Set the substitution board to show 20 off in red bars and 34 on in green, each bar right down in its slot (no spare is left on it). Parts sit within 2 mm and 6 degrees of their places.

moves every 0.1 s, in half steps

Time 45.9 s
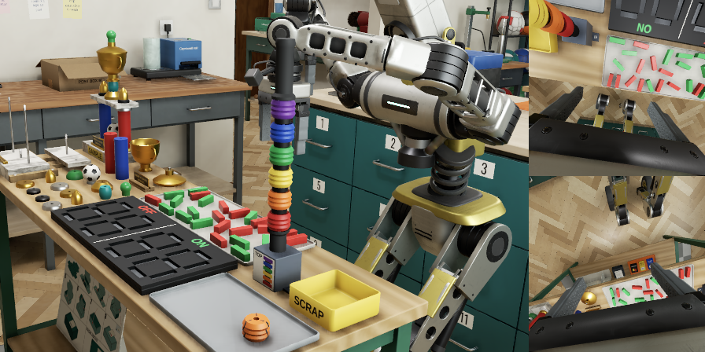C516 R519563650500600500553500415110e526513722 L509576562500600500447500585110e578534544

hold
L516500505
L543500511
L575500521
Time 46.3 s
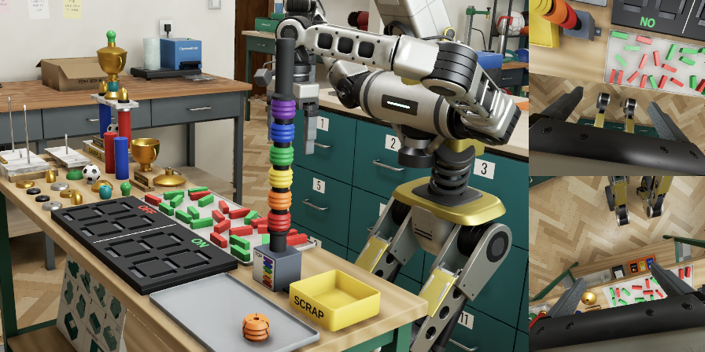C516 R519563650500600500553500415110e526513722 L515576564500600500447500585110e581533541

L604500530
L614498533e580488459
L608498531e572488469
L584500525
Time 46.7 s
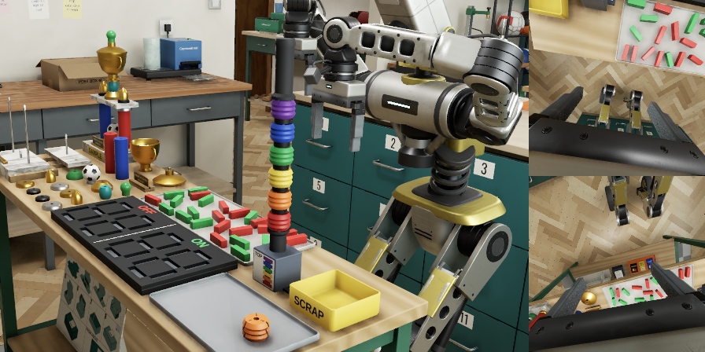C516 R519563650500600500553500415110e526513722 L538576570499600499447500585110e597531532

L555502517
L531500510
hold
hold
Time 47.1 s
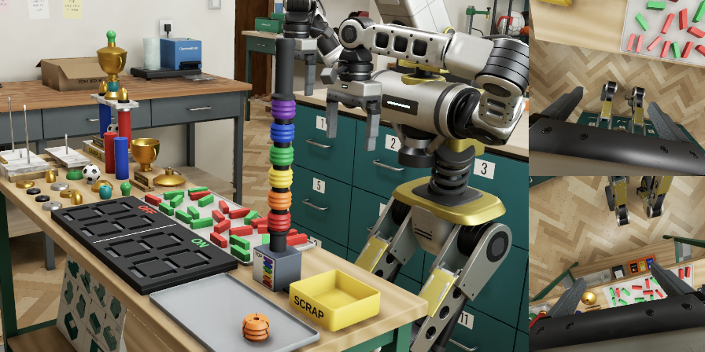C516 R519563650500600500553500415110e526513722 L544576572499600500447500585110e602531530

hold
hold
R500496500 L500496500
R500486500e500486500 L500486500e502484502
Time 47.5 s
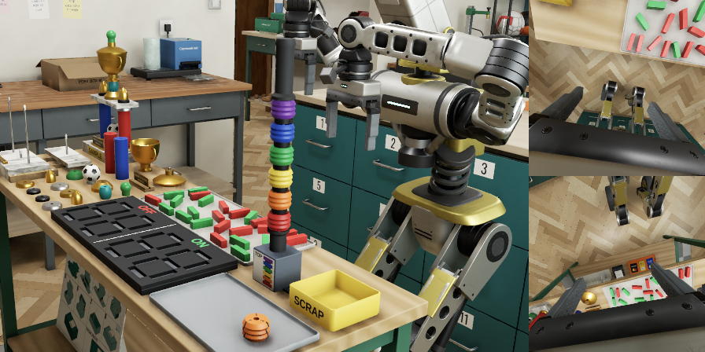C516 R519563650500600500553500415110e526513722 L544576572500600500447500585110e602531530

R500472500e500470500 L500472500e502468500
R500458500e500460500 L500460500e500458500
R500450500e502456500 L500450500e500456502
R500452500e502456500 L500450500e500456502
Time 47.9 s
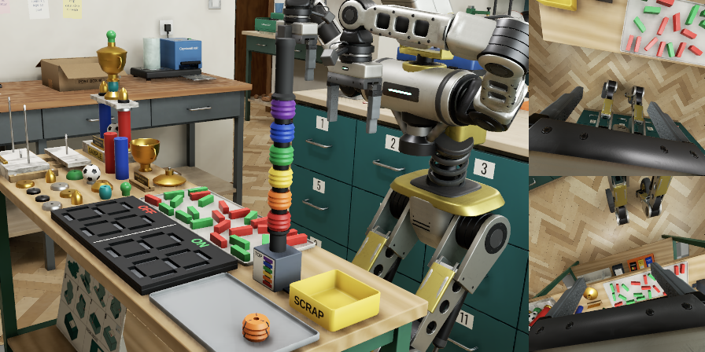C516 R519553650500600500553500415110e526505722 L544566572500600500447500585110e602523531

R500456500e500458500 L500454500e500458500
R500458500e500460500 L500458500e500458500
R500460500e500460500 L500460500e500460500
R500462500e500460500 L500462500e500460500
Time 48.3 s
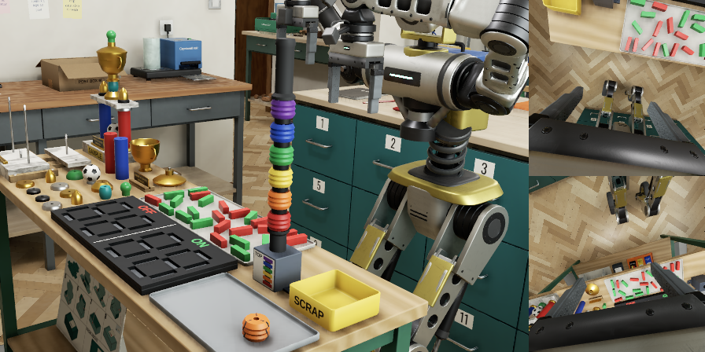C516 R519544650500600500553500415110e526496722 L544557572500600500447500585110e602514531

R500460500e500460500 L500460500e500460500
R500460500e500460500 L500460498e500460500
R500460500e500460500 L500460500e500460500
R500462500e500460500 L500462500e500460500
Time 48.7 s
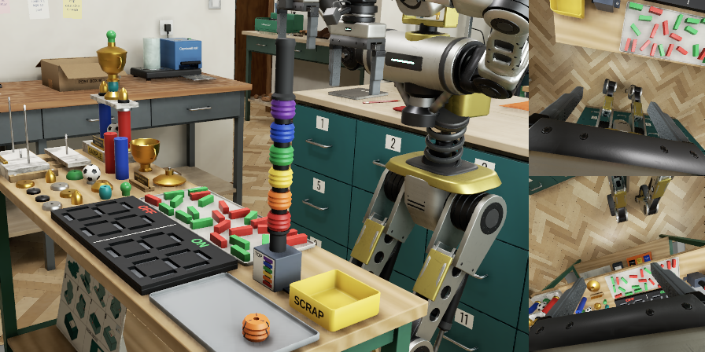C516 R519535650500600500553500415110e526487722 L544548572500600500447500585110e602505531

R500468500e498462502 L500468500e500462498
R500480500e496468502 L500480500e500470498
hold
hold
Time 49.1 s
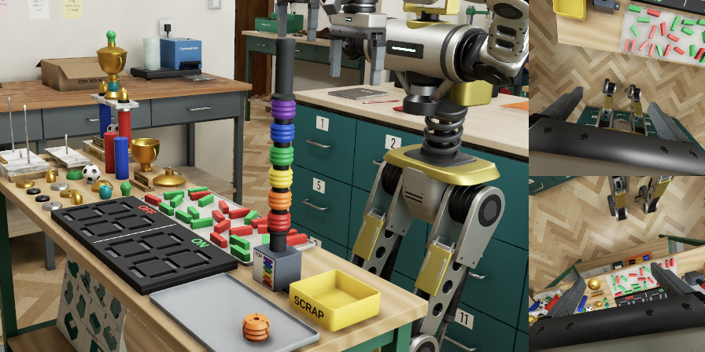C516 R519532650500600500553500415110e526481722 L544544572500600500447500585110e602499530

R500498500
L500496500
hold
B501500502
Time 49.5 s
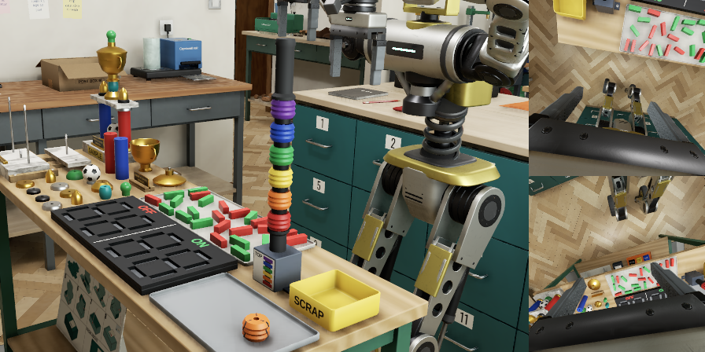C516 R519531650500600500553500415110e526481722 L544544572500600500447500585110e602499531

B505500509
B511500522
B517501537
B523501550
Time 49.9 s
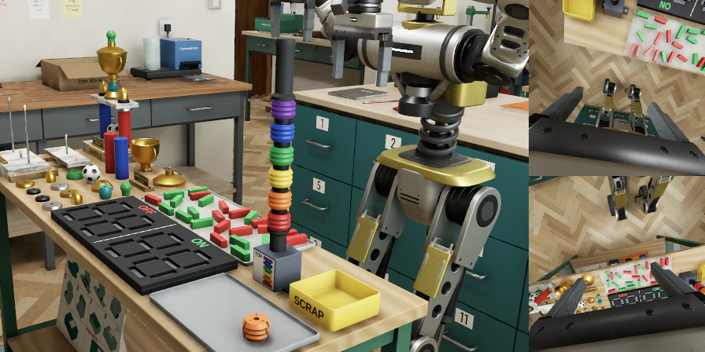C516 R515531640500600500560500420110e518481715 L546544564500600500440500580110e606499528

R500500496 B529501560
L500500498 B533502567
B534502571
B534502573
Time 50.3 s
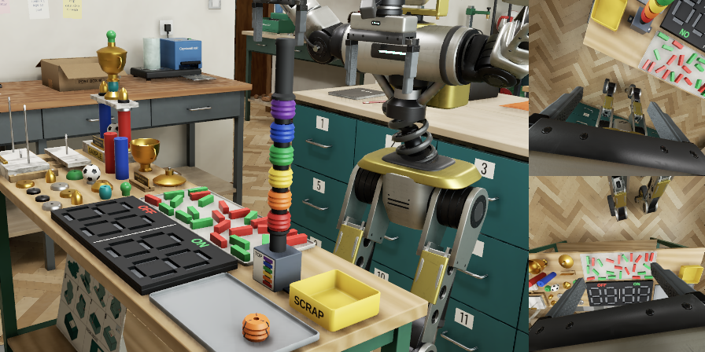C516 R506531612500600500575500434110e495481687 L552544545500600500425500566110e619499522

L502500500 B534502571
B532503567
B528502560
B524501550
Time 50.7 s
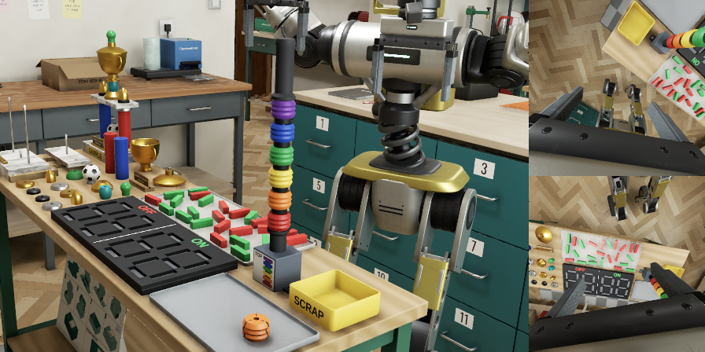C516 R505531585500600500587500450110e478481655 L563544528500600500413500550110e633499519

B518501538
B511501524
B505500510
R500500504 L498498504
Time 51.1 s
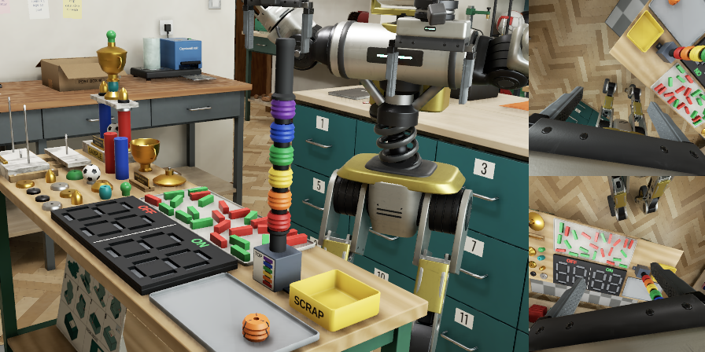C516 R505531577500600500590500456110e473481642 L567544523500600500410500544110e638499519

R498500504
hold
hold
hold
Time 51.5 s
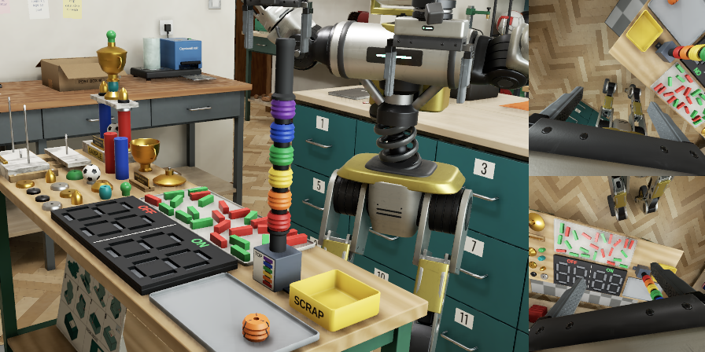C516 R505531578500600500590500455110e473481642 L566544524500600500410500545110e638499519

hold
hold
R496500500500502500500
R486502501498504500500
R470504502496510500500
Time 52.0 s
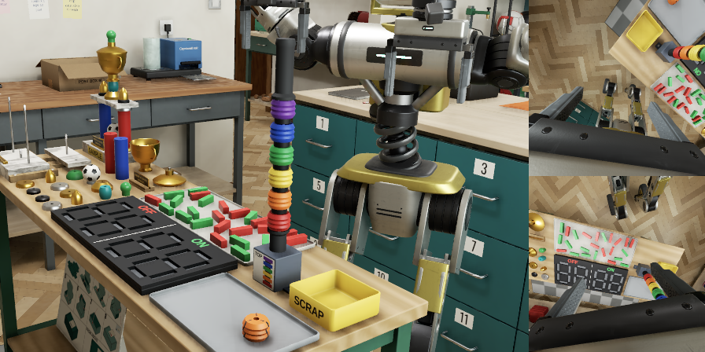C516 R503531578500600499588499453110e472482643 L566544524500600500410500545110e638499519

R454508505496516502500
R438514508496520502500
R427522513494524502500
R419530517494528502500
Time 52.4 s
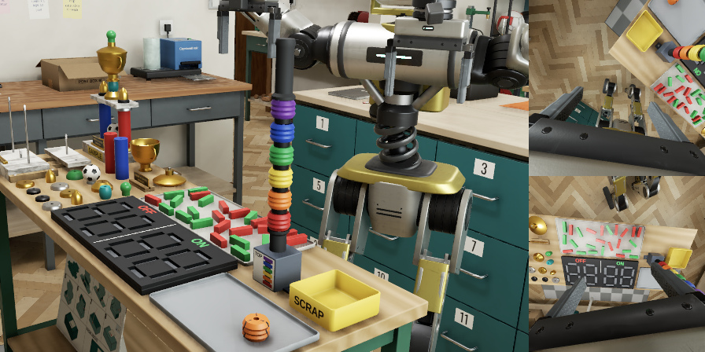C516 R488535580498600495579498439110e467489649 L566544524500600500410500545110e638499519

R415540523496530500500e473558544
R414552527498530500500
R418564527498530500500
R426576527500530498500
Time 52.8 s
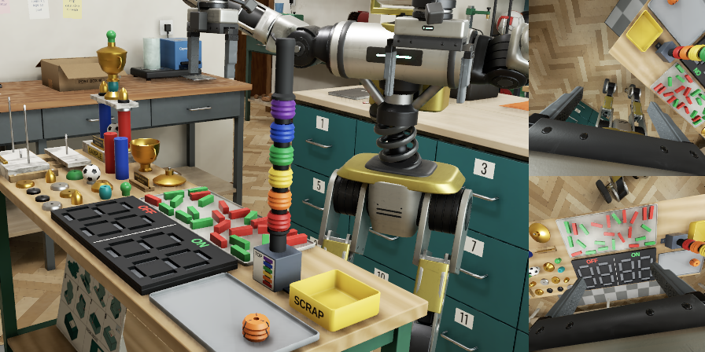C516 R470548586498600493563496423110e461505658 L566544524500600500410500545110e638499519

R437588524502528498500e475596524
R451598519504524498500e481598515
R469602512506520496500e482606505
R486604505506516496500e488604495
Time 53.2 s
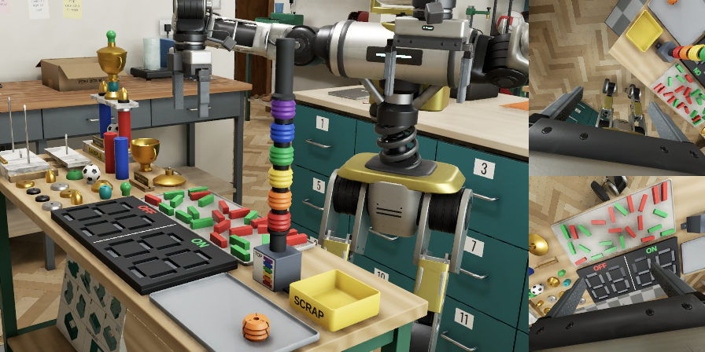C516 R461569589501600496549496413110e456528661 L566544524500600500410500545110e638498519

R500604494506512498500e493602484
R513598485506508498500e496596476
R525584476e502588466
R534576474504500500500e506586462
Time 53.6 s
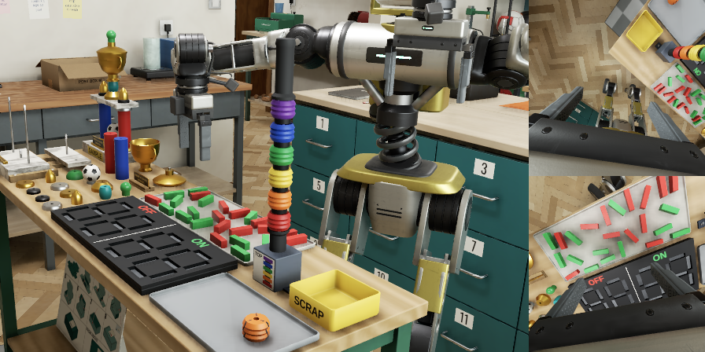C516 R465590585503600500545499411110e455549656 L566544524500600500410500545110e638499519

R538566470502498502500e507574459
R538554468500496502500
R536542472500496502500
R533530476500496502500
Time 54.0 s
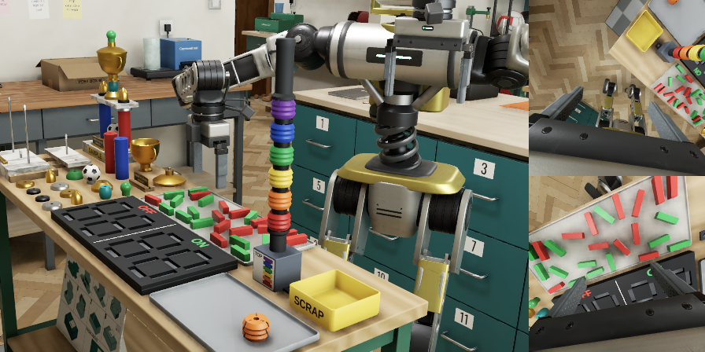C516 R473601579501600501547500412110e457563647 L566544524500600500410500545110e638499519

R527522480498496502500
R517514485
R509506491
hold
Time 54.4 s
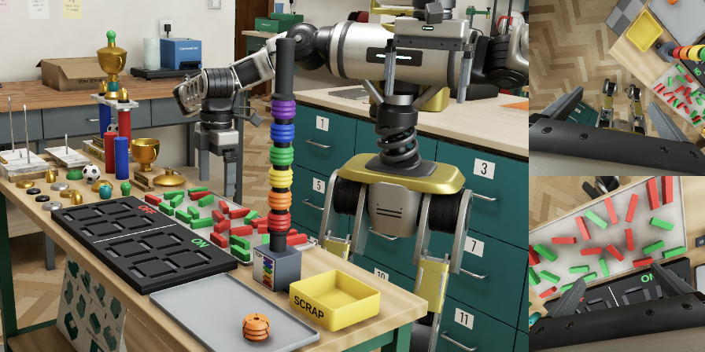C516 R476603576500600500548500412110e458567643 L566544524500600500410500545110e638499519

R500500500500498500500
hold
hold
R526510500500512500460e500500496
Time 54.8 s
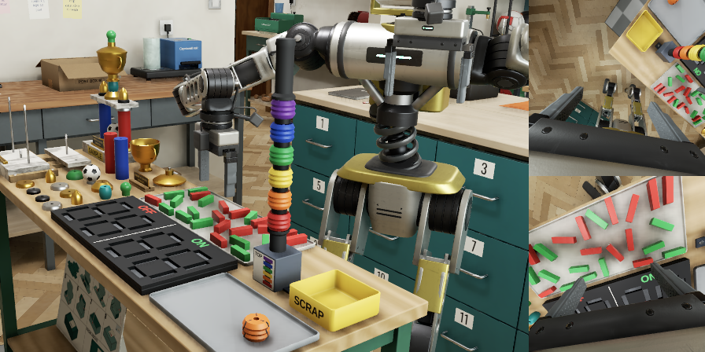C516 R477603576500600500548500412110e458567643 L566544524500600500410500545110e638499519

R556520500500526500460e497500488
R584534501500534500460e500506474
R602548500500538500460e508522461
R598558500500538500460e518538461
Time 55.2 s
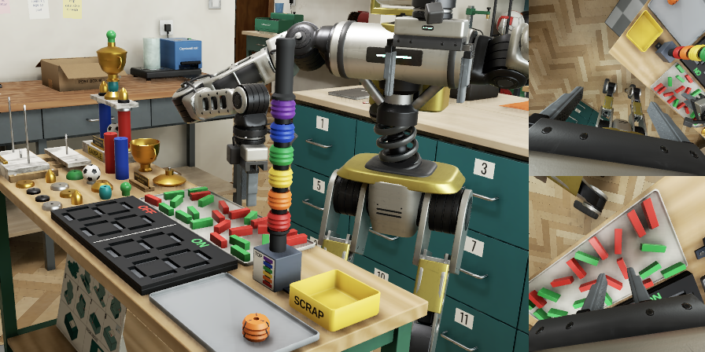C516 R496612576500600500524500403025e459569638 L566544524500600500410500544110e638499519

R578558499500538500487e526548472
R548550501500530500500
R522538503500520500500
R506520502498510500500
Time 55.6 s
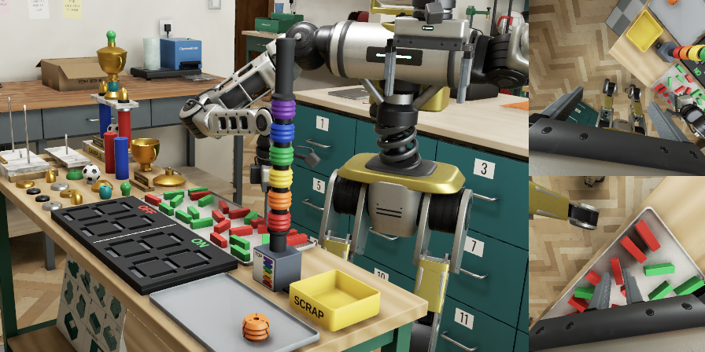C516 R505622576499600500505500400022e464578634 L566544524500600500410500545110e638499519

hold
R500500500500500498500
hold
hold
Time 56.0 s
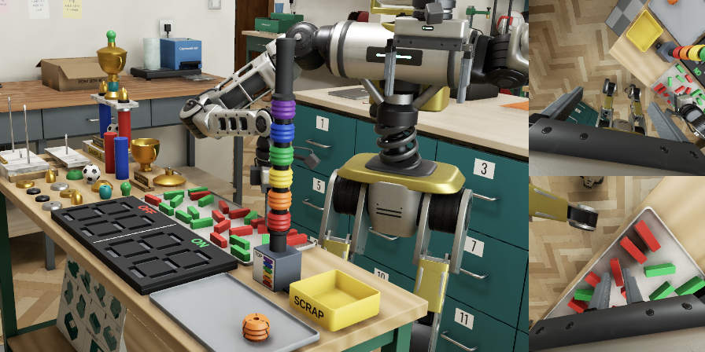C516 R505622576500600500504500400022e464578635 L566544524500600500410500545110e638499519

R500510498
R500518498500502500500
R500518498
R500510498500500500478
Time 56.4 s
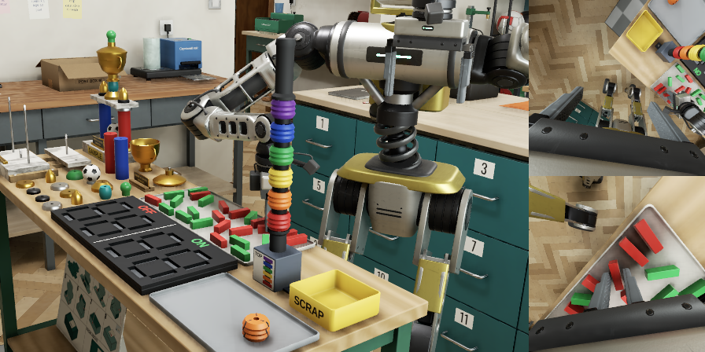C516 R505625576500600500503500400022e464578635 L566544524500600500410500545110e638499519

R500504500
hold
hold
R500498500
R500480500
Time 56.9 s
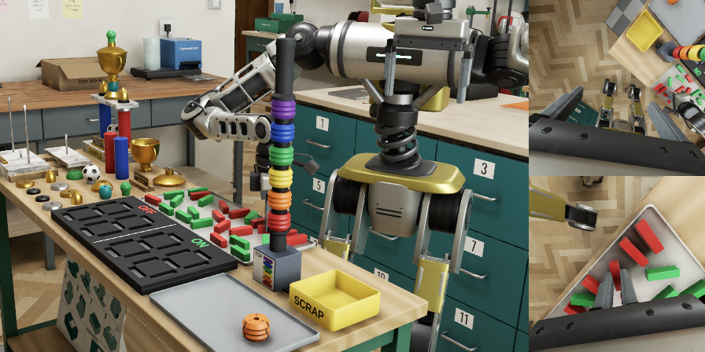C516 R505625576500600500504500400012e464578635 L566544524500600500410500545110e638499519

R496460500500502500500
R472458502500510502500
R442466506500518502500
R406482508498526502500
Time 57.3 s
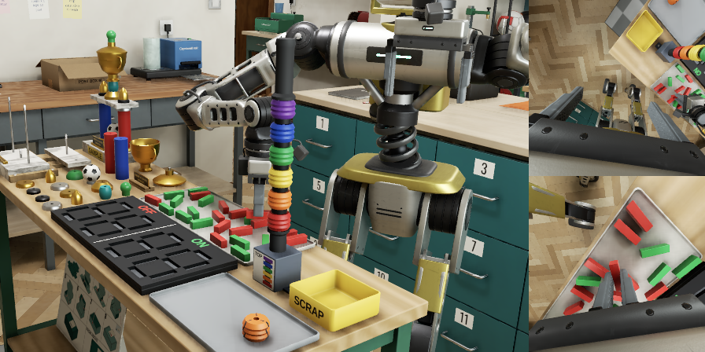C516 R496617577499600500494500400012e461573637 L566544524500600500410500545110e638499519

R380496510498530504500
R368500510498532504500
R368500510498532504500
R368498510496532506500
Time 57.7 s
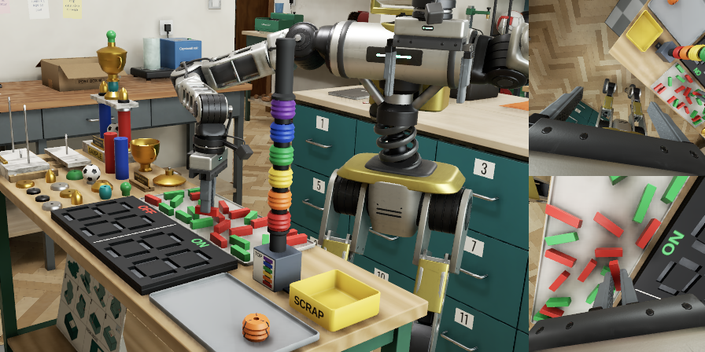C516 R468617579496600499470498405012e456559649 L566544524500600500410500545110e638499519

R368498510496532506500
R366500510496532504500
R368500510496530504500
R368500510496530504500
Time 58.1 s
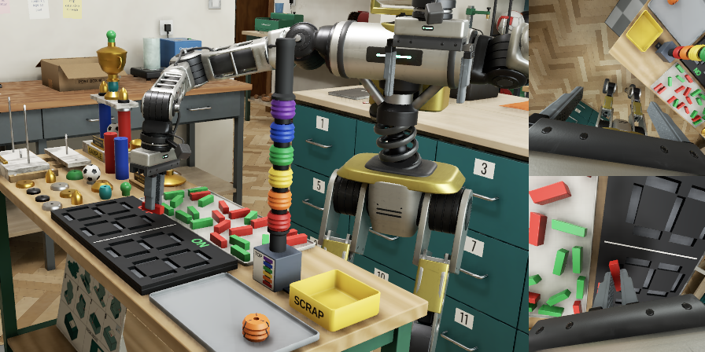C516 R439617581493600498448494414012e455552653 L566544524500600500410500545110e638499519

R368500510496532504500
R368500510496532504500
R370500510496530506500
R382502507496530506500
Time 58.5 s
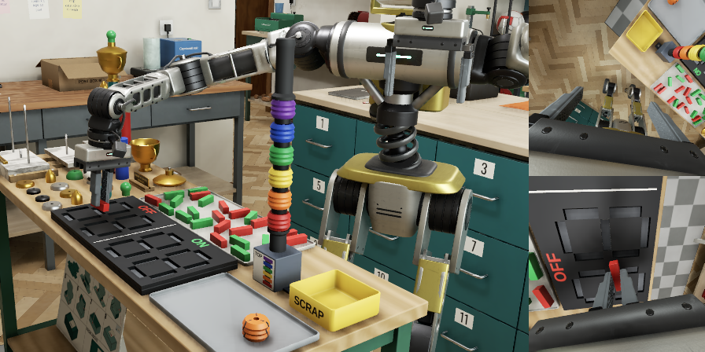C516 R410617584490599497430490429012e455555648 L566544524500600500410500545110e638499519

R398504506496530504500
R426508505498522504500
R454510501498514502500
R480508499500508502500
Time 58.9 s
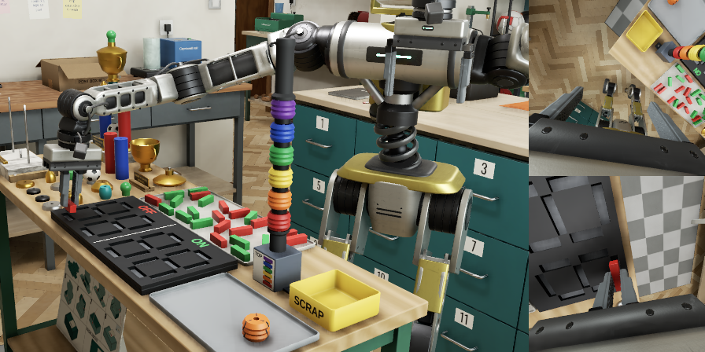C516 R396618585488599496420488441012e454559637 L566544524500600500410500545110e638499519

hold
hold
hold
R500500496498498498500
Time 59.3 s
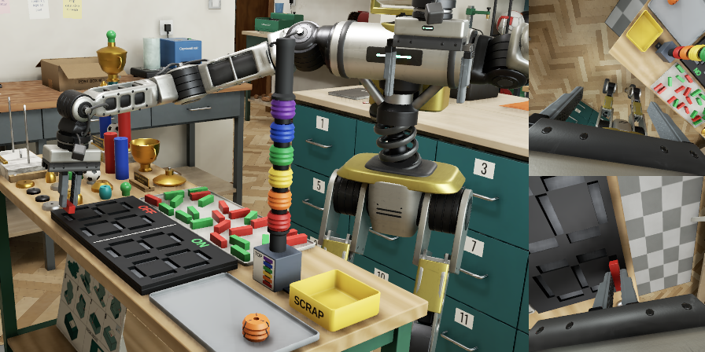C516 R396618585487599497420488442012e454559637 L566544524500600500410500545110e638499519

R499502492
R500514494
R500524498
R506518500
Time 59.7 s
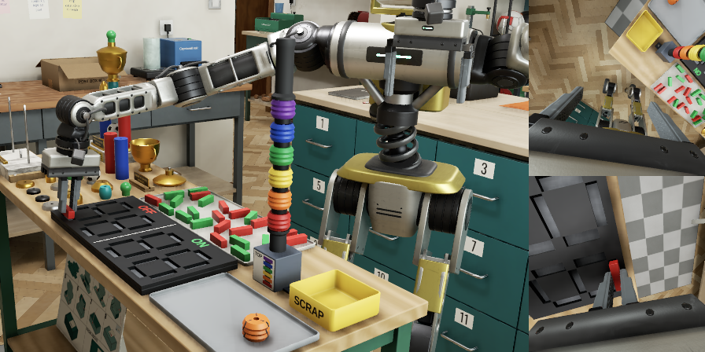C516 R396622584488599496420488441012e454560635 L566544524500600500410500545110e638499519

R508508499500500498500
R504506500503500488500
R500508498506500476500
R500510498505500480500
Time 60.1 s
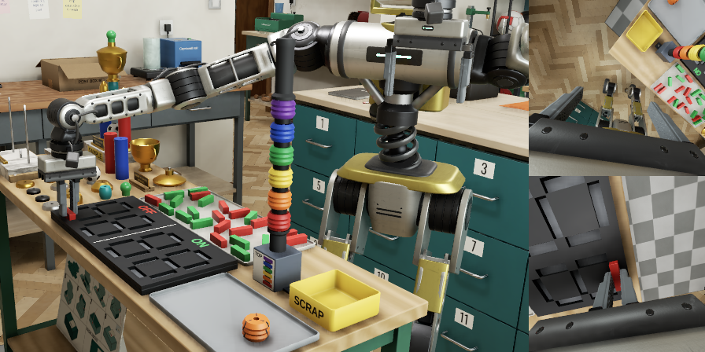C516 R396623584499600499419499441012e454560628 L566544524500600500410500545110e638499519

R500508498
hold
R500504498500498500500
hold
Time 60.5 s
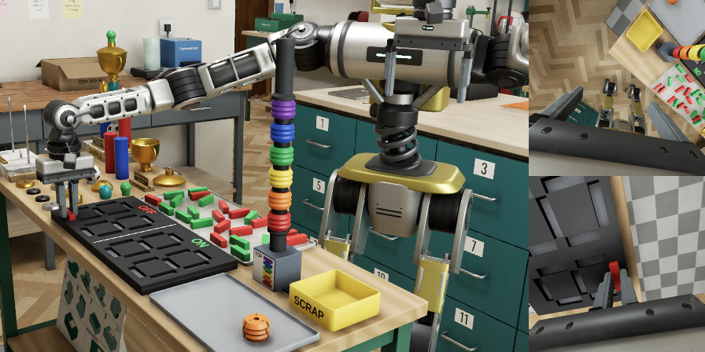C516 R396624584500600500419500441012e455560625 L566544524500600500410500545110e638499519

hold
R500504498500500500510
R500504498498500500509
hold
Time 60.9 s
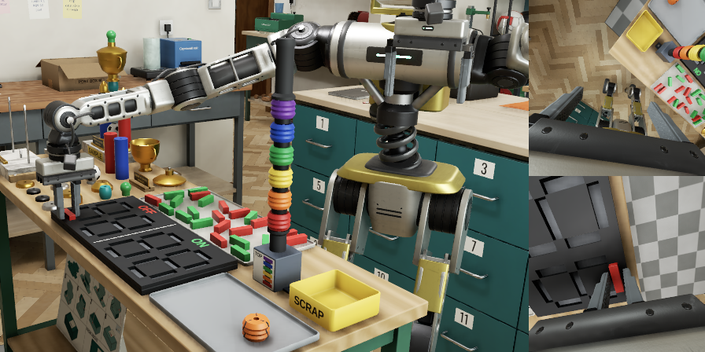C516 R396624583500600499419500441021e455560624 L566544524500600500410500545110e638499519

R500500502500500500500
R500496502
R498482500
R502470500
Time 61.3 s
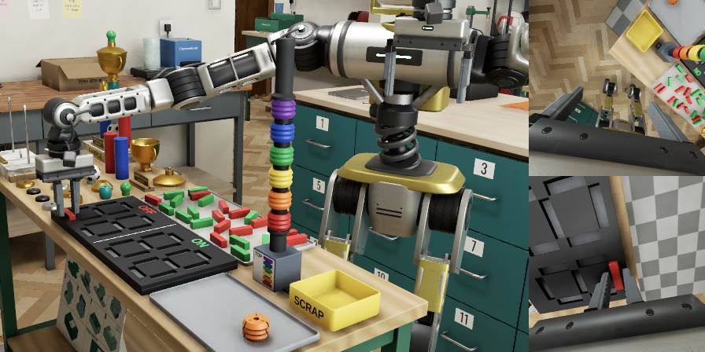C516 R396621583500600499419500441021e454559625 L566544524500600500410500544110e638499519

R522472503500502500500
R549482507500506500500
R575490509500508500500e505508586
R597496510500508500500
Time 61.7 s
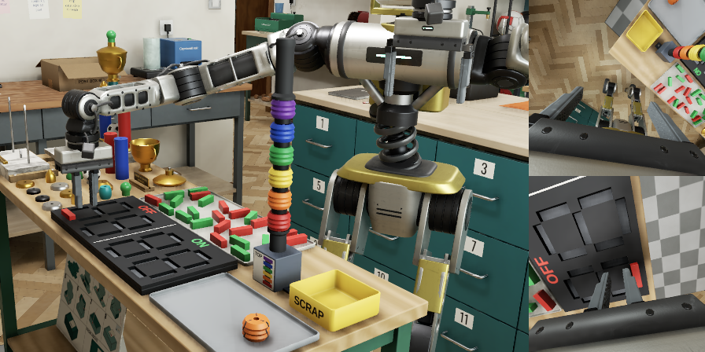C516 R408618585500600499417499444021e454560638 L566544524500600500410500544110e638499519

R609500511500508498500
R615500513500508498500
R615500513500508498500
R615502511500508498500
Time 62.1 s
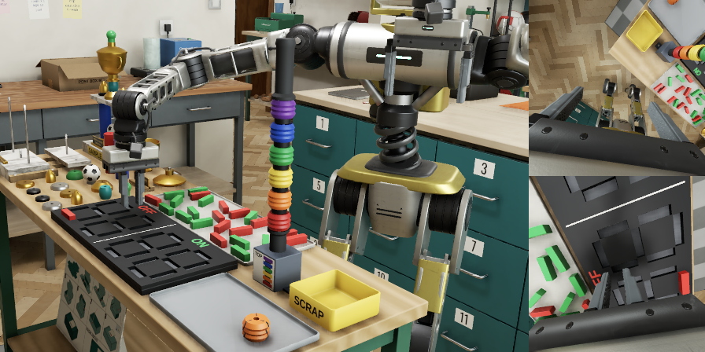C516 R433618588499600500414499449021e455553654 L566544524500600500410500545110e638499519

R615502511500508498500
R613500513500510498500
R613500513500510498500
R611502511500508500500
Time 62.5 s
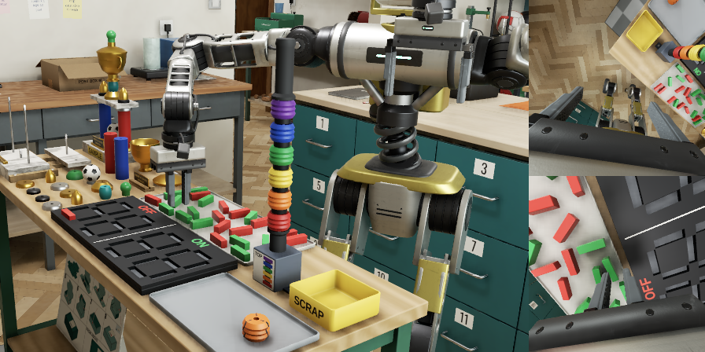C516 R458618591500600500411500455021e456543660 L566544524500600500410500545110e638499519

R603504510500508500500
R591510510500508498500
R567516508500508498500
R542522503
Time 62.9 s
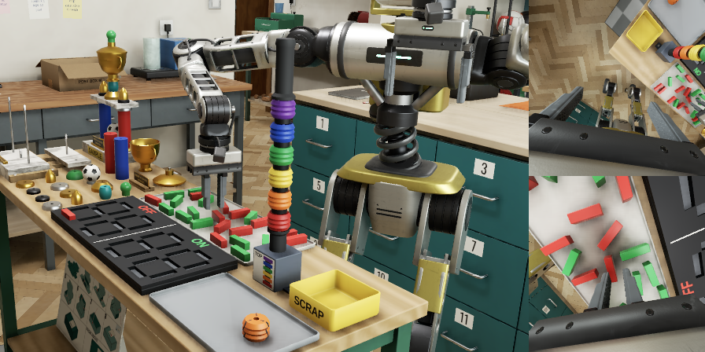C516 R475621593500600500408500460021e456546660 L566544524500600500410500545110e638499519

R520516501
hold
R500500500
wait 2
R500510500500502500500
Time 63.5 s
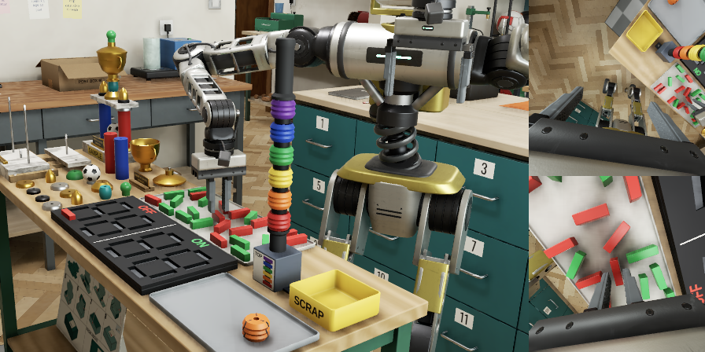C516 R477622593500600500408500460021e456549660 L566544524500600500410500545110e638499519

R500520498
R500520500
R500512500500500500478
hold
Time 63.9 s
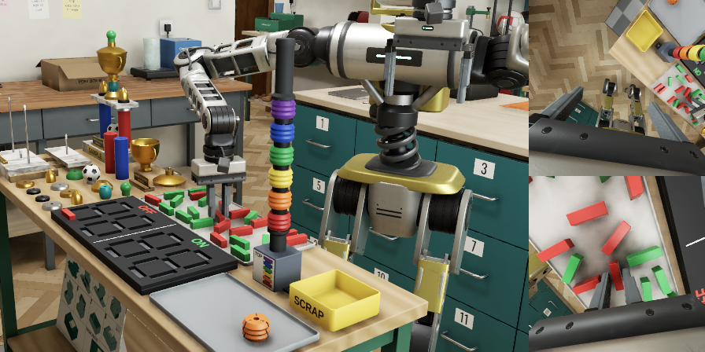C516 R477626593500600500408500461013e457552659 L566544524500600500410500545110e638499519

hold
hold
R500500500
R500482500
R496462500500502500500
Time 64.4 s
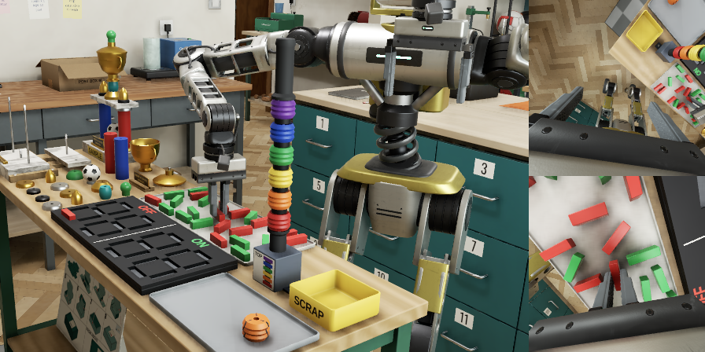C516 R476623593500600500408500461012e457551659 L566544524500600500410500545110e638499519

R474456500500516502500
R446464501502532502500
R412480504502546504500
R384494505502554506500
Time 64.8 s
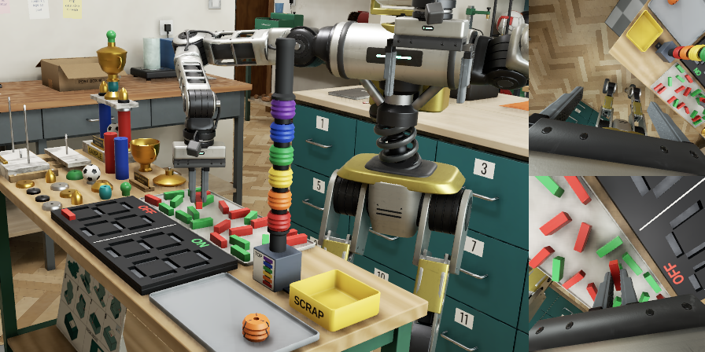C516 R462617593498600502401498487012e456541661 L566544524500600500410500545110e638499519

R370500506500556506500
R368500504500558506500
R370500504501558508500
R370500504501556508500
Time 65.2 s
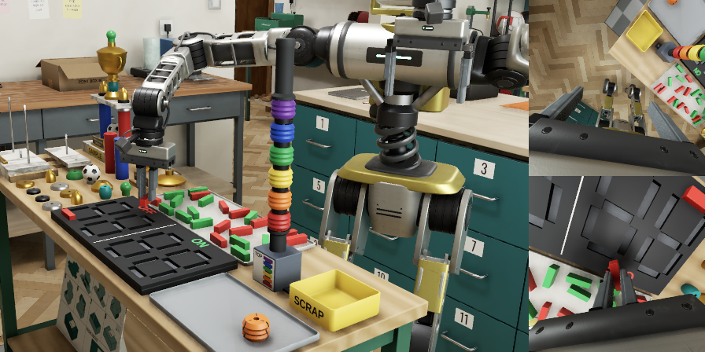C516 R433617594495600504405494530012e455542660 L566544524500600500410500545110e638499519

R368500506499556510500
R370500506499558510500
R380502506499558510500
R396506503501554508500
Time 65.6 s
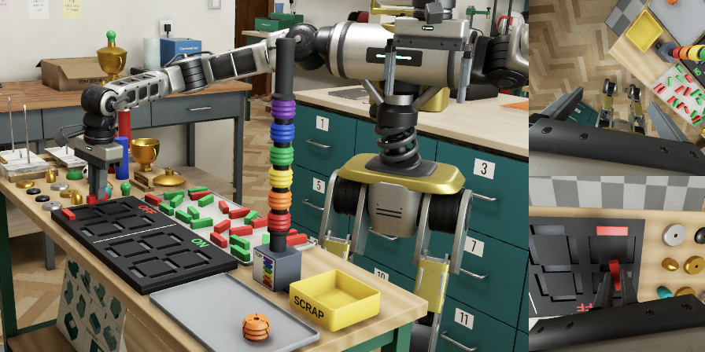C516 R406617596491599505427490568012e455555651 L566544524500600500410500545110e638499519

R424508501501542508500
R454510499500528506500
R478506499500516504500
R492502499
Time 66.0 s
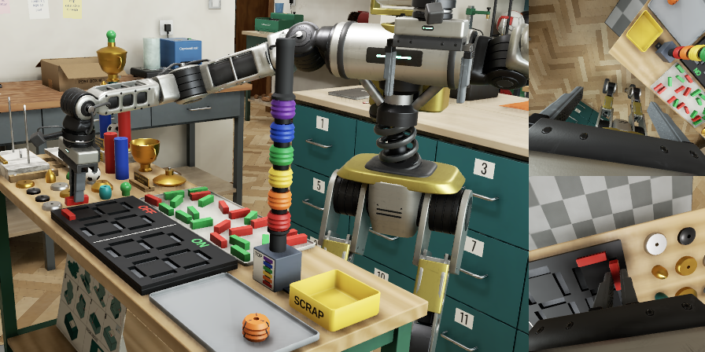C516 R397618596490599507442488580012e455560642 L566544524500600500410500545110e638499519

R498500500500500502500
hold
hold
R500512498
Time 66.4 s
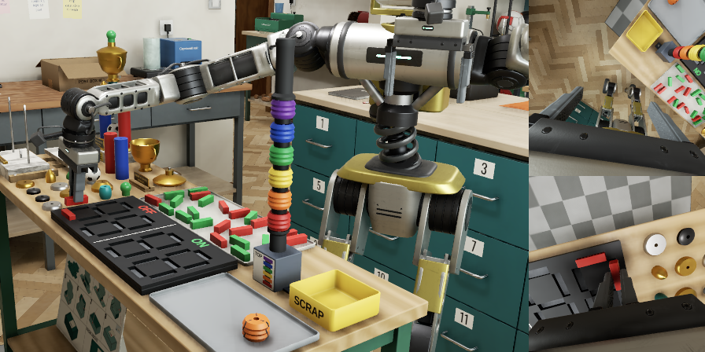C516 R397619596489599507442488580012e455560642 L566544524500600500410500545110e638499519

R500524498498500502500
R504520500
R508508499498500498500
R506506500493498486500
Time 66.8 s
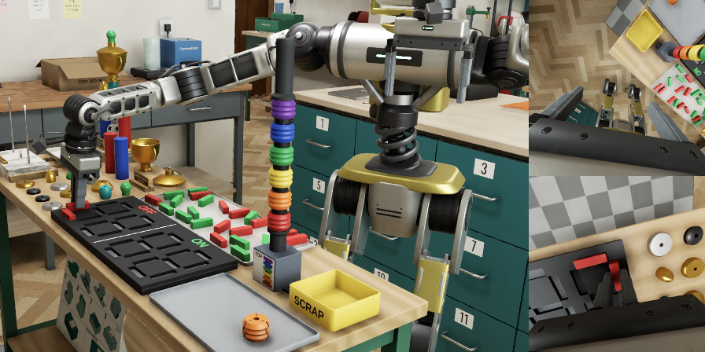C516 R398622596490599505441490580012e455561643 L566544524500600500410500545110e638499519

R502508500487498479500
R500510500489500483500
R498510500
hold
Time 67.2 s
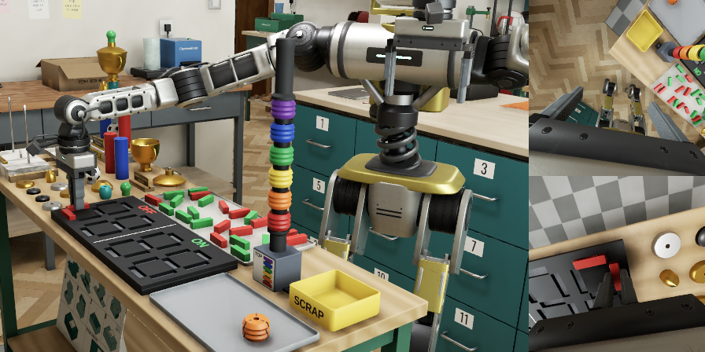C516 R398623596500600499441501581012e455561639 L567544524500600500410500545110e638499519

hold
hold
R500506500500500500510
R500506500500500502509
hold
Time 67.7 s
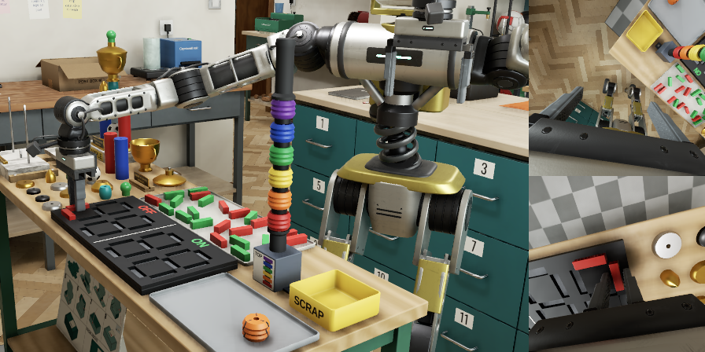C516 R398624596500600500441500581022e455562639 L566544524500600500410500545110e638499519

hold
R500490500
R500474500
R512468499
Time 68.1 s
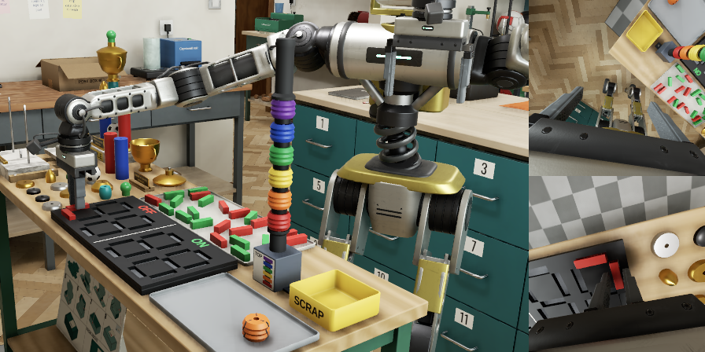C516 R398621596499600499441500581021e455561640 L566544524500600500410500545110e638499519

R538476496
R570486494
R602494492
R622498488e508464564
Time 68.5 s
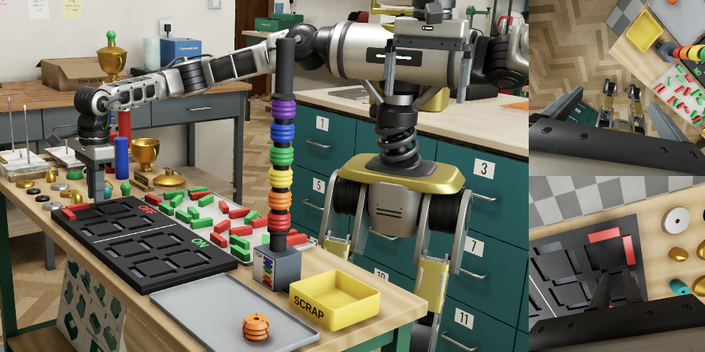C516 R412618595498600500441499581021e456556652 L566544524500600500410500545110e638499519

R627500488
R627502488500502498500
R627502486
R625500486
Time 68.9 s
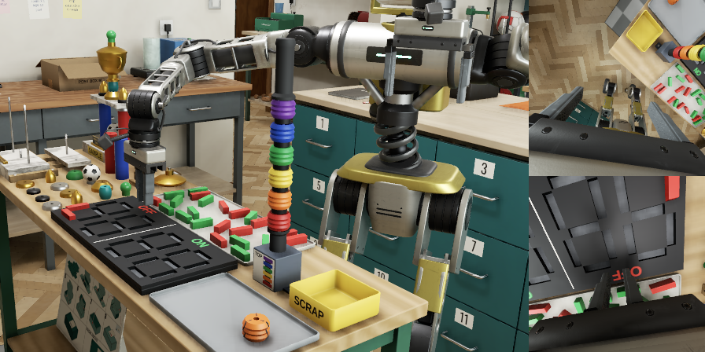C516 R439618592499600500441499581021e456547660 L566544524500600500410500545110e638499519

R625500488
R625500488
R625502488
R624500488500502498500
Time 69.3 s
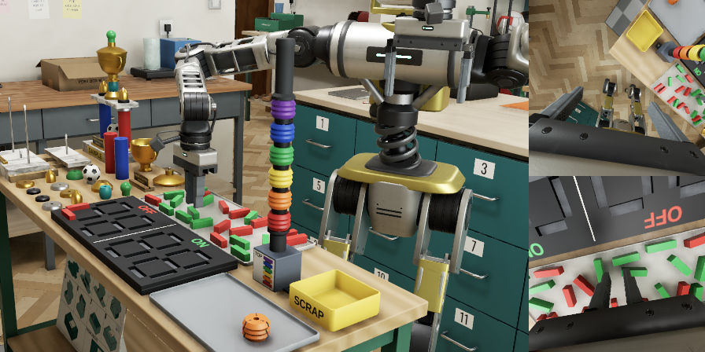C516 R467618589499600500441500581021e457551660 L566544524500600500410500545110e638499519

R624500488
R617504487
R607508487
R586514491
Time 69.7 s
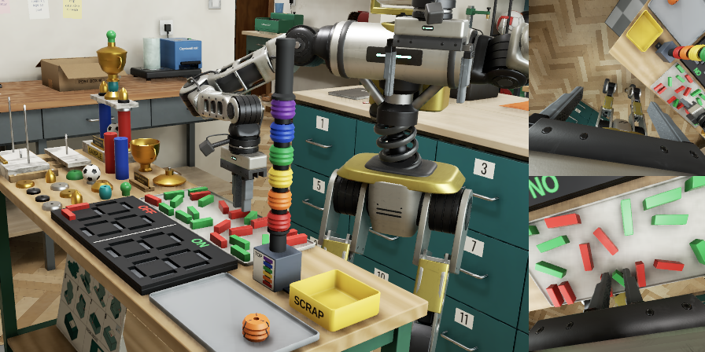C516 R492619587499600500442500582021e462571652 L566544524500600500410500545110e638498519

R558520494
R530518498
R512510499
hold
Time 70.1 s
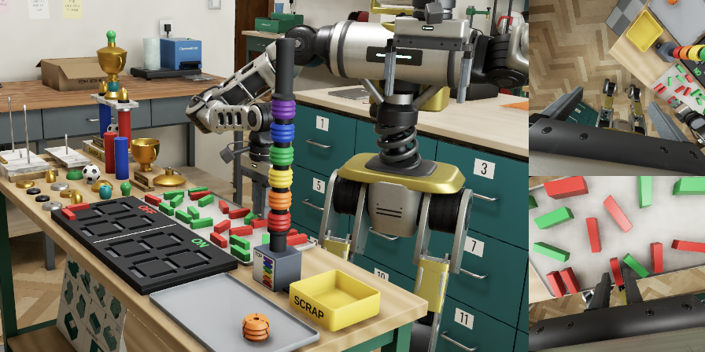C516 R501622586499600500442500582021e466578648 L566544524500600500410500545110e638498519

hold
hold
R500502504
R502506506
R502512504
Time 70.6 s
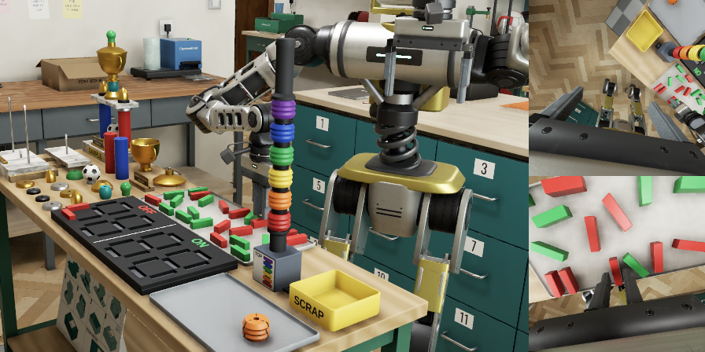C516 R501623587500600500442500582021e466578649 L566544524500600500410500545110e638499519

R502516502
R500514500
R500510500500502500478
R500506500
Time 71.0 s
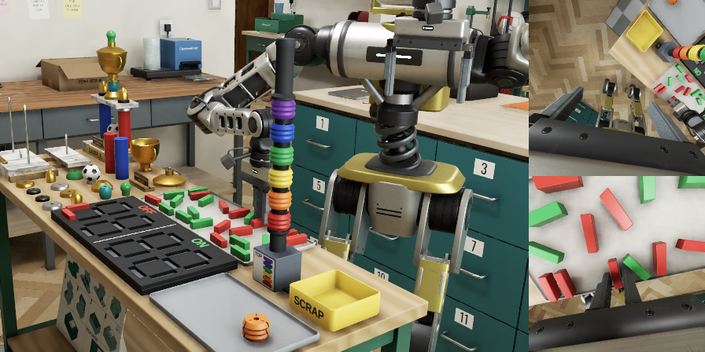C516 R501625587500600500443500582013e467578650 L566544524500600500410500545110e638499519

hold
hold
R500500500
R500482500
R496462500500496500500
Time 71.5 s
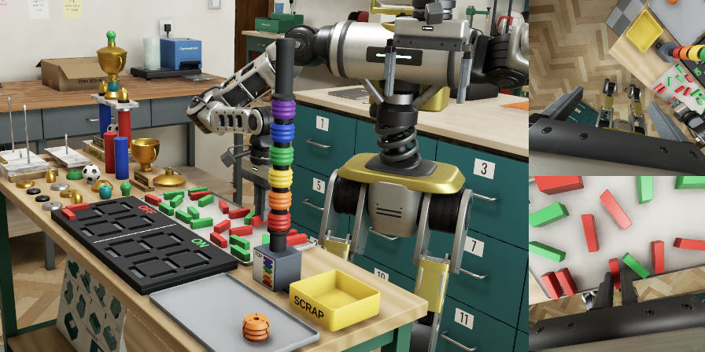C516 R501623587500600500443500582012e467578649 L566544524500600500410500545110e638499519

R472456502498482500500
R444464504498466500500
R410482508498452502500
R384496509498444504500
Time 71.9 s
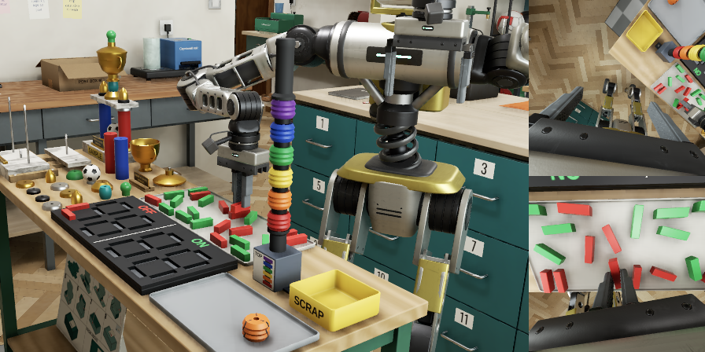C516 R486617588499600498422500562013e460565654 L566544524500600500410500545110e638499519

R372500510496442504500
R370498510496442504500
R370498510496440506500
R370500510496440506500
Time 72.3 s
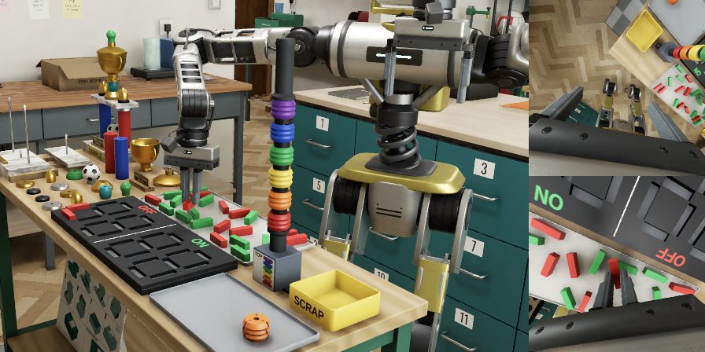C516 R458617590497600495403498523012e456540661 L566544524500600500410500545110e638499519

R373500512498440506500
R373500512499440508500
R370498510499440508500
R372500510499440508500
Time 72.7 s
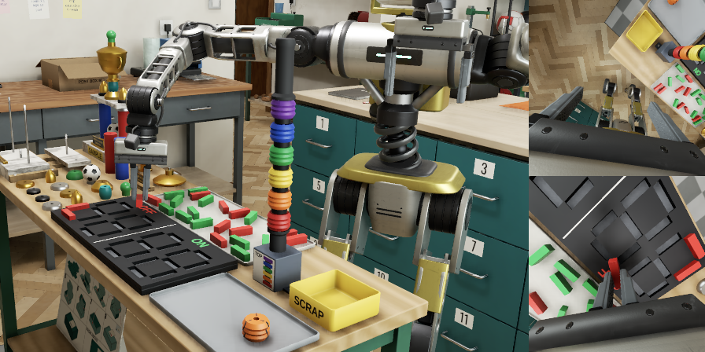C516 R429616593495600492402493479012e456536661 L566544524500600500410500545110e638499519

R384502509499440508500
R400506508501442510500
R428510507501454508500
R456512503500470506500
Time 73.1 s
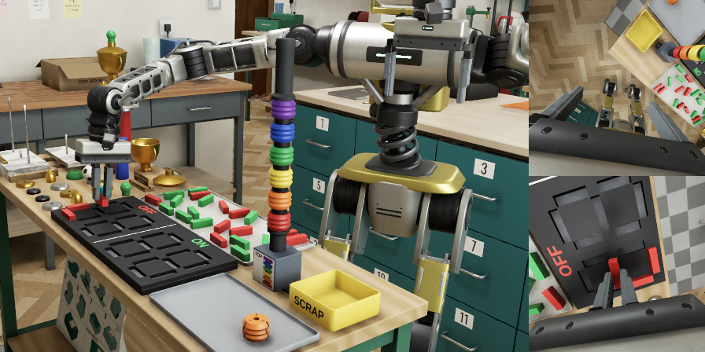C516 R410618594494599489417488445012e456548658 L566544524500600500410500545110e638499519

R480508501502484504500
hold
R500500500
hold
R500502500
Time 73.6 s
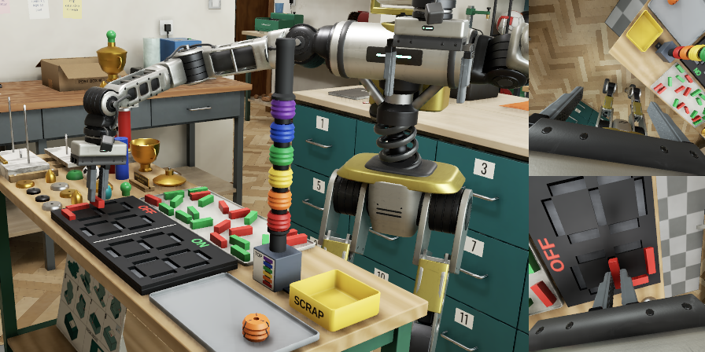C516 R409618594493599489420488442012e456550657 L566544524500600500410500545110e638499519

R502512500498500500500
R504522500
R504518504
R501510508502500498500
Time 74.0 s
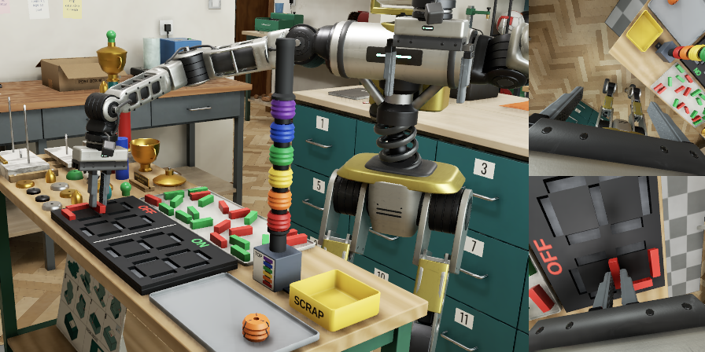C516 R409622595493599488420487442012e456551657 L566544524500600500410500545110e638499519

R498506506511500491500
R498508502521500487500
R500512500517500489500
R500510498
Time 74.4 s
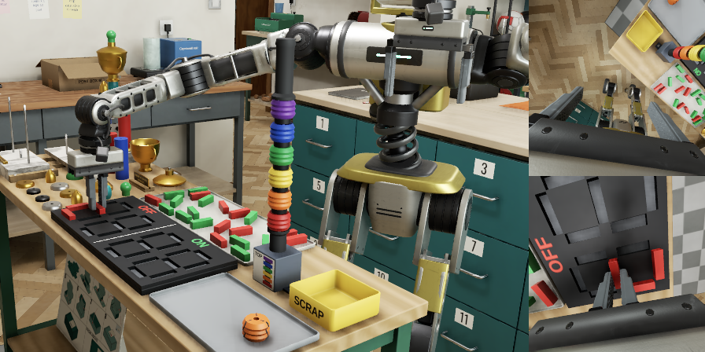C516 R409623595500600499419499441012e456557650 L566544523500600500410500545110e638499519

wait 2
R500504500
hold
R500504500500500500510
R500504500500500500509
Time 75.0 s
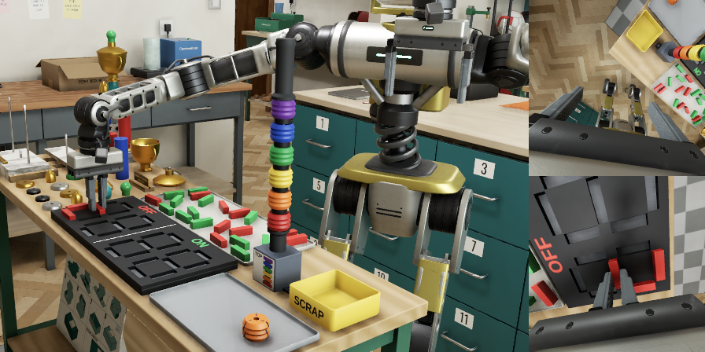C516 R409623595500600499419500441021e456558649 L566544524500600500410500545110e638499519

hold
hold
R500496500
R500482500
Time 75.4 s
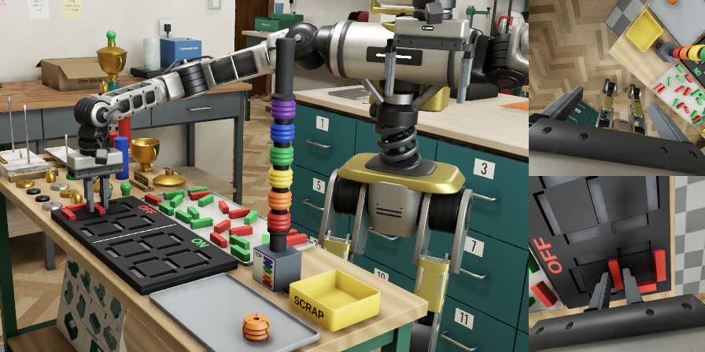C516 R409624595500600499419500441021e456558649 L566544524500600500410500545110e638499519

R504470498500502500500
R524470493500514500500
R551480487500528500500
R581492481500540500500
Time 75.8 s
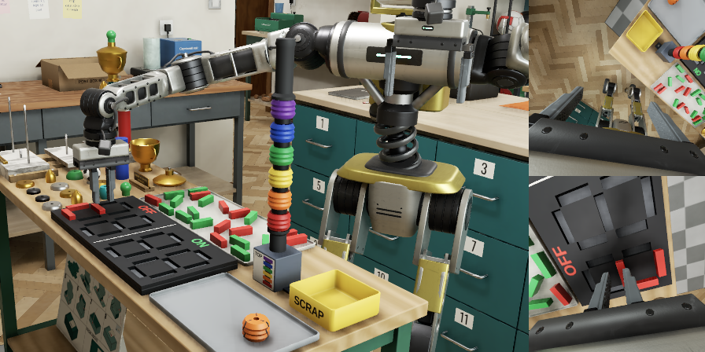C516 R415618593500600500414500450021e455554653 L566544524500600500410500545110e638499519

R605498475500546500500
R615500473500548498500
R617500473500550498500e505504512
R617502473500550498500e504516502
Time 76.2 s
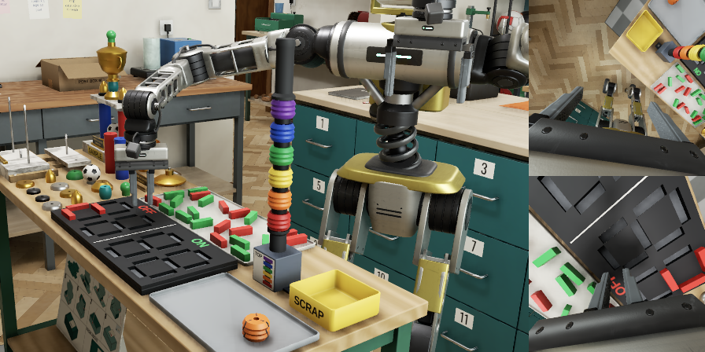C516 R438618588500600500401500483021e456551657 L566544524500600500410500544110e638499519

R617502473500550498500e505530492
R615500473500550500500
R612500471500548500500
R605504473500548500500
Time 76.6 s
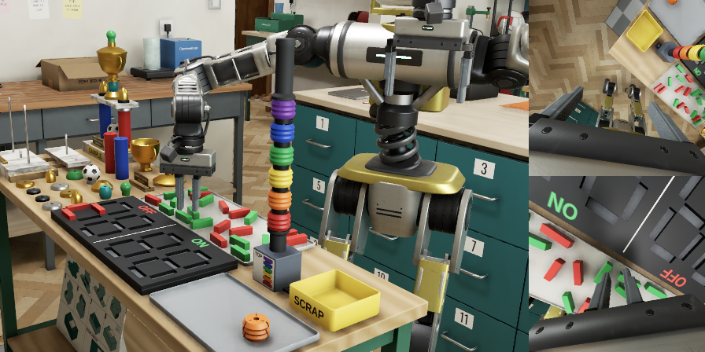C516 R464618582500600500402500519021e458560654 L566544524500600500410500545110e638499519

R591510478500548498500
R565518484500538498500
R541522489500524500500
R520514497500512500500
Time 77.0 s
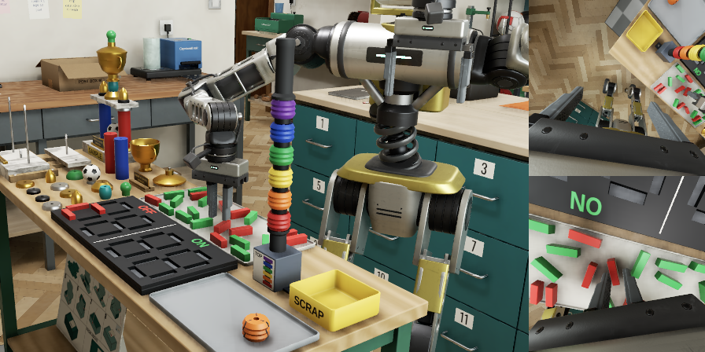C516 R479621578500600500411500546021e461571648 L566544524500600500410500545110e638499519

R506504500
hold
hold
R498512500
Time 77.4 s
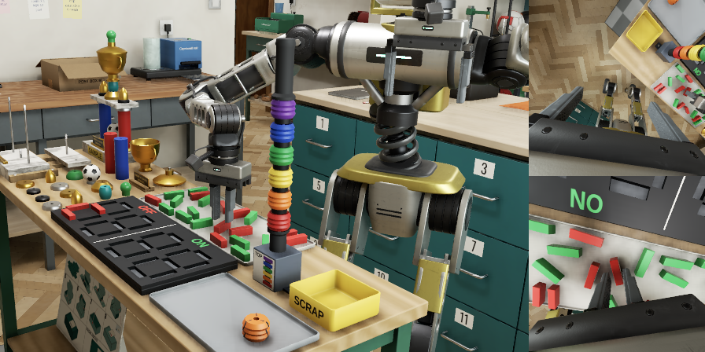C516 R479622578500600499412500547021e462572648 L566544524500600500410500545110e638499519

R498522500502498500500
R500520500
R500512498500500500478
R500506500
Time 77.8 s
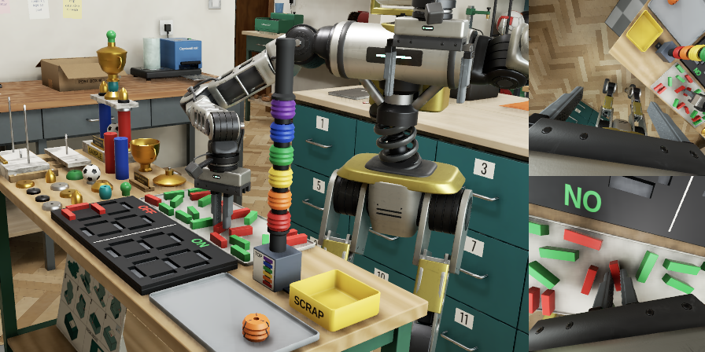C516 R479625578500600500411500546012e463573648 L566544524500600500410500545110e638499519

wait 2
R500500500
R500482500
R496462502
R476456506498506500500
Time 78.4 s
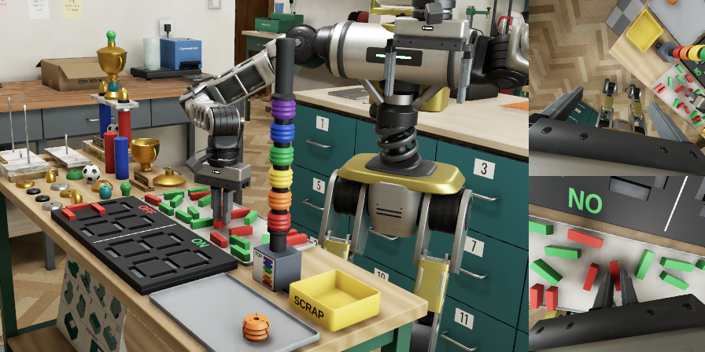C516 R479622578500600500411500547012e462571648 L566544524500600500410500545110e638499519

R449464511496514498500
R417480519494520496500
R393494527494522496500
R383498527494524498500e490436539
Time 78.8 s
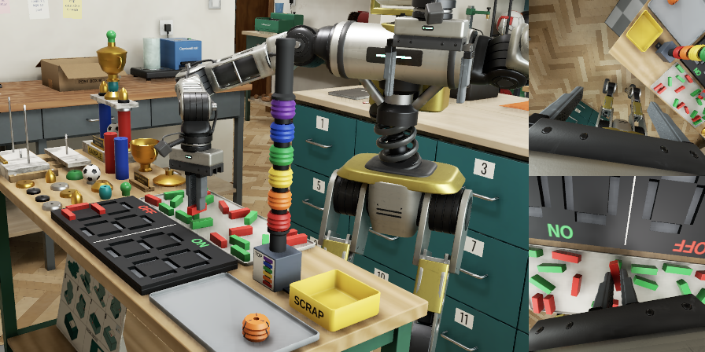C516 R462617582502600496419504558012e458559656 L566544524500600500410500545110e638499519

R383500527494524498500e494446528
R383500527494522498500e495458516
R383500527494522498500e496476506
R393502527494524496500
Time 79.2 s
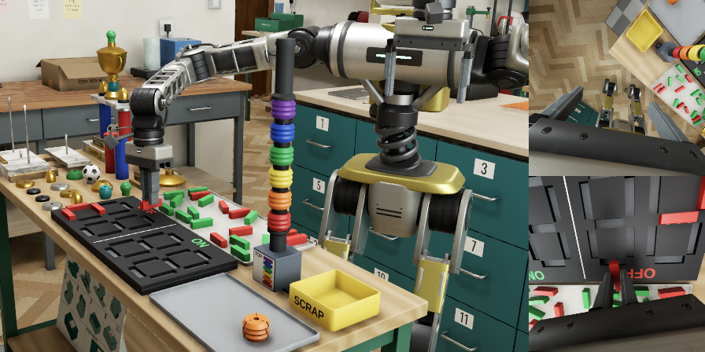C516 R437617588503600491430508571012e457550661 L566544524500600500410500545110e638499519

R409504524496522496500
R435506514496516498500
R460510509498512500500
R482508505
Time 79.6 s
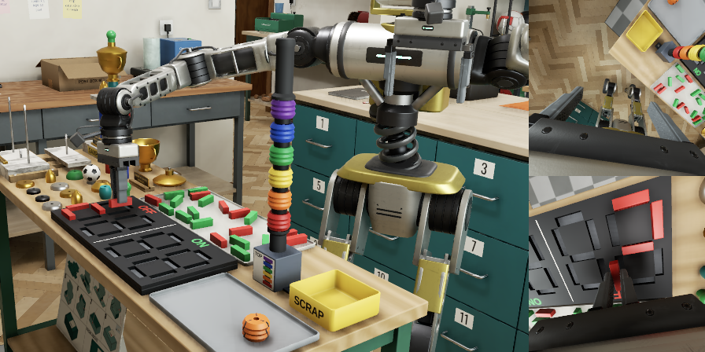C516 R422618592504599487441512579012e457553659 L566544524500600500410500544110e638499519

hold
R500500500
hold
R500504500
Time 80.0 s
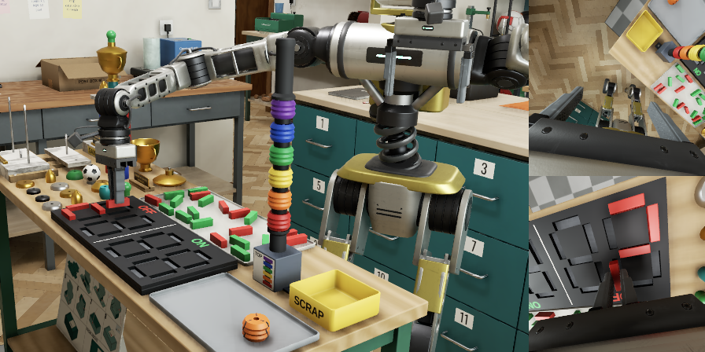C516 R421618592503599488441512580012e457553659 L566544524500600500410500545110e638499519

R500514500
R500524500
R502520504498502498500
R502508506500500500500
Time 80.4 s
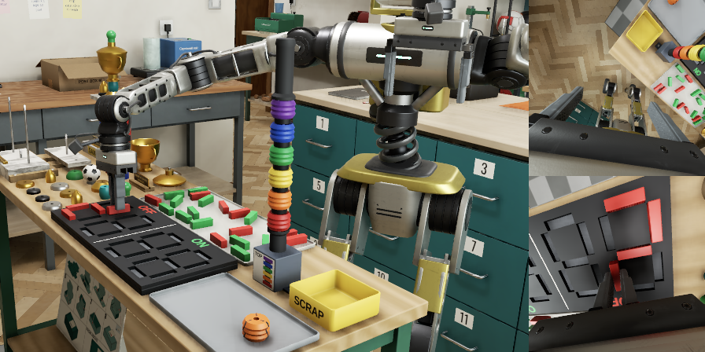C516 R421622592504599487442513580012e458555659 L566544524500600500410500545110e638499519

R502506506514500505500
R502508502524500506500
R502512500520500505500
R500510498
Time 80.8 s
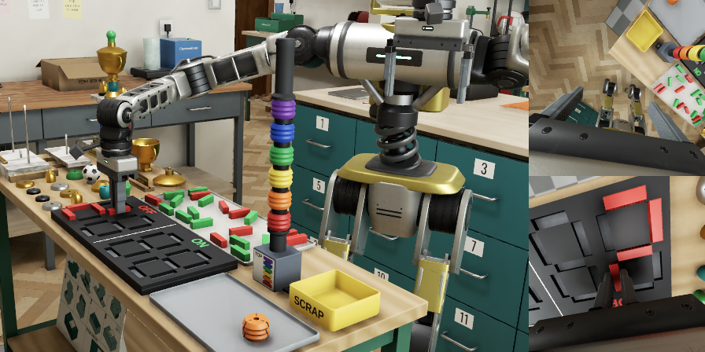C516 R421623592500600499441500581012e457558655 L566544524500600500410500545110e638499519

R500506498
hold
hold
R500506500500500500510
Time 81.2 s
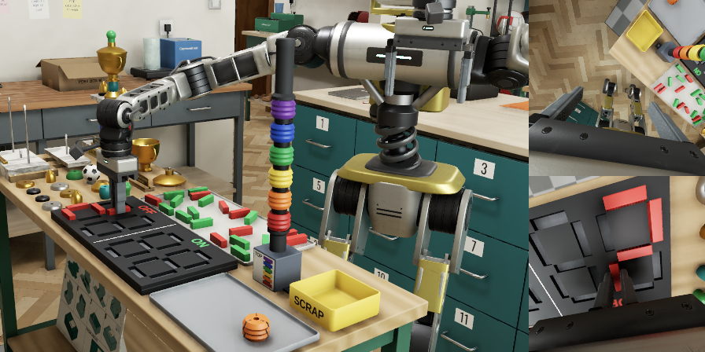C516 R421623592500600500441500581012e457559654 L566544524500600500410500545110e638499519

R500506500500500500509
hold
hold
R500498500
R500484500
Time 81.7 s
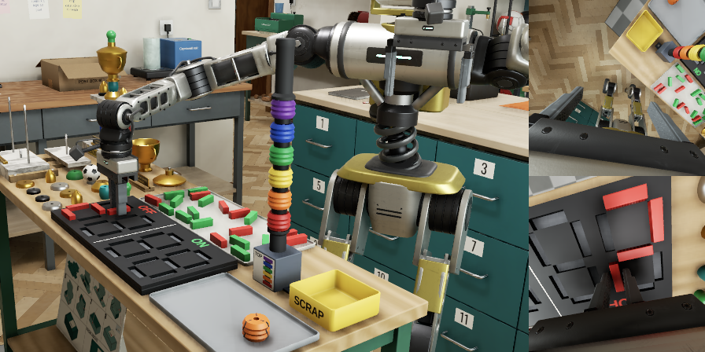C516 R421624592500600500441500581021e457559654 L566544524500600500410500545110e638499519

R504468498
R524468493500502500500
R549480485500504500500
R579492477500506500500
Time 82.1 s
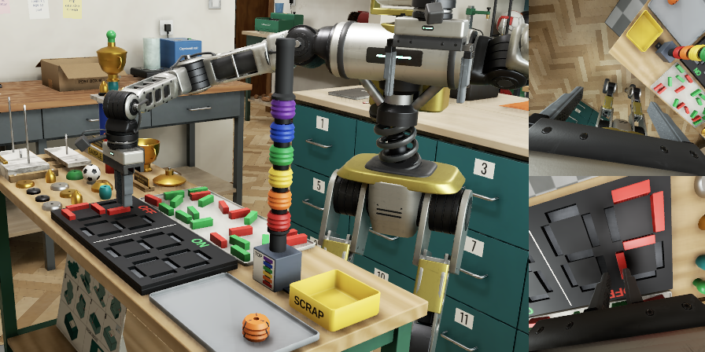C516 R427618590500600500442500582021e457556656 L566544524500600500410500544110e638499519

R600496470500506498500
R610500467500506498500
R612502467500508500500
R612500467500508500500
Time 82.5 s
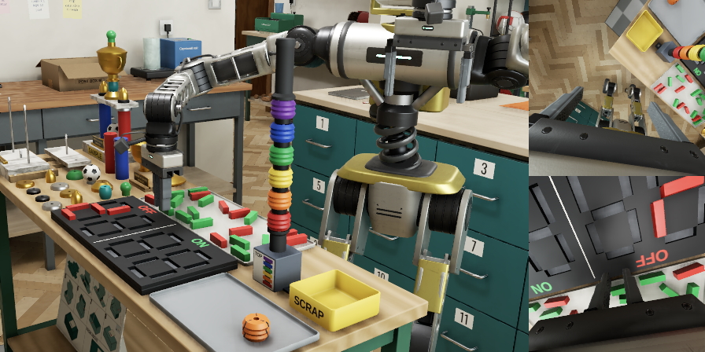C516 R450618584499600500447500585021e458559655 L566544524500600500410500545110e638499519

R612500467500506498500e514556471
R612500467500506498500
R610502467500508500500
R600504470500508500500
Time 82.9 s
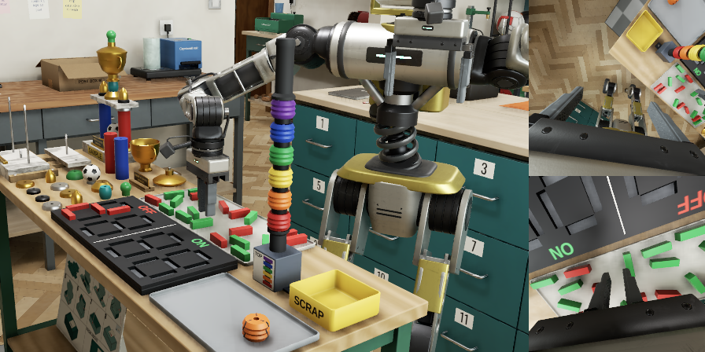C516 R474618576499600500451500587021e461571647 L566544524500600500410500545110e638499519

R589510474500506498500e519544451
R565518482500504498500e512524463
R539520488500502500500e509514477
R518514495500502500500e505508490
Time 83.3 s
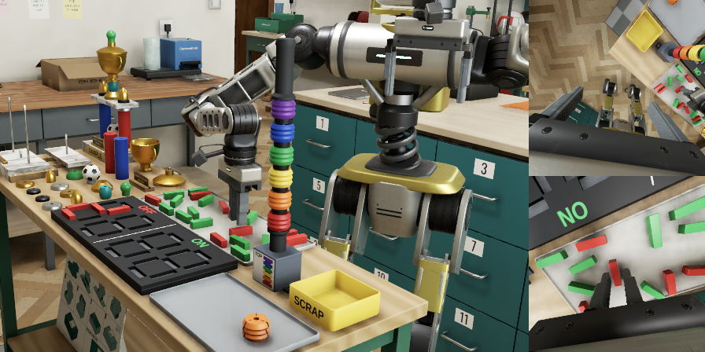C516 R489621572500600500454500589021e464578639 L566544524500600500410500545110e638499519

hold
hold
hold
hold
R500512502
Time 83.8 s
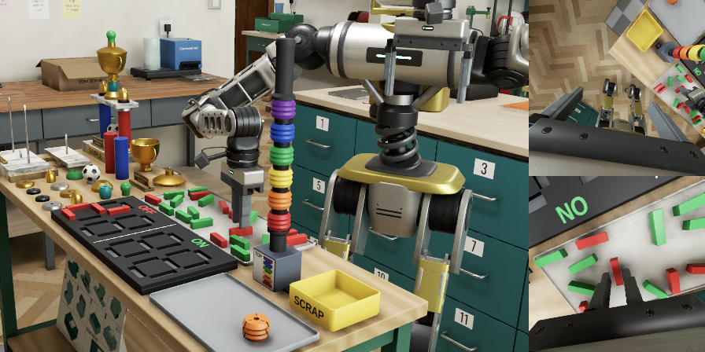C516 R489622572500600500455500589021e465579639 L566544524500600500410500545110e638499519

R500524502
R500520502
R500510500500500500478
R500506498
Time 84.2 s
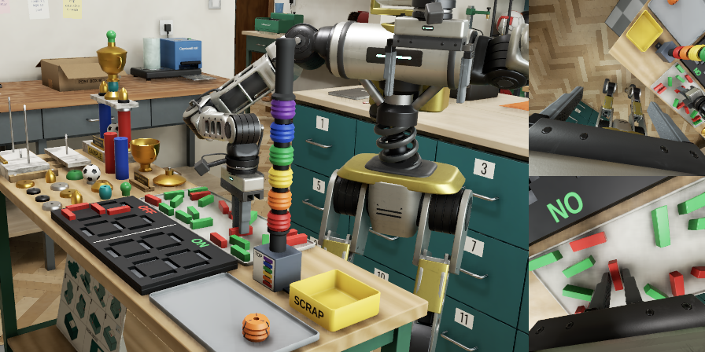C516 R489625572500600500454500589013e465579640 L566544524500600500410500545110e638499519

hold
hold
R500500500
R500482500
R496462502500496500500
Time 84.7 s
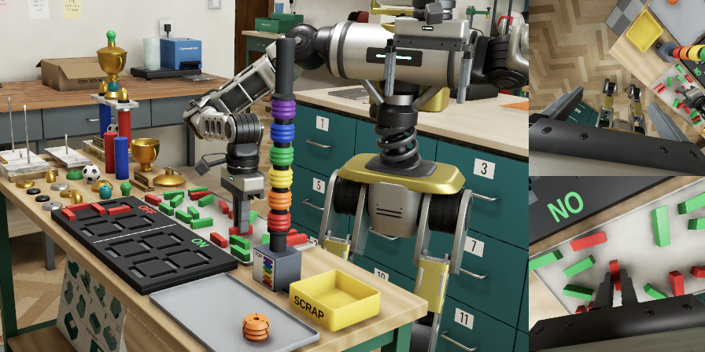C516 R490624572500600500454500589012e465579639 L566544524500600500410500545110e638499519

R477456509500478502500
R451464523500458502500
R422480537500440504500
R401494548500430506500
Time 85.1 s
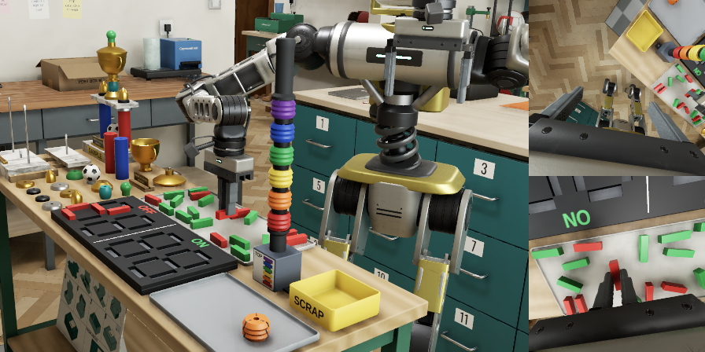C516 R479617577498600500431499572012e459568646 L566544524500600500410500545110e638499519

R391498553500426506500
R391500553502424506500
R391500551502424506500
R389500551502424506500
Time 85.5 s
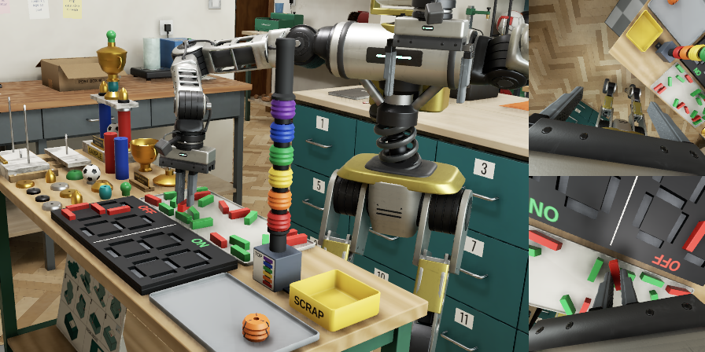C516 R456617588494600499403495524012e455544659 L566544524500600500410500545110e638499519

R389498553502424508500
R393500553504424508500
R401502548506426508500
R412504542506430508500
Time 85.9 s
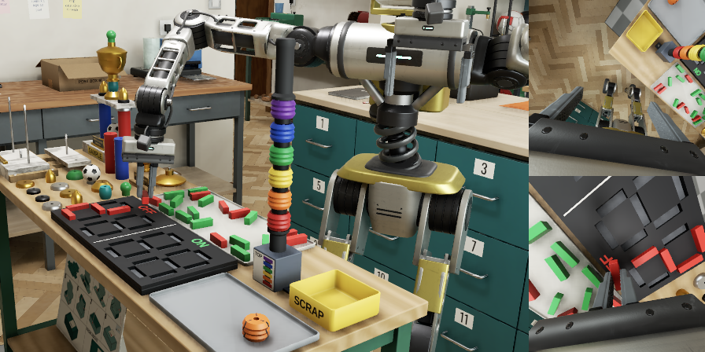C516 R432617600490599497405490469012e456528662 L566544524500600500410500545110e638499519

R438506530504444508500
R463508518504460506500
R483506509502480502500
R494504502500494500500
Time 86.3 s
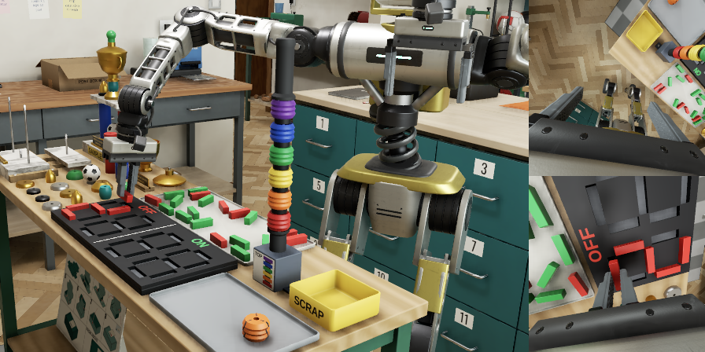C516 R422618604488599496420488442012e456527662 L566544524500600500410500545110e638499519

hold
hold
hold
hold
R502514500
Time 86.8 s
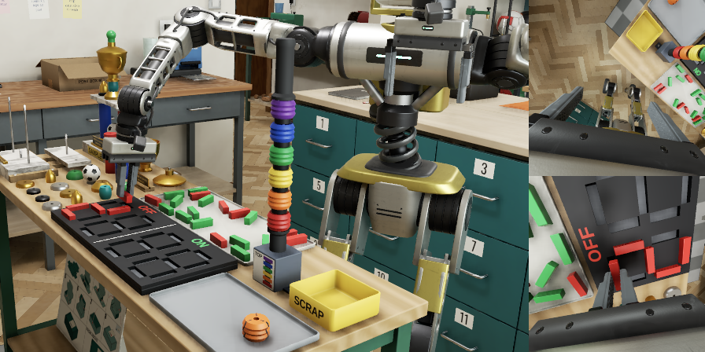C516 R422619604487599496420488441012e456527662 L566544524500600500410500545110e638499519

R504524500502500500500
R508520499
R508508499500500498500
R504506500503500488500
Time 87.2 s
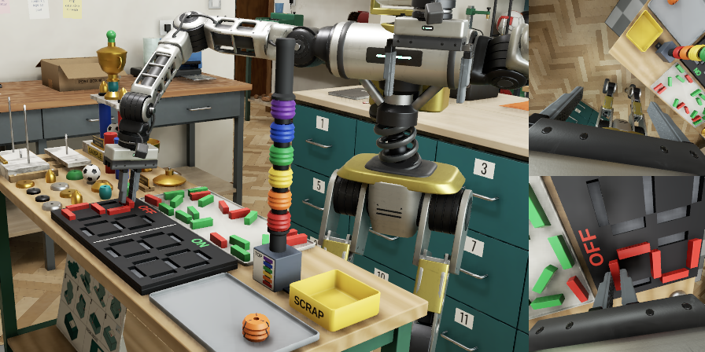C516 R423622604489599497420489441012e456530662 L566544524500600500410500545110e638499519

R502508498506500476500
R502510498505500480500
R502510500
R502506500
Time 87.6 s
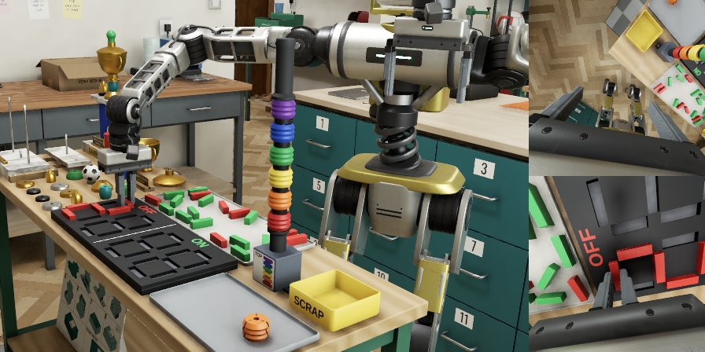C516 R423623604499600500419499441012e456538661 L566544524500600500410500545110e638499519

hold
hold
R502504500502500498510
R502504500502500500509
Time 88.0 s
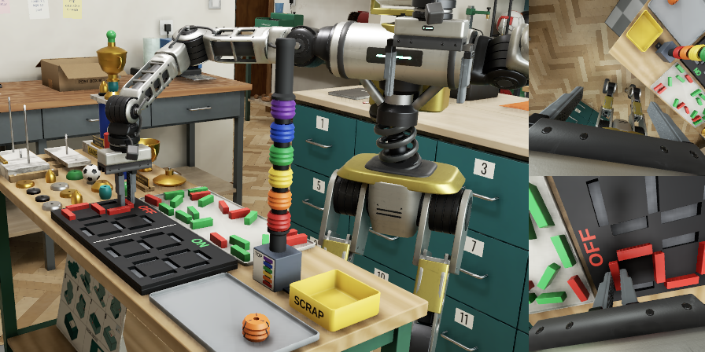C516 R423623604500600501419500441012e456538661 L566544524500600500410500545110e638499519

hold
hold
hold
hold
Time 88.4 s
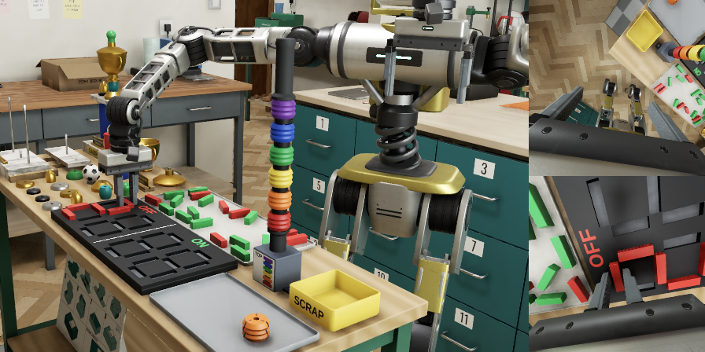C516 R423624604500600501419500441021e456538661 L566544524500600500410500545110e638499519

R500498500
R500484500
R502468502500498500500
R515468517498494500500
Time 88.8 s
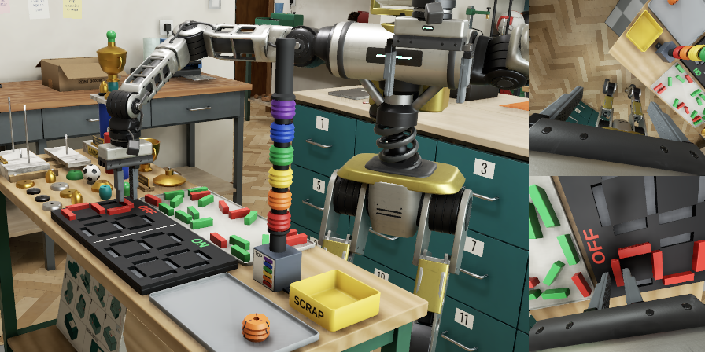C516 R424620605500600500420500440021e456535661 L566544524500600500410500544110e638499519

R530482536500488500500
R545496553500486498500
R552506559500484498500
R541516548500486500500
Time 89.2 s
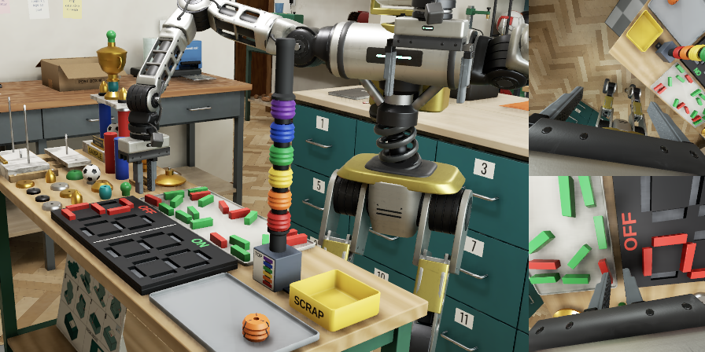C516 R434619616500600500427500432021e458517662 L566544524500600500410500545110e638499519

R528520530500490500500
R513514513
R504506504
hold
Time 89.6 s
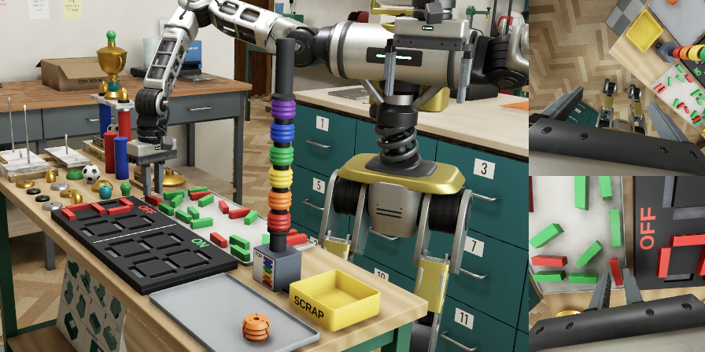C516 R436622618500600500429500430021e459514662 L566544524500600500410500545110e638499519

hold
R498512500
R500522500500502500500
R500520500
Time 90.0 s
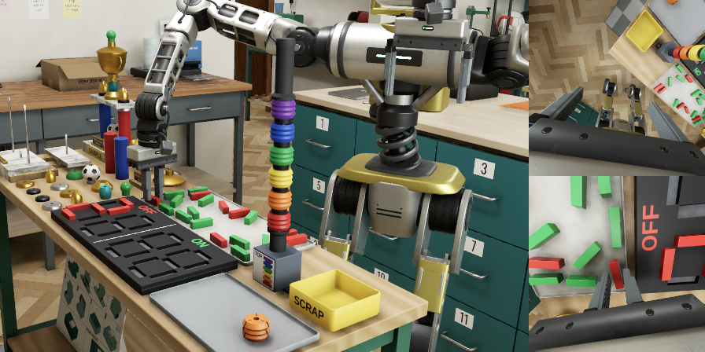C516 R436625619500600500428500430021e458516662 L566544524500600500410500545110e638499519

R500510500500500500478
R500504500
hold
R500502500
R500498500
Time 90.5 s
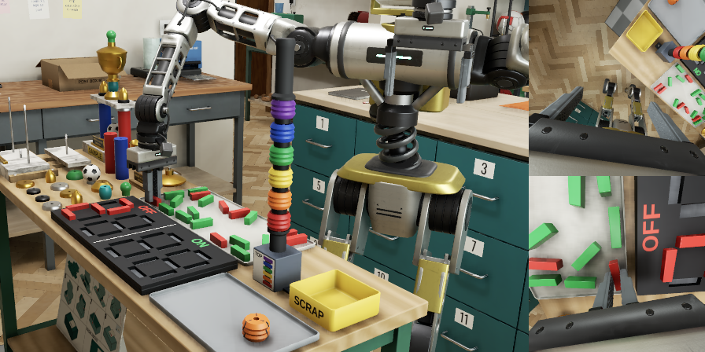C516 R436626619500600500429500430012e458517662 L566544524500600500410500545110e638499519

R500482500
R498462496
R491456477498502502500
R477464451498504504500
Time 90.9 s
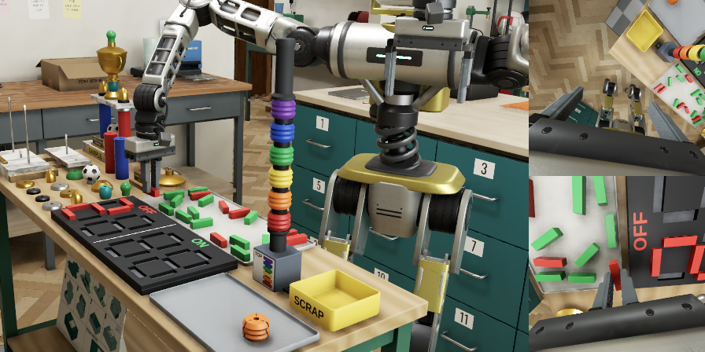C516 R435618615499600500428499431013e459514662 L566544524500600500410500545110e638499519

R463480420498506504500
R454494399498506506500
R452500399498508506500
R452502409498508506500e498676462
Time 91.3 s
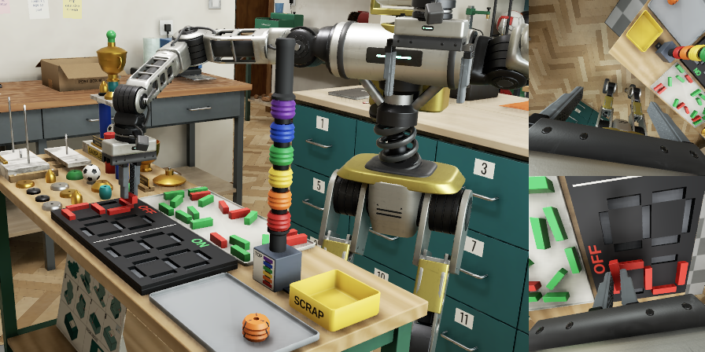C516 R425617595496600499424496435012e455539661 L566544524500600500410500545110e638499519

R452502405497508508500
R451500391497506508500
R453500393499506508500
R458502402499506508500
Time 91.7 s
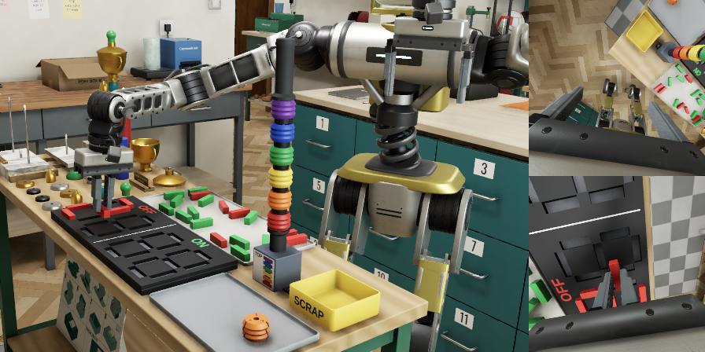C516 R415617573491600497421492439012e456563640 L566544524500600500410500545110e638499519

R465504424499506508500
R475508449498504506500
R484506473
R493502488498500504500
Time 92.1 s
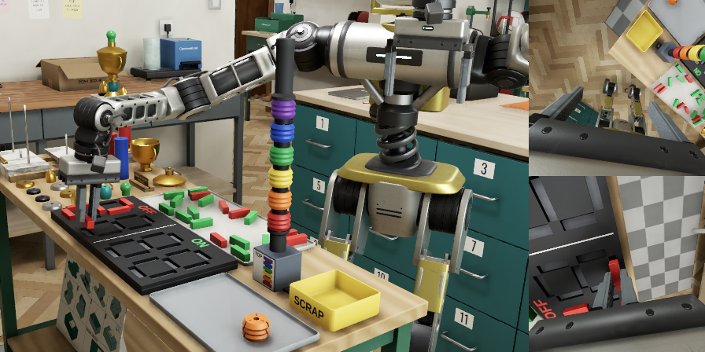C516 R411618563488599497420489441012e457565625 L566544524500600500410500545110e638499519

hold
hold
hold
hold
R500514502500500498500
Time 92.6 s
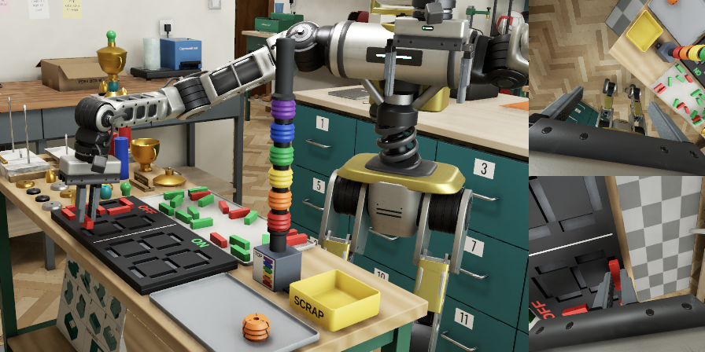C516 R410618563487599496420488441012e457565626 L566544524500600500410500545110e638499519

R502526502
R506522500
R508510499500500498500
R504506500503500486500
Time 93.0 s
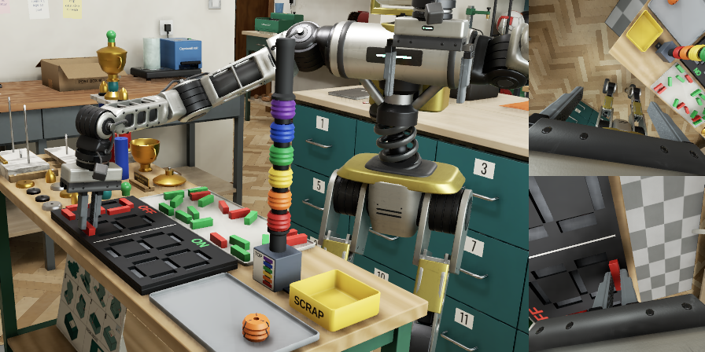C516 R411622563490599497420489441012e457566626 L566544524500600500410500545110e638499519

R502508500506500476500
R500512500507500482500
R500510500
R500506500500500498500
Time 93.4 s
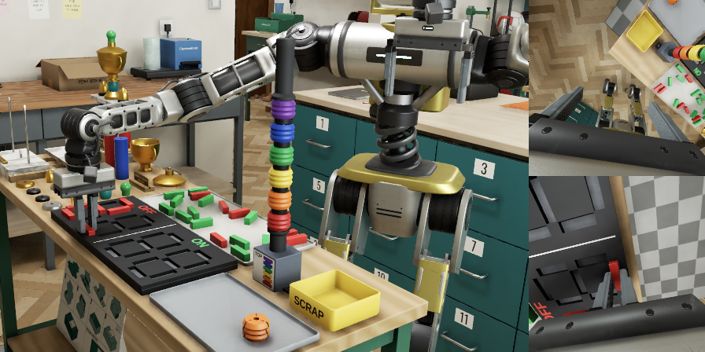C516 R411623563500600500419500441012e458565618 L566544524500600500410500545110e638499519

hold
hold
R500506502500500500510
R500506502500500500509
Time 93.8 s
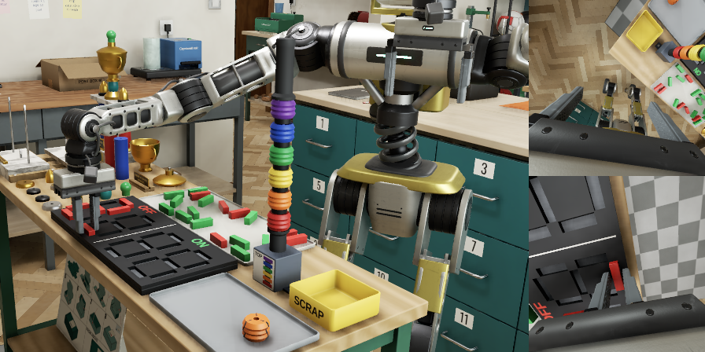C516 R411624563500600500419500441022e458565618 L566544524500600500410500545110e638499519

R498504500
hold
R500498500
R500484500
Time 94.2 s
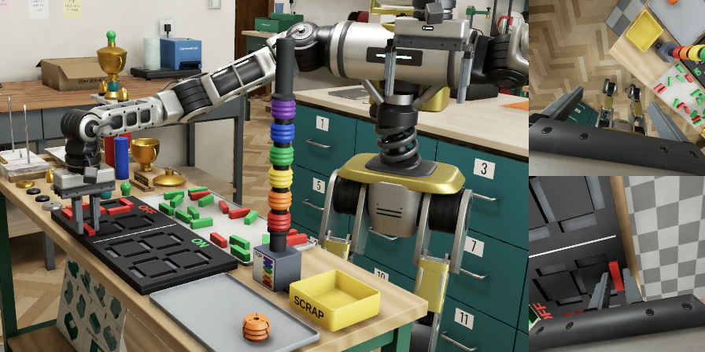C516 R411624563500600500419500441021e458565618 L566544524500600500410500545110e638499519

R502470500
R522468499
R548480497500502500495
R578492497500504500500
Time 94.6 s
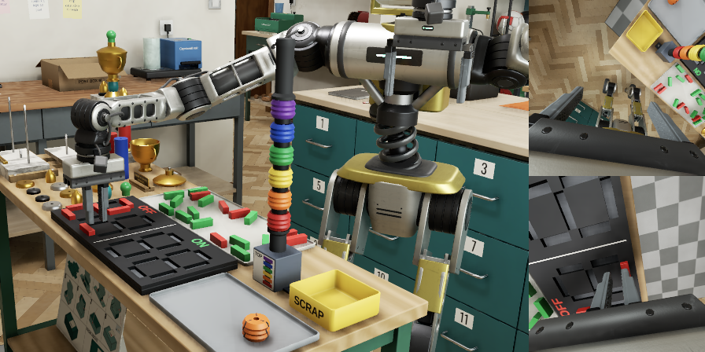C516 R418618563500600500419500442016e457565623 L566544524500600500410500545110e638499519

R602498494500504498500e509526544
R610500493500504498500e510526535
R612500493500504500500e510522525
R610500493500504500500e511522517
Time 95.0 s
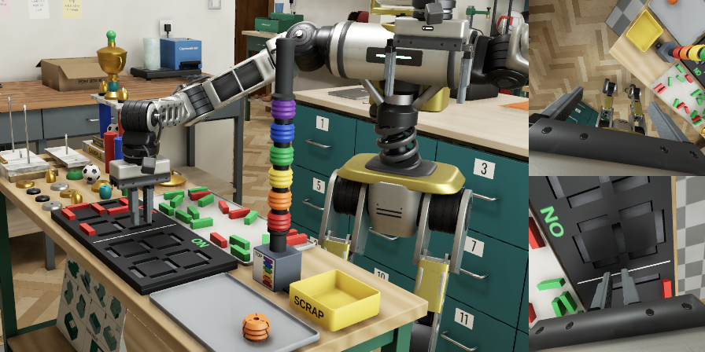C516 R442618561499600500417499444016e459570631 L566544524500600500410500545110e638499519

R612500493500504498500
R612500493500504498500
R610502493502504498500
R600506494502504500500
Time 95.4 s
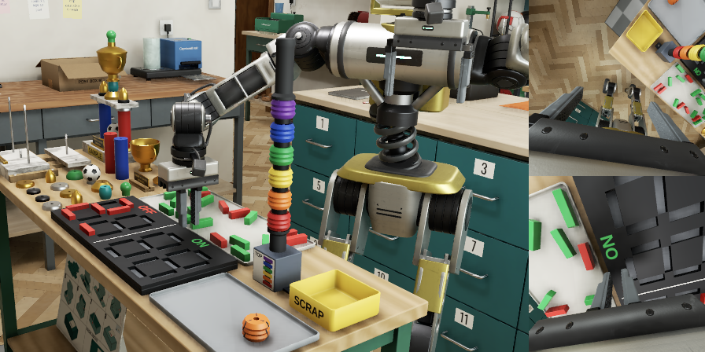C516 R466618560500600500415500447016e462575631 L566544524500600500410500545110e638499519

R586510495500504500500e509514487
R564518496e505506492
R540520497500502498500
R518514499
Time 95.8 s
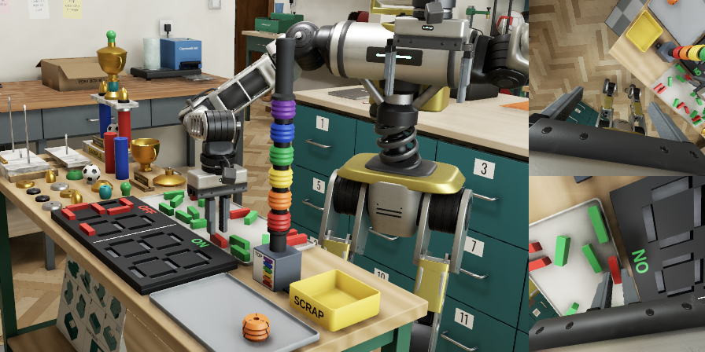C516 R478622559500600500414500449016e464577629 L566544524500600500410500545110e638499519

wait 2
R500500500
R500502500
R500512500
R500520500
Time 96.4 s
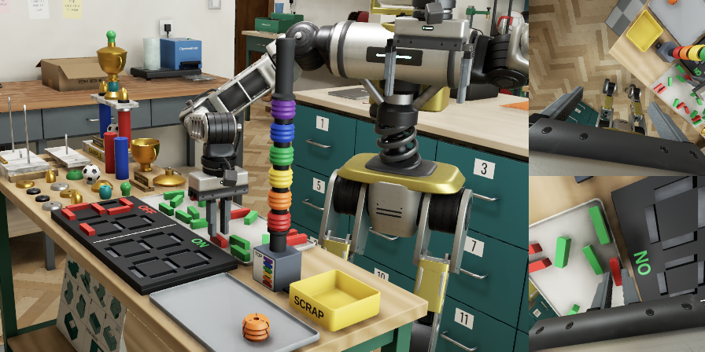C516 R478623559500600500414500448016e464578629 L566544524500600500410500545110e638499519

R500518500
R500512500500500500483
hold
hold
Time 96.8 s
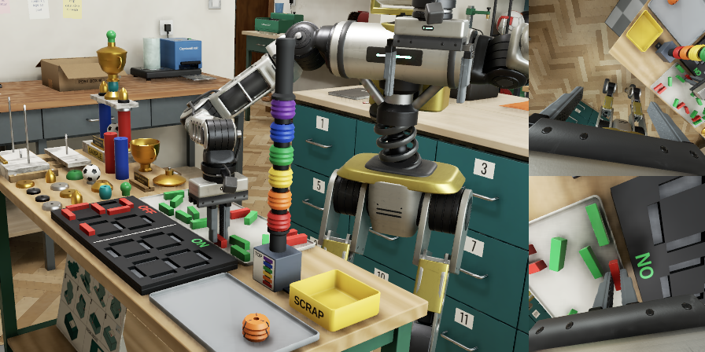C516 R478625559500600500414500448012e465579630 L566544524500600500410500545110e638499519

hold
R500498500
R500480500
R496460500500502502500
R476458506500518502500
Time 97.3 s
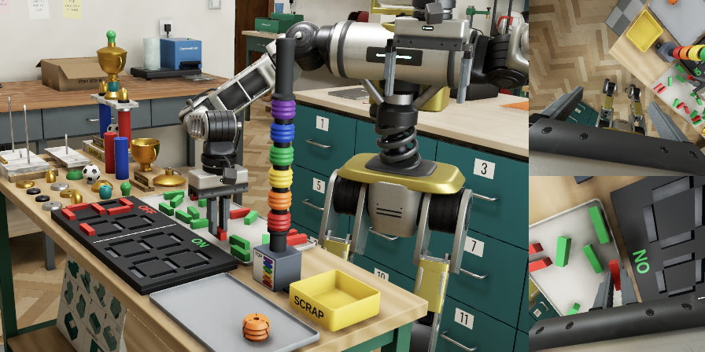C516 R478620559500600500413500450012e464577629 L566544524500600500410500545110e638499519

R453466511502538502500e479470511
R423480517502552504500e475464522
R401492522502560506500
R393500525500564506500
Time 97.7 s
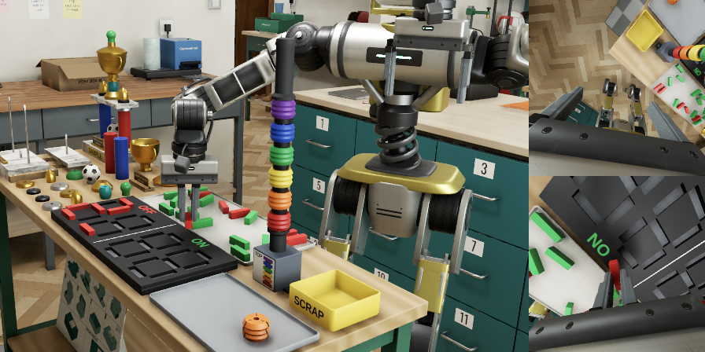C516 R460616564497600502401498489012e459571633 L566544524500600500410500545110e638499519

R391502527501564508500
R391500527501564508500
R391500525501562508500
R391498525499562508500
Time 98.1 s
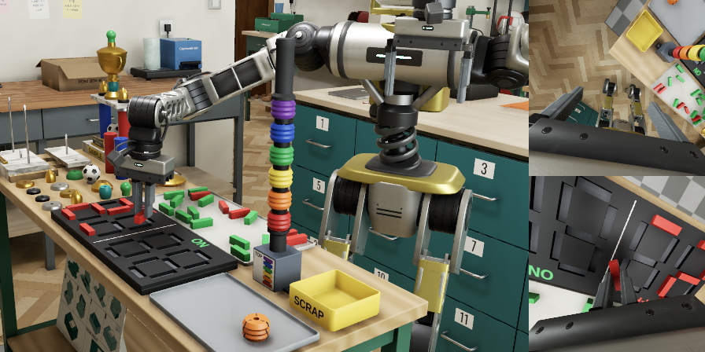C516 R436617569494600505407493537012e458567636 L566544524500600500410500545110e638499519

R393500525499562510500
R401502522499562510500
R415504519497560508500
R439508514497546508500
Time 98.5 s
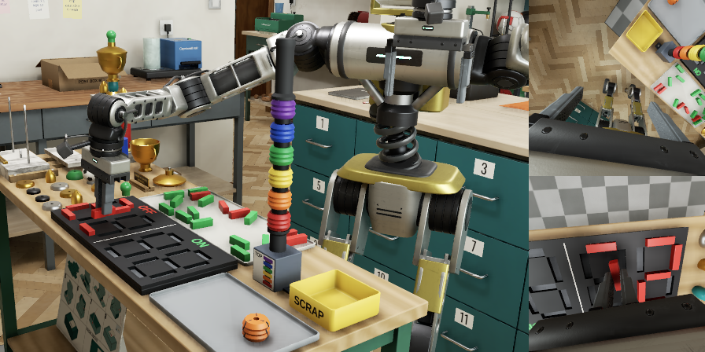C516 R416617574491599506434489574012e457566634 L566544524500600500410500545110e638499519

R462508508498530506500
R484506503500514504500
R496502500500504502500
hold
hold
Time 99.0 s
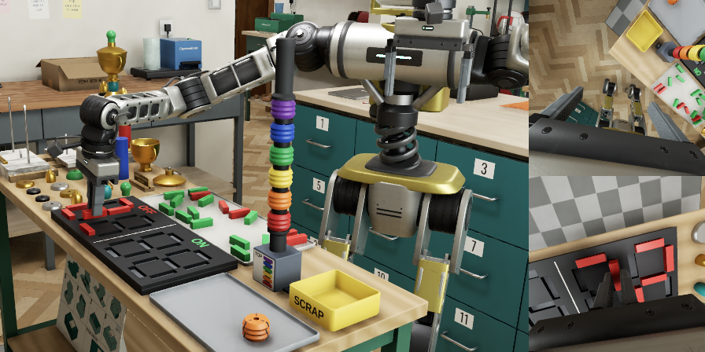C516 R412618575489599507442488580012e457566632 L566544524500600500410500545110e638499519

R500514500
R502526500
R508522498
R510508497498500498500e506510502
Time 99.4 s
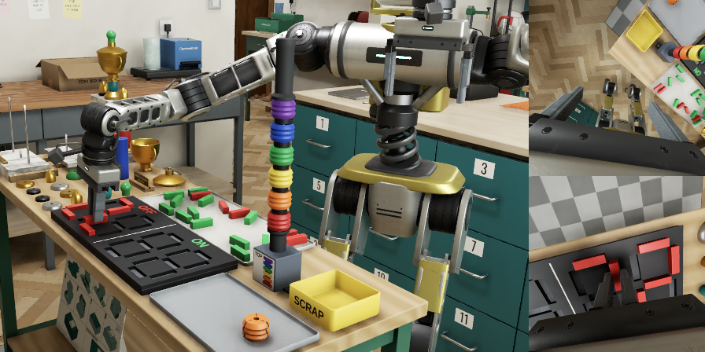C516 R413622575489599507442488580012e457567632 L566544524500600500410500545110e638499519

R506506500491500489500
R502508500485500479500
R500510500489500483500
R500510500
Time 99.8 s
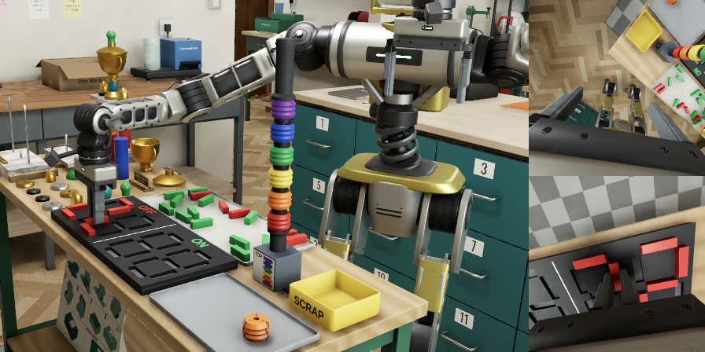C516 R413623575499600500441500581012e458568632 L566544524500600500410500545110e638499519

R500506500500500498500
hold
hold
R500504500500500500510
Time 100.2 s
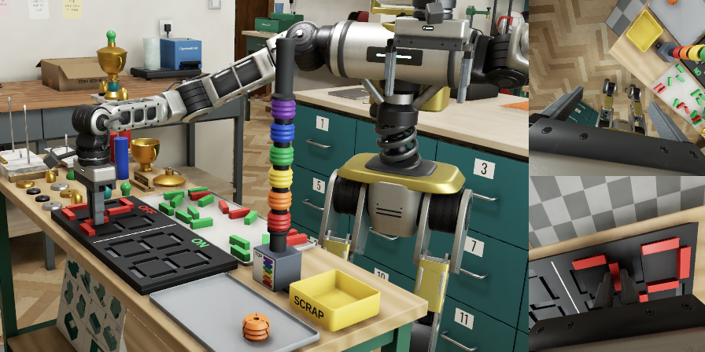C516 R413624575500600499441500581012e458568632 L566544524500600500410500545110e638499519

R500504500500500500509
hold
hold
R500498500
R500484500
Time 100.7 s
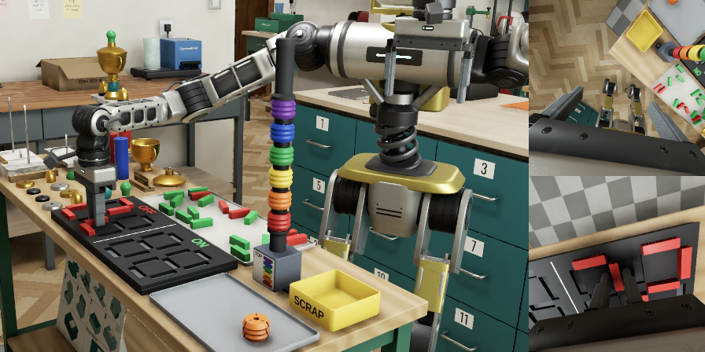C516 R413624575500600500441500581021e458568632 L566544524500600500410500544110e638499519

R504468502
R525468508
R553480517500502500500
R586492529
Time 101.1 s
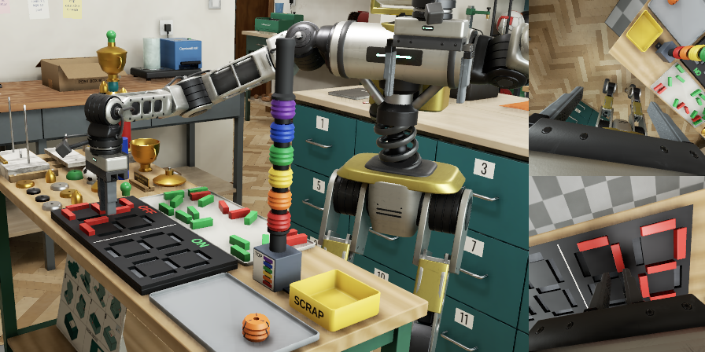C516 R421618577499600499442500581021e457566638 L566544524500600500410500545110e638499519

R611498537
R623500540502502498500e509480582
R627500540502504498500e511476571
R625500540
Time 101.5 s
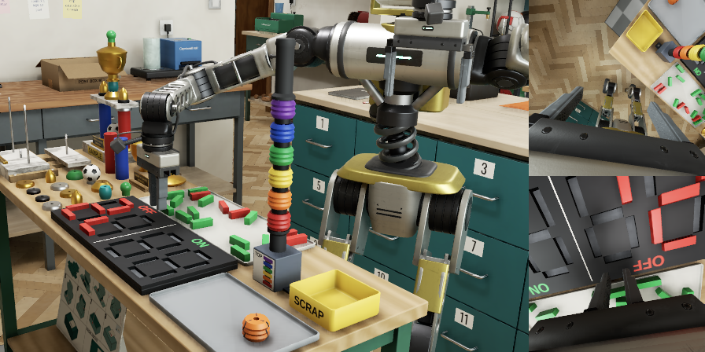C516 R448618586499600500443499582021e459562656 L566544524500600500410500545110e638499519

R625500540500502498500
R625500540500502498500
R623502538500502498500e510486529
R612506535500502498500
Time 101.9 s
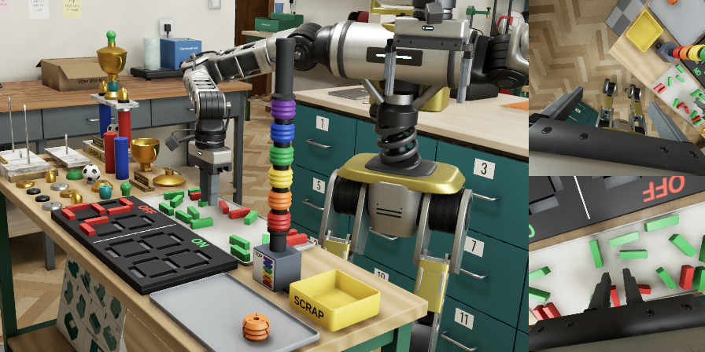C516 R474618595500600500444500583021e461556665 L566544524500600500410500545110e638499519

R598510532500504498500
R572516524
R543520513
R520516505
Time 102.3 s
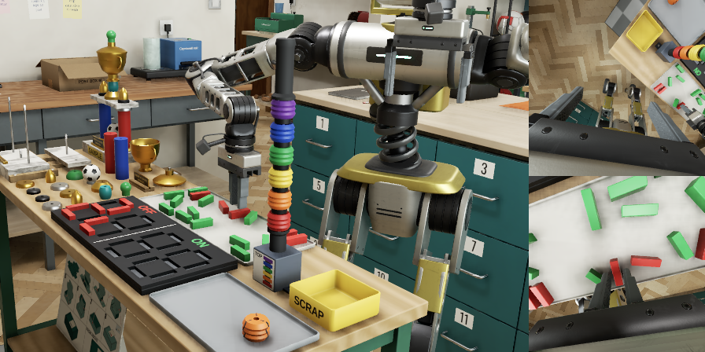C516 R488622599500600500445500584021e464560667 L566544524500600500410500545110e638499519

R506506502
hold
hold
R498512500
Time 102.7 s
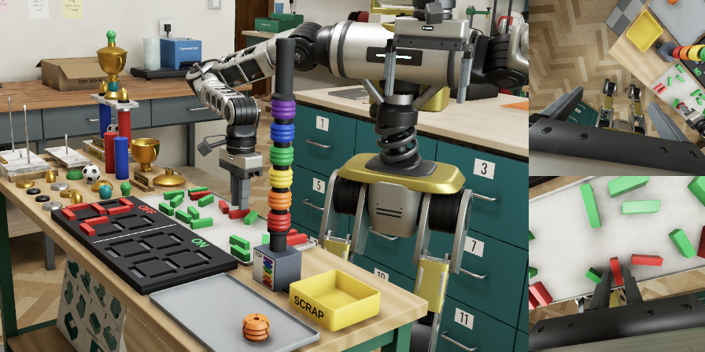C516 R488622599500600500445500584021e464561667 L566544524500600500410500545110e638499519

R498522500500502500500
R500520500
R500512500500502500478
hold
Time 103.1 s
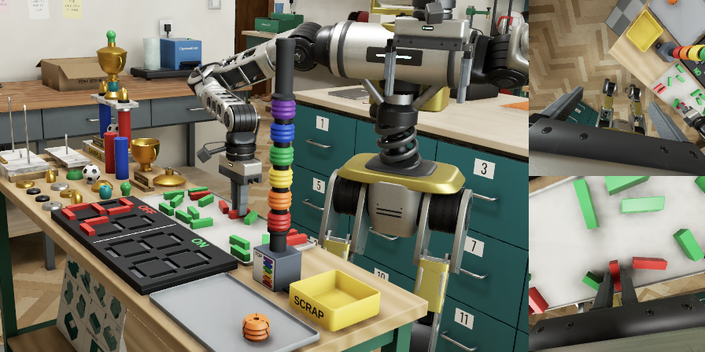C516 R488626599500600500446500584013e465563667 L566544524500600500410500545110e638499519

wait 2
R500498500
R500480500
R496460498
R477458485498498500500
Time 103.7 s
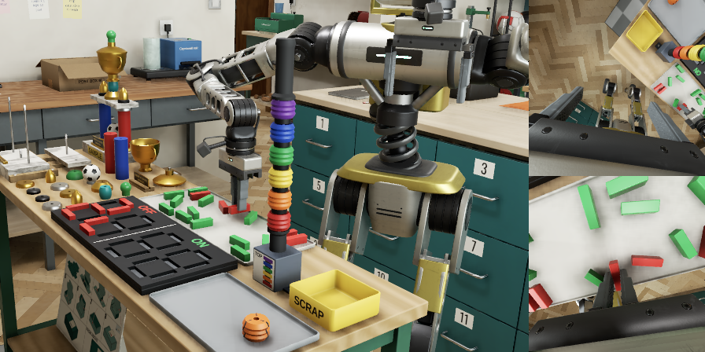C516 R488621599500600500446500584013e464560667 L566544524500600500410500545110e638499519

R454466471
R425480455496498498500
R402494444494498498500
R392500439494498498500
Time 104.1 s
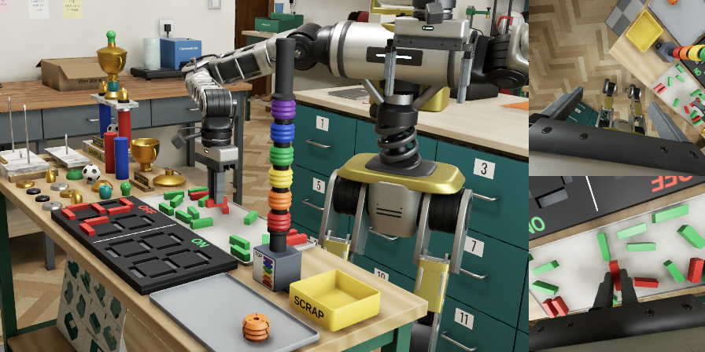C516 R472617590501600497445503584012e461559663 L566544524500600500410500545110e638499519

R392500437494496500500
R394500437494496500500
R394500437494498500500
R392500437494498500500
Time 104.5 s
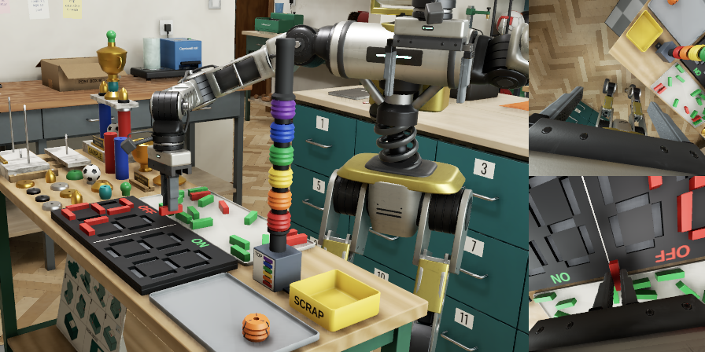C516 R449616576503600493443507582012e460566651 L566544524500600500410500545110e638499519

R394502439494498500500
R402504442494498500500
R415506449494496500500
R438508464
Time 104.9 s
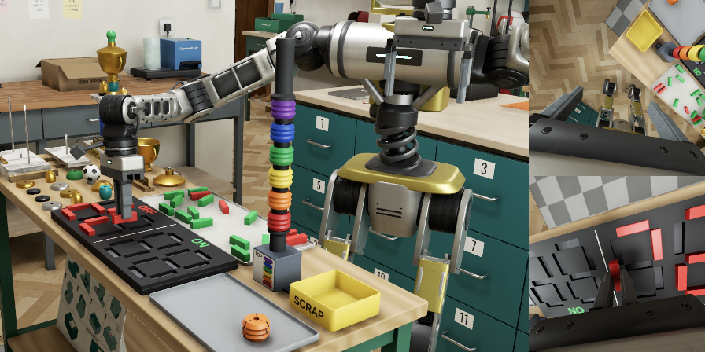C516 R428617564505599489442512580012e458569634 L566544524500600500410500545110e638499519

R461510478
R481508489498500502500
hold
hold
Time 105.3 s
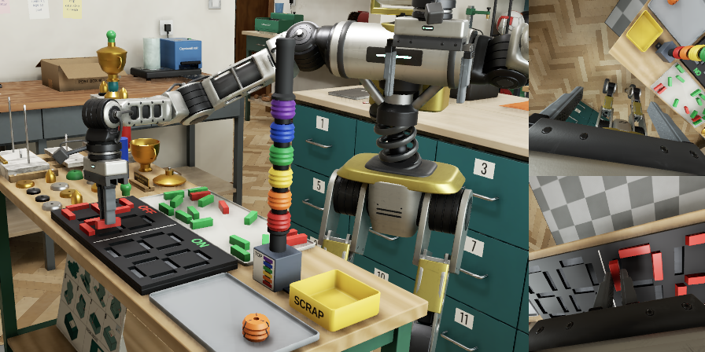C516 R423618561504599487441512580012e458569629 L566544524500600500410500545110e638499519

hold
R500514500
R502526502500500502500
R502522506
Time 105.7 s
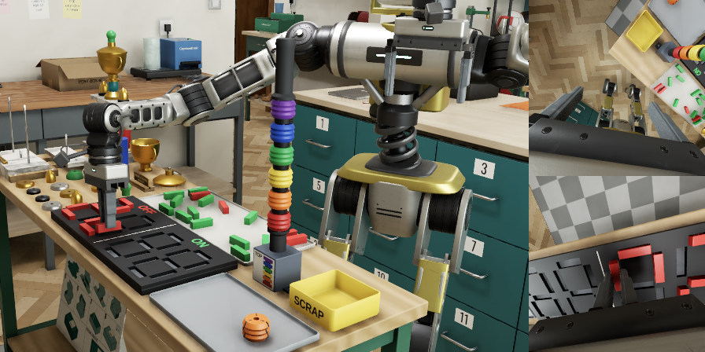C516 R423621561503599487441512580012e459570629 L566544524500600500410500545110e638499519

R503510510502500502500
R500508506514500503500
R502510502524500506500
R500512500520500505500
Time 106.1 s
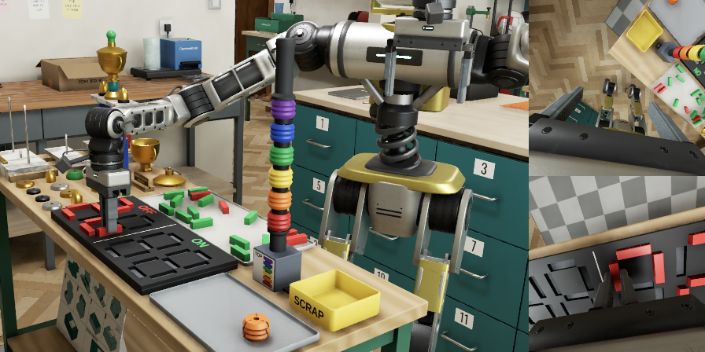C516 R423623561500600496441503581012e459570626 L566544524500600500410500544110e638499519

R500510500
hold
hold
hold
R500504500500500500510
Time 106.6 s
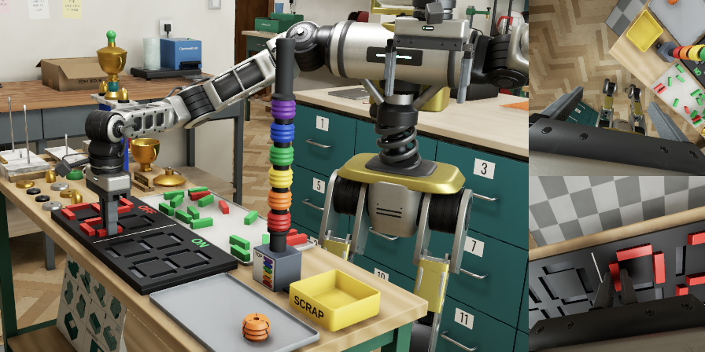C516 R423624561500600500441500581012e459570624 L566544524500600500410500545110e638499519

R500504500500500500509
hold
hold
R500492500
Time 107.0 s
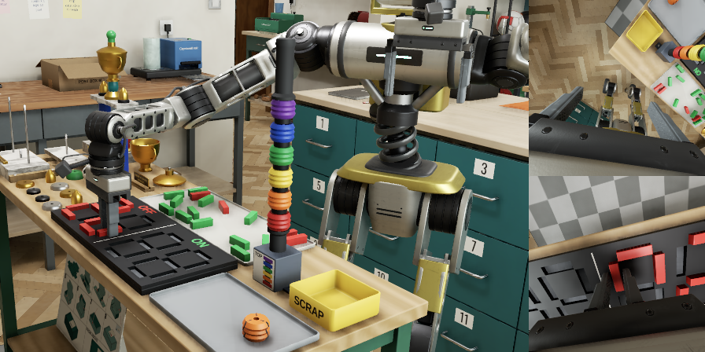C516 R423624561500600500441500581021e459570624 L566544524500600500410500545110e638499519

R500476500
R514468499500502500500
R542472499e501508518
R576486501500504500497e508520528
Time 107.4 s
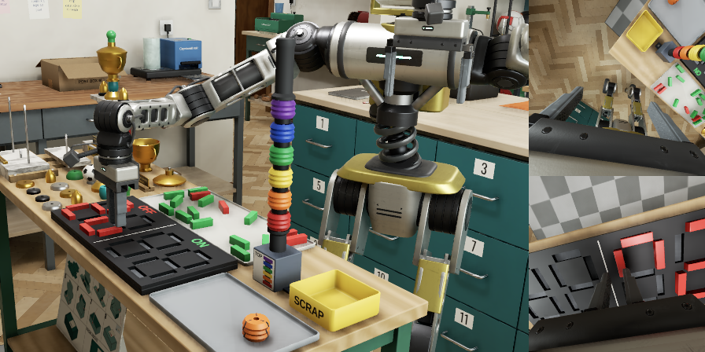C516 R429618561499600500442500581021e459570626 L566544524500600500410500544110e638499519

R608496501500504500500
R626498500500504500500
R632500502502504498500
R632500502502506498500e509514509
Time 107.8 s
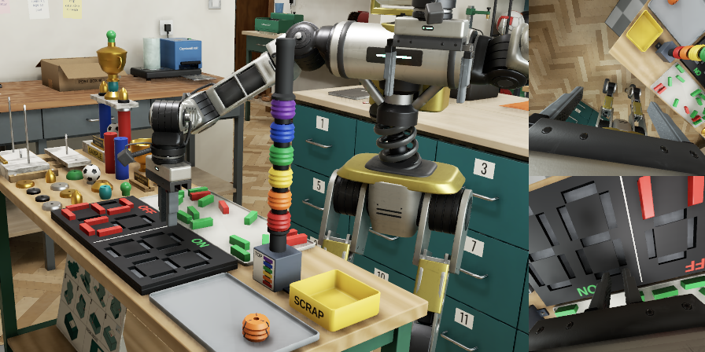C516 R456618561499600500444500583018e462575632 L566544524500600500410500545110e638499519

R634502500500506498500e504506500
R634502500500504498500e503504488
R634500500500504498500e502504474
R634500500500504498500e505504460
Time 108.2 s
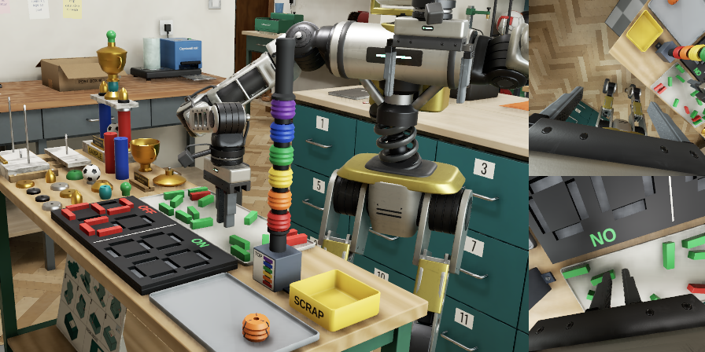C516 R485618562499600500448500585018e462576630 L566544524500600500410500545110e638499519

R632500500502504498500e507504445
R626504500502504498500e510502437
R614508499500504498500e518506435
R592514498500504498500e519508447
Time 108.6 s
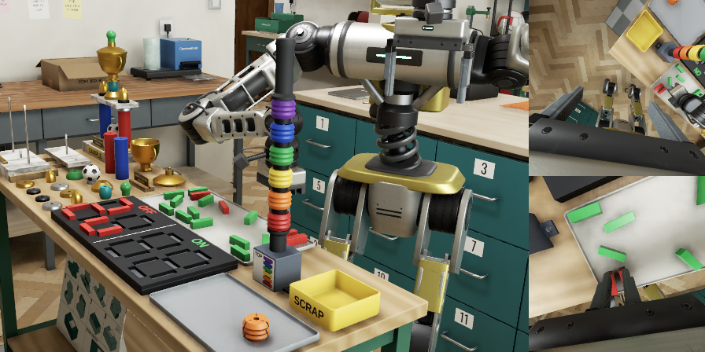C516 R512619562500600500450500587018e465577617 L566544524500600500410500545110e638499519

R562520500500504500500
R532518500
R512510501
hold
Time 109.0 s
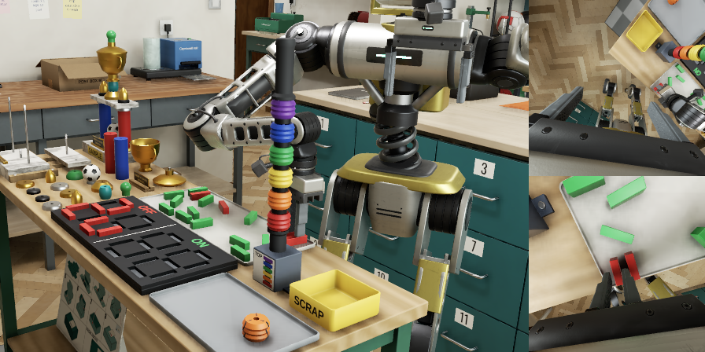C516 R518622562500600500451500587018e468579613 L566544524500600500410500545110e638499519

hold
hold
R504502504
R510506507500498500500
R508512505
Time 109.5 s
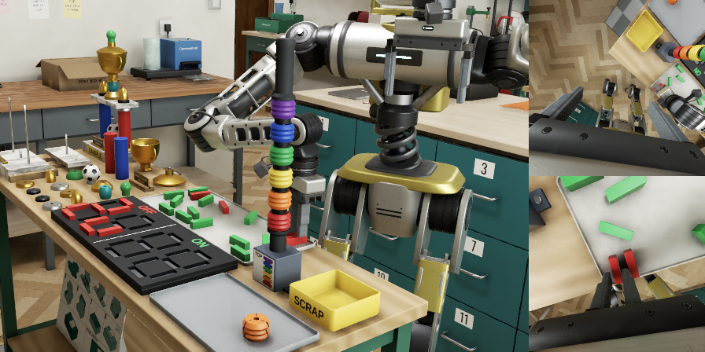C516 R519623563500600500451500587018e469580613 L566544524500600500410500545110e638499519

R502516502
R500514500
R500510500500500500481
hold
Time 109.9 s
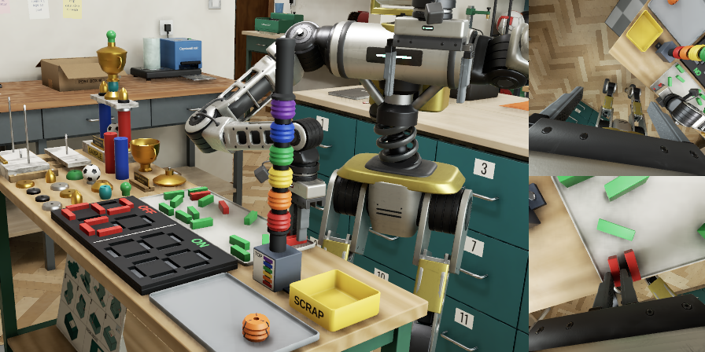C516 R519625563500600500450500587012e469581613 L566544524500600500410500545110e638499519

R500504500
hold
R500500500
R500482500
R496462500e485476487
R472458508502498500500e468456498
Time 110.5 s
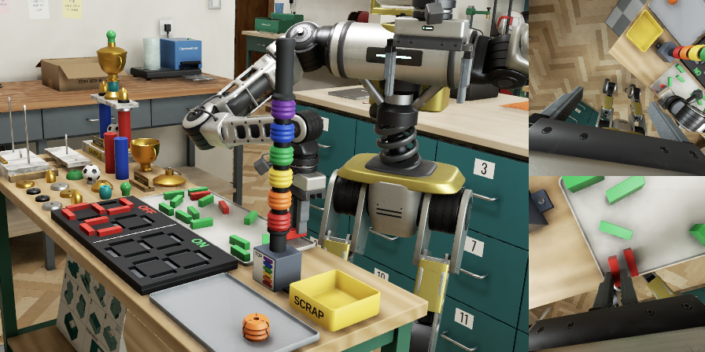C516 R518620563500600500450500587012e468579612 L566544524500600500410500545110e638499519

R443466516502498502500
R409480522502496502500
R386494529502496504500
R374500532504496504500
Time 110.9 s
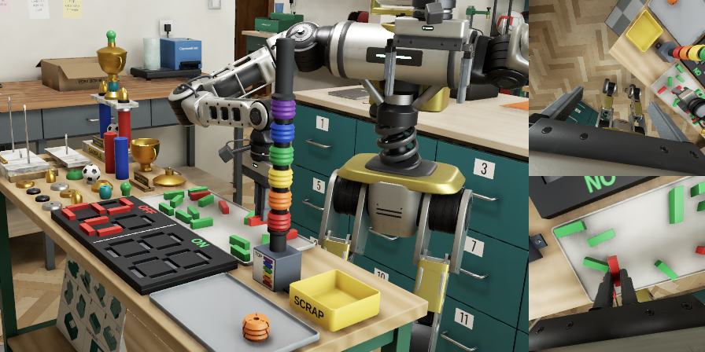C516 R497617569498600502448497585012e458568624 L566544524500600500410500545110e638499519

R372500532504496504500
R374500532502496506500
R374500532502496506500
R372500532502496504500
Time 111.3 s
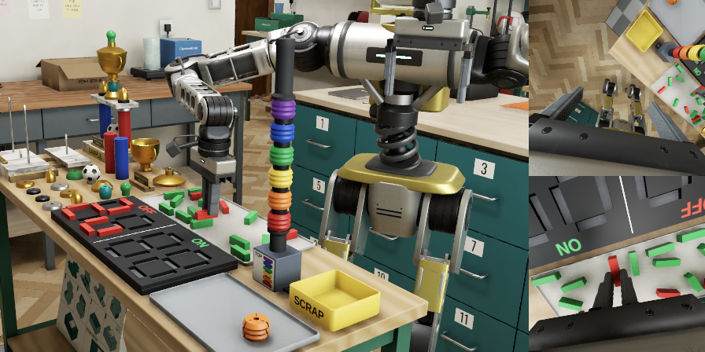C516 R469617576494600504446494584012e453556641 L566544524500600500410500545110e638499519

R372500532502496504500
R374500532502496506500
R376500532504496506500
R384502529504494504500
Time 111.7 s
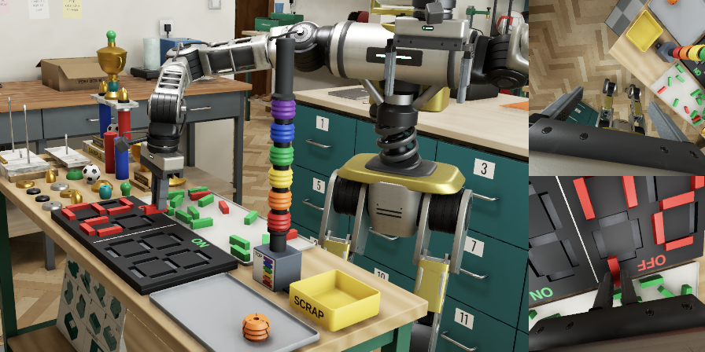C516 R442617583492599506444490582012e453548649 L566544524500600500410500545110e638499519

R399504524502494504500
R429506517
R457508511500498504500
R480506505
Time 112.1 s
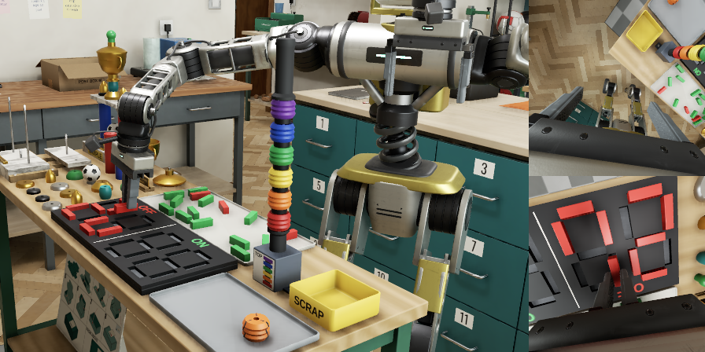C516 R428618586489599507442488580012e453547650 L566544524500600500410500545110e638499519

R494504502
hold
hold
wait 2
R502514498
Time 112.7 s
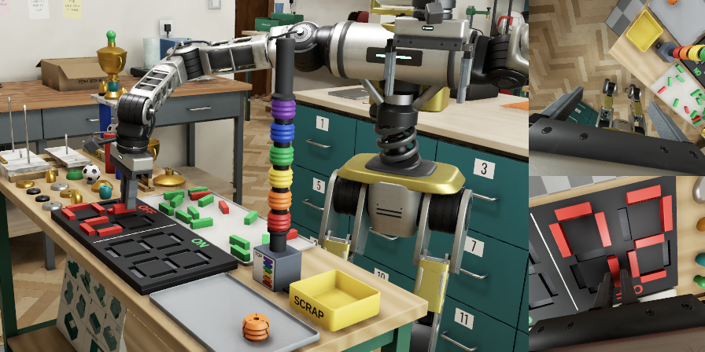C516 R428618586489599507442488580012e453547650 L566544524500600500410500545110e638499519

R504524498
R506520498
R508508499500500498500
R506504500493500488500
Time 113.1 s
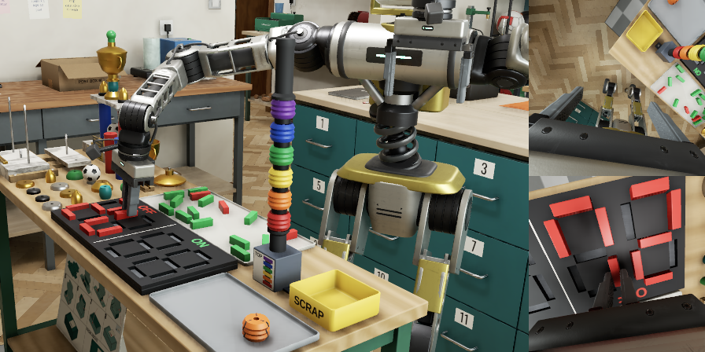C516 R428622586489599507442488580012e453549649 L566544524500600500410500545110e638499519

R504508500487500479500
R502510500489500483500
R502510500
hold
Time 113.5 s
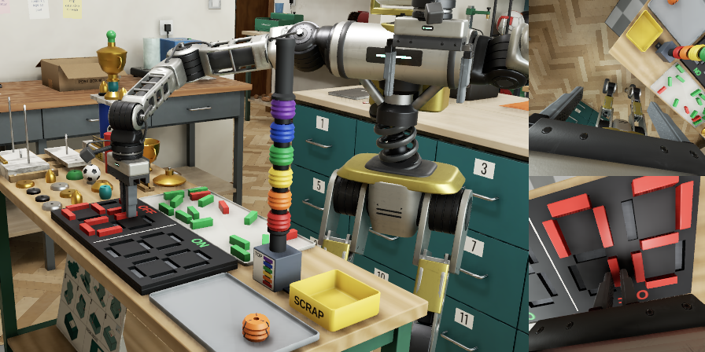C516 R428623586499600500441499581012e453548651 L566544524500600500410500545110e638499519

hold
hold
R502506498500500498510
R502506498500500498509
R500504500
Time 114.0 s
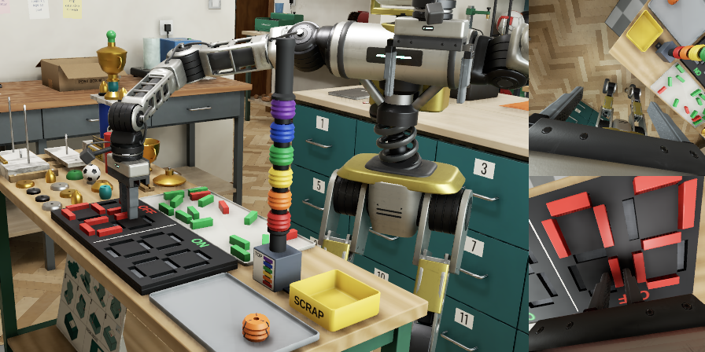C516 R428624586500600500441500581021e453549650 L566544524500600500410500545110e638499519

hold
R500490500
R500474500
R509468509
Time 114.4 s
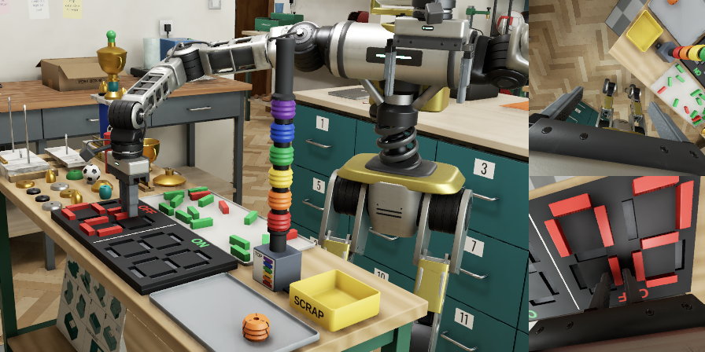C516 R428621586500600500441500581021e453547651 L566544524500600500410500544110e638499519

R522476527500504500500
R539486550500506500497
R557494571500506500500
R569498584500506500500
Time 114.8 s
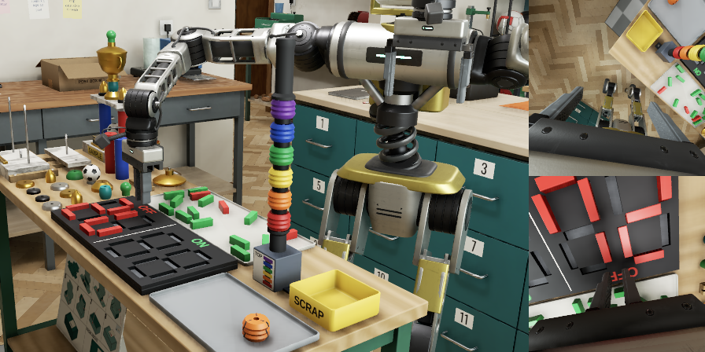C516 R436618596499600500444500583018e455537661 L566544524500600500410500545110e638499519

R572500588500508498500
R570500586500508498500
R570500586500508498500
R567504582500508498500e536434530
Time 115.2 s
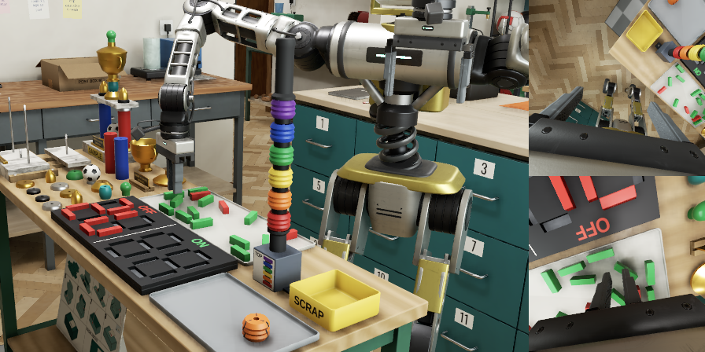C516 R452618615500600500449500586018e462517670 L566544524500600500410500545110e638499519

R561508574500506500500e534450526
R546514557500506500500e521468513
R531520540
R517518523502502498500
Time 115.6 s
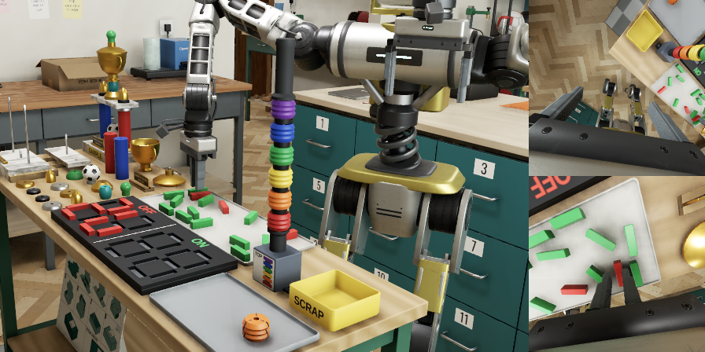C516 R462621628500600500453500588018e467510674 L566544524500600500410500545110e638499519

hold
R502502502
hold
hold
R500514500
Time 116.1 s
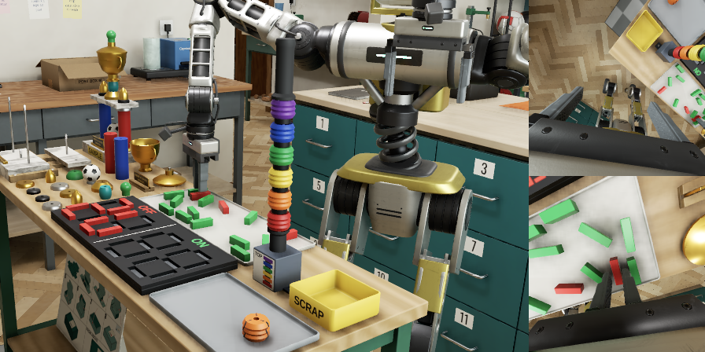C516 R463622629500600500453500588018e467510673 L566544524500600500410500545110e638499519

R500524500
R498520500
R498512500500500502481
hold
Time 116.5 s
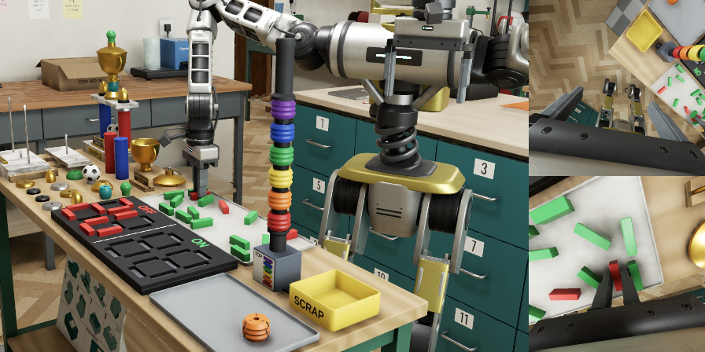C516 R463626629500600500453500588013e465513672 L566544524500600500410500545110e638499519

hold
hold
R502500500
R502482500
R498462496
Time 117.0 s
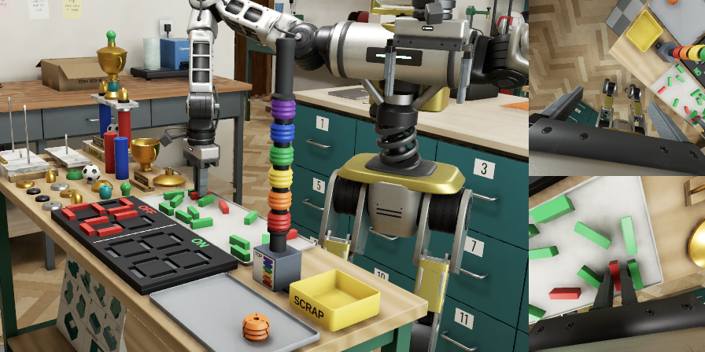C516 R463624629500600500453500588012e466512673 L566544524500600500410500545110e638499519

R486456475500498502500
R477462449502496502500
R463480418504494504500
R449494395504492506500
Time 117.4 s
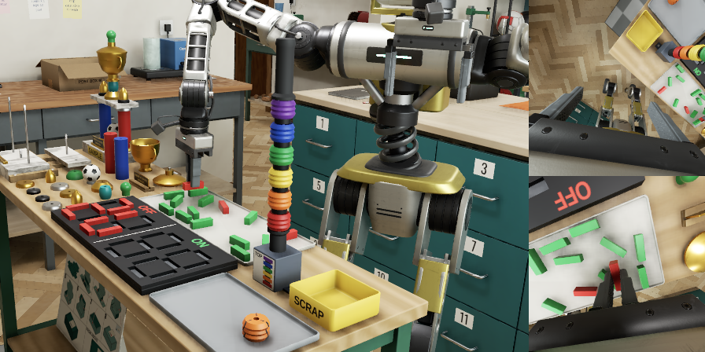C516 R458617619498600502450497587012e464514672 L566544524500600500410500545110e638499519

R445500383502492506500
R444500381502494506500
R445500383504494506500
R447500387504492506500
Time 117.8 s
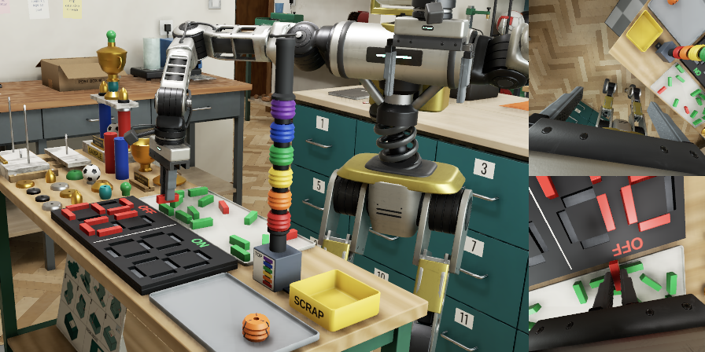C516 R446616593494600505446493584012e455539659 L566544524500600500410500545110e638499519

R451502395504492508500
R456506409502494508500e492564410
R468508434502494506500
R479508459
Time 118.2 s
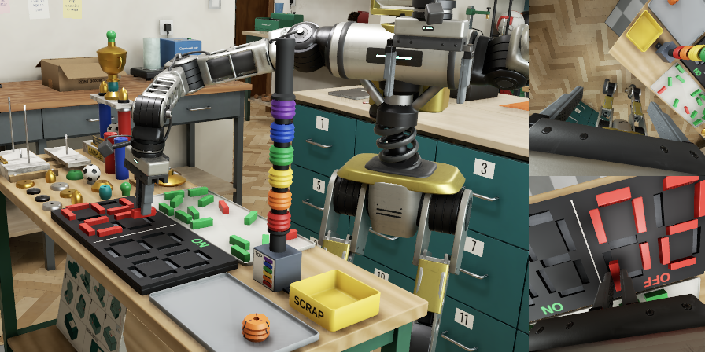C516 R437617573490599507442489581012e453555641 L566544524500600500410500544110e638499519

R491506483
R496504496
hold
hold
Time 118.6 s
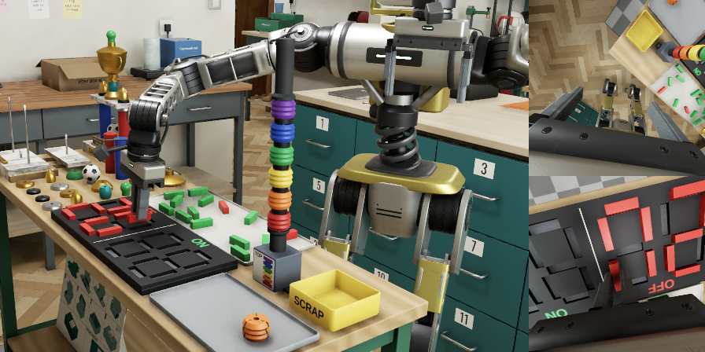C516 R436618571490599507442488581012e453556638 L566544524500600500410500545110e638499519

hold
hold
R500514500500498502500
R502526500
R506522500
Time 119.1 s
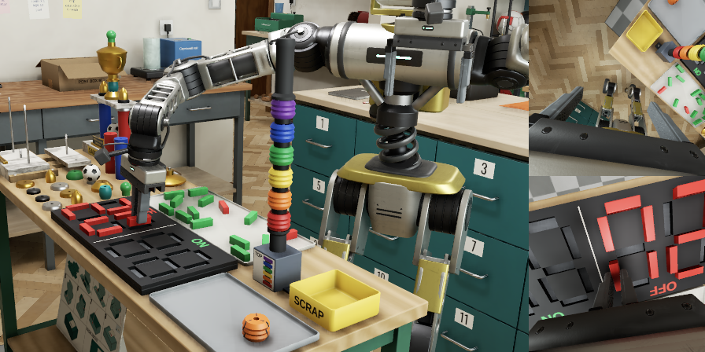C516 R436621571489599507441488580012e453557638 L566544524500600500410500545110e638499519

R508508499500500498500
R506506500493500488500
R502508500487500479500
R500510500489500483500
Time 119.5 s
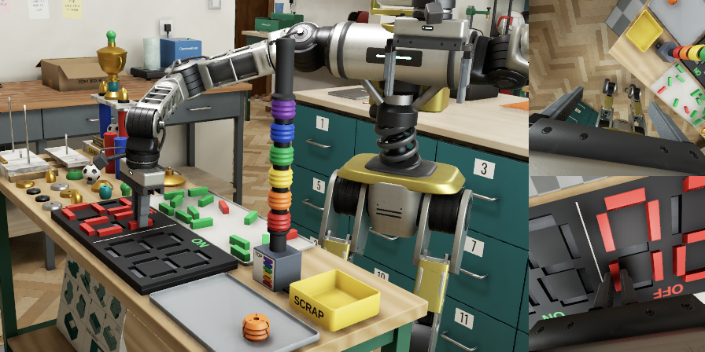C516 R437623571496600502441496581012e453557640 L566544524500600500410500545110e638499519

R500508500
R500504500
hold
hold
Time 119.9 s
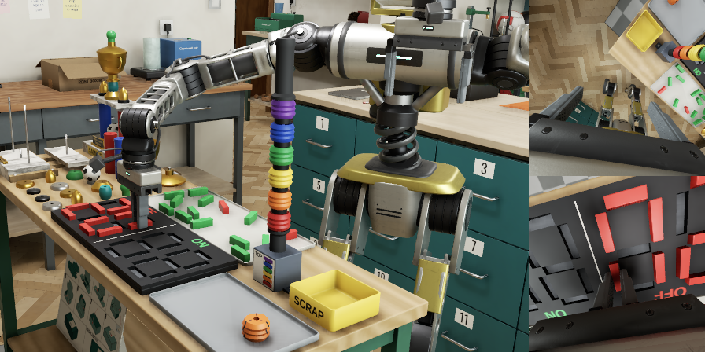C516 R437624571499600500441499581012e454557640 L566544524500600500410500545110e638499519

R500504500500500500510
R500504500500500500509
hold
hold
R500492500
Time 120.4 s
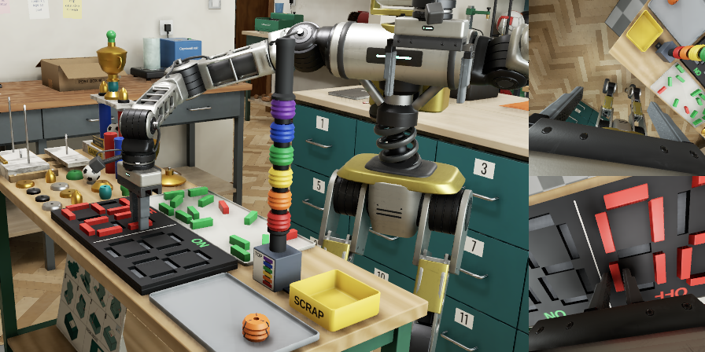C516 R437624571499600500441499581021e454557640 L566544524500600500410500545110e638499519

R500476500
R509468509500490500500
R526474524500472500500
R549484543500456500500
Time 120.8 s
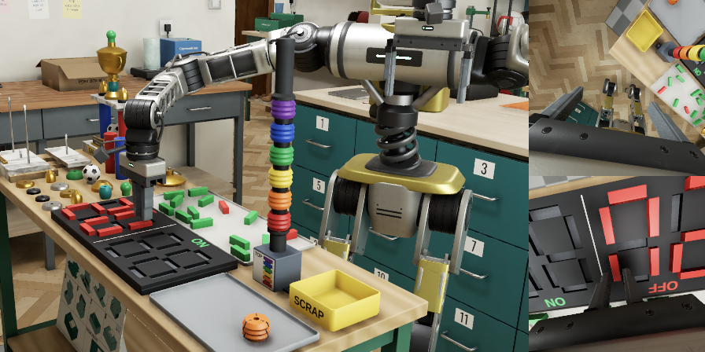C516 R439619574499600500433499574021e453553644 L566544524500600500410500545110e638499519

R568494562500444500500
R581500573500438498500
R585500577500438498500
R585500577502438498500
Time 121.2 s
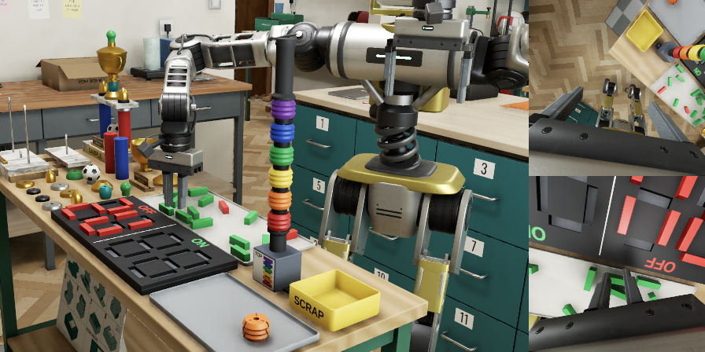C516 R453618586499600500410499544021e455541658 L566544524500600500410500545110e638499519

R585500577502436498500
R581504571500438498500
R572508566500440500500
R557514552500448500500
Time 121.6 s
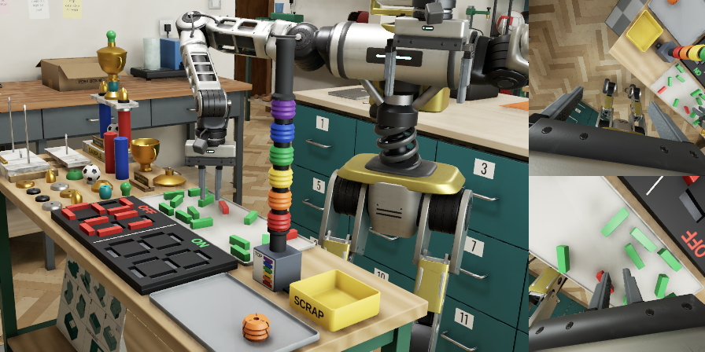C516 R473619604499600500400499492021e458528665 L566544524500600500410500545110e638499519

R538520534502460498500
R521518519502476498500
hold
hold
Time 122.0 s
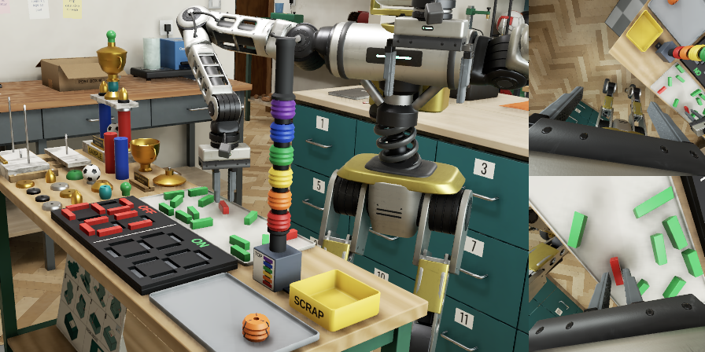C516 R479622609500600500404500472021e458527666 L566544524500600500410500545110e638499519

hold
R498512500
R498524500
R500522500
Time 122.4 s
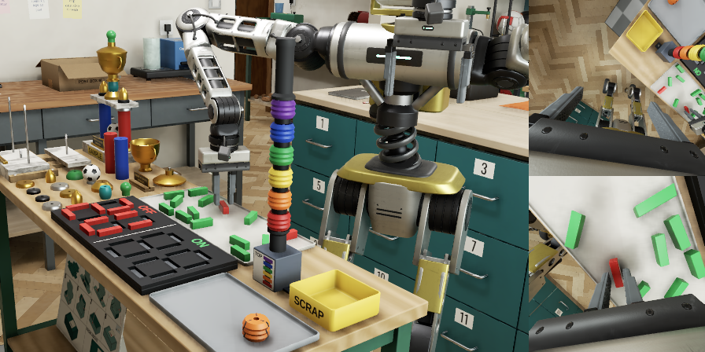C516 R479624609500600500404500472021e458529665 L566544524500600500410500545110e638499519

R500512500500502500478
hold
hold
hold
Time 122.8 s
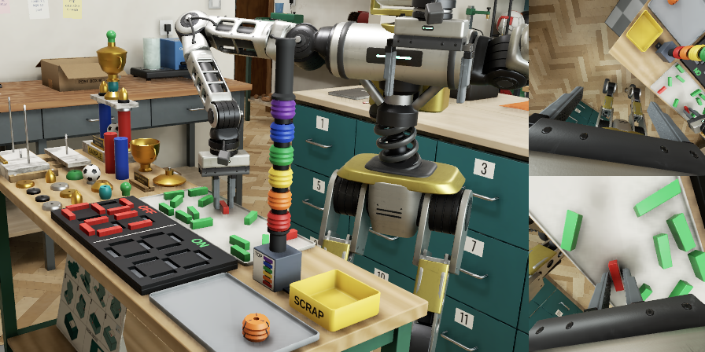C516 R479626609500600500404500473021e457530665 L566544524500600500410500545110e638499519

hold
hold
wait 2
R500496500
R500480500
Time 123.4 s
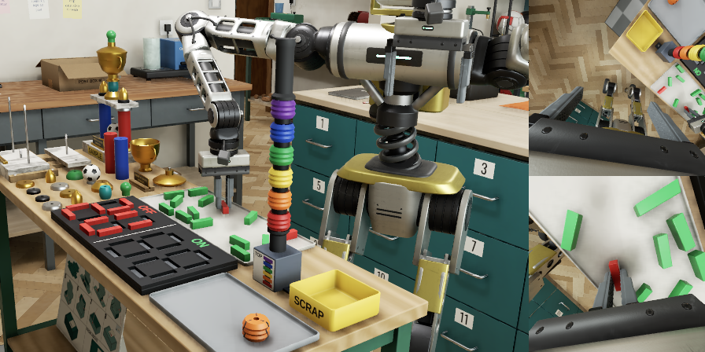C516 R479626609500600500404500473012e457530665 L566544524500600500410500545110e638499519

R496462498500498500500
R477458485502492500500
R456464471504486498500
R427480453506482496500
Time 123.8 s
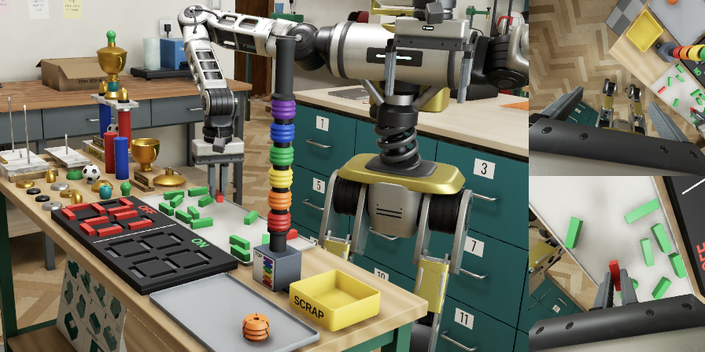C516 R474617606500600502405501468012e458526666 L566544524500600500410500545110e638499519

R406494440506480494500
R398500434506478494500
R398500434506476496500
R406502440506476496500
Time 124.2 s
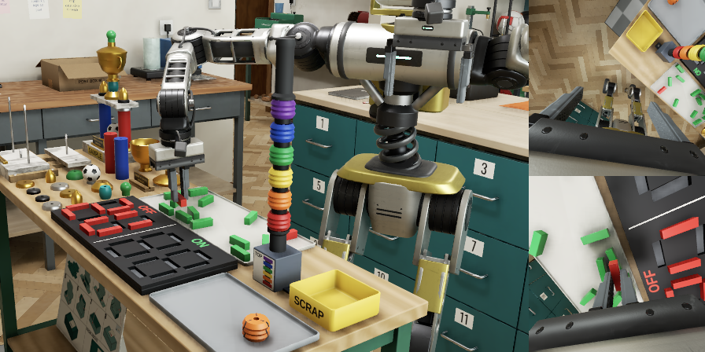C516 R452616592505600507412508453012e455541658 L566544524500600500410500545110e638499519

R419504449506478496500e490560439
R442508464504482498500
R462510476502488500500
R481508489502494500500
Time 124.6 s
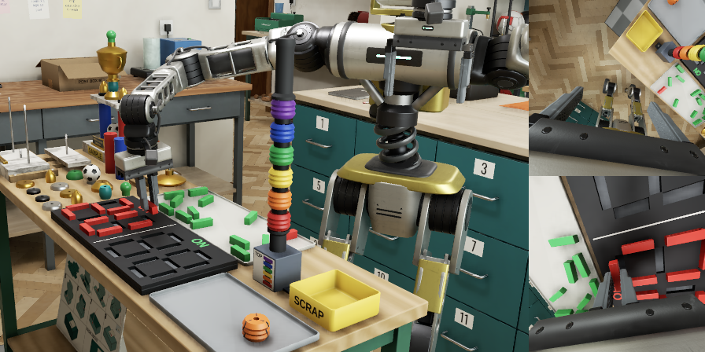C516 R439618584508599510419512442012e453551647 L566544524500600500410500545110e638499519

hold
hold
hold
hold
R500516502
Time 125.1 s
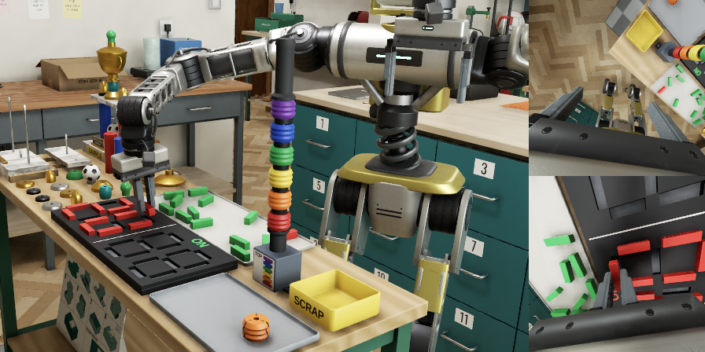C516 R438618583507599511420512442012e453552646 L566544524500600500410500545110e638499519

R500528500498500500500
R500522496
R498510492498500502500
R500506494489500509500
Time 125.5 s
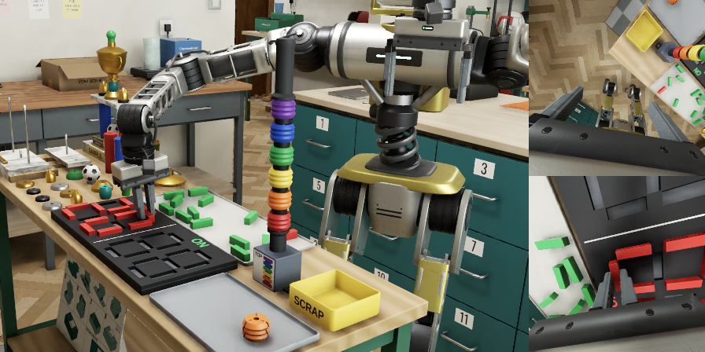C516 R438623583507599510420512442012e453554645 L566544524500600500410500545110e638499519

R500508498479500515500
R500508500483500511500
R500508502492500504500
hold
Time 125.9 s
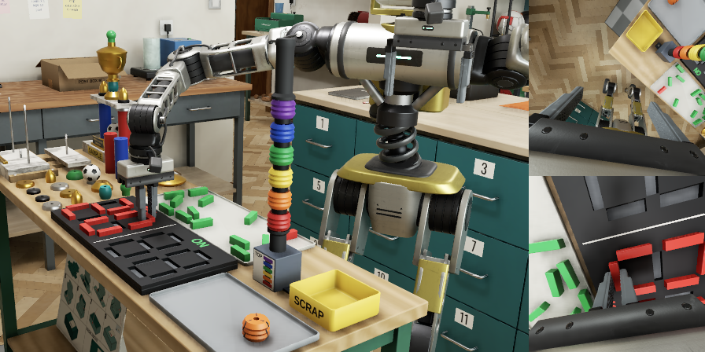C516 R438624583500600500419499441012e454550651 L566544524500600500410500545110e638499519

hold
hold
R500504500500500498510
R500504500500500500509
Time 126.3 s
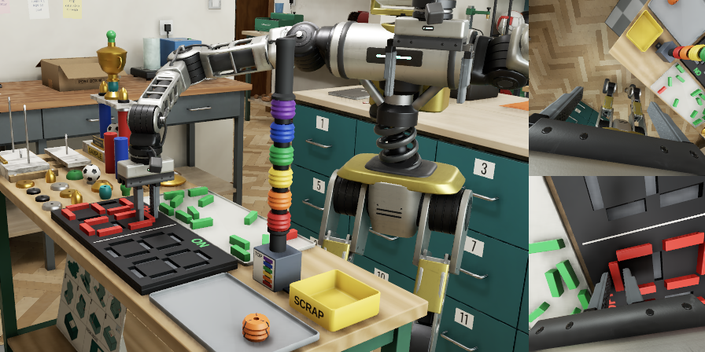C516 R438624583500600499419499441023e454550651 L566544524500600500410500545110e638499519

hold
R498504500500500500500
R498494500
R498478502
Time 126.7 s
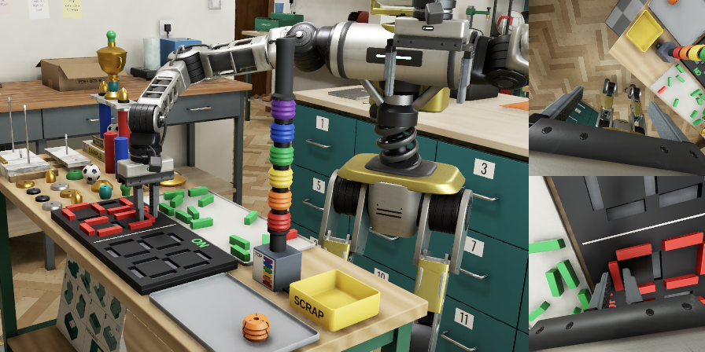C516 R438623583500600500419500441021e454550651 L566544524500600500410500545110e638499519

R511468509
R533472520500498500500
R554486533500496500497
R569500542
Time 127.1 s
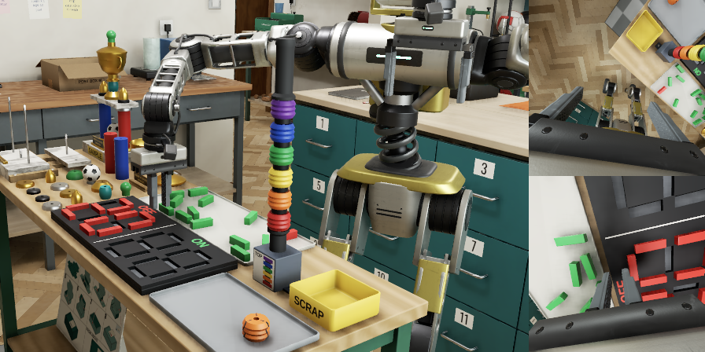C516 R447618588499600499420499440018e454543656 L566544524500600500410500545110e638499519

R565512540502498498500
R546520529502498498500
R525520514
R510510505
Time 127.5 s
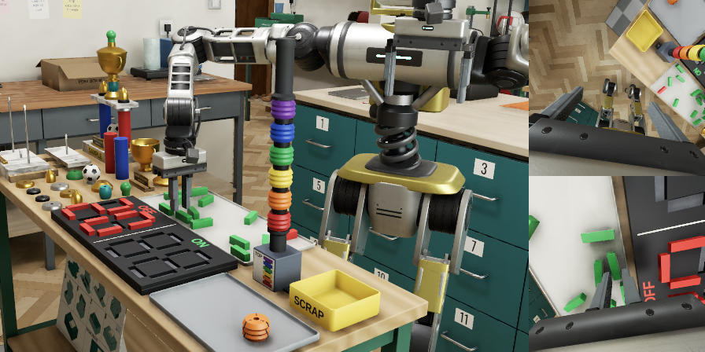C516 R455622594500600500421500439018e455539660 L566544524500600500410500545110e638499519

hold
R500500500
hold
R500506500
R502518500500498500500
R502522500
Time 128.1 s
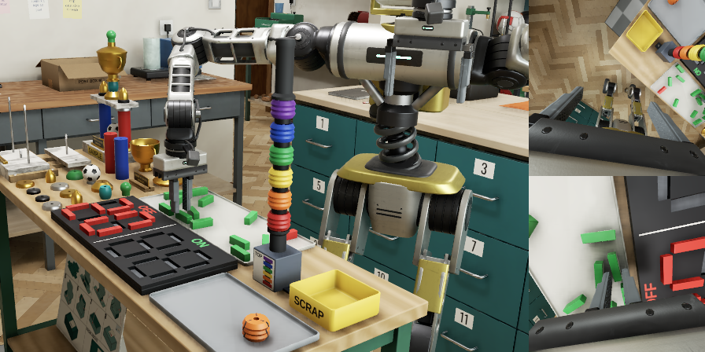C516 R456624594500600500421500438018e455540660 L566544524500600500410500545110e638499519

R500516500
R498508500500500500481
R500502500
hold
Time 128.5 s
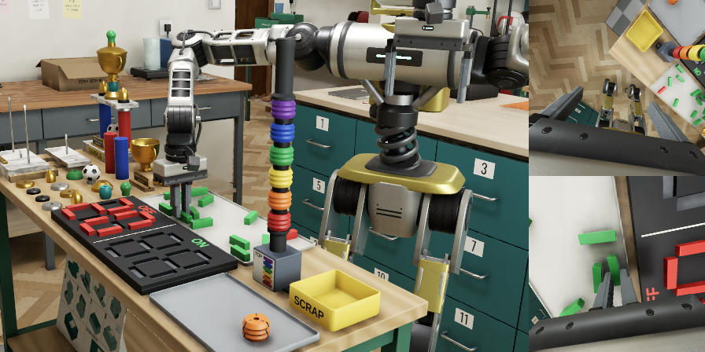C516 R456626594500600500421500438012e455541659 L566544524500600500410500545110e638499519

hold
R500488500
R500468500
R493458486498500502500
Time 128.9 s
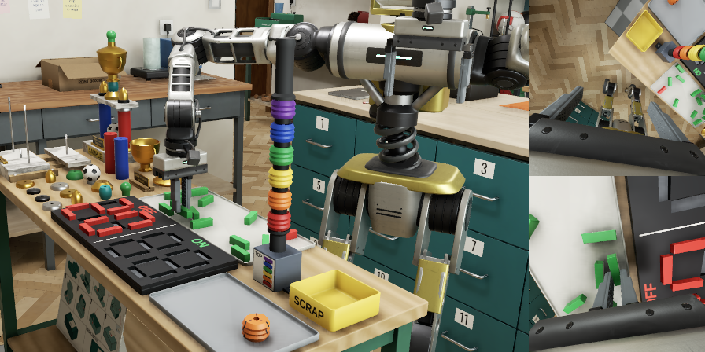C516 R455621593500600500421500438012e455539660 L566544524500600500410500545110e638499519

R482460465
R468472438496502502500
R452488411494502502500
R445498395494502504500
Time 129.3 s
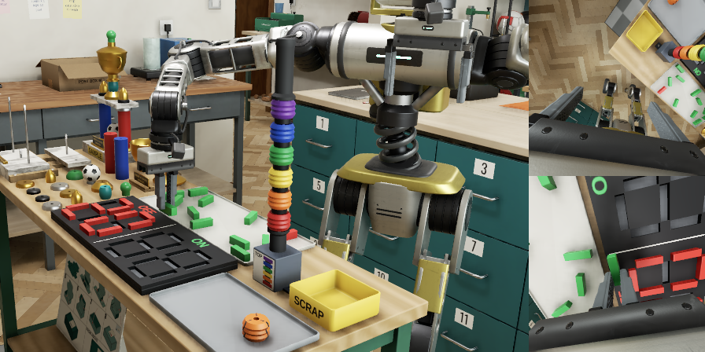C516 R447616578498600497421497439012e454547653 L566544524500600500410500545110e638499519

R445502393494502504500
R443500391494502504500
R443500391494502504500
R445502397492502506500
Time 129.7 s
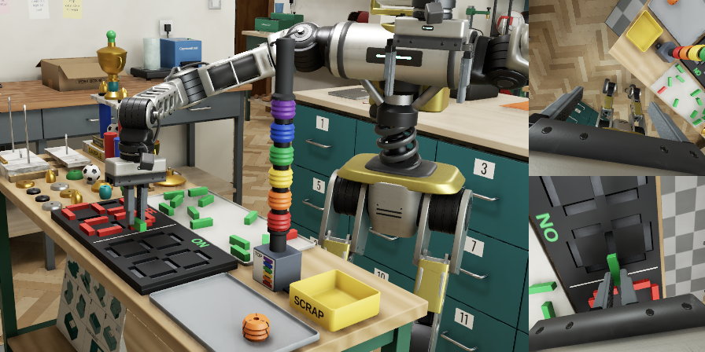C516 R436617555496600493420493441012e454560631 L566544524500600500410500545110e638499519

R450504407492502506500
R459506426
R473510450496500504500
R484510471
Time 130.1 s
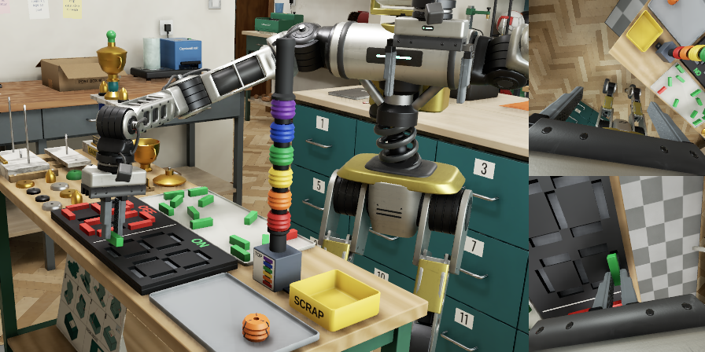C516 R428618540494599490420489441012e457562614 L566544524500600500410500545110e638499519

hold
hold
hold
hold
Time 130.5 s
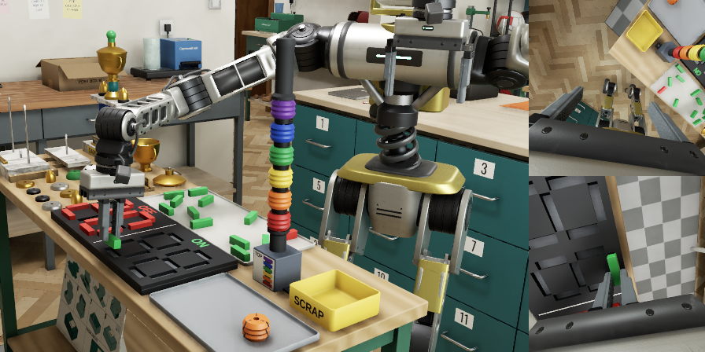C516 R428618540493599489420488441012e458562613 L566544524500600500410500545110e638499519

R498514500
R500528500
R502522504500502502500
R501508508502502500500
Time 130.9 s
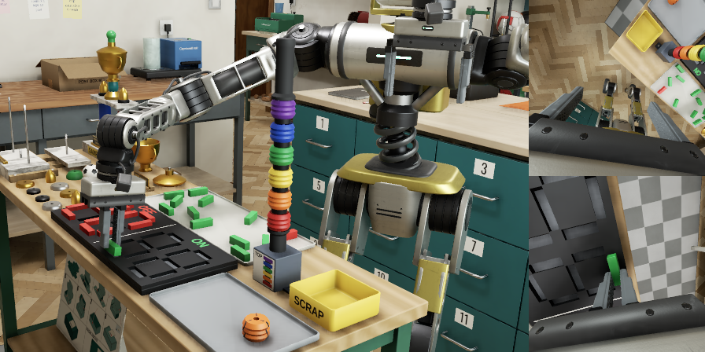C516 R428622540492599490419488442012e458564613 L566544524500600500410500545110e638499519

R498508506511500491500
R498510502521500487500
R498510500517500491500
R498508500
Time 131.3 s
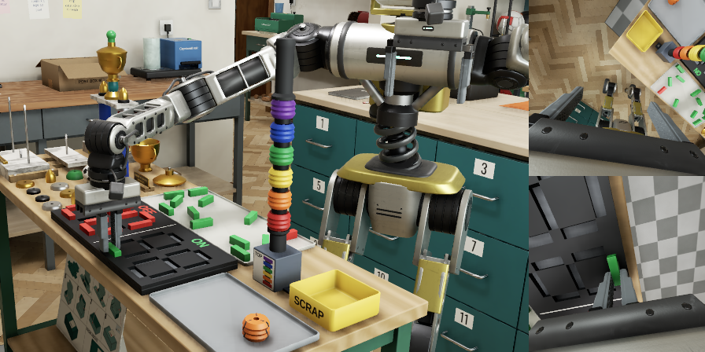C516 R428624540500600500419500441012e461562605 L566544524500600500410500544110e638499519

hold
R498504500
hold
hold
R500504500500500500510
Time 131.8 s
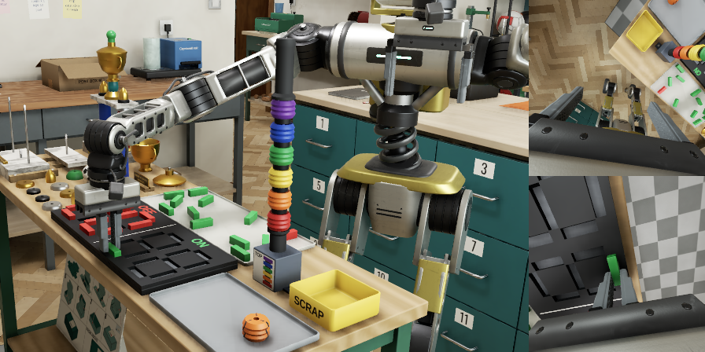C516 R428624540500600500419500441013e461562604 L566544524500600500410500545110e638499519

R500504500500500500509
hold
hold
R500494498
R500478498
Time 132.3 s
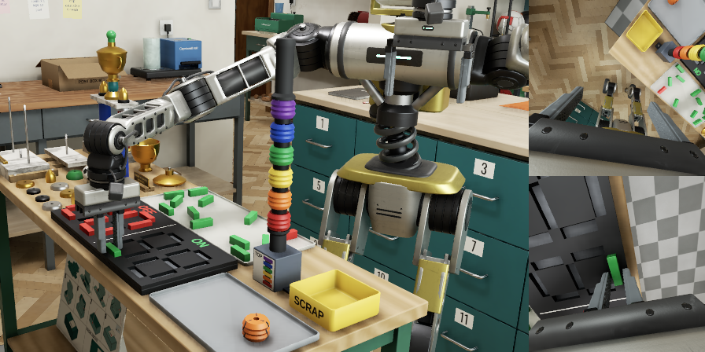C516 R428624540500600500419500441021e461562604 L566544524500600500410500545110e638499519

R503468514
R511472539
R521484575
R531494604
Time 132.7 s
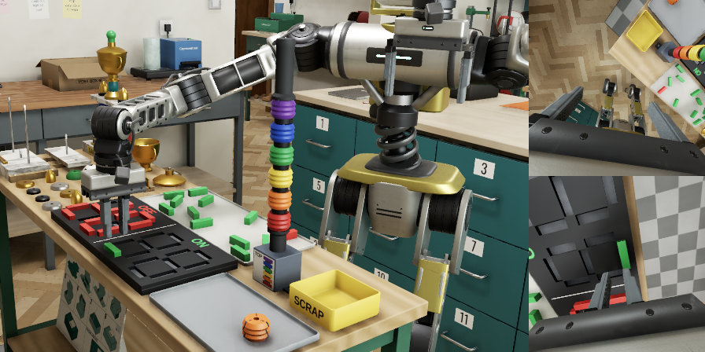C516 R430618549499600500419499441021e457561616 L566544524500600500410500545110e638499519

R536498622
R538500626
R538500626
R536500628500502498500
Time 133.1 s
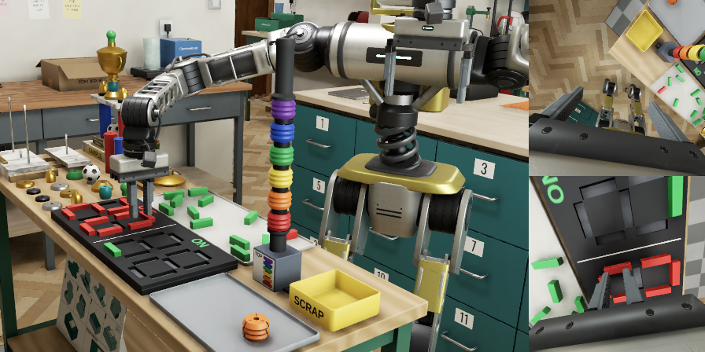C516 R438618576499600500419499441021e453553646 L566544524500600500410500545110e638499519

R536502622
R533506608
R525514587
R516520559
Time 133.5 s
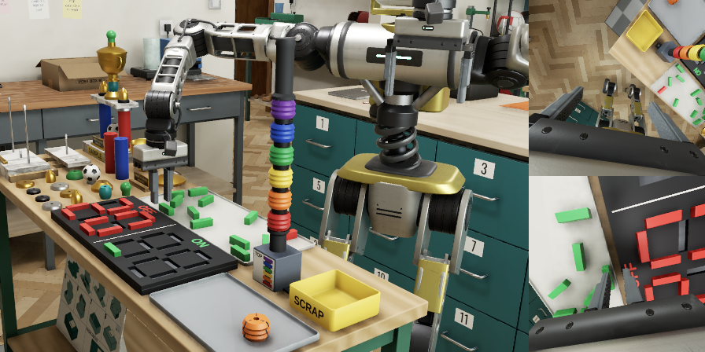C516 R445620599499600500419499442021e456532663 L566544524500600500410500544110e638499519

R508518532
R505510512
hold
hold
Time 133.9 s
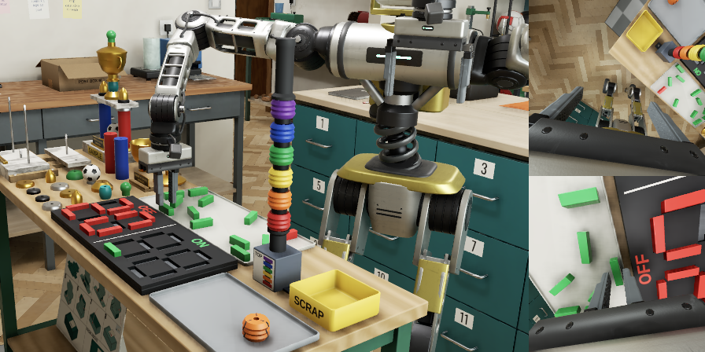C516 R446622603500600500419500442021e457529664 L566544524500600500410500545110e638499519

hold
R498510500
R498520500
R500520500500502500500
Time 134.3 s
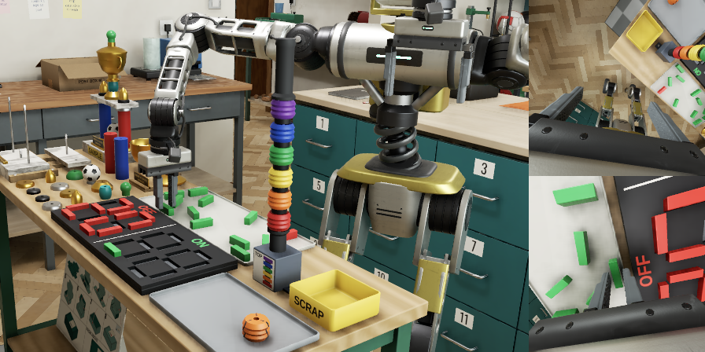C516 R446625603500600500419500442021e457531664 L566544524500600500410500545110e638499519

R500512500500502500478
R500504500
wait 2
R500498500
R500480500
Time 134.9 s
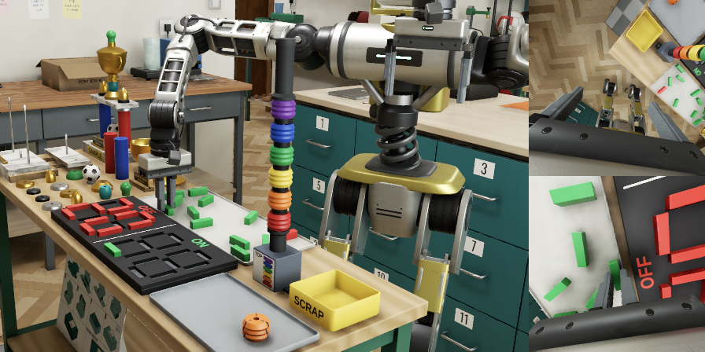C516 R446626603500600500418500443012e457532663 L566544524500600500410500545110e638499519

R500460496500502500500
R498456476498518500500
R497466452498540498500
R493482422496554496500
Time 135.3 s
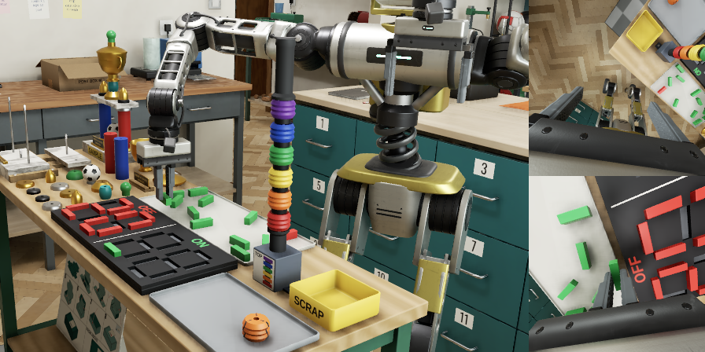C516 R446617598500600499411500455012e456532663 L566544524500600500410500545110e638499519

R492494398496562496500
R491500388496566498500
R491502388496568498500e493588416
R491500390496568496500e498568410
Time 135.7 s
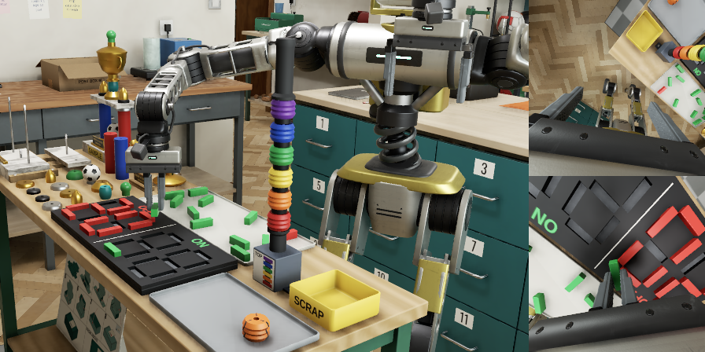C516 R444617575502600495400502503012e454552648 L566544524500600500410500545110e638499519

R491500388496568494500
R493500388496566494500
R493500390496566494500
R492502400496566494500
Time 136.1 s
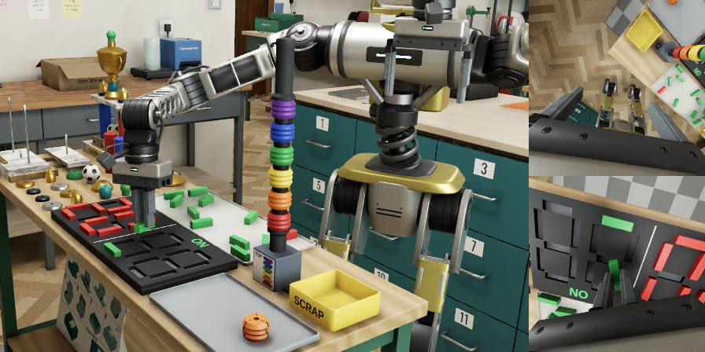C516 R442616551503600491414507551012e456563626 L566544524500600500410500545110e638499519

R493506414496564494500
R494508438496550496500
R495510460498534496500
R497508482498516498500
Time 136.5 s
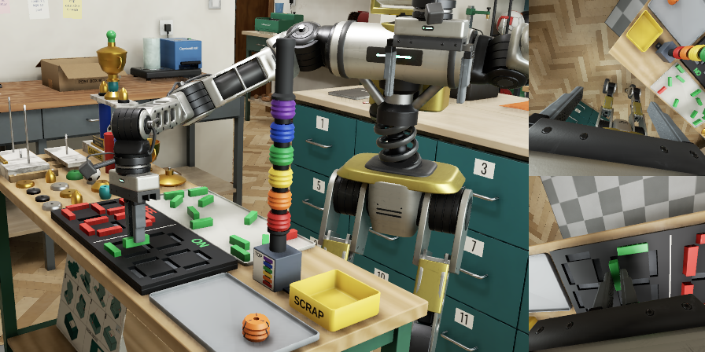C516 R441618536504599488440512579012e460566612 L566544524500600500410500545110e638499519

hold
hold
R500500500500500500500
R500502500
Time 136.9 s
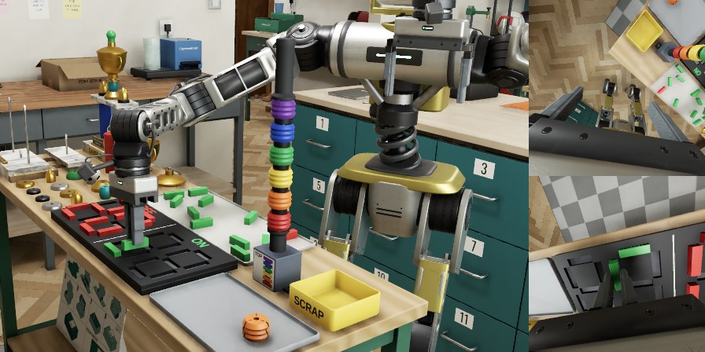C516 R441618536503599487441512580012e460566612 L566544524500600500410500545110e638499519

R502514500
R502524502
R502518506
R503508510
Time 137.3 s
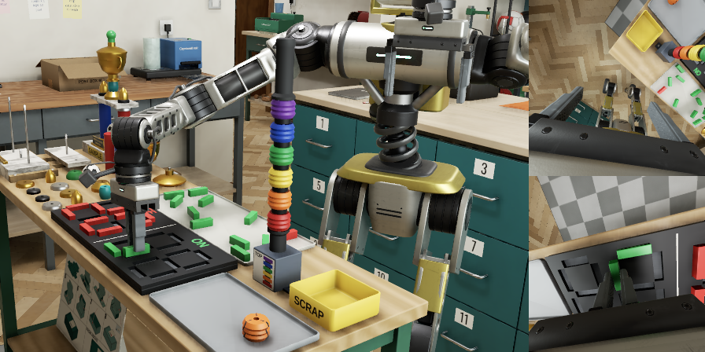C516 R441622537503599488441512580012e460567612 L566544524500600500410500545110e638499519

R502506506512502503500
R500510502524502506500
R500512500522500505500
R500510500
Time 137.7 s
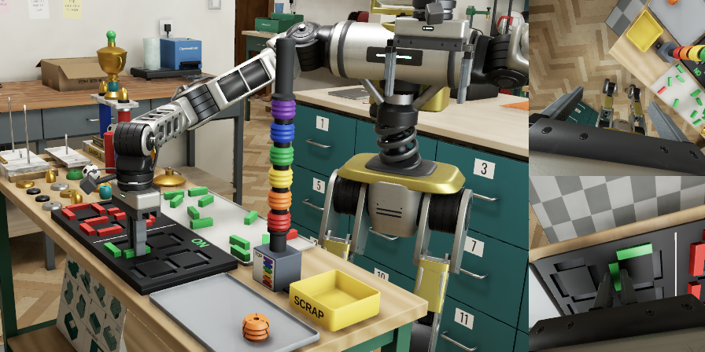C516 R441624536500600500441500581012e462566606 L566544524500600500410500544110e638499519

R500504500
hold
hold
R500504500500500500510
R500504500500500500509
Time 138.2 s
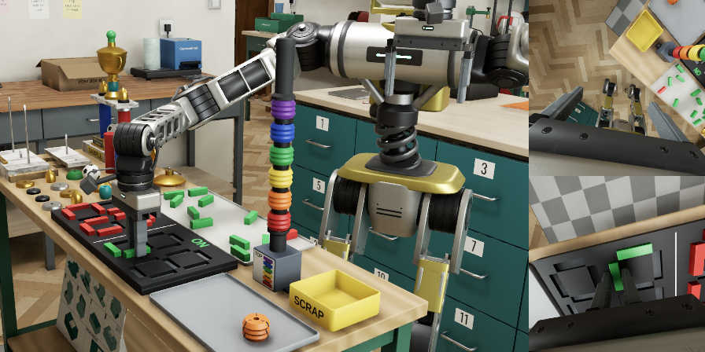C516 R441624536500600500441500581022e462566606 L566544524500600500410500545110e638499519

hold
hold
R500498500
R500484500
R500468504500496500500
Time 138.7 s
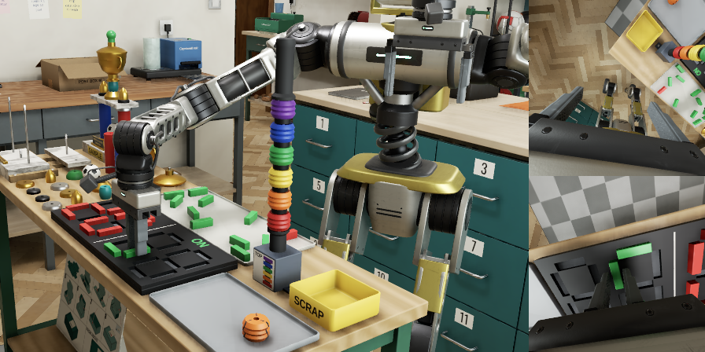C516 R441622536500600500441500581021e462566606 L566544524500600500410500545110e638499519

R508468526500480500500
R517480555500460500500
R528492588500444500500
R537498612500434500500
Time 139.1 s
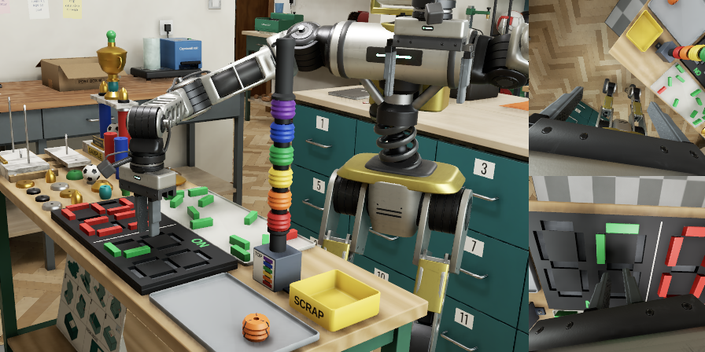C516 R446618551499600499418500557021e457564619 L566544524500600500410500545110e638499519

R542500624500430500500
R542500626502430500500
R542502624502430498500
R542502622502430498500
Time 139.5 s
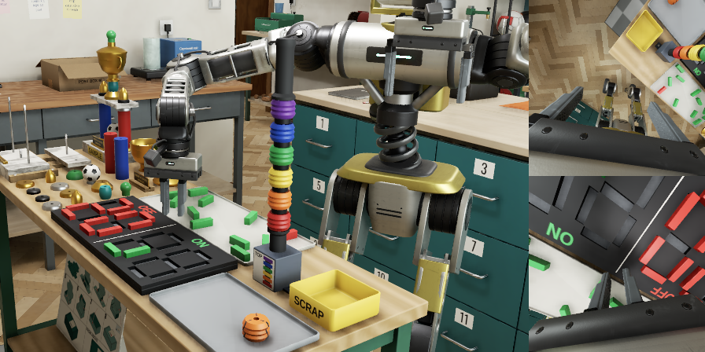C516 R455618578499600500400499508021e454554646 L566544524500600500410500545110e638499519

R539504614502430498500
R534510600500434498500
R524518571500450498500
R515522543502466500500
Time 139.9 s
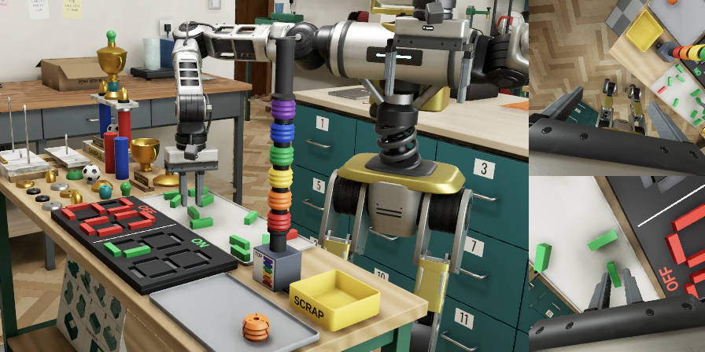C516 R462621596500600500406500466021e456536661 L566544524500600500410500544110e638499519

R505516522502482500500
hold
R500500500
hold
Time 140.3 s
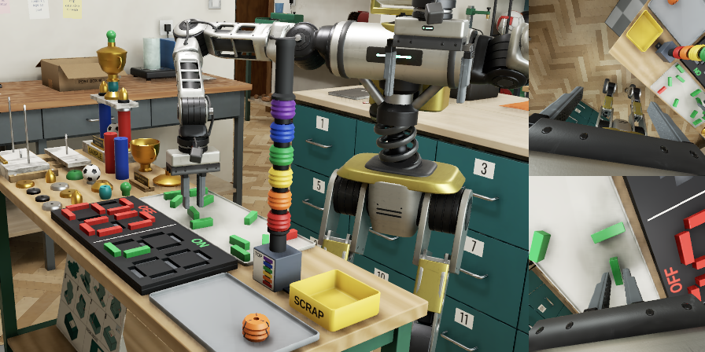C516 R462622598500600500408500461021e456534662 L566544524500600500410500545110e638499519

R500502498
R500510500
R502520500500502500500
R500518498
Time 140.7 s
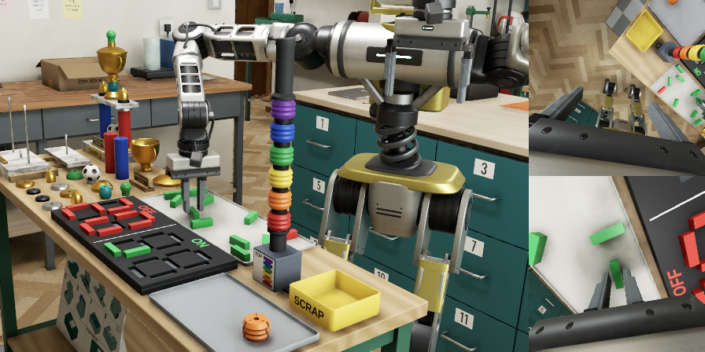C516 R462625598500600500408500462021e456536662 L566544524500600500410500545110e638499519

R500512498
R500506500
hold
hold
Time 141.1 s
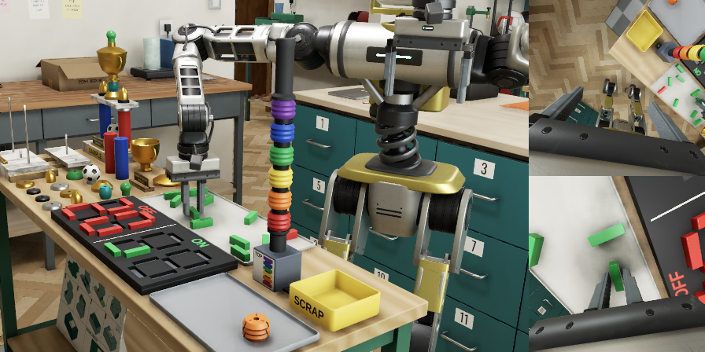C516 R462626598500600500408500462021e456537661 L566544524500600500410500545110e638499519

R500500500500500500478
hold
hold
hold
R500496500
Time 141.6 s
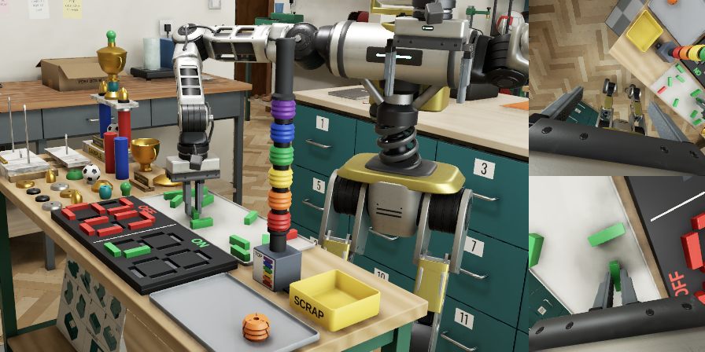C516 R462626598500600500408500462012e456537661 L566544524500600500410500545110e638499519

R500478500
R498460496
R493458478498496502500
R483466457498494504500
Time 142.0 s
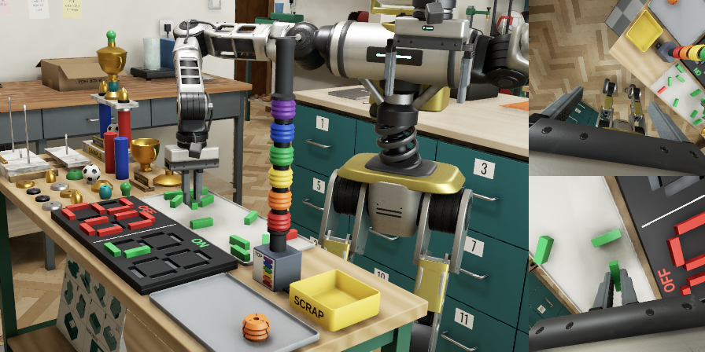C516 R461618595499600499408499460012e456535662 L566544524500600500410500545110e638499519

R472480430498490504500
R464494410498488506500
R462500402501488508500
R462500400499488508500
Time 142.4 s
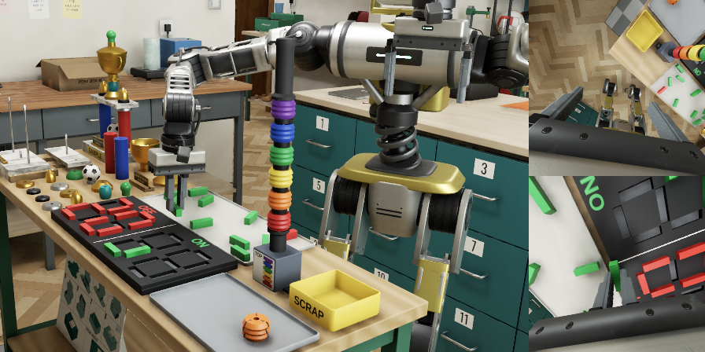C516 R453617575495600499412495452012e454551650 L566544524500600500410500545110e638499519

R462500398499488508500
R462500402499488508500
R464502410499488508500
R467506422499488508500
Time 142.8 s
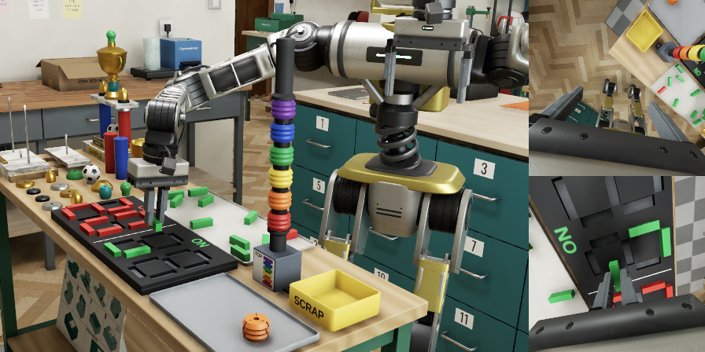C516 R445617555490599498417490445012e455562630 L566544524500600500410500545110e638499519

R476508443498490506500
R486510465498494504500
R491508485
hold
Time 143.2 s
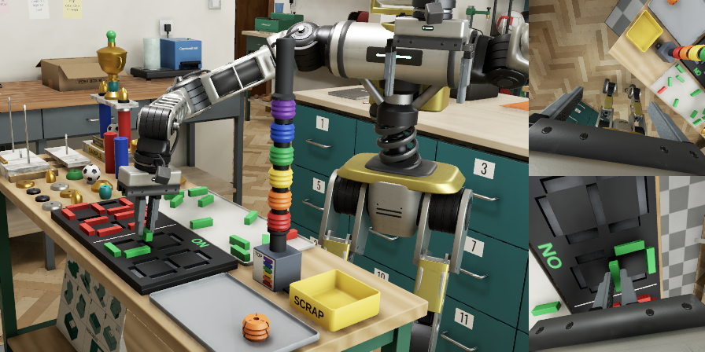C516 R442618548488599496420488442012e457564622 L566544524500600500410500545110e638499519

R500500500
hold
R500502500
R500514500500498500500
R502526500
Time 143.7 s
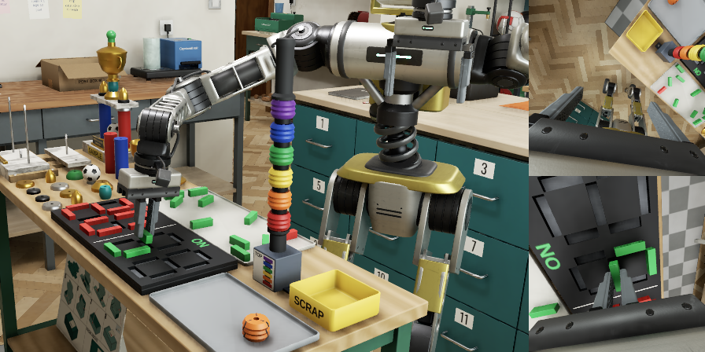C516 R443620548488599496420488441012e457565622 L566544524500600500410500545110e638499519

R508522499500500502500
R510510499502500500500
R506506498505500486500
R502508500506500474500
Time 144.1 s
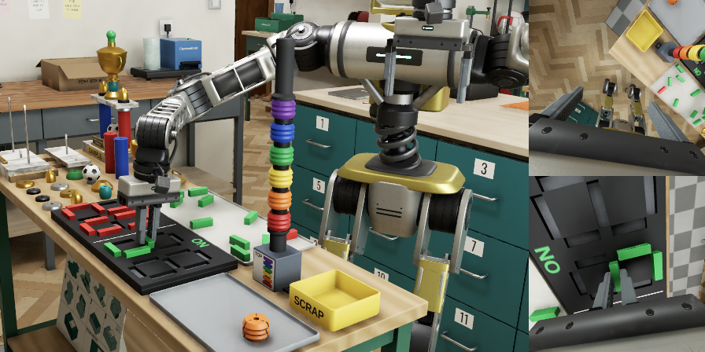C516 R443623548494600499419494441012e458566621 L566544524500600500410500545110e638499519

R500510500505498480500
R500508500
R500504500
hold
hold
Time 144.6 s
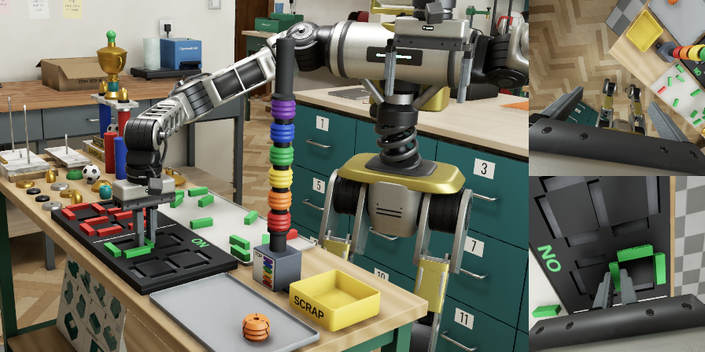C516 R443624548500600500420500440012e458566618 L566544524500600500410500545110e638499519

R500504500500500500510
R500504500500500500509
hold
hold
R500492500
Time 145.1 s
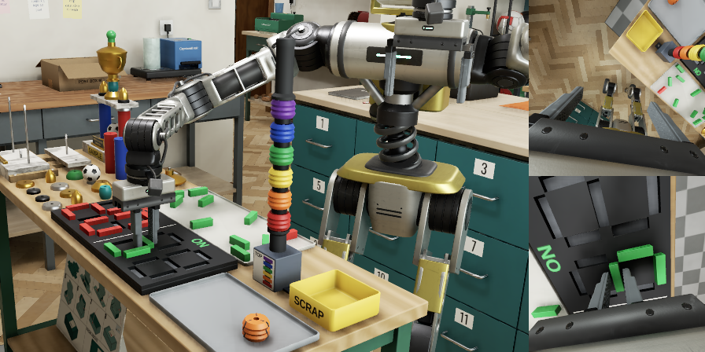C516 R443624548500600500420500440021e458566618 L566544524500600500410500545110e638499519

R500476500
R509468509500508500500
R525474522500520500500
R547484543500530500500
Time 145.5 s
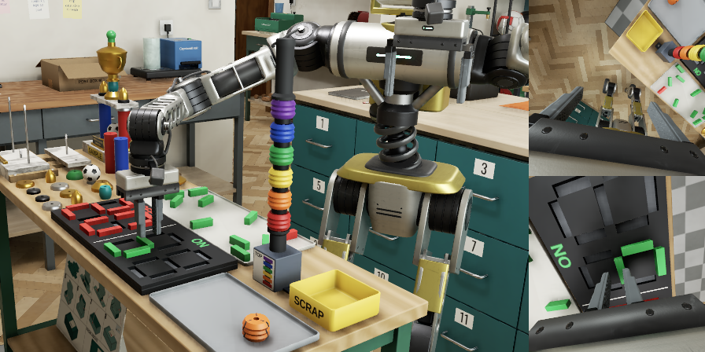C516 R446619550500600500416500446021e457565621 L566544524500600500410500545110e638499519

R570494560500538500500
R583498571500542500500
R585500573500542500500
R585502573500542498500
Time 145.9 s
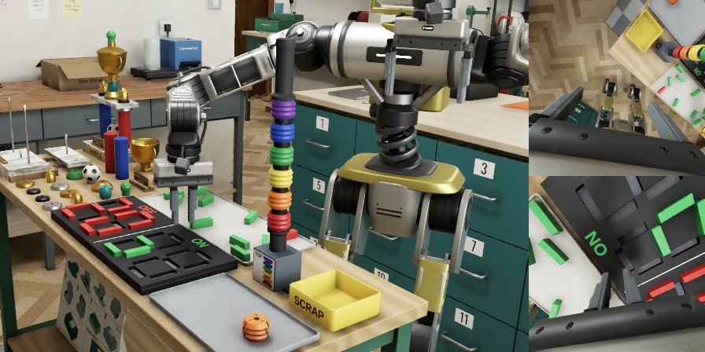C516 R463618565499600500404499473021e456563636 L566544524500600500410500545110e638499519

R585502575500542498500
R585500575502542498500
R585500573502544498500
R581504569500544500500
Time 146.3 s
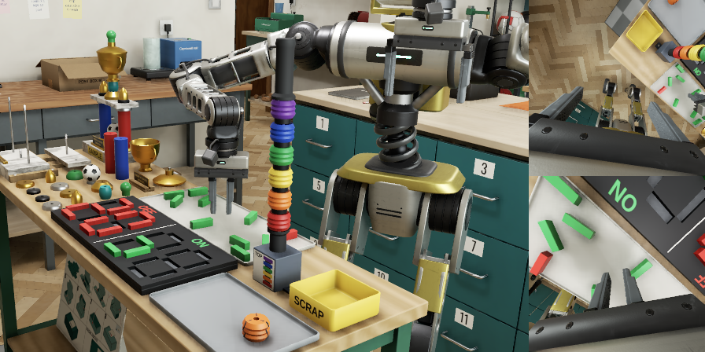C516 R481618581500600500400500505021e456559648 L566544524500600500410500545110e638499519

R572508564500542500500
R557514550500536498500
R540520534500526498500
R523518519502516500500
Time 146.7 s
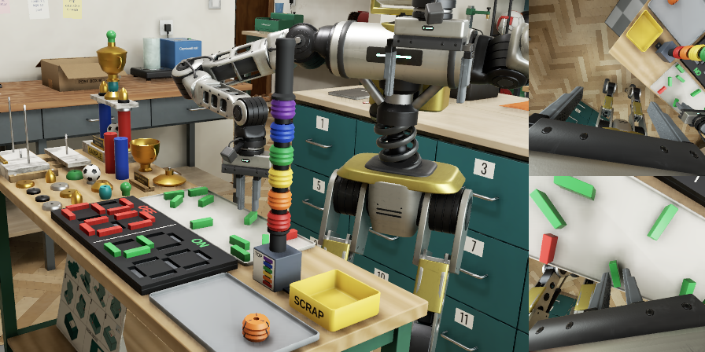C516 R494621592500600500405500531021e457558654 L566544524500600500410500545110e638499519

hold
R502502502
R500500500500500498500
hold
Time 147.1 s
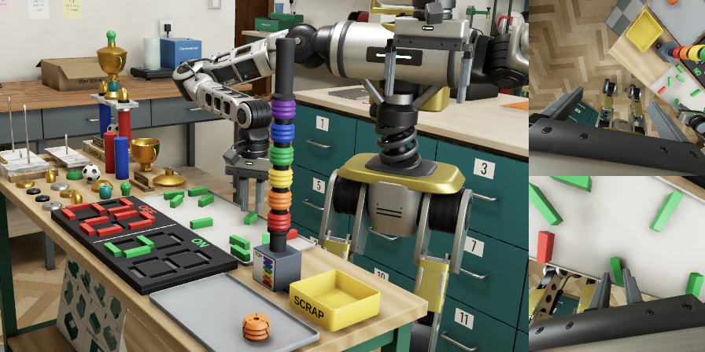C516 R495622593500600500406500534021e457559654 L566544524500600500410500545110e638499519

hold
R498512500
R496524500
R498522500
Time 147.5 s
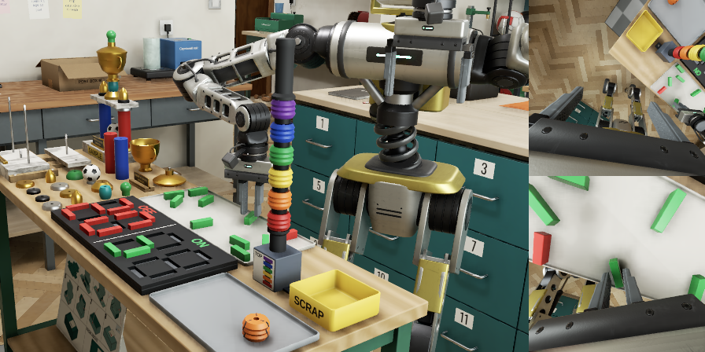C516 R495624593500600500406500534021e457559654 L566544524500600500410500545110e638499519

R500512500500500502478
R500504500
R500502500500500500500
hold
R498498500
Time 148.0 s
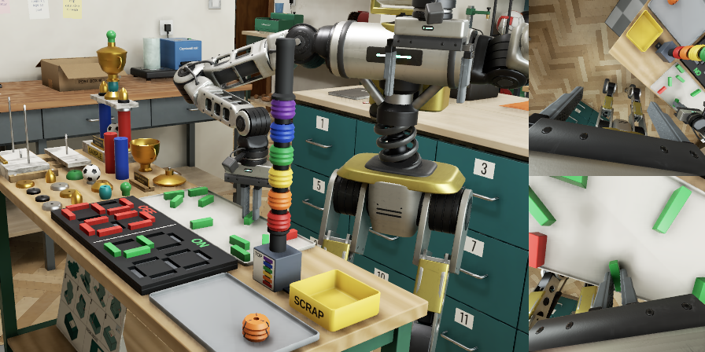C516 R495626593500600500406500534012e458560654 L566544524500600500410500545110e638499519

R498480500
R498460496
R485456481498508500500
R465464458496518498500
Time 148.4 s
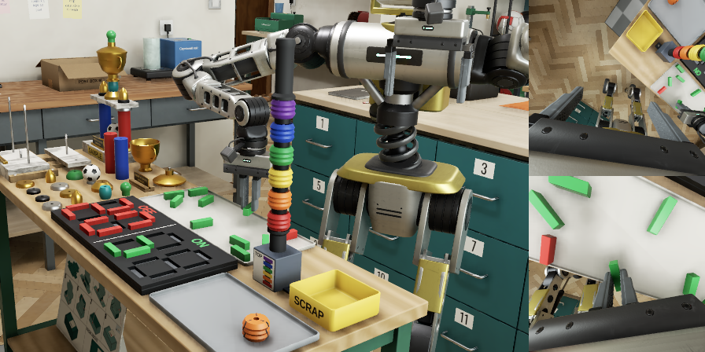C516 R493619591500600499407500536012e457558653 L566544524500600500410500545110e638499519

R444480433494526498500
R428494414494530496500
R420500407494530496500
R420500407494530498500
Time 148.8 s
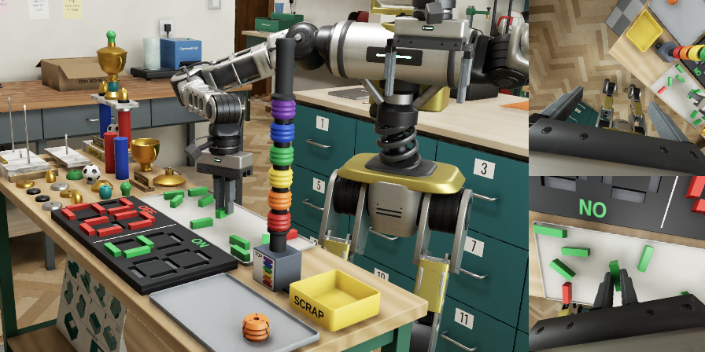C516 R478617574502600495416504555012e457562646 L566544524500600500410500545110e638499519

R420500407494530498500
R420500407494530496500
R426502414492530497500
R437504426494530498500
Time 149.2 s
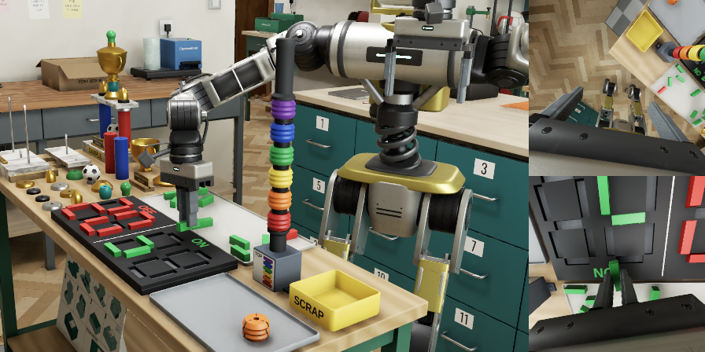C516 R462617554504599490431510572012e458569631 L566544524500600500410500545110e638499519

R455508447496524498500
R470510466496516500500
R485508485
hold
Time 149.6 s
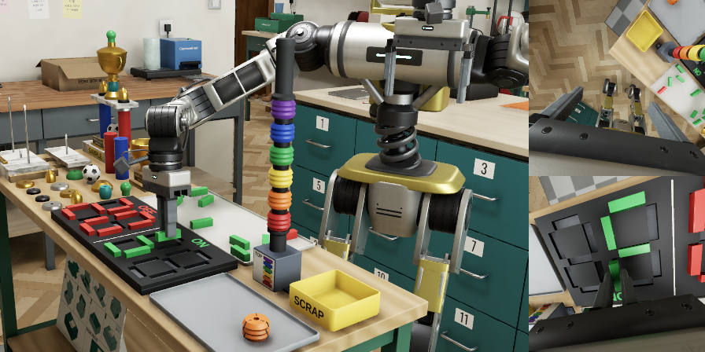C516 R455618546504599488441512580012e460570624 L566544524500600500410500545110e638499519

R500500500500500500500
hold
R500502500
R500514500
R500526502
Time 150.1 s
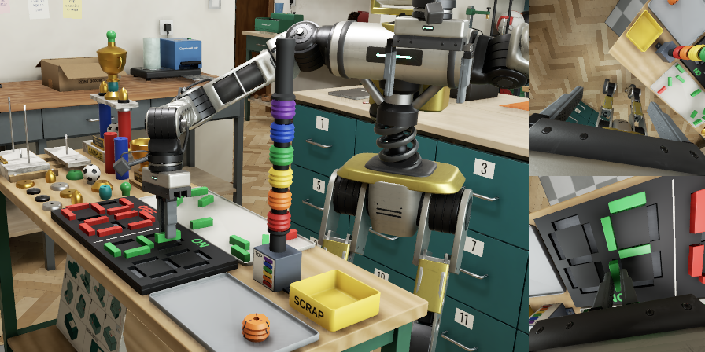C516 R455619546504599487441512580012e460571624 L566544524500600500410500545110e638499519

R500520506
R501508508
R500504506512500503500
R500508502524500506500
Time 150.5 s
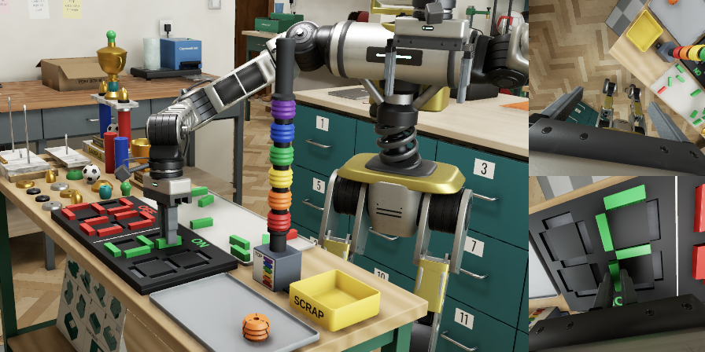C516 R455622547503599488441512580012e460571624 L566544524500600500410500545110e638499519

R500512500520500507500
R500510500
R498504500
hold
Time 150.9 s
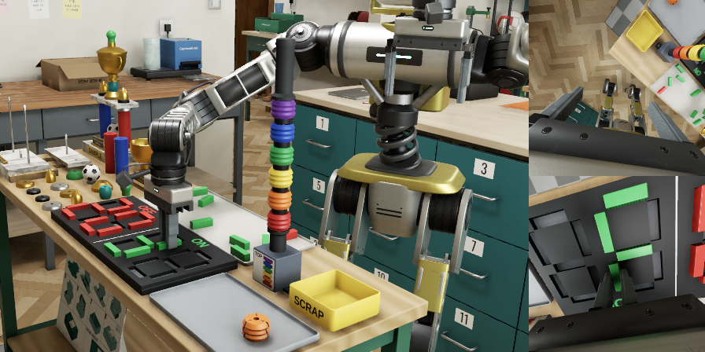C516 R455624546500600499441501581012e461572619 L566544524500600500410500545110e638499519

hold
R498502500502500500510
R498502500502500500509
hold
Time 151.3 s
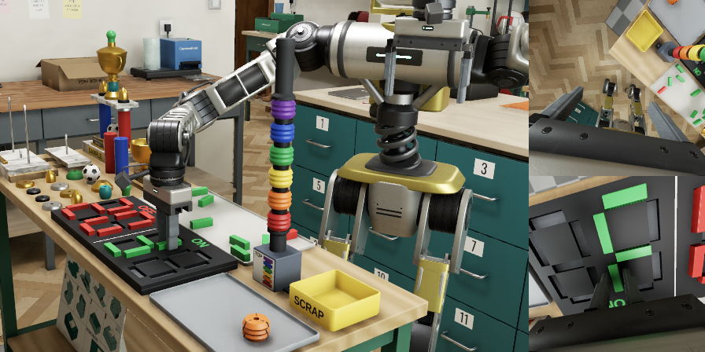C516 R455624547500600500441500581021e461572618 L566544524500600500410500545110e638499519

hold
R502498498
R502484498
R500470504
R504470526500496500500
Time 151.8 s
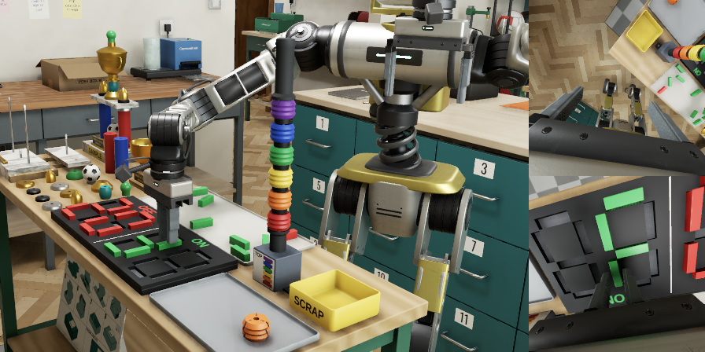C516 R455620547500600500441500580021e461571618 L566544524500600500410500545110e638499519

R509480554500488500500
R515490585500484500500
R519496609500482500500
R520500619500480500500
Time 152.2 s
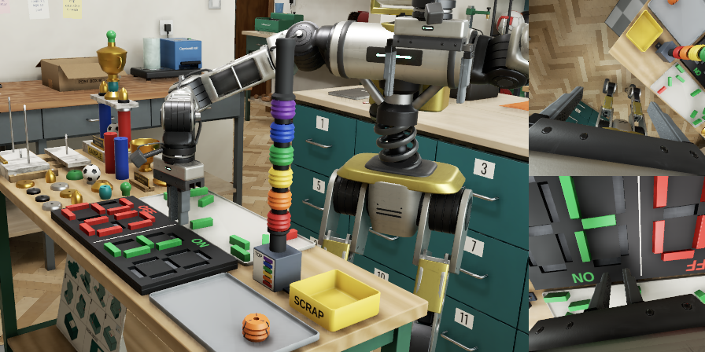C516 R458618567499600500431500573021e457566636 L566544524500600500410500545110e638499519

R520500621500480498500
R522500621500480498500
R522500621502480500500
R522500621502480500500
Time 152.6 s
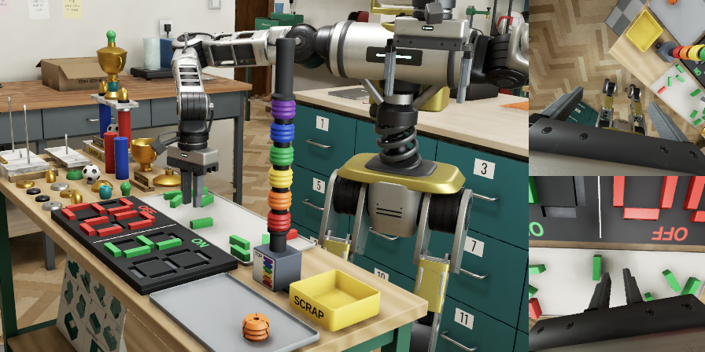C516 R463618594499600500421499561021e455542659 L566544524500600500410500544110e638499519

R522502619500480498500e522338537
R519504609500482498500e529366520
R514508593500484500500
R510516569500486500500
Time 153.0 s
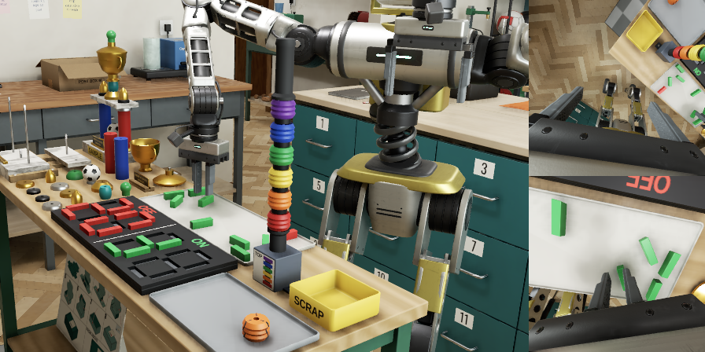C516 R467620616500600500413500550021e461513665 L566544524500600500410500545110e638499519

R507520544500490500500
R503514520
R500506506
hold
hold
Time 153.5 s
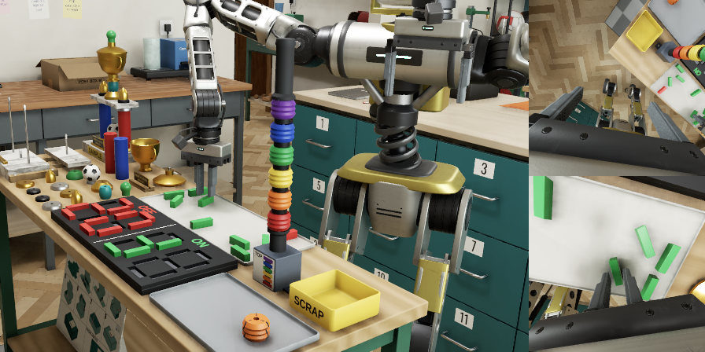C516 R467622620500600500412500547021e461510665 L566544524500600500410500545110e638499519

R500512498
R500520498
R500518500
R500512500500500500478
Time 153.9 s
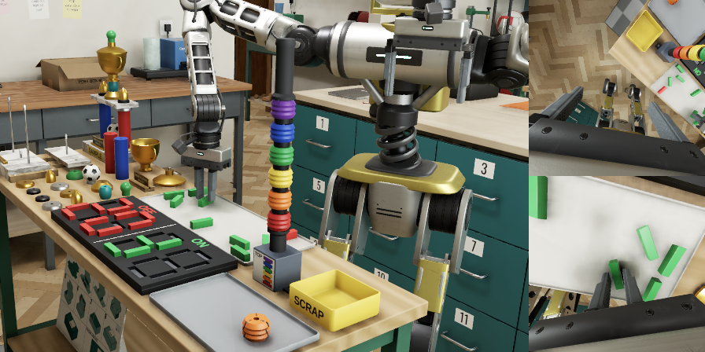C516 R467625620500600500412500547021e460514664 L566544524500600500410500545110e638499519

hold
hold
hold
R500496498
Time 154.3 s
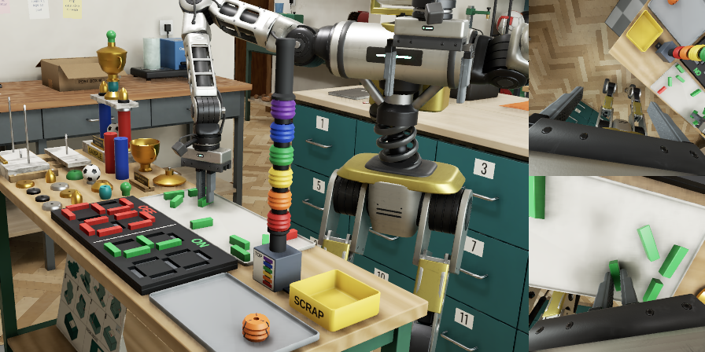C516 R468626620500600500412500547012e460514664 L566544524500600500410500545110e638499519

R500480498
R498460496500496500500
R494456474500482502500
R491466446500466504500
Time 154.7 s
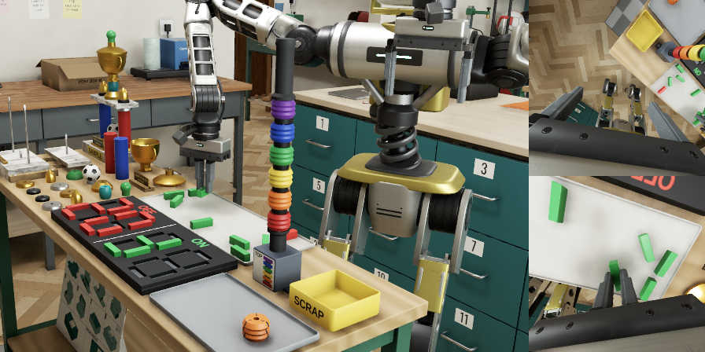C516 R467619617499600500409499542012e462510665 L566544524500600500410500545110e638499519

R485482415500454504500
R479496389500446506500
R479500383500446506500
R479500387501448508500
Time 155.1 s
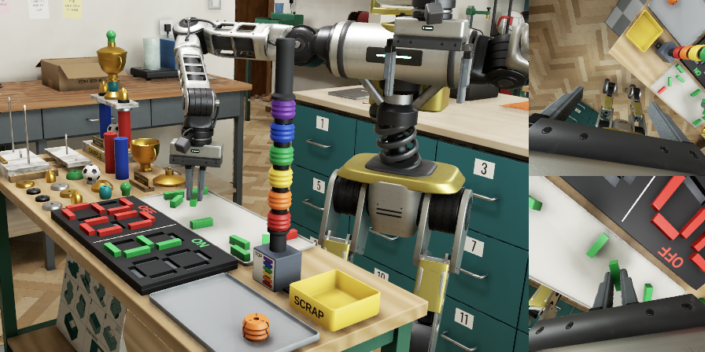C516 R462617592495600499400495500012e456533662 L566544524500600500410500545110e638499519

R479500385501446508500e498664434
R478502381502442508500
R481502385503442510500
R484504399503444510500
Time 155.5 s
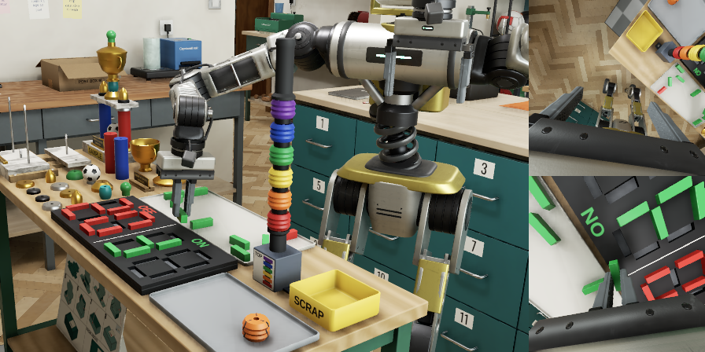C516 R458617568490599497409490459012e456563643 L566544524500600500410500545110e638499519

R487506425502454508500
R493510450502468504500
R496508476500482502500
R498504492
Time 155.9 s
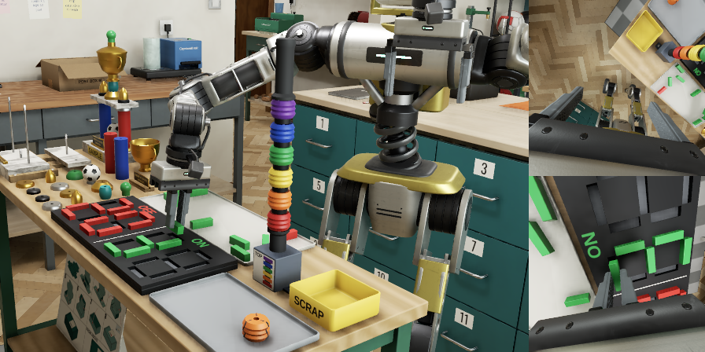C516 R456618558488599497420488441012e458568632 L566544524500600500410500545110e638499519

hold
hold
R502514502
R502526502
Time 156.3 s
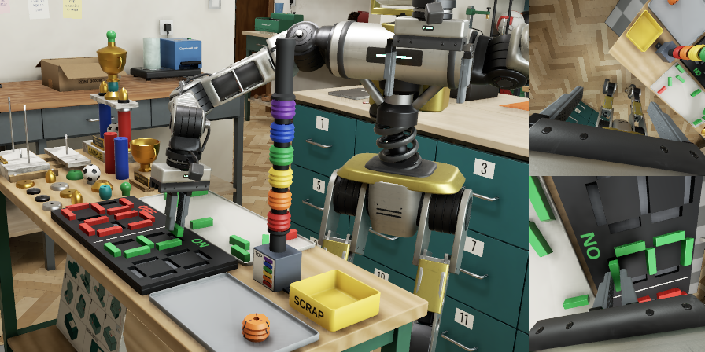C516 R456620558488599496420488441012e458568632 L566544524500600500410500545110e638499519

R506522502
R510510499
R506506500503500488500
R502508500508500475500
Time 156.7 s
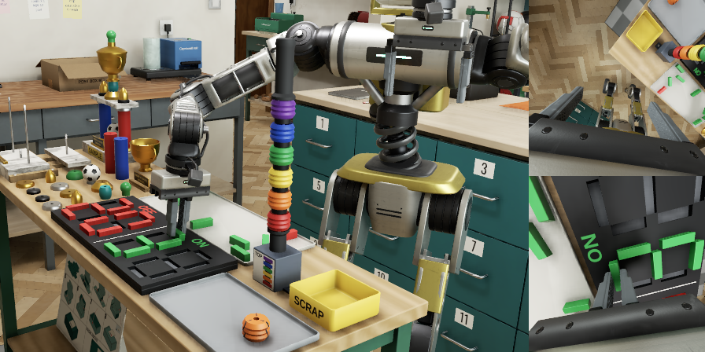C516 R457623558493600498419493441012e458569632 L566544524500600500410500545110e638499519

R500510500507500480500
R500510500
hold
hold
hold
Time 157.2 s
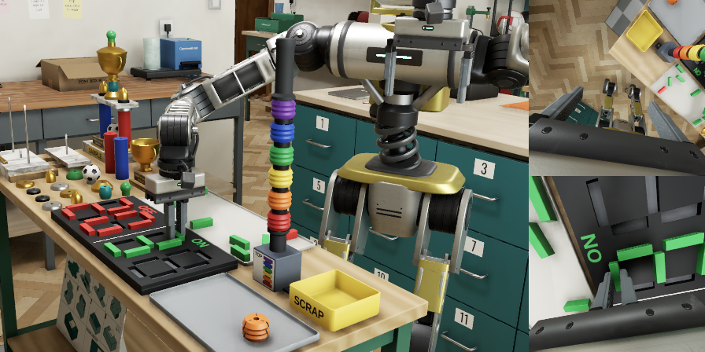C516 R457624558500600500419499441012e459569630 L566544524500600500410500545110e638499519

R500504502500500500510
R500504502500500500509
hold
hold
R500494500
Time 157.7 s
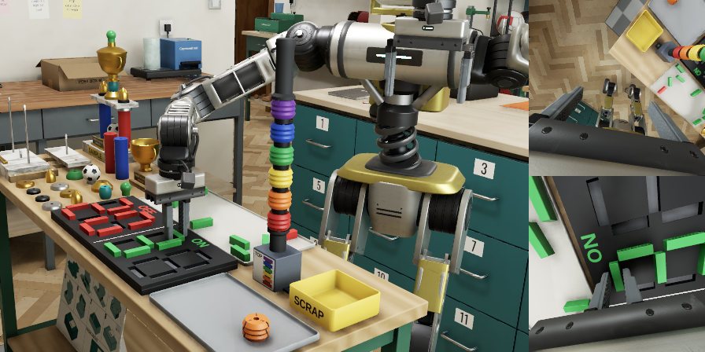C516 R457624558500600500419500441021e459569631 L566544524500600500410500545110e638499519

R500476500
R497468512500508500500
R494474536500520500500
R492484569500532500500
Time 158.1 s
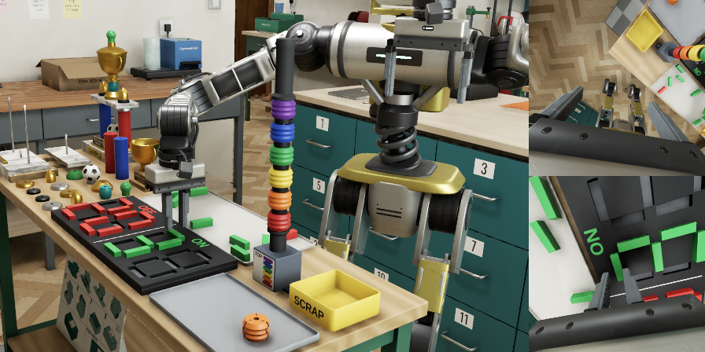C516 R457619562500600500415500447021e457567634 L566544524500600500410500545110e638499519

R488494599500542500500
R487498615500546500500
R487500617500546498500
R487500617500546498500
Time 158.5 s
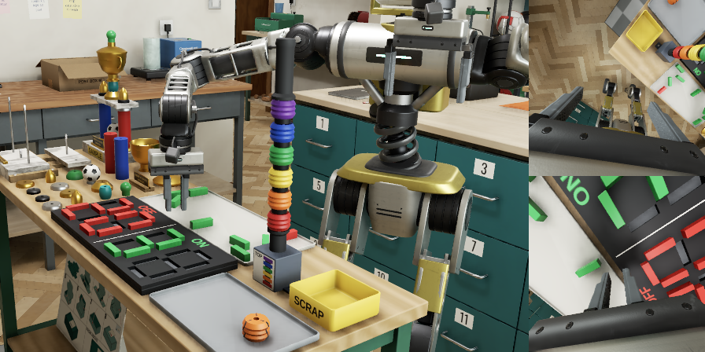C516 R454618585500600500403500477021e455549656 L566544524500600500410500545110e638499519

R485500617500546500500e509324550
R487500613502546500500e522344529
R486504603500546500500
R489512581500538500500
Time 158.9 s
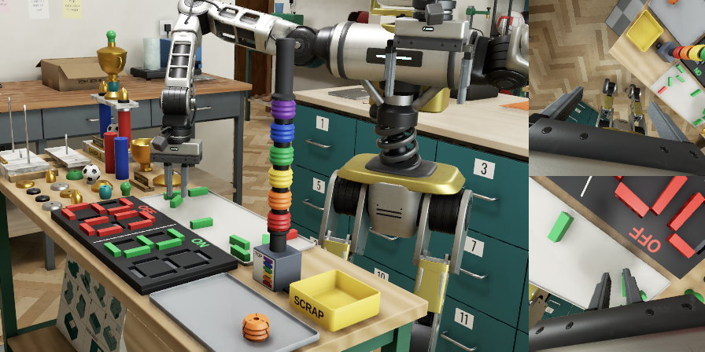C516 R451619610500600500401500512021e459517664 L566544524500600500410500544110e638499519

R491518555500528500500
R496520530500516500500
R497510512500506500500
hold
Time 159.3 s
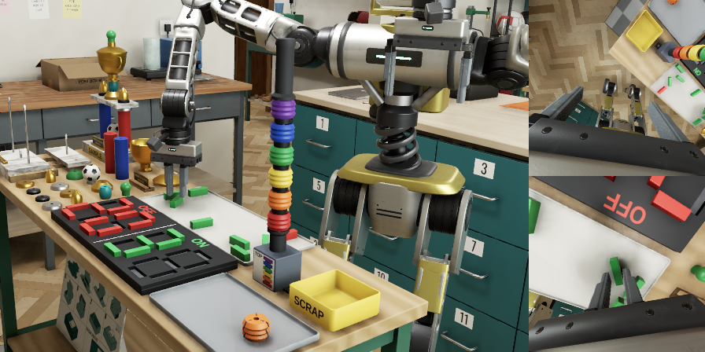C516 R450622618500600500404500526021e461513664 L566544524500600500410500545110e638499519

hold
hold
R502512498
R502520498502502500500
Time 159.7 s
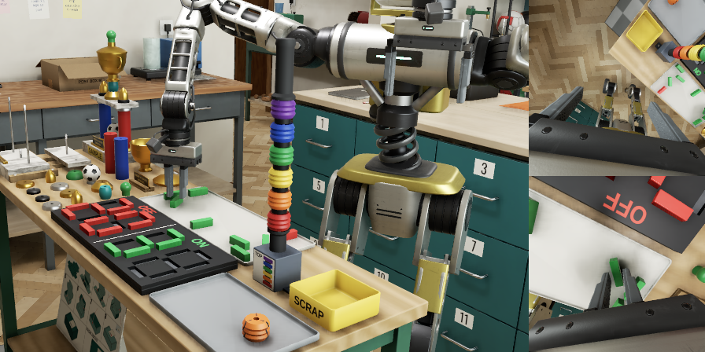C516 R450624617500600500404500527021e460513664 L566544524500600500410500545110e638499519

R500518498
R500512498500500500478
hold
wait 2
R500498500
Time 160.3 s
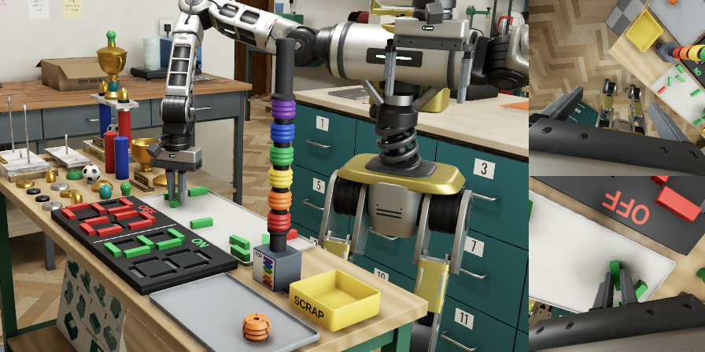C516 R450625617500600500404500527012e459516664 L566544524500600500410500545110e638499519

R500480500
R500462496
R502458474498506500500
R503466446498514498500
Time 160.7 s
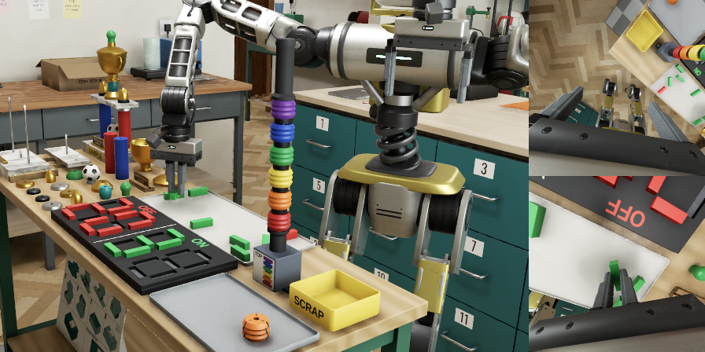C516 R450619615500600500404500529012e461512664 L566544524500600500410500545110e638499519

R505482414498518498500
R507494387496520498500
R506500377496522498500
R506500375496522498500e487676453
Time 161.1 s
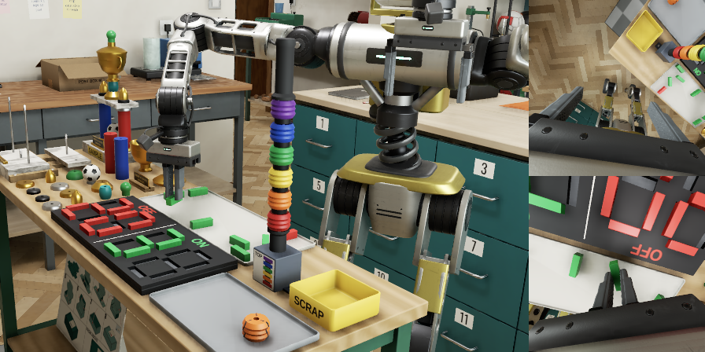C516 R452617592501600497409502542012e456536661 L566544524500600500410500545110e638499519

R506500377496522500500
R508502375496522500500
R510504375496522498500
R508502375496520498500
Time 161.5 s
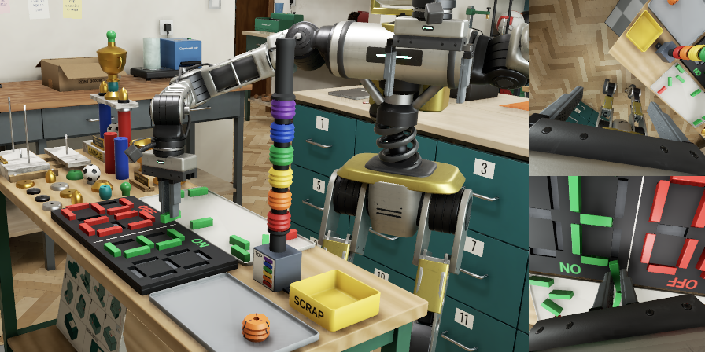C516 R453617565502600494418505557012e457565641 L566544524500600500410500545110e638499519

R508500377496520498500
R508500377496520498500
R508502375496520498500
R508502377494522498500
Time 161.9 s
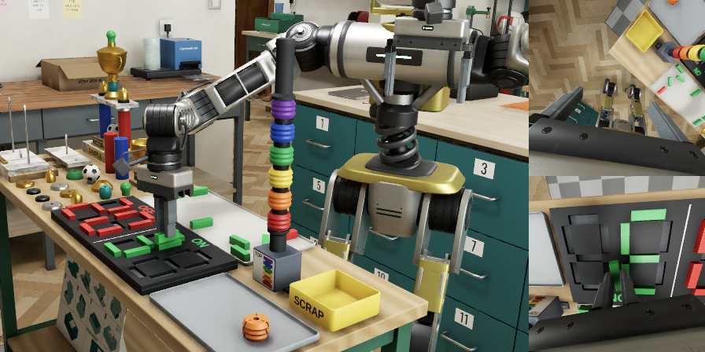C516 R455616538503600492428508569012e462571614 L566544524500600500410500545110e638499519

R507504387494522498500
R506506403496520496500
R504510430496514498500
R501512456496510500500
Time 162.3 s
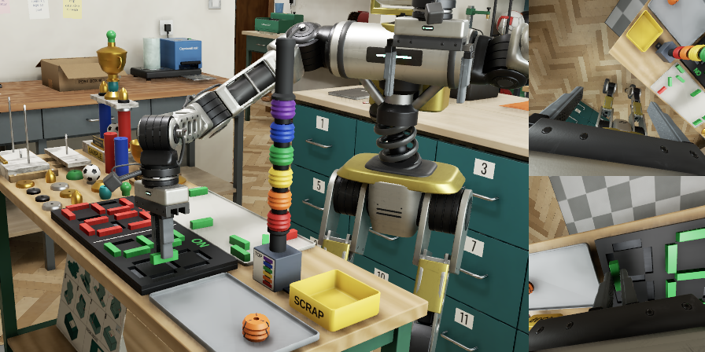C516 R456617517504599489439511578012e470568594 L566544524500600500410500545110e638499519

R499508480498506500500
hold
hold
R500502502
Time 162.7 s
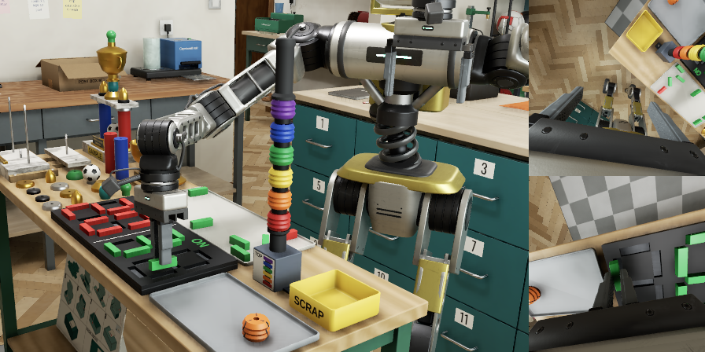C516 R456618515503599488441512580012e472568591 L566544524500600500410500545110e638499519

hold
hold
R500516500
R498528502498500500500
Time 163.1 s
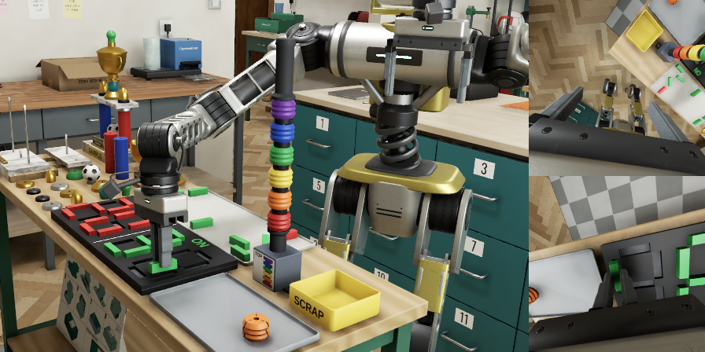C516 R456619515503599488441512580012e472568591 L566544524500600500410500545110e638499519

R500522506
R501508508502500500500
R500510506514500503500
R502510502524500506500
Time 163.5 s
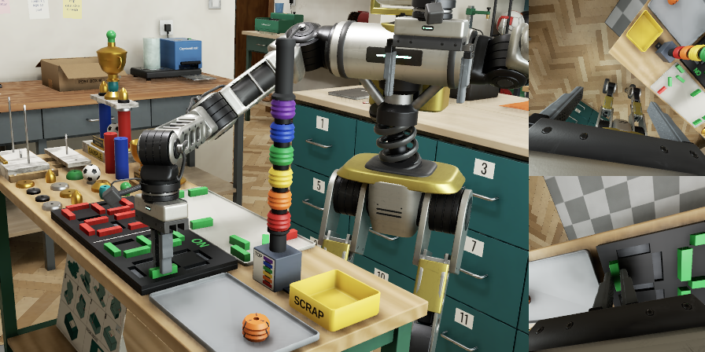C516 R456623515502600493441507581012e473568591 L566544524500600500410500544110e638499519

R500510502520500505500
R500508500
hold
hold
hold
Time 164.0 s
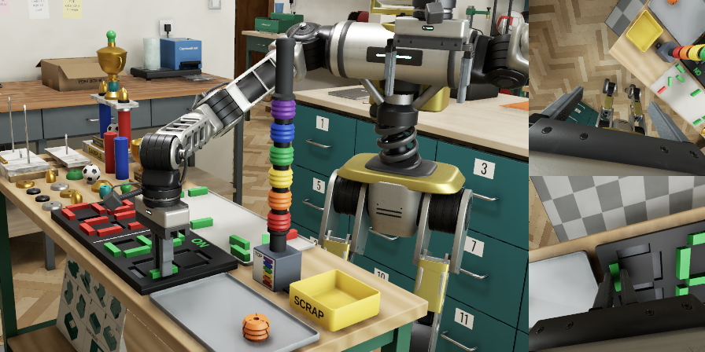C516 R456623515500600499441501581012e476565585 L566544524500600500410500545110e638499519

R500508502
R500508502502500500510
R500508502502500500509
hold
R500502500
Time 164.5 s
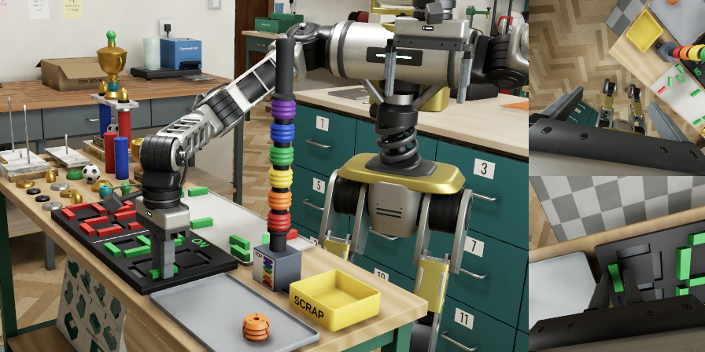C516 R456624515500600500441500581021e476566585 L566544524500600500410500545110e638499519

R500500500
R500486500
R500470504
R503468522
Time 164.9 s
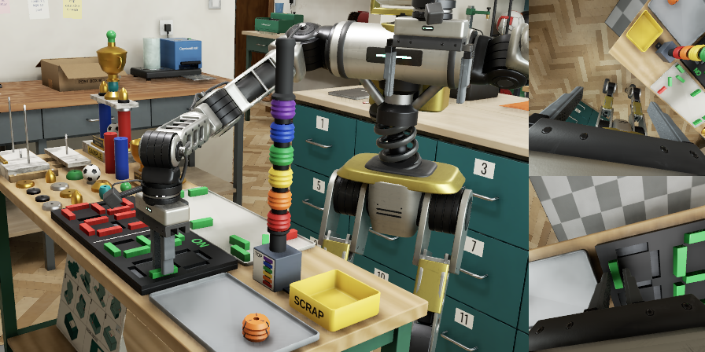C516 R456621516500600500441500581021e475565586 L566544524500600500410500545110e638499519

R509478548500502500500
R513492577500504500500
R516498599e462542603
R519500611500504498500
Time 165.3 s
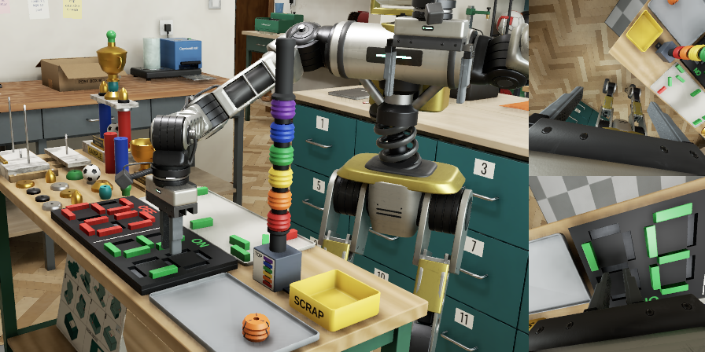C516 R459618531499600499442500582021e467572603 L566544524500600500410500545110e638499519

R519500611
R519500611502504498500
R519500611
R519500611502504500500
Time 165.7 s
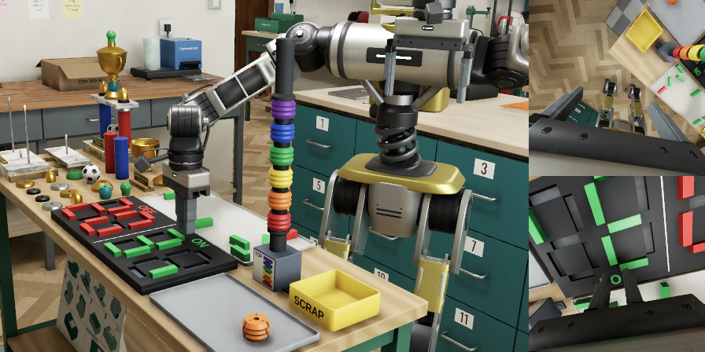C516 R463618555500600499445500583021e461573627 L566544524500600500410500545110e638499519

R519502609
R518506601502504500500
R516510587
R512516563500502498500
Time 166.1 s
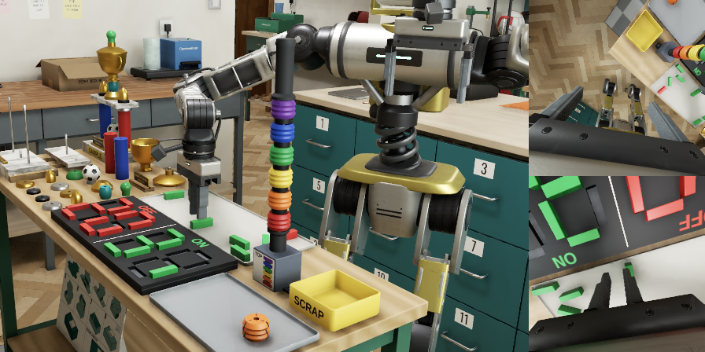C516 R467619577499600500447500585021e458564649 L566544524500600500410500545110e638499519

R506520538500502498500
R503514518
R500506506
hold
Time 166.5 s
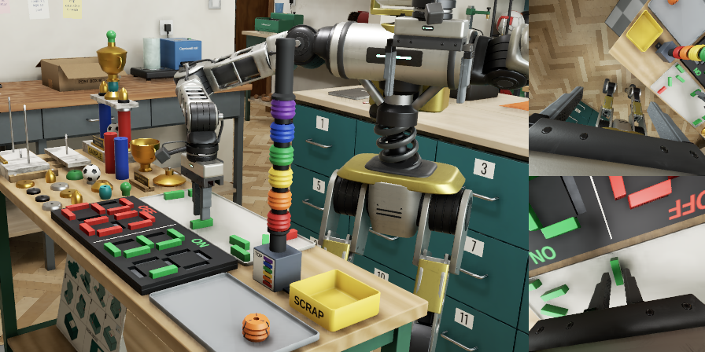C516 R468622582500600500448500585021e458560654 L566544524500600500410500544110e638499519

hold
R498512500
R498522500
R500520502
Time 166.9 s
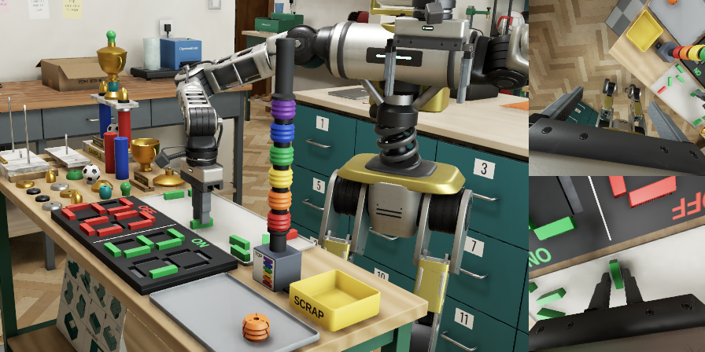C516 R468625583500600500448500585021e458561654 L566544524500600500410500545110e638499519

R500510500500502500478
R500504500
hold
hold
R500498500
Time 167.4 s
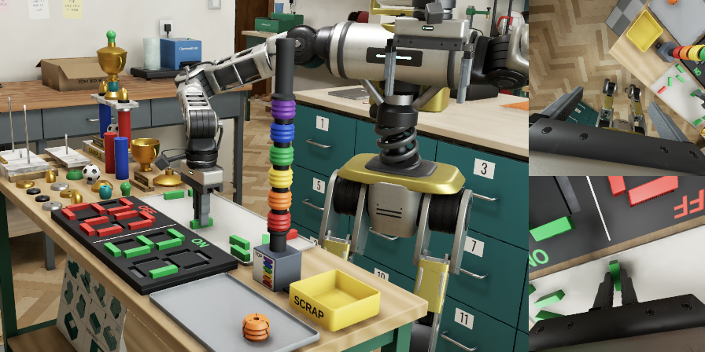C516 R468626583500600500448500586012e458562654 L566544524500600500410500545110e638499519

R500480500
R498460496500496500500
R495456480500478502500
R493466460500458504500
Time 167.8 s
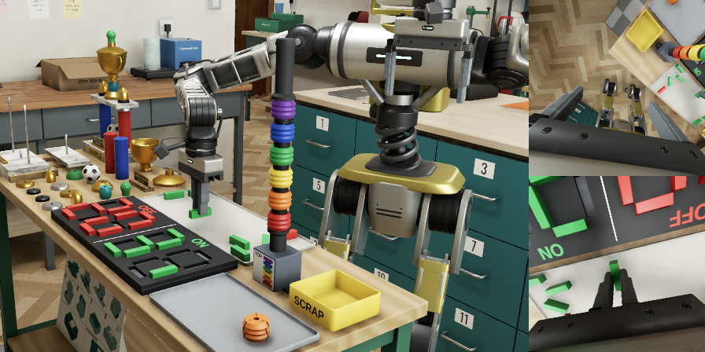C516 R467618580499600500439499579012e457561652 L566544524500600500410500545110e638499519

R490482435500442504500
R485494417500434506500
R484500409500430506500
R484500409500428506500
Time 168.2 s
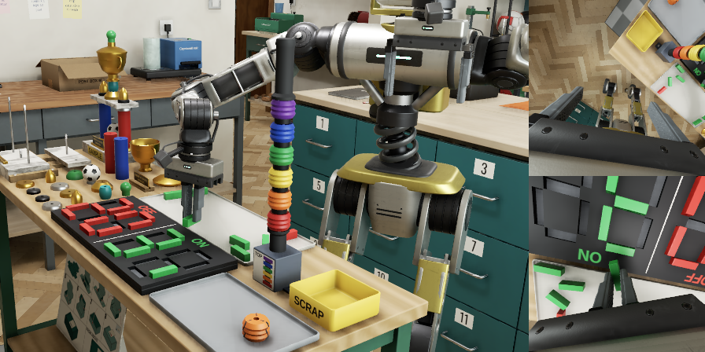C516 R464617562496600500408496540012e458569636 L566544524500600500410500545110e638499519

R484500409500428506500
R484500411501428508500
R484500411502428508500
R484500411504428508500
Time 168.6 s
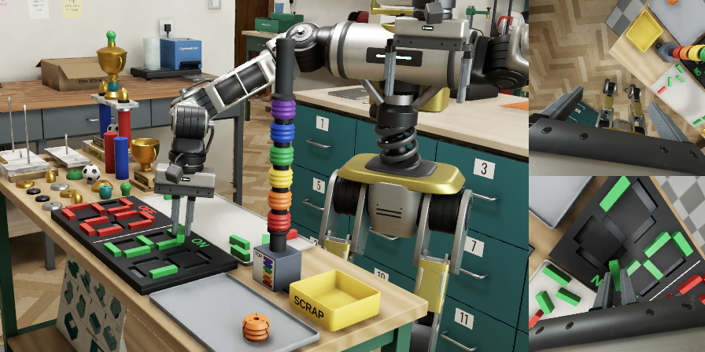C516 R461617542491600498401491487012e460570617 L566544524500600500410500545110e638499519

R485502417504430508500
R487504429504432506500
R491508448502446506500
R494510468502464504500
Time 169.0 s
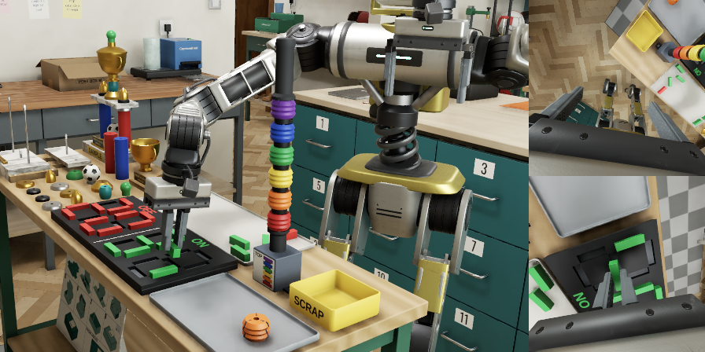C516 R458618528488599497417488445012e464567603 L566544524500600500410500545110e638499519

R497506486500482502500
R500502496
hold
hold
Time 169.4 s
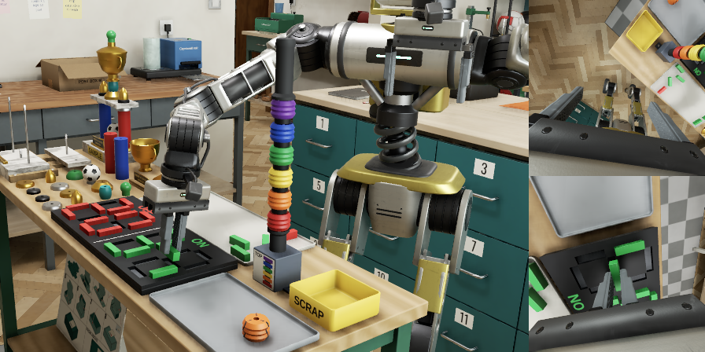C516 R458618527487599496420488441012e464566601 L566544524500600500410500545110e638499519

R500514500
R502526500
R506522500
R508510499502500498500
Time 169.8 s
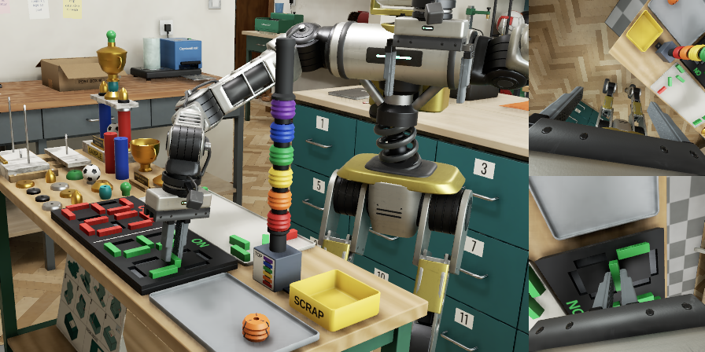C516 R459622527487599497420488441012e465568601 L566544524500600500410500545110e638499519

R504506500505500486500
R502508498506500476500
R500510500505500482500
R500508500501500492500
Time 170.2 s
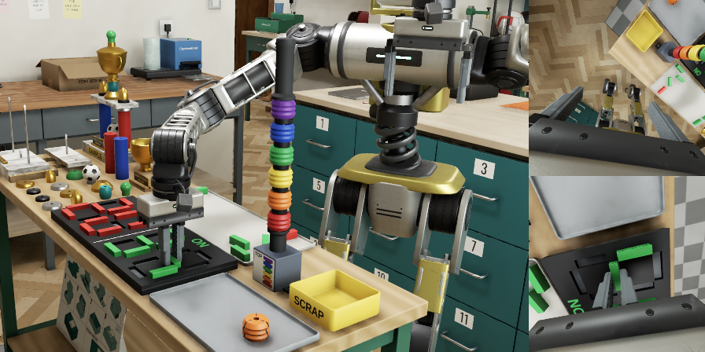C516 R459624527500600500419500441012e466567599 L566544524500600500410500545110e638499519

hold
hold
hold
R500506500500500500510
R500506500500500500509
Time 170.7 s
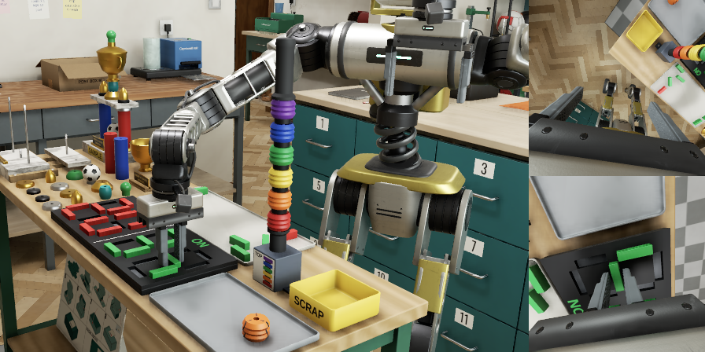C516 R459624527500600500419500441022e466567599 L566544524500600500410500545110e638499519

hold
hold
R500494500
R500476500
R508466507500498500500
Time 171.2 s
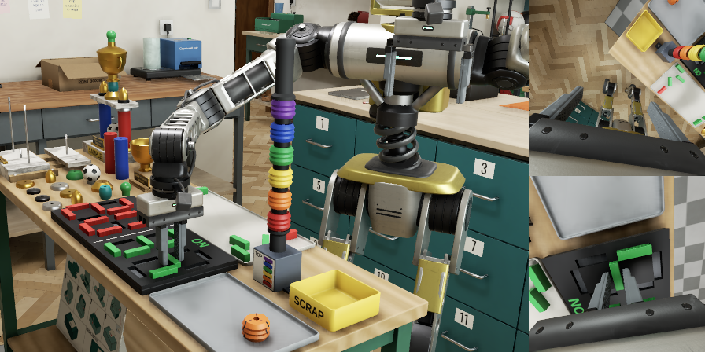C516 R459622527500600500419500441021e466567599 L566544524500600500410500545110e638499519

R524474525
R545486545500496500500e487516545
R564494562500494500500
R575500573500494500500
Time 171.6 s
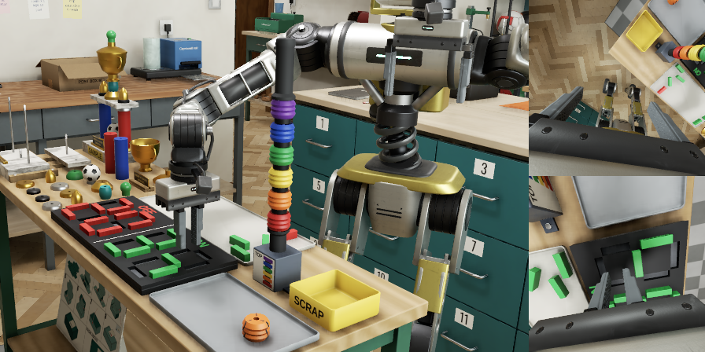C516 R468618536500600500421500439021e463569608 L566544524500600500410500545110e638499519

R579500577502496500500
R575504573502496500500
R568508566500494498500
R555514553500494498500
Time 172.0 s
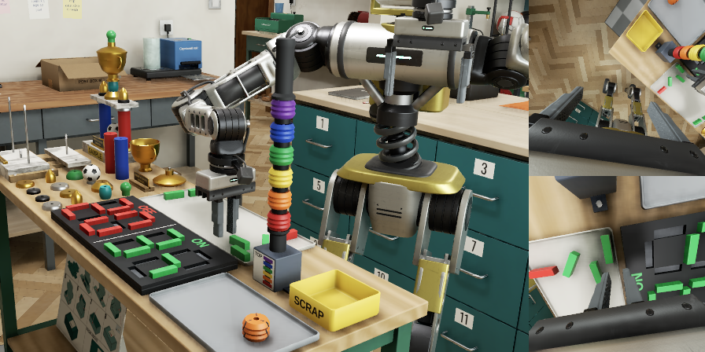C516 R484619552499600500424499436021e461571620 L566544524500600500410500545110e638499519

R536522536
R519520519502498500500
R508510507
hold
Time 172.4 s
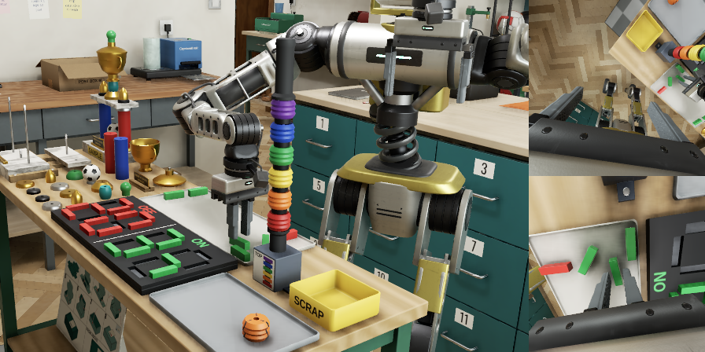C516 R489622557500600500425500434021e461573623 L566544524500600500410500545110e638499519

hold
hold
R500510500
R500520502
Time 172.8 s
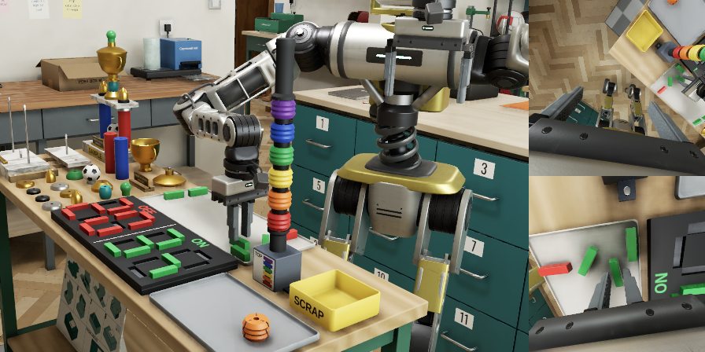C516 R489624557500600500425500434021e461573623 L566544524500600500410500545110e638499519

R500518502
R500510500500500500478
hold
R500504500
hold
R500500500
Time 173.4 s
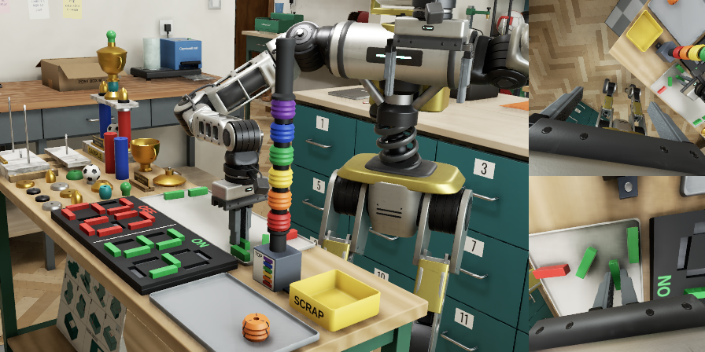C516 R489625557500600500425500434012e462574623 L566544524500600500410500545110e638499519

R500482500
R498462498500504500500
R490456493500522500500
R477466487502542502500
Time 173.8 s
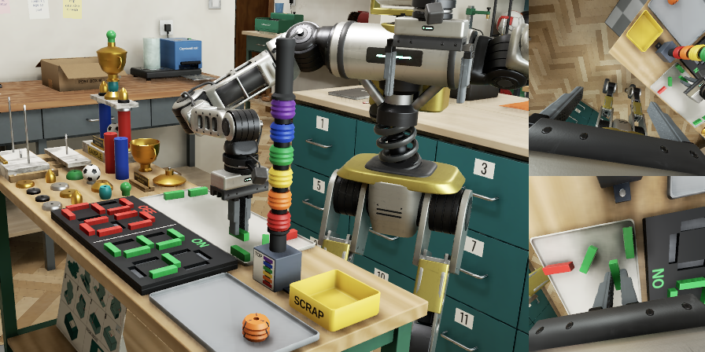C516 R488619556500600500420500439012e461572622 L566544524500600500410500545110e638499519

R465482478502558504500
R456494473500566506500e511510481
R454498471501570508500
R452502471501572508500
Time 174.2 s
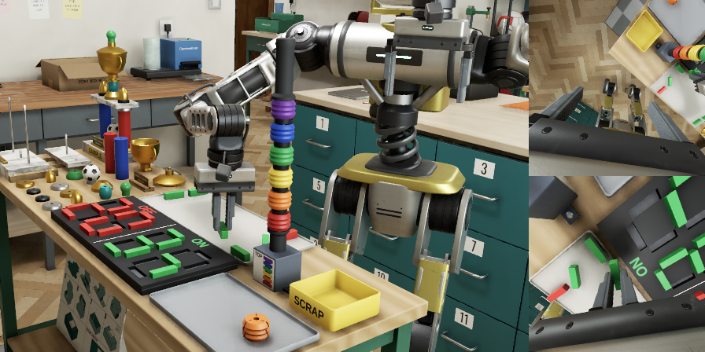C516 R480617551497600503401497483012e462573618 L566544524500600500410500545110e638499519

R452500471499572508500e498488476
R452500471499570508500e496484476
R450500471499570508500
R454500471497570508500
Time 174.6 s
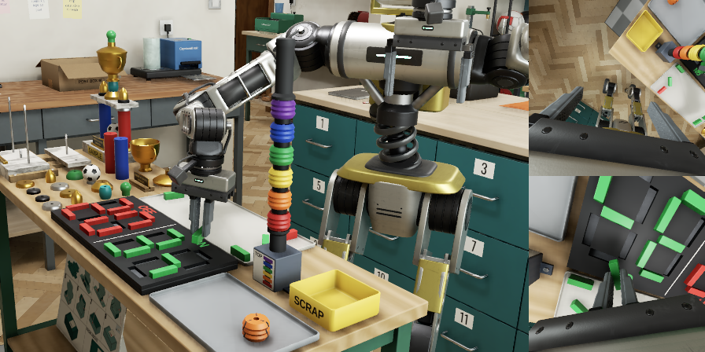C516 R469617545493600505407492536012e463572613 L566544524500600500410500545110e638499519

R456500473497570508500
R462504476497566510500
R473508484497552508500
R483510491498536506500
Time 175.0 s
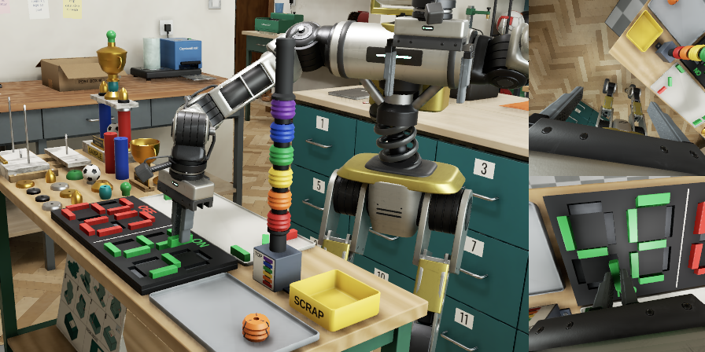C516 R461618539490599507435488575012e465572607 L566544524500600500410500545110e638499519

R492506495498518502500
hold
R500500500500500500500
hold
R500502500
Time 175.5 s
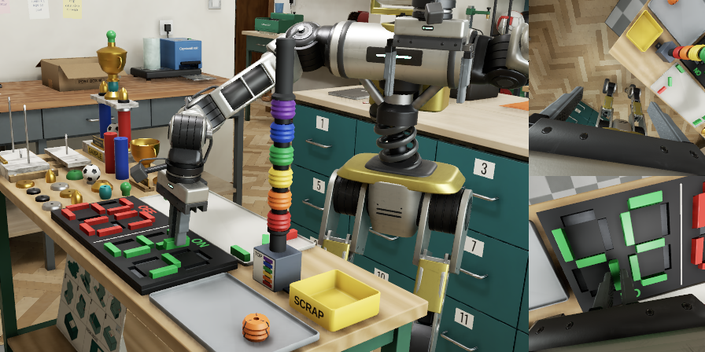C516 R460618539489599507442488580012e466572607 L566544524500600500410500545110e638499519

R500514502
R502524502
R508518501
R510508499
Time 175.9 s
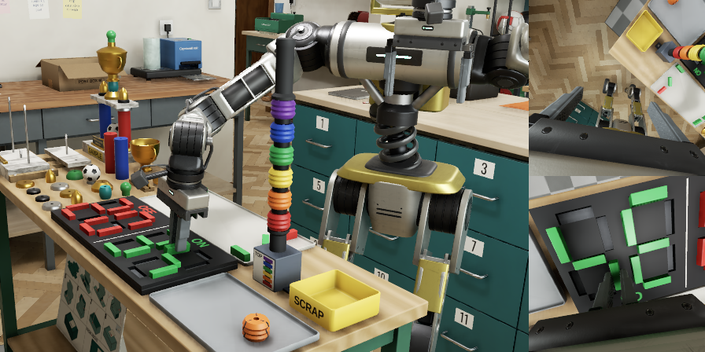C516 R460621539489599507442488580012e466573607 L566544524500600500410500545110e638499519

R508510499493500488500
R502510502487500479500
R500510502489500483500
R500508502
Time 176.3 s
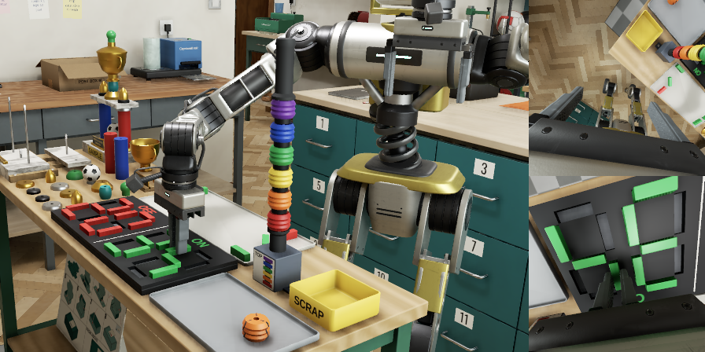C516 R460623539499600500441499581012e465574611 L566544524500600500410500545110e638499519

hold
hold
hold
R500506500500500498510
R500506500500500498509
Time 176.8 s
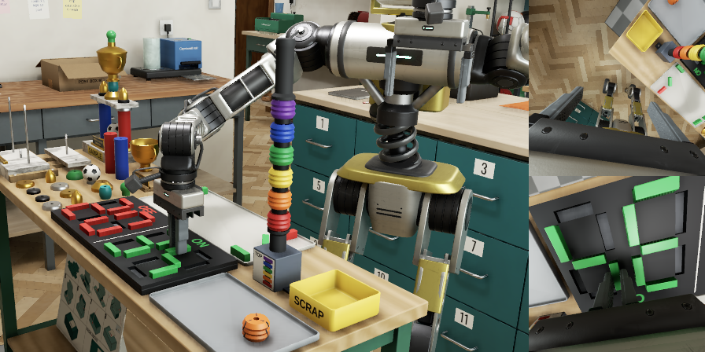C516 R460623539500600500441500581012e465574611 L566544524500600500410500545110e638499519

R500506502500500500500
hold
R500492500
R500476500
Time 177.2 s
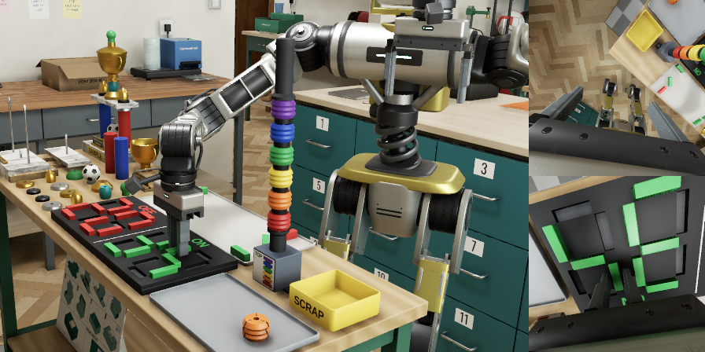C516 R461624539500600500441500581021e465574611 L566544524500600500410500545110e638499519

R512468505500490500500
R533474514500474500500
R562486526500458500500
R589496539500448500500
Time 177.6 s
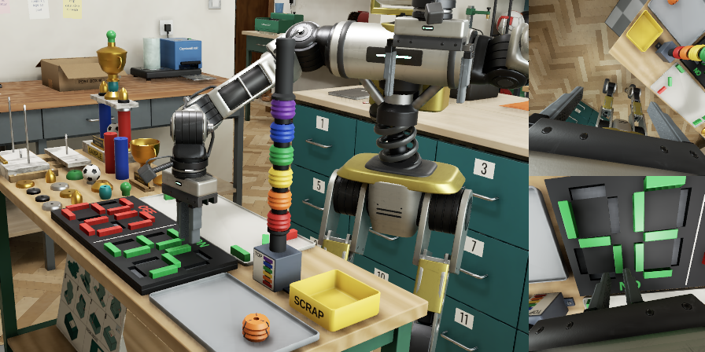C516 R468618542500600500427500569021e464574614 L566544524500600500410500545110e638499519

R603500546500442500500e504518528
R607500547500440498500
R603502546502442498500
R593508540502442500500
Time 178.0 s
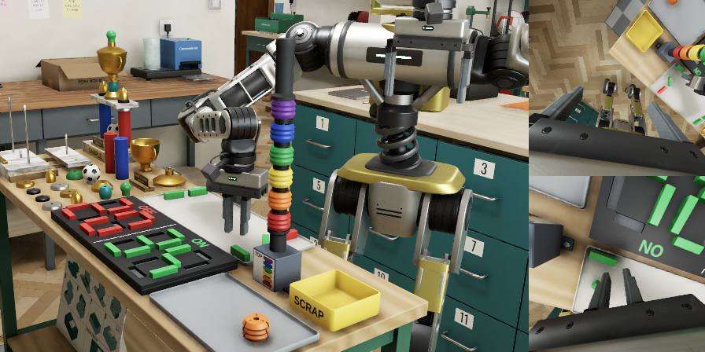C516 R490618552500600500405500531021e465577618 L566544524500600500410500545110e638499519

R574514531500450500500e500498498
R549520521500464498500e496492498
R527518512500478498500
hold
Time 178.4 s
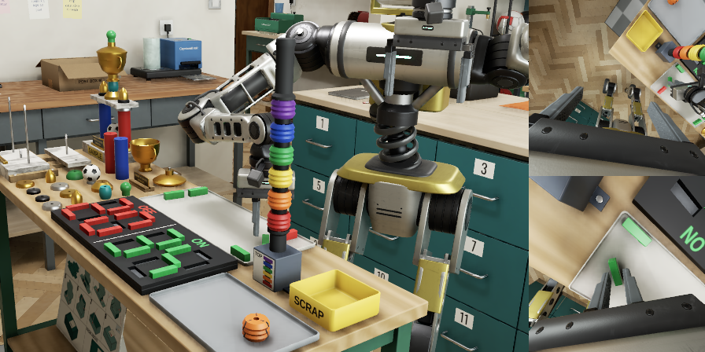C516 R502622557500600500400500503021e465577618 L566544524500600500410500545110e638499519

hold
hold
R500512500
R500522500
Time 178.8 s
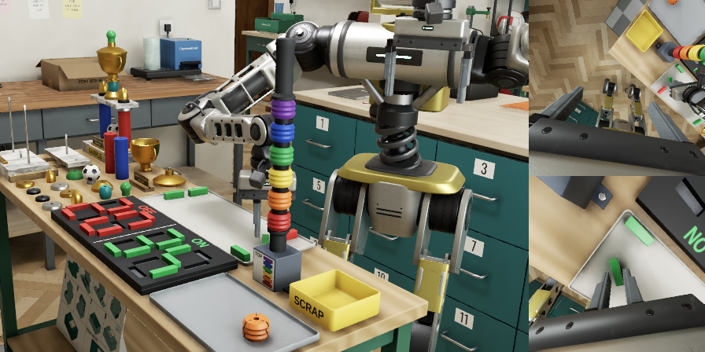C516 R502623558500600500400500502021e465577619 L566544524500600500410500545110e638499519

R500520500
R500512498500498500478
hold
R500502500
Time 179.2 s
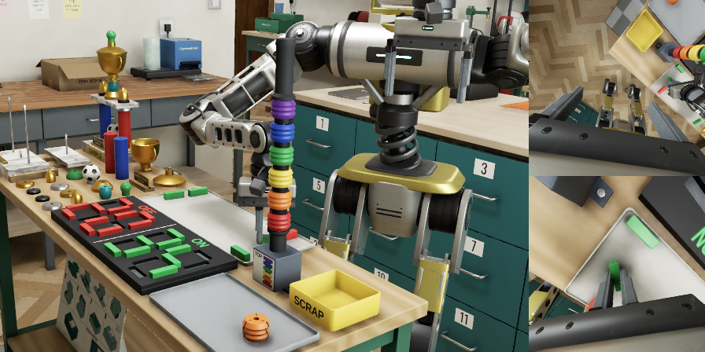C516 R502626557500600500400500501012e465578619 L566544524500600500410500545110e638499519

hold
R500498500
R500480500
R496460496500504500500
R481456483498518500500
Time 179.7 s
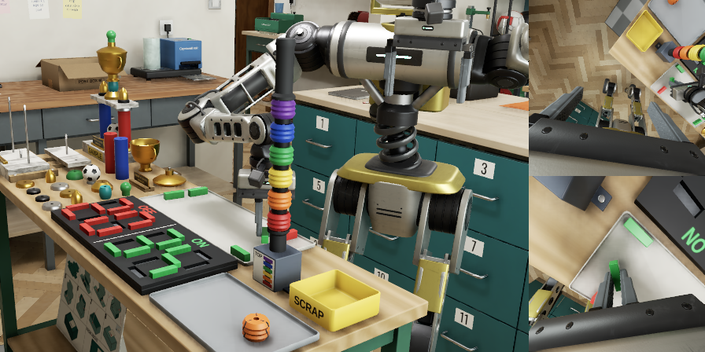C516 R502620557500600499400500504012e465577618 L566544524500600500410500545110e638499519

R464464464496534498500
R442480440494548496500
R425494423494556496500
R417500417494560496500
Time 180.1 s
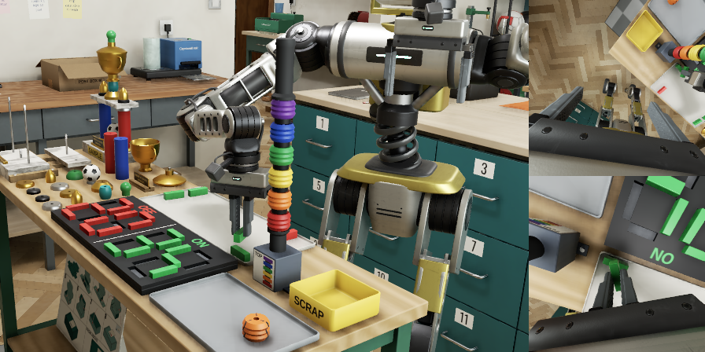C516 R488617543502600496409504540012e464575614 L566544524500600500410500545110e638499519

R419500417492560495500
R425502423492558495500
R434506434492554495500
R451508451494544496500
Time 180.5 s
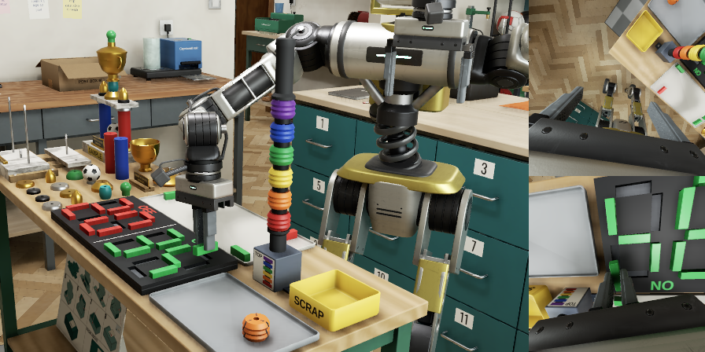C516 R473617528504599489433510574012e467573606 L566544524500600500410500545110e638499519

R470508468496530496500
R487506485498516498500
hold
hold
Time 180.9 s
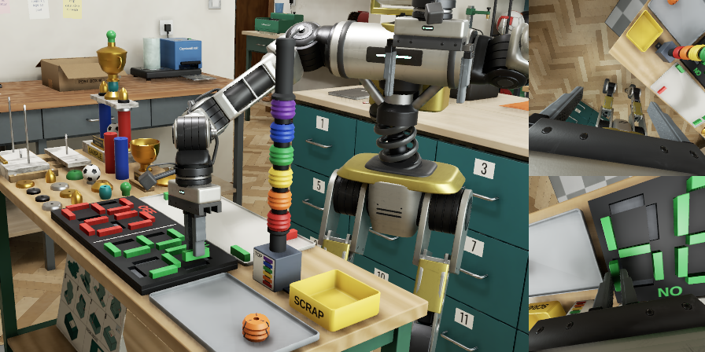C516 R470618525504599488442512580012e468573603 L566544524500600500410500545110e638499519

hold
R498514500
R498526500498498500500
R500522506
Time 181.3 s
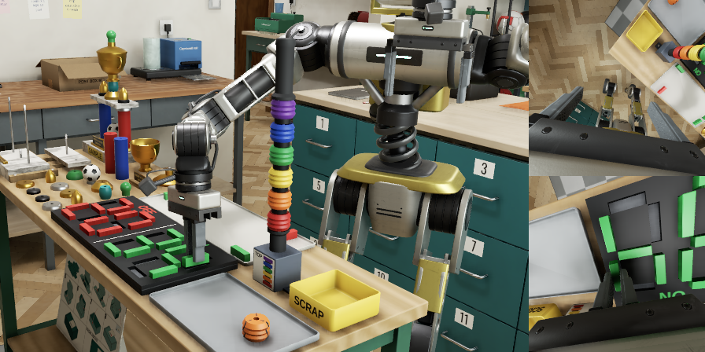C516 R470622525504599487441513580012e468574604 L566544524500600500410500545110e638499519

R501510510502500502500
R502506504514500505500
R500510502524500506500
R500510500520500505500
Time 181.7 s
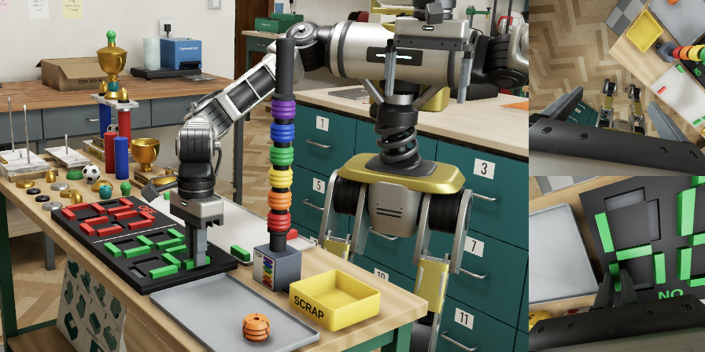C516 R470623525501600498441502580012e470573600 L566544524500600500410500544110e638499519

R500508498
hold
hold
hold
R498504500500500500510
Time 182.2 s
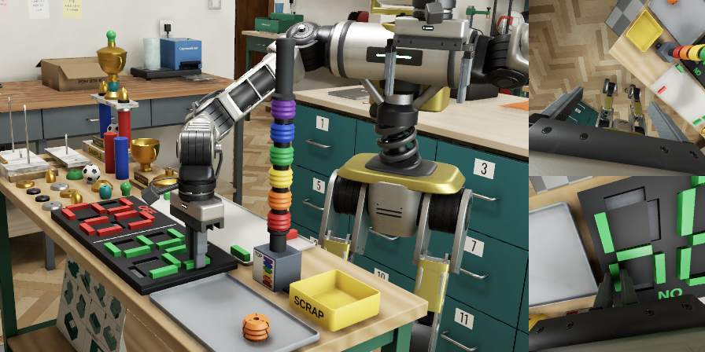C516 R470624525500600500441500581012e471573597 L566544524500600500410500545110e638499519

R498504500500500500509
hold
hold
R500492500
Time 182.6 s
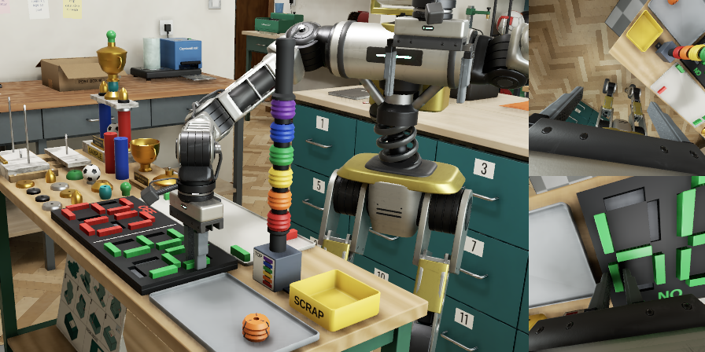C516 R470624525500600500441500581021e471573598 L566544524500600500410500545110e638499519

R502476500
R505456510
R510446529
R516442557500500500538
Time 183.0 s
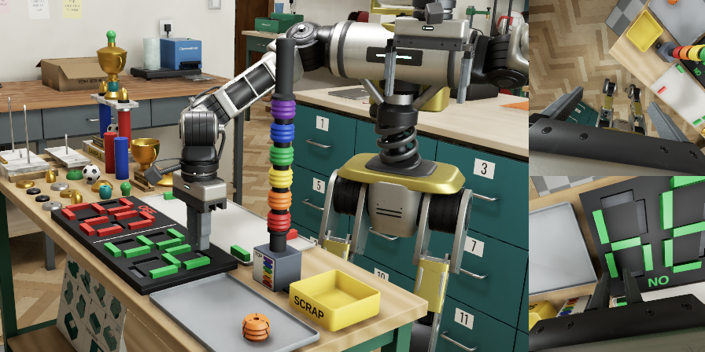C516 R472614530500600499441500580021e468571600 L566544524500600500410500545110e638499519

R521444581e454478569
R526448597e443454580
R529456602e449450583
R530464596
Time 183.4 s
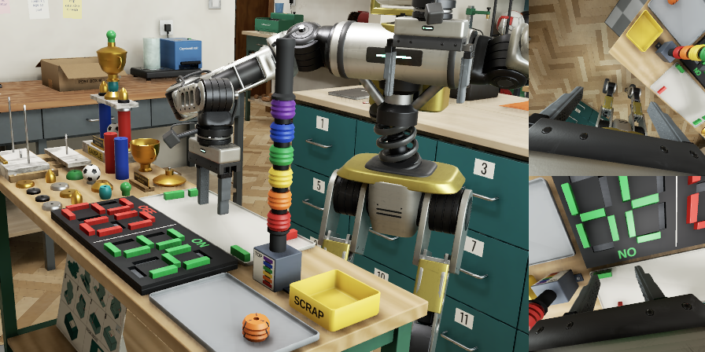C516 R477603550499600499441500581059e458564616 L566544524500600500410500545110e638499519

R527470586
R520476569
R513484547
R508492526
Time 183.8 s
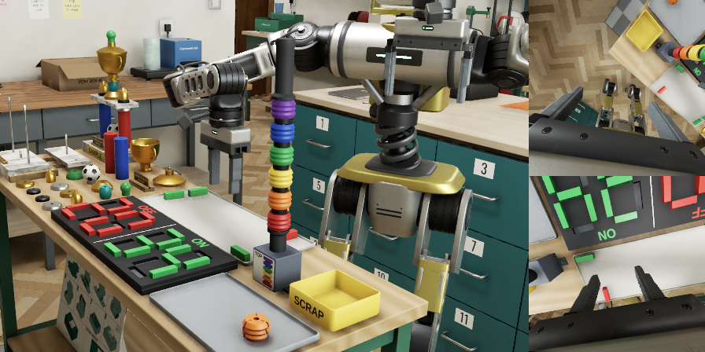C516 R481599564499600499441500580059e454560628 L566544524500600500410500544110e638499519

R503498510
hold
hold
hold
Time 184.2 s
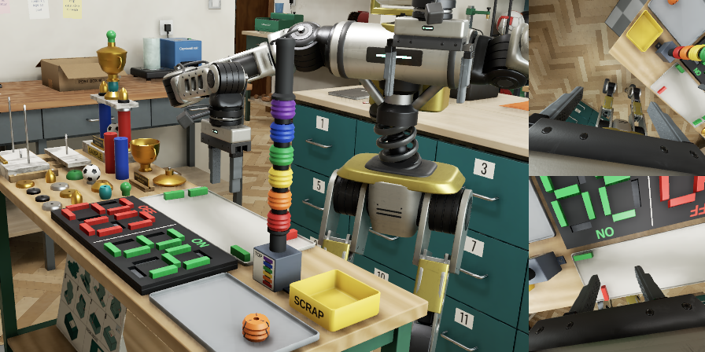C516 R481599564500600500441500581059e454559630 L566544524500600500410500545110e638499519

hold
hold
hold
hold
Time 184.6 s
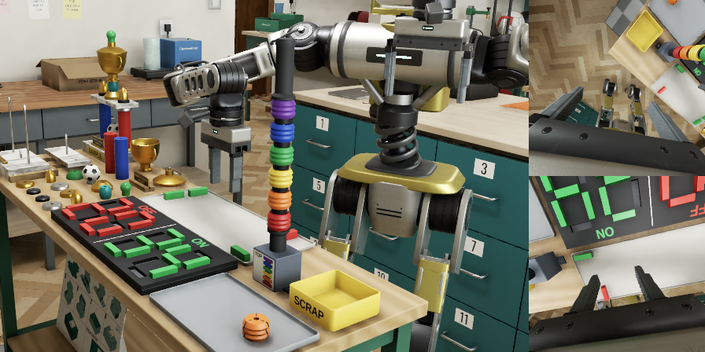C516 R481599564500600500441500581059e454559629 L566544524500600500410500545110e638499519

done
